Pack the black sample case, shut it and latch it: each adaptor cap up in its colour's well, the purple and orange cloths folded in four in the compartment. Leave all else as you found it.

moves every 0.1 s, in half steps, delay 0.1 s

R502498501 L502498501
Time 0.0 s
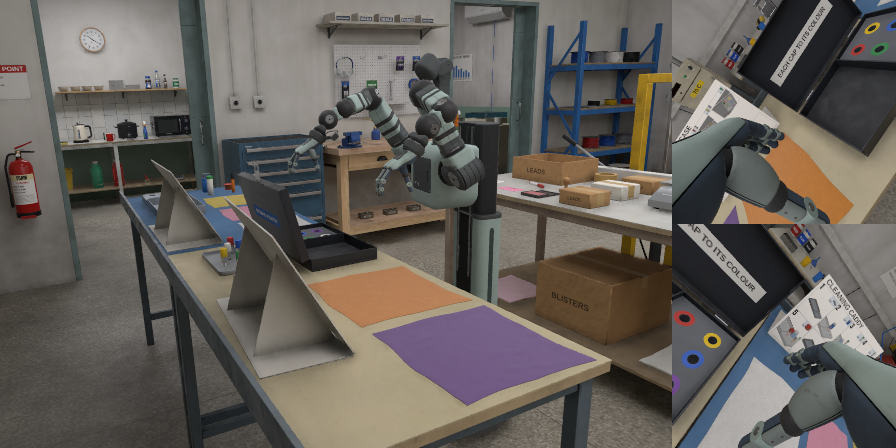C514 R471569720500600501405500470081t513490603i518589604m503590605r489590602e535510783 L540572623500600499596500529081t513510603i518411604m503411605r489410602e571506687

R502496501 L502496501
R503488502e498490499 L503488502e498490499
R503476502e498478499 L502476504e497478500
R503466502e496466499 L502464504e497466500
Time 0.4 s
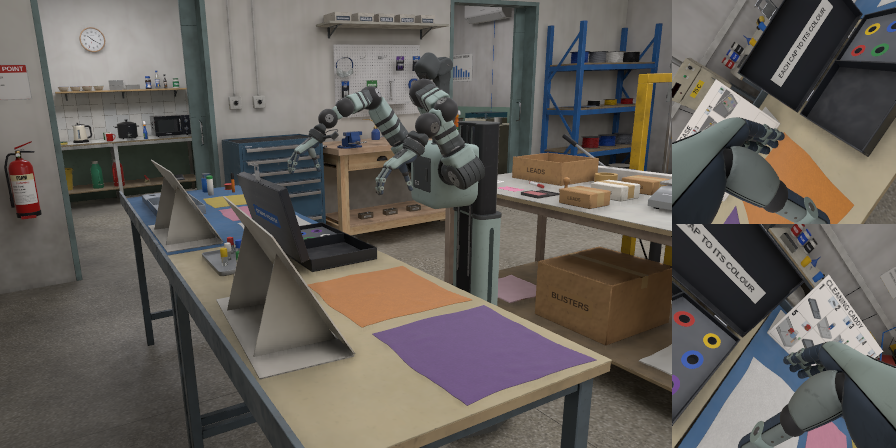C514 R471568720500600501405500470081t513490603i518589604m503590605r489590602e535509783 L540570623500600500596500529081t513510603i518411604m503411605r489410602e572505687

R500458503e497462498 L502458501e498460499
R500448503e500458497 L502448501e501456498
R502446501e502456497 L502446501e502456501
R502450501e501458496 L502448501e500458500
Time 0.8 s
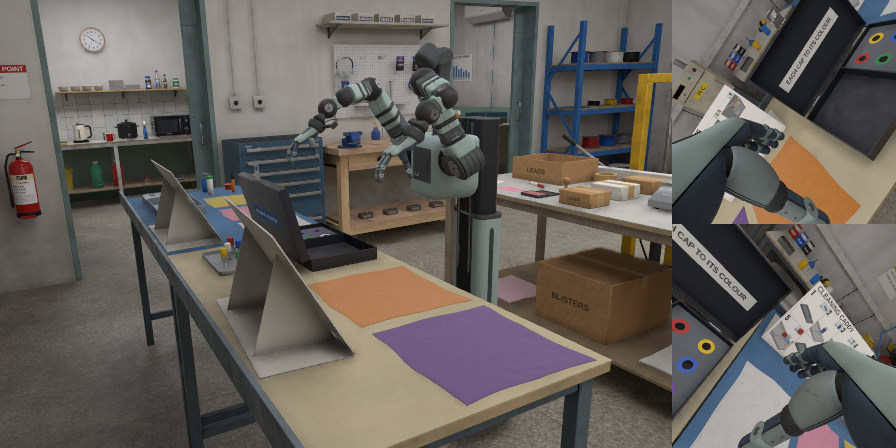C514 R471557720500600501405500470081t513490603i518589604m503590605r489590602e535498783 L540559623500600500596500529081t513510603i518411604m503411605r489410602e572495688

R502456501e497460498 L502456501e498460499
R503460502e497460498 L503460502e498460499
R503458502e498460499 L502458504e498458499
R502458504e498460499 L502458501e496460499
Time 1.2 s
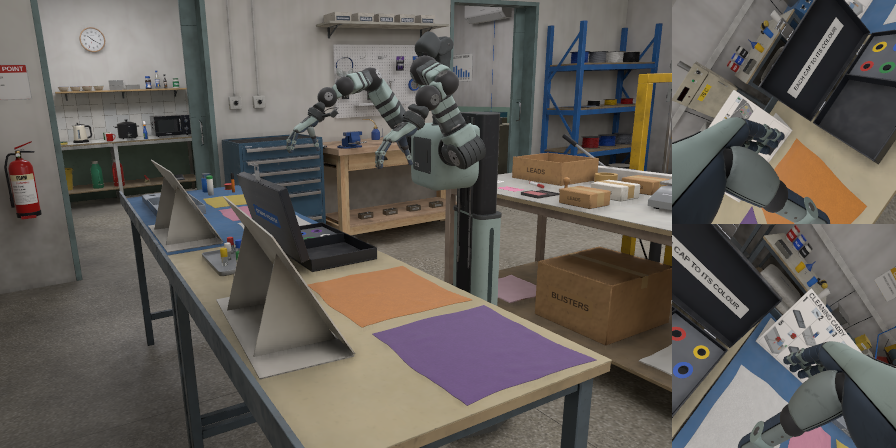C514 R471548720500600501405500470081t513490603i518589604m503590605r489590602e535489783 L540550623500600500596500529081t513510603i518411604m503411605r489410602e572485688

R500458503e497460498 L502458501e497460498
R502456501e497460498 L502456501e498458499
R502458501e497460498 L502456504e498458499
R503458502e498460499 L503458502e497460500
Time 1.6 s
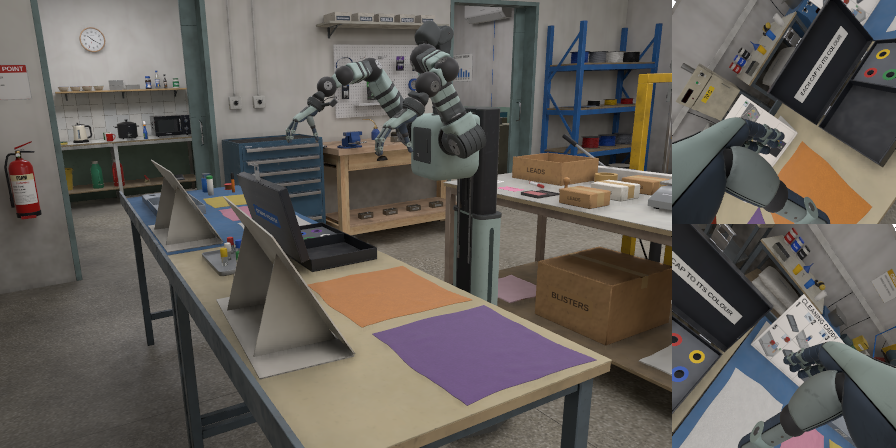C514 R471539719500600501405500470081t513490603i518589604m503590605r489590602e535480783 L540541623500600500596500529081t513510603i518411604m503411605r489410602e572477688

R502458504e498460499 L502456501e498460499
R503456502e498460499 L502456501e498460499
R502458501e497460498 L502458504e496460499
R502456501e497460498 L502456504e497458500
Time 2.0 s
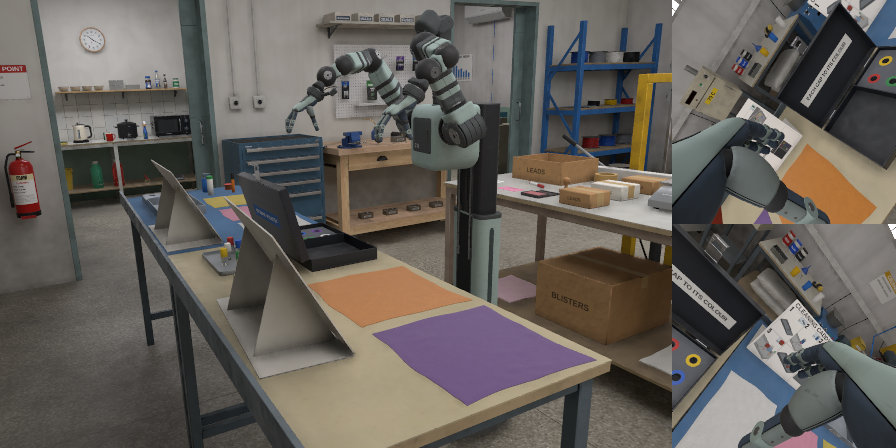C514 R471530720500600501405500470081t513490603i518589604m503590605r489590602e535472783 L540532623500600500596500529081t513510603i518411604m503411605r489410602e572468688

R500456503e497458498 L502456501e498458499
R503456502e498458499 L502456501e498458499
R503460502e497460498 L503460502e497460498
R503466502e494462498 L503466502e494462498
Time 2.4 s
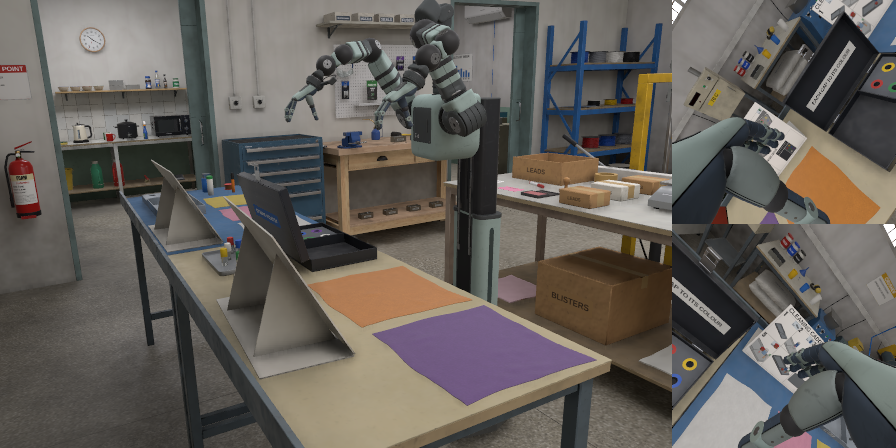C514 R471521720500600501405500470081t513490603i518589604m503590605r489590602e535462783 L540523623500600500596500529081t513510603i518411604m503411605r489410602e572459688

R500476503e493470500 L502476501e492470497
R500488503e496486499 L500488503e494486498
hold
hold
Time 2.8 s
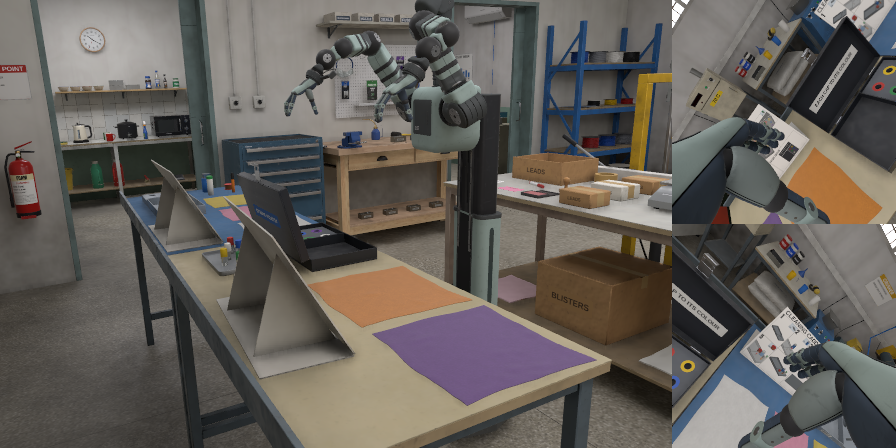C514 R471518720500600501405500470081t513490603i518589604m503590605r489590602e534458783 L539521623500600500596500529081t513510603i518411604m503411605r489410602e571455687

hold
hold
hold
B502503501
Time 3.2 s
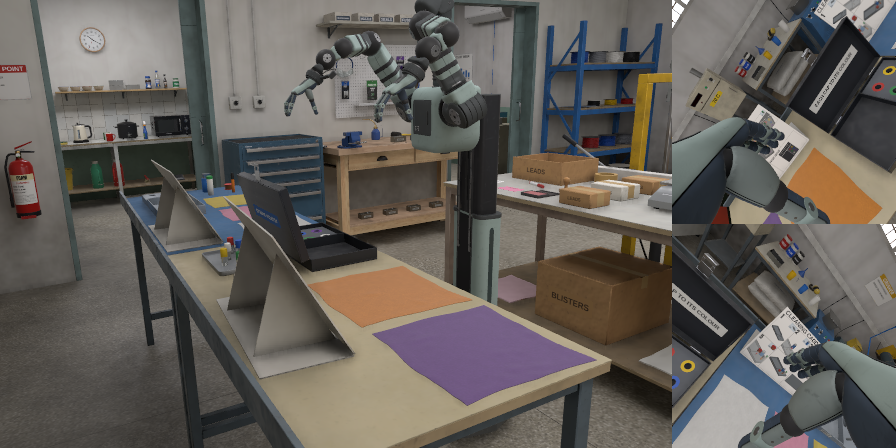C514 R471518720500600501405500470081t513490603i518589604m503590605r489590602e535458783 L540520623500600499596500529081t513510603i518411604m503411605r489410602e571455687

B506511504
B512521507
B517532511
B522541514
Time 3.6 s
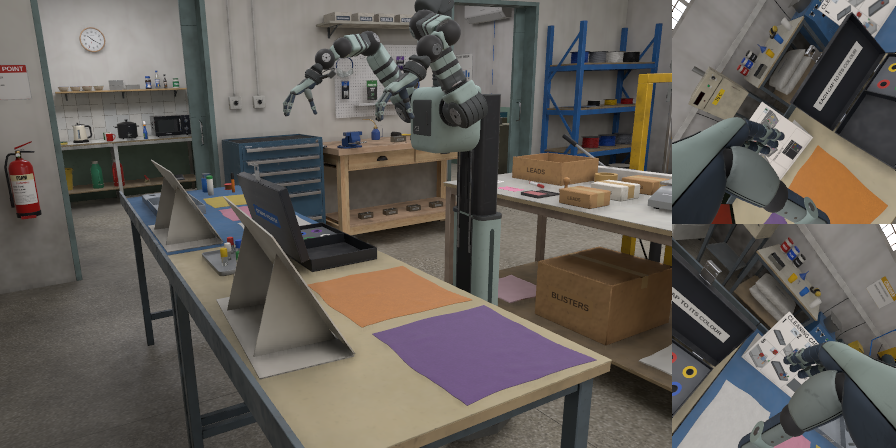C514 R470518710500600500405500468081t513490603i518589604m503590605r489590602e532459773 L540519615500600499595501531081t513510603i518411604m503411605r489410602e571455678

B526548516
B529552518
B531557519
B531559520
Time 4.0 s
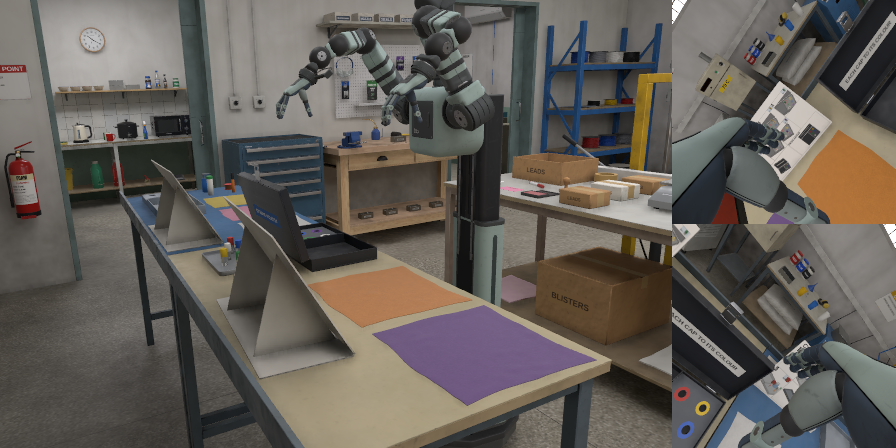C514 R467518676500600501407500463081t513490603i518589604m503590605r489590602e526458744 L542520585500600499593500536081t513510603i518411604m503411605r489410602e570455651

B531559520
B531558520
R504498501 L504498501 B529554519
B526548517
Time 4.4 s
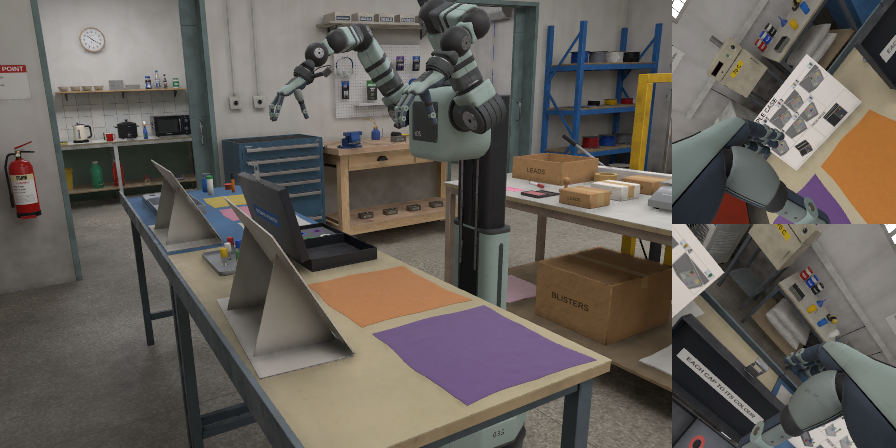C514 R467518640500600501409500458081t513490603i518589604m503590605r489590602e521458712 L547520553500600500591500541081t513510603i518411604m503411605r489410602e570454622

B522541514
B519534511
B513524508
B508514505
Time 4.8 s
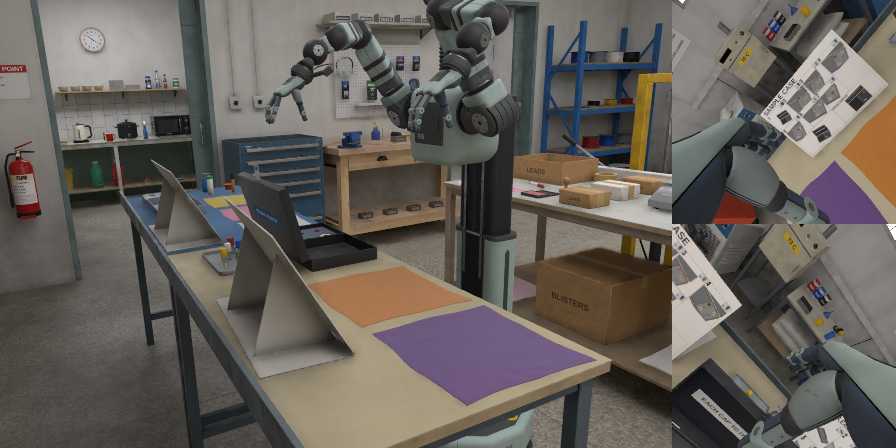C514 R467518620499600501411500455081t513490603i518589604m503590605r489590602e520458696 L550520535500600500590500544081t513510603i518411604m503411605r489410602e571454608

hold
hold
hold
hold
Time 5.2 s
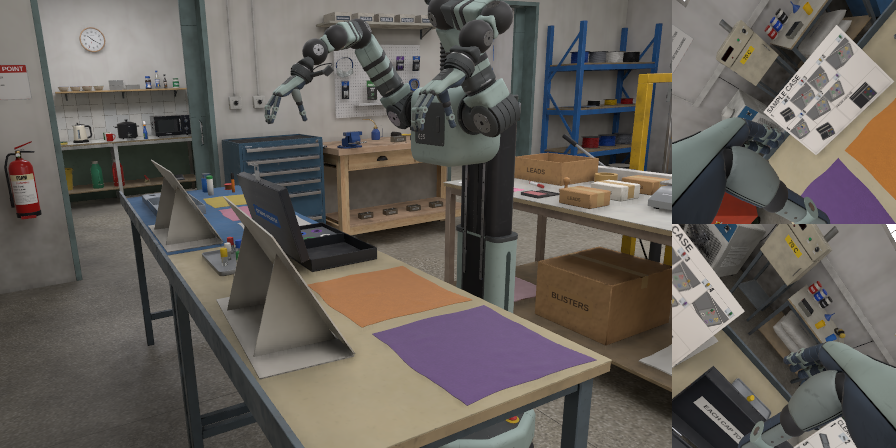C514 R467518619500600501411500455081t513490603i518589604m503590605r489590602e519458691 L551520534500600499590500545081t513510603i518411604m503411605r489410602e572454603

hold
hold
hold
hold
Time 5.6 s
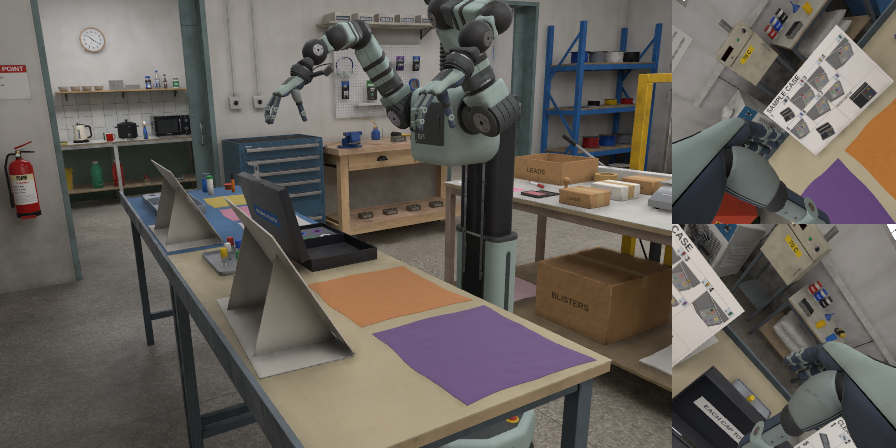C514 R467518617500600501411500455081t513490603i518589604m503590605r489590602e519458691 L551520533500600500590500545081t513510603i518411604m503411605r489410602e572455603

hold
hold
R514530505t500501500i500499500m500499500r500499500 L499516504t500499500i500501500m500501500r500501500
R527564507500502500500t500504501i500496501m500496500r500496500 L496536502500502500500t500496501i500504501m500504500r500505500
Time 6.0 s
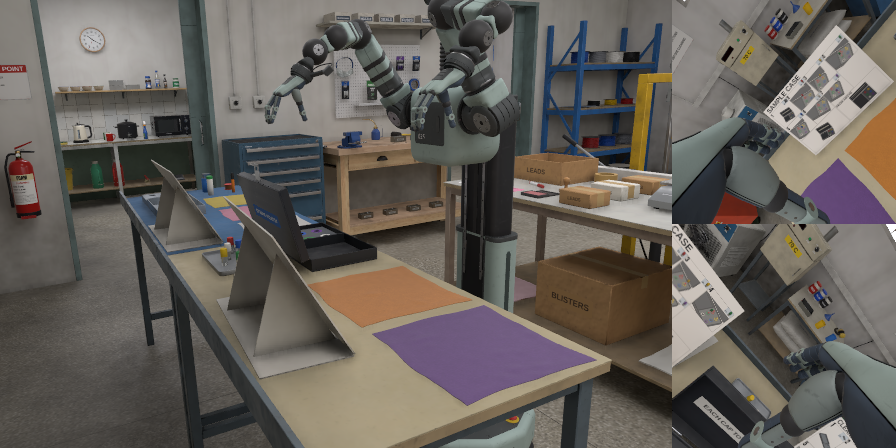C514 R468520618499600501411500455081t513490603i518589604m503589605r489590602e519459691 L551521534500600499590500545081t513510603i518411604m503411605r489410602e571455602

R538594509500504500500t500507501i500493501m500492500r500492500 L492554501500504500500t500493501i500507501m500508500r500508500
R546612512t500510501i500490501m500490500r500490500 L492564501500504500500t500490501i500509501m500510500r500510500
R552624514498504499500t500511500i500489500m500489500r500489500 L493570502500504500500t500489500i500511500m500511500r500511500
R552624514498504499500t500512500i500489500m500489500r500489500 L492570504t500489500i500511500m500511500r500511500
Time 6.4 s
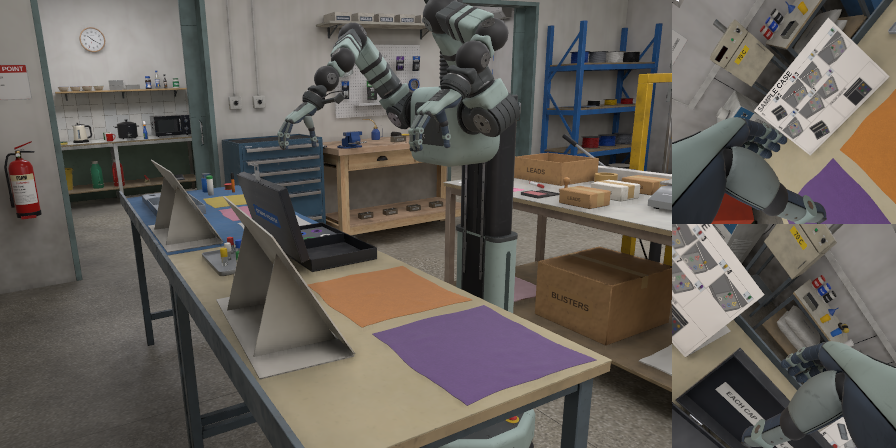C514 R477543620500600501410500457066t513500605i518578606m503579605r490579602e514462690 L549535534500600500591500542066t513500605i518421606m503421605r490421602e567458597

R552622514500504500500i500494500r500493500 L492568504500504500500t500489500i500511500m500511500r500511500
R552622514500504500500t500512500i500494500r500494500e471550446 L492568504t500489500i500505500m500504500r500505500e471532466
R552624511498504499500t500502500i500499500m500499500r500499500 L492570504500504500500t500498500i500500499r500501500e469536465
R552624507498504499500t500502500i500497500m500497500r500497500 L490576503500504500500t500499500i500501500m500502500r500502500
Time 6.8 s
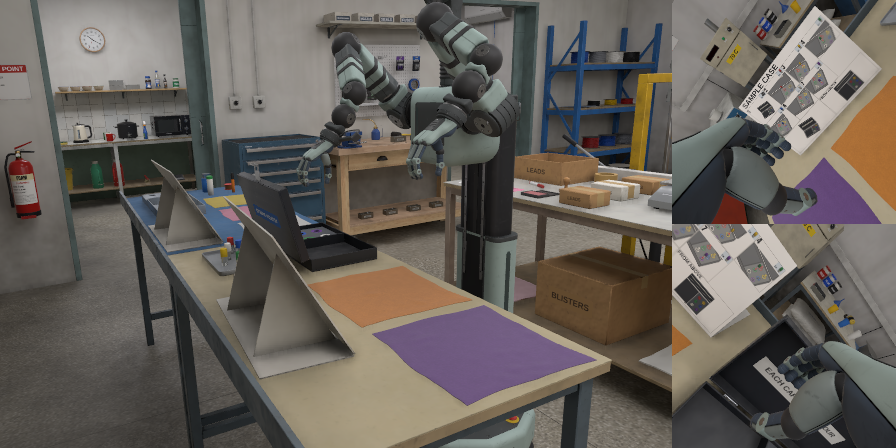C514 R487570623500600500408500460047t513511605i518570605m503572605r490571602e509472679 L547550534500600500592500540046t513489605i518430605m503429605r490430602e561464591

R556618495500504500500t500509499i500495500m500496500 L489588504t500490499i500507500m500504500r500502500
R563610475500504500500t501523496i500487499m500493499r500497500 L488604503500502500500t501476495i500515499m500508499
R566590452t500499500i500499500m500498500e518586409 L488618503t500499500i500501500m500501500
R566572432r500499500e508600429 L485628504500502500500t500508501i500496500
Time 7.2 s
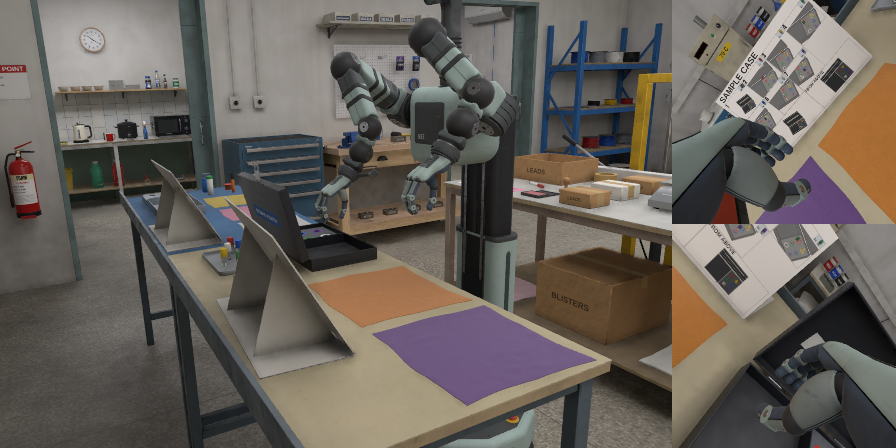C514 R500593618500600500407500462027t513524603i518562605m503566605r490569602e510488659 L544571534500600500593500538025t513475602i518440605m503435605r490431602e555476580

R561556418e501612446 L485632504
R556548415500502500500e513610450 L482632504
R543552425e525596456 L482630504t500503500
R531566441e525598466 L483628502
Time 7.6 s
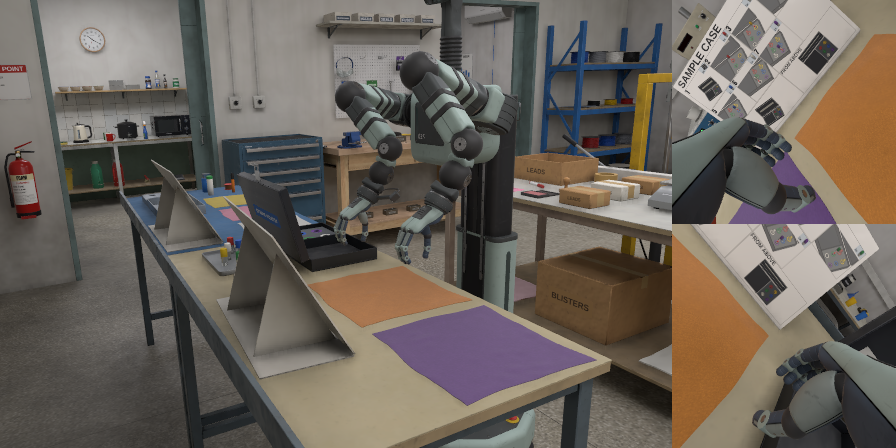C514 R512605599500600500407500463044t513511604i518568605m503568605r490568602e513511648 L540600534500600501593499537044t513489605i518433605m503432605r490431602e549497570

R512582467e511608488 L484614501e492562487
R496590489502500501500e500608507 L487598500e494588488
R490576503e496588515 L493574500e493578500
R495554506e500562513 L498554503e497556498
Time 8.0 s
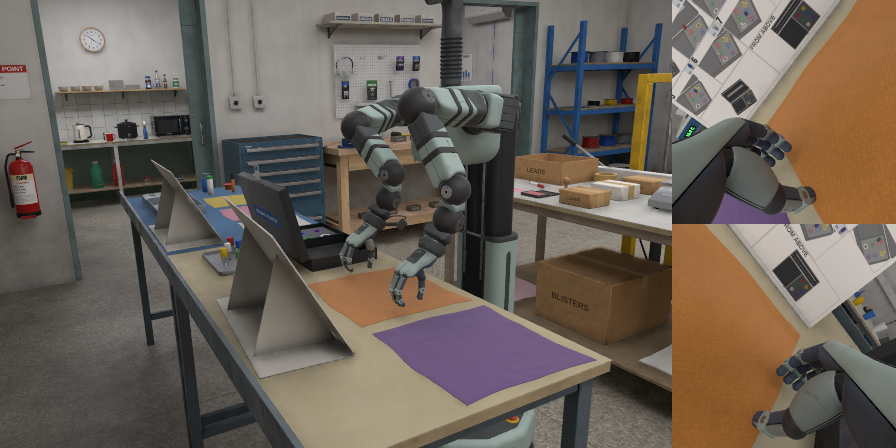C514 R513622594500600501407501462044t513511604i518568605m503568605r490568602e515532648 L537622534500600501593500538044t513489605i518432605m503432605r490432602e547516567

R501526506e498530509 L500524503
hold
Ri500501500m500501501 Li500499500
hold
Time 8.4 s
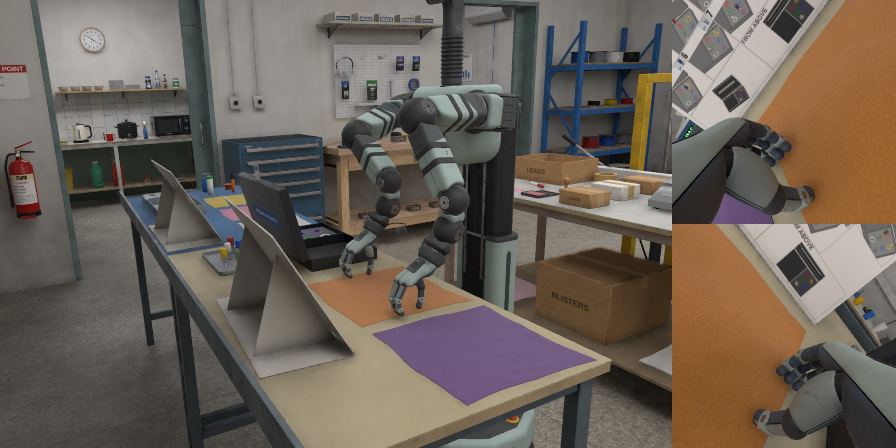C514 R513623594499600499407499462043t513512604i518568605m504568605r490568602e514534649 L537624534499600500593501538044t512488604i518432605m503432605r490432602e547518567

Rt500501501i500499500m500499501r500498500 Lt500499500i500501500m500501500r500502500
R502512504t500505500i500495500m500496500r500495500 L502508501t500495500i500505500m500504500r500505500
R502504504 L502502501
R502502504m500496500r500495500 Lr500505500
Rt500504500i500495500m500496500r500495500 Lt500495500i500505500m500504500r500505500
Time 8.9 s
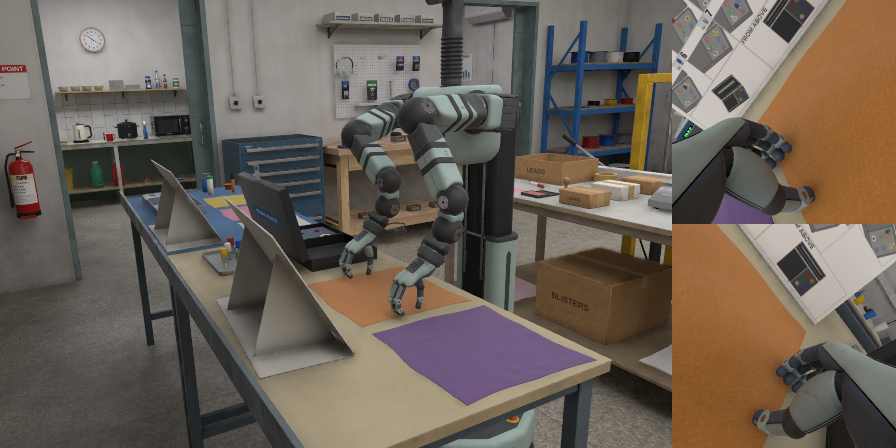C514 R512623594500600500407500462039t513514604i518565605m504565605r490564602e514534649 L536624534499600500593500538039t512487604i518435605m503435605r490436602e547517567

Rt500504500i500495500m500496500r500495500 Lm500504501r500505500
Rr500495500 Li500504500r500505500
Rt499504500i500495500m500496500r500495500 Lt501495500i500504500m500504500r500505500
Rt499504500i500495500m500496500r500495500 Li500504500m500505500r500505500
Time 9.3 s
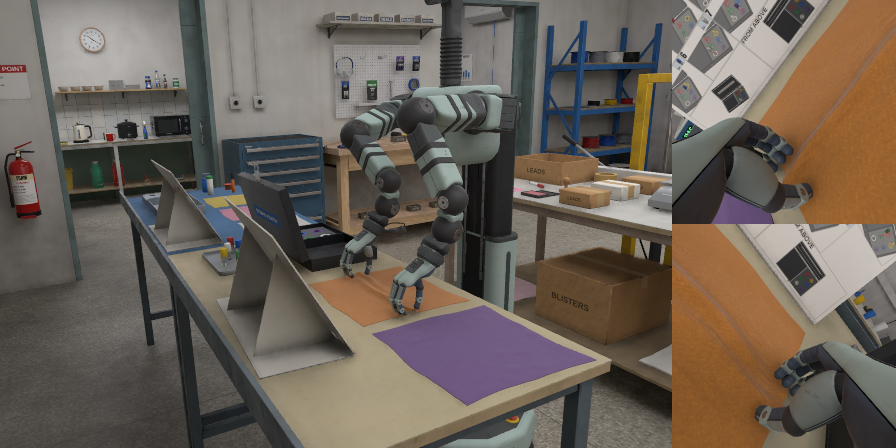C514 R513623594500600500407500463032t513517604i518561605m504561605r490558602e514534649 L537623534499600500593501538033t512484604i518439605m503439605r490442602e547517567

Rr500495500 Lt500495500i500504500r500505500
Rt500504500i500495500m500496500r500495500 Lt500495500i500504500m500504500r500505500
Rt500505500i500495500m500496500r500495500 Lt500495500i500504500m500504500r500505500
Ri500495500m500496501r500495500 L503502502t500494500i500504500m500504500r500505500
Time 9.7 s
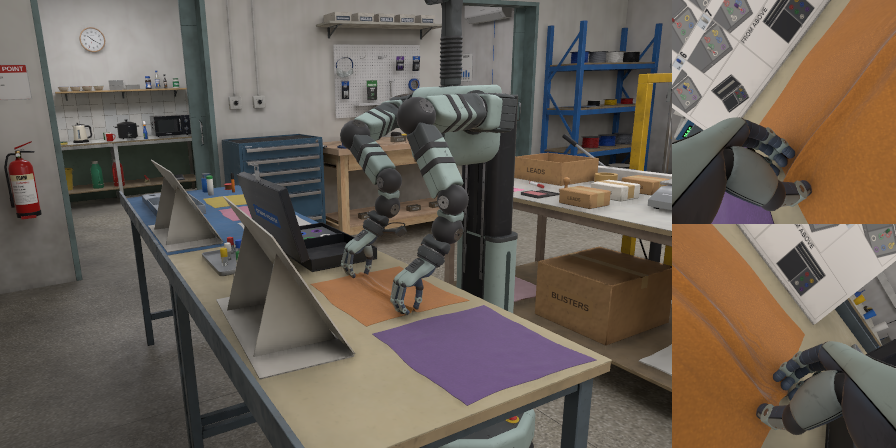C514 R513623594500600500407500462025t513519605i518557605m504557605r490553602e514534649 L537623534500600500593500538025t512482605i518443605m504444605r490448602e547517567

Rt500505500i500495500m500496501r500495500 Lt500494500i500504500m500504500r500505500
Rt500505500i500494500m500496500r500494500 Lt500493499i500504500m500504500r500505500
Rt500505500i500494500m500495500r500494500 Lt500493499i500504500m500504500r500505500
Rt499505500i500494500m500495500r500494500 Lt500493499i500505500m500504500r500505500
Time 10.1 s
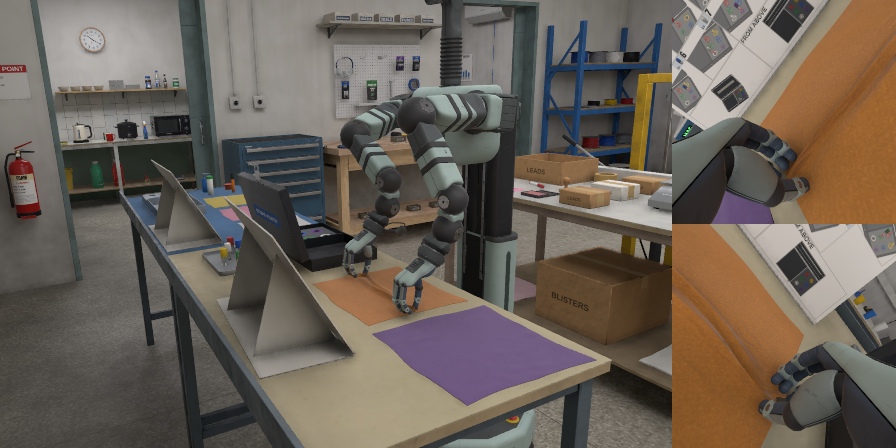C514 R512622594500600500407500462016t513524605i518552606m504552605r490546603e514534649 L537623534500600500593500538016t512477605i518448605m504448605r490453602e547517567

Rt499506500i500494500m500495500r500494500 Lt500495500i500505500m500504500r500505500
Rt499506500i500493500m500495500r500495500 Lt500496500i500505500m500504500r500506500
Rt500506500i500493499m500495500 Lt500495500i500505500m500505500
Rt500507500i500491498m500495500 Lt500494500i500506500m500505500
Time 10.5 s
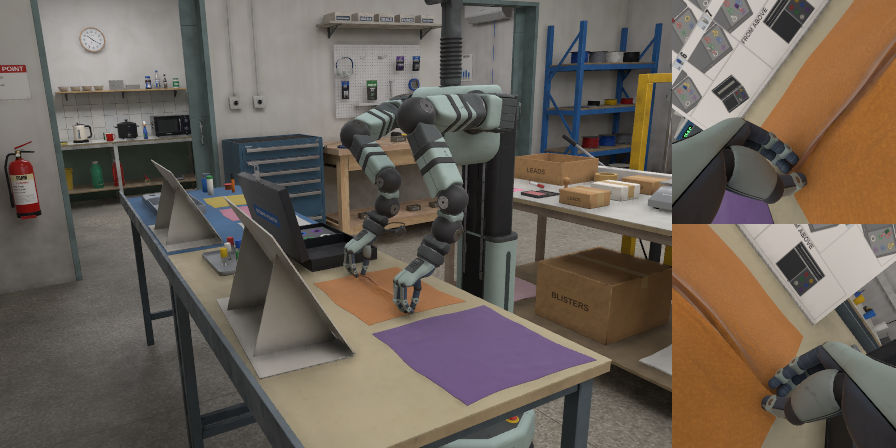C514 R512622594500600500407500463007t513528605i518548606m504547605r490540603e514534649 L537623534499600500593501538009t512473605i518451606m504452605r490459603e547517567

R503498502t500507500i500492498m500495500 L506496502t500494500i500507499m500505500
R503486502t500503499m500494499 L506486502t500493499i500508498m500505500
R505464504m500494499 L504460501t500493500i500507498m500505500
R505442506t501511497i499496499m500498499 L505436504t500493499m500505499
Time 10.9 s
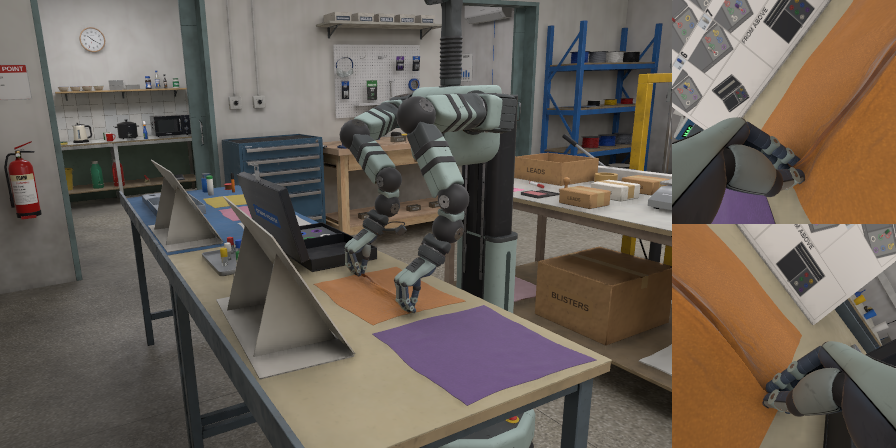C514 R513621594500600500407500462000t512531606i519541605m504541605r490539603e513532649 L537622534500600501593500538000t513469605i518457606m503458606r490461602e547514567

R505430506t502519494i498492497m500498498 L508426506t500493498i499504499m500502499
R504434508t503526490i498489495m500496497 L509430504t501483494i498510496m500506497
R504458505t503523490i498488495 L506456502t502476490i498514494m501508496
Lt503474489i498514494
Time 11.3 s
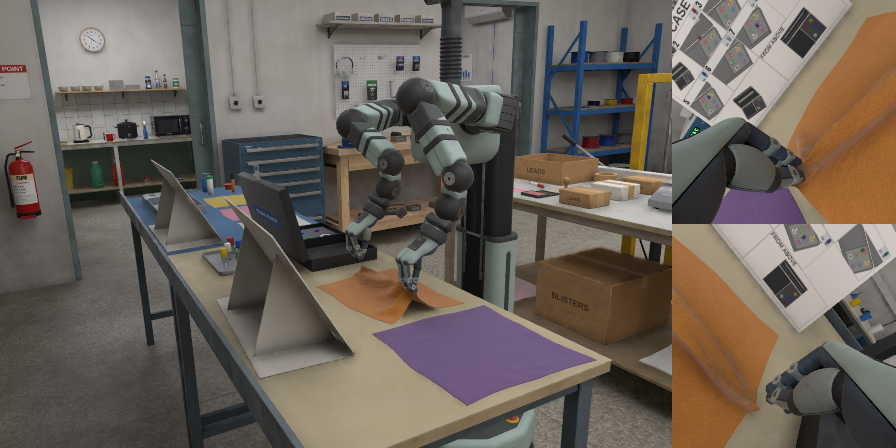C514 R513608595500600500407500462000t511537604i518541605m503541605r490539603e511523649 L538608534500600500593500538000t512469606i518458605m503459606r490461602e548503569

hold
Rt502499501i500502501m501501500r500503500
hold
hold
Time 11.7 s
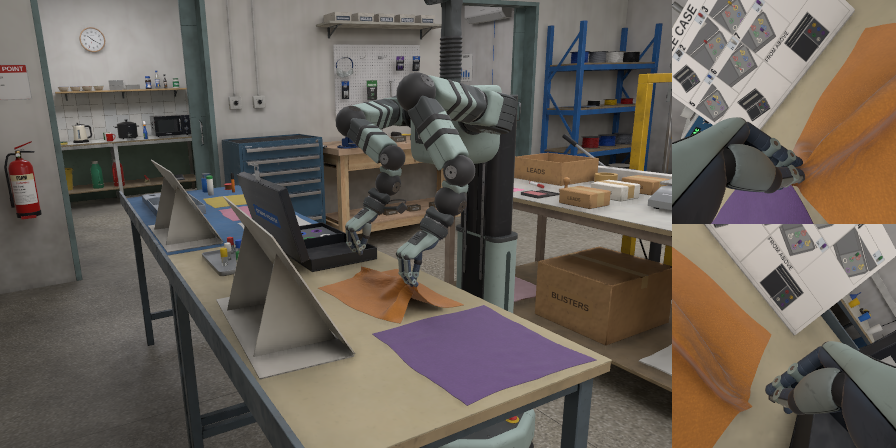C514 R513607595500600500407500462000t510538604i518539605m503542605r490539603e511523649 L538607534500600500593500538000t513468606i520459605m504460606r490461602e548503569

R504498505t502505498i499498499m500498499 L502496504
R502498507t501504498i499498499m500498499 L504496505
Rt501502499m500499500
R502498504t502503499
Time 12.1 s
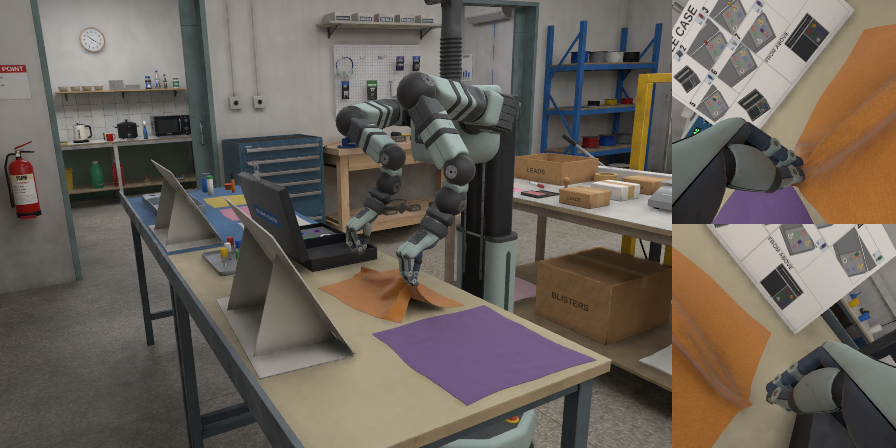C514 R514607596500600500407500462000t511535605i518541605m503542605r490542603e511523649 L539607534500600500593500538000t513468606i520459605m504460606r490461602e548503569

Rt502504499m500499500 L500498503
Rt501504499i501501500
Rt501503499
hold
Rt501502499i500502500
R500500503i500502501m500500499r500501500
R502506501t501495500i501508502m500506501r499507501
R503514500t501484501i502520502m500514501r499519501
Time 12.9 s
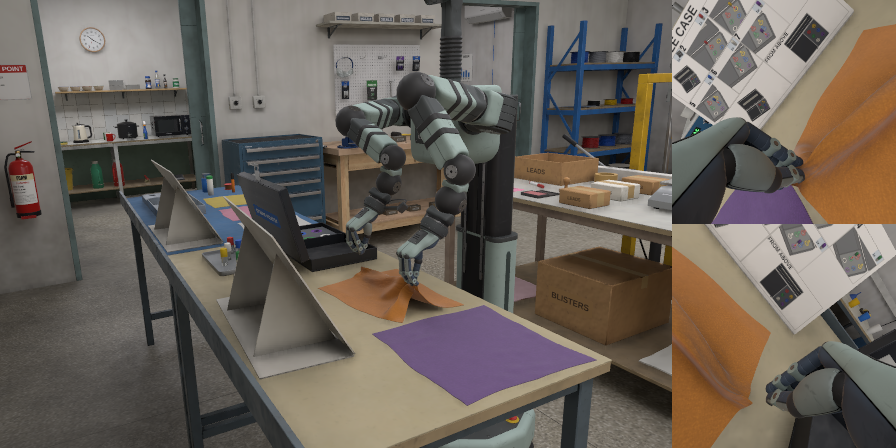C514 R514607596500600500407500462000t511535604i518541605m503542605r490542603e511523649 L539607534500600500593500538000t513468606i520459605m504460606r490461602e548503569

R506518499t501476500i502525501m500522501r500521500
R506520499t500479499i500521499m500517499r501521499
R504520498t500487499i499513498m500514499r501512499
R504518498m500508499
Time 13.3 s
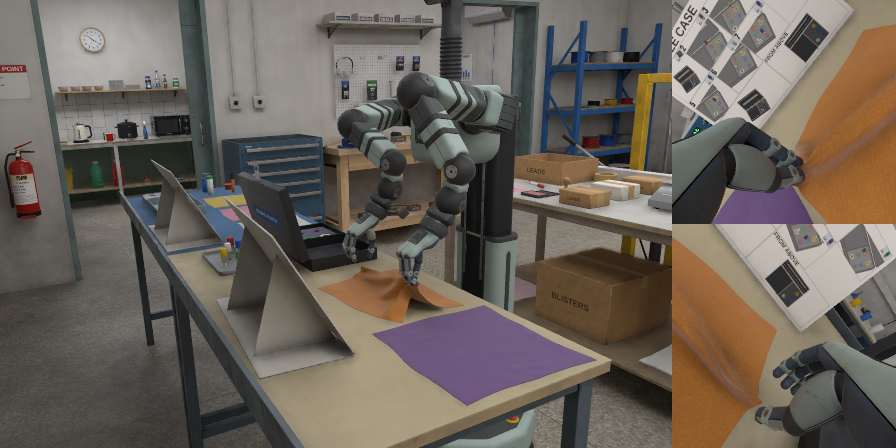C514 R515612595500600501407500462040t512512604i519566606m503563605r490567603e513526648 L539607534500600500593500538000t513468606i520459605m504460606r490461602e548503569

R506518499t501499500i498502499
R504518501
R502510501i499500500
hold
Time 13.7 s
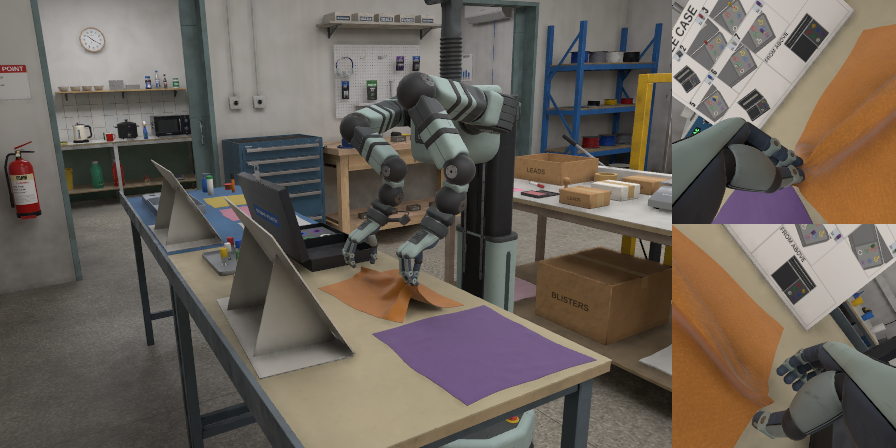C514 R515615594500600500407500462045t513511604i517568605m503568605r490568603e514529647 L539607534500600500593500538000t513468606i520459605m504460606r490461602e548503569

hold
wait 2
R502516504
R502534504
R500538503
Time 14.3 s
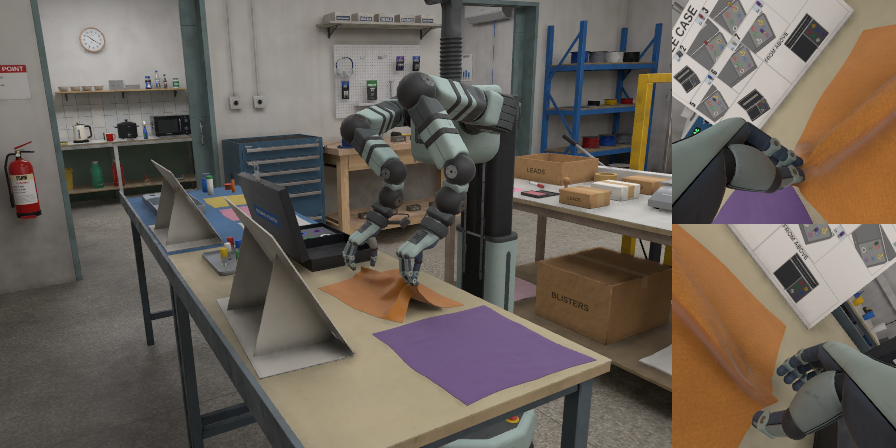C514 R515619594500600500407500462045t513511604i517568605m503568605r490568603e515531647 L539607534500600500593500538000t513468606i520459605m504460606r490461602e548503569

R502530501
R500516503e502522504
Re500512503
R502504504
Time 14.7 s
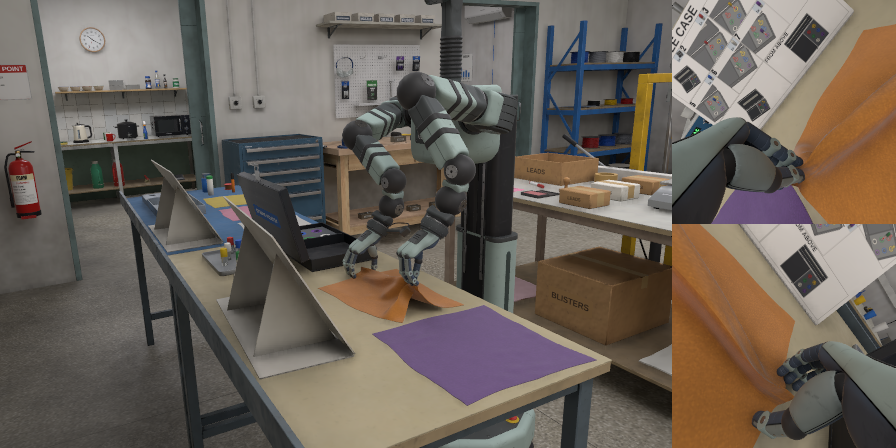C514 R515623594500600500407500463045t513511604i517568605m503568605r490568603e516534648 L539607534500600500593500538000t513468606i520459605m504460606r490461602e548503569

hold
Rt500502500i500498500m500499500r500498500
Rt500505500i500495500m500495500r500495500
L500498503
Rm500495500r500495500
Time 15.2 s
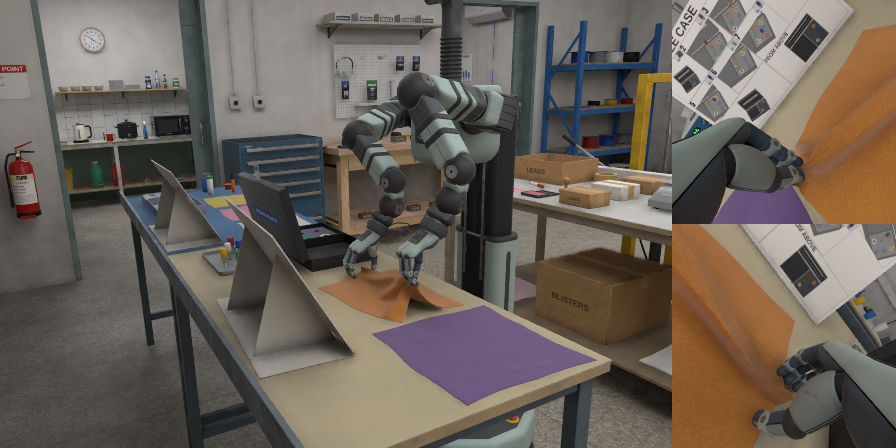C514 R515623594500600500407500462040t513513604i517566605m503565605r490565603e516534647 L539607534500600500593500538000t513468606i520459605m504460606r490461602e548503569

Rt500504500i500495500m500495500r500494500
Rt500504500m500495500r500494500
Rt500504500i501495500m500495500r500494500
Rt500504500i501495500m500495500r500494500
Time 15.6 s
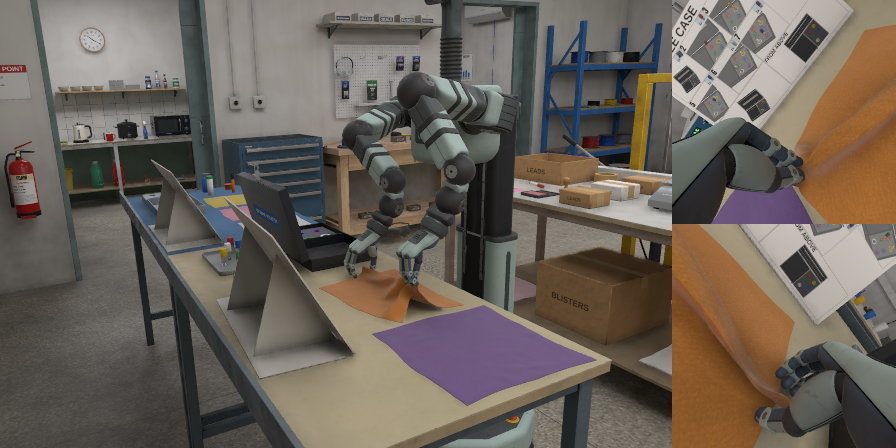C514 R515623594500600500407500462033t513516604i517564605m503559605r490558603e516534647 L539607534500600500593500538000t513468606i520459605m504460606r490461602e548503569

Rt500504500i500495500m500495500r500494500
Rt500505500i500495500m500495500r500494499
Rt500505500i500495500m500495500r500494499
Rt500505500i500495500m500495500r500494500
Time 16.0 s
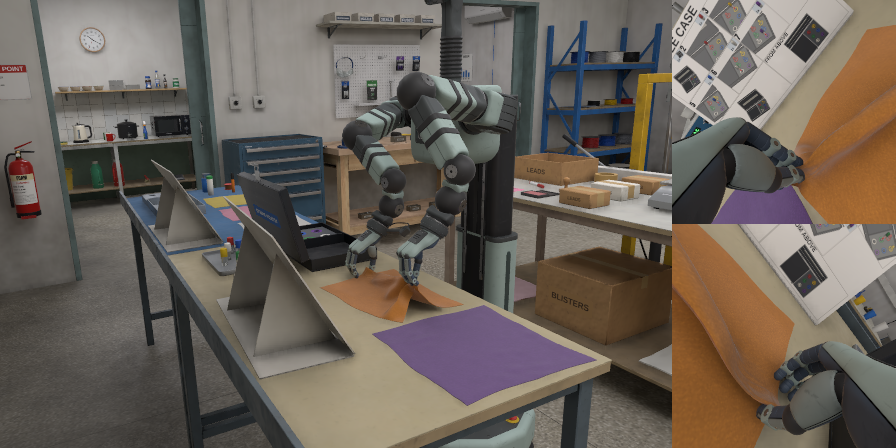C514 R515623594500600500407500462026t512519605i518560605m503554605r490552602e516534647 L539607534500600500593500538000t513468606i520459605m504460606r490461602e548503569

Rt500505500i500495500m500495500
Rt500506500i500495500m500495500r500495500
Rt500506500i500494500m500495500r500494500
Rt500506500i500494500m500495500r500494500
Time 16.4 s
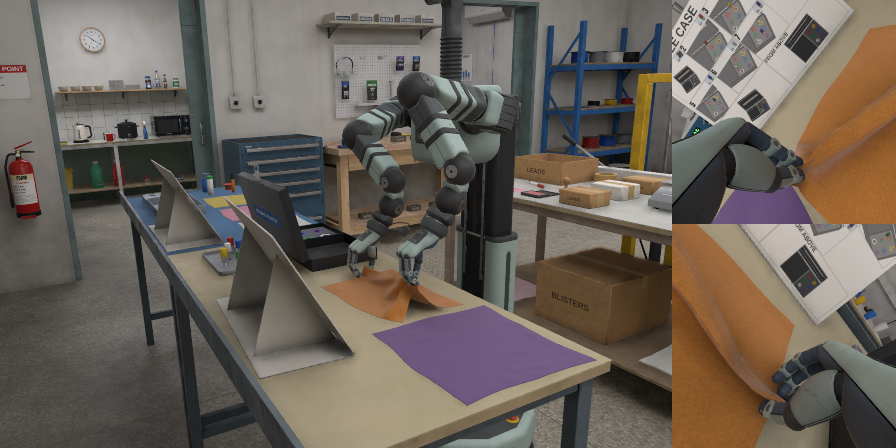C514 R515622594500600500407500462015t512524605i518555606m503547605r490545602e516534647 L539607534500600500593500538000t513468606i520459605m504460606r490461602e548503569

Rt500507500i500494500m500495500r500495500
Rt500507500i500494500m500495500r500495500
Rt500508500i500494500m500494500
Rt501508499i500493499m500494499
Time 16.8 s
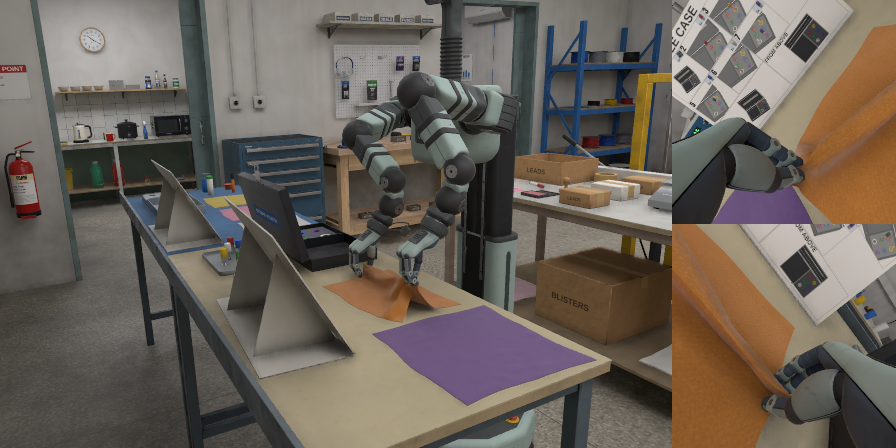C514 R515622594500600500407500462005t512528605i518549606m503543606r489540603e516534647 L539607534500600500593500538000t513468606i520459605m504460606r490461602e548503569

Rt501509499i500493499
Rt501504499i500493499m500496499
hold
Rt501511497i499495498m501496498
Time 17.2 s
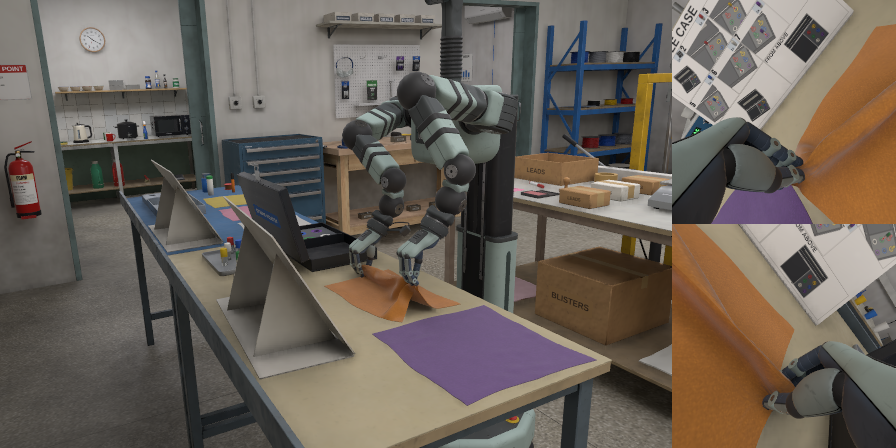C514 R515622594500600500407500462001t512529606i518545606m503541607r490538603e516534648 L539607534500600500593500538000t513468606i520459605m504460606r490461602e548503569

Rt502519494i499492496m501494497
Rt503527490i498488495m501493496
Rt503527489i499487494m501492495
hold
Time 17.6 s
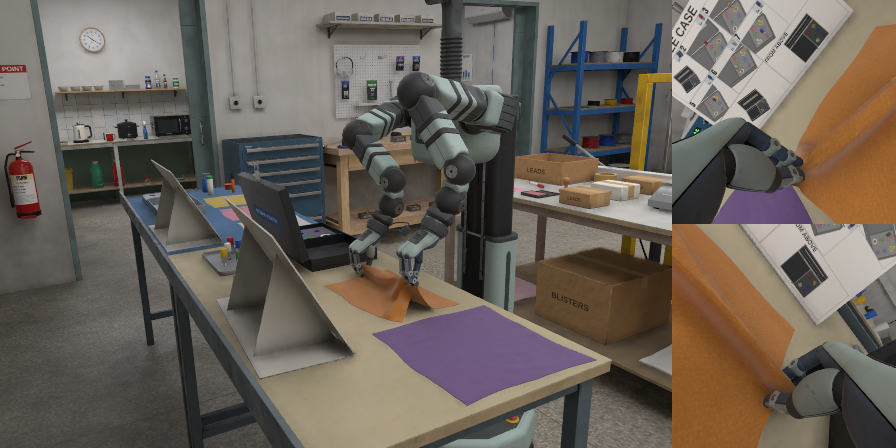C514 R515622593500600500407500462000t511531606i517546606m502541606r490538603e516534647 L539607534500600500593500538000t513468606i520459605m504460606r490461602e548503569

R501504506
R501498506
R499486504
R499458504
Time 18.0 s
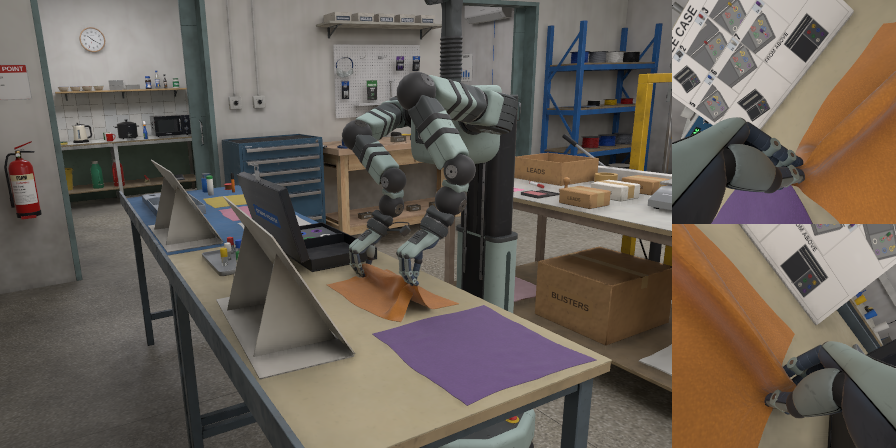C514 R515622594500600500407500462000t511533605i520543605m502543607r490538603e515533648 L538607534500600500593500538000t513468606i520459605m504460606r490461602e548503569

R501434506
R501428506
R499440504
R499462504
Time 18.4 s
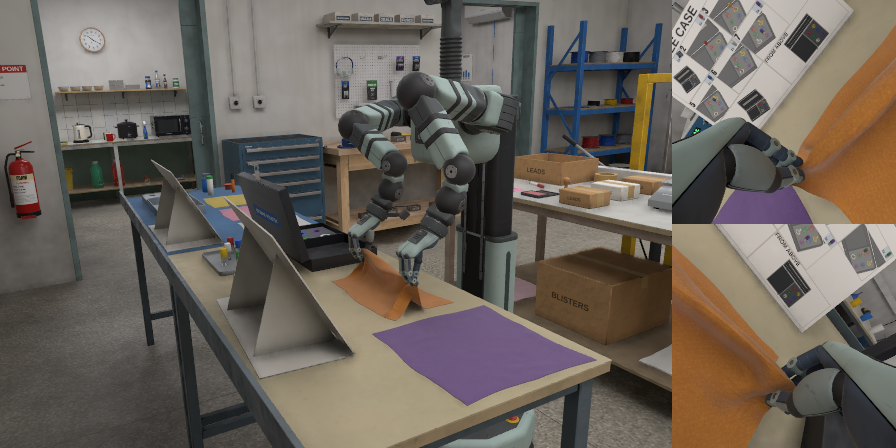C514 R515609595500600500407500462000t511533605i520543605m502543607r490538603e512525648 L539607534500600500593500538000t513468606i520459605m504460606r490461602e548503569

hold
hold
hold
hold
hold
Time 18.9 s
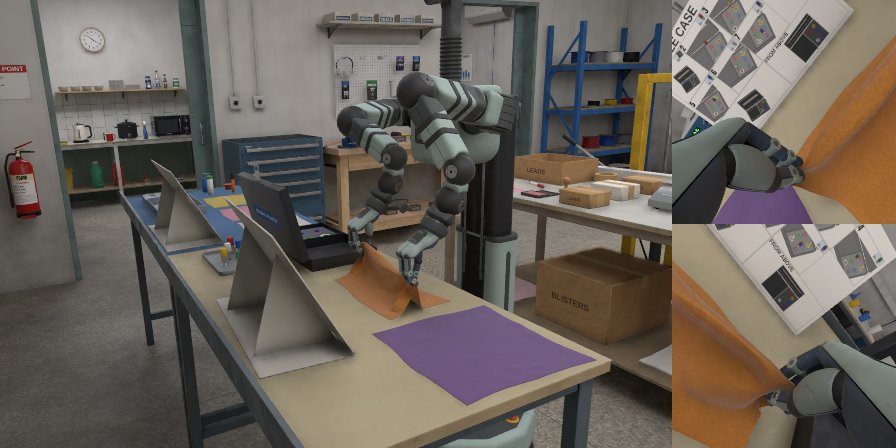C514 R515607595500600500407500462000t511534605i520543605m503543607r490538603e512523648 L539607534500600500593500538000t513468606i520459605m504460606r490461602e548503569

hold
R504472515501498496500e491462506 L508472519501498496500e502502501
R507444528503494490500e482422517 L517444535503494490500e489448544
R507422538504492485500e480396527 L521420548505492484500e490426564
R509414544505492484500e485386536 L527412555508492483500e495422574
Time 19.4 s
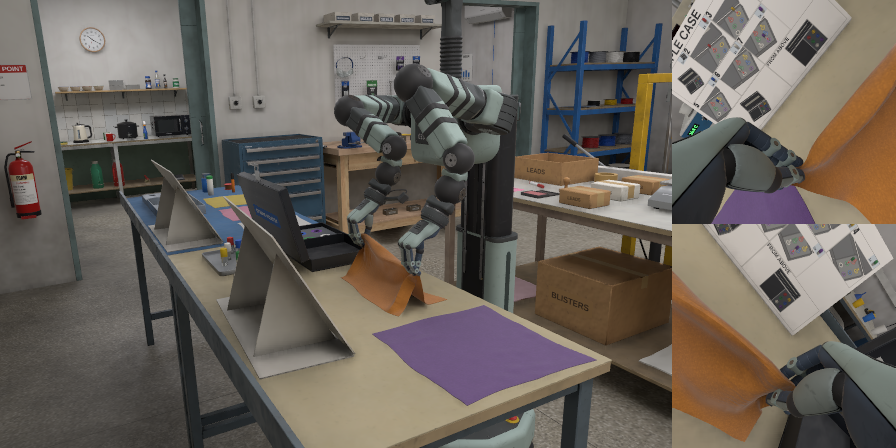C514 R516598599506600503409507460000t511534605i520543605m503543607r490538603e509510651 L541598540506600503591493540000t513468606i520459605m504460606r490461602e546493577

R510410547506492482500e487392548 L528410556508492483500
R514412545509492482500e484414555 L531414553508492483500
R527424545511494478500e491428553 L540426550510494480500e528422566
R537446545511496476500e492448544 L545448546512496477500e543424542
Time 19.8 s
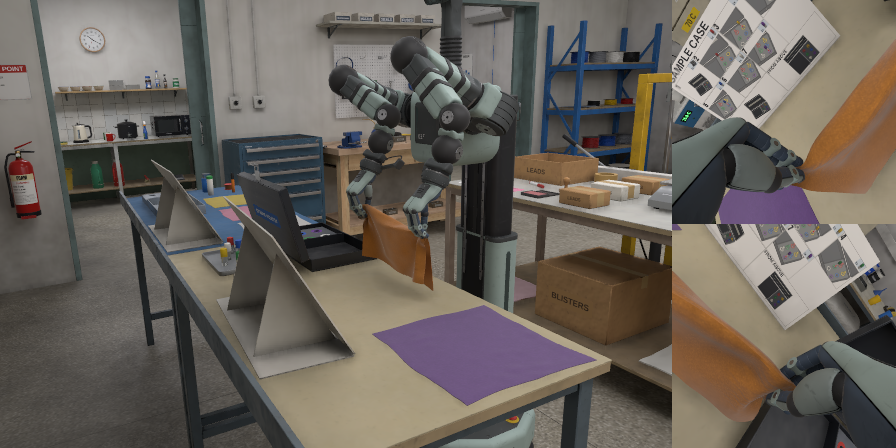C514 R519580610519598510413522456000t511534605i520542605m503543607r490538603e507490662 L549580551519598509587479544000t513468606i520459605m504459606r490461602e549477593

R524502525508498483500 L527502527509498484500e518474506
R498556503 L499556504503500492500
R477584488500500500500 L477584488
R463586483499500504500e485568479 L464584481499502502500
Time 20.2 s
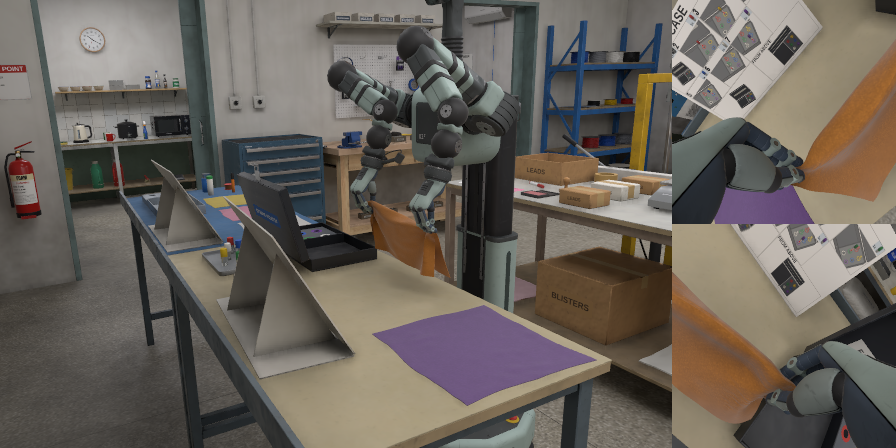C514 R520587612526596513415529456000t511534605i520542605m503543607r490538603e505494662 L550587554526596514585470544000t513468606i520459605m504459606r490462602e548479591

R458578483498500506500e486566485 L460576480496500505500
R456570485497500508500e490562487 L457568481497500508500
R453564483497500508500 L453562480496500509500
R448562479497500508500 L448560476495500506500
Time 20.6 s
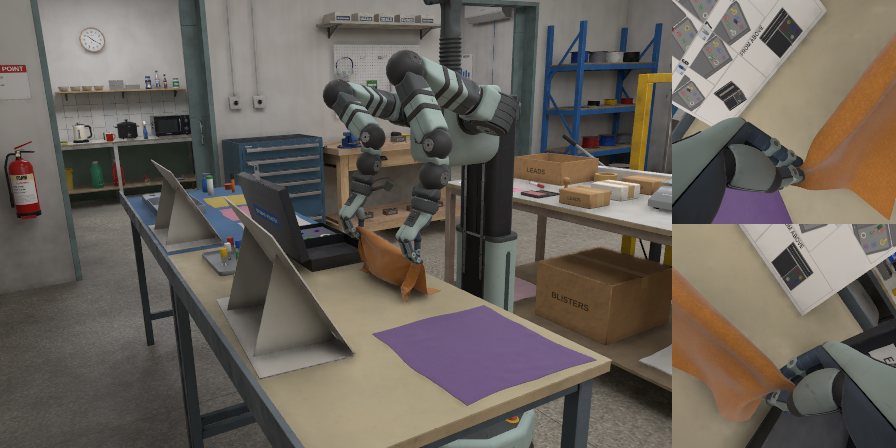C514 R511603607522597512414525456000t511534605i520542605m503543607r490538603e503506659 L540603549522597512586475544000t513468606i520459605m504459606r490462602e543492584

R442560474497500508500 L443558473495500506500
R440556473495500506500 L441554471495500506500
R443550475495500506500 L443550473495500506500
R444546478497502508500 L446544475495500506500
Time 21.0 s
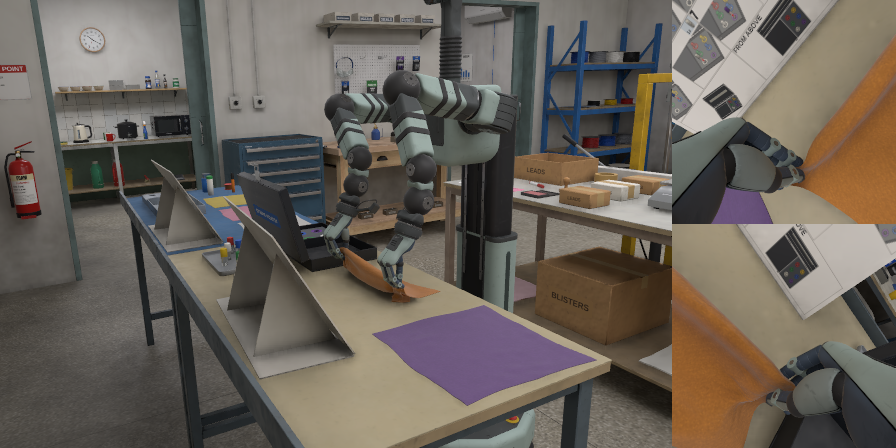C514 R498615600518598509413520455000t511534605i520542605m503543607r490538603e504517656 L528615542518598509587480545000t513468606i520459605m504459606r490462602e541504581

R450536480497500508500 L451534479497500508500
R459528485495500506500 L460526480497500508500
R476514492496500505500 L477514491
R493504500 L494504498
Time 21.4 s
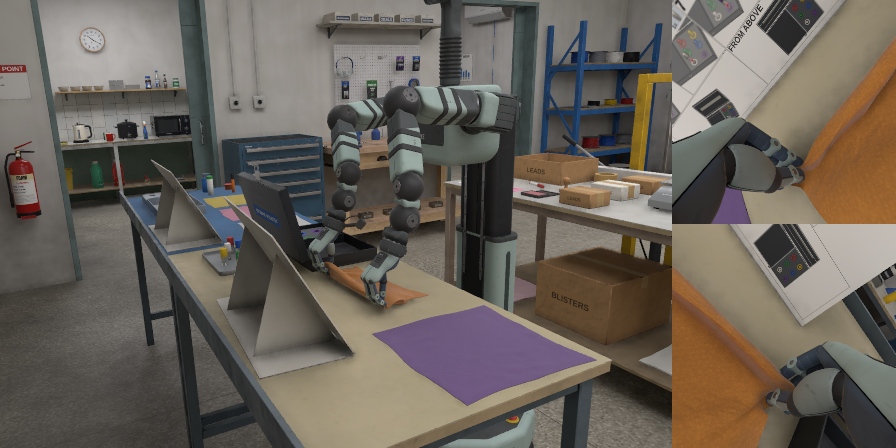C514 R490621596514599507412516455000t511534605i520543605m503543607r490538603e505522655 L519621538514599508588484545000t513468606i520459605m504460606r490462602e541510579

R500498503 L500498503
hold
hold
hold
R502500501
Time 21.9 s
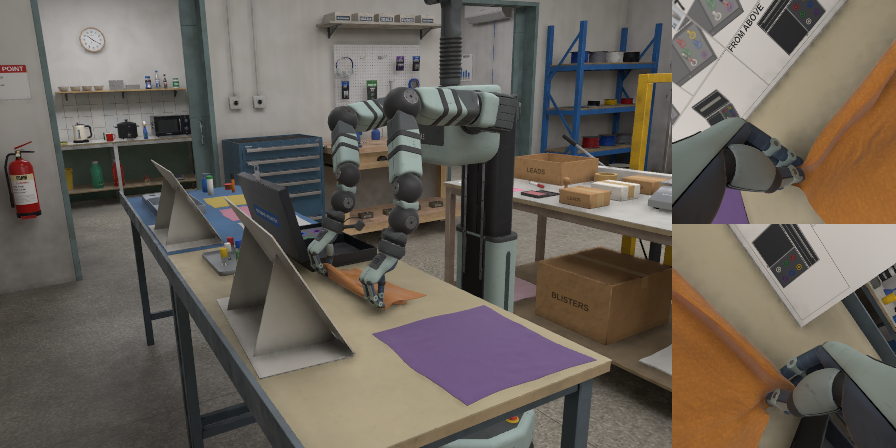C514 R489621596513599507412515455000t511534605i520543605m503543607r490538603e506523654 L519621538513599507588485545000t513468606i520459605m504460606r490462602e541511578

L500500500
hold
R500498503
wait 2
R496500502t504519492i497493497m501493496r499503500 L497498500t502479491i497509496m500505497r499498500
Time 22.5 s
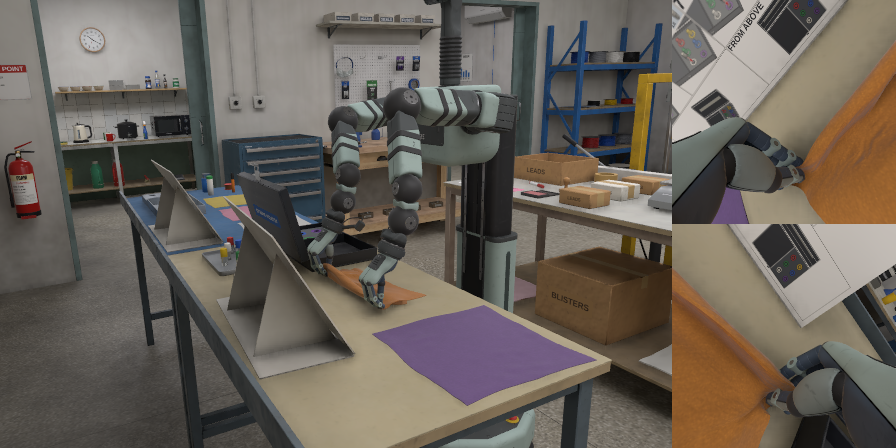C514 R489621595513599507412515455000t511534605i520543605m503543607r490538603e506523654 L519621537514599507588485545000t513468606i520459605m504460606r490462602e541511578

R493500500t502502498i498504500m500506499r499513502 L494498498t501495497i498497500m499492500r499490501
R490500500t502483500i498519501m501517500r499523501 L494500495t500514499i500478502m499481500r498476501
R490498500t502476500i500520500m500527500r500524500 L492498494t500521499i499476501m499474500r499473501
R488494499t501475500i498523499m501521499 L490494493499500502500t500524499i499475498m500479499r501482500
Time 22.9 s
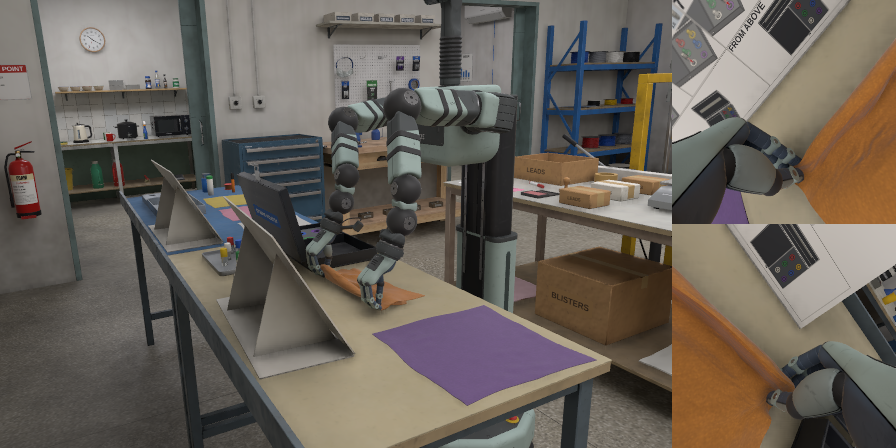C514 R487622595513599507412515455010t512529604i519552606m503552606r488553604e506524654 L518622536514599507588485545010t513472605i519449607m504449606r488447604e541512578

R488486499499500502500t500486499i499513499m501511498r501509499 L489486494498500503500t500514500i498487498r502491499
R493470500496496505500t500495500i499506500m501505499r501506499 L491468498496504505500i499495499r501496498
R504456498494490508500m500501500 L495454506496510509500t500501500
R530456497494472508500 L502458521498530509500e502480504
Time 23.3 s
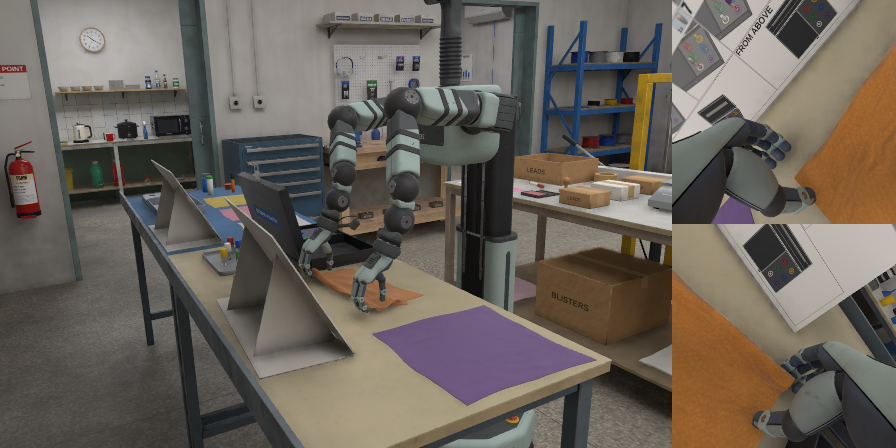C514 R485618594511599506413512453046t513510604i518569605m504568605r489567603e505519655 L515617535511599505589488544046t512490605i517432605m504432605r489433602e541508578

R556468499494452505500 L507470535500548507500r500499500
R567476500494440505500e482466524 L509478539500560507500
R573476499492434504500 L507478540501566508500
R573478499493434502500 L508480543502568507500
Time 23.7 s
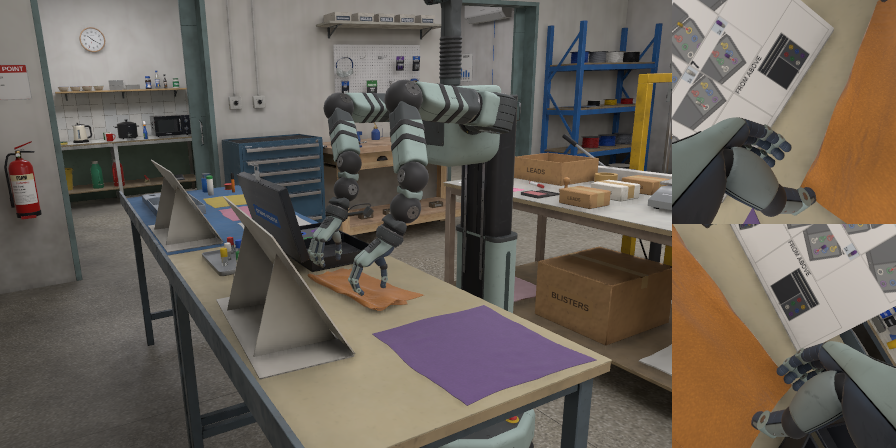C514 R496611594505600504435506425046t513510605i518568605m503569605r490568602e501511660 L516611541506600501599494510045t512490604i517432605m504432605r489432602e542507576

R572478501495434504500 L509480544501566506500
R574482498495434504500 L507482548501568506500
R573486492493434502500 L504486548501566506500
R573496479494432501500 L497498555502568504500e509510482
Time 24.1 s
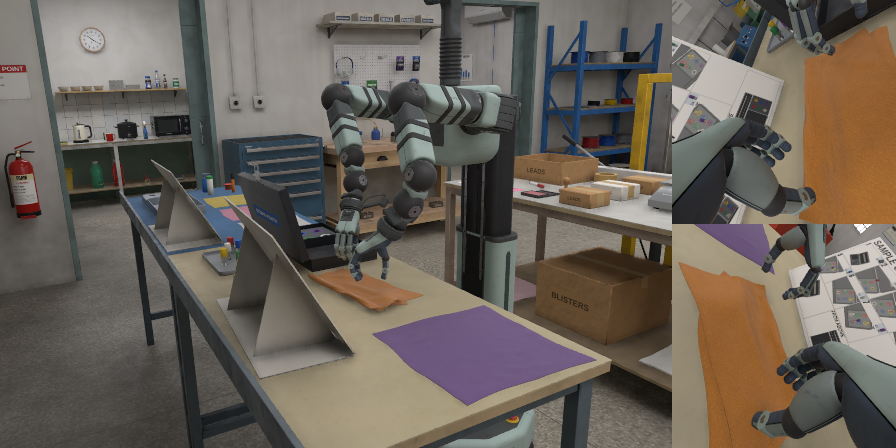C514 R512608593501600502478502403046t513510605i518568605m503569605r490568602e502505661 L517608550502600500592498462045t512490604i517432605m504432605r489432602e543509574

R568506468496434502500 L488508563502566504500e512500481
R567514457497436500500 L480514567502564501500e502510494
R563520455500438500500e522546467 L477518568500562500500e491522508
R550518463500450500500e515550476 L480518557500550500500e492524507
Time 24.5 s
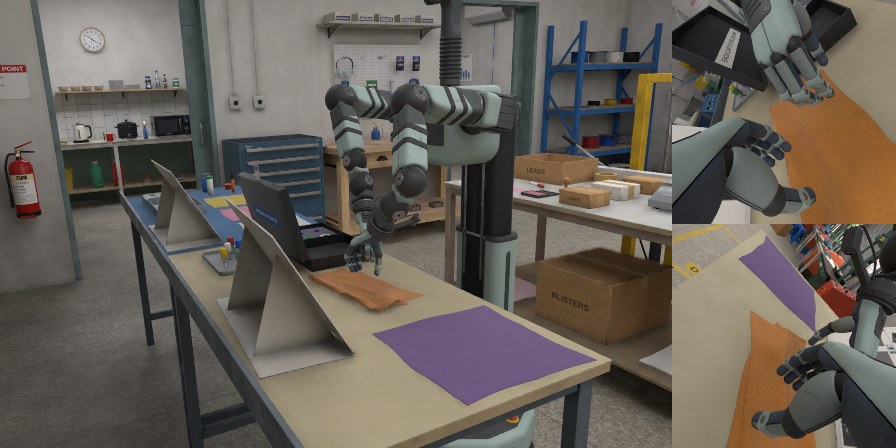C514 R526610586500600500526500403046t513510605i518568605m503569605r490568602e506511655 L514610563500600500564500423045t512490604i517432605m504432605r489432602e544511573

R533512475500466500500e510540487 L486512542500534500500
R520504487498482499500e506524492 L494504525500518500500
Re500510500
R500498503499500502500
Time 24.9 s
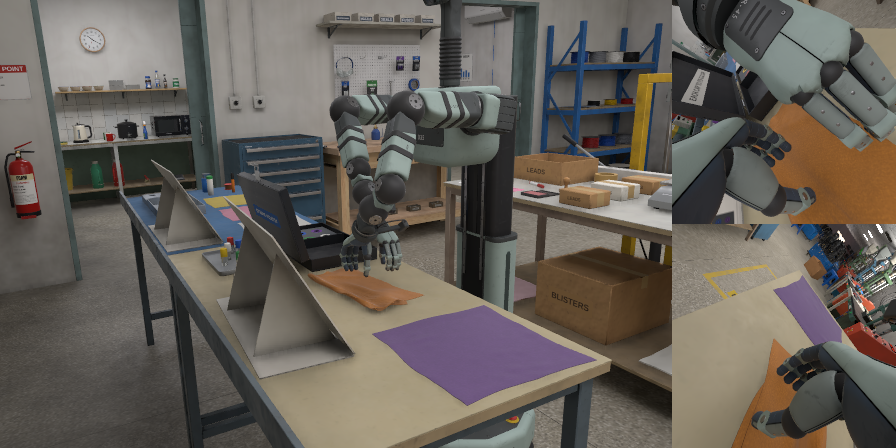C514 R532612581501600500546500411046t513510605i518568605m503569605r490568602e507516653 L511612570500600500546500411045t512490604i517432605m504432605r489432602e543513575

L503500502500500500500
R498500503 L499500502
R481512508500496500500 L487512498500494500500
R462522514500490500500 L474524495500488500500
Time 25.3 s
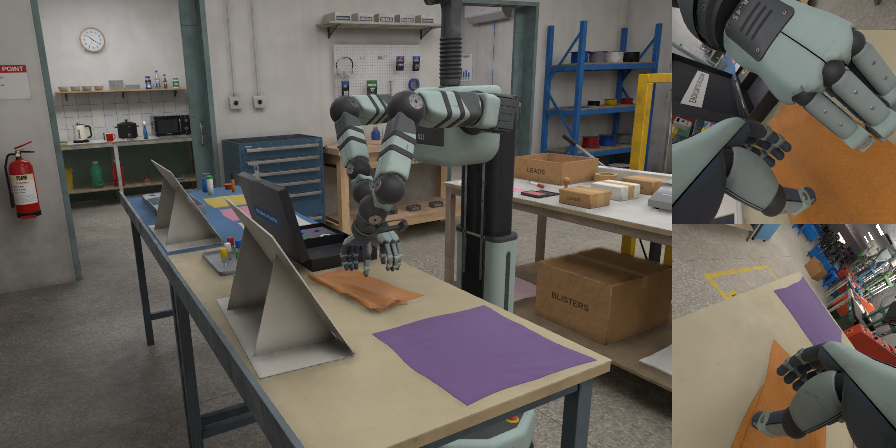C514 R532612581500600500546500411046t513510605i518568605m503569605r490568602e507517653 L510612570500600500546500411045t512490604i517432605m504432605r489432602e543514574

R445532517500484500500 L462534494500484500500
R445538517500484500500 L459540495500484500500
R463538513500490500500 L474540495
R485534506500496500500 L491534498499496502500
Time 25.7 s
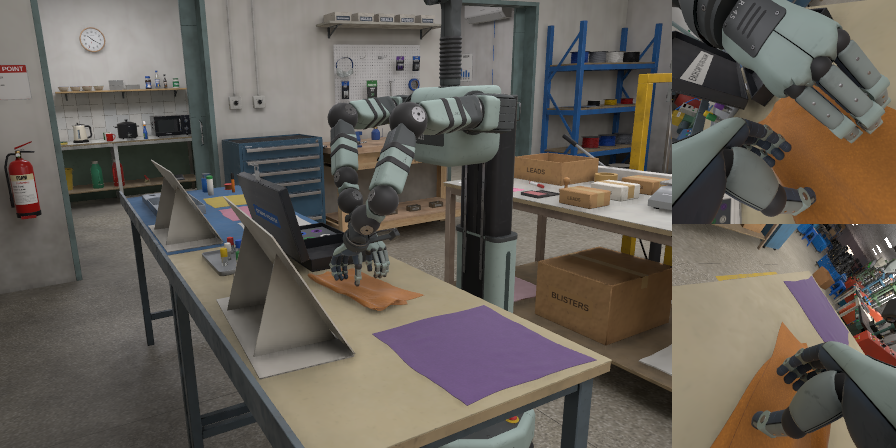C514 R521620583500600500555500417046t513510605i518568605m503569605r490568602e505524655 L502620568501600500555500417045t512490604i517432605m504432605r489432602e545524571

R499518504 L500518503499498502500
hold
R502504504
hold
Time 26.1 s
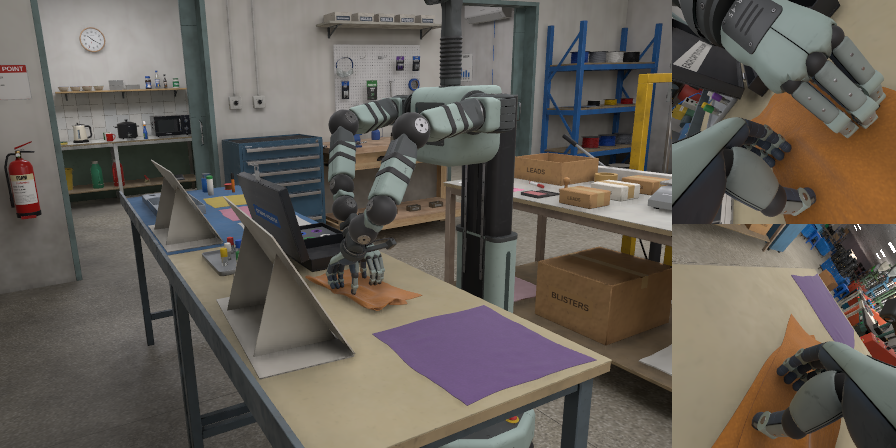C514 R520622584500600500556500417046t512510605i517568605m503568605r490568602e506526654 L502623568499600500556501417045t512490604i517433605m504433605r489432602e545526570

Lm500499501
Rt501503500i500497500m500497500r500497500 Lt500496500i500502500m500502500r500503500
Rt501505500i500495500m500495500r500495500 L502502501t500494500i500505500m500504500r500505500
R500502503
Ri500495500m500495500r500495500 Lt500495500i500505500m500504500r500505500
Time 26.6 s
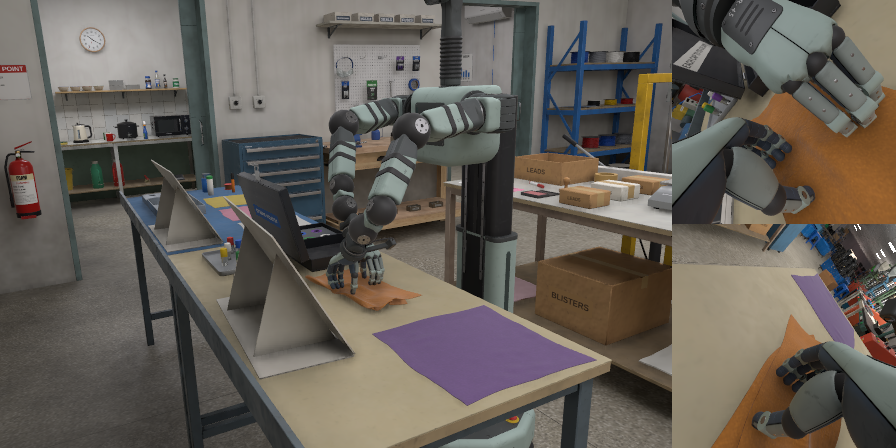C514 R520622584500600500556500417041t512511605i517565605m503565605r490564602e506526654 L502623568499600500556501417038t512486604i517435605m504435605r489436602e545526570

Rt500505500i500495500m500495500r500495500 L503502502t500496500i500505500m500504500r500505500
R503502502t500505500i500495500m500495500r500495500 Lt500496500i500505500m500504500
Ri500495500m500495500r500495500 Lt500496500i500505500m500504500r500505500
Rt500506500i500495500m500495500r500495500 Lt500496500i500505500m500504501r500505500
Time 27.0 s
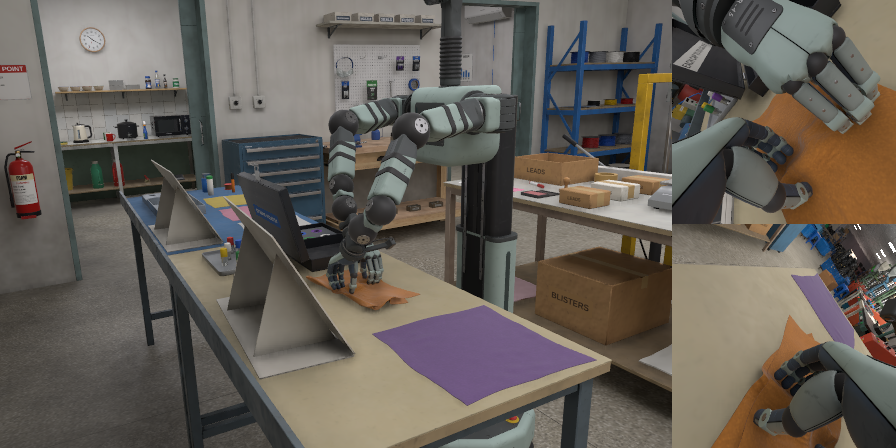C514 R520622584500600500556500417033t512514605i517560605m503559605r490559602e506526654 L502623568500600500556501417031t512483604i517439605m504440605r489441602e545526570

Ri500495500m500495500r500495500 Lt500496500i500505500m500504501
Rt501506500i500495500m500495500r500495500 Lt500496500i500505500m500504500r500505500
Rt501507500i500495500m500495500r500495500 L504502501t500495500i500506500m500505500r500505500
Rt501507500i500494500m500495500r500495500 Lt500495500i500506500m500505500
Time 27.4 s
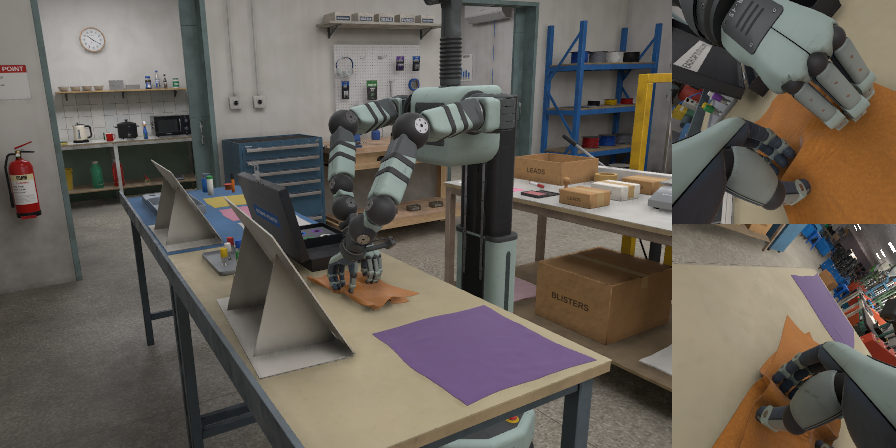C514 R520622584500600500556500417025t512517605i517555605m503554605r490554602e506526654 L502623568500600500556501417024t512480605i517443606m504444605r489446602e545526570

Rt501508500i500494500m500495500r500495500 Lt500495500i500506500m500504500r500505500
Rt500508500i500494500m500494500r500495500 Lt500495500i500506500m500505500r500505500
Rt500508500i500494500m500494500r500495500 Lt500495500i500507500m500505500
Rt500508499i500494499m500494499r500494500 Lt500494500i500507499r500505500
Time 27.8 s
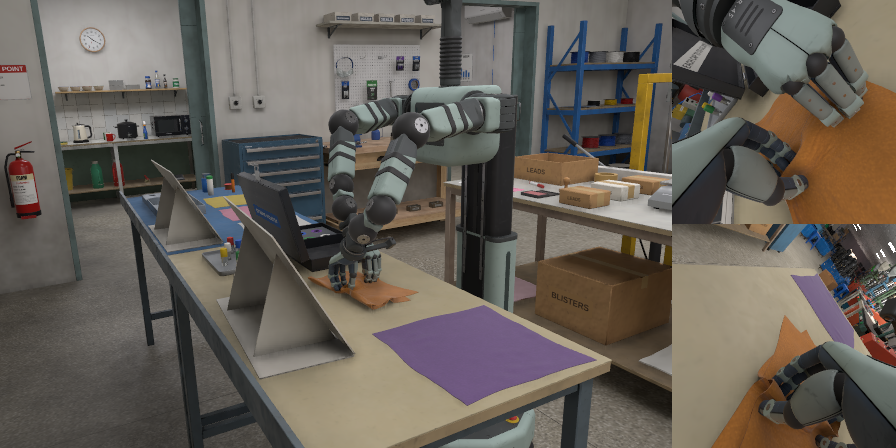C514 R520622584500600500556500417013t512523605i517549606m503548606r490548602e506526654 L502623568500600500556501417014t513476605i517448606m504449605r489452602e545526570

Rt500509499i500493499m500494499r500494500 Lt500494500i500508499m500505500r500505500
Rt501509499i500493499m500494500r500494500 Lt500493499i500508499m500505500r500505500
Rt501504499m500495500r500494499 Lt500496499m500505500r500505500
Ri500493498m500494499 Lt500498499i500503499m500505500r500505500
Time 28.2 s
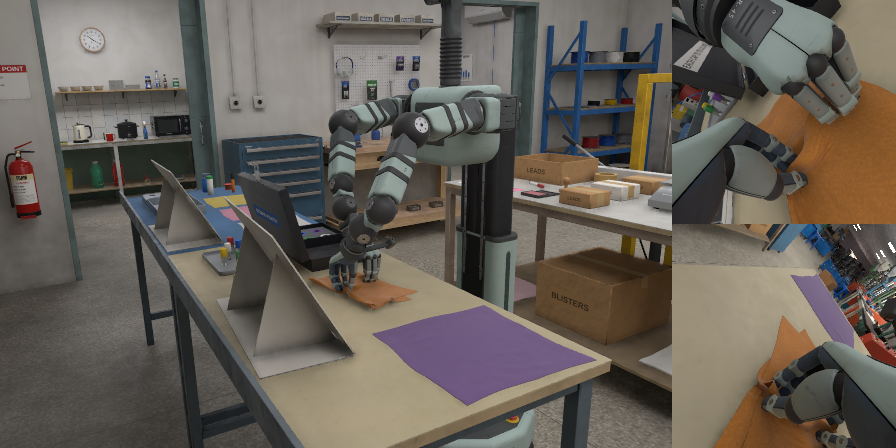C514 R520622583500600500556500417005t512527606i518545606m503543606r489541603e506526654 L502623568500600500556500417006t513473605i518454607m504454606r489457602e545526571

R502502504t501512497m501497498 L502502501m500506500r500504500
R502496504t502520494i499490496m501496497 L503494500m500506499
R502482504t503527490i498487494m501494496 L503482500t499495499i500502499m500503499
R504460505 L502460501t500487497i499508497m500503498r500501500
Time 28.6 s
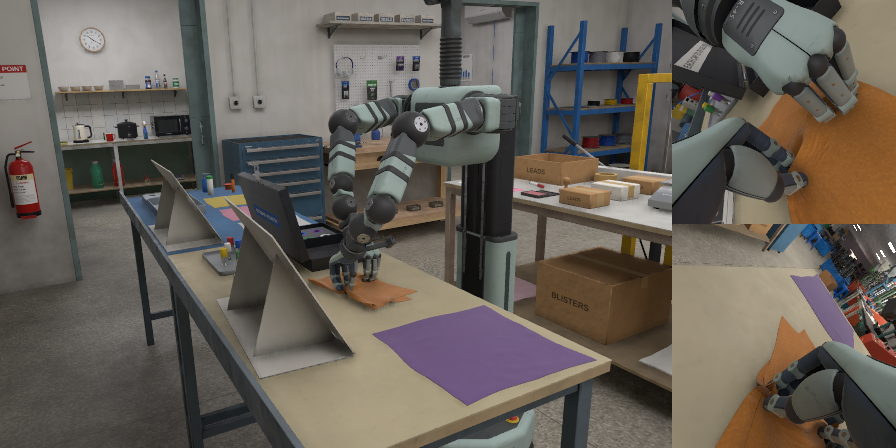C514 R520622584500600500556500417001t511529605i518542606m503543606r489539602e506526654 L502622568500600500556500417002t514473605i518458605m504459606r489461602e545525571

R505442504 L500440503t501481493i499511495m500503497
R504436505 L500432503t502478491i499513494m500505496
R504446505 L500440503m500505497
R505470504 L500466500
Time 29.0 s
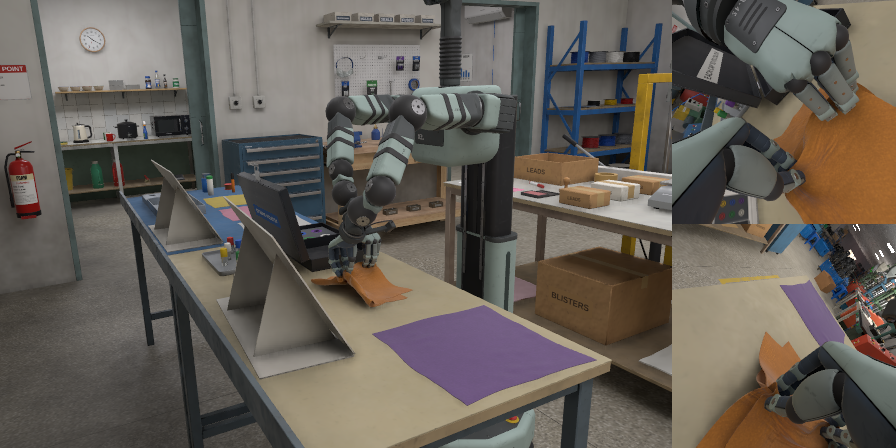C514 R521609584500600500556500417001t509529605i514543605m503543606r489540603e504514656 L502609568500600500556500417000t513470604i516459605m503460604r489462602e544513573

L500490500
hold
R500500503
hold
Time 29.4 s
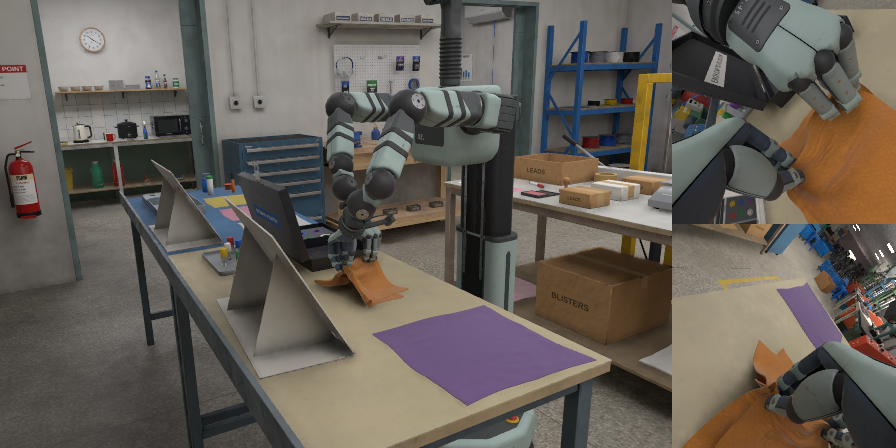C514 R521608584500600500556500417001t509529605i514543605m503543606r489540603e504513656 L501609567500600500556500417000t513470604i516459605m503461604r489462602e544512573

hold
hold
hold
R507470510500502500500e492482511 L502468514500504500500
R514436518498506499500 L507436528500506500500
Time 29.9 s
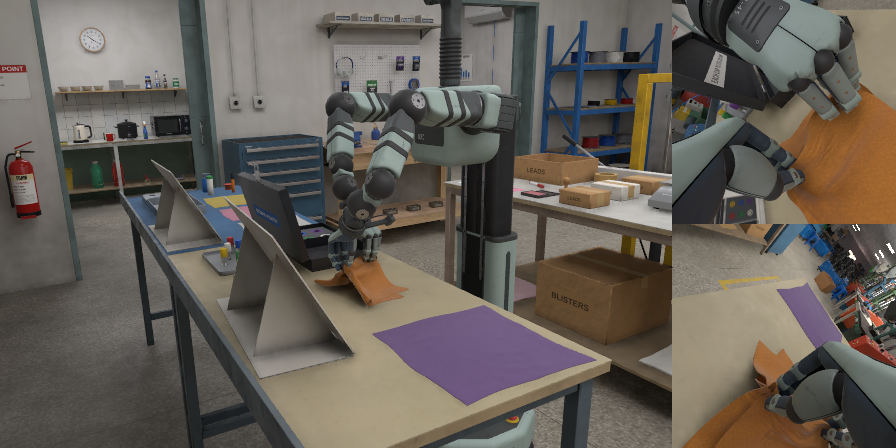C514 R521608584500600500556500417001t509529605i514543605m503543606r489540603e504511657 L502608568500600500556500417000t513470604i516459605m503461604r489462602e543510574

R518410526497508500500 L509412539499508502500
R520406530500510500500 L511404546500510500500
R522404531500510500500 L510402550500512500500e510422537
R517410538500510500500 L508410556500510500500e514424538
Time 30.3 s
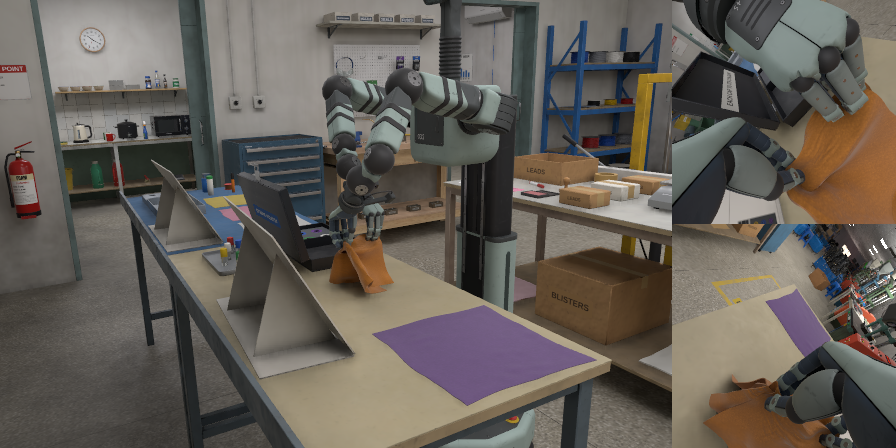C514 R524590589500600500550500414001t509529605i514543605m503543606r489540603e503494664 L503590575500600500551500414000t513470604i516459605m503461604r489462602e543493583

R507434560500508500500 L501436573500508500500e510440547
R496464582 L492464591e506456549
R486496596 L485496601e501476543
R478520601 L478518603500502500500e497492528
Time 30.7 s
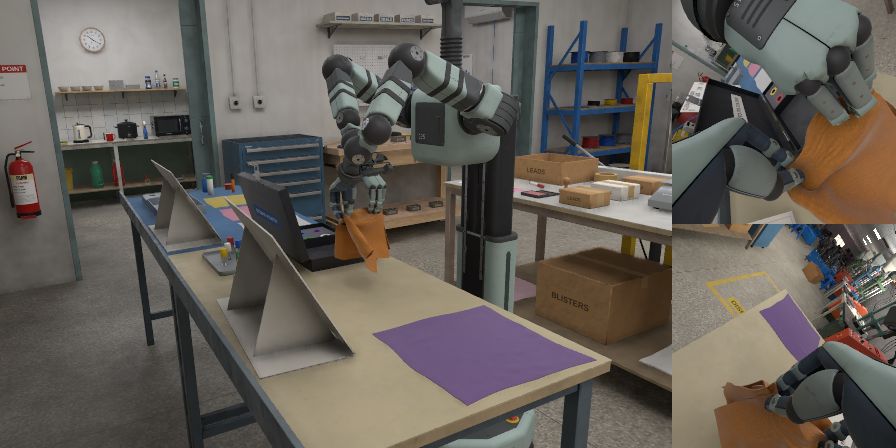C514 R525579603500600500546500411001t509529605i514543605m503543606r489539602e500483678 L502579591500600500547500411000t513470604i516459605m503461604r489462602e545482593

R475542594 L475540594e491512508
R474556583 L472552581e483530500
R471566576 L471564573500500500500e477546498
R468568573502500501500 L468566571e474556495
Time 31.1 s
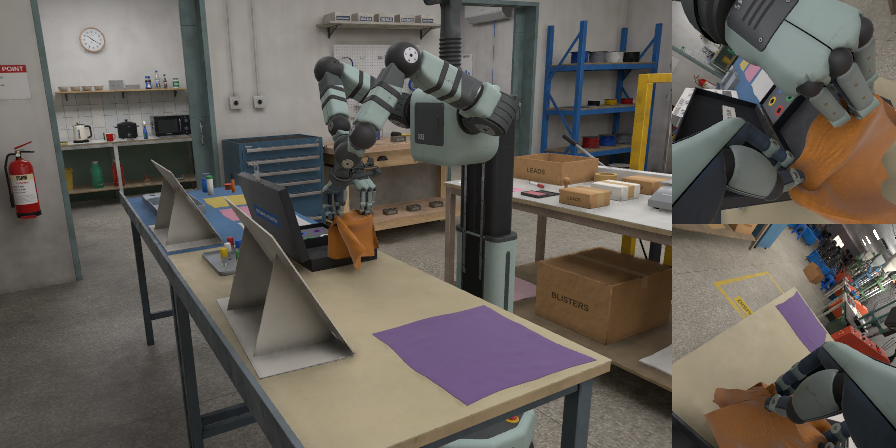C514 R519588622500600499546499411001t509529605i514543605m503543606r489539602e493489689 L496588610500600500546500411000t513470604i516459605m503461604r489462602e542487595

R467568575 L465564574e475562494
R467562575 L465558574e476564499
R467556575 L468554573e476568505
R468550573 L468548571e480566510
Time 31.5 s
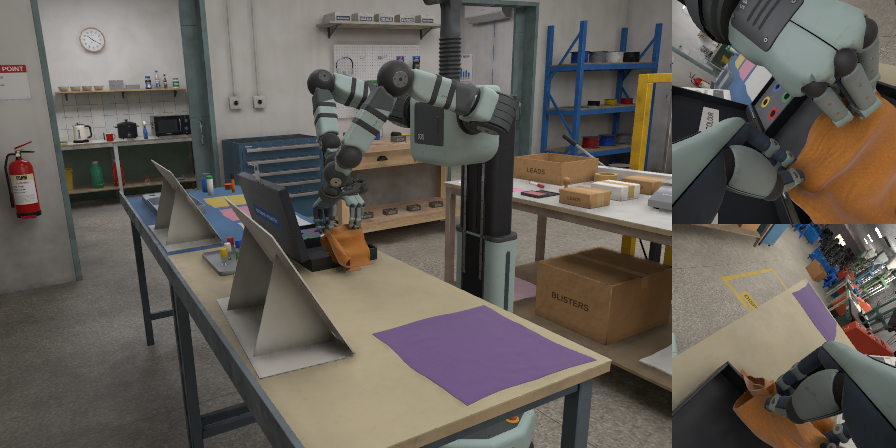C514 R512600635500600500546500411001t509529605i514543605m503543606r489539602e489496697 L489600624500600500546500411000t513470604i516459605m503461604r489462602e538496595

R470548570 L470546567e483568512
R470546567498502499500 L470544565e486570515
R474546563495502496500 L473544560e488572519
R474544558492500497500 L475542557e489572524
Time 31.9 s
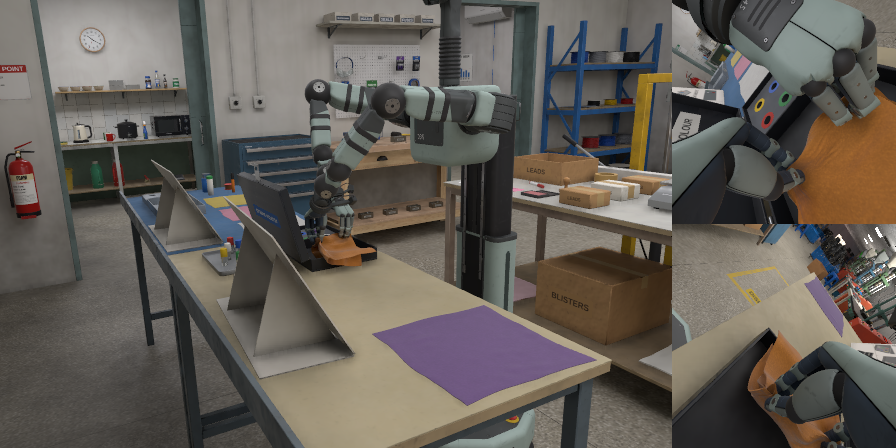C514 R503612651501600498546498411001t509529605i514543605m503543606r489539602e486505710 L481611640501600500546500411000t513470604i516459605m503461604r489462602e534514599

R477540551491500496500e498524523 L477538548e495570526
R482534544491500496500e500542537 L481534538e499562524
R491522526 L492520521e501540516
L500506507
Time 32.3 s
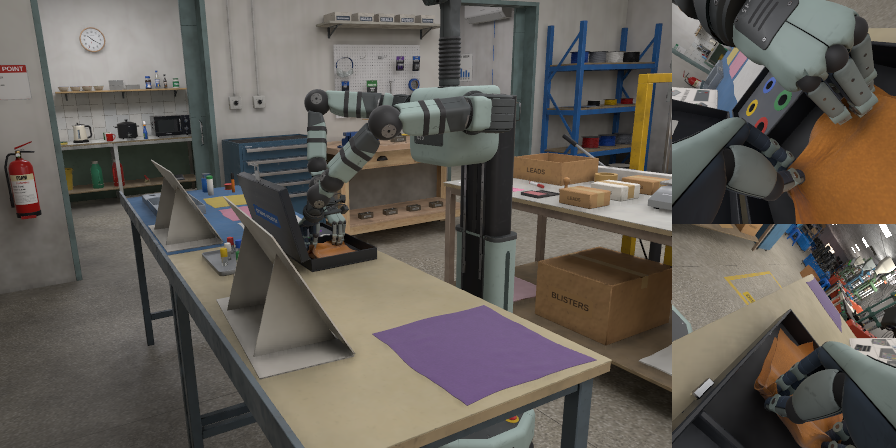C514 R499619660504600492546491412001t509529605i514542605m503543606r489540602e486511715 L476619649501600500546500411000t513470604i516459605m503461603r489462602e533524603

L502502497500502500500
hold
hold
hold
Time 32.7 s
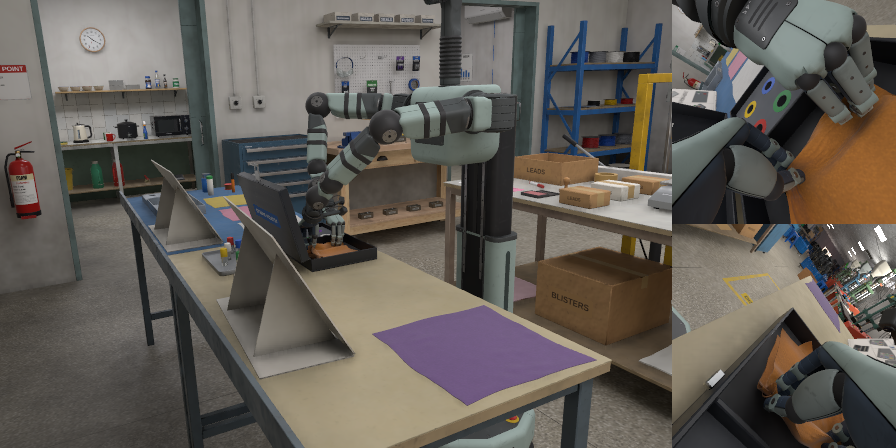C514 R499620661504599491546490412001t510529605i514542605m503543606r489540602e486513717 L476620650500600500546500411000t513470604i516459605m503461604r489462602e533525603

hold
hold
Lt502480492
Rt505524491m501493497r500499500 Li500513494m501504498
R501502506t504510497i503501500m500506501r499511503 L502498501t501489496i501504498m501496500r499493501
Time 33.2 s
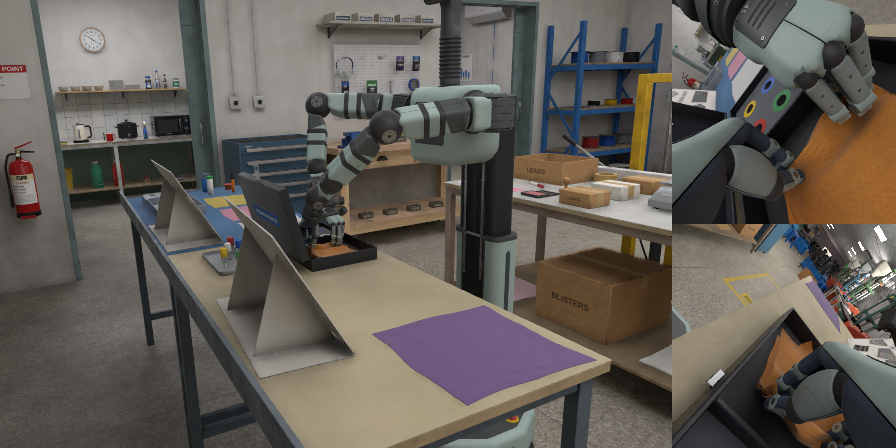C514 R498620661505599491546490412001t510529605i514542605m503543606r489540602e486513717 L476620650500600500546500411000t513470604i516459605m503460604r489462602e533525603

R498500509t503482502i502524504m500529503r497532504 L499498504t500506500i502485502m500487501r499483501
R498500509t503463499i502541501m500540501r499546500 L498498509t499519500i501475500m500477501r500474501
R498494506500500500500t502458497i502544497m501542498r499539497 L498494509t499523501m500475501r500479500
R499476504t500472496i501528495m502531494r502522496 L500476507i500483499m500483500r501488499
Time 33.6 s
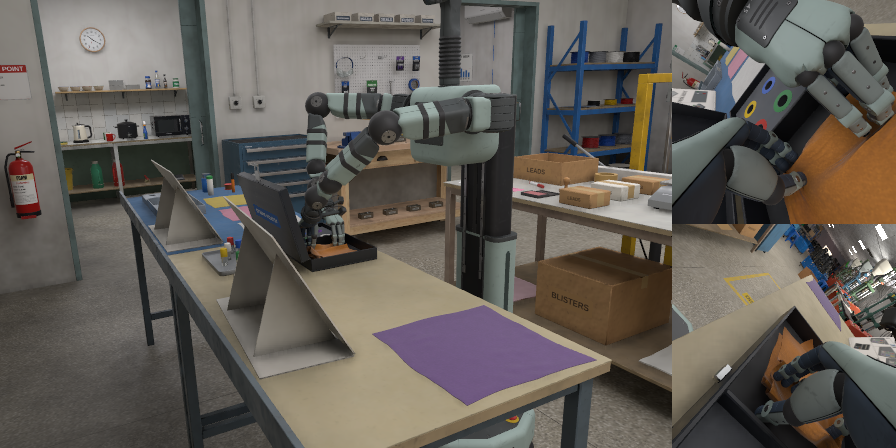C514 R498620663505599491546490412061t513504607i517578607m503578608r487580605e486512718 L475620651501600500546500411030t513482605i518439606m503440606r489439604e533526605

R498458506t500484496i501512497m501514497r503510497 L501456506t500508500i500493499r501492499e499472492
R495436506502504501500t499484495m500503499e507474508 L506434499500496500500t500502500r501495499e501450476
R491422506502512501500t499484495m499497501e520436530 L514420485500488500500
R477428508506530502500t499483494e526438539 L534422451500470500500
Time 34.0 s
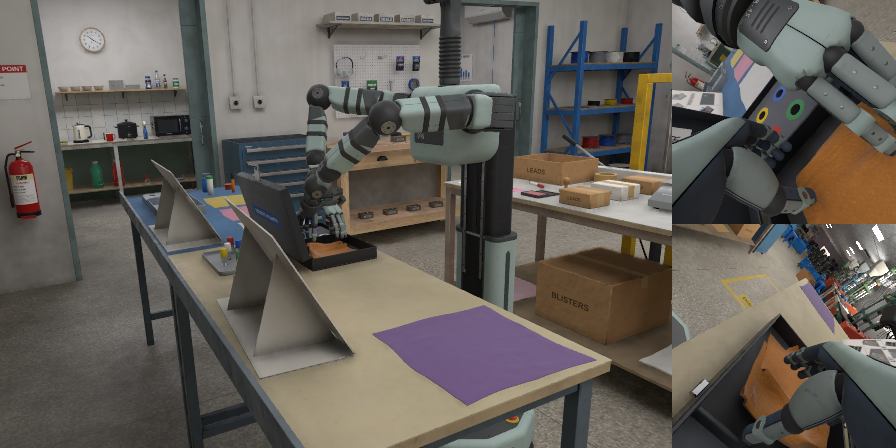C514 R496608664504599491543490410081t513489603i518590604m504591605r490590602e489502723 L475607650500600500549500413046t513490605i518432605m503432605r490432602e534514600

R467446508510546503500t500498499e524458538 L558432419500454500500
R460458507513556502500t500504501 L569436394500444500500e545398419
R458468513512556501500t501506503 L572448389500444500500e552412429
R453478533507554500500t500504502 L567458383500446500500e559432427
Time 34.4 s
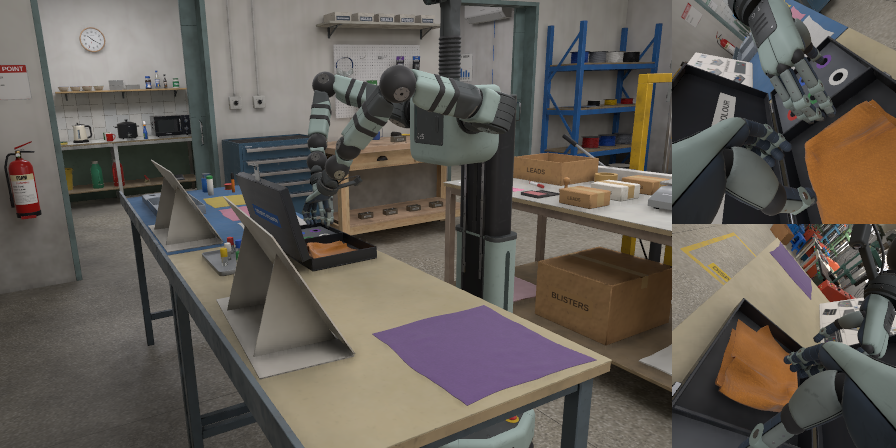C514 R488599666501600498507498400081t513487602i518589604m503590605r490590602e494494731 L488594631499600500578500437046t513490605i518432605m503432605r490432602e543493583

R454488548504550501500 L561468381501452498500
R455496561502546501500 L559474377500454497500
R456498562502544501500 L556478377498456499500
R456500562502546501500 L556480375498456499500
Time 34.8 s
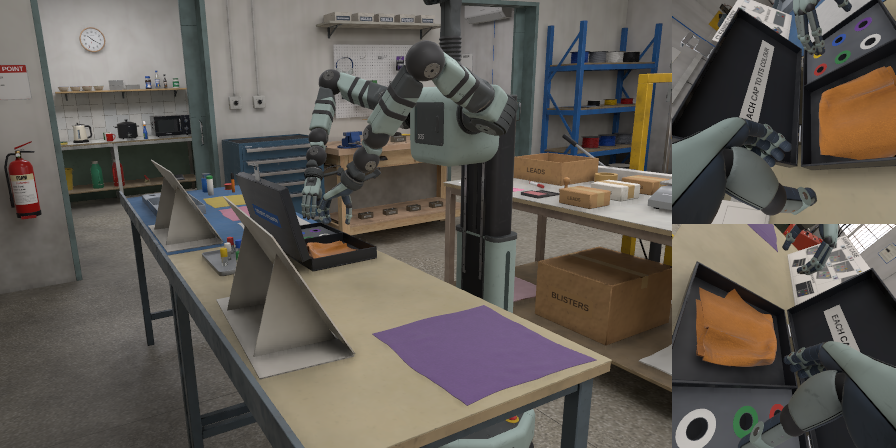C514 R477597678500600499472500404081t512489603i518589604m503590605r490590602e499494742 L500588605500600500594500467046t513490605i518432605m503432605r490432602e558484568

R456500562502548501500 L555478372500456500500
R456498562500546500500 L555478372500456500500e586484442
R456498562500546500500 L556480375500456500500e587488450
R455500564502546501500 L556478375498454499500e587488460
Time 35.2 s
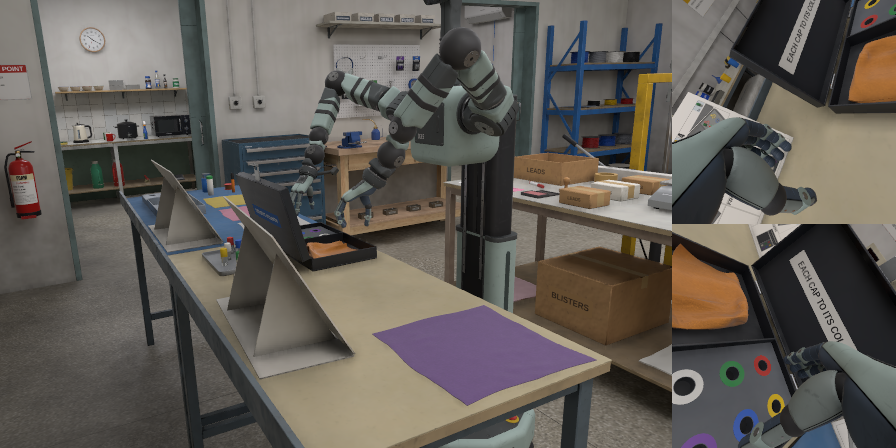C514 R469597689500600499445500417081t512489603i518589604m503590605r490590602e503494748 L511584582500600500600500495046t513490605i518432605m503432605r490432602e571480559

R455500564502546501500 L554478373498454499500e584490468
R456498562500544500500 L553478375500456500500
R456504562500544500500 L552480377500458500500
R457530558503538500500 L547482390498464499500
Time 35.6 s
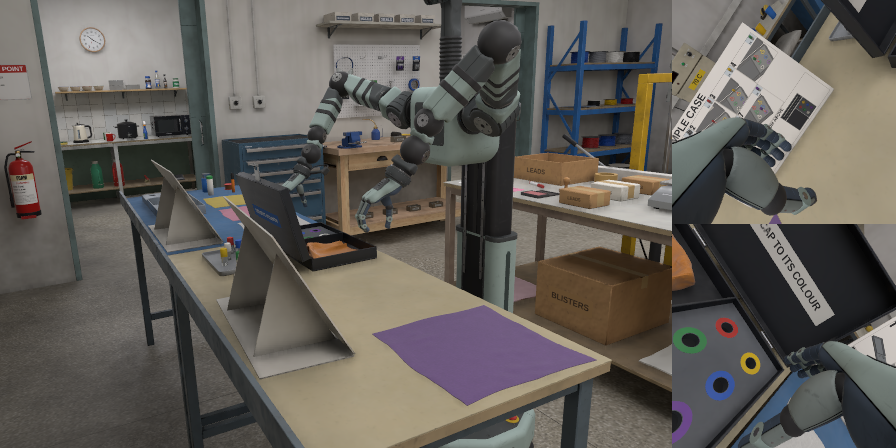C514 R458597703500600499420500440081t512489603i518589604m503590605r490590602e507495753 L522579555500600501596500528046t513490605i518432605m503432605r490432602e590478551

R462560551503532500500 L538484411498470499500
R472584534500520500500 L523490449498482499500
R482592517 L509496482
R496576495 L502498497
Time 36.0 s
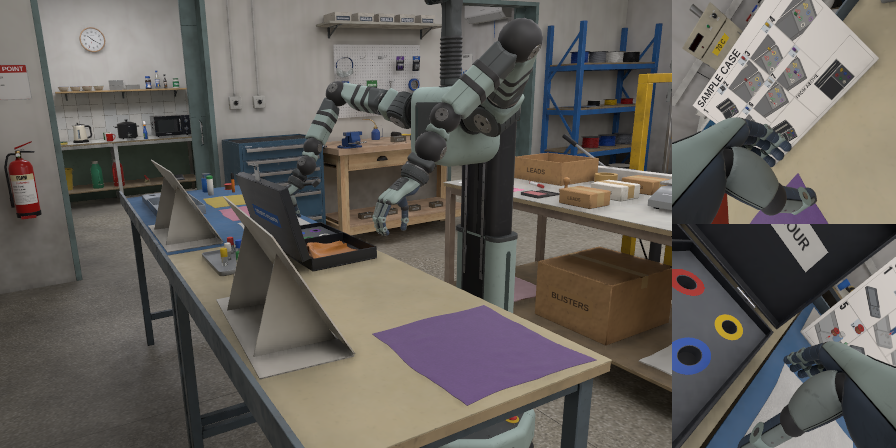C514 R450614711501600499410500457081t512489603i518589604m503590605r490590602e501508750 L529577539500600500589500545046t513490605i518432605m503432605r490432602e601478550

R509550477502500501500 L503498500500500500500
R519524464
R524506458e488510483 L504500501
R531498445
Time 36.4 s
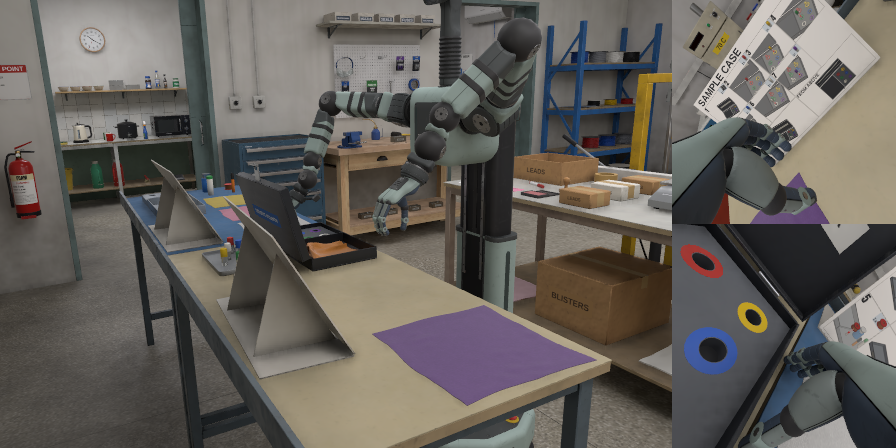C514 R453621704500600500410500457081t512489603i518589604m503590605r490590602e496512745 L529577539500600500589500545046t513490605i518432605m503432605r490432602e601478550

R534498433
R544498413t505500500
R549496404t507500500
R551496401t508500501
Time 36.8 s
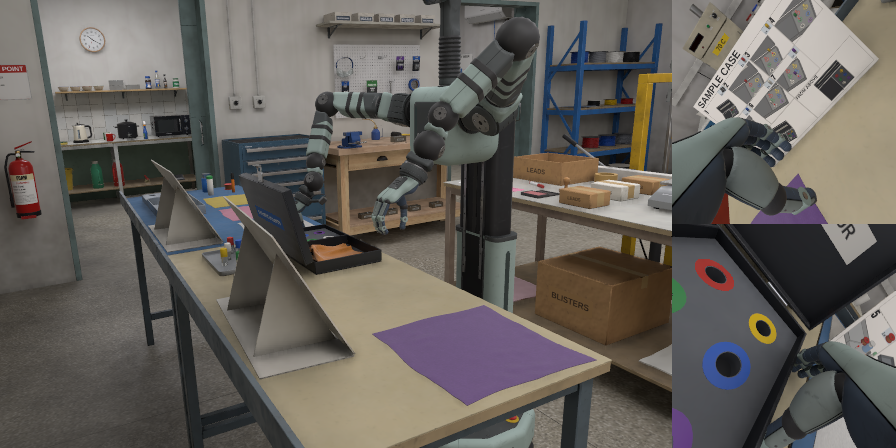C514 R458621694500600500409500458081t508490603i514590604m503590605r490590602e494512741 L528577540500600500589500545046t513490605i518432605m503432605r490432602e600478550

R551496401t508498500
R550496403t508498500i504500500
R549496404i505500500e476514425
R548496406499498502500
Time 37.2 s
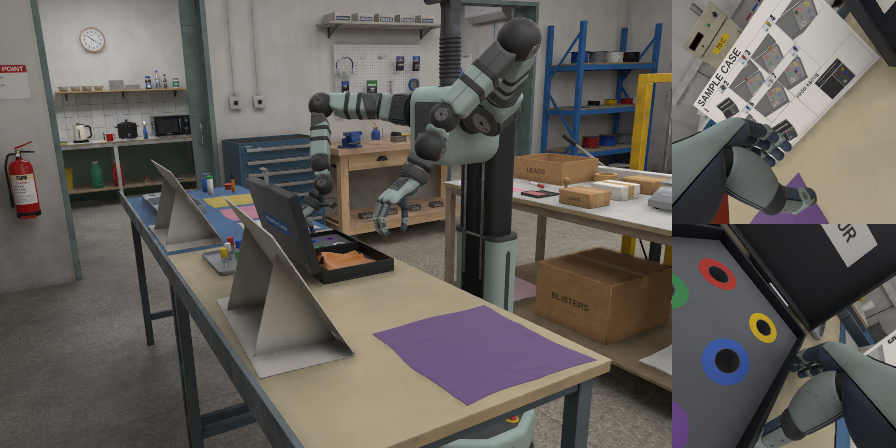C514 R468621675500600500409501457081t513490603i515589604m503590605r490590602e488513727 L529577539500600500589500545046t513490605i518432605m503432605r490432602e601478549

R549494404i505500500
R549494404500496500500i506500500
R550494403
R548494406t501500500i506501500
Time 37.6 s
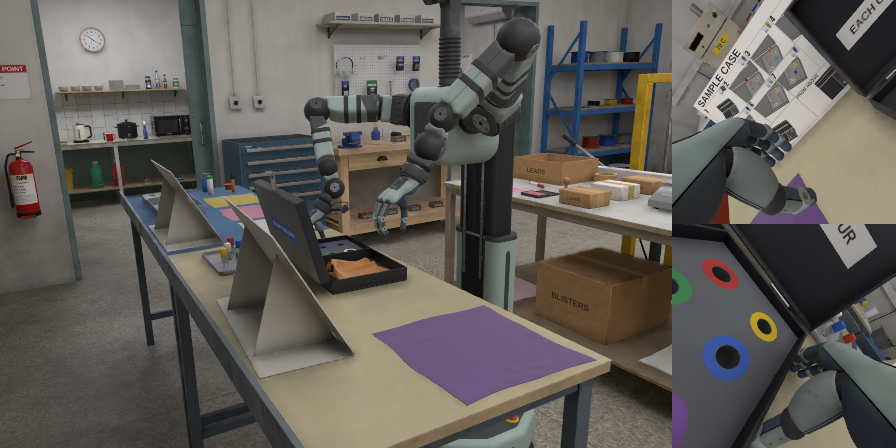C514 R478621656500600500409500457081t517489603i516588604m503590605r490590602e485518707 L529577539500600500589500545046t513490605i518432605m503432605r490432602e601478550

R549494404i507501500
R548494406t497500500
R548494409i506499500
R549494407t496500500i506498501
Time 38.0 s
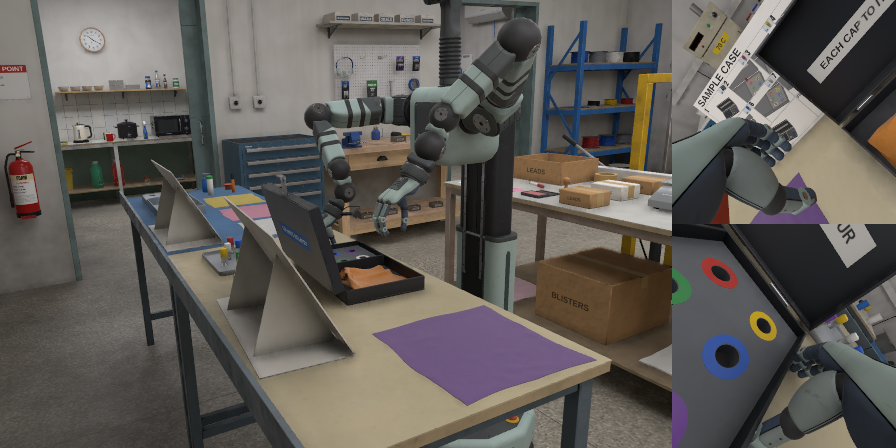C514 R487621638501600500409500458081t515489603i518589604m503590605r490590602e487523688 L529577539500600500589500545046t513490605i518432605m503432605r490432602e601478550

R547496410i505496501e525526419
R544496418i505496501
R535490436i505495501
R520464470i504495501
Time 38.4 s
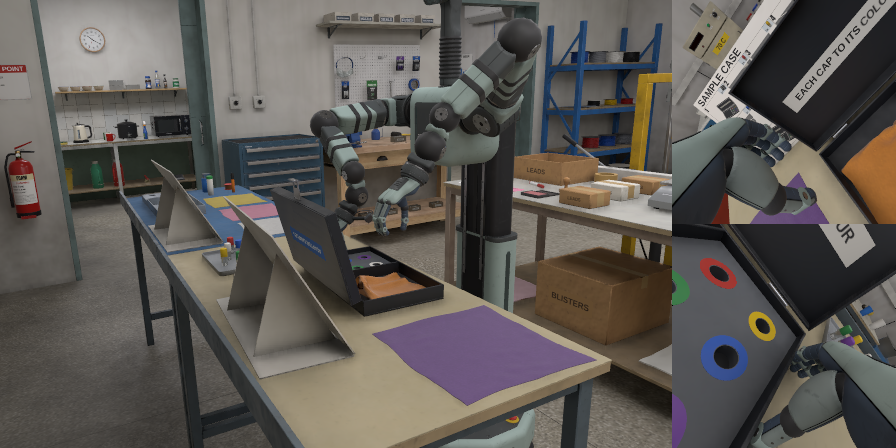C514 R495621623500600500409500458081t513489603i518585605m503590605r490590602e492527674 L529577539500600500589500545046t513490605i518432605m503432605r490432602e601478550

R504432501i504494502
R497398525499496502500i502494502
R492382541i501495502e485402546
R474396565i497507499e485402571
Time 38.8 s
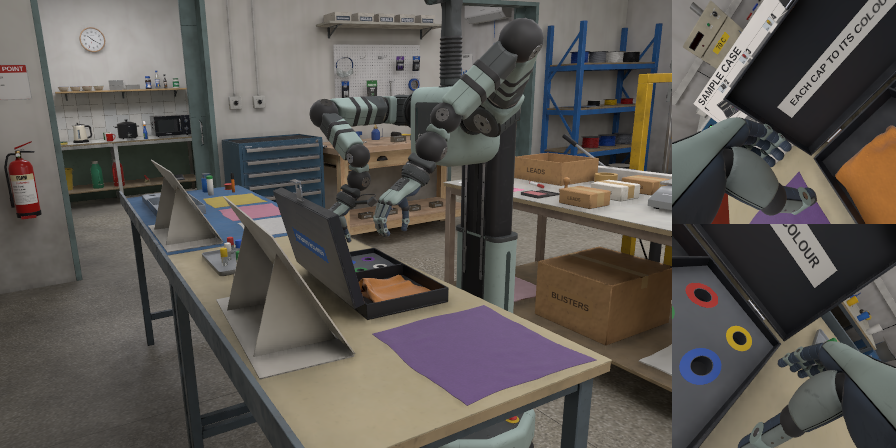C514 R495606625500600500410500456081t512489603i522579607m503590605r490590602e491518676 L529577539500600500589500545046t513490605i518432605m503432605r490432602e601478550

R454418588500500500500i497510497e483420607
R440444605i497510497e484450642
R433460610i498505498e493476664
R429468612e509492669
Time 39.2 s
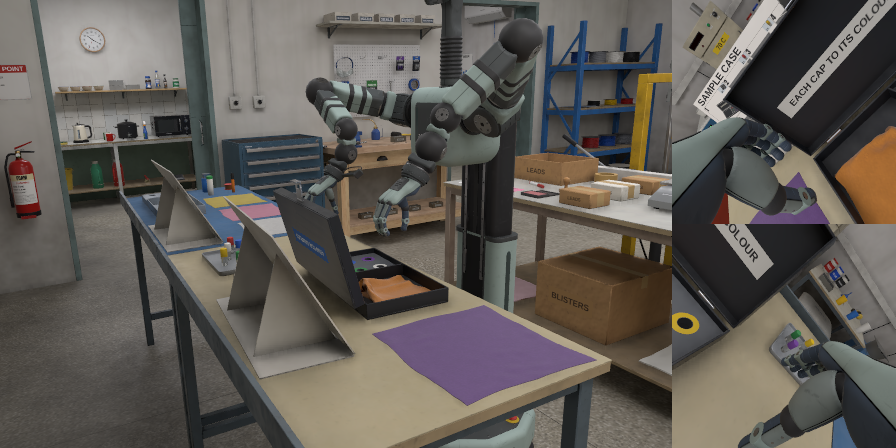C514 R483589646500600500410500456081t512489603i518586605m503590605r490590602e487501706 L529577539500600500589500545046t513490605i518432605m503432605r490432602e601478550

R428468614e528504673
R429468612502498501500e546514663
R432468612e557524645
R432470609e562530621
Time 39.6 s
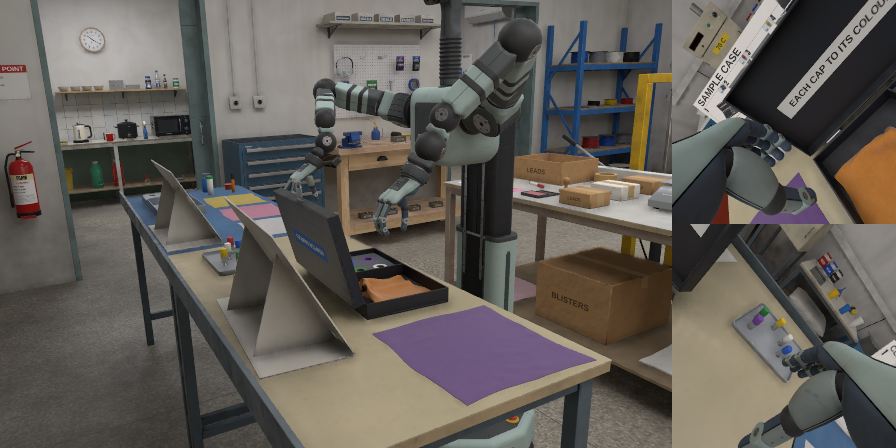C514 R467582668500600500411500455081t512489603i518585605m503590605r490590602e496503741 L529577539500600500589500545046t513490605i518432605m503432605r490432602e601478550

R437474602
R449478582
R467484558
R484490528
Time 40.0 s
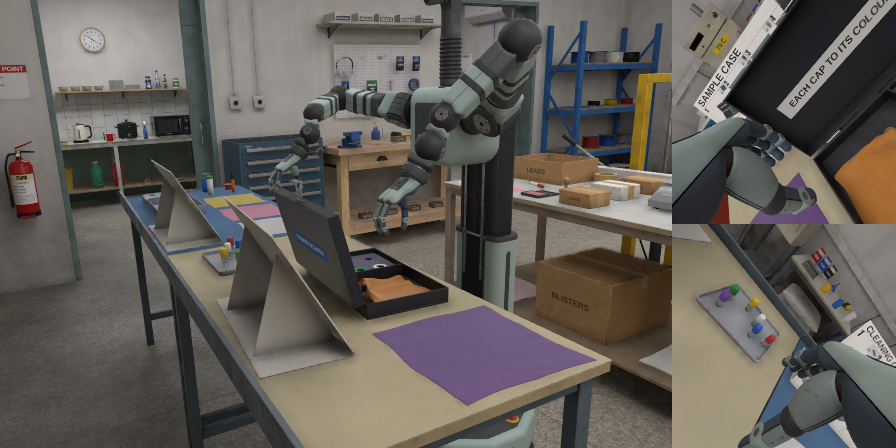C514 R456578685500600499411500455081t512489603i517585605m503590605r490590602e506509757 L529577539500600500589500545046t513490605i518432605m503432605r490432602e601478550

hold
hold
hold
hold
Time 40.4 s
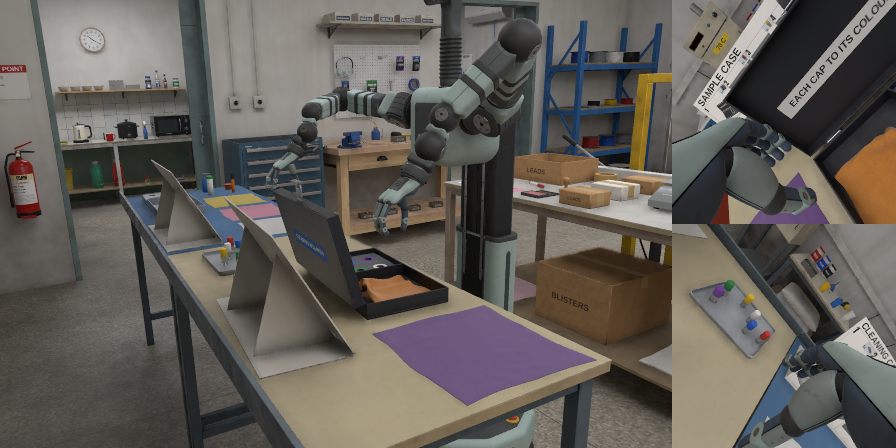C514 R455577686500600500411500455081t512489603i517585605m503590605r490590602e506509757 L529577539500600500589500545046t513490605i518432605m503432605r490432602e601478550

hold
hold
L503498500
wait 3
B500502500
B500509500
B500518500
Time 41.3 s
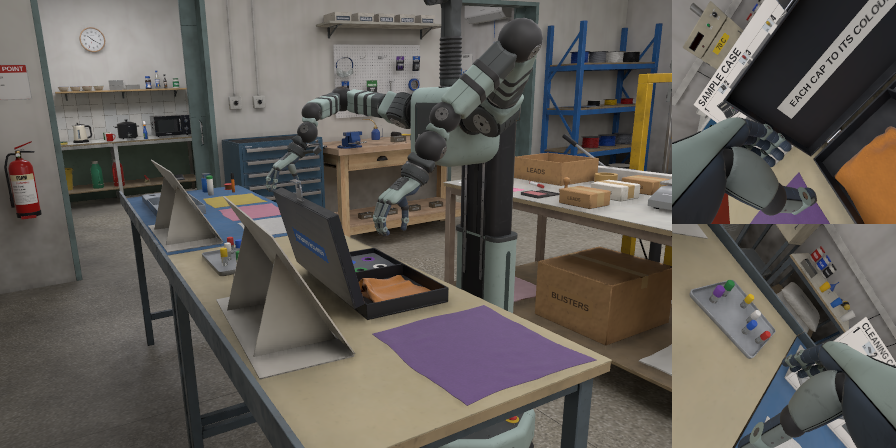C514 R455577686500600500411500455081t512489603i517585605m503590605r490590602e507509757 L529577539500600500589500545046t513490605i518432605m503432605r490432602e601478550

B499529500
B499538501
B499546501
B499552500
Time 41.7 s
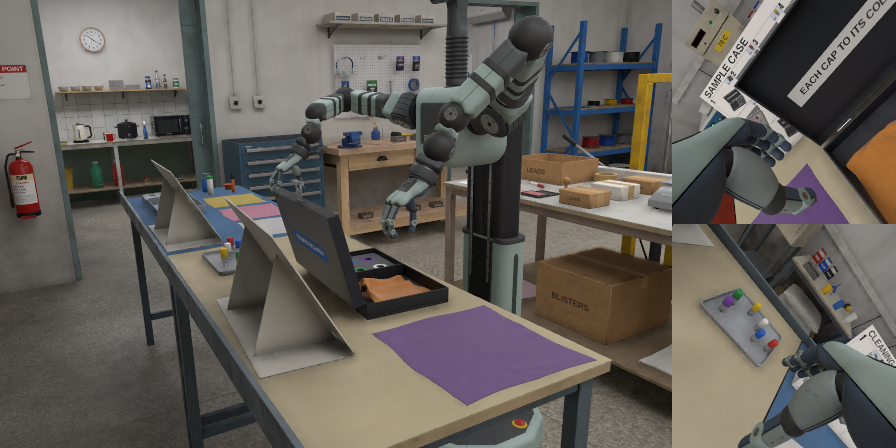C514 R460578677500600499411500455081t512489603i517585605m503590605r490590602e511508747 L534577530501600500589500545046t513490605i518432605m503432605r490432602e607478540

B498557500
B498561500
L503498502 B498566501
B498567501
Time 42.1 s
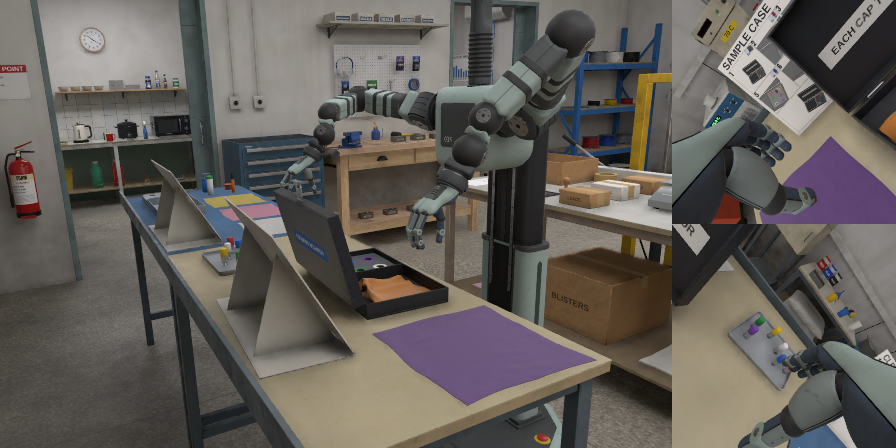C514 R473577653500600499411500455081t512489603i517585605m503590605r490590602e526509720 L547577506500600500589500545046t513490605i518432605m503432605r490432602e621478513

B498567501
B499565500
B499563500
B498558501
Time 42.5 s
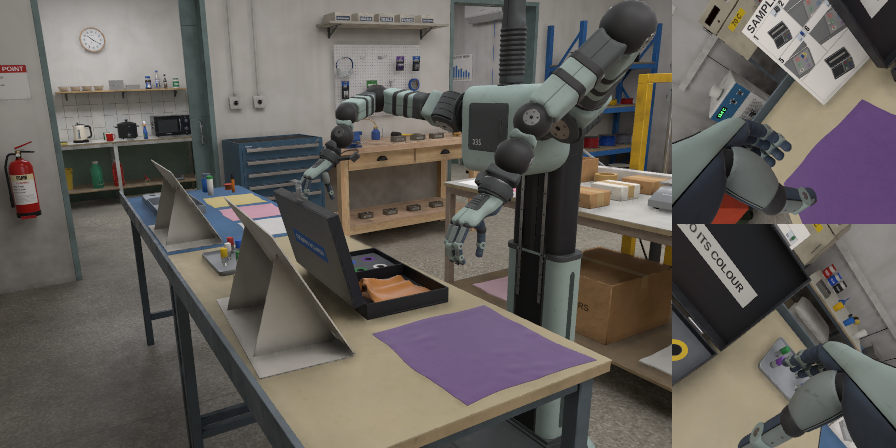C514 R485577630500600500411500455081t512489603i517585605m503590605r490590602e536509701 L560577483500600500589500545046t513490605i518432605m503432605r490432602e632478494

B498552501
B499545500
B499537500
B499529500
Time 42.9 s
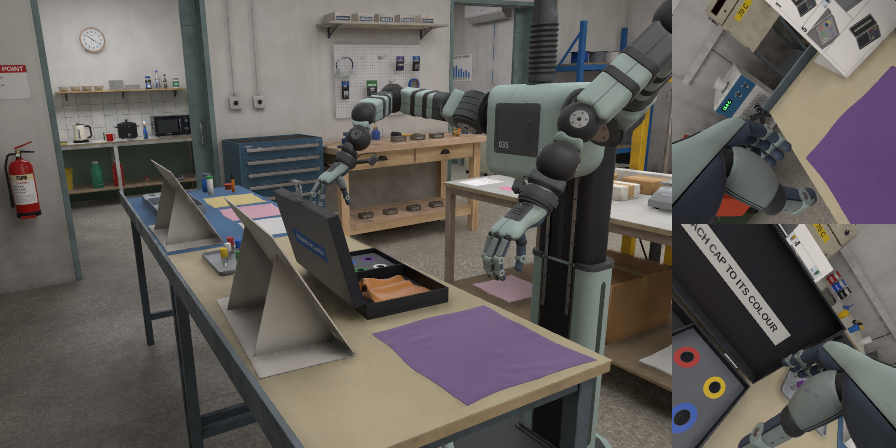C514 R496577609500600500411500455081t512489603i517585605m503590605r490590602e547509681 L571577463500600500589500545046t513490605i518432605m503432605r490432602e643478474

B500520500
B500510500
hold
hold
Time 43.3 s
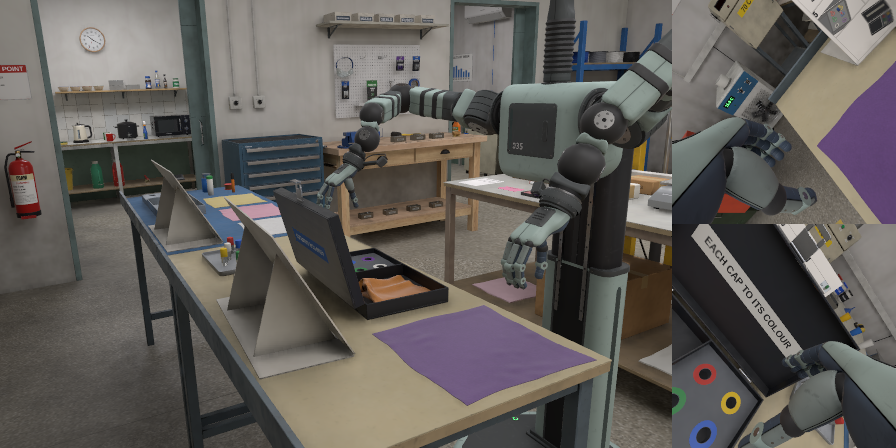C514 R500577601500600500411500455081t512489603i517585605m503590605r490590602e551509673 L575577454500600500589500545046t513490605i518432605m503432605r490432602e647478466

hold
hold
hold
R515520476500502500500t500501500i500501499m500499500r500499500 L501522496500502500500
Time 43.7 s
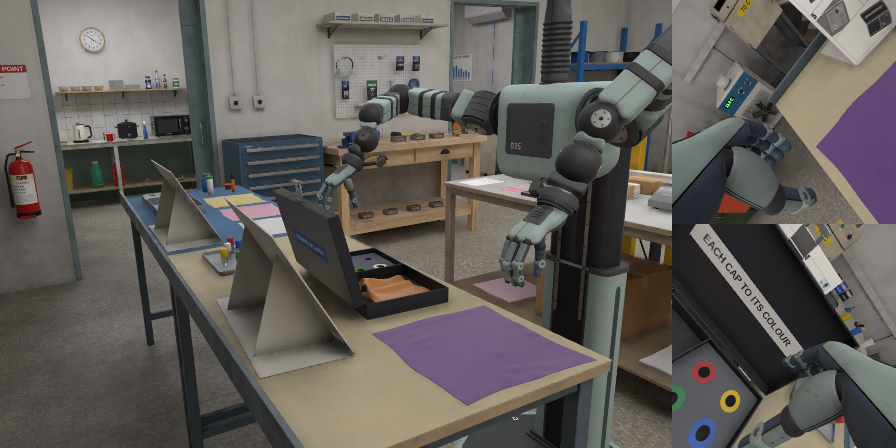C514 R500577602500600500411500455081t512489603i517585605m503590605r490590602e551509673 L575577456500600500589500545046t513490605i518432605m503432605r490432602e647478466

R529546454500506500500t500504501i500498500m500496500r500496500 L497544500500506500500
R541564431500508500500t500507501i500495500m500492500r500492500 L494560501502508501500
R552564414500508500500t500510501i500493499m500490500r500490500 L494564501500508503500
R562554396500506500500t500511501i500495499m500489500r500489500e430494373 L502556501
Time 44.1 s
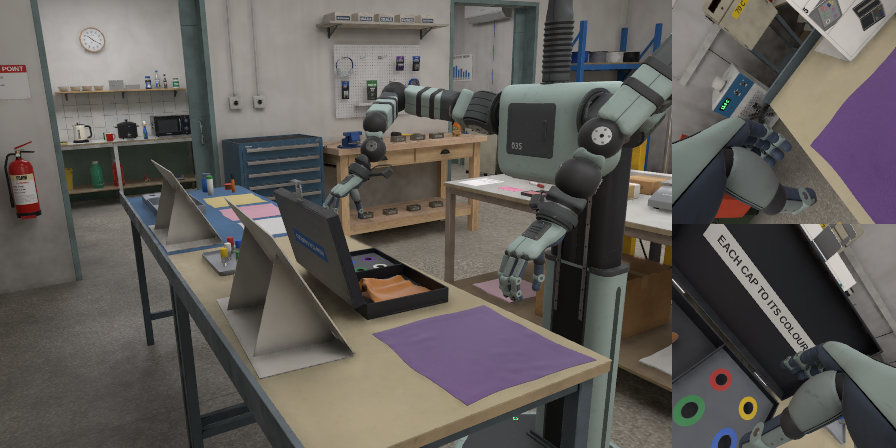C514 R505586594500600500409500458078t513493604i517581607m503586605r490586602e545507665 L574585455500600500591499542046t513490605i518432605m503432605r490432602e644483463

R568538388t500511500m500489500r500489500e437502354 L506540502500504500500
R572526386t500511500i500496499m500489500r500489500 L509528504500502500500
R572520386t500504500i500493499m500495500r500495500 L510522507
R570518385t500504500i500497500m500495500r500496500 L510518507
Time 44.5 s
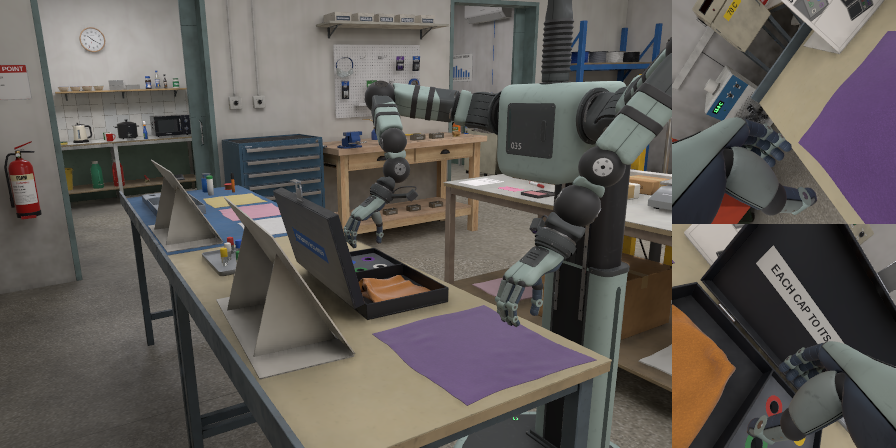C514 R521596569500600500408500460053t513507605i517574606m503571605r490571602e531506626 L575595456500600500592500539046t513490605i518432605m503432605r490432602e640490460

R570516385t500503500i500497500m500498500e509518340 L510518507
R570518385t500503500m500499500e525528349 L510520507
R572518386498500499500t500509500i500494500m500498500e543516355 L510520507
R571518388t500501500i500498500m500499500e558510361 L508520506
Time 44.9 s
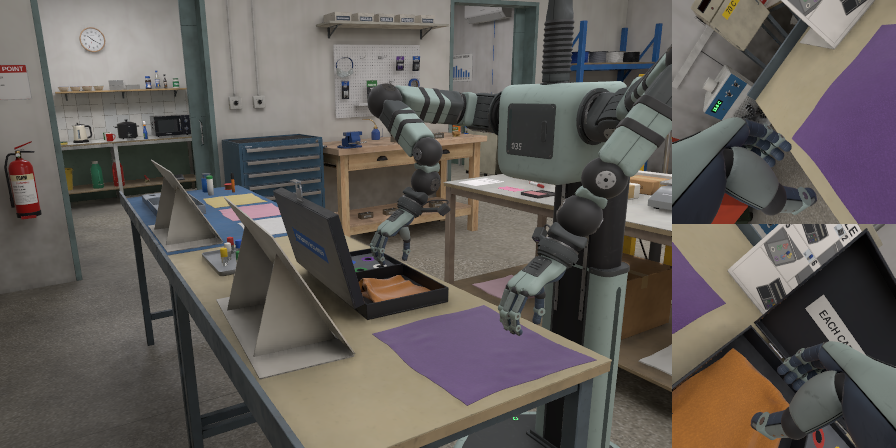C514 R535600545500600501408500461047t513510605i517570606m503569605r490569602e536510593 L576600457500600500592500540046t513490605i518432605m503432605r490432602e640493459

R569518390t500505500i500497500m500498500 L508522506
R563532395t500497500i500501500m500501500 L505534506
R551548408 L501550506
R523570442m500501500e538572456 L493572502
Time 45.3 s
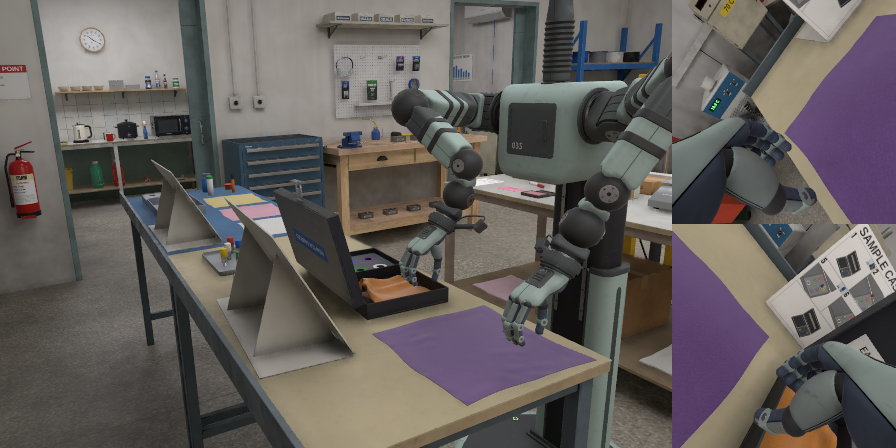C514 R549606522500600500408500461042t513513605i517567606m503568605r490569602e550517571 L578606457500600500592500540046t513490605i518432605m503432605r490432602e636499458

R500582480e519572484 L488584499
R492572501e510558497 L492574501
R496550505499500502500 L496550505
R502528504 L503526502
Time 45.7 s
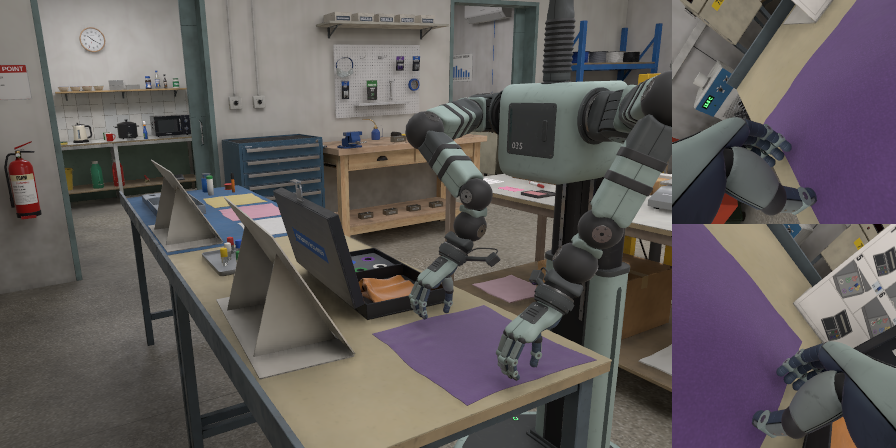C514 R550620516500600500408500461044t513511605i517568606m503568605r490569602e553527569 L576621457500600500592500540046t513490605i518432605m503432605r490432602e629509458

L506510502t500499500
Lt501499500
Ri501500500 Lm501500501
Rt501502500i501499500m500498500r500498500 Lt501498500i500502501m501501501r500502500
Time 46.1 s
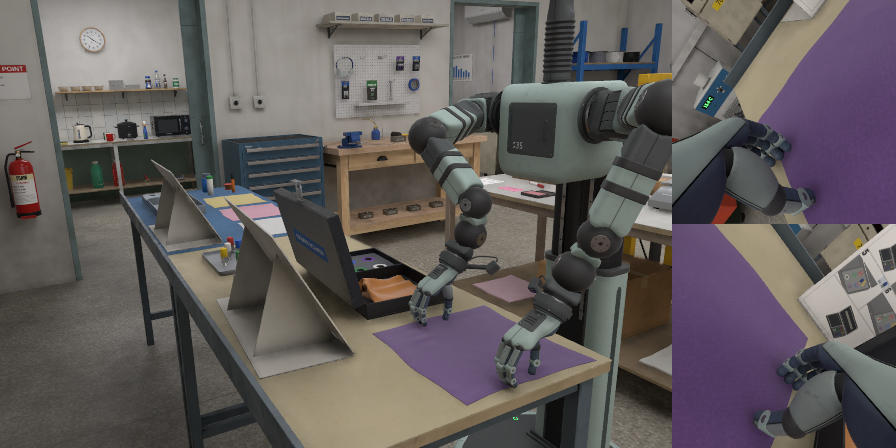C514 R550623516499600500408499461044t512512605i517568606m503569605r490569602e554529568 L575623457499600500592501540045t512490604i518432605m503432605r490432602e628512458

R500504503t500505500i501495500m500495500r500495500 L506508502t501495500i500505501m500504501r500505500
R500502503i500495500 L507504500i500505500m500504500
Ri500495500m500495500r500495500 Lt501495500i500505500m500505500r500505500
Rt501504500i500495500m500495500r500495500 Lt500495500i500506500m500505500r500505500
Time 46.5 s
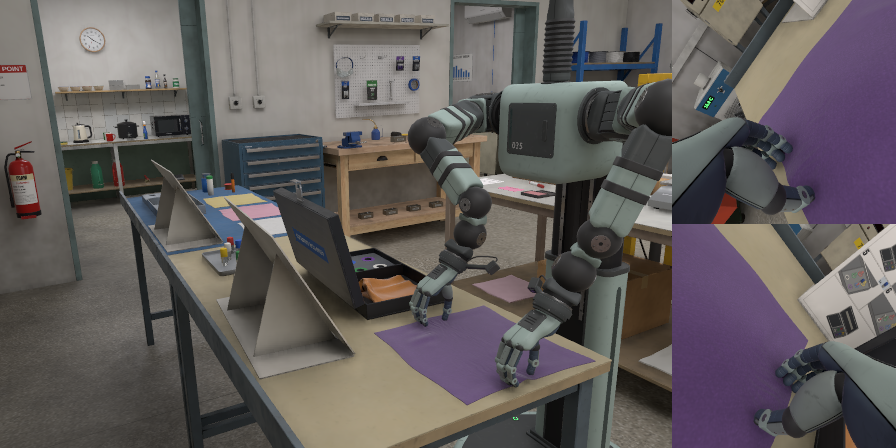C514 R550623516499600500408499461038t512514605i518565606m503565605r490565602e554529568 L575623457499600500592501540040t512487604i518435606m503435605r490436602e628512458

Rt501504500i500495500r500495500 Lm500505500r500505500
Rt501505500i500494500m500496500r500495500 Lt500496500i500506500m500505500r500505500
Ri500494500m500496500r500495500 L506506502t500496500i500507500m500505500r500505500
Rt500505500i500494500m500496501r500495500 Lt500495500m500505500r500505500
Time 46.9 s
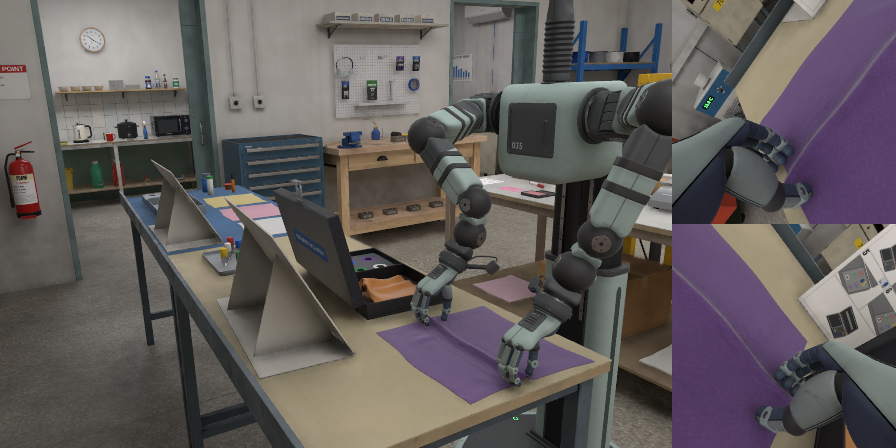C514 R550623516499600500408499461030t512517605i518559606m503560605r490558602e554529568 L575623457499600500592501540031t512484605i518440606m503441605r490442602e629512458

Rt500505500i500494500m500496501r500495500 Li500507500m500505500r500505500
Rt500505500i500494500m500495500r499495500 Lt500495500i500507499m500505500r500505500
Rt500506500i500493500m500495500r499495500 Lt500495500i500507499m500505500r500505500
Rt500506500i500493500m500495500r500495500 Lt500494500i500507500m500505500r500505500
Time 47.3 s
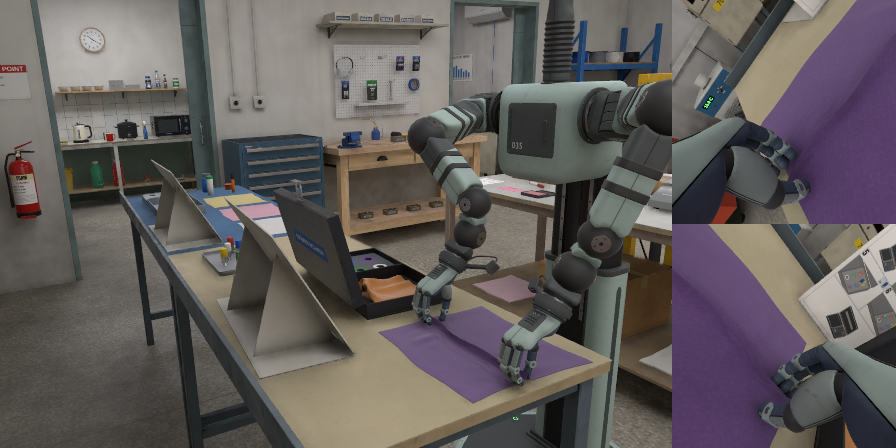C514 R550623516499600499408499461019t512521605i517552606m503554605r489552602e554529568 L575623457499600500592501540020t512480605i518447605m503447605r490448602e629512458

Rt500506500i500493500m500495500r500494500 Lm500505500r500505500
Rt500506500i500493500m500495500r500494500 Lt500494500i500505500m500505500r500505500
Rt500506500i500492499m500495500r500494500 Lt500494500i500507500m500505500r500505500
Rt500507499i500492498m500495500r500494500 Lt500493500i500506500m500505500r500505500
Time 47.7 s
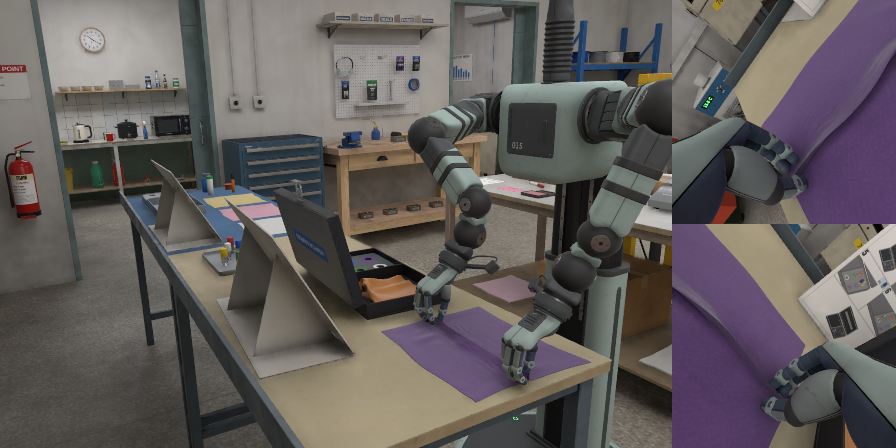C514 R550622516499600499408499461009t512526605i518547607m503549605r489546602e554529568 L575623457499600500592501540011t512476605i518452606m503452605r490453602e628512458

Rt500508500i500492498m500495500r500494500 Lt501492499i500507499m500505500r500506500
Rt500504499m500494500r500494500 Lt500495499i500508498m500506500r500506500
Rt501503499i500497499m500494499 Lt501497499m500504500
Rm500494499 L504506501t501488497i499505498m500502499
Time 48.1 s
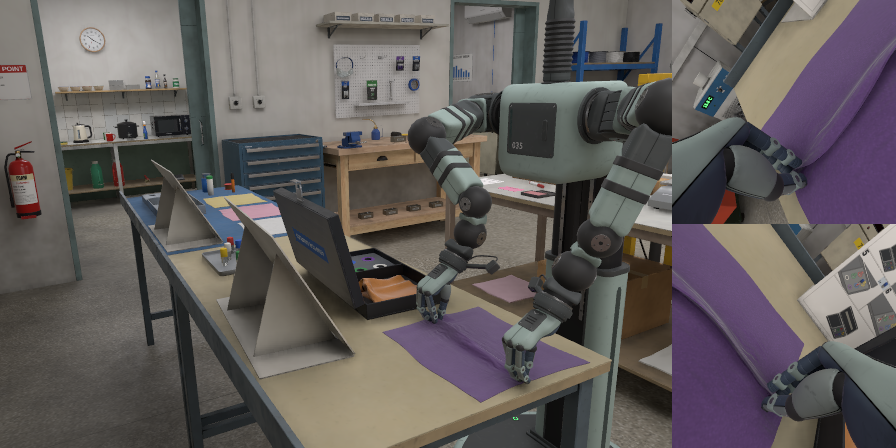C514 R550622516500600499408499461003t511527606i518542605m503543606r489539603e554529568 L575623457499600500592501540003t512474605i519459605m503458606r490461603e628512458

R499498504t502511498i499496499m500499499 L504498501t502480494i498508497m500503498
R501486506t502519495i499492497m500498498 L507488500t503474491i498512495m501505497
R504462505t503525491i498489495m501496497 L507464500
R505440506t503524490i498487494 L508440503t503478491e532458497
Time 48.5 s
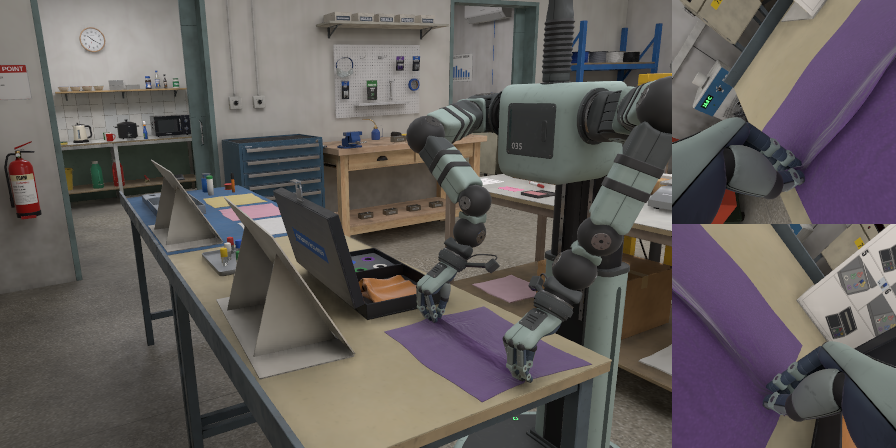C514 R550619516500600500408500461000t512531605i519541605m503543605r489538603e553527569 L576620456500600500592500540000t511470605i516459605m504457605r490461602e630509457

R507430508t503524490m501493497 L506428505
R506434509i495489495 L509432504
R502460507 L506458502500500500500
R499486504i497487494 L503484500
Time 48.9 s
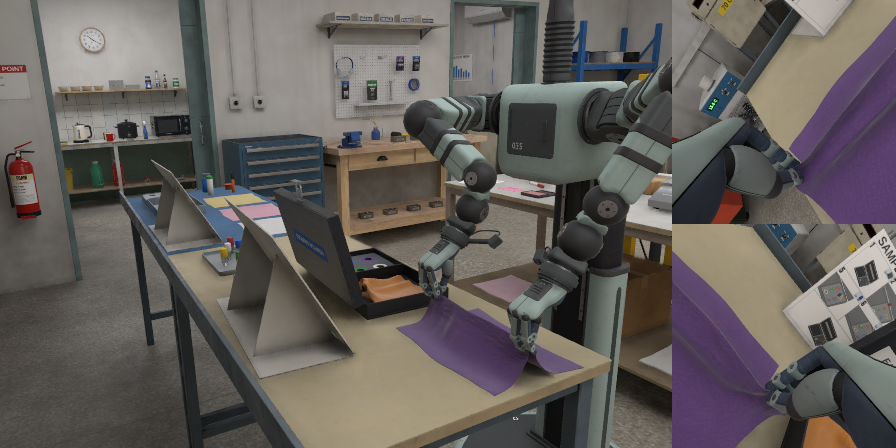C514 R552607517499600500408499461000t510532605i517541605m504543606r489538603e551518570 L577608457499600500592500540000t511470605i516458605m504457605r490461602e637499458

R499500502
hold
hold
hold
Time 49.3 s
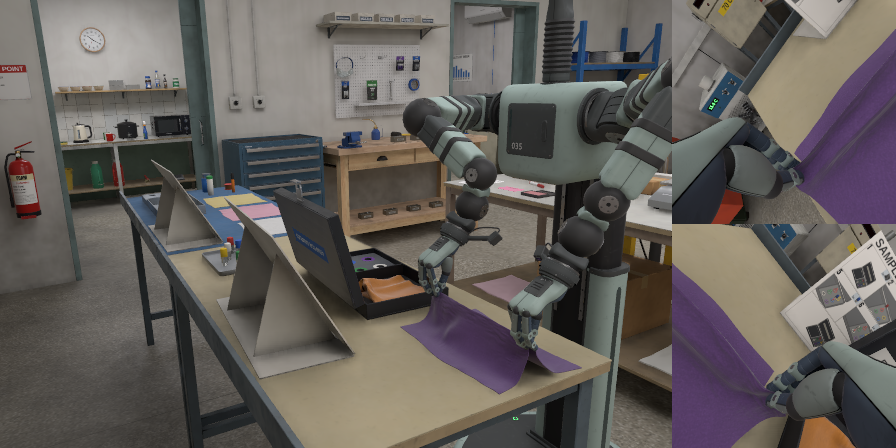C514 R551607517500600500408500461000t510532605i518541605m504543606r489538603e551518570 L577608457500600501592500540000t511470605i516458605m504457605r490461602e637499458

R503466510502498494500 L507466508502500494500
R508430513505498486500 L512432511505498486500
R510404517506498482500e493404527 L515406516506498482500
R515396521508496479500e500394530 L520396520507498480500
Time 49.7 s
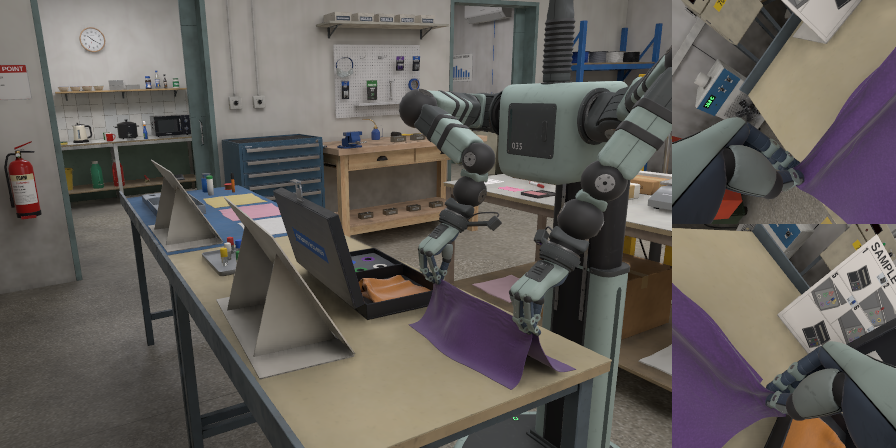C514 R553598518506600502409506460000t510532605i518541605m504543606r489538603e549513572 L579599458505600503591494540000t511470605i516458605m504457605r490462602e639493459

R523396527509496477500e492418541 L532394524509498477500
R530412530511498476500e486452542 L538410526509498474500
R524462525510498480500e485486526 L531462523508498476500
R514520518508500483500 L516520515506498482500
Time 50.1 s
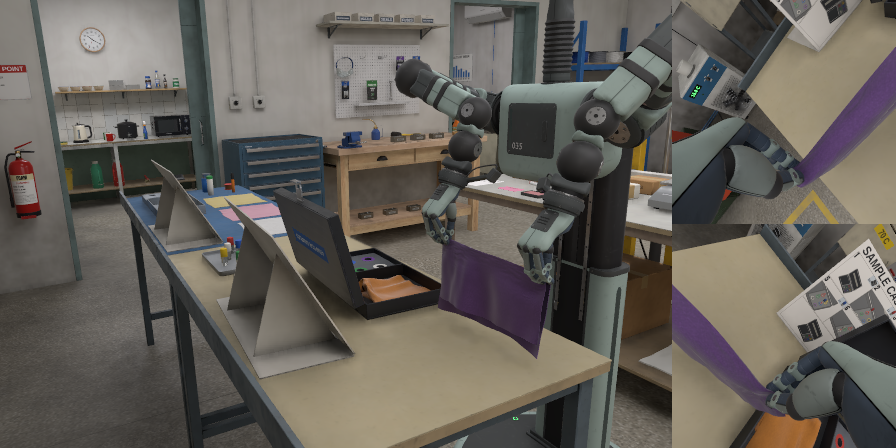C514 R559579524523597510412525460000t510532605i518541605m504543606r489538603e547495581 L586579465522597511588475540000t511470605i516458605m504457605r490462602e644474470

R495564504504500491500 L497562500
R476584492501500498500 L478580489501500498500
R462586487499500504500 L463582483498500503500
R452580487497500508500 L454578481495500506500
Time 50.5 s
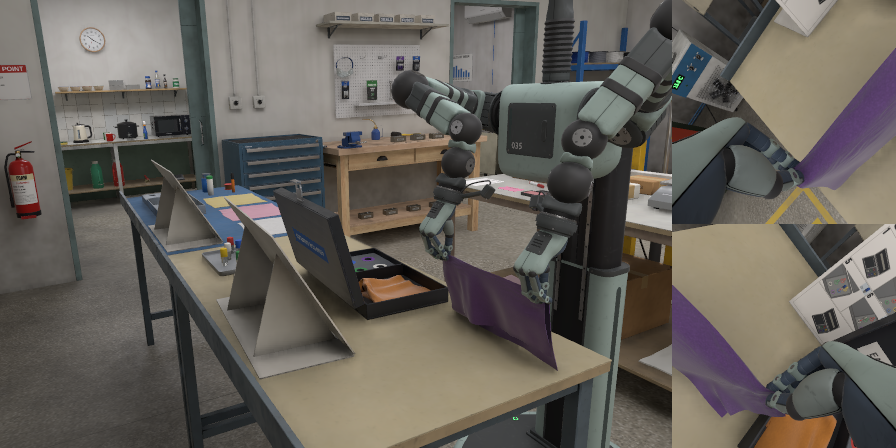C514 R555594522526596512413528460000t510532605i518541605m504544606r489538603e546504579 L582594463525596513587472540000t511470605i516458605m504457605r490462602e633483466

R445574487497500510500 L448572479496500509500
R440572483497500510500 L444566478496500509500
R438568479497500508500 L440564473495500506500
R434564478497500508500 L437562471495500506500
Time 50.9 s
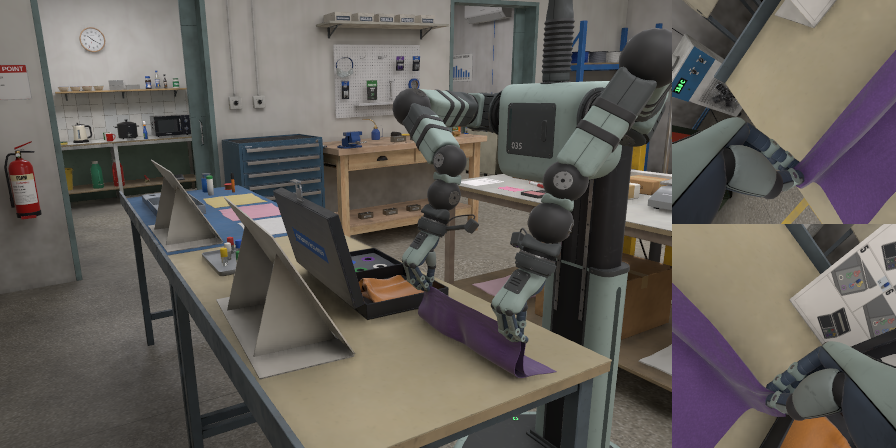C514 R543608517521597509411523460000t510532605i518541605m504543606r489538603e546515575 L570608458520597510588477541000t511470605i516458605m504457605r490462602e621496464

R433560480497500508500 L436558472497502508500
R436554482498500509500 L440550473496502509500
R442544484497500510500 L446542475494500508500
R450534487496500509500 L454532478495498506500
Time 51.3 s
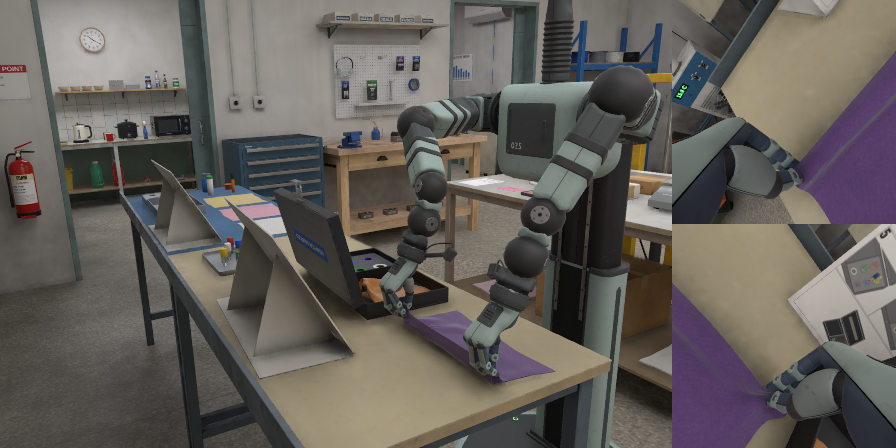C514 R530619511516598507410518459000t510532605i518541605m504543606r489538603e550525572 L557619452515599508590483541000t511470605i516458605m504457605r490462602e612509466

R468520496498500506500 L472520487496500505500
R486508502
L503502500499500502500
L503500500
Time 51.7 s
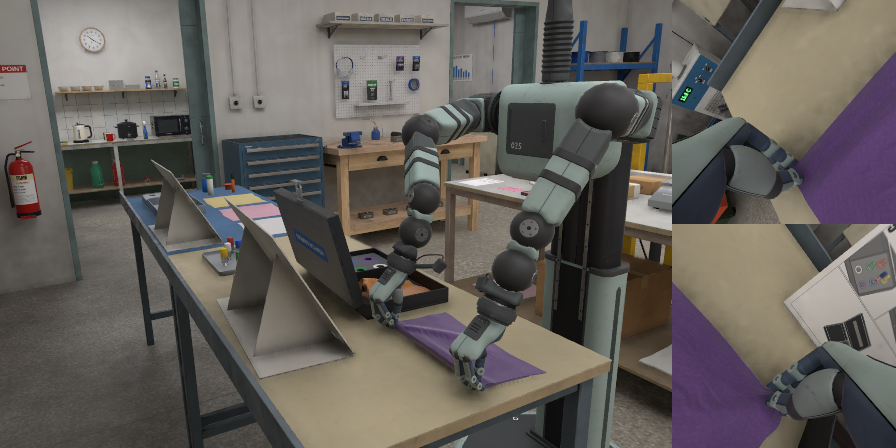C514 R526621509514599506410516459000t510532605i518541605m504544606r489538603e551528571 L553622450513599507590485541000t511470605i516458605m504456606r490462602e610512467

hold
R495502506t504520492i499488495m500494497r500502500 L501502498t503480492i501512495m500505497r500499500
R491502506t503507497i500501500m499504499r500507500 L498502496t502493497i502500499m499495499r499489501
R489502504t503488500i501519502m500515500r498525502 L495500494t501511500i502481502m499482500r499476501
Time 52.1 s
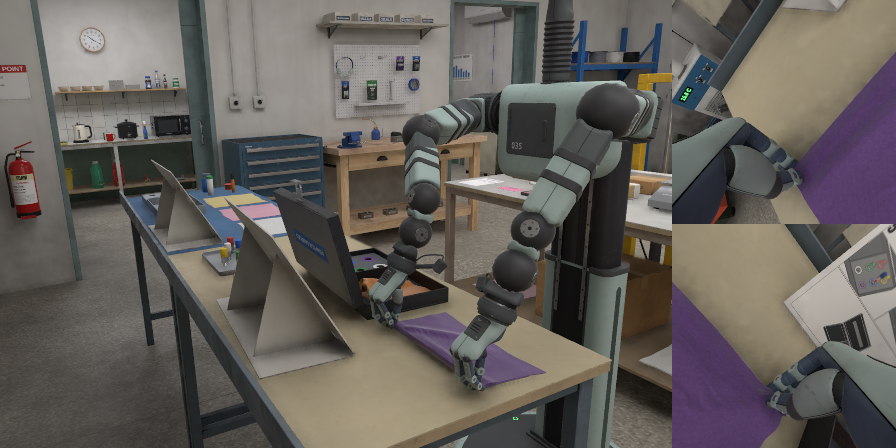C514 R526621509514599506410516459000t509532605i515542605m503544606r489540602e551528571 L553622450513599507590485541000t511469605i514458605m504456606r489460603e610513467

R486502505t504479500i502527501m500524499r499527501 L493500492t501520500i502473501m499478500r498472500
R489500502499500502500t502476500i501525500r500522499 L491498496t500523500i501478499m500483500r500480499
R488494499t500485500i501518498r502510498 L488494499t500514500i501487498m500489499r501489499
R488486499498498503500i501513497r501505499 L488482499498502503500
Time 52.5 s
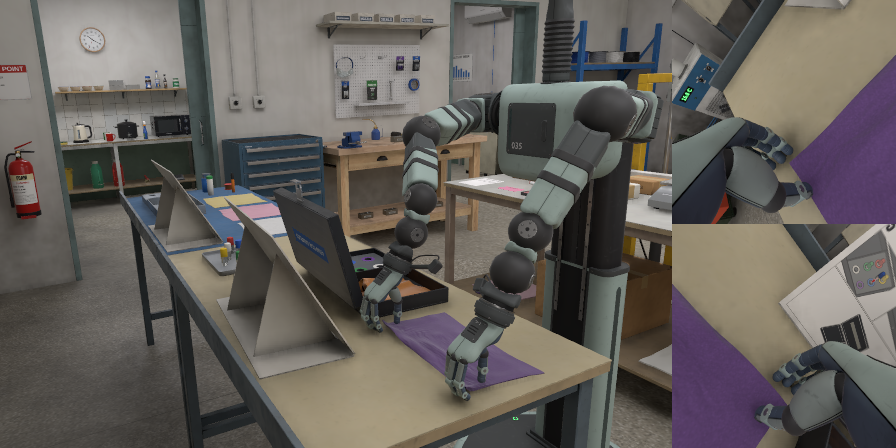C514 R523621509514599506410515459039t513513605i517563607m503566605r488565603e551528571 L551621448513599507590485541039t512487605i517435606m503436606r488434603e609513468

R497466498497494508500t500499500i500505498e490484507 L492464501497506508500t500501500m500497500
R514454498496484509500i500500499 L497454508497516510500
R540458497494464508500t500501500 L504460525498536509500e525478486
R560470497494446505500i500498501 L510472537500552507500e522488487
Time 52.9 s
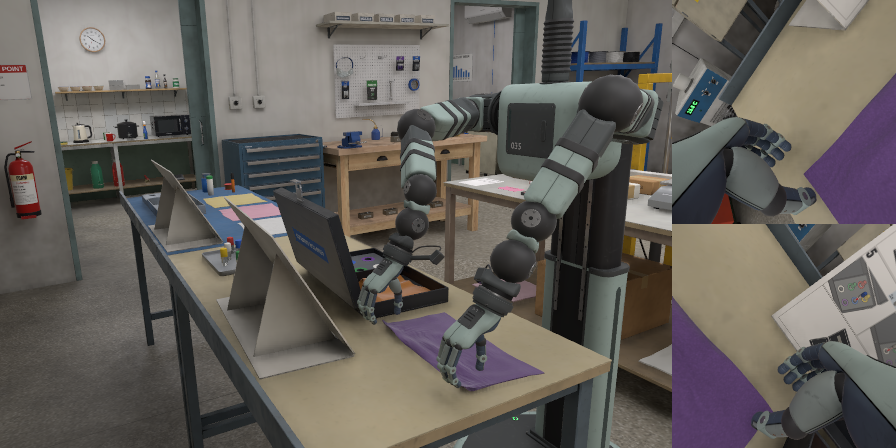C514 R524615508508600505413510451046t513510605i518570605m503568605r489568603e549524573 L549615449508600504594491533045t512490604i518432605m503432605r489431603e611509467

R570476497492438504500 L512478541501562508500
R571478495493436502500 L512480541502566507500
R572478496493434502500i500499500 L511480543500566507500
R572480494495434504500 L509480544500566507500
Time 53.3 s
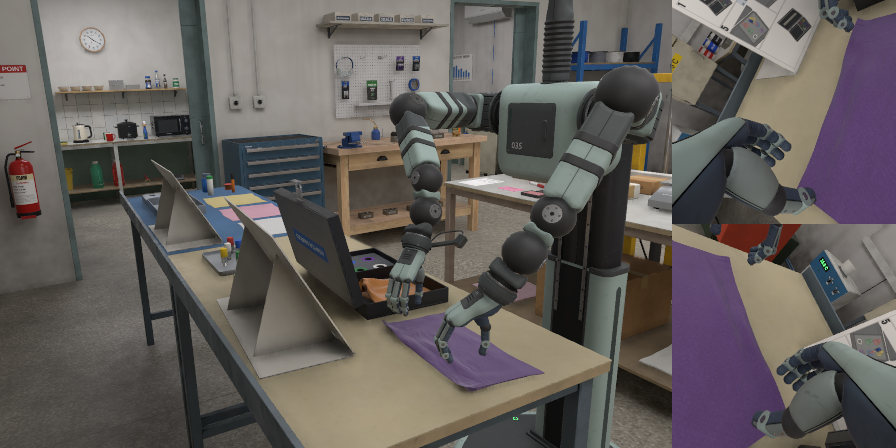C514 R540610507503600503449504414045t513511605i518569605m503568605r489568603e544513579 L551610458504600500598496483045t512490604i518432605m503432605r489431603e615505465

R572482491495434504500 L508482546502566507500
R574488485495434504500e502496497 L503488550501566506500
R569500474496434502500 L495500556500566503500
R567510463497434500500 L488508566502566501500
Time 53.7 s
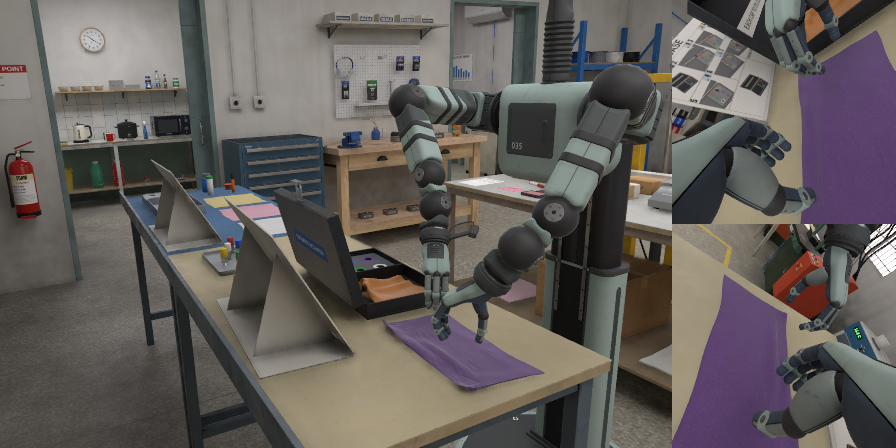C514 R555608504500600501495501400045t513511605i518568605m503568605r489568603e545510578 L552608468500600500579500439045t513490604i518432605m503432605r489431603e612506467

R562518454498436499500 L483516570502564501500
R556520455498442499500 L482520564500558500500
R545516463500456500500 L486516552500544500500
R529510477500472500500 L490508537500530500500
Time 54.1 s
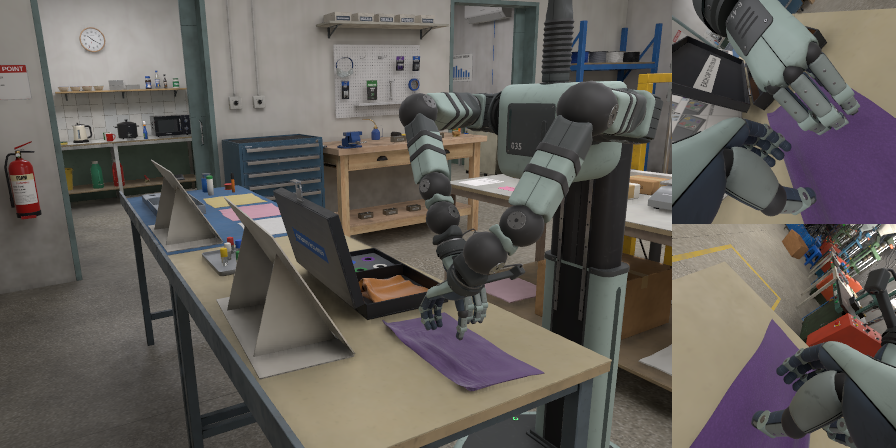C514 R566611495500600500533500406045t513511605i518568605m503568605r489568603e550515572 L548612480500600500550500413045t513490604i518432605m503432605r489431603e604511472

R514502491500486500500 L496502519
R504498501
L500498503
hold
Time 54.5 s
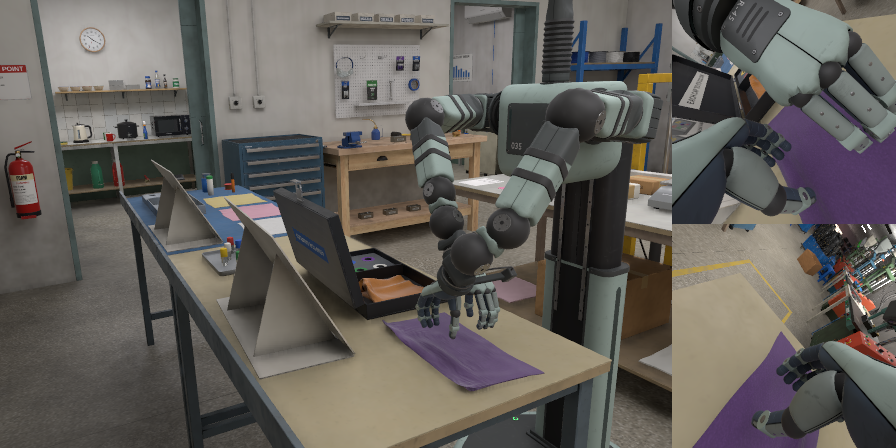C514 R569612493500600501542501409045t513511605i518568605m503568605r489568603e553518568 L547612483500600500542500409045t513490604i518432605m503432605r489431603e600514475

hold
hold
R499500504 L500498503
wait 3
R482522507 L487522498
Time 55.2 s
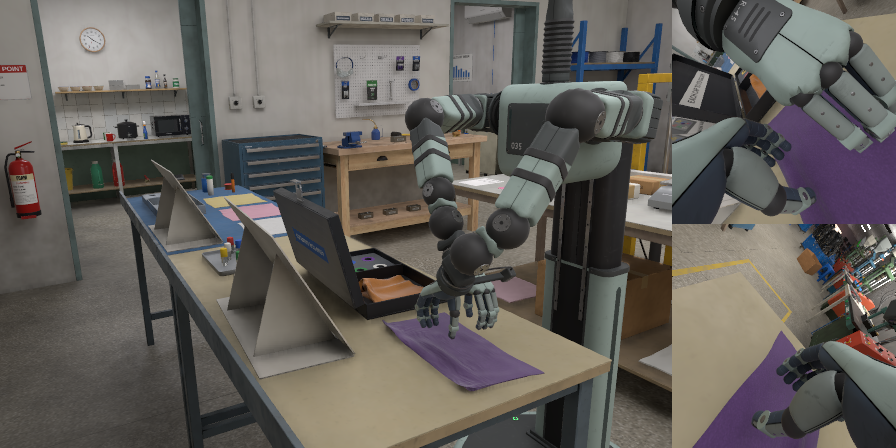C514 R568612493500600501542501409045t513511605i518568605m503568605r489568603e553518568 L546612483500600500542500409045t513490604i518432605m503432605r489431603e600514475

R466544512 L475546494
R469552512 L479554495
R482546507 L488546499
R498526503 L498526503
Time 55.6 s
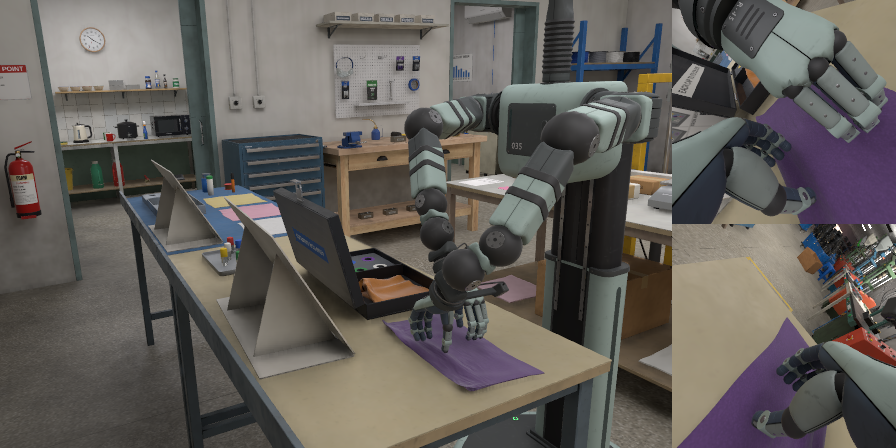C514 R563620494500600501542500409045t513511605i518568605m503568605r489568603e552525569 L543620482500600500542500409045t513490604i518432605m503432605r489431603e599525476

R502508504
L503504502t500499500
hold
Rt500502500i500498500m500499500r500498500 Lt500497500i500502500m500501500r500502500
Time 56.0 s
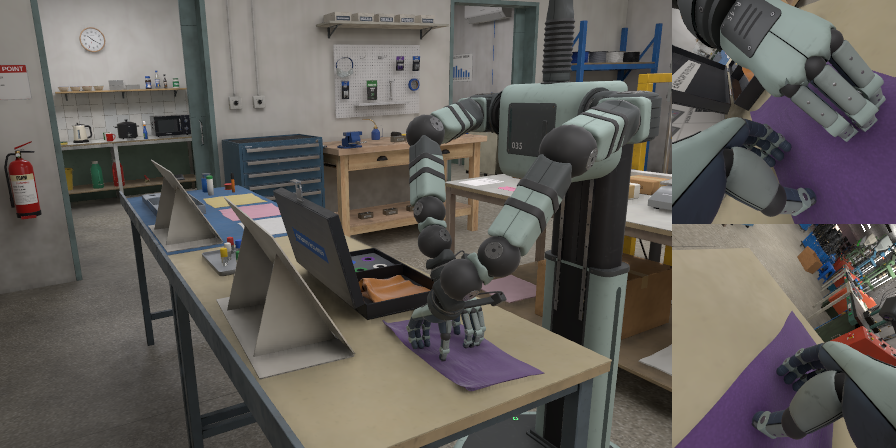C514 R563622494500600500542500409045t512510605i518568605m503568605r489568603e553528569 L542623482500600500542500409046t512490604i518432605m503432605r489431603e599529477

Rt500505500i500495500m500495500r500495500 Lt500494500i500505500m500505500r500505500
hold
Ri500495500r500495500 Li500505500r500505500
Rt500505500i500495500m500496500r500494500 Lt500495500i500504500m500504500r500506500
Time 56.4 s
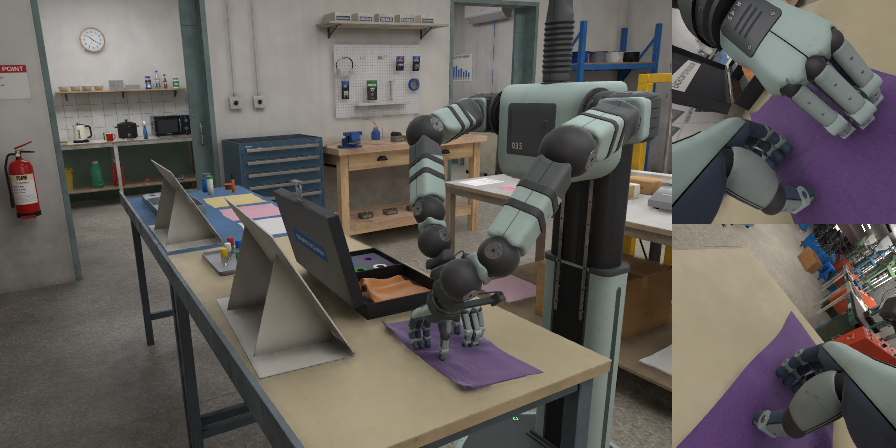C514 R563622494500600500542500409040t512512605i518565605m503564605r489564603e553528569 L542623482500600500542500409039t512488604i518436605m503436605r489436603e599529477

Ri500495500m500496500r500494500 Li500504500m500504500r500506500
Rt500505500i500495500m500496500r500494499 Lt500495500i500504500m500504500r500506500
Rt500505500i500495500m500496500r500494499 Lt500495500m500504501r500506500
Rt500506500i500495500m500496500r500494500 Lt500495500i500504501m500504501r500506500
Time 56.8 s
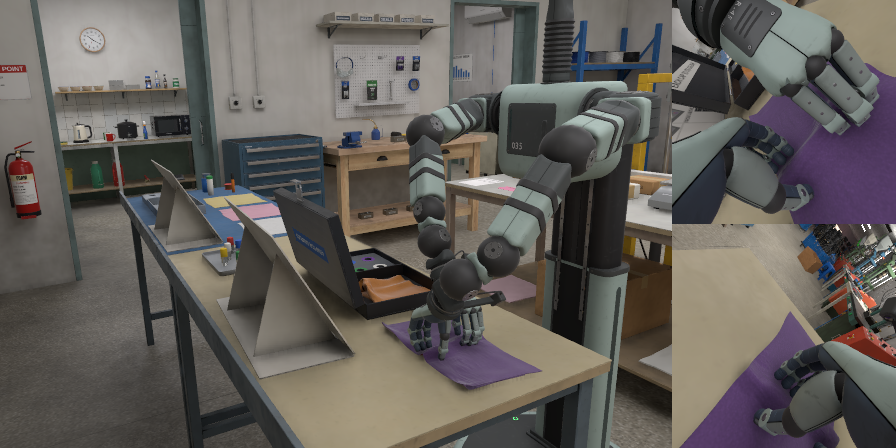C514 R563622494500600500542500409033t512514605i518560605m503559605r489557602e553528569 L542623482500600500542500409033t512485605i518440605m503441605r489443603e599529477

Ri500495500m500496500 Lt500495500i500504500m500504500r500506499
Rt501506500i500495500m500496500r500495500 Lt500495500i500504500m500505500r500506499
Rt501507500i500494500m500496501r500494500 L503504500500500500500t500494500i500506500m500505500r500506500
Rt501507500i500494500m500496501r500494500 Lt500494500m500505500r500505500
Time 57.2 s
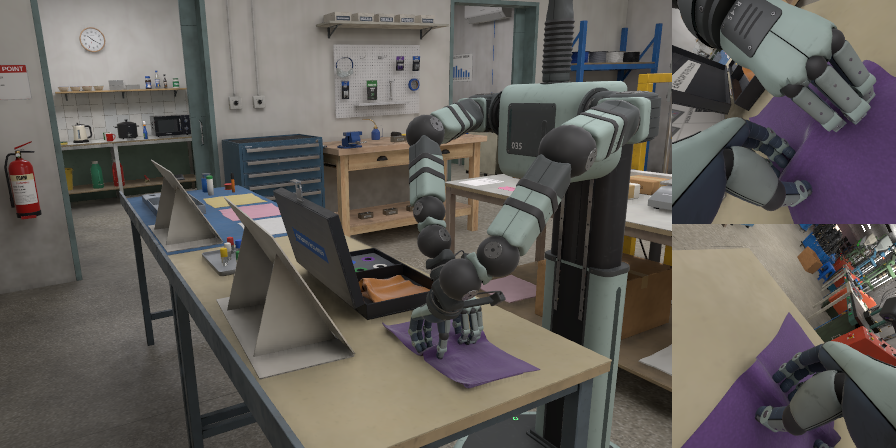C514 R563622494500600500542500409025t512517605i518556606m503555605r489550602e553528569 L542623482500600500542500409024t513482605i518444605m503446605r489450602e599529477

Rt500508500i500494500m500495500r500495500 Lt500494500i500505500m500505500r500505500
Rt500508500i500494500m500494500r500494500 Lt500493500i500506500m500505500r500506500
Rt500508500i500494500m500494500r500494500 Lt500493500i500506500m500505500r500505500
Rt500509499i500493499m500494499r500494500 Lt500493500i500506500m500505500r500505500
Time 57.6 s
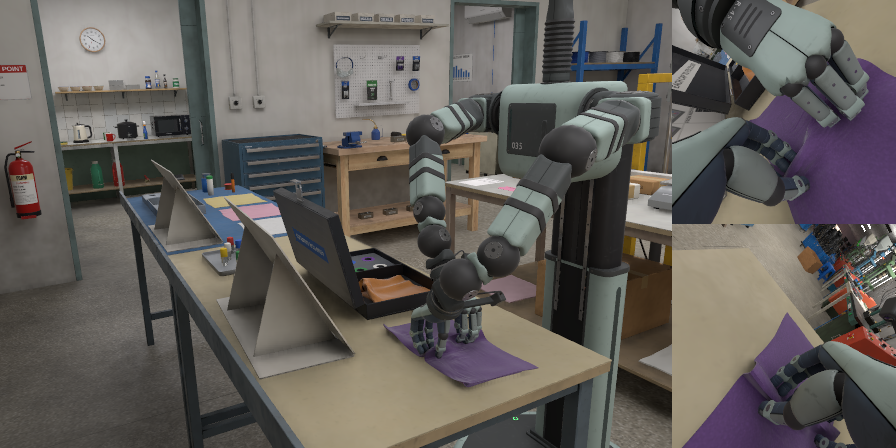C514 R563622494500600500542500409013t512523605i518550606m503549606r489544603e553528569 L542623482499600500542500409014t513476605i518450606m503451605r489457602e599529477

Rt501509499i500493499m500494499r500494499 Lt500492499i500507499m500505500r500505500
Rt501504499i500493499m500494499 Lt500496499i500508499m500506500
Ri500494499m500495500 L503506502i500507499m500507499
Ri500493499m500494500 Li499507498m500502499
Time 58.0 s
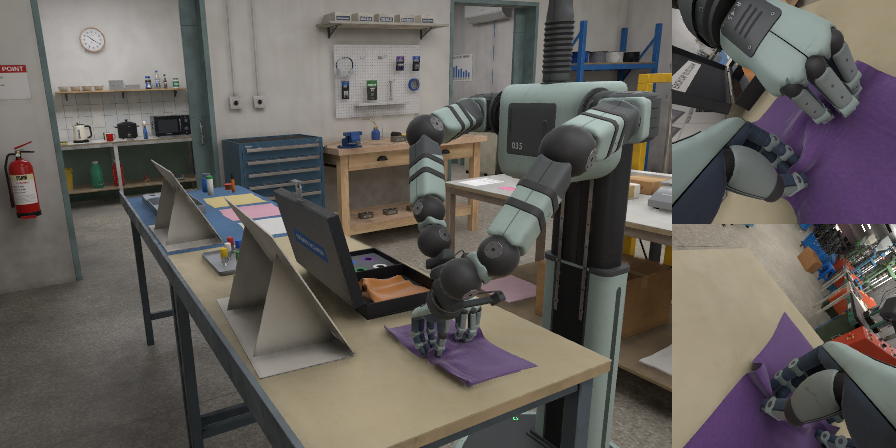C514 R563622494500600500542500409007t512524605i518544606m503544606r489538602e553528569 L542623482499600500542501409009t513477606i518455606m503455606r489461603e599529477

Ri500494498m500494499 Lt499494499m500502499
Rt501513497m500498498 Lt500486497i499506498m501504498
Rt502521494i499492497m501496497 Lt501479493i499509496m501506497
Rt503528490i498490495m501494496 Lt501475491i499512495m501508497
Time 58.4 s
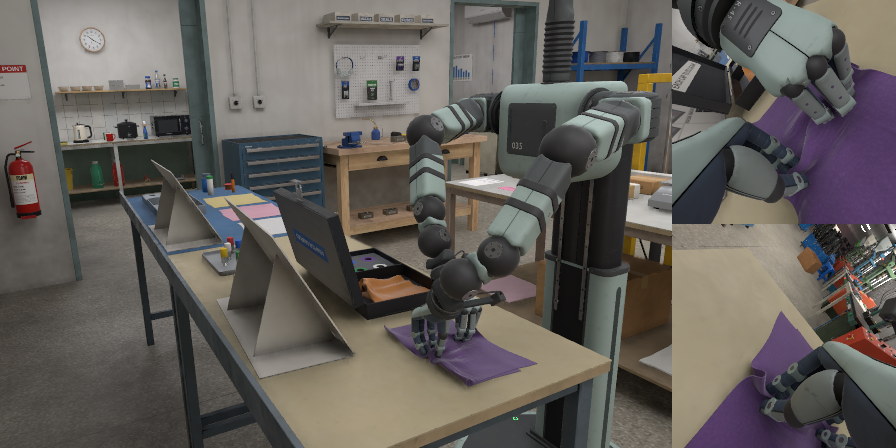C514 R563622494500600500542500409003t512525605i518540605m503541605r489538602e553528569 L542623481499600500542500409002t514472605i518458605m504457605r489461602e599529477

Lm500506497
R502506504
R502500504i495490496 L503498502t500479492i497511495m500504498
R502492504t503526491r501499500 L503490502
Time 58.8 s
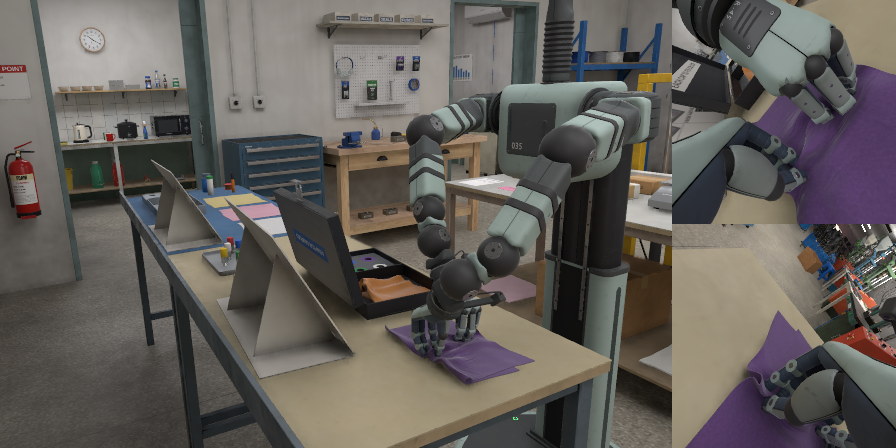C514 R563622494500600500542500409001t512527605i522540605m503541605r489539602e553528569 L542623482499600500542500409000t515471605i520459605m503459604r489461603e599529477

R502472504r502497499 L502470501
R505450504i497488494 L500448503t500479492i498512495m500504498
R505434504i498487494m501493497r501496498 L500432503
R506436505e488458513 L500432503
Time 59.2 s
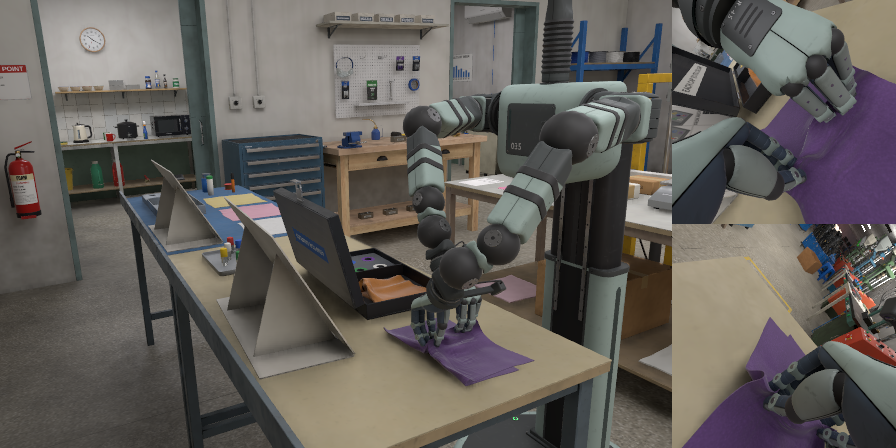C514 R563616494500600500542501409000t511529605i519542605m503542605r490540603e552522569 L542616481500600500542500409000t514470604i515457605m503459604r489461603e599523476

R505456504e493472510 L499454502i502514494m501505498
Lt501479491
hold
L502500501
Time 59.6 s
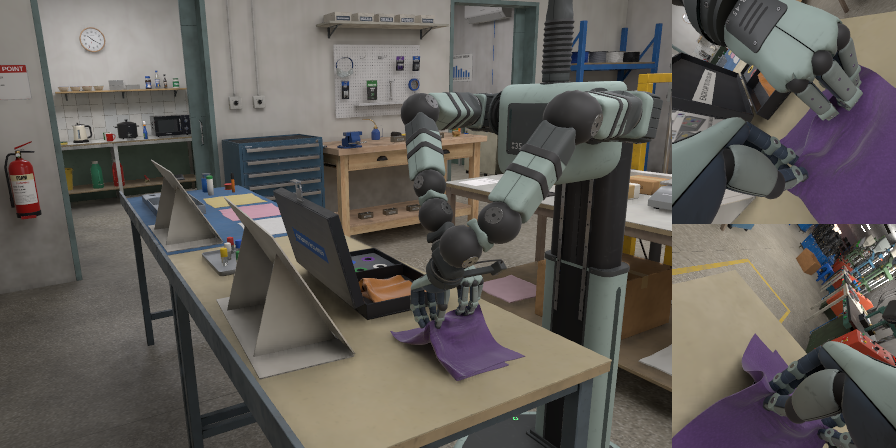C514 R563609494500600501542501409000t511529605i518542605m505541606r489539603e551515571 L541609481500600500542500409000t518470605i521458606m504459605r489461603e600515475

Lt498478491m500506497
hold
R502482507 L503482510
R503452512 L502452517
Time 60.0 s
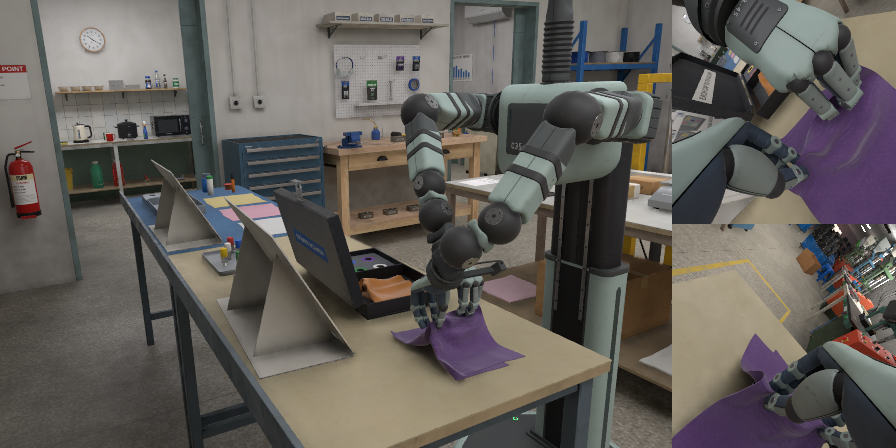C514 R563608495500600501542501409000t511529605i518542605m505541606r489539603e550514571 L542608482500600500542501409000t518470605i521458606m503460605r489461603e600514476

R504422518497500500500 L501424526
R507404525 L503406532
R506400529 L503402540
R501402536 L499402544e519430512
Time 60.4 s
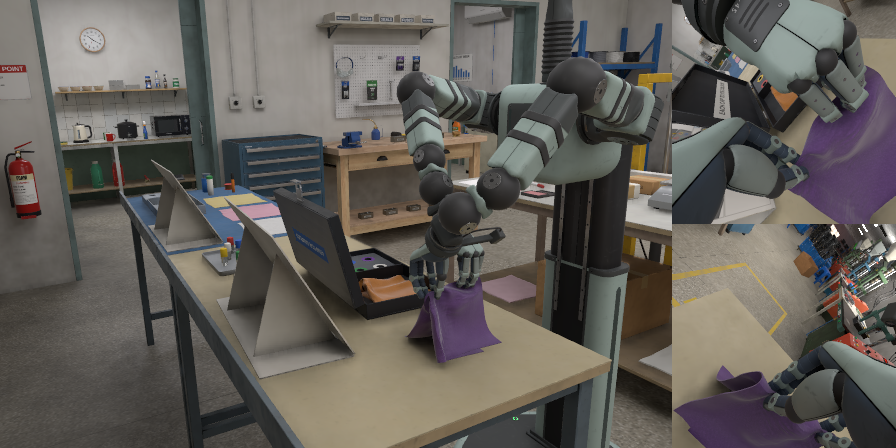C514 R564590499499600500542500409000t511529605i518542605m505541606r489539602e549498577 L542590488499600500542500409000t518470605i521458606m503460605r489461603e602497478

R493422552 L491424558e508448519
R482454574 L479454579
R472484591e470476575 L470484595
R464508598 L463506600
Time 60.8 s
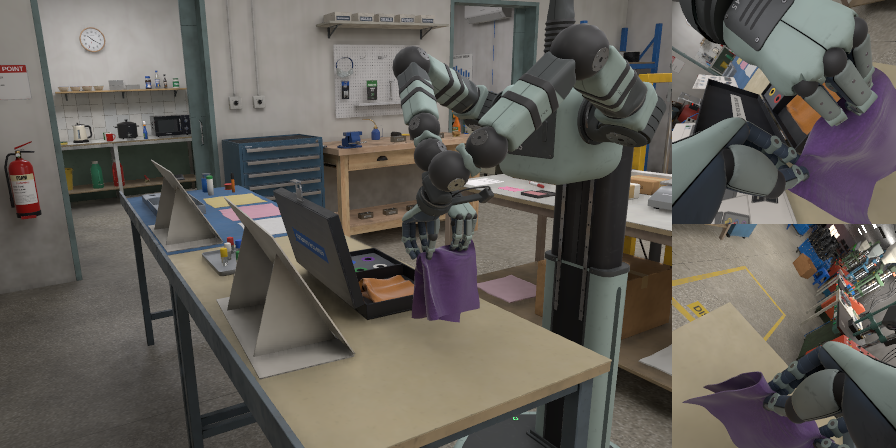C514 R562579511499600500541500409000t511529605i518542605m505541606r489539602e547488587 L539579500499600500542501409000t518470605i521458606m503460605r489461603e603488482

R463526597 L464524595
R466540592 L466538592
R470552585 L468548583
R470560580 L469556579
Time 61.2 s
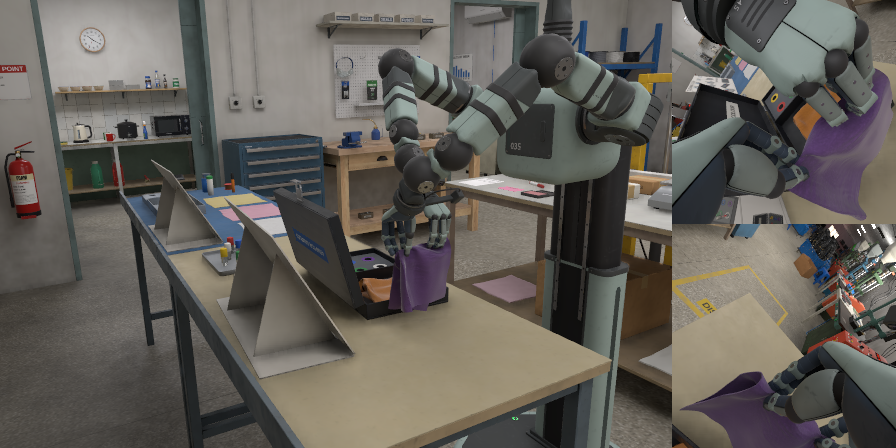C514 R553585530500600499541500409000t511529605i518542605m505541606r489539602e541487601 L530585520500600500542500409000t518470605i521458606m503460605r489461603e594491491

R469562579502500501500 L470560577
R469560579 L467558578
R470554577 L468552576
R471550576 L471548573
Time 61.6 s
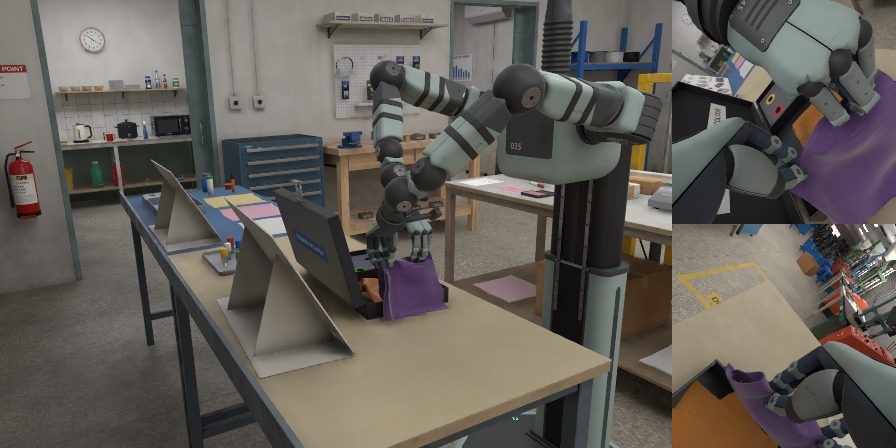C514 R546598547500600500541500409000t511529605i518542605m505541606r489539602e535494611 L523597536500600501542501409000t518470605i521458606m503460605r489461603e585503501

R472546571e485536546 L473544570
R473546570500500500500 L473542567
R476546567497500498500 L474542563
R476546562492500497500 L476544559
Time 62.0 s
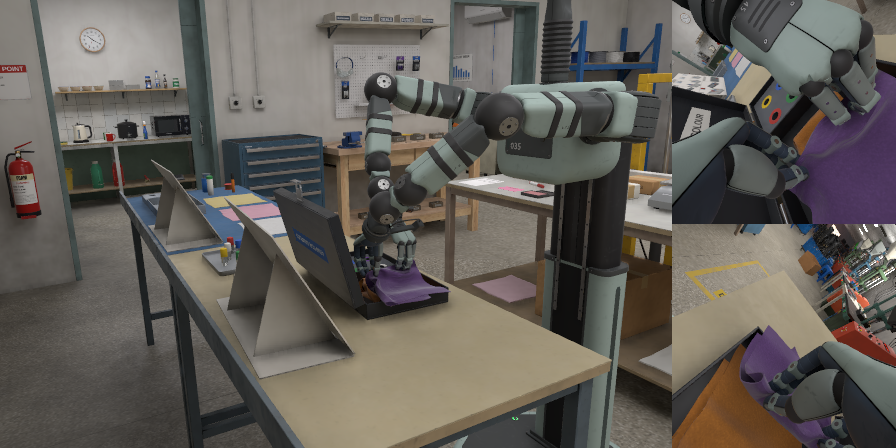C514 R539607561500600499542499409000t511529605i518542605m505541606r489539602e532501621 L516607551500600501542501409000t518470605i521458606m503460605r489461603e580515511

R478542556491500496500 L478542553499500502500
R481538548491500496500 L481538546
R489528534494500498500 L489524532
R498512516 L498510513
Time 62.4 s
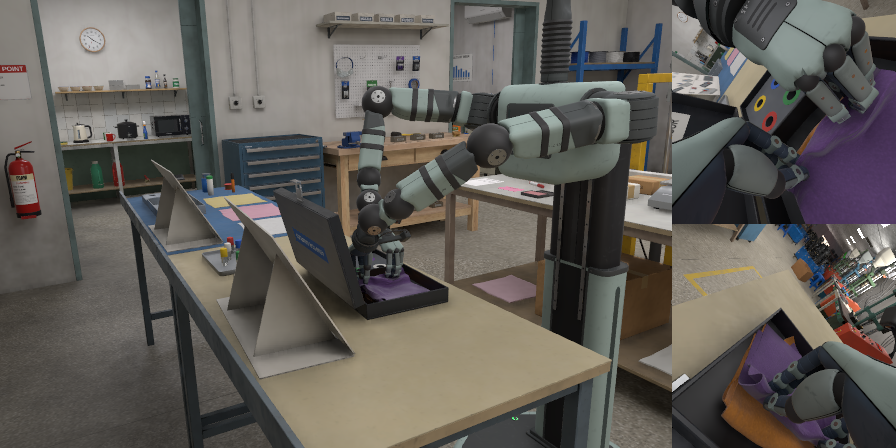C514 R534617573504600491542491410000t511529605i518542605m505541606r489539602e531511631 L511617562500600500542500409000t518470605i521458606m503460605r489461603e580533524

R502502504500500500500
hold
R503500500
hold
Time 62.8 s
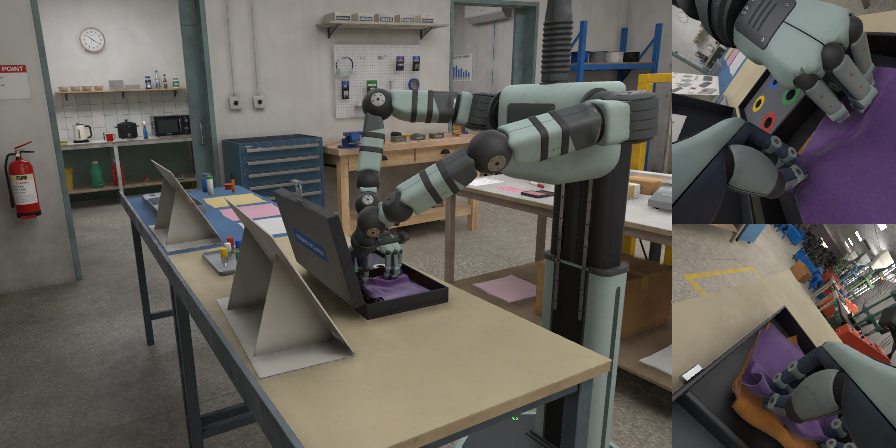C514 R534617573504600491542490410000t511529605i518542605m505541606r489539602e531511631 L511617563500600500542500409000t518470605i521458606m503460605r489461603e580534524

hold
R503498502t504523491i498488495m499494497r501498499 L503496502t497479492i495513495m500505498
R501498506t503513495i499497498m499502499r500506500 L502496504t496489496i496504498m500497500r499492501
R500498507t502497499i500512501m499515501r499516501 L500496507t495504499i497490500m500485501r499481502
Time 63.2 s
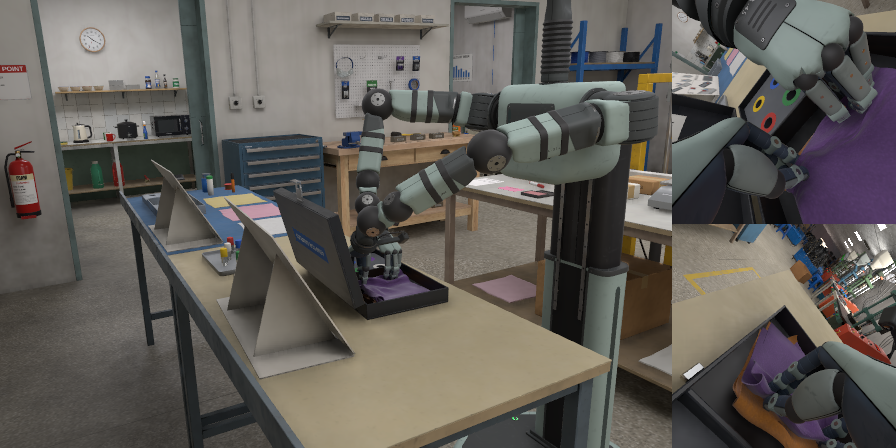C514 R533617573504600491542490410001t511529605i516542605m504541606r490539602e531511631 L510617563500600500542500409000t518470605i520458606m503460605r489461603e580534525

R500494510t502488500i502519501m500519500r499523500 L500492507t495513500i500481500m500481501r499479500
R500480507t502485500i501520500m500516499r500519499 L501480508t496516500i499480499m501484499r501486499
R499464504t501488500i501514498m500511499r501510499 L502464507t498514500m500488499r502493498
R499440502500502500500t500495500i500506499m500505500r501504499 L507442500t499506500i499494500m500494500r501495499
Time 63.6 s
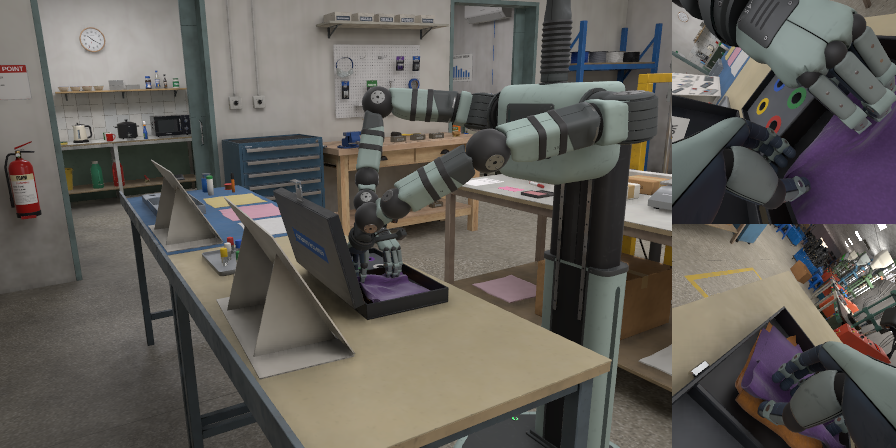C514 R533613576504600491542490410031t513517605i518561606m504561605r489562602e532508634 L509613565500600500542500409032t513483604i518438605m503440605r489441602e579532526

R498424503500506500500m500502500 L514426488500494500500t500501500i500499500
R492430511503516502500r500501500 L529430467500482500500r500497500
R483446522506528502500e523458542 L547444450500472500500e511396441
R476454529509534502500e525464546 L558452436500466500500
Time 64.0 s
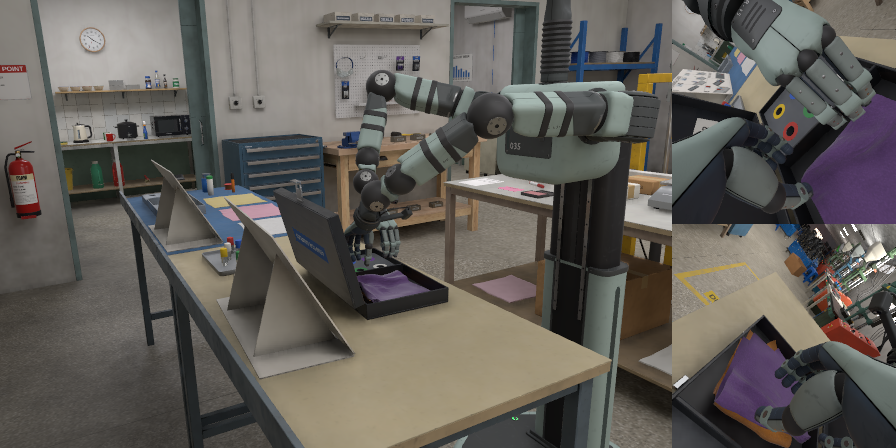C514 R530600579502600493531493405035t513516605i518563605m504562605r490563602e536497641 L514600559499600500552500415035t513485604i518437605m503437606r489437602e580510517

R470456537512540501500 L571456421501464498500
R466462542512544501500 L582462409501468498500
R463472543507542500500 L588470401501478498500
R463482543504536501500 L589476397
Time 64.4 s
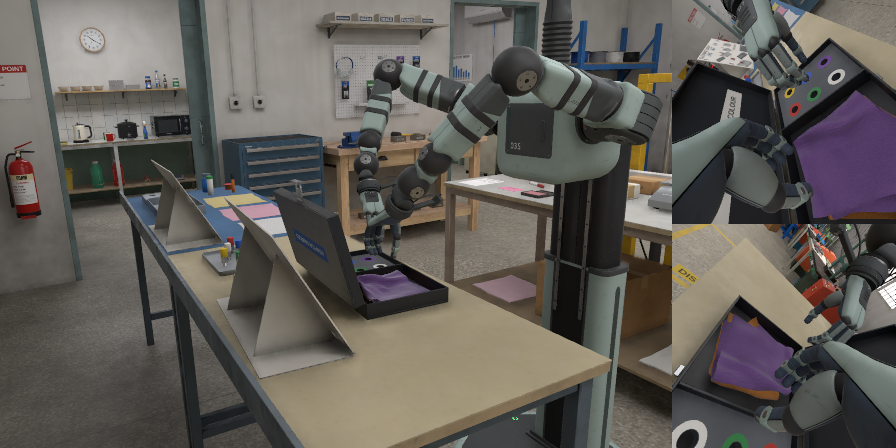C514 R522592587500600499501499400035t513516605i518563605m504562605r489563602e542490650 L530591541499600500570501428035t513484604i518437605m503437606r490437602e589491501

R465488544502532501500 L589480397
R465490541500532500500 L586482397500504500500
R465490541500532500500 L588484398500506500500
R466490542502532501500 L589484397501506498500e574478430
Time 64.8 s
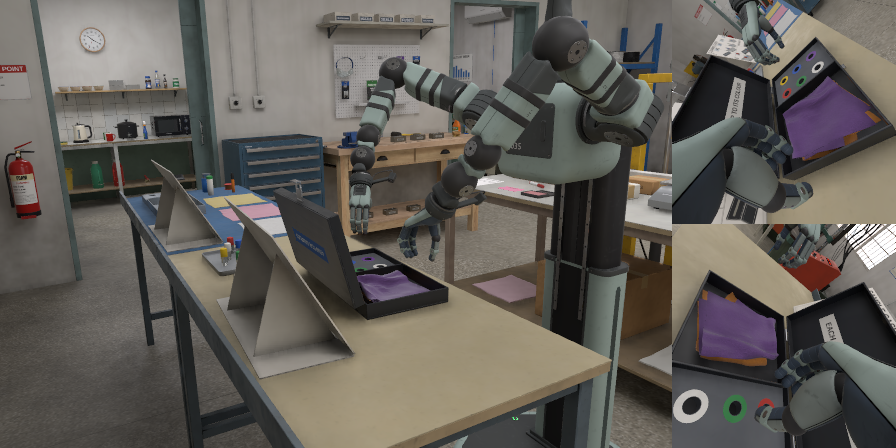C514 R514590596500600500477500403035t513516605i518563605m504562605r489563602e546490658 L548588519499600500569501427035t513484604i518437605m503437606r490437602e603483486

R467490541502532501500 L587482396501506498500e578482436
R467490541500530500500 L586482397500506500500e581482445
R466490542500530500500 L586484397498506499500
R466492542500532500500 L586484397
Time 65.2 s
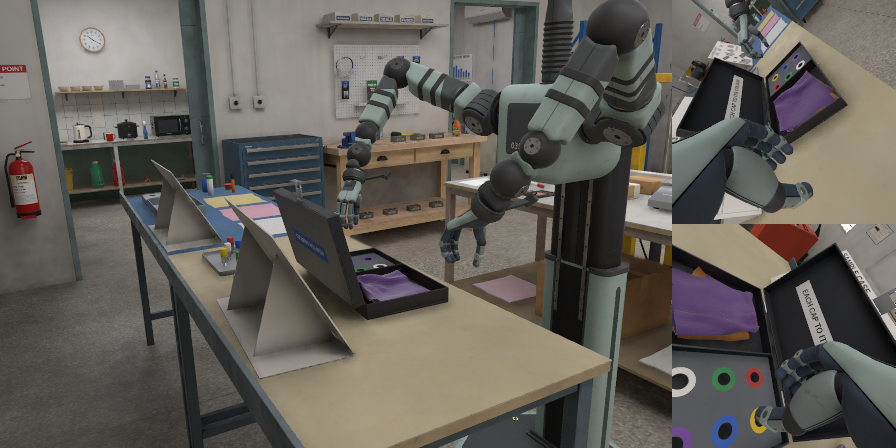C514 R506588605500600500455500410035t513516605i518563605m504562605r489563602e550490663 L566584498499600500566501425035t513484604i518437605m503437606r490437602e620478474

R465492541502532501500 L586482397501504498500
R465490541502532501500 L585484399501506498500
R465490541500532500500e509506514 L585484396500506500500
R467492541500530500500 L583484398500504500500
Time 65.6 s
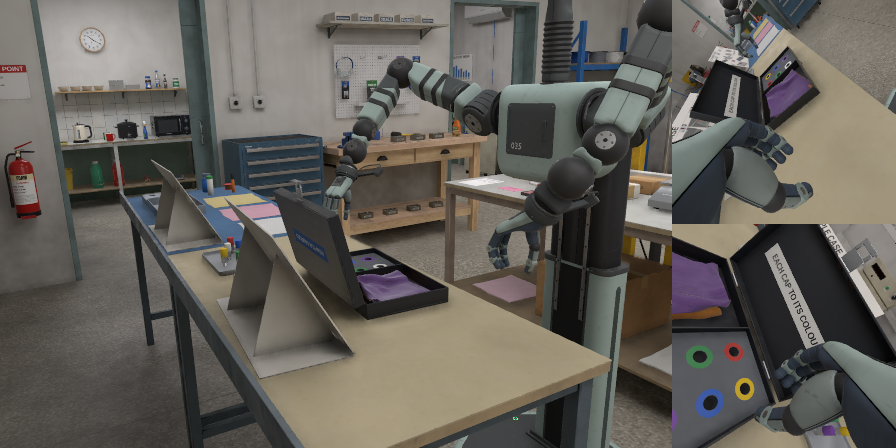C514 R498587613500600500436500423035t513516605i518563605m504562605r489563602e552490666 L584581476499600501563501422035t513484604i518437605m503437606r490437602e637476469

R467490541502530501500 L584484400498504499500
R471490539502526501500 L575484409498504499500
R476492529500520500500 L558488429500504500500
R485496521500514500500 L540492453
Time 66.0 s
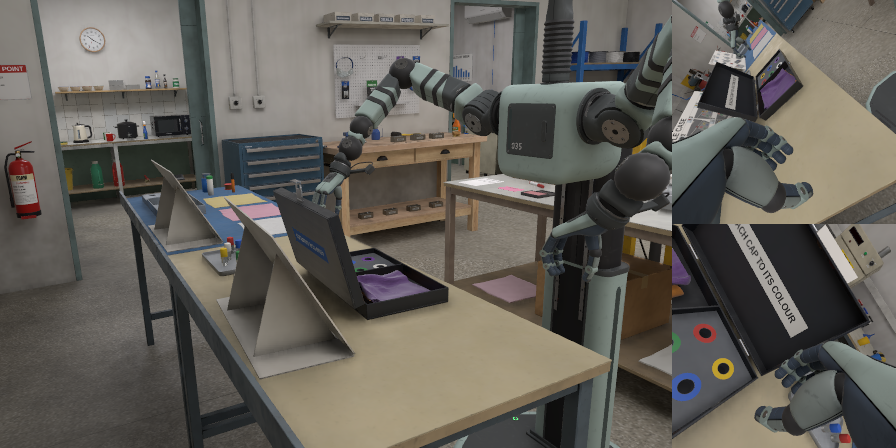C514 R492585621500600500422500437035t513516605i518563605m504562605r489563602e553490667 L600578457499600501561501421035t513484604i518437605m503437606r490437602e647477467

L521496478
R499500504
hold
hold
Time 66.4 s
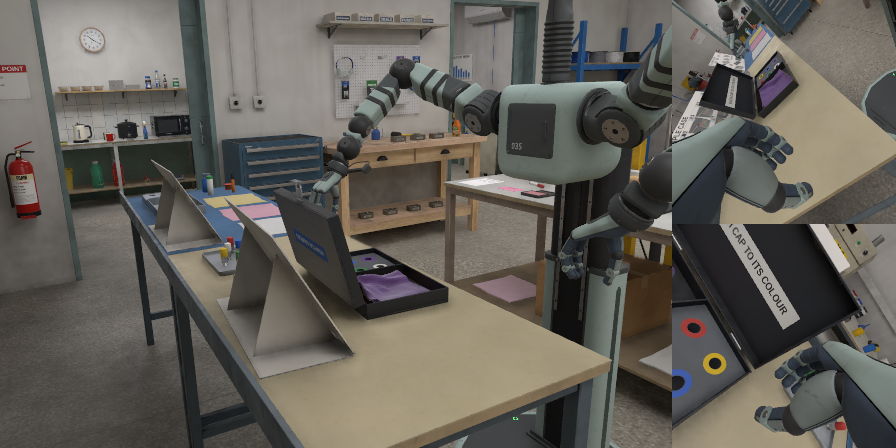C514 R491585622500600500421500439035t513516605i518563605m504562605r489563602e553490668 L603578454499600501560501420035t513484604i518437605m503437606r490437602e648478466

hold
hold
R504498498 L501500498
R504498498
hold
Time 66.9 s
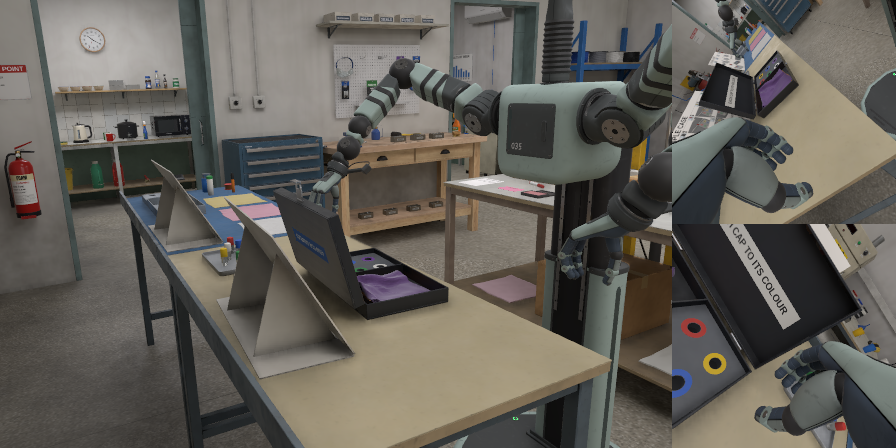C514 R491585622500600500421500439035t513516605i518563605m504562605r489563602e553490667 L603578454500600501561501420035t513484604i518437605m503437606r490437602e648478466

hold
hold
B500497501
B500490504
B500481507
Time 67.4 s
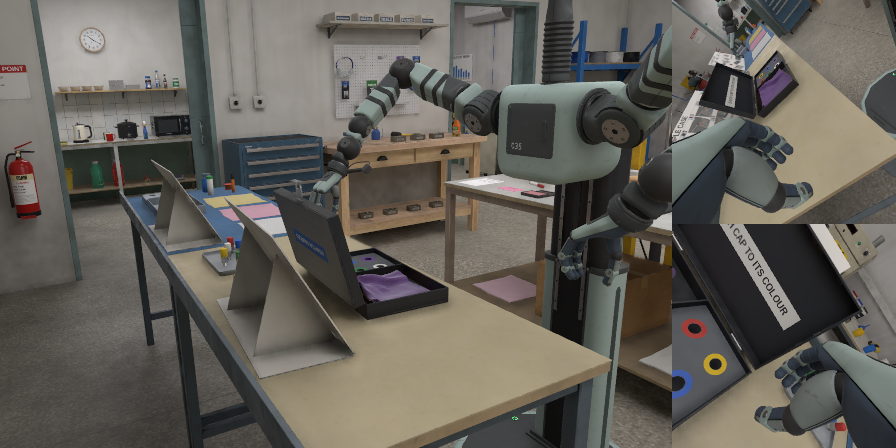C514 R490584622500600500421500439035t513516605i518563605m504562605r489563602e552490668 L603578455499600501561501421035t513484604i518437605m503437606r490437602e648478468

B500472510
B499464513
B499457517
B500450519
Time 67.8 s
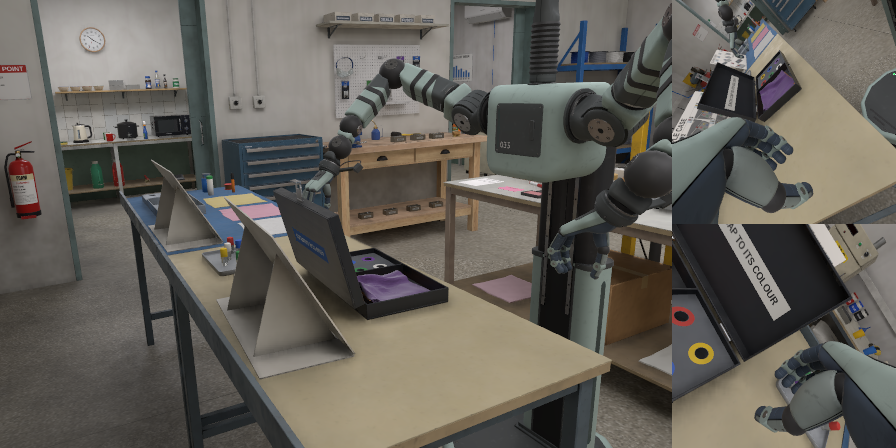C514 R482585629500600500423500436035t513516605i518563605m504562605r489563602e543490678 L601578467500600501564501423035t513484604i518437605m503437606r490437602e646477481

B501445521
B500440523
R500500503 B500436525
B500434526
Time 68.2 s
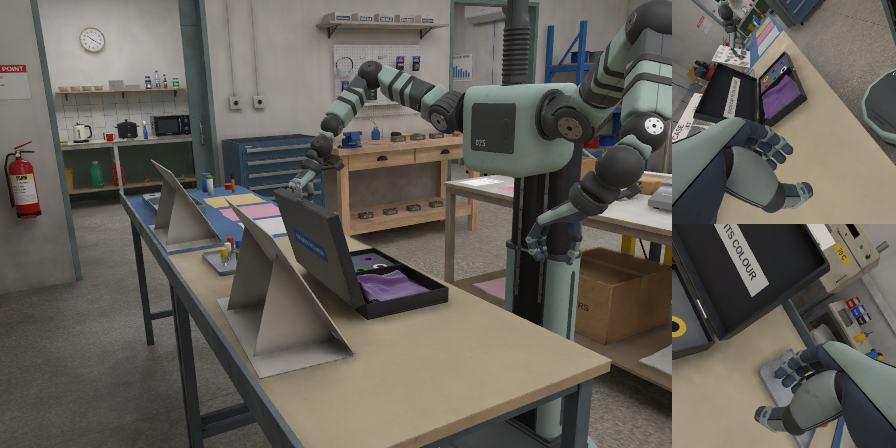C514 R468585640500600500428500431035t513516605i518563605m504562605r489563602e525490693 L597578486499600501569501428035t513484604i518437605m503437606r490437602e641478503

B501433526
B500434525
B500436524
B500439524
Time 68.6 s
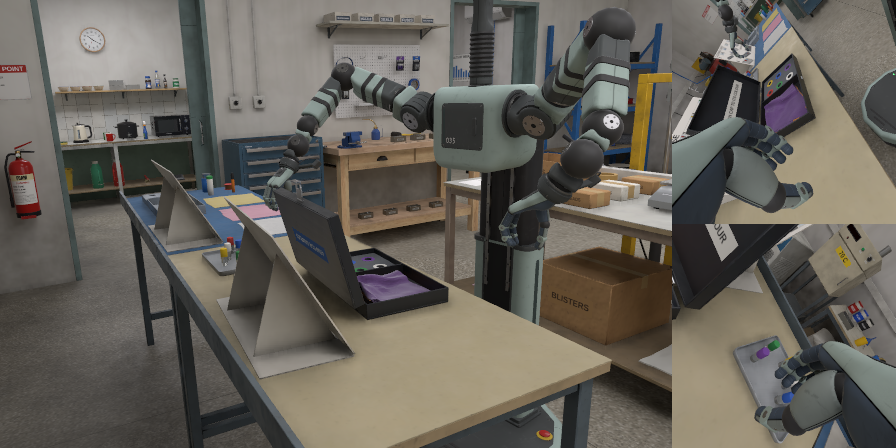C514 R450585652500600500433500426035t513516605i518563605m504562605r489563602e504490708 L591578508500600500574501433035t513484604i518437605m503437606r490437602e633478528

B500442523
B500446521
B500452518
B500460515
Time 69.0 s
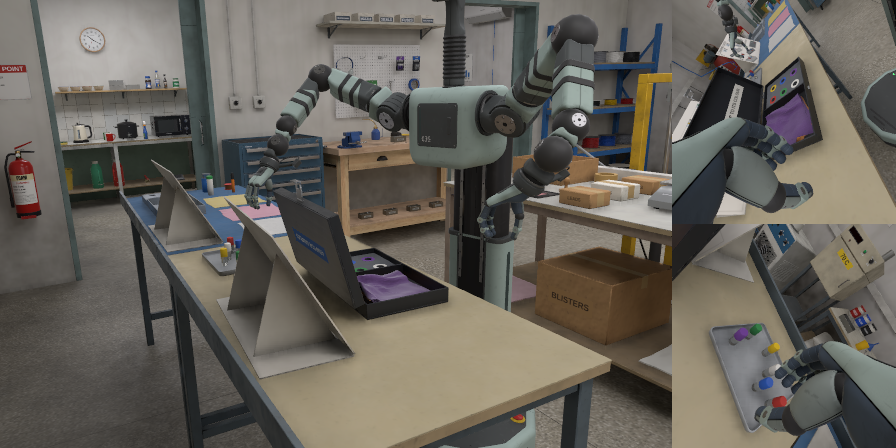C514 R436585660500600500438500422035t513516605i518563605m504562605r489563602e485490720 L585577525500600500578500438035t513484604i518437605m503437606r490437602e626478548

B500468512
B500477509
B500485506
hold
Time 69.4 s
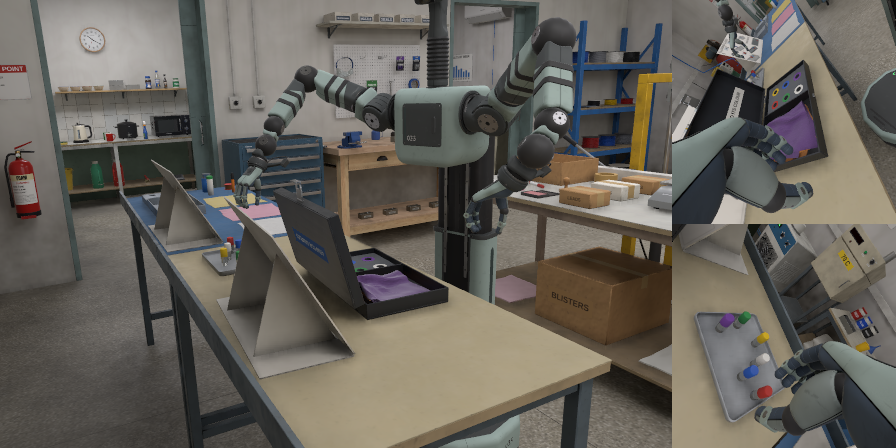C514 R429585664500600500440500420035t513516605i518563605m504562605r489563602e477490724 L581578533500600500580500440035t513484604i518437605m503437606r490437602e623478556

hold
hold
R480506493 B500499500
R455520487
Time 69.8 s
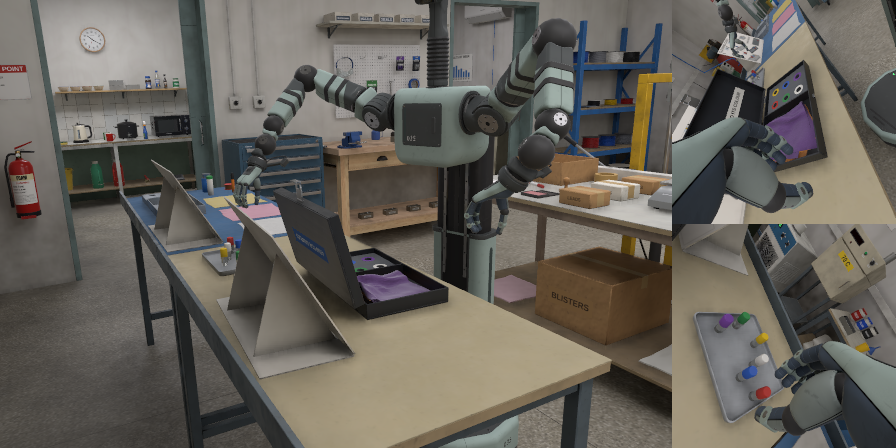C514 R428585663500600500440500420035t513516605i518563605m504562605r489563602e475491724 L582578533499600501580501440035t513484604i518437605m503437606r490437602e622478557

R433534480
R424544478500502500500
R440560480
R462572487
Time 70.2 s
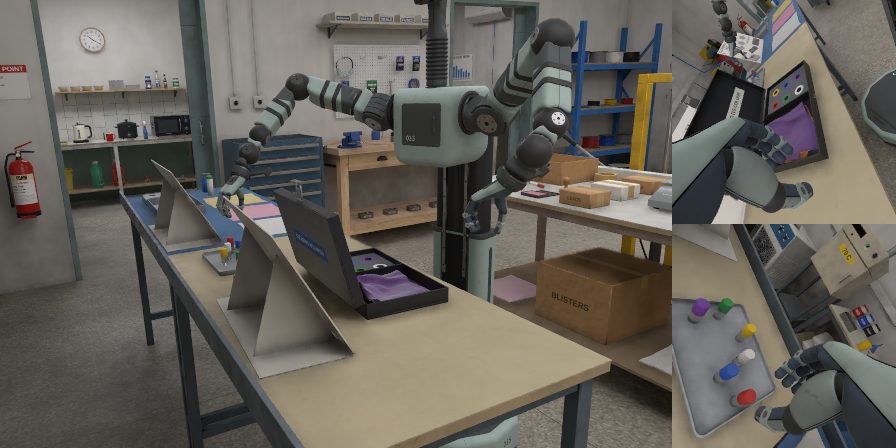C514 R413595658500600500440501420035t513516605i518563605m504563605r489563602e468500712 L581578533500600500580501440035t513484604i518437605m503437606r490437602e622478557

R484566498
R498548503
R502526504
hold
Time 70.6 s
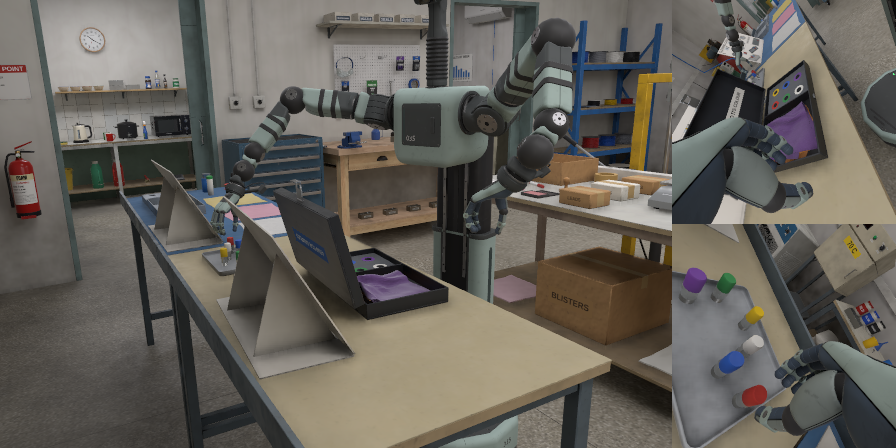C514 R411606657500600500440500420035t513516605i518563605m504563605r489563602e465508707 L581578533499600500580501440035t513484604i518437605m503437606r490437602e622478557

hold
hold
hold
R503520500t500503500i500498500m500499500r500499500
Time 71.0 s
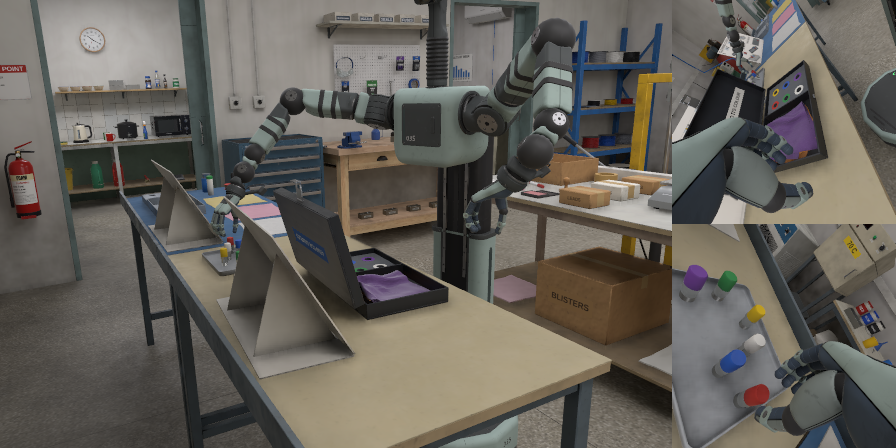C514 R411606657500600500440500420035t513516605i518563605m504563605r489563602e465508707 L581578533499600500580501440035t513484604i518437605m503437606r490437602e622478557

R502540497t500507500i500495500m500495500r500495500
R502546497i500495500
R501536498t500506500i500495500m500495500r500495500
R503520502t500505500i500495500m500495500r500495500
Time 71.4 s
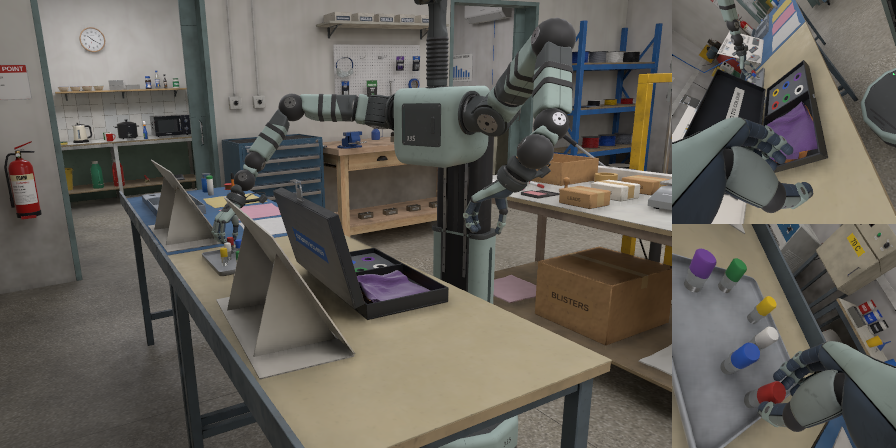C514 R411615656500600500440500420023t513522605i518558605m504558605r489558602e464515704 L581578533499600500580501440035t513484604i518437605m503437606r490437602e622478557

R503506502t500505500i500495500m500495500r500495500
Rt500506500i500495500m500495500r500495500
Rt500501500i500499500m500495500r500495500
Rt500500499m500495500r500495500
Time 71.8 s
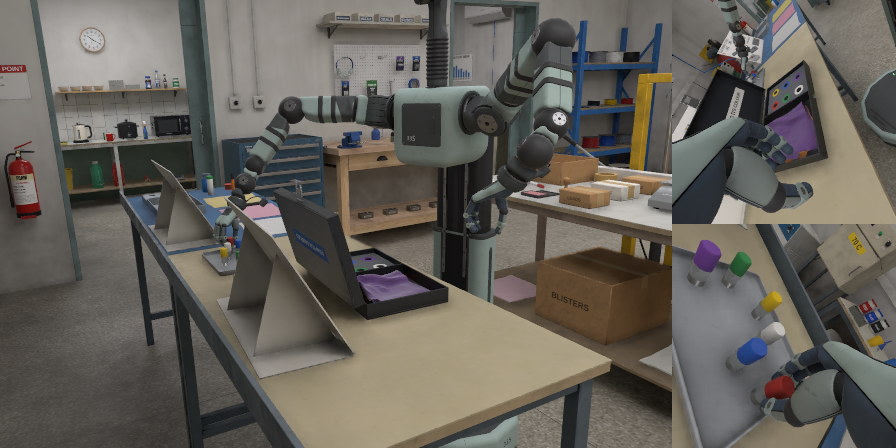C514 R411615656500600500440500420016t512525605i518555606m504553605r489553602e464516703 L582578533499600500580501440035t513484604i518437605m503437606r490437602e622478557

Rm500495500r500495500
Rt500503499i500498500m500499500r500495500
Rt501509498i500496499r500497500
Rt501511498i500495499m500500499
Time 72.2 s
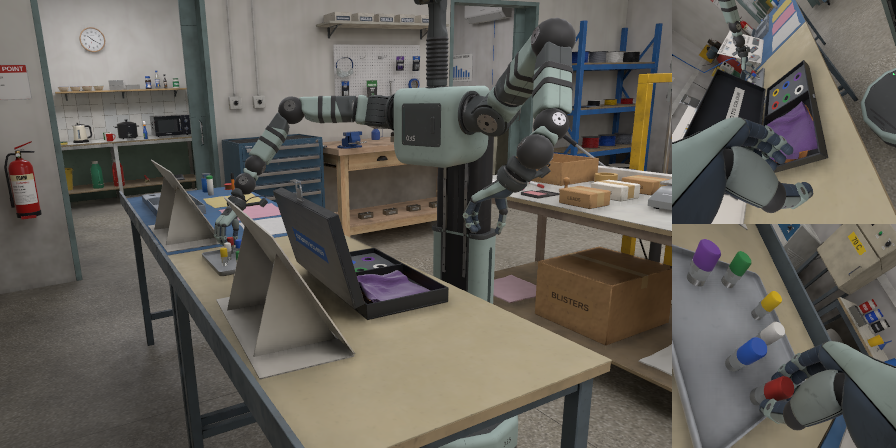C514 R411616656500600500440500420015t513525605i518555606m504550606r489547602e464516703 L581578533499600500580501440035t513484604i518437605m503437606r490437602e622478557

R502492501t501511497i500494498
R503466500t501511497i499493498m500497498
R505434496i499492497
R517410490500498500500t501511497e513436527
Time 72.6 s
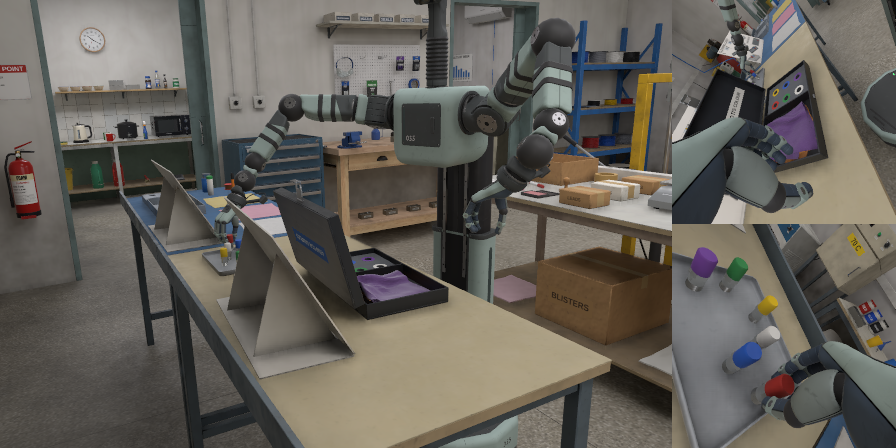C514 R411609656500600500440500420013t513527604i518555606m503550605r489547602e464510705 L581578533499600500580501440035t513484604i518437605m503437606r490437602e622478557

R536408482500492500500i500491498
R573442465500484500500t501513497i500491498m500497499
R605478449500478500500t501514496i500490497
R620498439500476500500i499489497m500496499
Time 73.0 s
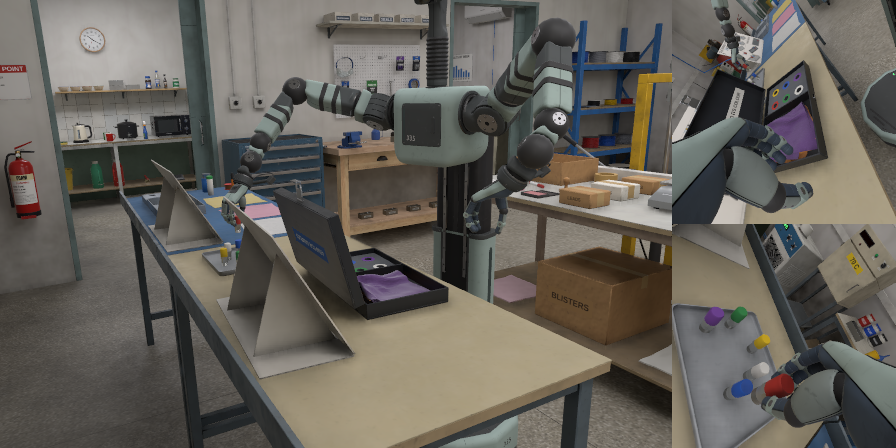C514 R425597649500600500448500414013t512527605i518555606m503550605r489547602e468498710 L582578533499600500580501440035t513484604i518437605m503437606r490437602e622478557

R621500438500474500500
R623500439500474500500t502514495e499490472
R625500439500474500500t502512496i499490497m501497499
R624500440498474499500t501510497i499491497
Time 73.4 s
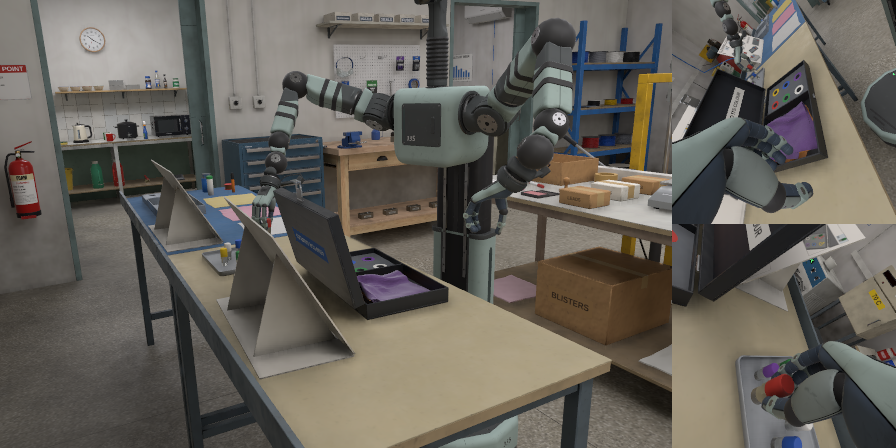C514 R451597637499600500465500406012t512527605i518555606m503550605r489547602e468495704 L581578533499600501580501440035t513484604i518437605m503437606r490437602e622478557

R621498438498474499500t501512497i499490497
R615498429498472499500t501514496
R608498418500470500500t501513496
R595498406500466500500t501510497i500492498m500498499
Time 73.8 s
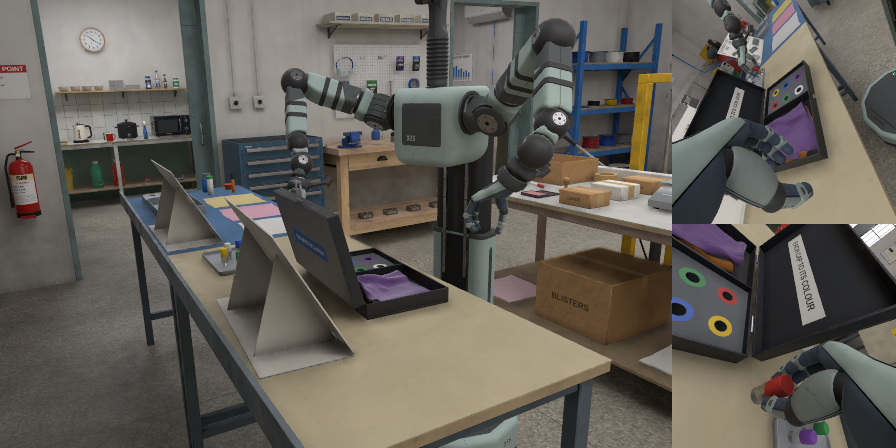C514 R475597622499600500485500401013t512527605i517555606m504550605r489547602e468493688 L582578533499600500580501440035t513484604i518437605m503437606r490437602e622478557

R586496394498464499500e517508396
R572496386498464499500t501511497e523512398
R563498385498464499500t501510497e531518398
R553514395500466500500e532530407
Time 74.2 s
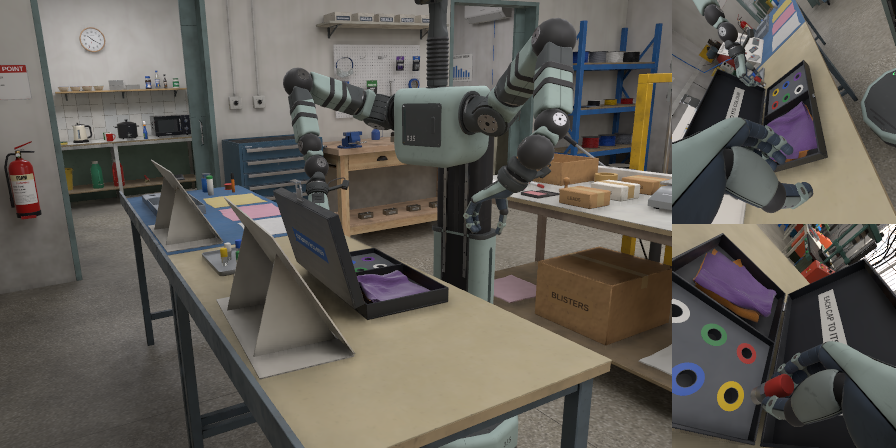C514 R490597602499600500508500400013t512527605i518555606m504550605r489547602e472494671 L582578533499600500580501440035t513484604i518437605m503437606r490437602e622478557

R544532413500472500500t502512496i499490497m500497498
R528548449498482499500t502514495
R512554484i499489496
R502536504
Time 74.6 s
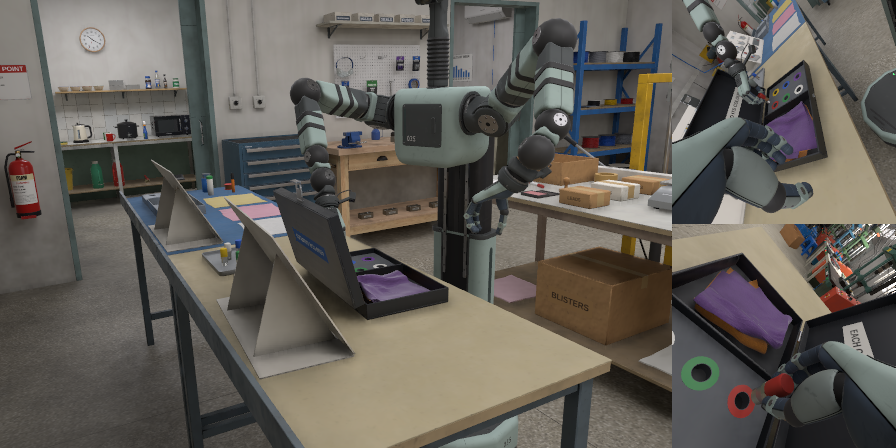C514 R499607586500600500526500403012t513527604i518555606m503550605r489547602e478505653 L582578533499600501580501440035t513484604i518437605m503437606r490437602e622478558

Rt501509497i499491497m500498499
hold
Rm500498500
hold
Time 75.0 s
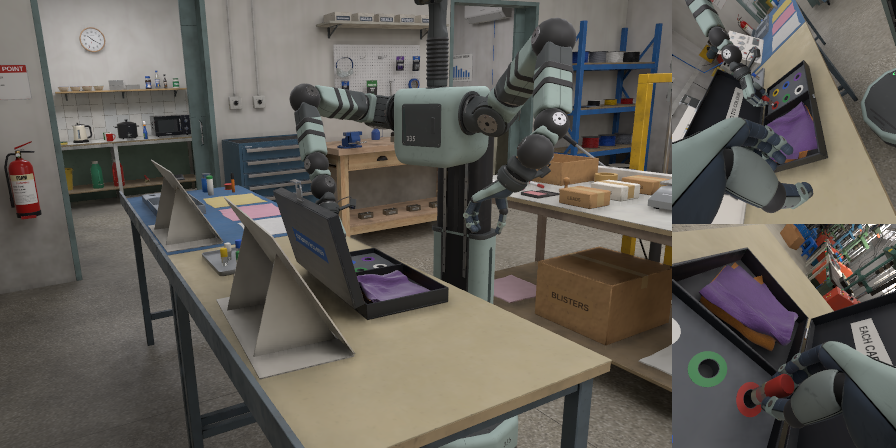C514 R499608586500600500526500403013t512527604i517555605m503550604r489547602e478506653 L582578533499600500580501440035t513484604i518437605m503437606r490437602e622478558

hold
R496498505
R495498504
hold
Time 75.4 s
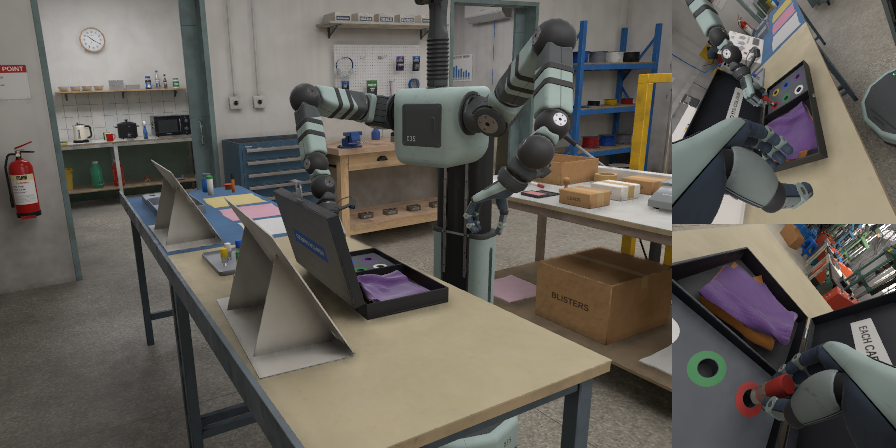C514 R499608586500600500526500403013t512527604i517555605m503549605r489547602e478506653 L582578533499600501580501440035t513484604i518437605m503437606r490437602e622478557

hold
hold
R504506505
R505512506
R504514505
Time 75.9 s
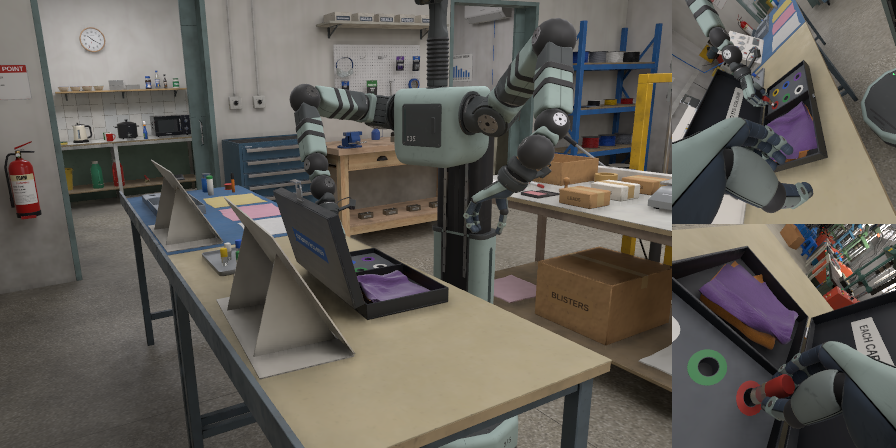C514 R499609586500600500526500403013t512527604i517555605m503549605r489547602e478506653 L582578533499600501580501440035t513484604i518437605m503437606r490437602e622478558

R502512504
R500512503
R499514504
R499516504
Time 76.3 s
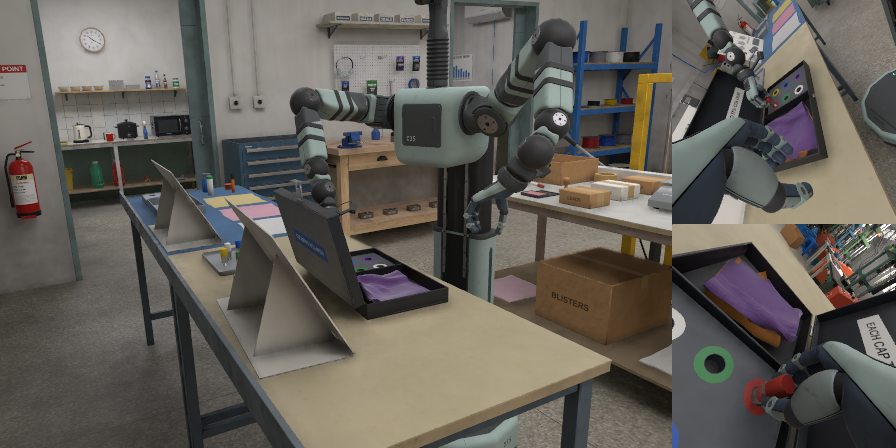C514 R499613587500600500526500403013t512526604i517555605m503549605r489547602e478510652 L582578533499600501580501440035t513484604i518437605m503437606r490437602e622478558

R499516504
R499510504
hold
hold
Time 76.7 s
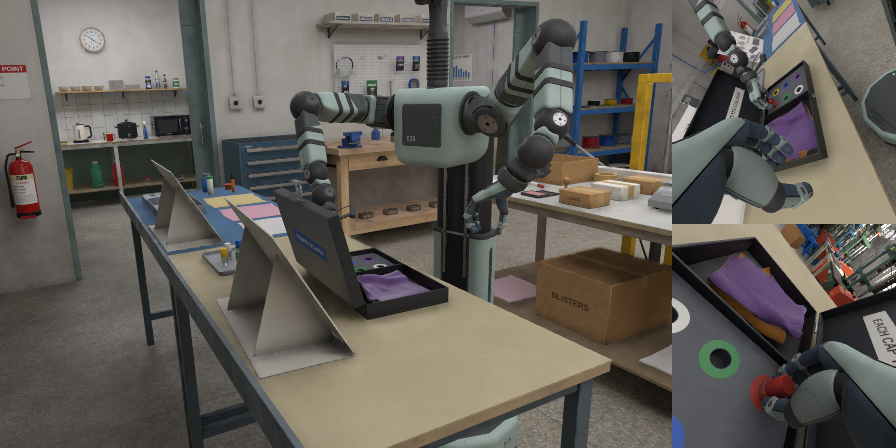C514 R499615587500600500526500403013t512527604i517555605m503549605r489547602e478512652 L582578533499600501580501440035t513484604i518437605m503437606r490437602e622478558

hold
hold
hold
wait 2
R501498506t500505499i500496499m500499499
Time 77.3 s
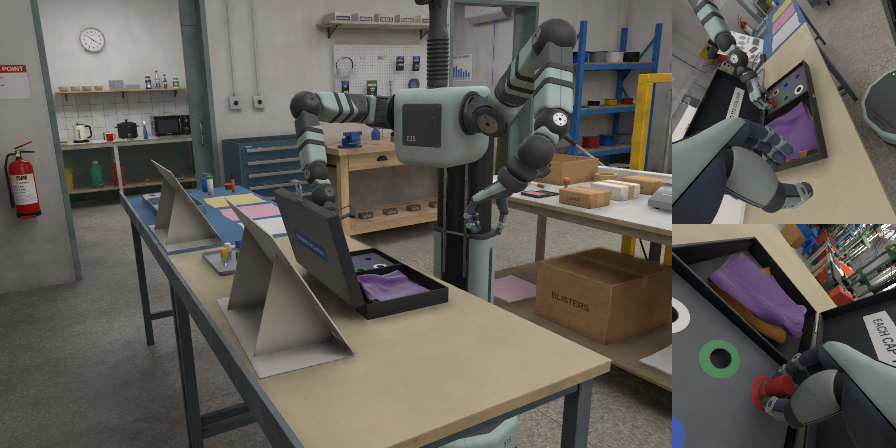C514 R499615587500600500526500403013t512527604i517555605m503550605r489547602e478512652 L582578533499600501580501440035t513484604i518437605m503437606r490437602e622478558

Rt500499500i500499500m500499500
Ri500501500m500501500r500501500
R500498503t500499500
Rt500499500i500501500m500502500r500502500
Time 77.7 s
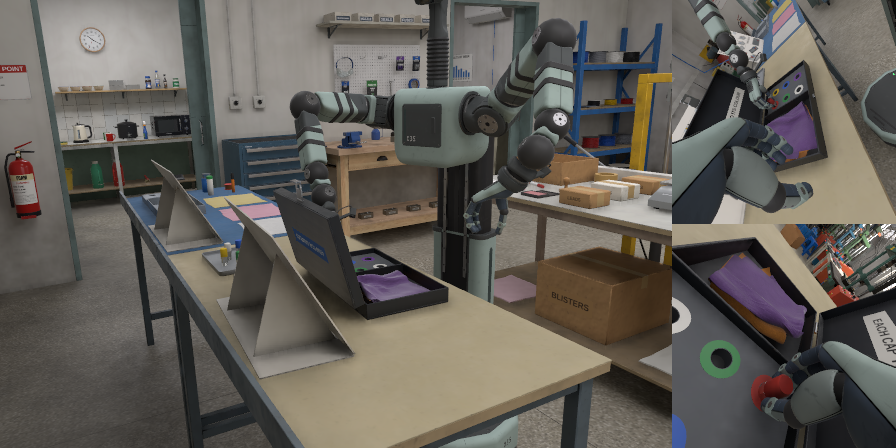C514 R499615587500600500526500403016t512525605i518556606m503550605r489547602e477511652 L582578533499600501580501440035t513484604i518437605m503437606r490437602e622478558

R502492501i500501500m500502500r500502500
R502468501t500495500i500505500m500506500r500506500
R499440504500502500500t500492500i500508500m500510500r500509500
R489418522500510500500m500510500r500513500
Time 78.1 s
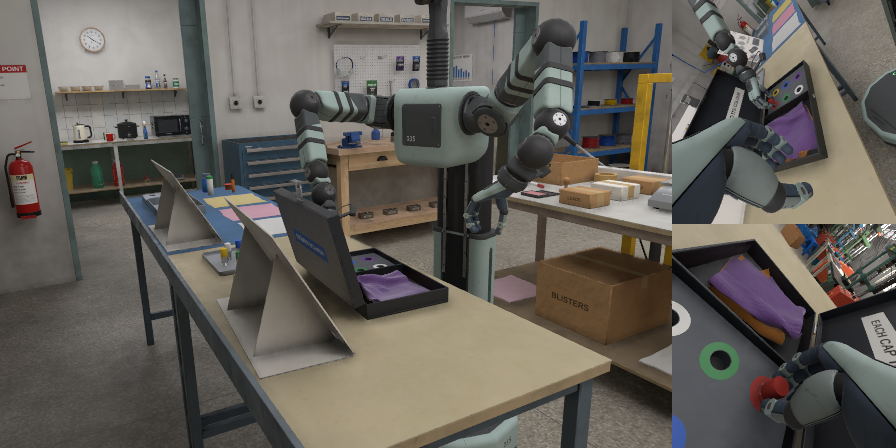C514 R499611587500600500525500403021t512523605i518559606m503554605r489551602e478506653 L582578533499600501580501440035t513484604i518437605m503437606r490437602e622478558

R480412547500522500500i500503500
R462442584500540500500i500499500r500507500e477446575
R447480615500554500500e468472591
R437500628500562500500e468488593
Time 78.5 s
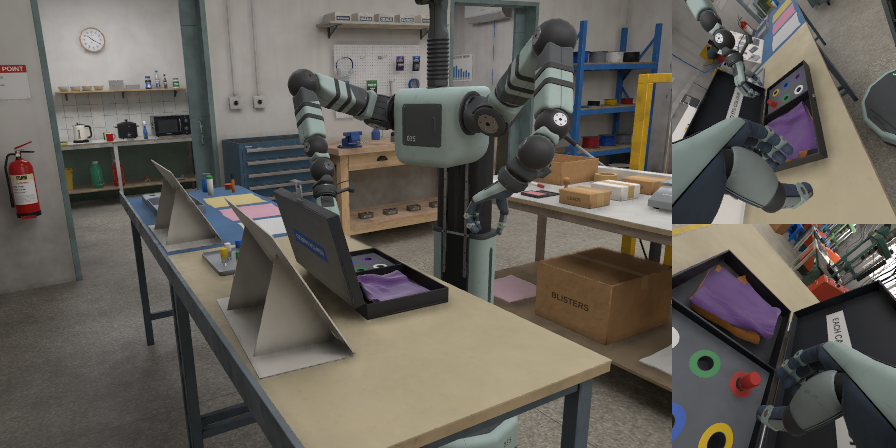C514 R493597600500600500504500400033t512517605i518563606m503562605r489563602e473494669 L582578533499600501580501440035t513484604i518437605m503437606r490437602e622477557

R431502623500560500500e476496589
R416502607502556501500e482496588
R399502589503552500500
R381502559501540498500
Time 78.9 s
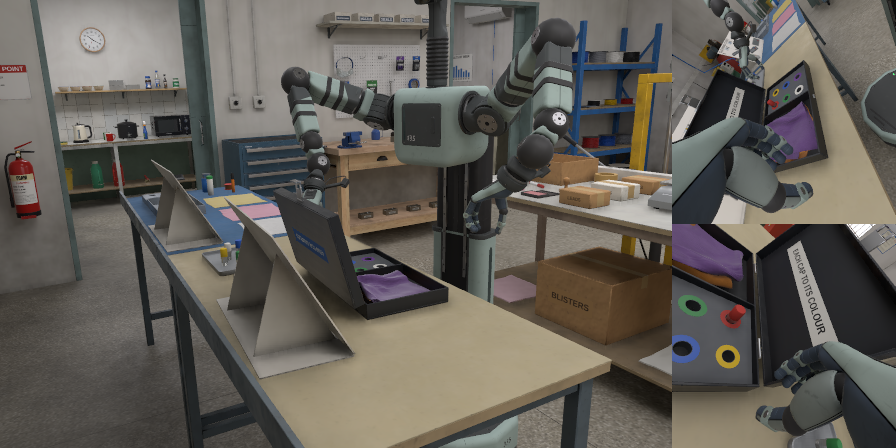C514 R476597623500600500462500408033t512517605i518563606m503562605r489563602e468493688 L582578533499600500580501440035t513484604i518437605m503437606r490437602e622478557

R367500531500530500500
R360500511502522501500
R361498499502516501500
R362498495502514501500
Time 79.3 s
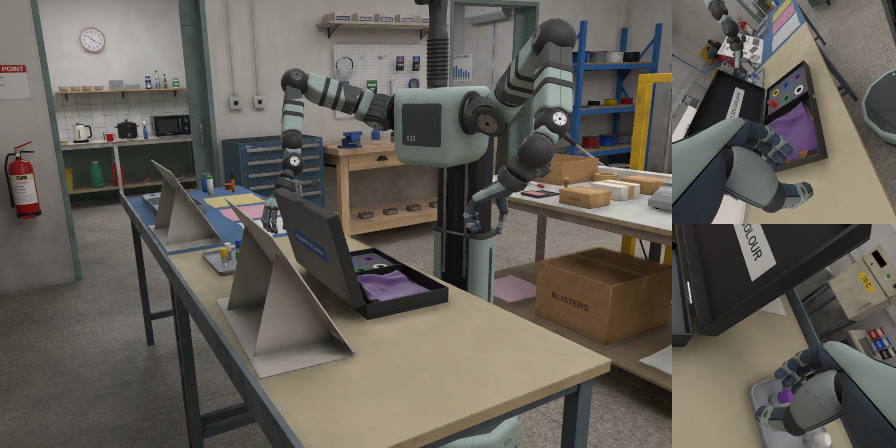C514 R448597628500600500443500418033t512517605i518563606m503562605r489563602e467495692 L582578533499600500580501440035t513484604i518437605m503437606r490437602e622478557

R365498494499516502500
R368506494499516502500
R381516496499514502500
R424536496
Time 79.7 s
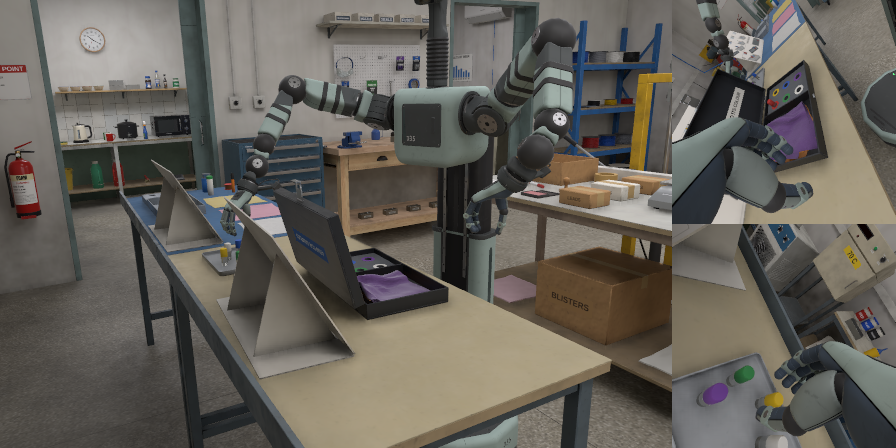C514 R419598625500600500435500424033t512517605i518563606m503562605r489563602e465503685 L582578533499600500580501440035t513484604i518437605m503437606r490437602e622478557

R470550497500504503500
R496536499
hold
hold
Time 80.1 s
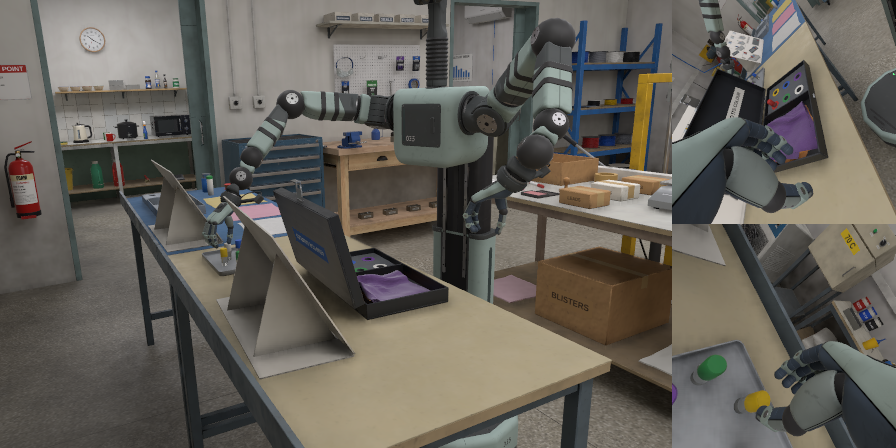C514 R412606624500600501433500426033t512517605i518563606m503562605r489563602e465510682 L581578533499600500580501440035t513484604i518437605m503437606r490437602e622478557

hold
hold
hold
R502500501
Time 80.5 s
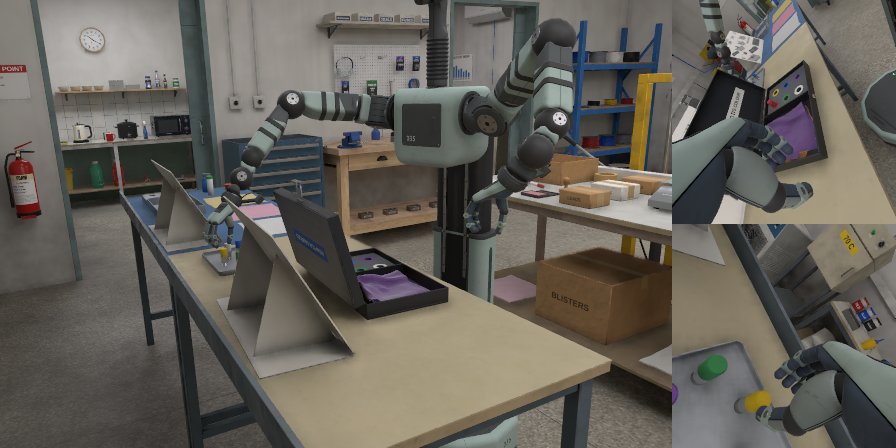C514 R412606624499600500432500426033t512517605i518563606m503562605r489563602e465510682 L582578533499600500580501440035t513484604i518437605m503437606r490437602e622478557

R503500500
hold
hold
hold
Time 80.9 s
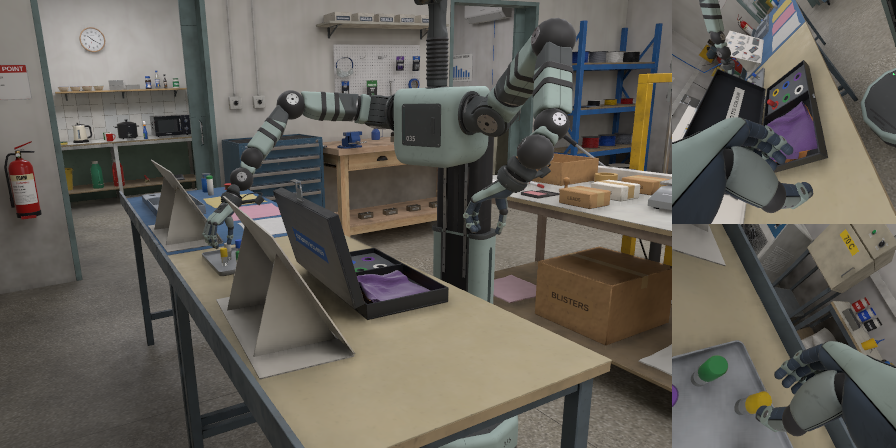C514 R413606624499600500432500426033t512517605i518563606m503562605r489563602e465511682 L582578533499600500580501440035t513484604i518437605m503437606r490437602e622478557

R500520507t501505500i500495500m500497500r500497500
R498540509t501506500i500493500m500495500r500495500
R500546507
R499536504t500505500i500493500m500495500r500495500
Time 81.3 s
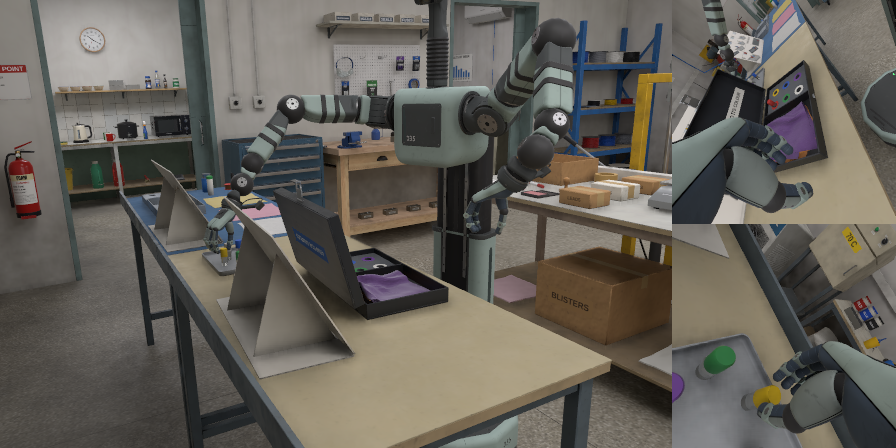C514 R412611625500600500433500426025t513521605i517558606m503559605r489560602e465514681 L582578533499600500580501440035t513484604i518437605m503437606r490437602e622478557

R502520504t500505500i500493500m500495500r500495500
Ri500493500m500495500r500495500
Rt500499500i500498499m500495500r500495500
Rm500495500r500495500
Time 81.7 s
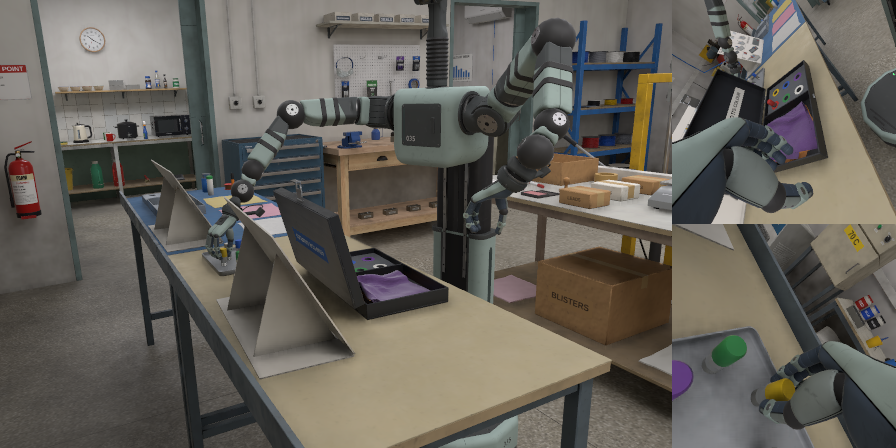C514 R412615625499600500433500426017t512523605i518553607m503553605r489554602e465518680 L582578533499600500580501440035t513484604i518437605m503437606r490437602e622478557

R500500503m500495500r500495500
Rm500495500r500495500
Rm500495500r500495500
Rt500507499i500498500m500500499
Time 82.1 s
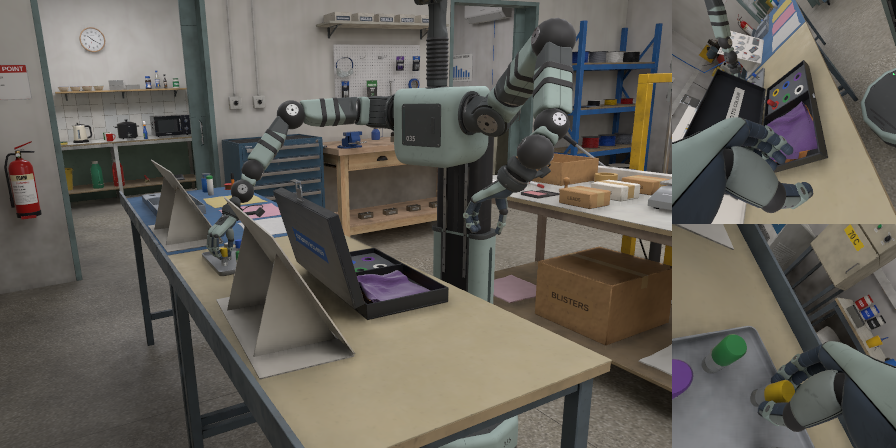C514 R412615625500600500433500426017t513521605i518552605m503549606r489549602e465518680 L581578533499600500580501440035t513484604i518437605m503437606r490437602e622478557

Rt501513497i500495499m500499499
R502494501t501518495i500492498m501498498
R502466501t501513496i500493497m501496498e497482510
R504432501t500509498i499493498
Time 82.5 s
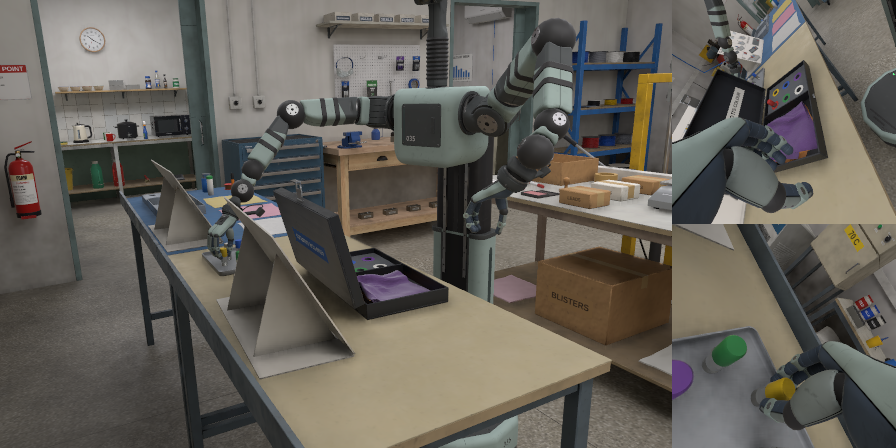C514 R412615625500600500433500426014t513525604i518553606m503550606r489546602e465518680 L582578533499600500580501440035t513484604i518437605m503437606r490437602e622478557

R520408497498494499500
R544410498498484499500i499493498
R584442495500470500500t500512497
R619480494500458500500t500513496i500492497m500495498
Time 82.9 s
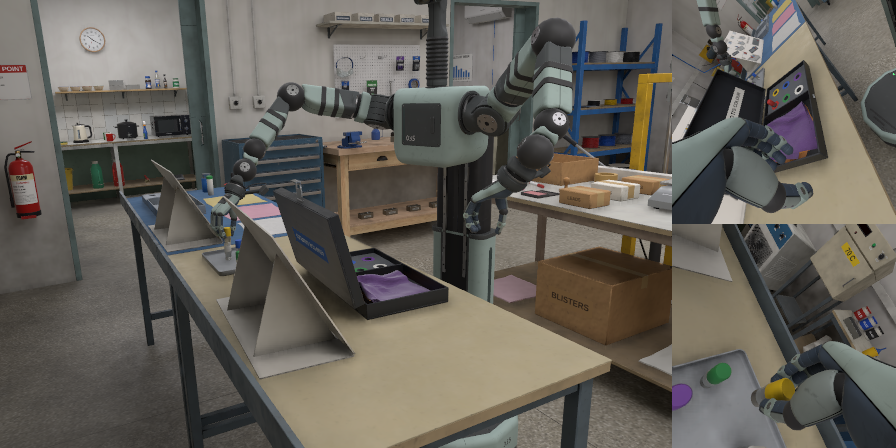C514 R422597625499600500441499419014t513524605i518552605m504550605r489546602e466501688 L582578533499600500580501440035t513484604i518437605m503437606r490437602e622477557

R635498493501452498500t501514496
R639500494501450498500
R639500494500450500500
R638500493498450499500t500509497i499494498m500496498e504488501
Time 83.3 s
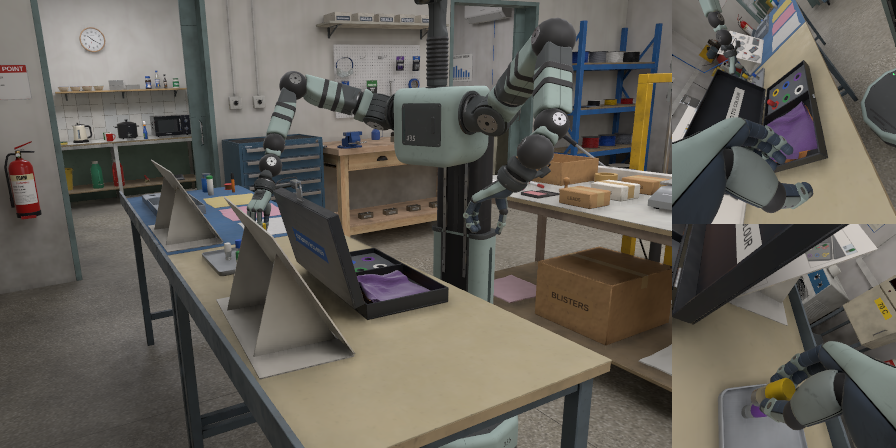C514 R450597624499600500474500404014t513524605i518552605m503550605r489546602e467494691 L581578533499600501580501440035t513484604i518437605m503437606r490437602e622478557

R637500490498450499500e503494490
R635498483500452500500e504494471
R622498456500456500500
R604500427501460498500
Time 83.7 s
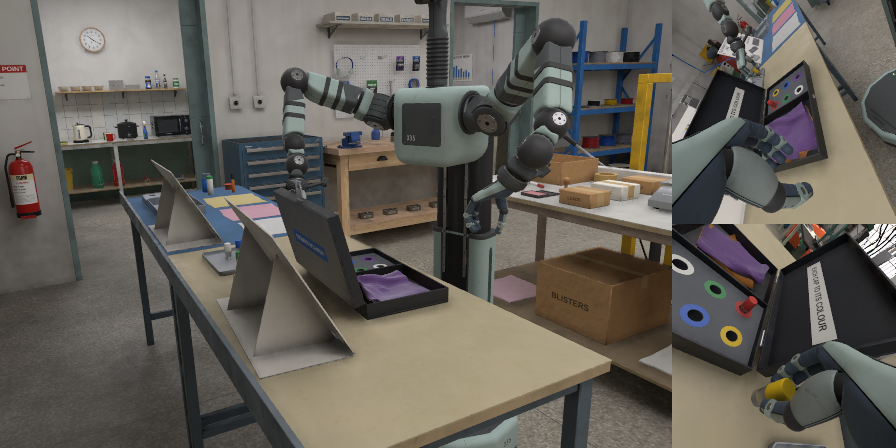C514 R478597619499600500508500400014t513524604i518552605m503549605r489546602e469493685 L582578533499600500580501440035t513484604i518437605m503437606r490437602e622478557

R577514410501470498500
R557530413498478499500
R534548448498488499500
R514552485t501512497i500493498
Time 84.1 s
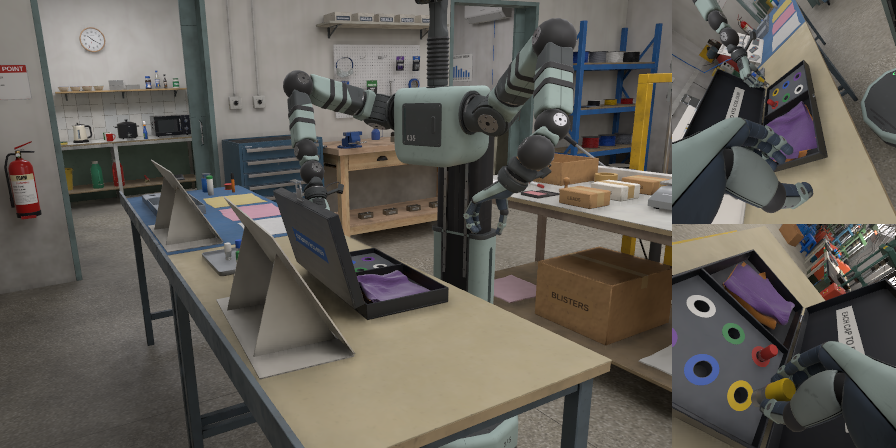C514 R491604603500600501525501403014t513524604i518552605m503549605r489546602e472499666 L582578532499600501580501440035t513484604i518437605m503437606r490437602e622478557

R502536504t501513496i500492497m501496498
Rt500509498i500494498m501497499
R500500503
hold
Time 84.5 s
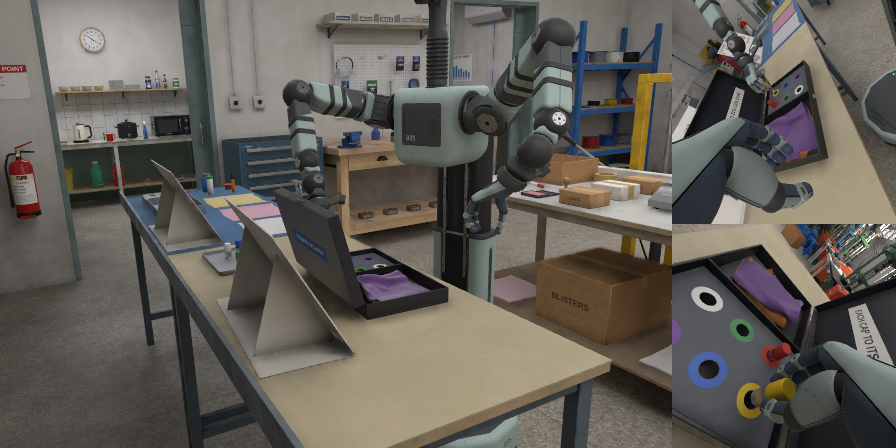C514 R492608603500600500526500403014t513524604i518552605m504550605r489546602e472503665 L581578533499600500580501440035t513484604i518437605m503437606r490437602e622477557

hold
R499504502
R499512504
R499514504
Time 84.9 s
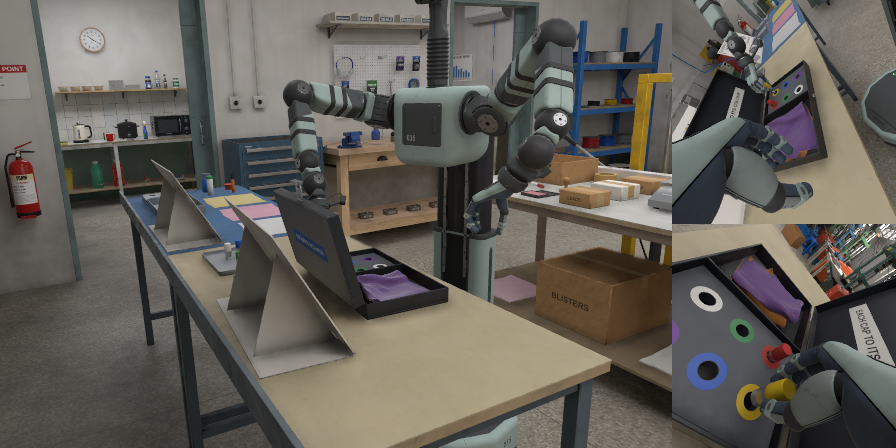C514 R492610603500600500525500403015t512524604i518552605m504550605r489546602e472504664 L582578533499600501580501440035t513484604i518437605m503437606r490437602e622477557

R500512503
R500512503
R500516503
R500516503
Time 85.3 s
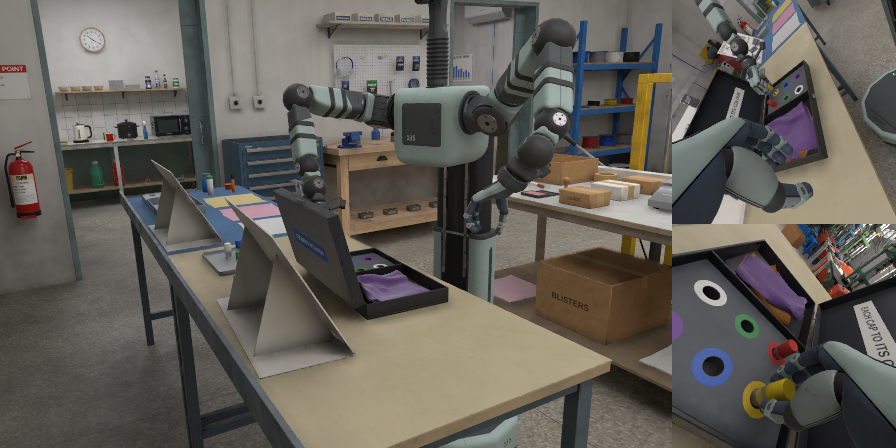C514 R492613603500600500526500403015t512524604i518552605m504550605r489546602e471507663 L582578533499600501580501440035t513484604i518437605m503437606r490437602e622477557

R500516503
Rt502510498m500496498
hold
R499498502
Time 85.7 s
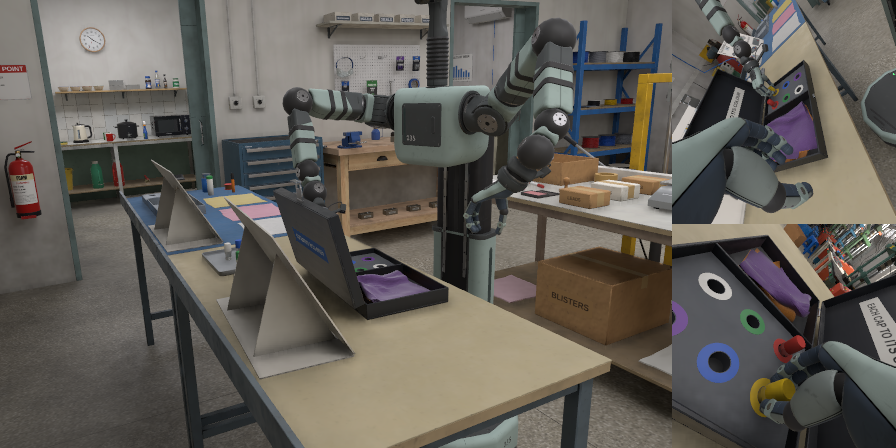C514 R492615603500600500526500403014t513524604i518552605m504550605r489546602e471509663 L582578533499600501580501440035t513484604i518437605m503437606r490437602e622477557

hold
Rt500507498i499496499m500497499
R500498503t500502500i500498500m500499500
R500496503t500499500i500501500m500501500
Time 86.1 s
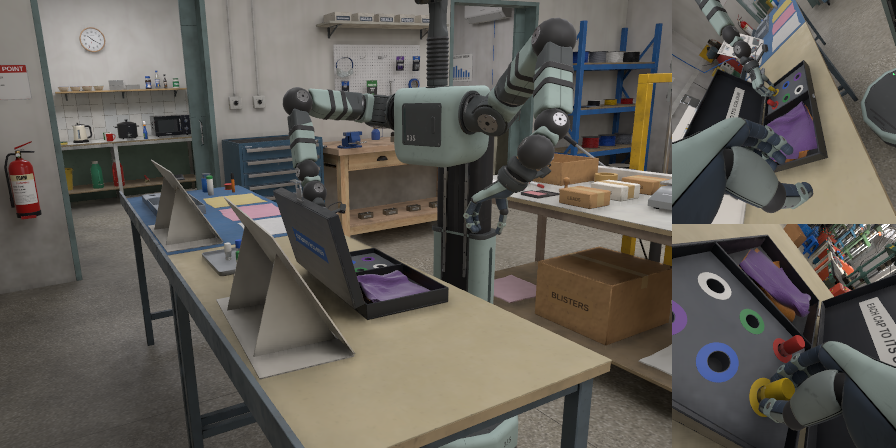C514 R492615603500600500526500403015t513523605i518553605m503550605r489546602e471509663 L582578533499600501580501440035t513484604i518437605m503437606r490437602e622477557

Rr500501500
Rt500499500i500501500m500501500r500502500
Ri500501500m500501500
R500494503t500497500i500503500m500503500r500504500
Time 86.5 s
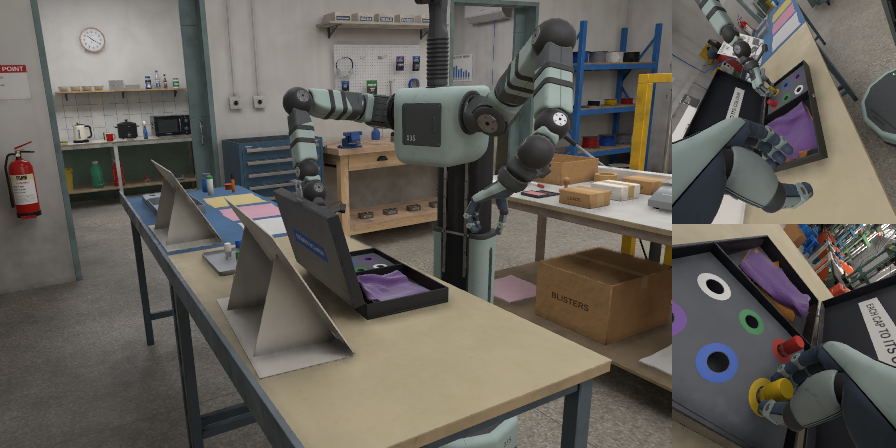C514 R492615603500600500526500403018t513522605i518554605m503551605r489547602e471508663 L582578533499600501580501440035t513484604i518437605m503437606r490437602e622477557

R500470503t500494500i500507500m500509500r500509500
R499440504500502500500t500493500i500508500m500511500r500513500e501456518
R491416523500510500500t500496500r500510500e499434544
R479412549500524500500r500508500
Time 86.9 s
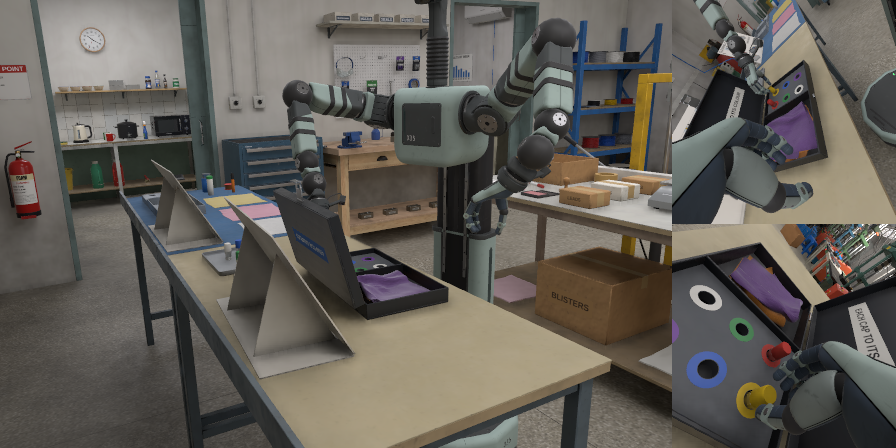C514 R491607603500600500524500403031t513516605i518560605m503560605r489557602e471503665 L582578533499600501580501440035t513484604i518437605m503437606r490437602e622477557

R458442583500542500500i499501500
R440480605500554500500r500503500
R411502596500552500500
R387504568500544500500
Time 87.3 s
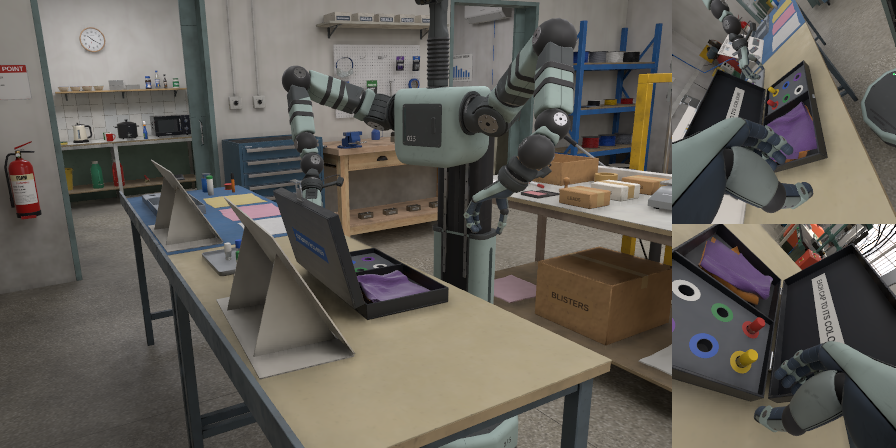C514 R478597622500600500488500401034t513515605i517562605m503562605r489563602e469492687 L582578533499600500580501440035t513484604i518437605m503437606r490437602e622478557

R371502529501528498500
R368500494
R365498474502502501500
R364498469
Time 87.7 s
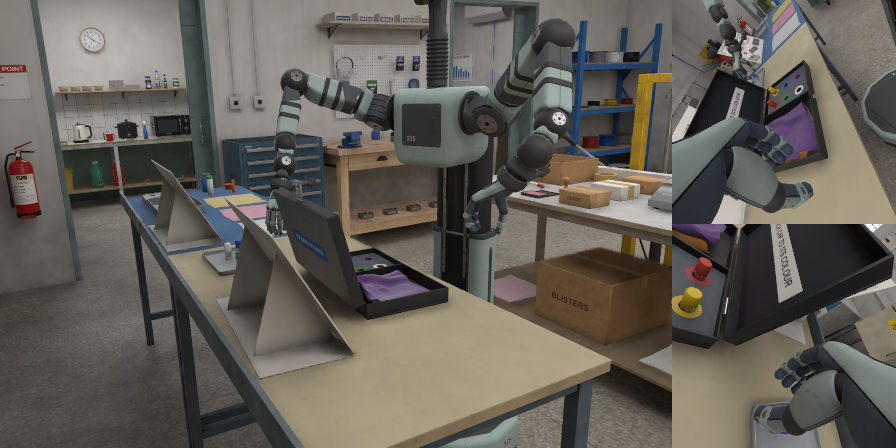C514 R450597623500600500476500403034t513515605i517562605m503562605r489563602e467495690 L582578533499600500580501440035t513484604i518437605m503437606r490437602e622478557

R371506472
R381516476
R424536486
R471550496499502502500
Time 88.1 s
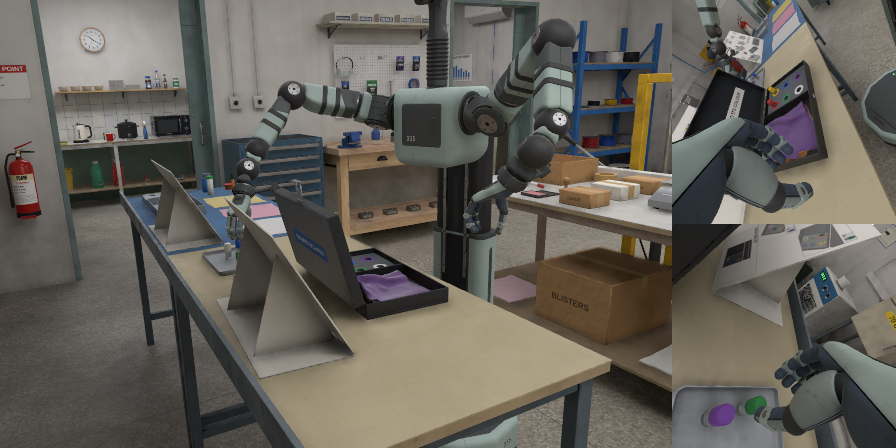C514 R427601617501600501477501403034t513515605i517562605m503562605r489563602e465507682 L581578533499600500580501440035t513484604i518437605m503437606r490437602e622478557

R497536500
R502512501
hold
hold
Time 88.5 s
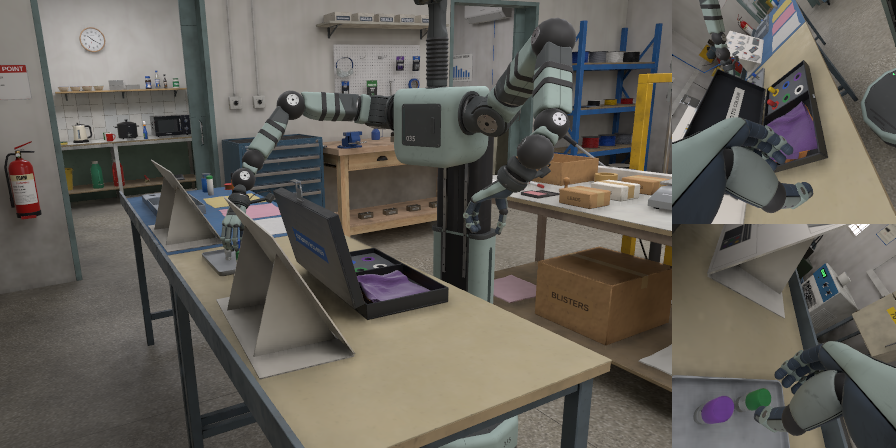C514 R426606616500600500476500403034t513515605i517562605m503562605r489563602e465511680 L582578533499600500580501440035t513484604i518437605m503437606r490437602e622478558

R500520503t500504500i500498500m500498500r500498500
R499542504t500507500i500495500m500495500r500495500
R499548504
R500536503t499506500i500495500m500495500r500495500
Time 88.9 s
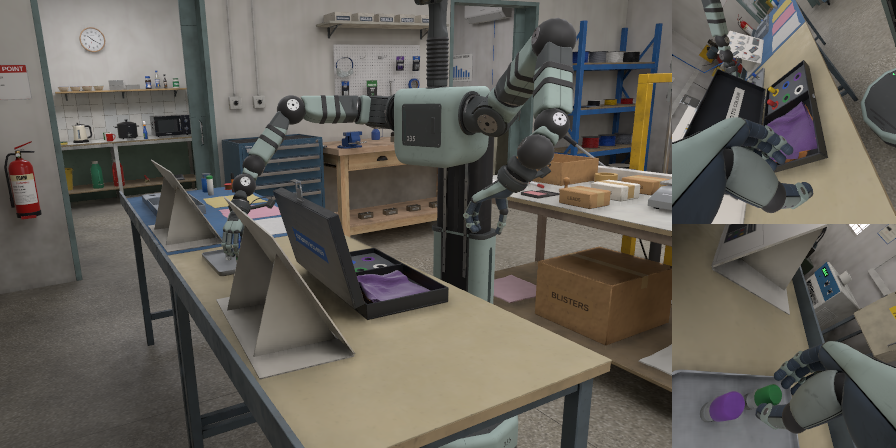C514 R426613616500600500476500403025t513521605i517558605m503559605r489559602e465517679 L581578533499600500580501440035t513484604i518437605m503437606r490437602e622478557

R503520502t499506500i500495500m500495500r500495500
Ri500495500m500495500r500495500
Rt500506500i500495500m500495500r500495500
Rt500501500i500499500m500495500r500495500
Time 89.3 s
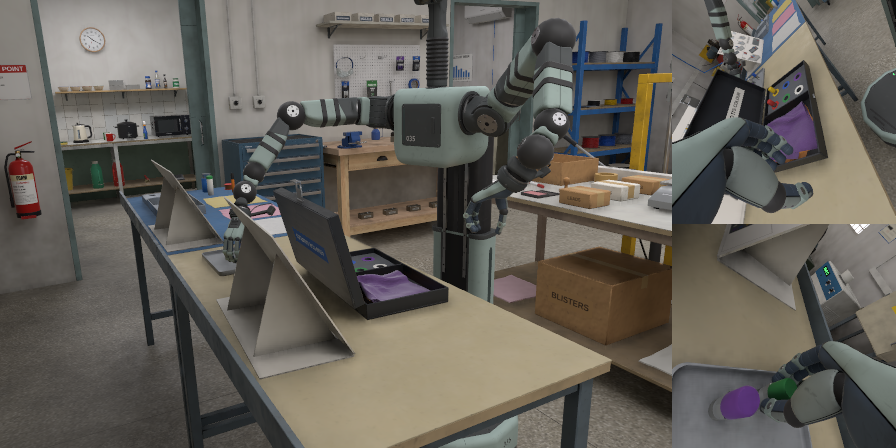C514 R426616616500600500476500403017t512525605i517554606m503554606r489554602e465519678 L582578533499600500580501440035t513484604i518437605m503437606r490437602e622478557

Rt501505498i500498499m500499499r500494500
Rt501511497i500495499m500499499
Rt501516495i500492498m500498498
Rt501512497i500493498
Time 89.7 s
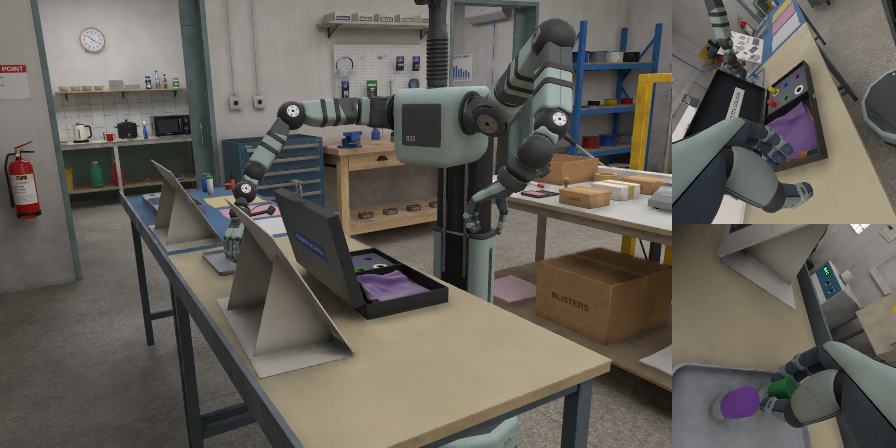C514 R426616616500600500476500403015t513526605i518554606m503554605r489548602e465519678 L582578533499600500580501440035t513484604i518437605m503437606r490437602e622478557

Ri500492498m500496499
R502492501
R502466501e499478512
R504434501t501512496i499492497m501496498
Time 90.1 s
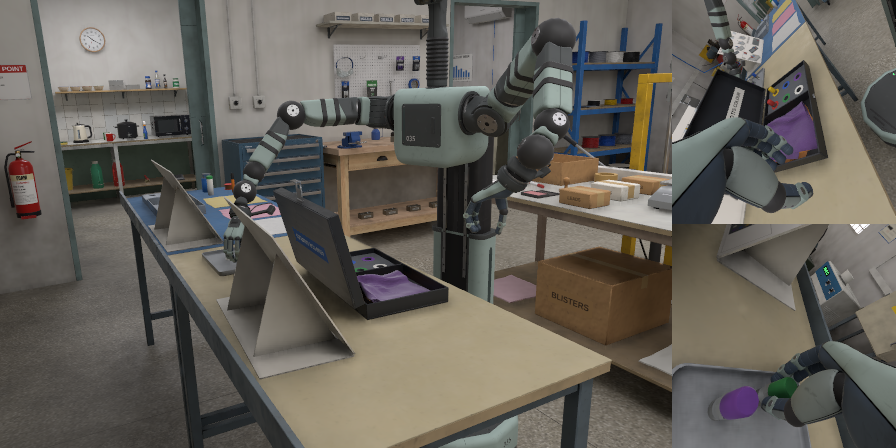C514 R426613616500600500476500403014t512527605i518554606m503554606r489548602e465517679 L581578533499600501580501440035t513484604i518437605m503437606r490437602e622478557

R516412502
R536410505t501513496m500495498
R578440508t502514495i499491497
R616478514t502515495
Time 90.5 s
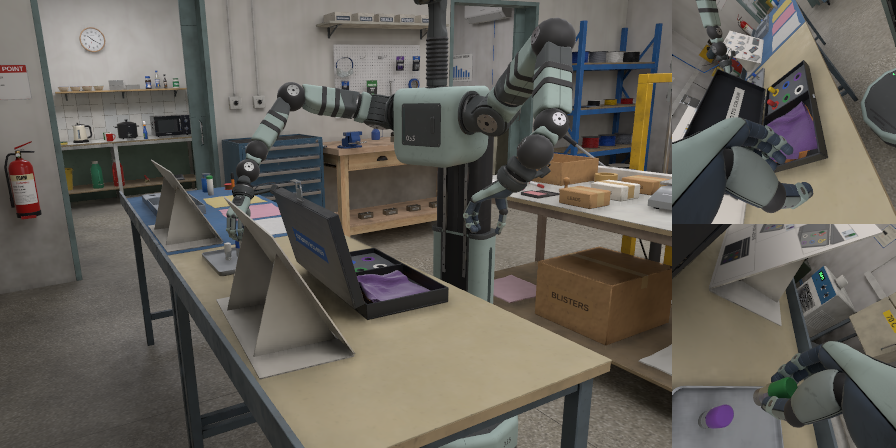C514 R435597617499600500476500403014t512527605i518554605m503553605r489548602e466500685 L582578533499600500580501440035t513484604i518437605m503437606r490437602e622478557

R633498519
R634500517500498500500m501495498
R634500517e506482505
R638500513500496497500e505490494
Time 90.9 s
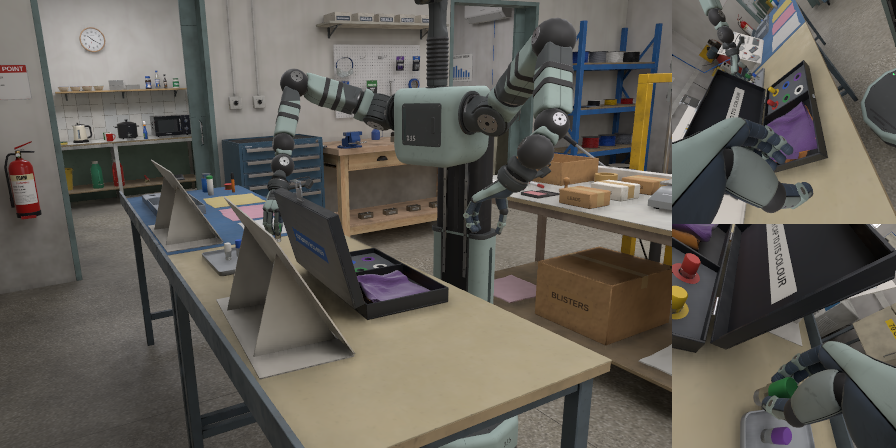C514 R459597621499600500476500403014t512527604i517554605m503553605r489548602e468494688 L582578533499600501580501440035t513484604i518437605m503437606r490437602e622478557

R635498496500490497500e505494469
R631498478500484500500e510498440
R619498451500474500500
R609498427501466498500
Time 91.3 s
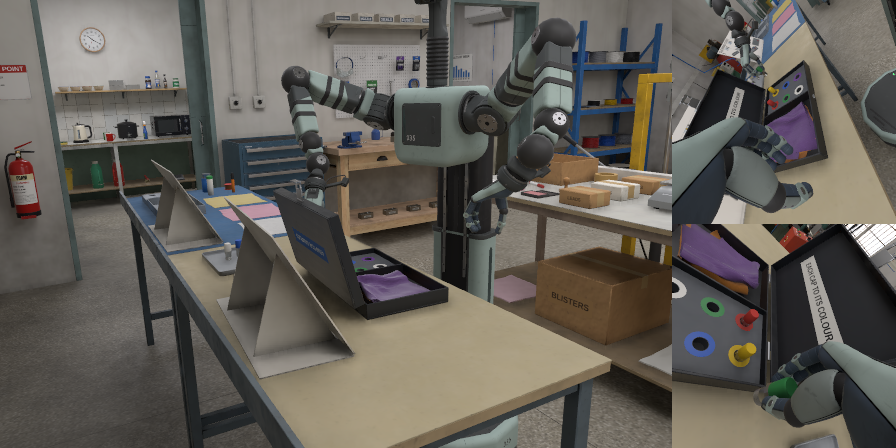C514 R489597618499600500487500401014t513527604i517554605m503553605r489548602e470492678 L582578533499600500580501440035t513484604i518437605m503437606r490437602e622478557

R598496408500460497500
R586498402498458499500
R575514409498460499500
R562534429500468500500
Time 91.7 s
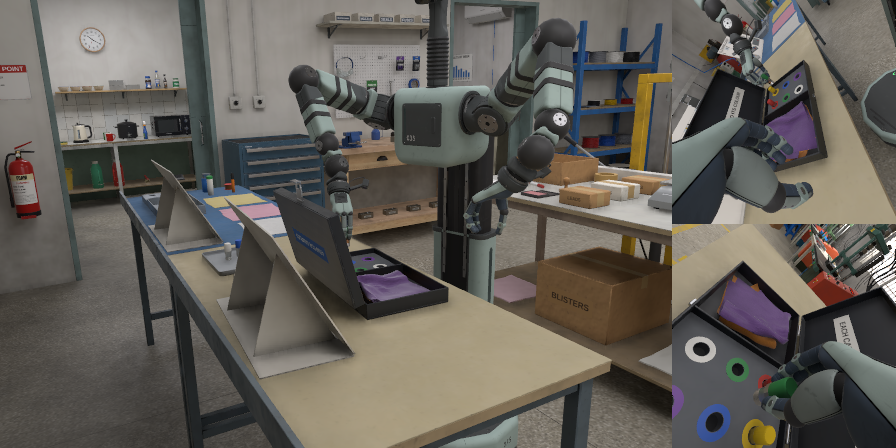C514 R507598600500600500513500401014t513527604i517554605m503553605r489548602e477492662 L582578533499600501580501440035t513484604i518437605m503437606r490437602e622478557

R537550460500480500500
R515552486
R503536502e493540492
R499512504497500500500e494520501
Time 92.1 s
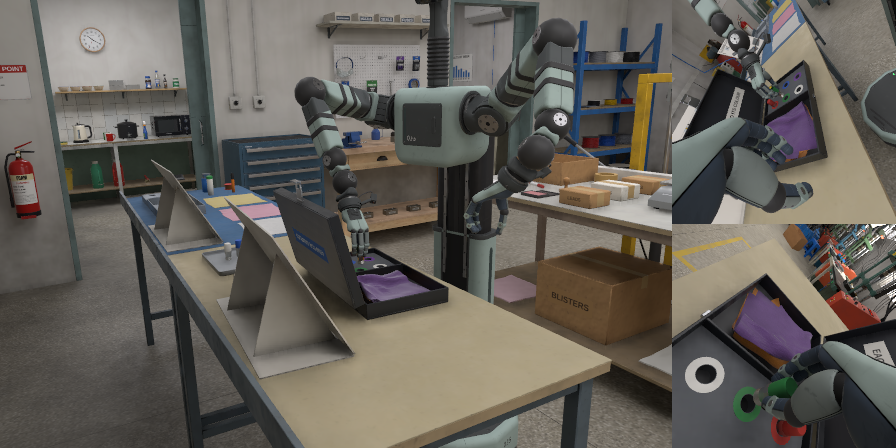C514 R514608592500600501526501403014t513527604i517554605m503553605r489548602e481503649 L582578533499600501580501440035t513484604i518437605m503437606r490437602e622477557

hold
Rt501514495i500490497
hold
R500498503
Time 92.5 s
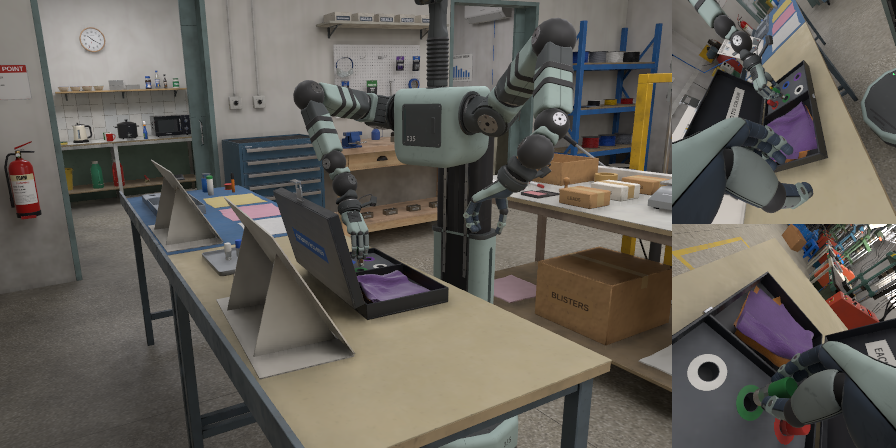C514 R514609592500600500526500403014t512527604i518554605m503553605r489548602e481504650 L582578533499600500580501440035t513484604i518437605m503437606r490437602e622478558

R499498504
hold
hold
hold
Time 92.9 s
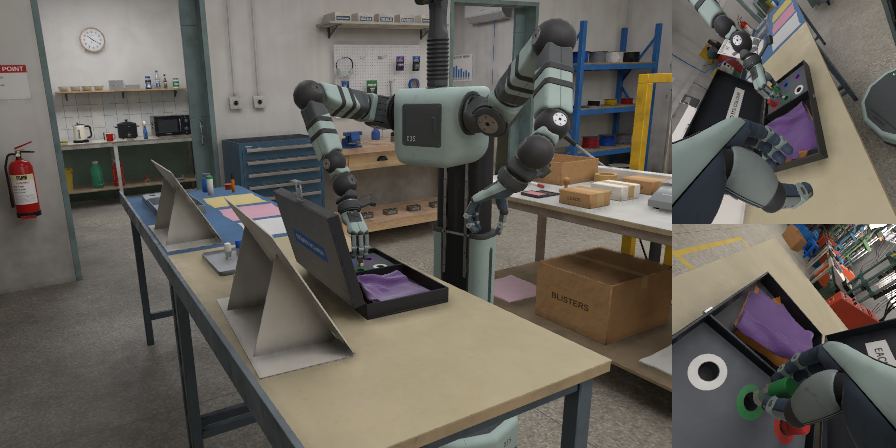C514 R514609592500600500526500403014t512527604i518554605m503553605r489548602e481504650 L582578533499600501580501440035t513484604i518437605m503437606r490437602e622478557

hold
R501500506
R498502509
R498506509
R501510506
R500512503
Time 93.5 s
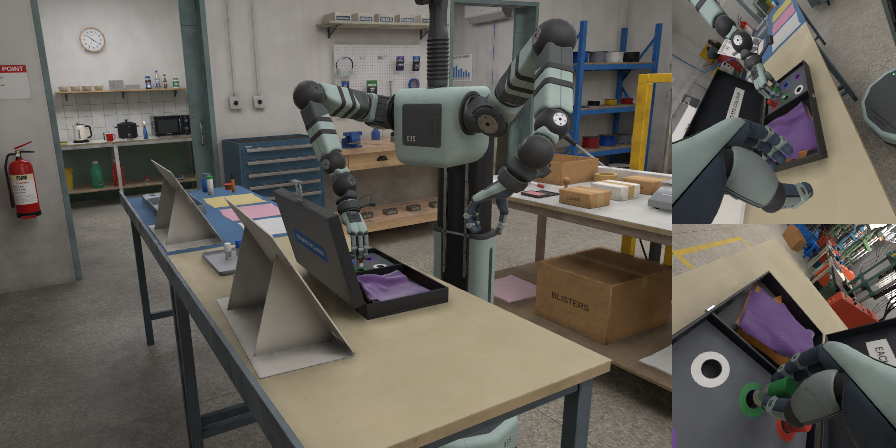C514 R514610593500600500526500403014t512527604i518554605m503553605r489548602e480505650 L582578533499600501580501440035t513484604i518437605m503437606r490437602e622478557

R500512503
R500514503
R499514504
R499516504
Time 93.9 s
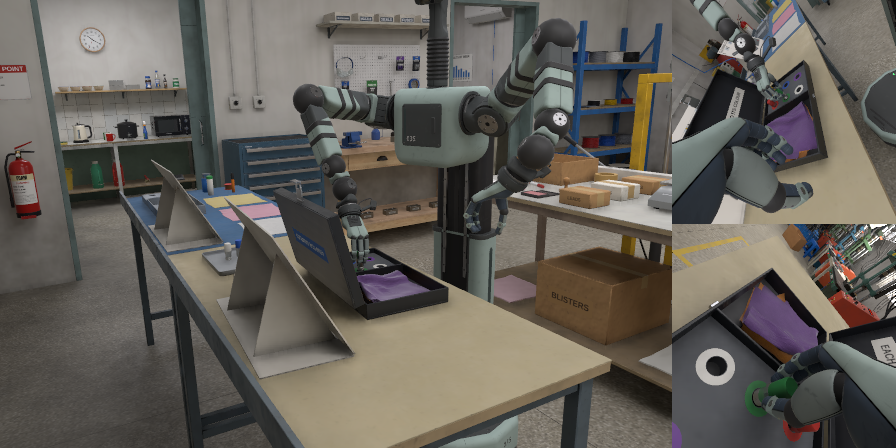C514 R514612593500600500526500403014t512527604i518554605m503553605r489548602e480507649 L582578533499600501580501440035t513484604i518437605m503437606r490437602e622478557

R501516506
R501510506
hold
hold
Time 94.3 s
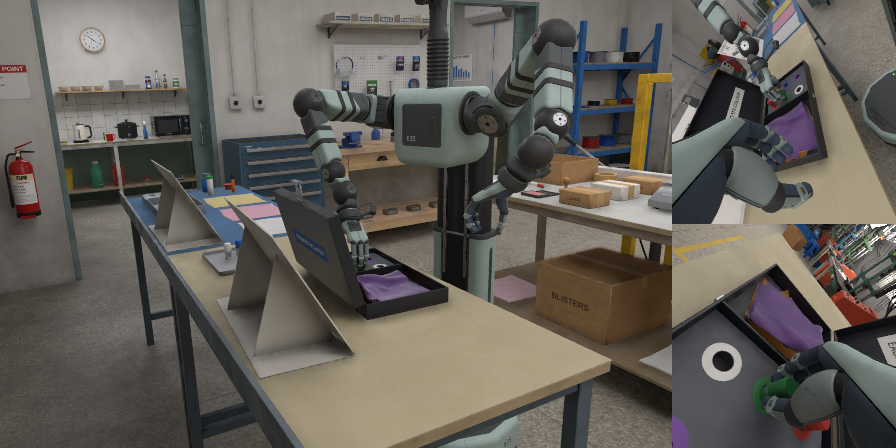C514 R514615594500600500526500403014t512527604i518554605m503553605r489548602e480510649 L582578533499600501580501440035t513484604i518437605m503437606r490437602e622478557

hold
R499498504t501507498i499495499m500497499
Rt500499500i500499500m500499500
Ri500501500m500501500r500501500
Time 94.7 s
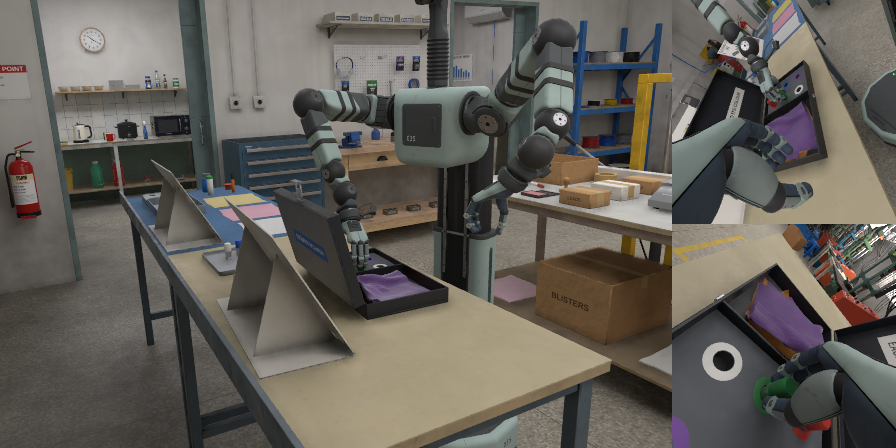C514 R514615594500600500526500403014t512527604i518554605m503554605r489548602e480510649 L582578533499600501580501440035t513484604i518437605m503437606r490437602e622478558

Rt500499500
Ri500501500m500501500r500502500
R500492503t500499500i500501500m500501500r500502500
R502470501t500495500i500505500m500505500r500506500
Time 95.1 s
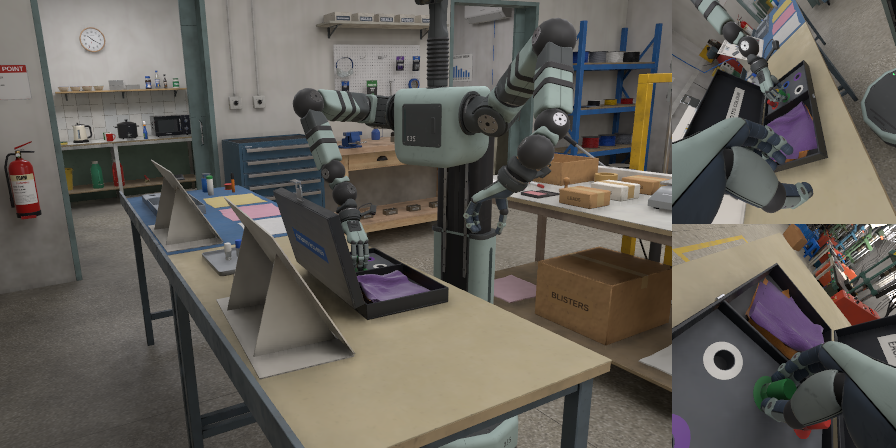C514 R513615594500600500526500403018t512525604i518556606m503555606r489549602e480509649 L582578533499600501580501440035t513484604i518437605m503437606r490437602e622478558

R499442502500502500500t500490500i500508500m500509500r500509500
R488416513500510500500m500507500r500509500
R471408533500520500500t500495500i499503500m500503500r500509500
R445440561500536500500r500506500
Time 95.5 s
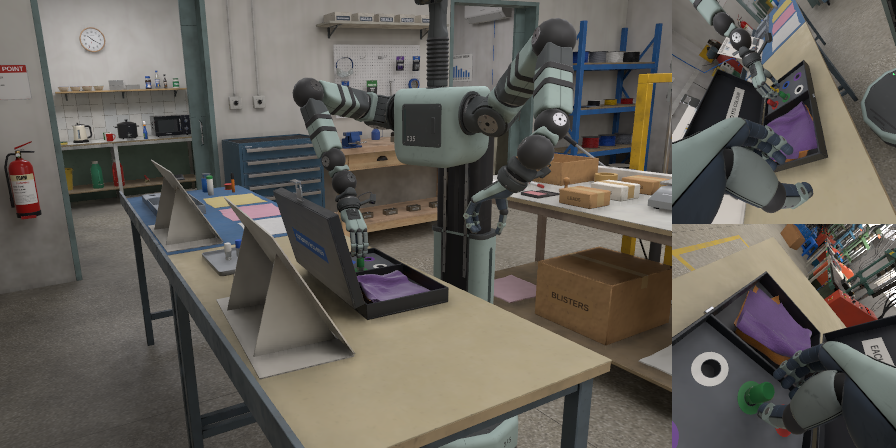C514 R512605595500600500523500403032t512518605i518562606m503562606r489557602e480500652 L582578533499600501580501440035t513484604i518437605m503437606r490437602e622478557

R422478584500552500500e466476577
R412500594500560500500
R410504595500562500500
R409502589500562500500
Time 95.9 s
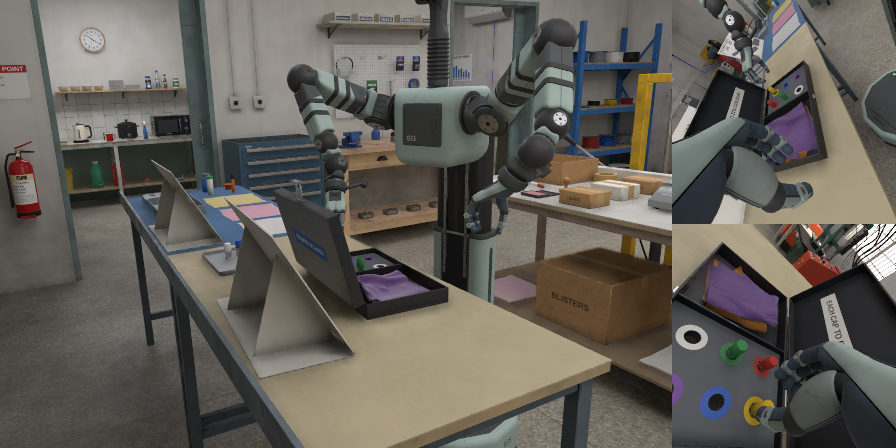C514 R495597612500600500483500401034t512516605i517563606m503562606r489563602e473491672 L581578533499600500580501440035t513484604i518437605m503437606r490437602e622478557

R407502585500562500500
R403500577502562501500
R395500571502562501500
R389500559500560500500
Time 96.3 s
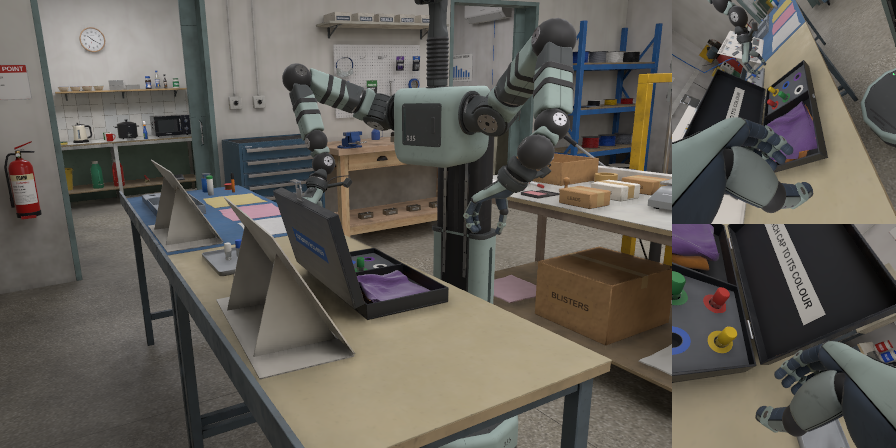C514 R474597629500600500441500420034t512516605i517563606m503562606r489563602e470489683 L582578533499600501580501440035t513484604i518437605m503437606r490437602e622478557

R386500550500560500500e497500520
R385498544502562501500e498504506
R383498543502562501500e496508495
R383498540500562500500
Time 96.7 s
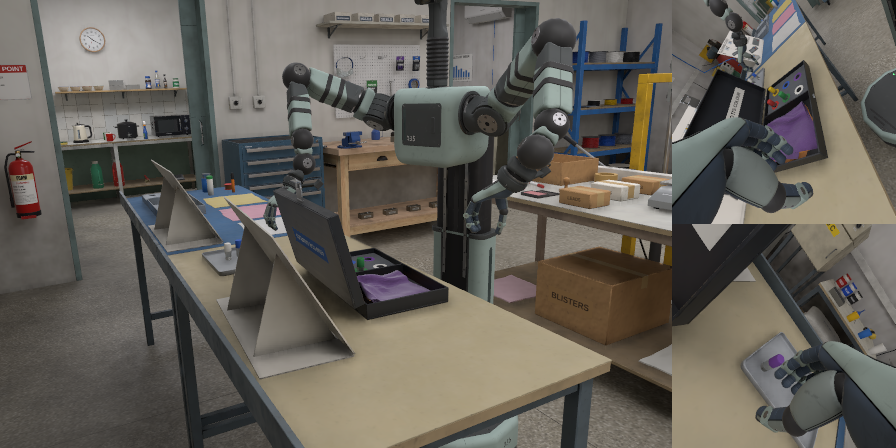C514 R450597638500600500412500453034t512516605i517563606m503562606r489563602e470490687 L581578533499600500580501440035t513484604i518437605m503437606r490437602e622478557

R383500540500562500500
R389508539502560501500
R397520535502554501500
R433538520500534500500
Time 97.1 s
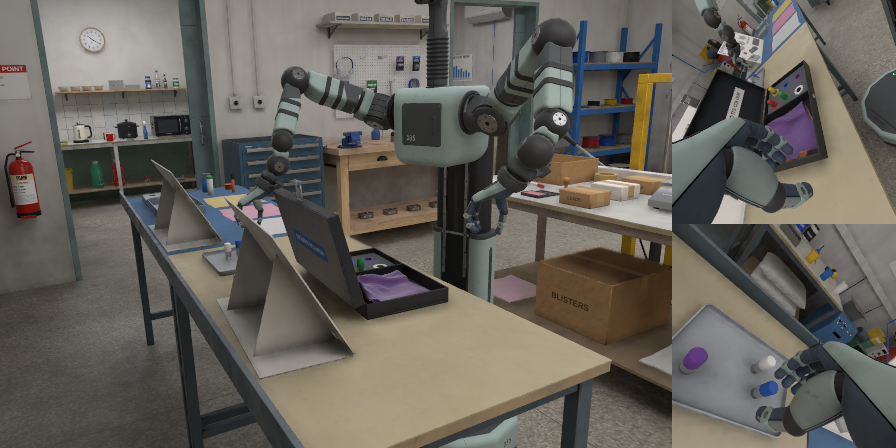C514 R425598646500600500400500496034t512516605i517563606m503562606r489563602e468496682 L582578533499600500580501440035t513484604i518437605m503437606r490437602e622478557

R471548506499514502500
R493534502500504503500
R502512501
hold
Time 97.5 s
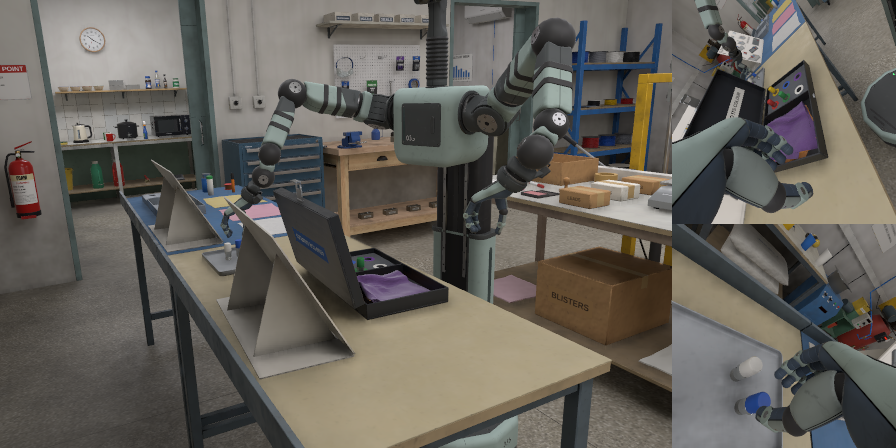C514 R418606647500600500400500507034t512516605i517563606m503562606r489563602e467503678 L581578533499600500580501440035t513484604i518437605m503437606r490437602e622477557

hold
hold
hold
hold
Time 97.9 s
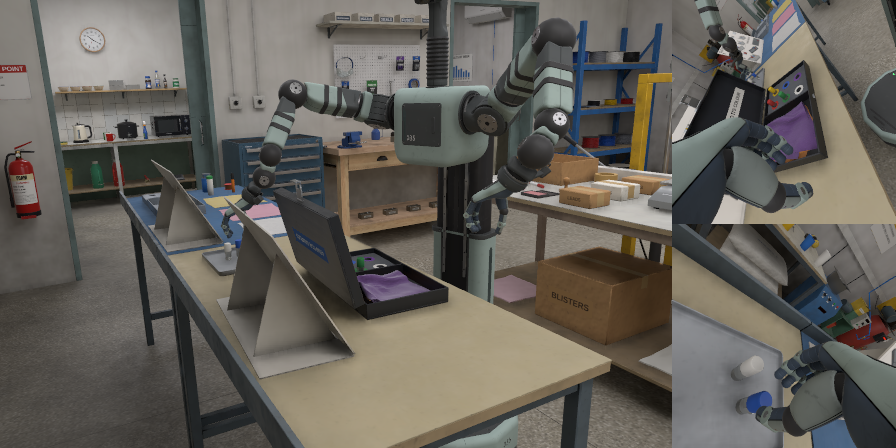C514 R419606647500600500400500507034t512516605i517563606m503562606r489563602e467503678 L582578533499600500580501440035t513484604i518437605m503437606r490437602e622477557

R500500500
hold
hold
hold
R501520508t501504500i500495500m500496500r500496500
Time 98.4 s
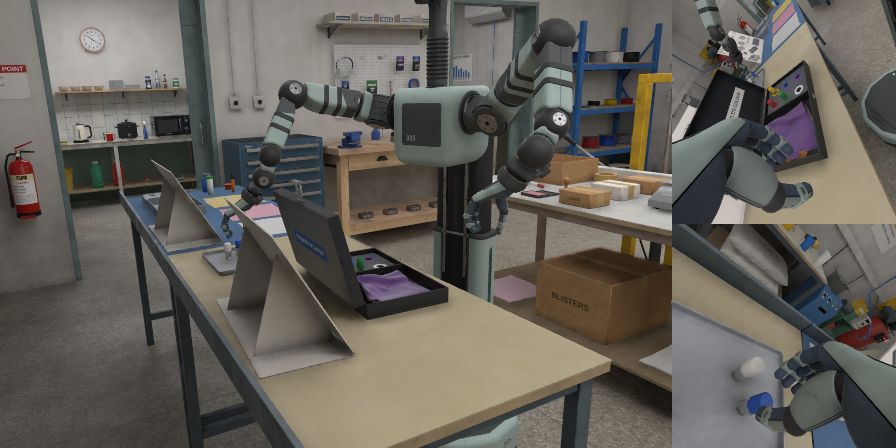C514 R418606646499600500400499507034t512516605i517563606m503562606r489563602e467503678 L582578533499600501580501440035t513484604i518437605m503437606r490437602e622477557

R502540511t501506500i500493500m500494500r500495500
R502548511r500495500
R501538506t500505500i500493500m500494500r500495500
R502522504t500504500i500493500m500494500r500495500
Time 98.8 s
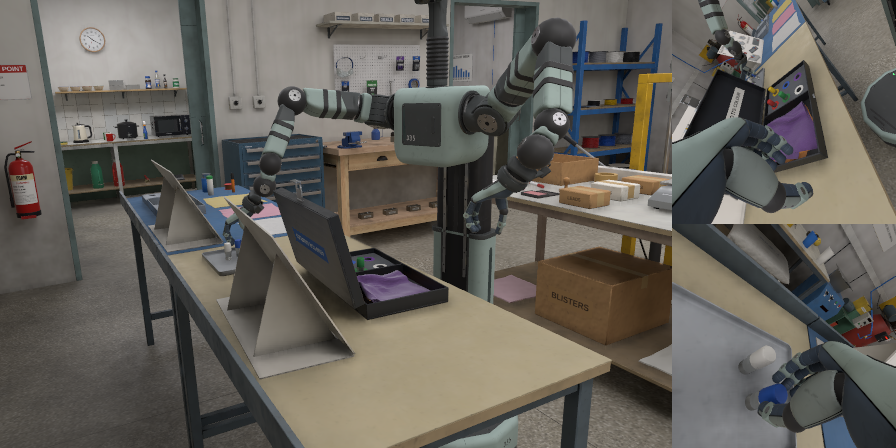C514 R419615648500600500400500507022t513522605i517556606m503556606r489557602e466509676 L581578533499600500580501440035t513484604i518437605m503437606r490437602e622477557

Rt500504500i500493500m500494500r500495500
Rt500499500i500493500m500494500r500495500
Ri500498499m500494500r500495500
R500500503t500505499i500495498m500499499r500494500
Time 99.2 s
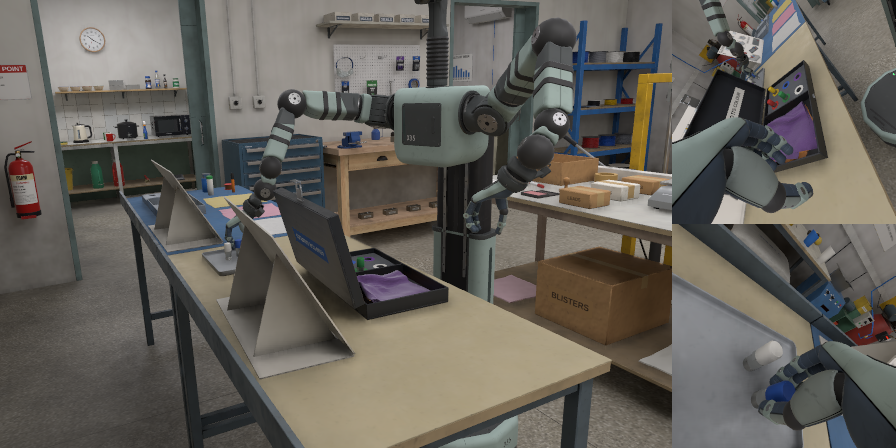C514 R419615648499600500400499507017t513521605i518550606m503550606r489551602e466510676 L582578533499600500580501440035t513484604i518437605m503437606r490437602e622477557

Rt501513497i500495498m500500499r500492500
Rt501518495i500492497m500499498r500494500
hold
Rt502514496i499491497m500496498
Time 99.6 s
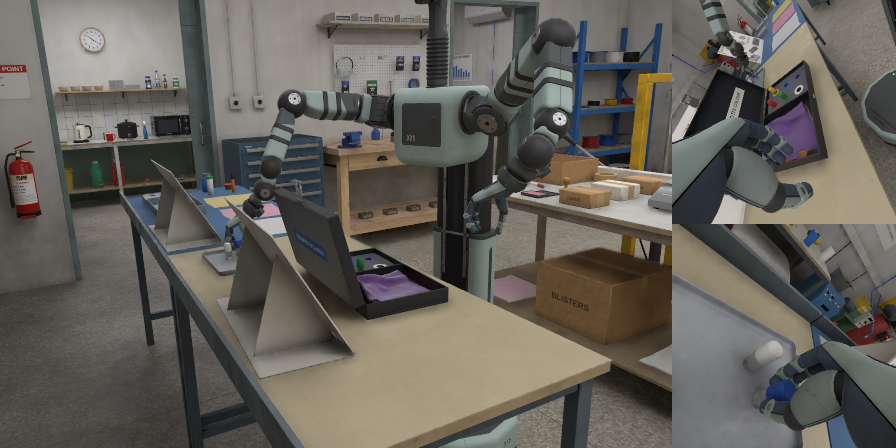C514 R419616648500600500400500507014t512524604i518550606m503551605r489544602e466510676 L582578533499600500580501440035t513484604i518437605m503437606r490437602e622477557

R500494503i499490497
R500466500m501495498
R503432500500498500500t502514496
R518410496500492500500
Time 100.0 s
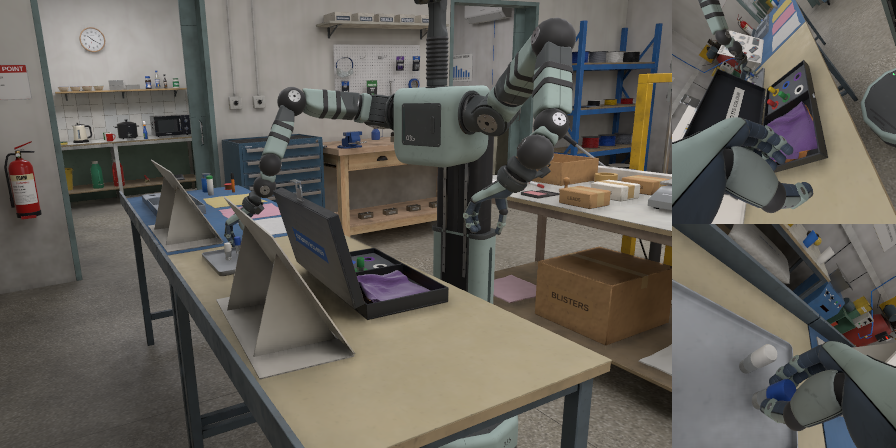C514 R418611647499600500400499507014t512524604i518550606m503551605r489544602e466508677 L581578533499600501580501440035t513484604i518437605m503437606r490437602e622478557

R539410491500480500500t502515496i499489496e513428540
R572442484500462500500
R601478478498446499500
R615498476498438499500
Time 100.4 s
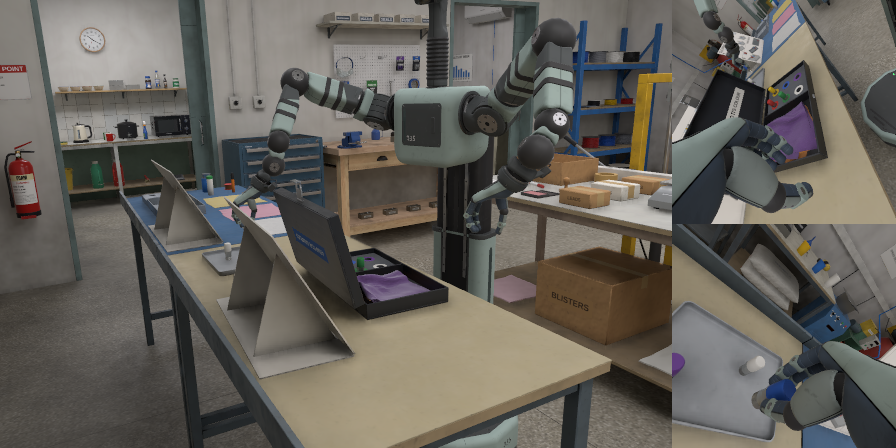C514 R433597645499600500402499481014t512524604i519550606m504551605r489544602e469492686 L582578533499600501580501440035t513484604i518437605m503437606r490437602e622478557

R615502476500436500500
R615502476500438500500
R613500475500438500500
R611500471500436500500e496506515
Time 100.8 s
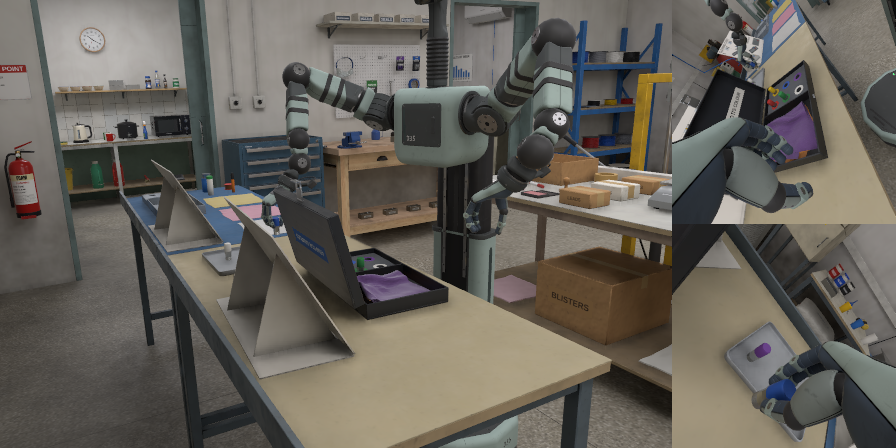C514 R454597640499600500417499444014t512524604i519550606m504551605r489544602e470489690 L582578533499600501580501440035t513484604i518437605m503437606r490437602e622478557

R606500464500438500500e494512505
R601498455500436497500t503515495
R594498450500436497500
R590498442500436500500
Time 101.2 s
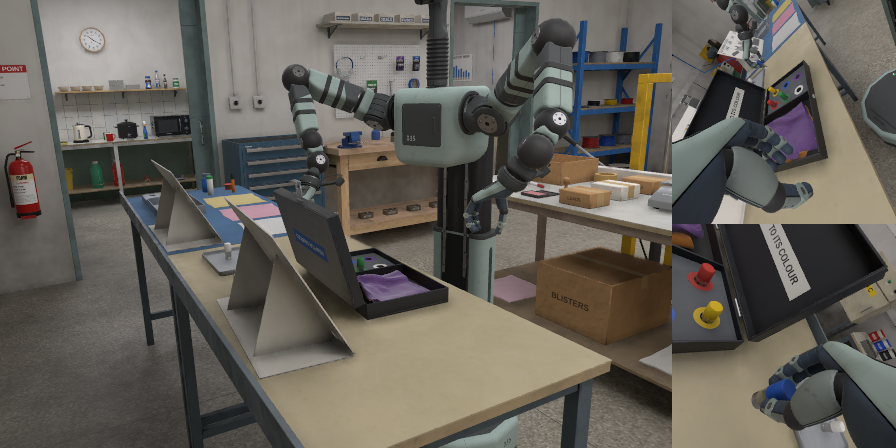C514 R479597631500600500456500410014t513524604i519550606m504551605r489544602e469491689 L582578533499600500580501440035t513484604i518437605m503437606r490437602e622478557

R585498436500438500500
R580496432498438499500
R577498433498436499500
R571514438500442500500
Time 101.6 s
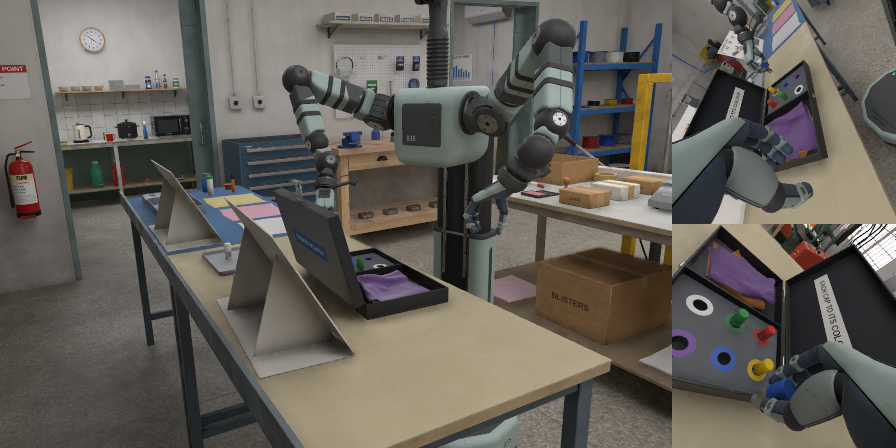C514 R496597617500600500501500400014t513524604i519550606m504551605r489544602e471492676 L582578533499600501580501440035t513484604i518437605m503437606r490437602e622478557

R565534446500450500500
R543550469498470499500e500554450
R516554492e491558478
R502536504
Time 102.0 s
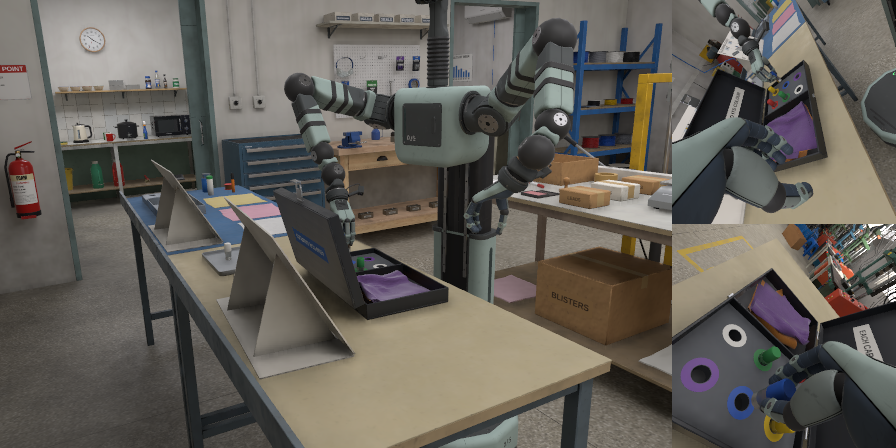C514 R506607609500600500526500403014t513524604i519550606m504551605r489544602e472501665 L582578533499600501580501440035t513484604i518437605m503437606r490437602e622478557

R501512506500500500500
Rt504515496i498489496
hold
R499500502
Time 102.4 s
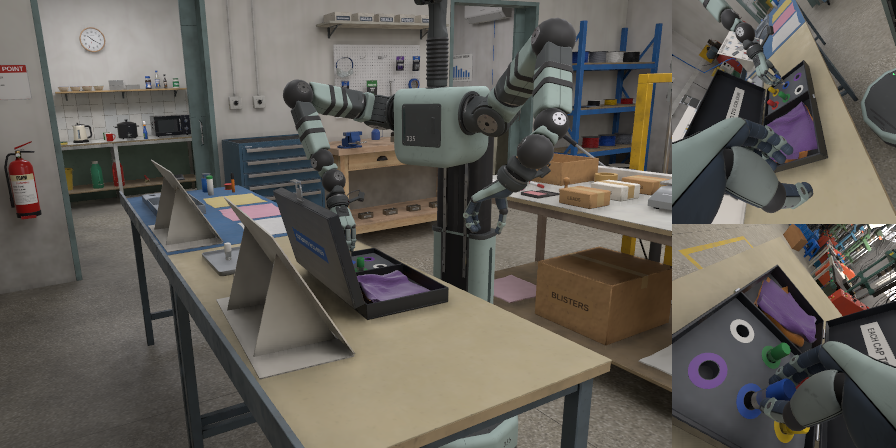C514 R506608610500600500526500403014t514524604i518550606m504551605r489544602e472503664 L582578533499600500580501440035t513484604i518437605m503437606r490437602e622478558

R502504501
R503510502
R503514502
R502514504t500515495m500497499
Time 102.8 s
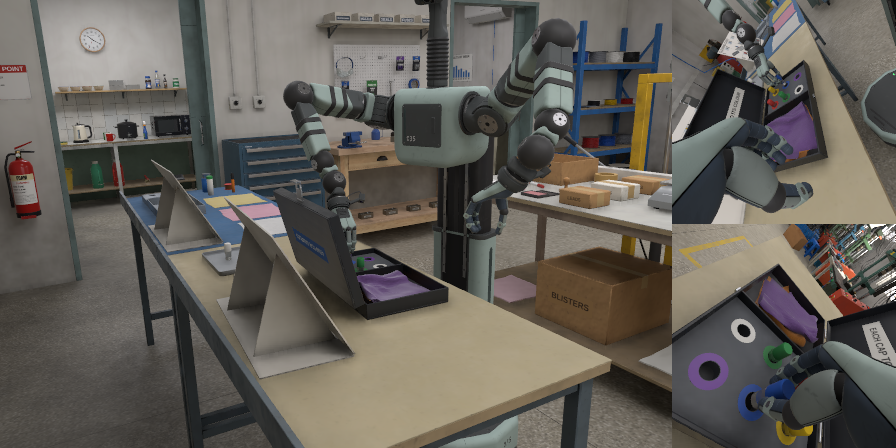C514 R506610609500600500526500403014t515524605i518550606m504550605r489544602e472504663 L582578533499600501580501440035t513484604i518437605m503437606r490437602e622478557

R500514503
R498514503
R498516506
R498516506
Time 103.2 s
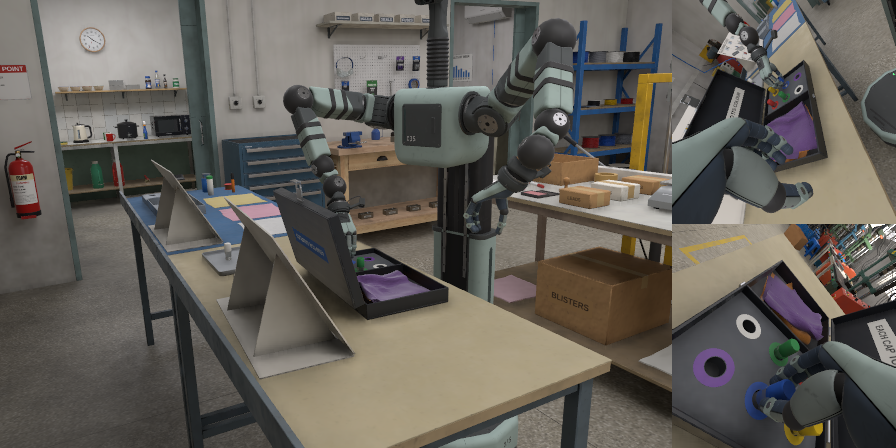C514 R506613609500600500526500403014t514524604i518550606m503550605r489544602e472507662 L582578533499600501580501440035t513484604i518437605m503437606r490437602e622478557

R499510504
hold
hold
hold
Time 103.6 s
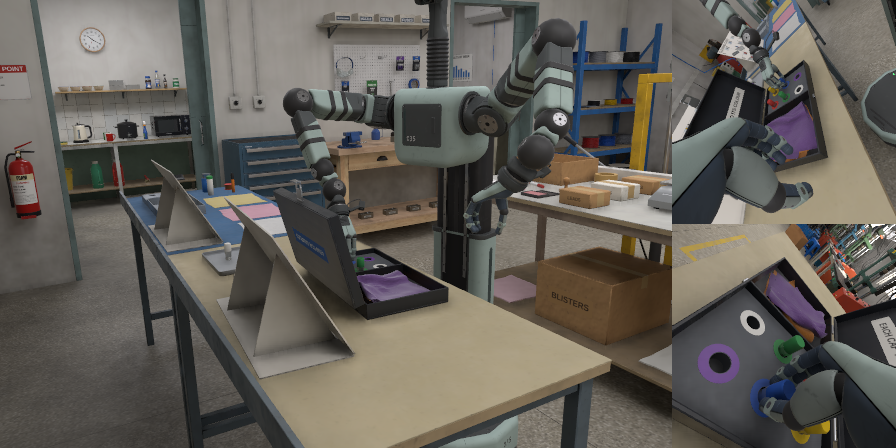C514 R506615610500600500526500403014t514524604i518550606m503550605r489544602e472509662 L582578533499600501580501440035t513484604i518437605m503437606r490437602e622478557

hold
R499498504
hold
hold
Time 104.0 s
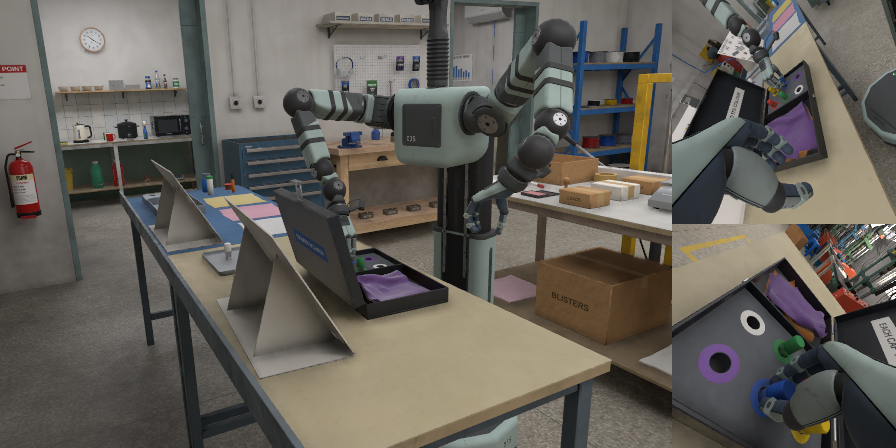C514 R506615610500600500526500403014t514524604i518551606m503550605r489544602e471509662 L582578533499600501580501440035t513484604i518437605m503437606r490437602e622478557

R499498504t500511497i499491497m500497499
Rt500504499i500497499m500499499
Rt500499500i500501500m500501500
R499498504r500501500
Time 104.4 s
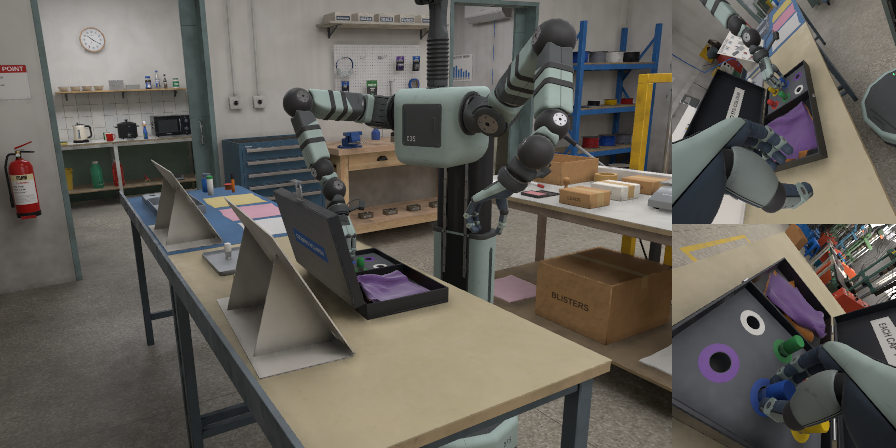C514 R506615610500600500526500403015t514524604i518551606m503551605r489544602e471509663 L582578533499600501580501440035t513484604i518437605m503437606r490437602e622478557

Rt500499500m500501500r500502500
R500494503t500499500i500501500m500501500
R502472501t500497500i500503500m500503500r500504500
R499446502t500493500i500508499m500508500r500508500
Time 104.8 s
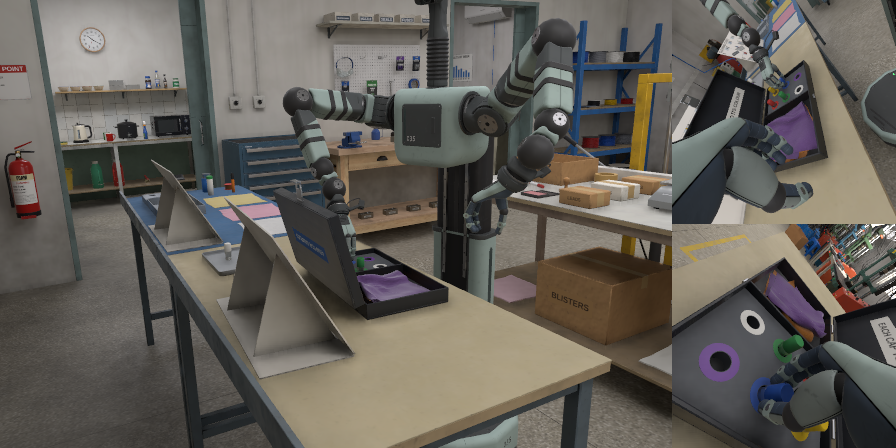C514 R506613610500600500526500403019t514522605i518554606m503553606r489546602e472507663 L582578533499600501580501440035t513484604i518437605m503437606r490437602e622478557

R488420509500504500500t500492500i500510499m500510500r500511500
R470412520500508500500t499495500r500514500
R433440540500516500500t499499500i500504500r500511500
R402480554500524500500
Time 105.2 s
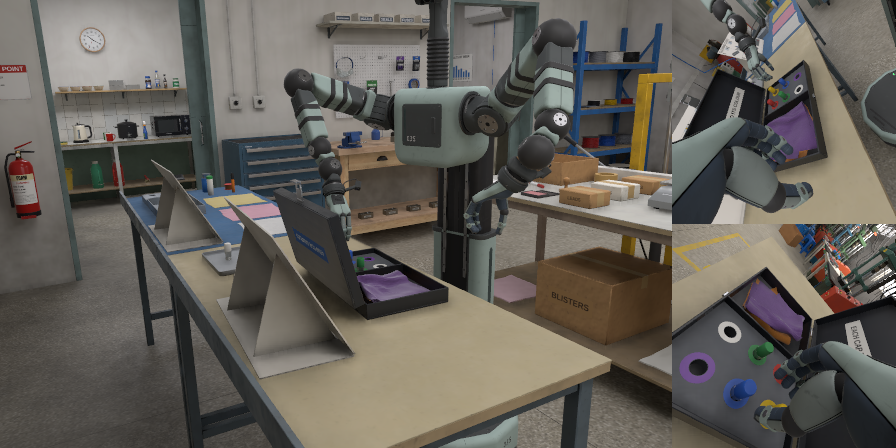C514 R499598614499600500519500402035t513515605i518563605m503563606r489560602e472493673 L582578533499600501580501440035t513484604i518437605m503437606r490437602e622478557

R383500557500530500500r500503500e477504588
R376502550500532500500
R375500544500534500500
R379498539500534500500
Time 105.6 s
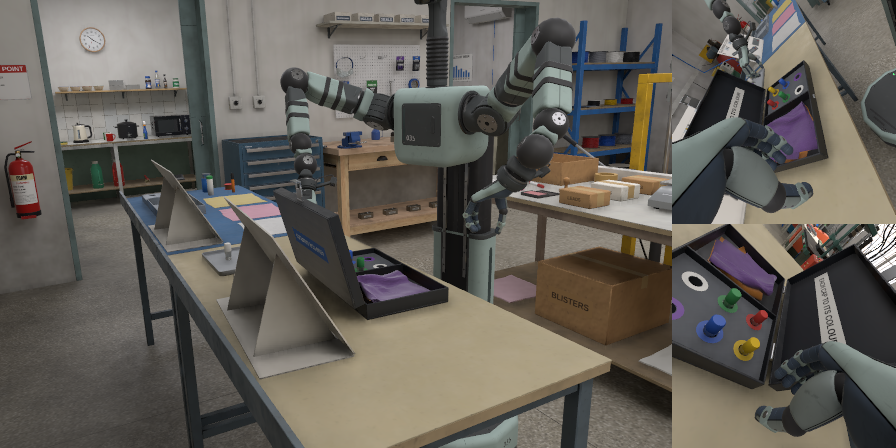C514 R473598624500600500496500400034t513516605i518563606m503563606r489563602e468493690 L581578533499600500580501440035t513484604i518437605m503437606r490437602e622478557

R377498538500536500500
R376498540502536501500
R376498540502536501500
R375498541500536503500
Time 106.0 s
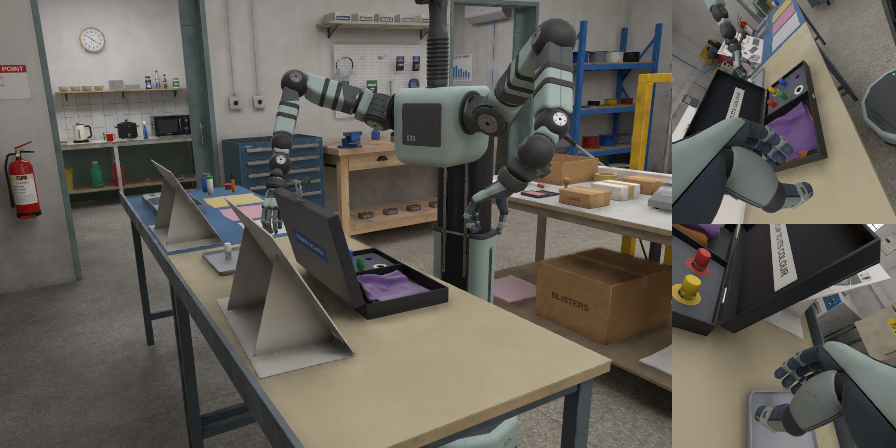C514 R446597631500600500471500404034t513516605i518563606m503563606r489563602e467495697 L582578533499600500580501440035t513484604i518437605m503437606r490437602e622478557

R376500540499536502500
R379500539500534500500
R387510538500534500500e489538494
R399522532500530503500e488548486
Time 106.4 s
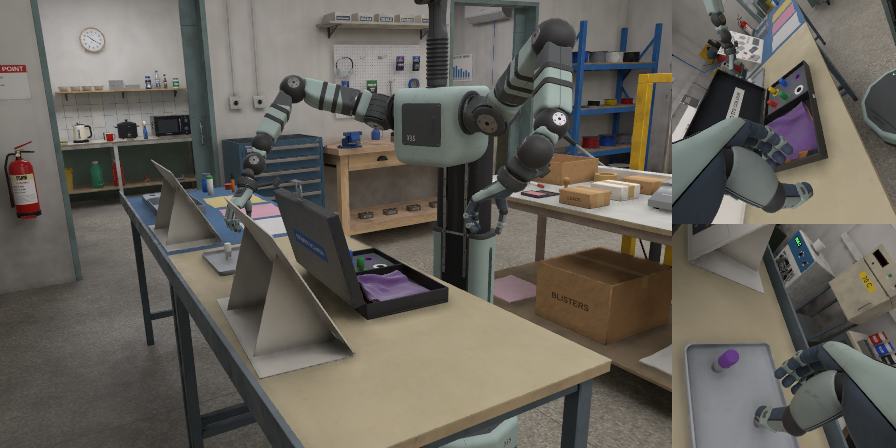C514 R420598638500600500448500415034t513516605i518563606m503563606r489563602e465501698 L582578533499600500580501440035t513484604i518437605m503437606r490437602e622478557

R437538521500520503500e489550482
R479546505
R500532500
R504510501500500500500
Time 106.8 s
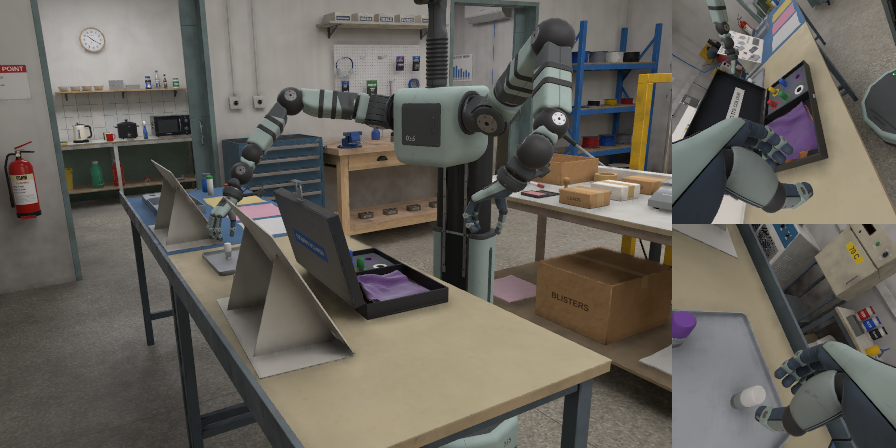C514 R412606640500600500440500420034t513516605i518563606m503563606r489563602e464508696 L581578533499600500580501440035t513484604i518437605m503437606r490437602e622478557

hold
hold
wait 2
R503500500
hold
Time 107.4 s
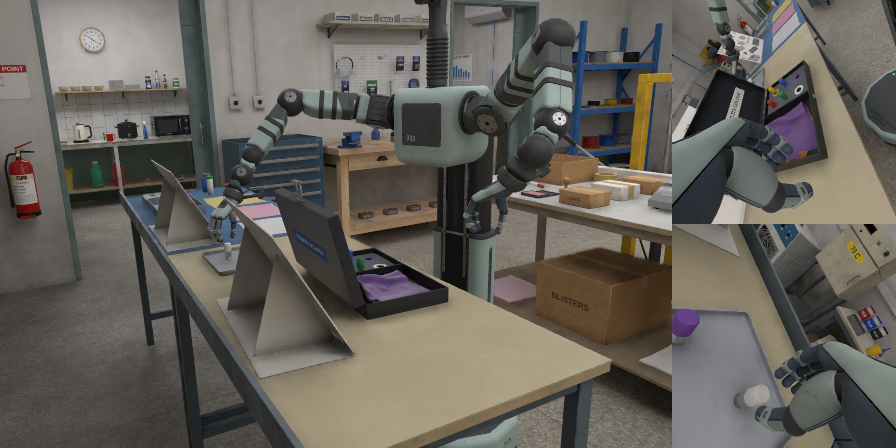C514 R412606640500600500440500420034t513516605i518563606m503563606r489563602e464509695 L581578533499600500580501440035t513484604i518437605m503437606r490437602e622478557

hold
hold
R503520500t500504500i500496500m500496500r500496500
R502540497t500505500i500494500m500494500r500495500
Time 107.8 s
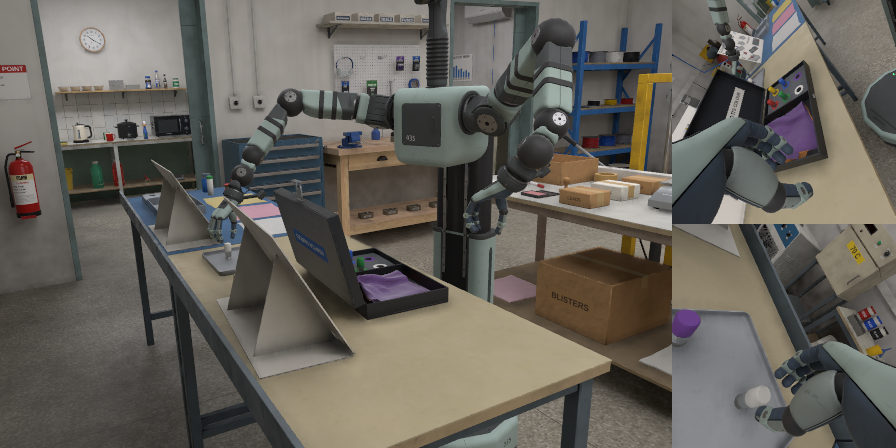C514 R412606639500600500440500420034t513516605i518563606m503563606r489563602e464510694 L582578533499600500580501440035t513484604i518437605m503437606r490437602e622478557

R501546498t500505500i500494500r500495500
R501536498t500505500i500494500m500494500r500495500
R502522501t500504500i500494500m500494500r500495500
Rt500504500i500494500m500494500r500495500
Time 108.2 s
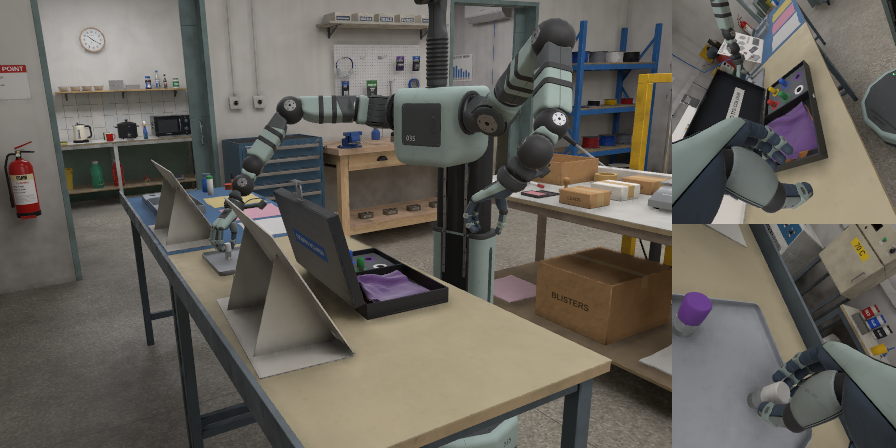C514 R413615639500600500440500420022t513522605i518556606m503556606r489557602e463517691 L581578533499600500580501440035t513484604i518437605m503437606r490437602e622478557

Rt500504500i500494500m500494500r500495500
Rt500499500i500498500m500494500r500494500
Rm500496499r500494500
Rt500508498i500495498m500499498r500493500
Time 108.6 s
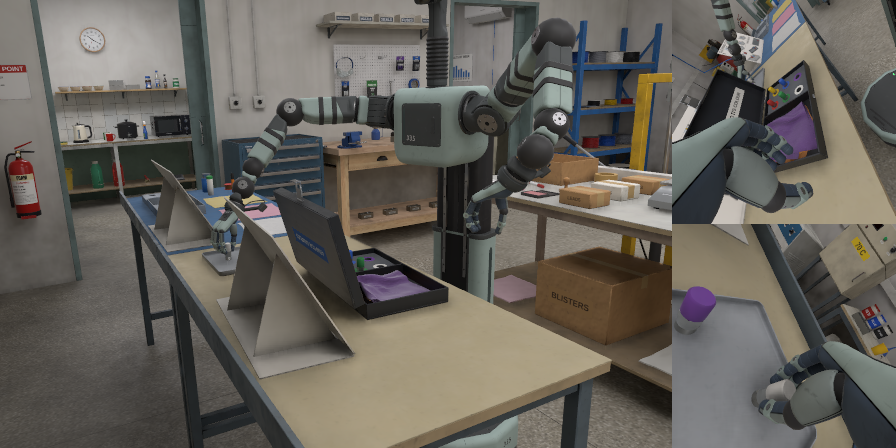C514 R413616639500600500440500420017t513522605i518552606m503550606r489550602e463517691 L582578533499600500580501440035t513484604i518437605m503437606r490437602e622478557

Rt501515496i499492497m500499498
Ri499493498
Rt501512497
R503492502m501497499
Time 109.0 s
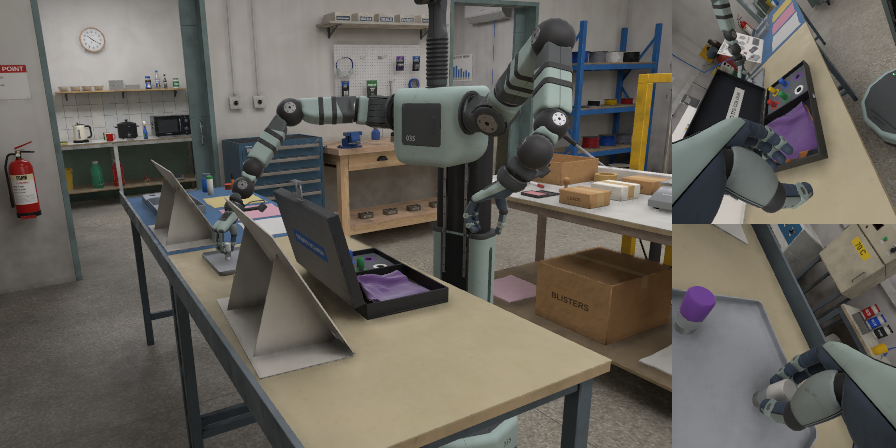C514 R413616639500600500440500420014t513524604i517552606m503551605r489544602e463517691 L581578533499600500580501440035t513484604i518437605m503437606r490437602e622478557

R502462501i500491497m501496499
R504430498
R522412494500498500500t501512497
R547414487500496500500t501513496
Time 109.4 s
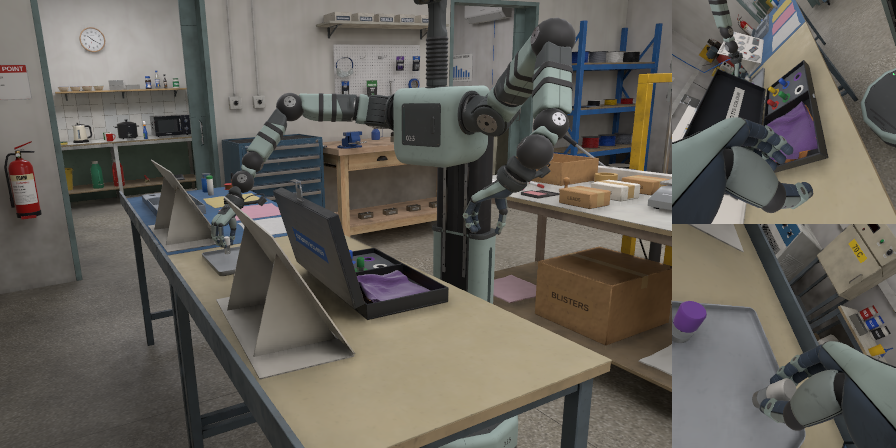C514 R413606638500600500440500420014t513524604i518551606m504551606r489544602e464507695 L581578533499600500580501440035t513484604i518437605m503437606r490437602e622478557

R586442474500492500500t501515496i499490497m500495498
R621478465500490500500e511460508
R636498461500488500500t502515496e507478498
R637500463500488500500
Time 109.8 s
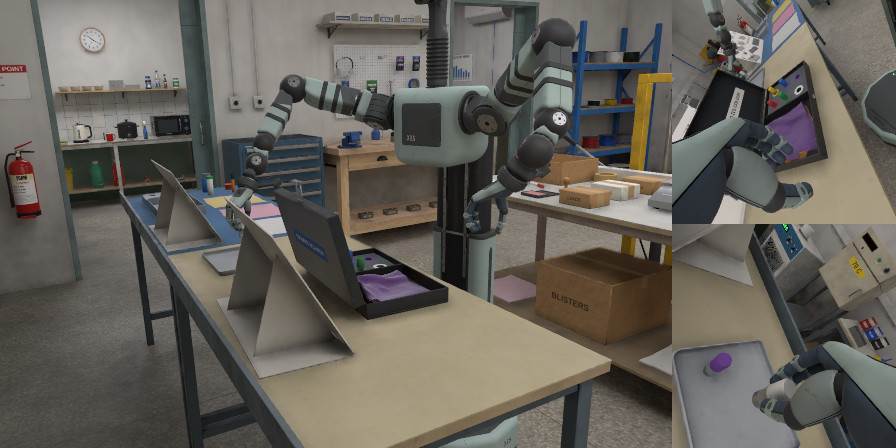C514 R433597633499600500445500417014t512525604i518551606m503551606r489544602e467496698 L582578533499600500580501440035t513484604i518437605m503437606r490437602e622478557

R639500461500488500500
R639498461498488499500
R637498463500488497500
R637500463501486498500
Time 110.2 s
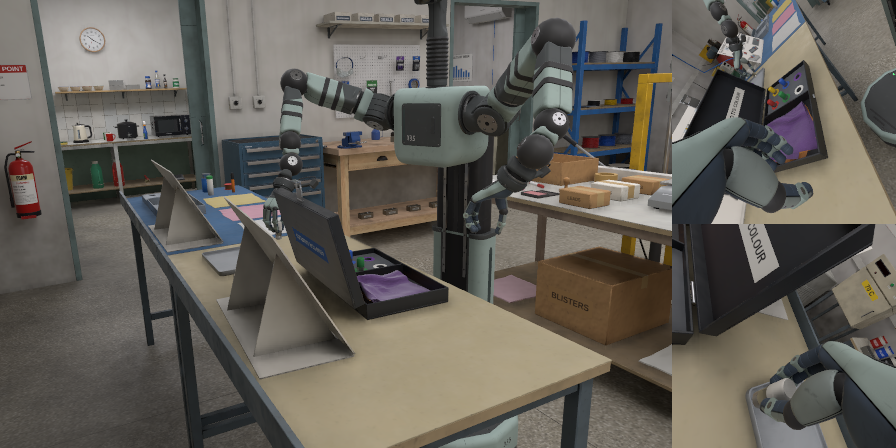C514 R462597626499600500452500412014t513525605i518551606m503551606r489544602e468493689 L582578533499600500580501440035t513484604i518437605m503437606r490437602e622478557

R635500459500480500500
R635498453498472499500e519504414
R631498448498462499500e523506415
R629496444498454499500e532506414
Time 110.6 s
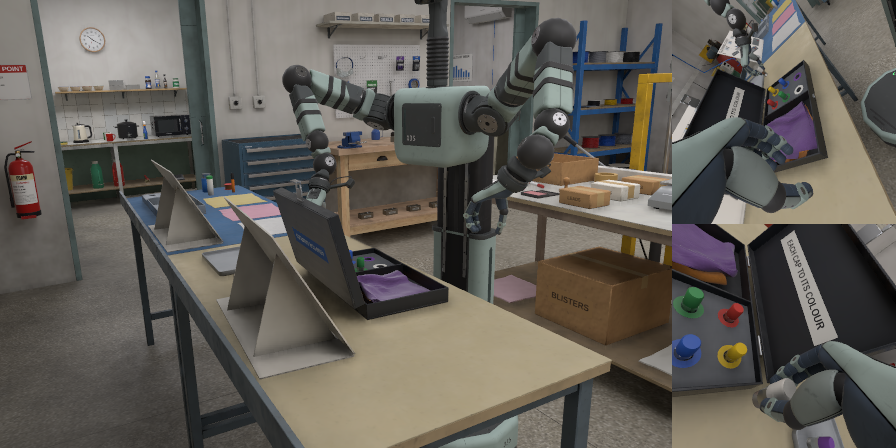C514 R491598617500600500468500405014t513525605i518551606m503551606r489544602e473492671 L582578533499600500580501440035t513484604i518437605m503437606r490437602e622478557

R627494440498446499500e536506417
R624498437500440500500e537512423
R611512441500444500500
R594530450498452499500
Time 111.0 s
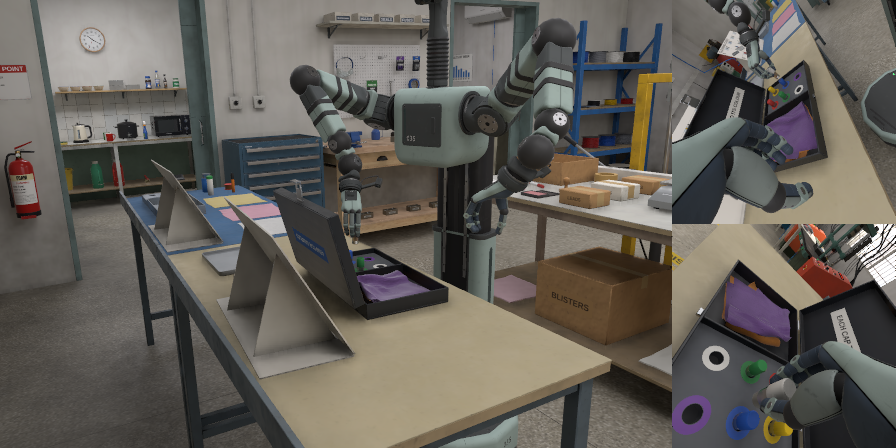C514 R517598604499600500508500400014t513525605i518551606m503551606r489544602e481495653 L582578533499600501580501440035t513484604i518437605m503437606r490437602e622478557

R559548474498470499500
R525556493
R502538504500498500500
hold
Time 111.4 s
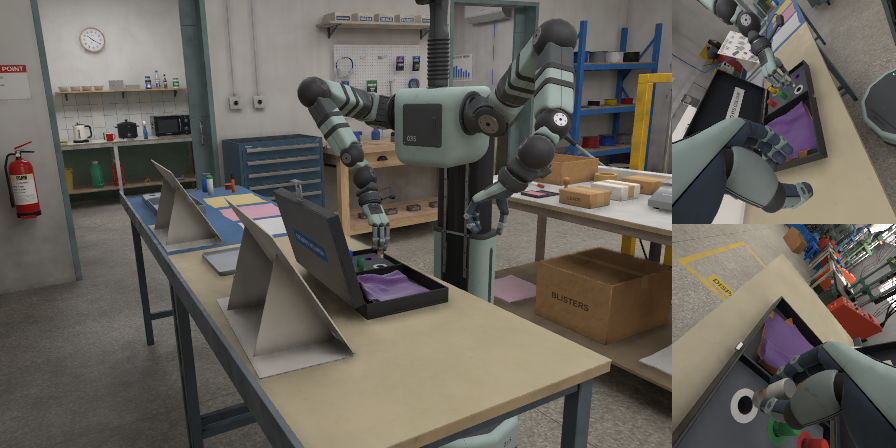C514 R528607599500600500526500403014t513525605i518551606m503551606r489544602e484503647 L582578533499600501580501440035t513484604i518437605m503437606r490437602e622478557

hold
hold
R500506503
R501512506
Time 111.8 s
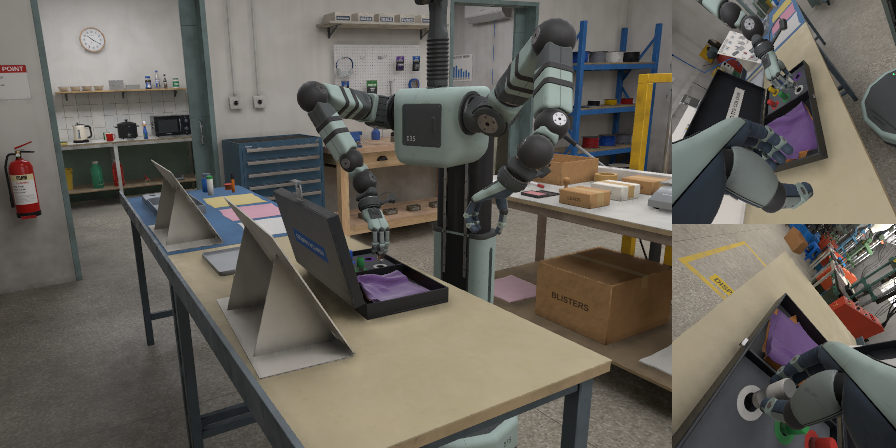C514 R528609599500600500526500403014t513525605i518551606m503551606r489544602e483505646 L582578533499600500580501440035t513484604i518437605m503437606r490437602e622478557

R499514504
R499512504
R500514503
R500516503
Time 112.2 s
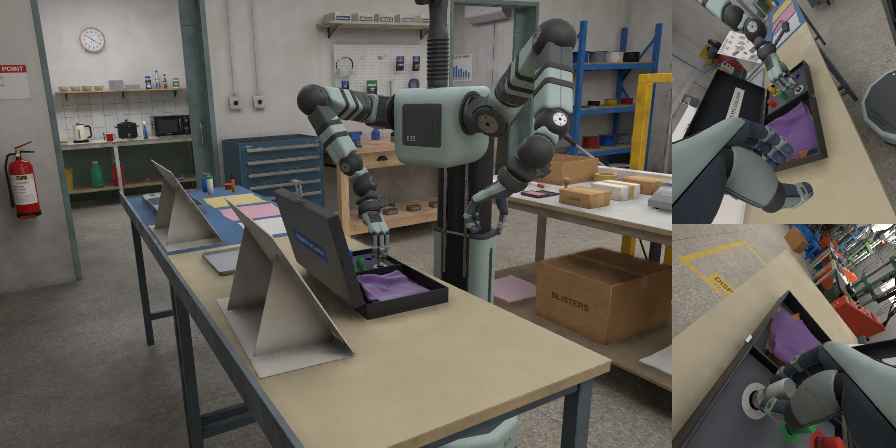C514 R528611599500600500526500403014t513525605i518551606m503551606r489544602e483507646 L582578533499600501580501440035t513484604i518437605m503437606r490437602e622478557

R499516504
R496516505
hold
R499502504
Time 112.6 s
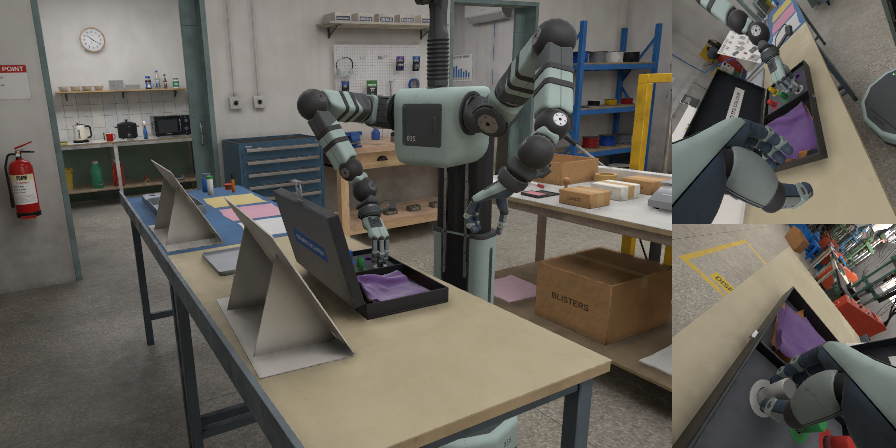C514 R528615599500600500526500403014t513525605i518551606m503551606r489544602e483511645 L582578533499600501580501440035t513484604i518437605m503437606r490437602e622478557

hold
hold
hold
Rt501510497i499491497m500497499
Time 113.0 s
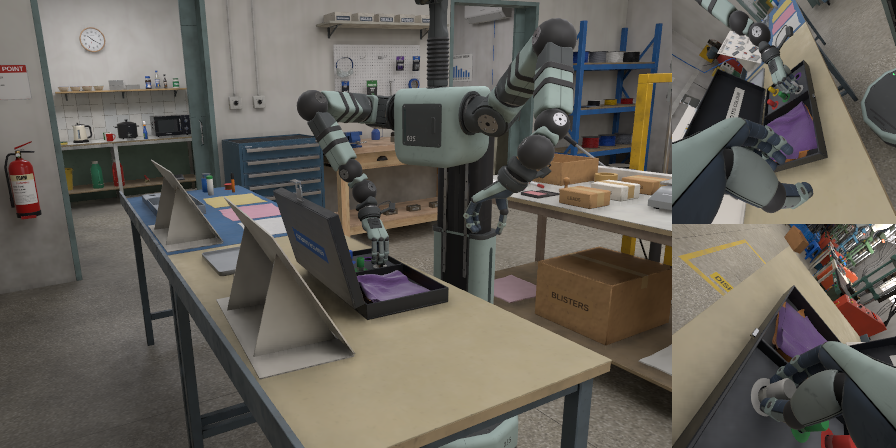C514 R528615599500600500526500403014t513525605i518551606m503551606r489544602e483511645 L582578533499600501580501440035t513484604i518437605m503437606r490437602e622478557

R500498503t500504499i500497499m500499499
Rt500499500i500501500m500501500
Rr500501500
Rt500499500i500501500m500501500r500502500
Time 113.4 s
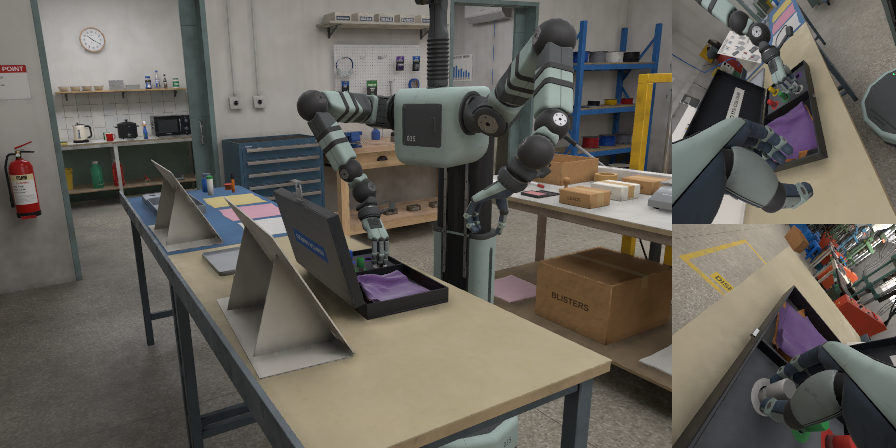C514 R528615599500600500526500403016t513524605i518553606m503552606r489544602e483511645 L582578533499600501580501440035t513484604i518437605m503437606r490437602e622478558

R500492503t500499500m500501500
R500470503t500497500i500503500m500503500r500504500
R498444503500502500500t500494500i500507500m500507500r500508500e496454515
R487420508500508500500t500492499i500509499m500509499r500513500
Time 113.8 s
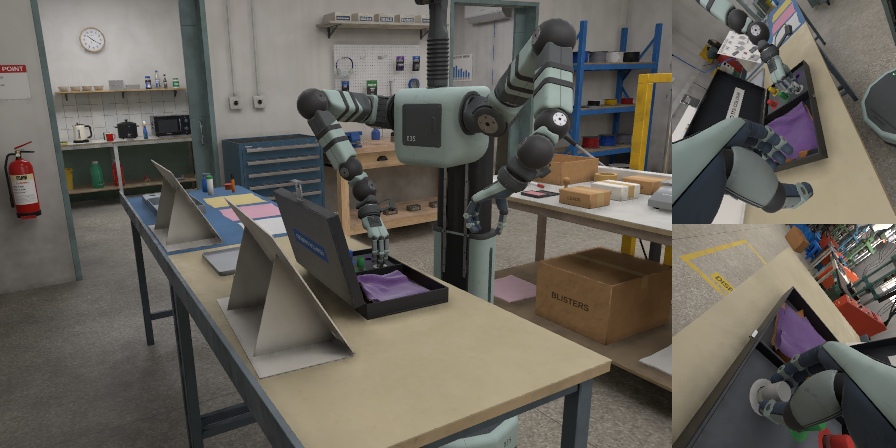C514 R528611599500600500526500403020t513522605i518555606m503554606r489547602e483506647 L582578533499600501580501440035t513484604i518437605m503437606r490437602e622477557

R468410516500518500500t500494500r501510500
R435438537500536500500t500498500r500510500
R406476552500550500500r500506500
R391498559500558500500
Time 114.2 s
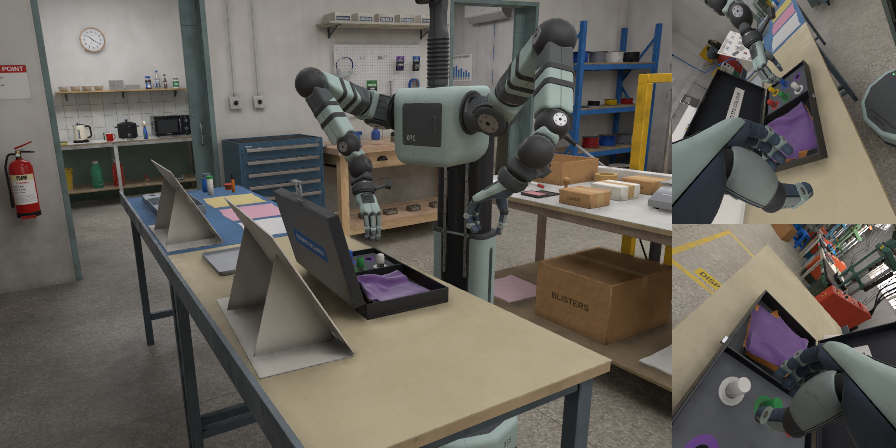C514 R518597605500600501507501400035t512515605i518563605m503562605r490560602e479493657 L582578533499600501580501440035t513484604i518437605m503437606r490437602e622477557

R391502559500560500500
R390502558500560500500
R388502557500556500500
R383502547502546501500e477500565
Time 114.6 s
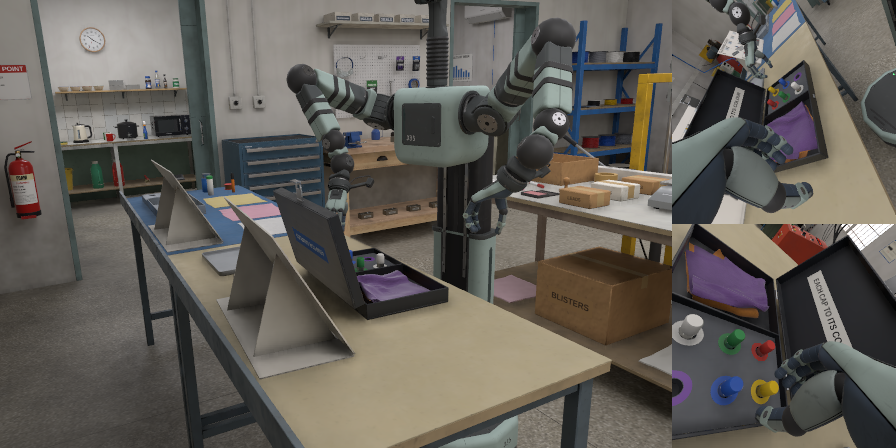C514 R494597616500600500464500407034t512516605i518563605m503562605r489563602e473491670 L581578533499600501580501440035t513484604i518437605m503437606r490437602e622478557

R377502541502538501500
R372500532500528500500
R372498522499516502500
R370498513500508503500
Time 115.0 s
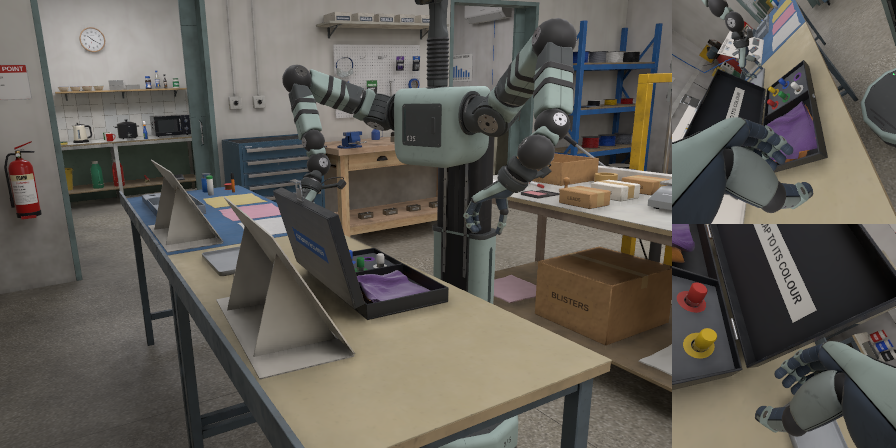C514 R468597622500600500442500419034t512516605i518563605m503562605r489563602e469492684 L582578533499600501580501440035t513484604i518437605m503437606r490437602e622478557

R372500507
R376508505500500500500
R394520506
R433538503
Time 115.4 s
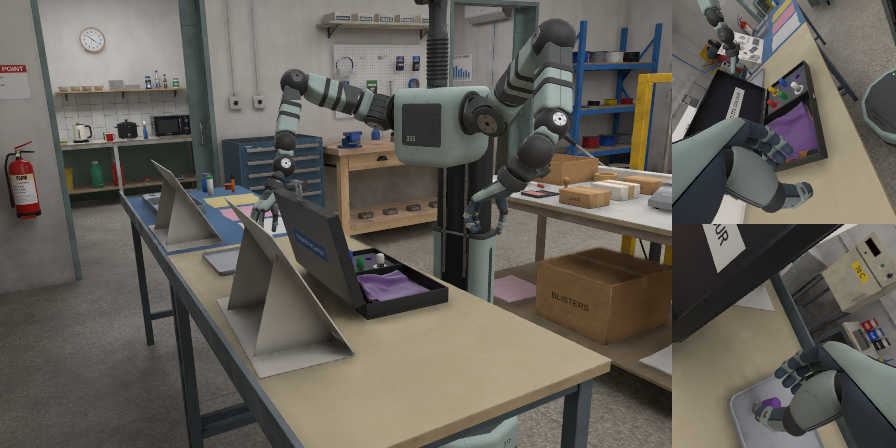C514 R444598623500600500440500420034t512516605i518563605m503562605r489563602e468495687 L582578533499600500580501440035t513484604i518437605m503437606r490437602e622478557

R477548501
R500534500
hold
hold
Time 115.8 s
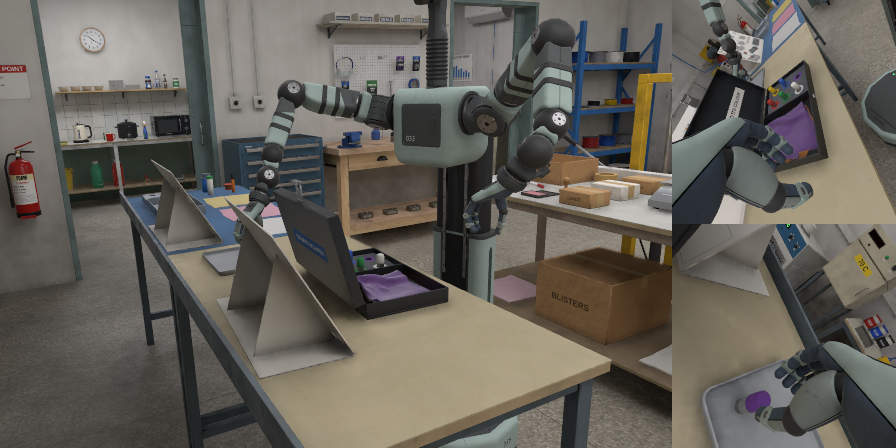C514 R435606622500600500440500420034t512516605i518563605m503562605r489563602e466503684 L581578533499600501580501440035t513484604i518437605m503437606r490437602e622478557

hold
R498522506t500503500i500498500m500499500r500498500
R497542508t500506500i500495500m500496500r500495500
R497548508t500506500r500494500
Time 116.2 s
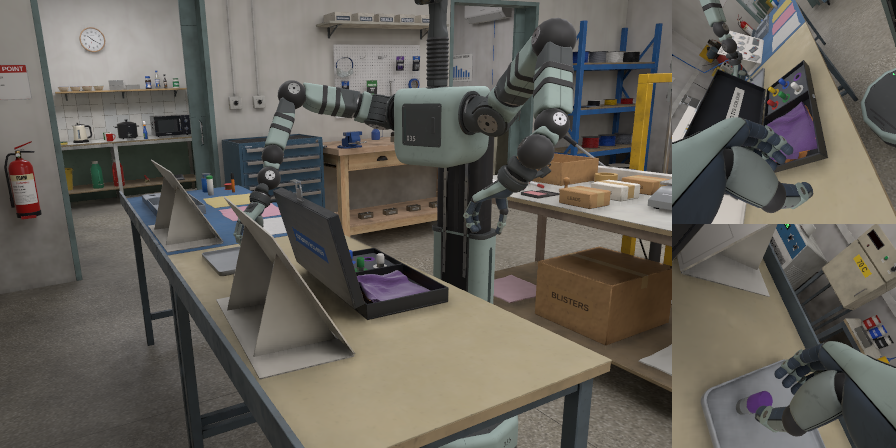C514 R435609623500600500440500420032t513517605i518562605m503562605r489562602e465506683 L582578533499600500580501440035t513484604i518437605m503437606r490437602e622478557

R499538504t500505500i500495500m500496500r500494500
R502520504t500505500i500495500m500496500r500494500
R503506502t500504500i500495500m500496500r500494500
Rt500504500i500495500m500496500r500494500
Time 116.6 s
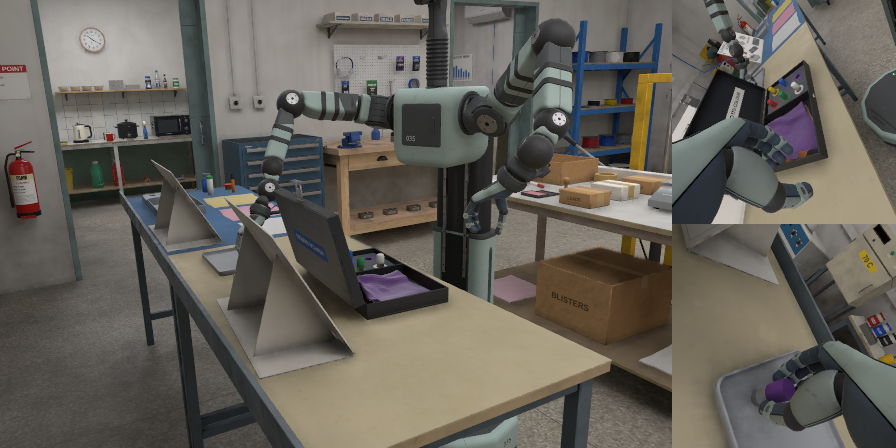C514 R435616623500600500440500420022t513523605i518557605m503558605r489555602e465510682 L581578533499600501580501440035t513484604i518437605m503437606r490437602e622478557

Rt500501500i500499500m500496500r500494500
Rm500496501r500494500
Rm500496501r500494500
Rm500495500r500494500
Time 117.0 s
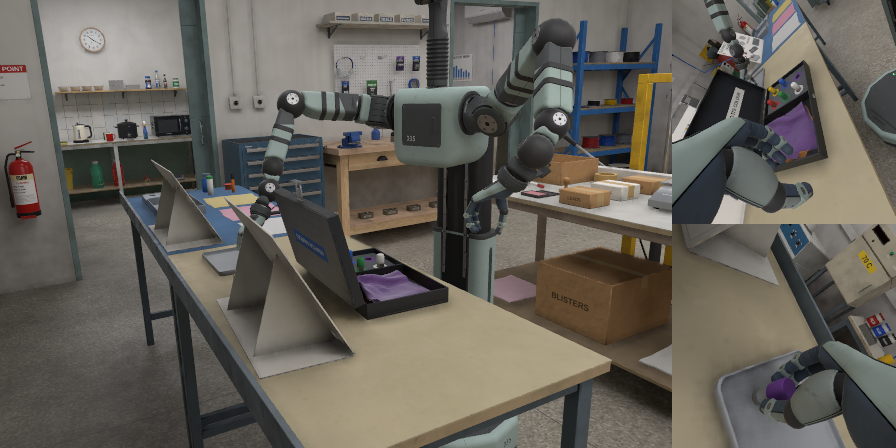C514 R435616623500600500440500420017t512524605i518555606m503553606r489547603e465510682 L582578533499600500580501440035t513484604i518437605m503437606r490437602e622478557

Rt501507498i499496499m500499499r500501500
Rt501513496i499493498m501499498
R502492501
R502466501m501498498e502478511
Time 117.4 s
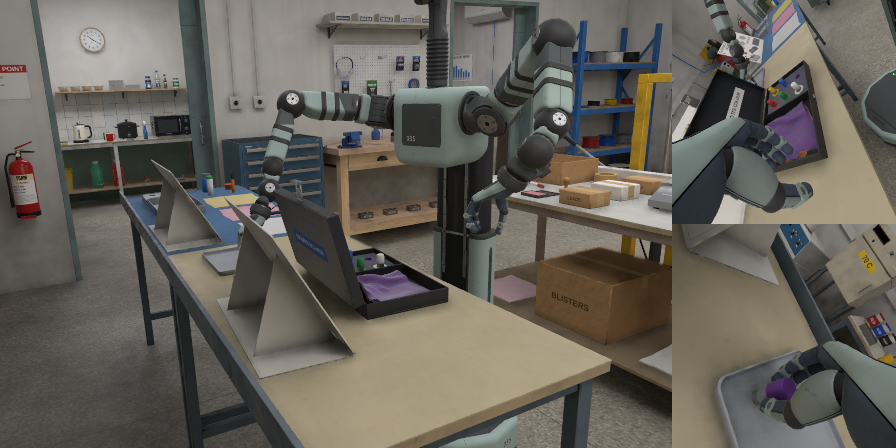C514 R435616623500600500440500420015t513526604i517554605m503552605r489547603e465510682 L582578533499600500580501440035t513484604i518437605m503437606r490437602e622478557

R503434500t501510498m500497499e505454521
R516410499500498500500t501509498e510436527
R538408499500494500500t501511497i500492498m500496499
R578440498500488500500t501512496i500491497
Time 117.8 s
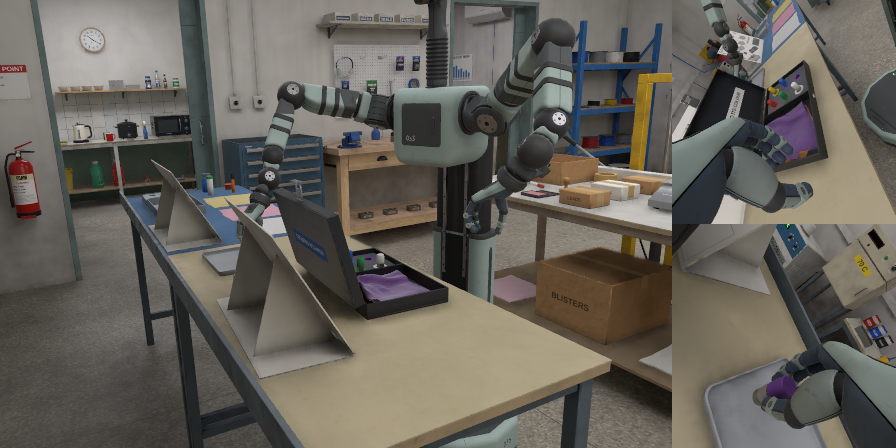C514 R437602623500600500441500419015t513526604i517555605m503552605r489547603e467498688 L581578533499600500580501440035t513484604i518437605m503437606r490437602e622478557

R616480499500484500500t501514495i500490497m500496498
R634500497500480500500t501514496
R636500494500478500500
R636500491500472500500t502513496
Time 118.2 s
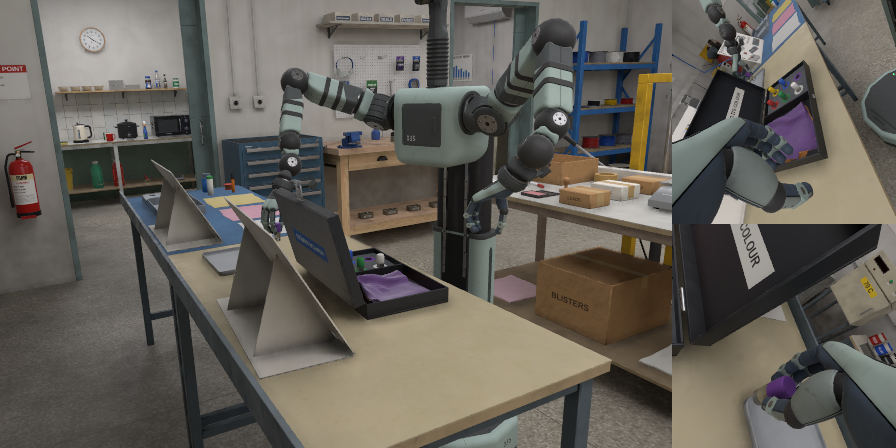C514 R461597623499600500451500413014t512527604i518554605m503552605r489547603e469492686 L582578533499600500580501440035t513484604i518437605m503437606r490437602e622478557

R634500490500466500500t502512497i499491498
R637498487500458500500t502510497i499492498m501497499e504506461
R633496482501450498500t501509497i499493498
R627496480500444497500m500498499
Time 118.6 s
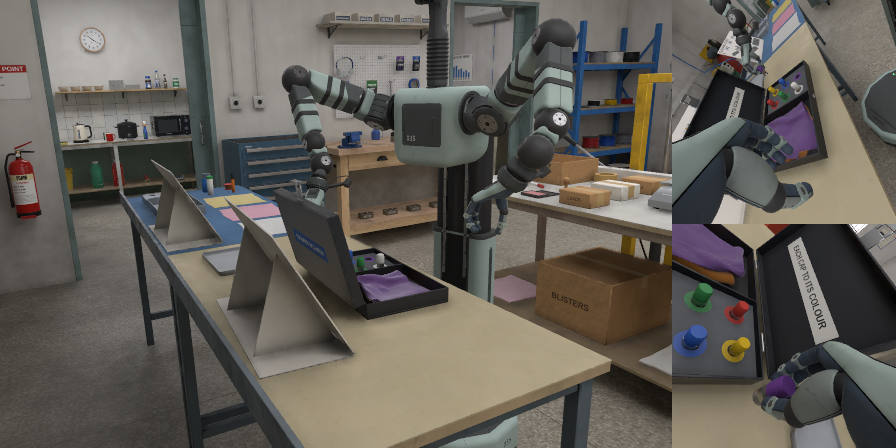C514 R486597621499600500472500404014t513527604i518555606m503552605r489547603e470492680 L582578533499600501580501440035t513484604i518437605m503437606r490437602e622478557

R624498477498440499500
R612516481500444500500t501510497
R595534486500454500500
R558550493498474499500
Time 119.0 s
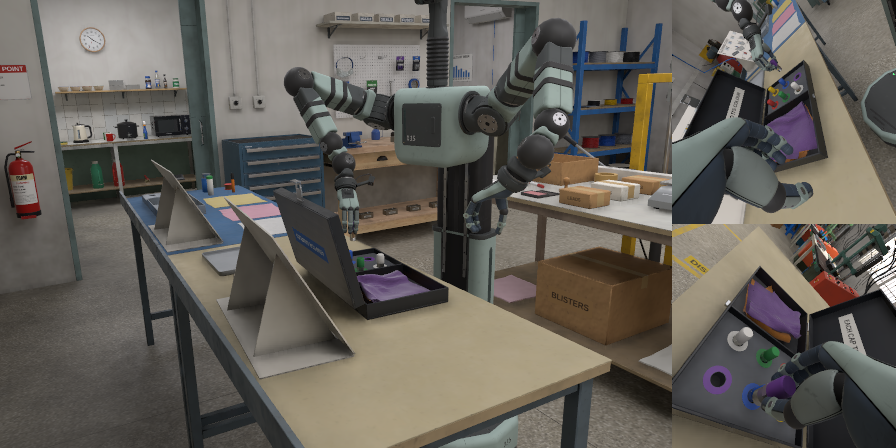C514 R515600617499600501518501402014t512526604i518555606m503552605r489547603e473497664 L582578533499600500580501440035t513484604i518437605m503437606r490437602e622478557

R523554499498490499500
R504536505
hold
R500500503
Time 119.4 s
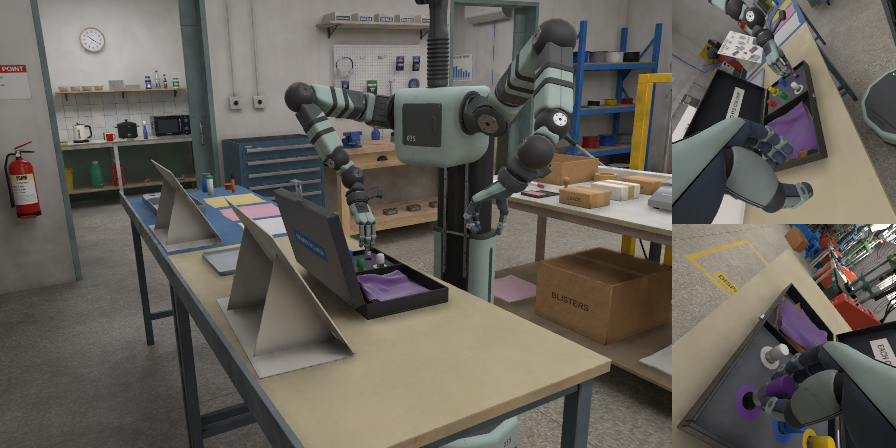C514 R520608616500600500526500403014t512526604i518555606m503552605r489547603e473505661 L582578533499600501580501440035t513484604i518437605m503437606r490437602e622478557

hold
hold
R499504504
R500512507
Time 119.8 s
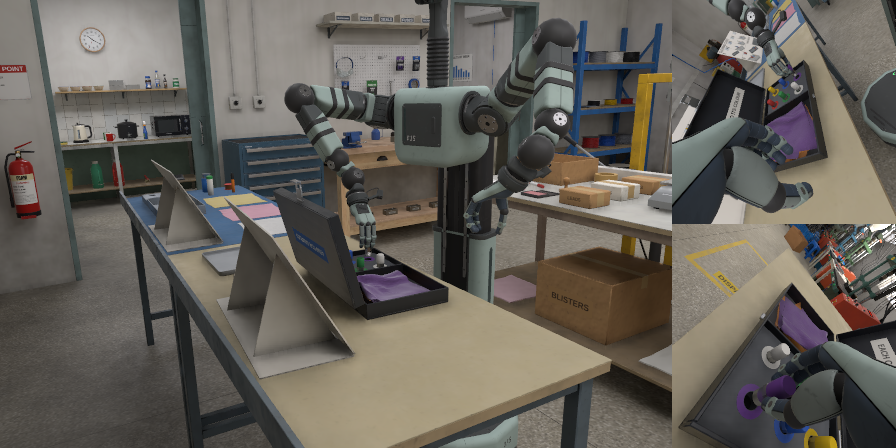C514 R520609616500600500526500403014t512526604i518555606m503552605r489547603e473506661 L582578533499600501580501440035t513484604i518437605m503437606r490437602e622478557

R500516507
R499514504
R500514503
R500514503
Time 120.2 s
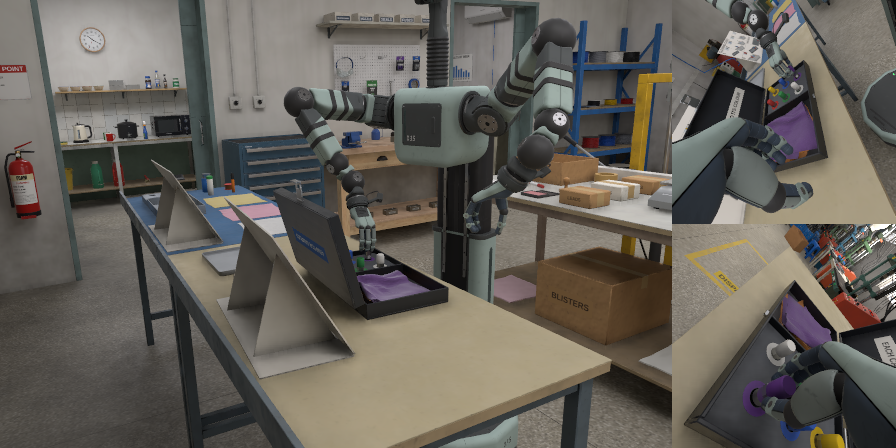C514 R520611617500600500525500403014t512526604i518555606m503552605r489547603e472509661 L582578533499600501580501440035t513484604i518437605m503437606r490437602e622478557

R498516503
R496516505
R496510505500500500500
hold
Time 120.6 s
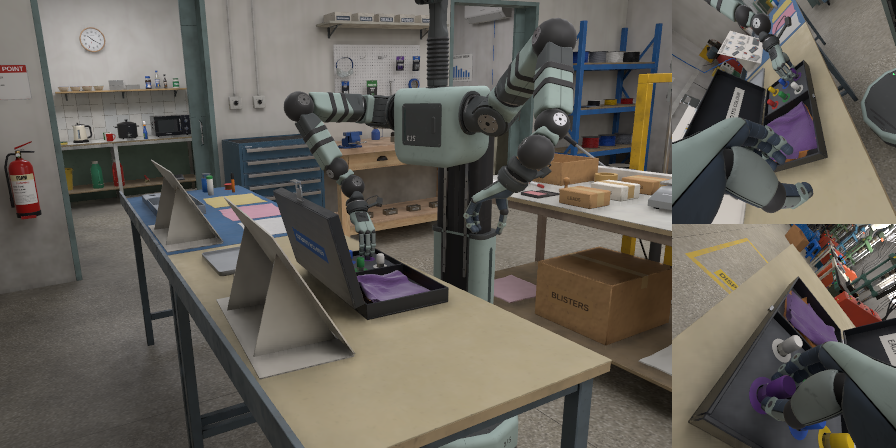C514 R520615617500600500526500403014t512526604i518555606m503552605r489547603e472512661 L582578533499600501580501440035t513484604i518437605m503437606r490437602e622478557

R500500503
Rt500509498i500492498
hold
hold
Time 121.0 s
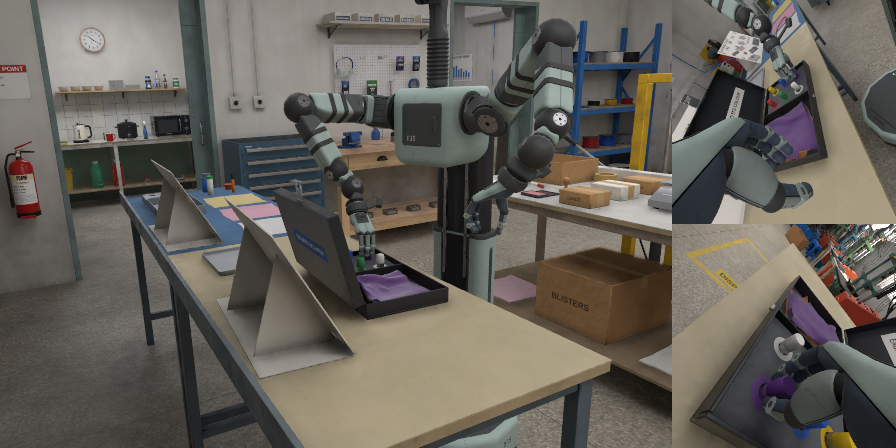C514 R520615617500600500526500403014t512526604i518555606m503552605r489547603e472513660 L582578533499600501580501440035t513484604i518437605m503437606r490437602e622478557

R499498504
hold
hold
Rt501507498i499494498m500498500 L471490496500490503500t500501500i500499500m500498500r500498500
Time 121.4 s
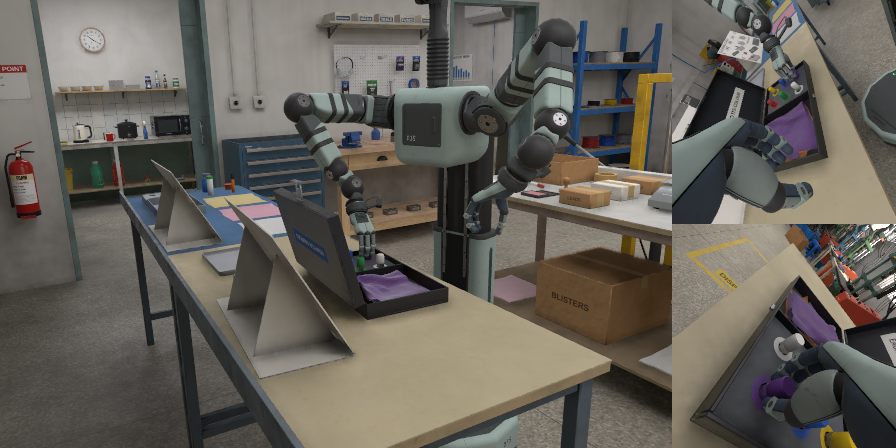C514 R520615617500600500526500403014t512526605i519555606m503552605r489547603e472512661 L582578533499600501580501440035t513484604i518437605m503437606r490437602e622478557

R499496504t500502500i500498500m500499500 L438482486499478504500t500505500i500495500m500495500r500494500
Rt500499500i500501500m500501500 L409476478498466509500t500508500i500492500m500492500r500491500
Rr500501500 L390470473499458512500t500511500i500489500m500490500r500489500
R500500503t500499500i500501500m500501500r500502500 L383468470499454512500t500512500i500488500m500489500r500489500
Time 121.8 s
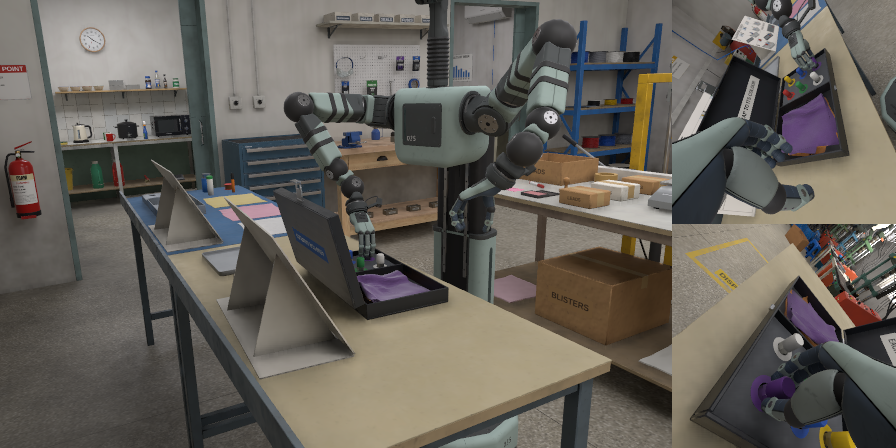C514 R519615617500600500526500403016t512526605i519556606m503553605r489547603e472512661 L570575530496600500588504452042t512488605i518433605m503433606r490432602e622479557

R500496503t500499500m500501500 L380466471498454513500t500512500i500488500m500488500r500489500
R502474501t500497500i500503500m500503500r500504500e500480507 L378466469498452513500t500512500i500489500m500488500r500489500
R499448502t500493500i500506500m500507500r500508500 L380466471498452513500t500512499i500492500m500488500r500489500
R489422504497502500500t501490499i499508499m500510500r500511500 L379468472499450514500i500493499r500493500
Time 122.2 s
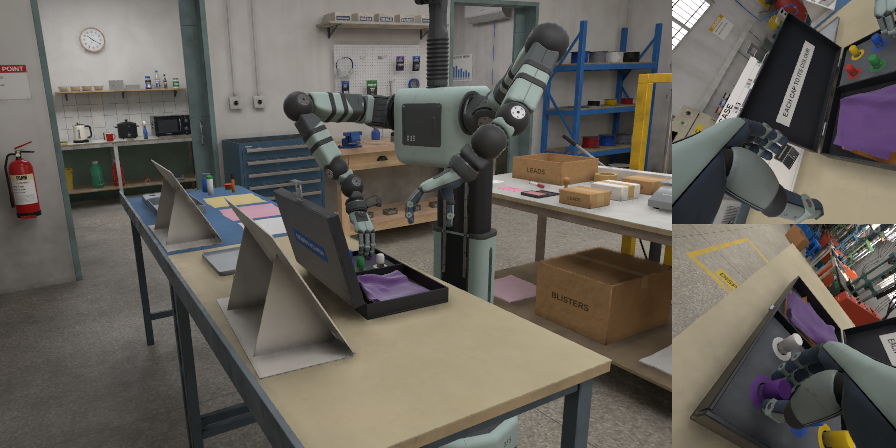C514 R519612617500600500526500403020t512523605i519558606m503555605r489550603e472507662 L541567521486599496598513488075t512504605i518416605m503417606r489417602e613480555

R474410511494502498500t501489499i499510499m500512500r500514500 L377466471499450514500r500495500
R440426520487506498500t501488500i499511500m501512501r500516500 L377468471498450513500
R403450533480512497500t500488500i500511500m501512500r500515500 L376466473496450512500
R384466539474514495500t500488500i500511500m501512500r500514499 L373466473498452513500
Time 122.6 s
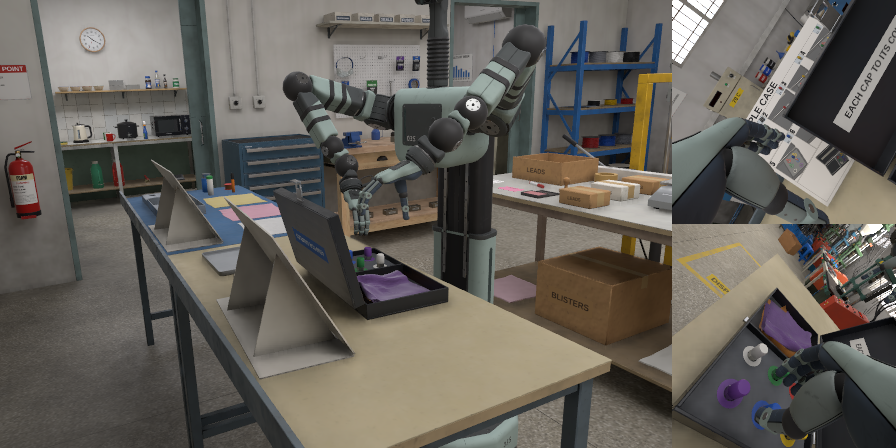C514 R511596619500600493522493403046t512511604i518570605m503569606r489567603e468496682 L516561513479597490594523524081t512510603i518411604m503411606r489410602e597481556

R381474539472514497500t500488500i500511500m500512500r500512499 L374466471498454513500
R388476537474514498500t500488500i500511500m500512500r500512499 L381470469496454512500
R400476530477512498500t500488499i500511499m500512500r500511500 L391472472497458510500
R423480523482510497500r500506500 L415476477498466509500
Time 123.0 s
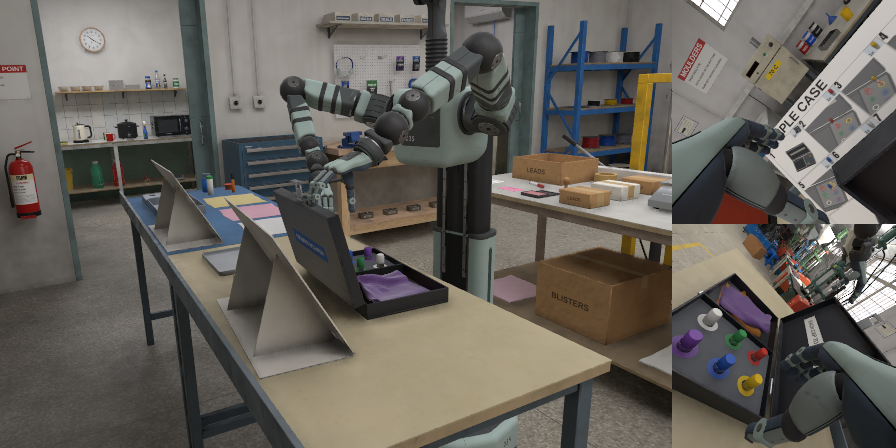C514 R486590625502596474512473404075t512496605i518584606m503583606r489583602e467500711 L489554507475595481579531553081t512510603i518411604m503411606r489410602e575486561

R448486516487508498500r500505500 L442482484498476506500
R474492508r500503500 L472490491
Rt500499500 L494496498499496502500
R503498500
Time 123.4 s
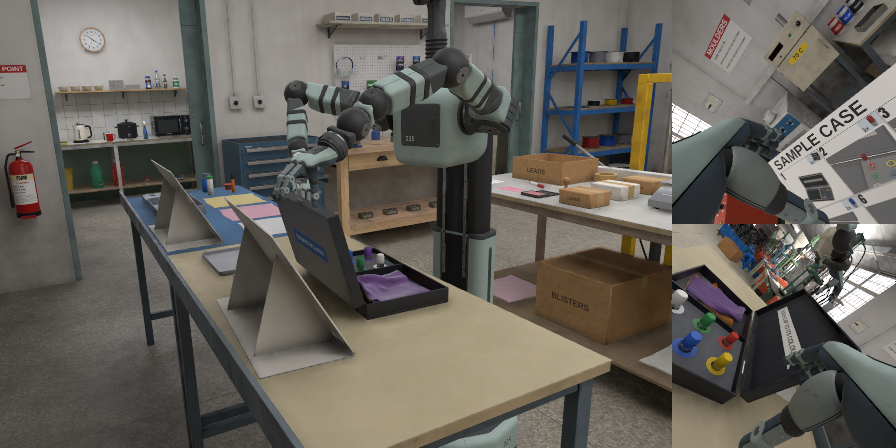C514 R476587628503594466507466406081t512490603i518588605m504589605r489589602e469502717 L478551504475594477569534564081t512510603i518411604m503411606r489410602e566491565

L506498499
hold
hold
R503498500 L504498501
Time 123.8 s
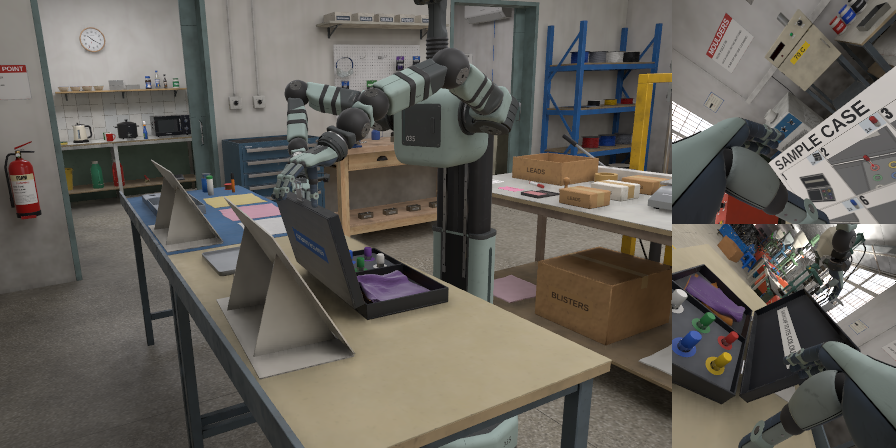C514 R476587628502594466507466406081t512490603i518588605m504589605r489590602e468502717 L478551504475594477569534564081t512510603i518411604m503411606r489410602e566491565

R504498498 L506498499
hold
hold
hold
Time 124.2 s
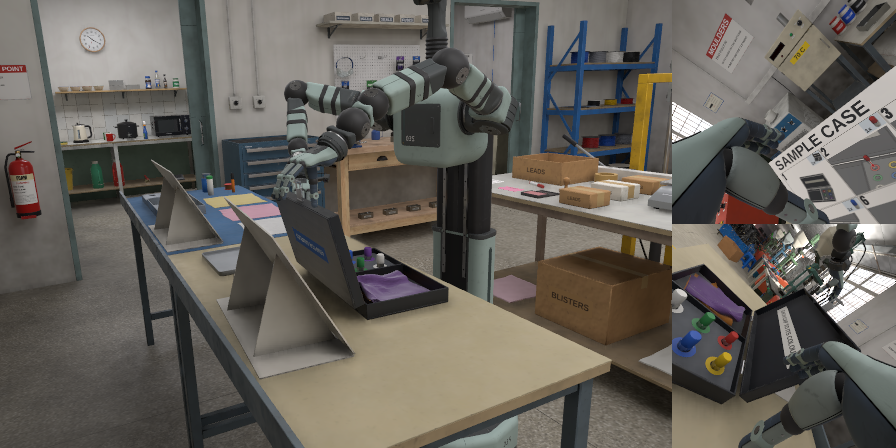C514 R476587628502594466507466406081t512490603i518588605m504589605r489590602e468502717 L478551504475594477569534564081t512510603i518411604m503411606r489410602e566490564

hold
B498503498
B492510491
L507498500 B484520481
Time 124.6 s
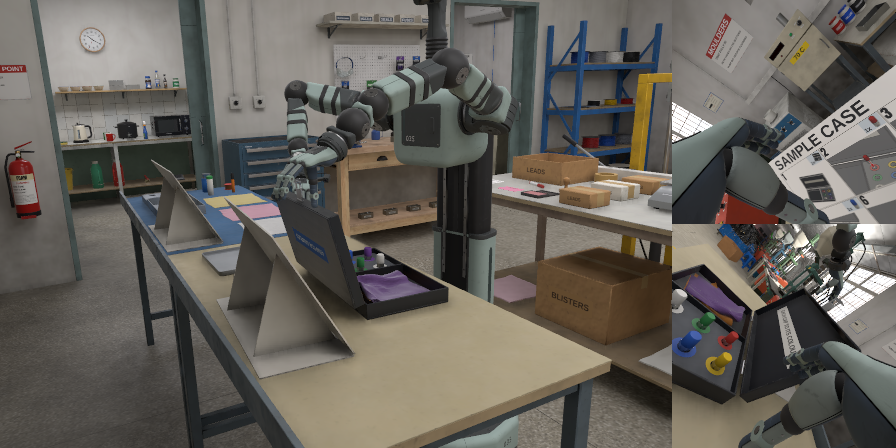C514 R477588628502594466506466406081t512490603i518588605m504589605r489590602e471502717 L478551504475594477570534563081t512510603i518411604m503411606r489410602e568490564

B475530470
B468539462
B464546456
B461550453
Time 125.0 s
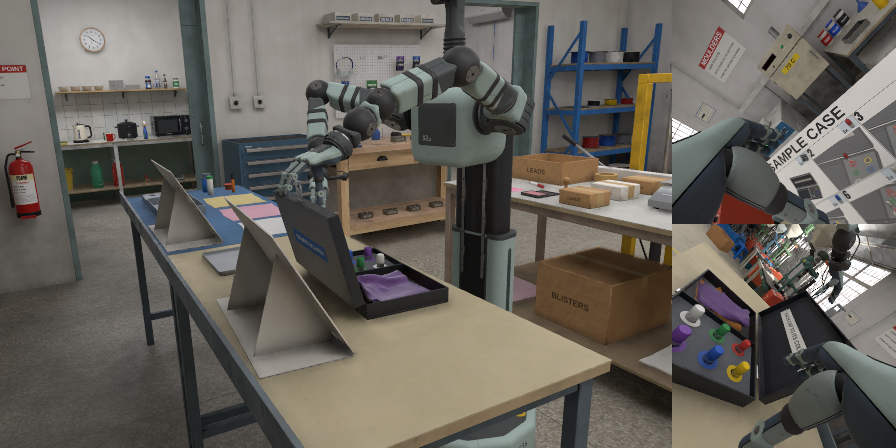C514 R491587636499594466498466406081t512490603i518588605m504589605r489590602e488502724 L481551512473594479575534557081t512510603i518411604m503411606r489410602e574490564

R500500497 B461550452
B463547454
B466543458
B471537465
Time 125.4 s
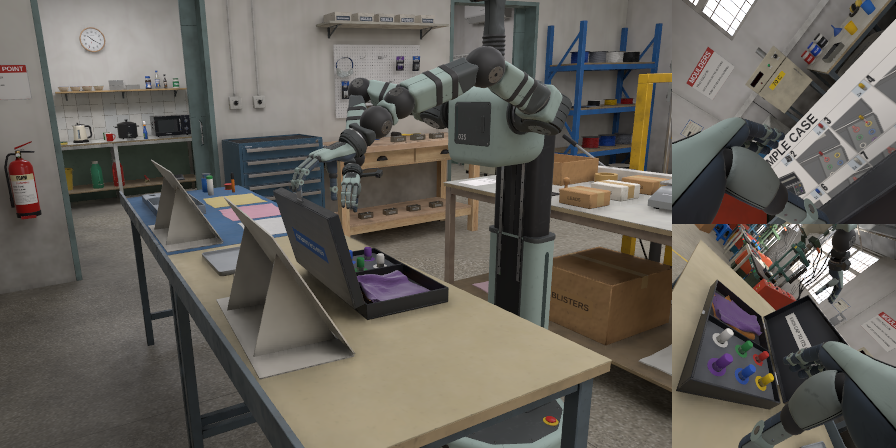C514 R516587645494594467484466407081t512490603i518588605m504589605r489590602e530502733 L488551524470594484583534545081t512510603i518411604m503411606r489410602e587491561

B477528472
B486518482
B494507492
hold
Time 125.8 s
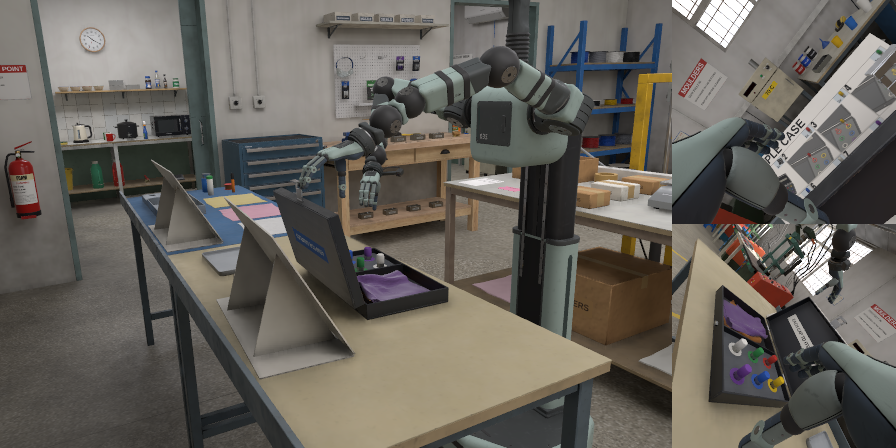C514 R526587647491594467478466408081t512490603i518588605m504589605r489590602e545502734 L491551528469594486585534540081t512510603i518411604m503411606r489410602e592491560

hold
hold
hold
hold
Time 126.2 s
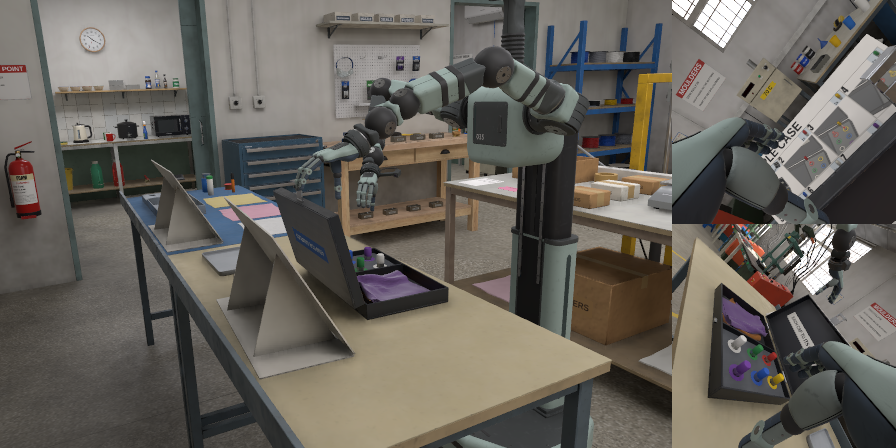C514 R524588648492594467478466409081t512490603i518588605m504589605r489590602e544502735 L489551529469594486585534540081t512510603i518411604m503411606r489410602e592490560

hold
hold
hold
hold
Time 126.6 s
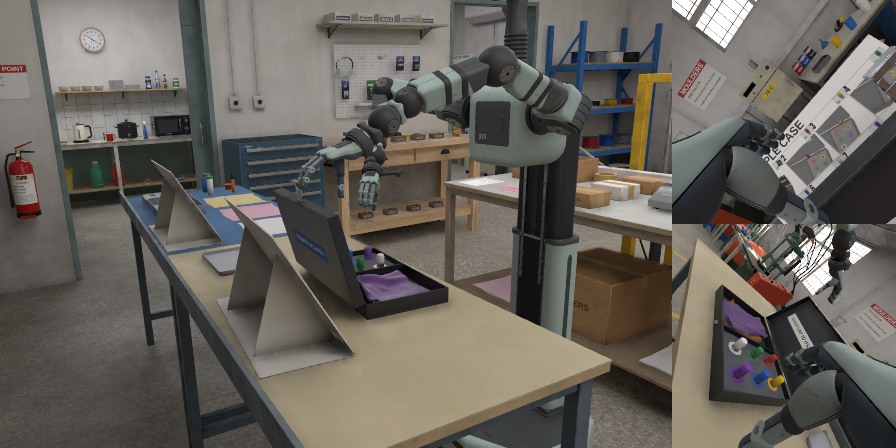C514 R525587647492594467478466408081t512490603i518588605m504589605r489590602e545502735 L490551528469594486585534540081t512510603i518411604m503411606r489410602e592491560

hold
L504530505
L502564507
L507590510
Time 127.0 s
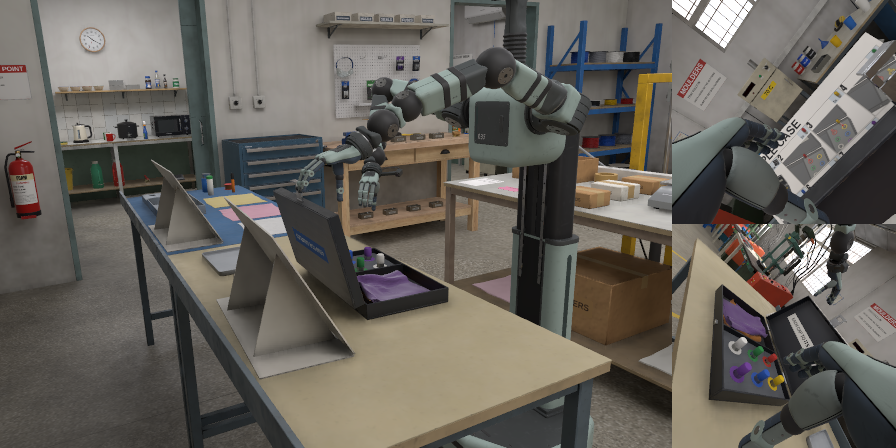C514 R525587648492594467478466409081t512490603i518588605m504589605r489590602e545502735 L490558530469594486585534540081t512510603i518411604m503411606r489410602e590494560

L514588511
L531580515499502502500
L546560519498502506500
L570522527496500509500
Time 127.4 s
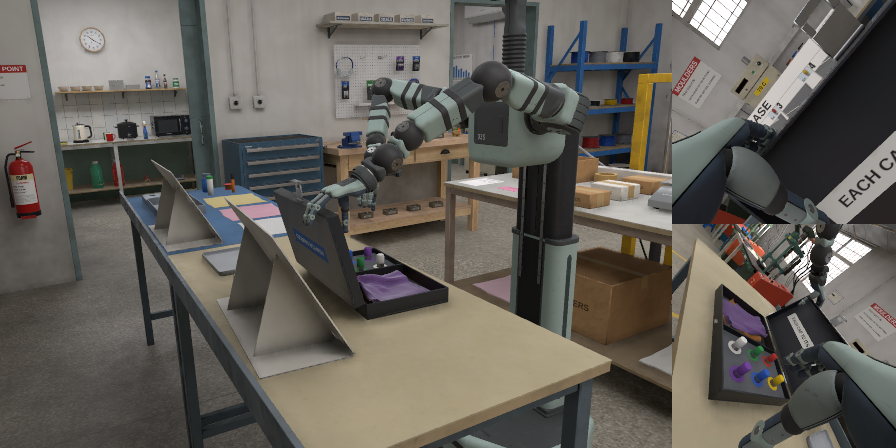C514 R525587647492594467478466408081t512490603i518588605m504589605r489590602e545502735 L493573532466593485584537539081t512510603i518407603m503411606r489410602e590498557

L594500538496502509500
L611498542496506509500i500509504
L616504541496512509500i500511505
L613516539496520509500i500512505e553476462
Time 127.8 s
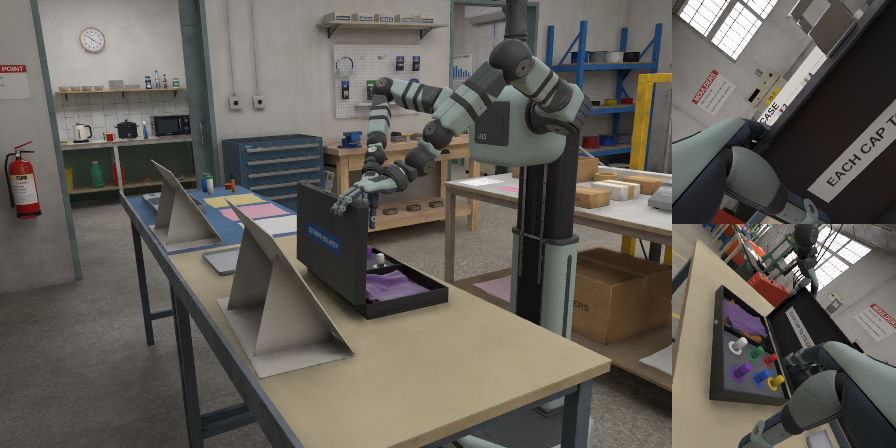C514 R525587648492594467478466409081t512490603i518588605m504589605r489590602e545502735 L511570540458589482582546535081t512510603i518405602m503411606r489410602e598488554

L609526538496526512500
L588538543498534513500i500507502e531534448
L565546546499538514500e520574440
L554550548500542517500i500496499e515600439
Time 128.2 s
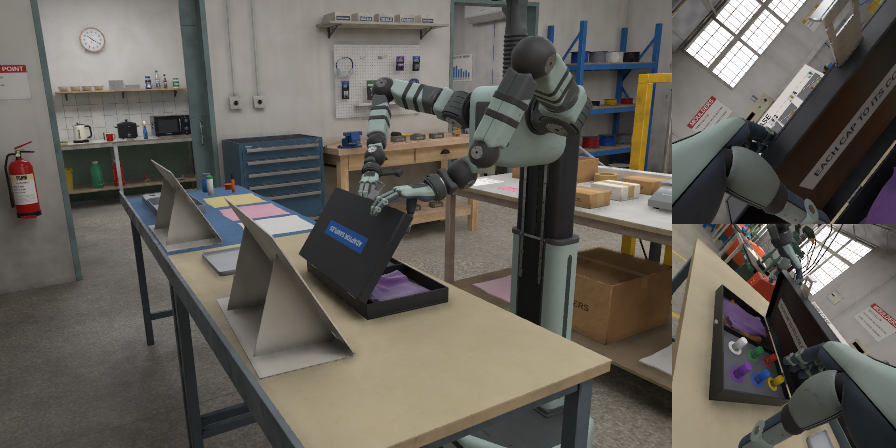C514 R525587647492594467478466408081t512490603i518588605m504589605r489590602e545502735 L531578551446584491583555514081t512510603i517419607m503411606r489410602e608492542

L555562546500548520500i500492498e510618450
L557576540499548522500e507628463
L552582534501542518500e516624472
L544580525504534515500e531618478
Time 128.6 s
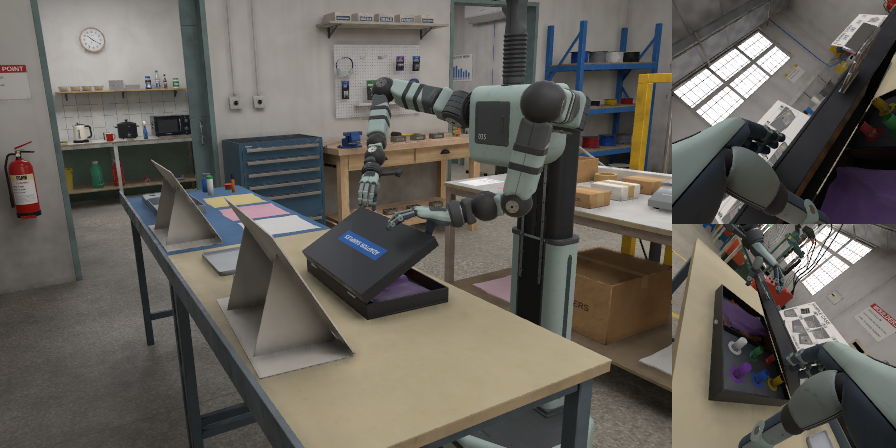C514 R525587647492594467478466408081t512490603i518588605m504589605r489590602e545502735 L541591559437577508577564491081t513511603i517413605m503411606r489410602e610510535

L534570518503522512500e540600483
R505500494499502502500 L530558513502512511500t500499500e540584490
R517500470493504502500 L530538513e535560493
R529500447490508503500 L530518513e530530493
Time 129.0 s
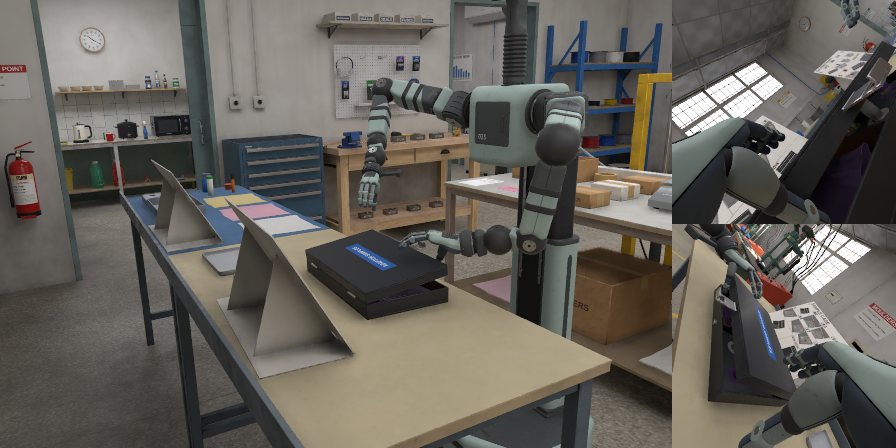C514 R525587646491594466478465409081t512490603i518588605m504589605r489590602e544503734 L548605563432571518569570481081t513511603i517413605m503411606r489410602e618532531

R536502432489510504500 L531506515e526512492
R539500424486512505500 L534498515499498494500e523496489
R540500423485512506500 L529482514498492486500e521468485
R539502424485512506500 L518468509496484475500
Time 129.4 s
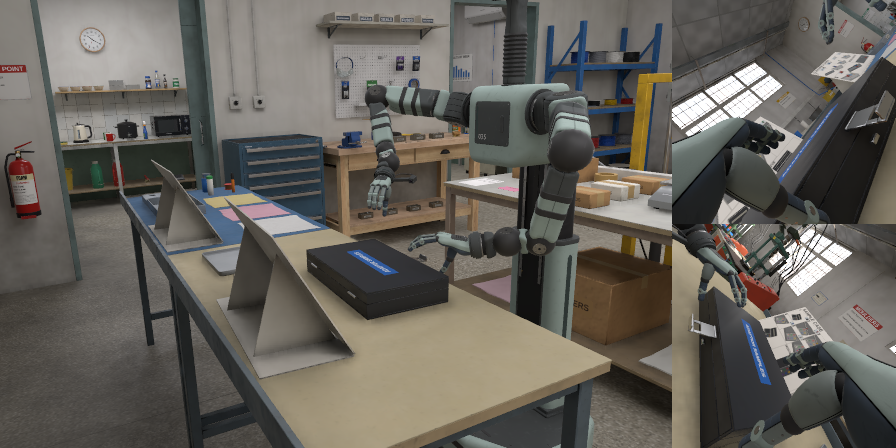C514 R534588629485589458472455415081t512490603i518588605m504589605r489590602e536511722 L555605566435574516572567482081t513510603i517413605m503411606r489410602e625534528

R540502425486510505500 L495460496494478461500
R539504427486510505500 L474466481494474451500
R536504425488510506500 L457482463495476444500
R533508425488510506500 L448498449496480442500
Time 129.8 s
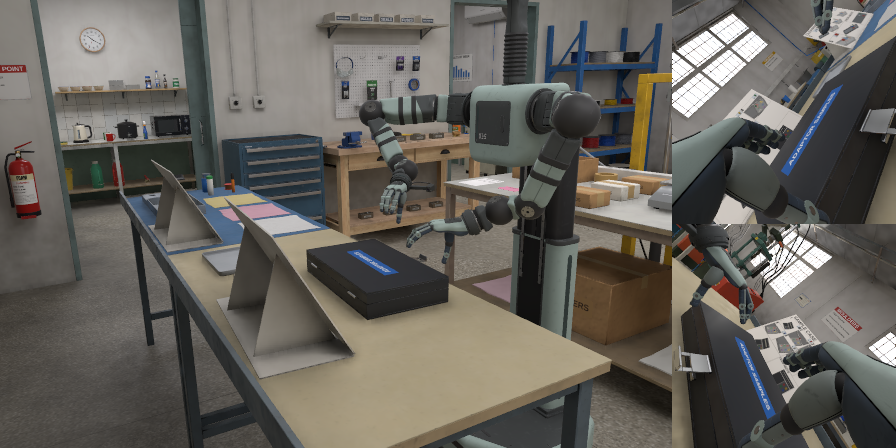C514 R542588612478584451467446422081t512490603i518588605m504589605r489590602e531525705 L551600562461592505592539495081t513510603i517413605m503411606r489410602e621511529

R530512423489508504500e502576417 L445502439494480441500
R527516423492506504500e510568420 L452508444496480445500
R524522421495504504500 L467520461497484460500
R519526424496502502500 L485536479499490477500
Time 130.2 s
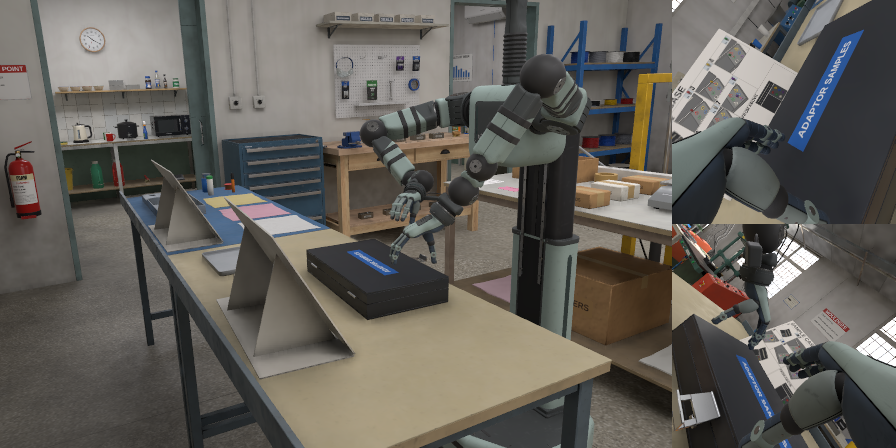C514 R547592595474580447465441428081t512490603i518588605m504589605r489590602e532539688 L542602551496600500600504506081t513510603i517413605m503411606r489410602e608497540

R514524434 L497542490500496490500
R510518450 L502536497
R505508476 L503520502
R501504496 Lm500498500
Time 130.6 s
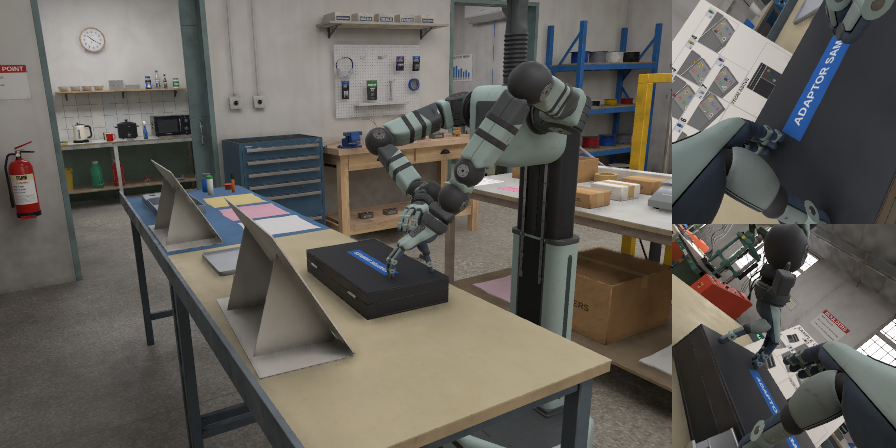C514 R550595584473580446465440428081t512490603i518588605m504589605r489590602e534542679 L541607550498600500600502508081t513510603i517413605m503411605r489410602e604500541

hold
hold
Lm501498501
hold
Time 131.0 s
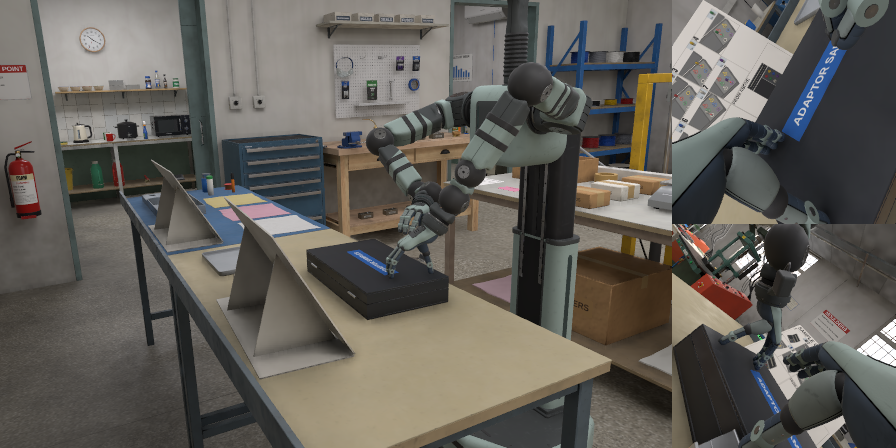C514 R550596584473580446465440428081t512490603i518588605m504589605r489590602e535542678 L540607550497600500600503509081t513511603i517413605m503412604r489410602e604501541

R499500502 Lm501497501
R498500503 Lm501496502
hold
R499500502
Lm501495501
L506516502
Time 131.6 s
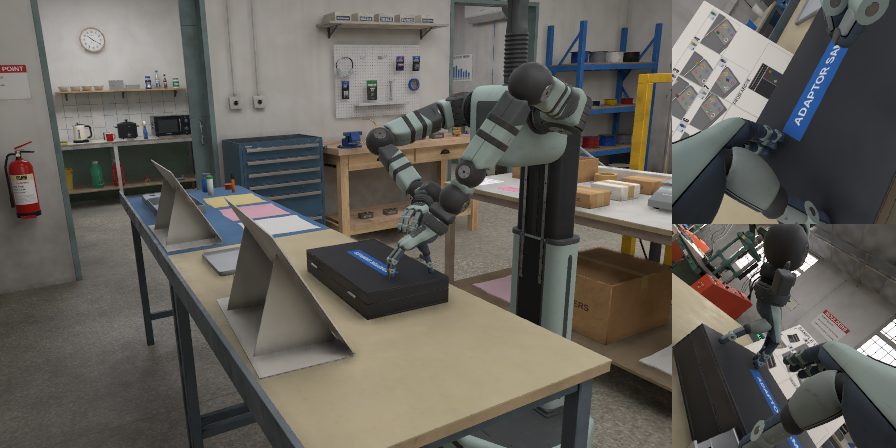C514 R550596584473580446465440428081t512490603i518588605m504589605r489590602e535542678 L541607550497600499600503509081t513511603i517413605m503412605r489410602e604501541

Lm501494501
hold
R496516499
R491542498
R488558496
R488556496e516538495 Lm500501500
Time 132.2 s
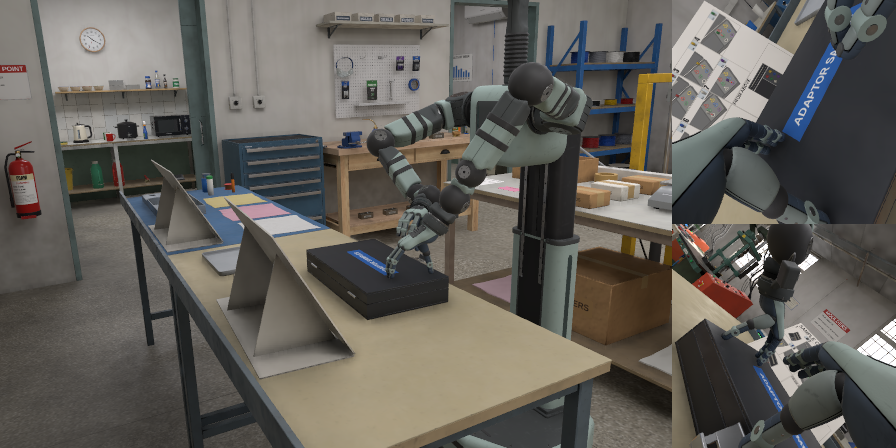C514 R548601584473580446465440428081t512490603i518588605m504589605r489590602e536546677 L540607550497600500600503509081t513511603i517413605m504406605r489410602e604501541

R486548495
R482538494 Lm500503500
R479524492500502500500 Lm500505501
R479512492 Li500498499
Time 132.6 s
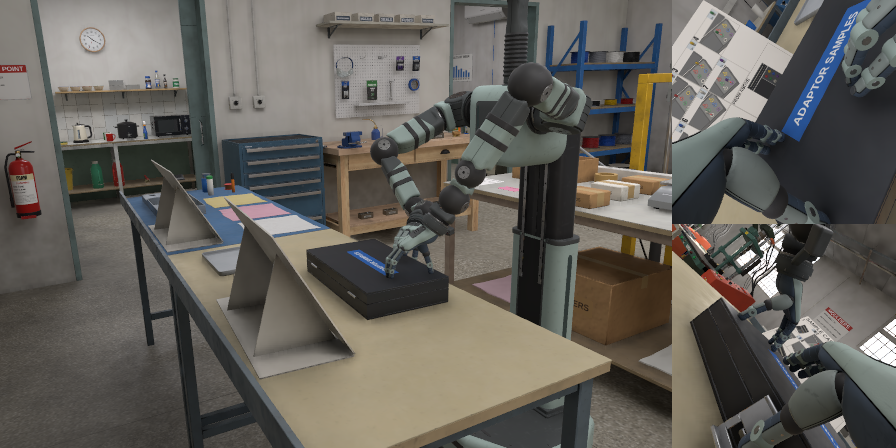C514 R545611582474580446465440428081t513489603i518588605m504589605r489590602e538550676 L540607550497600500600503509081t513511603i517413605m504405604r489410602e604501541

R479504492 Lm500506502
R478500493 Li501497499m500507502
R479500495 Lm500508503
Rt496505502 Lt500498500i501496499m500510503
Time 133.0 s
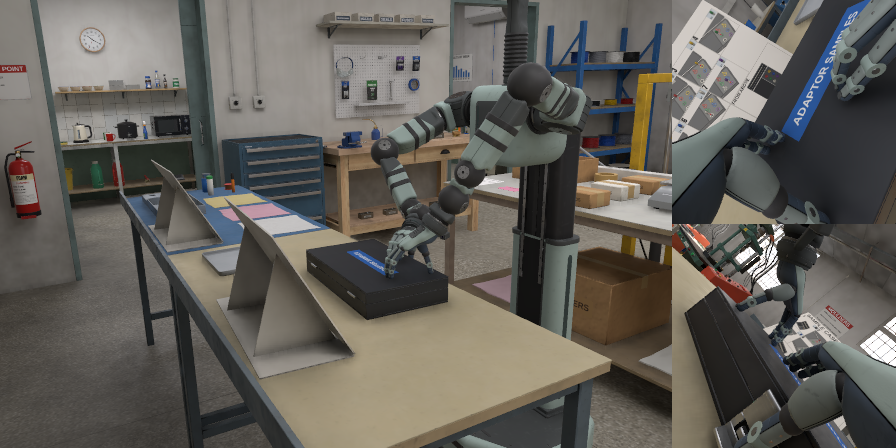C514 R541612581474580446464440428081t517484601i518588605m504589605r489590602e538550676 L540607550497600500600503509081t513511603i518412605m504405604r489410602e604501541

Rt494508503 Lm500511503
Rt494509503 Lt501498500i499500500m500513503
Rt493510503 Lt501497500i500501500m500514502
Rt493511503 Lt501497501m500515503
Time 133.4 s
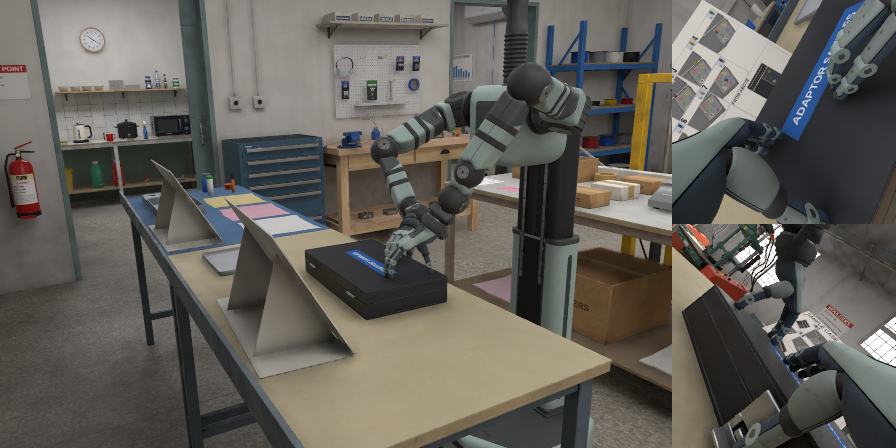C514 R541612580474580447464441428081t516484601i518588605m504589605r489590602e538550676 L540607550498600500600502509081t513509603i518410604m503405604r489410602e604501541

R500500503t493511503 L510508503i500501500m500515502
R522496511t493512503 L512490501m501515502
R539486529499498502500 L517464498t500500501e522470494
R537466557503492500500t496508502 L536432489t499503500m501506501
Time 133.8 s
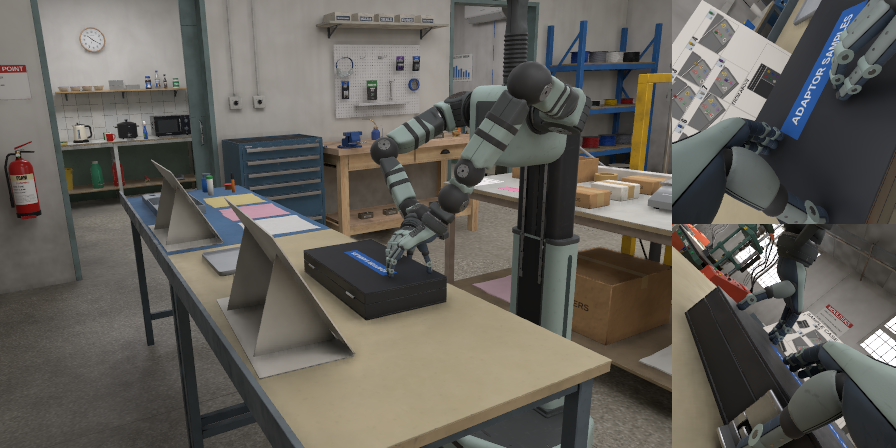C514 R542612581473580447464440428081t511490603i518588605m504589605r489590602e538550676 L541607550499600500600501508081t513507603i518411604m503415606r489410602e605500541

R520446587507490498500t502497500e468448571 L560408483m500493499
R505436601508488496500t504494499e465428594 L577404480m500490499
R495440601508486496500t504493499 L577410477t500501500
R492454578507488498500 L560432480m500495499
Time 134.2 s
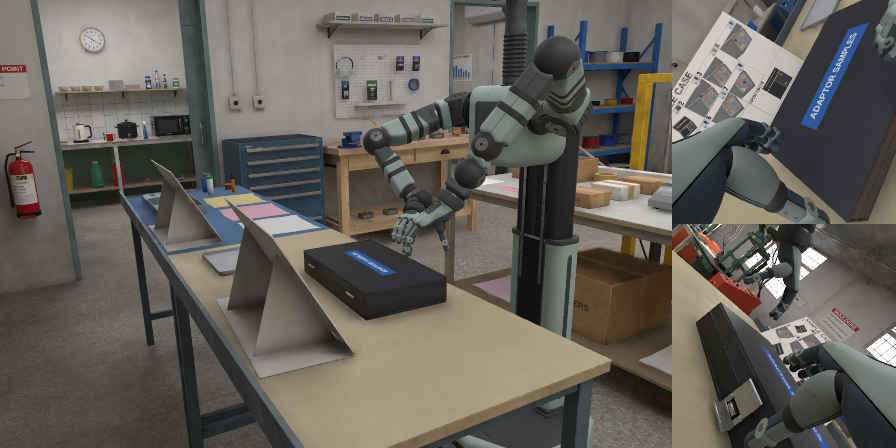C514 R546602597478583449468444424081t510494604i518588605m504589605r489590602e532540689 L552590546500600500600500508081t513510603i518411604m504415606r489410602e620486538

R493468552505492496500 L541454485
R495484526 L522478491
hold
hold
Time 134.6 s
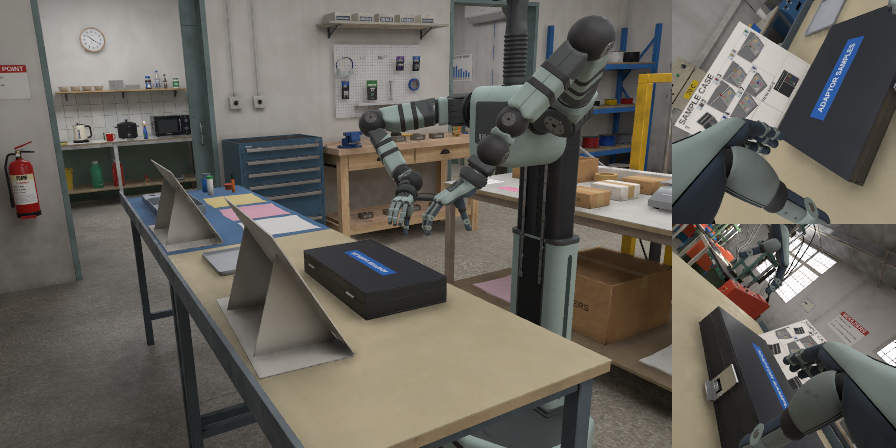C514 R545595610483585451472448420081t512490603i518588605m504589605r489590602e530529702 L561579543500600500600500508081t513510603i518411604m504410605r489410602e634479537

hold
hold
hold
R506498502 L500498503
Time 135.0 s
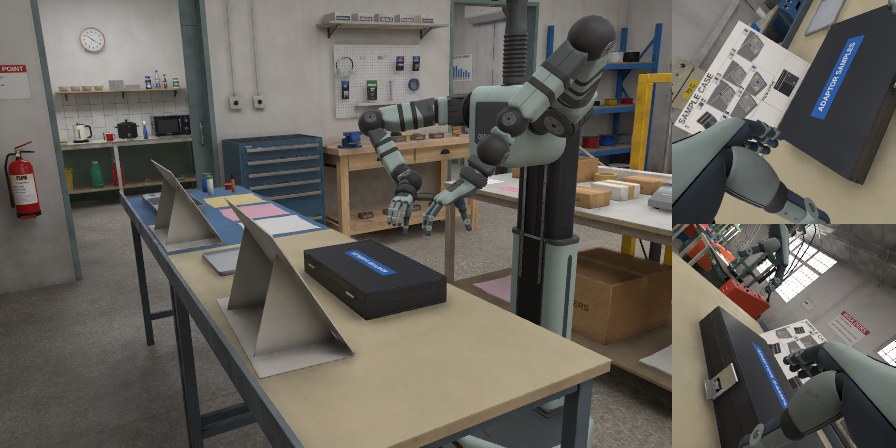C514 R544595610483585451471448420081t512490603i518588605m504589605r489590602e530529702 L561579542500600500600500508081t513510603i518411604m504410605r489410602e634479537

L499498504
R503500502
hold
hold
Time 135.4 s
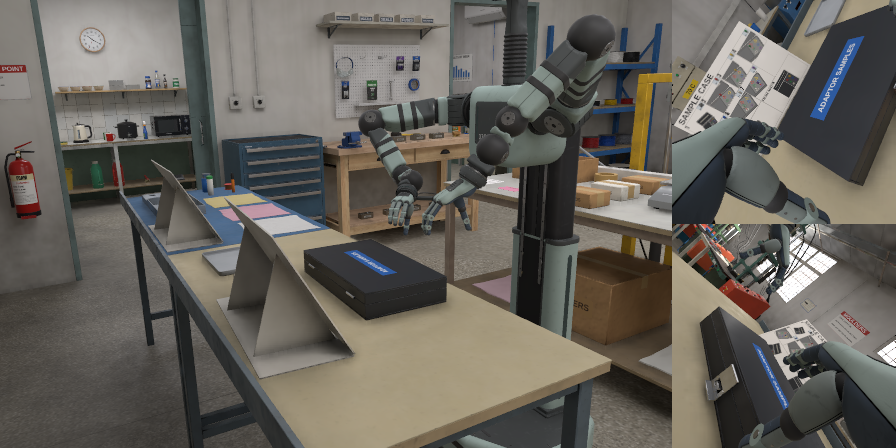C514 R545595610483585451471448420081t512490603i518588605m504589605r489590602e530529702 L561579543500600500600500508081t513510603i518411604m504410605r489410602e633479538

hold
hold
hold
hold
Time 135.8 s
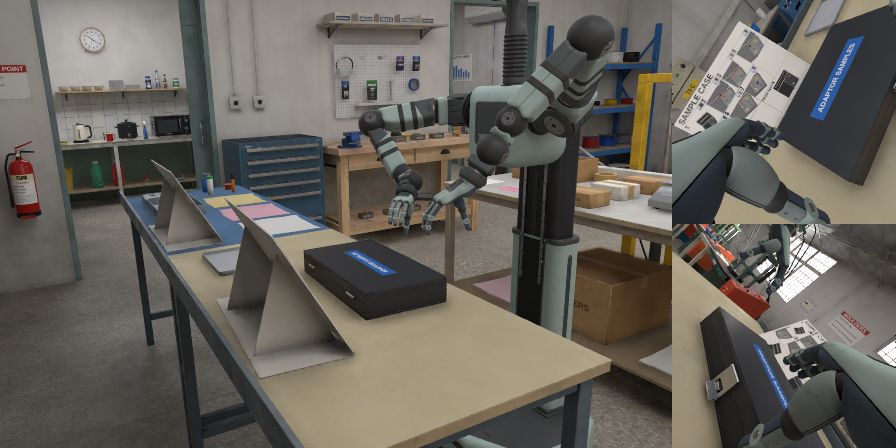C514 R545595610483585451471448420081t512490603i518588605m504589605r489590602e530529702 L561579543500600500600500508081t513510603i518411604m504410605r489410602e633479538

hold
hold
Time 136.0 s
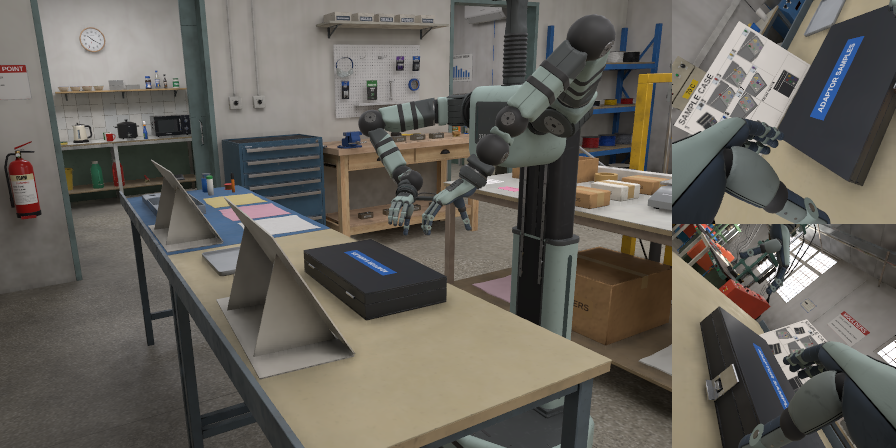C514 R545595610483585451471448420081t512490603i518588605m504589605r489590602e530529702 L561579543500600500600500508081t513510603i518411604m504410605r489410602e633479538

hold
hold
hold
hold
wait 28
done
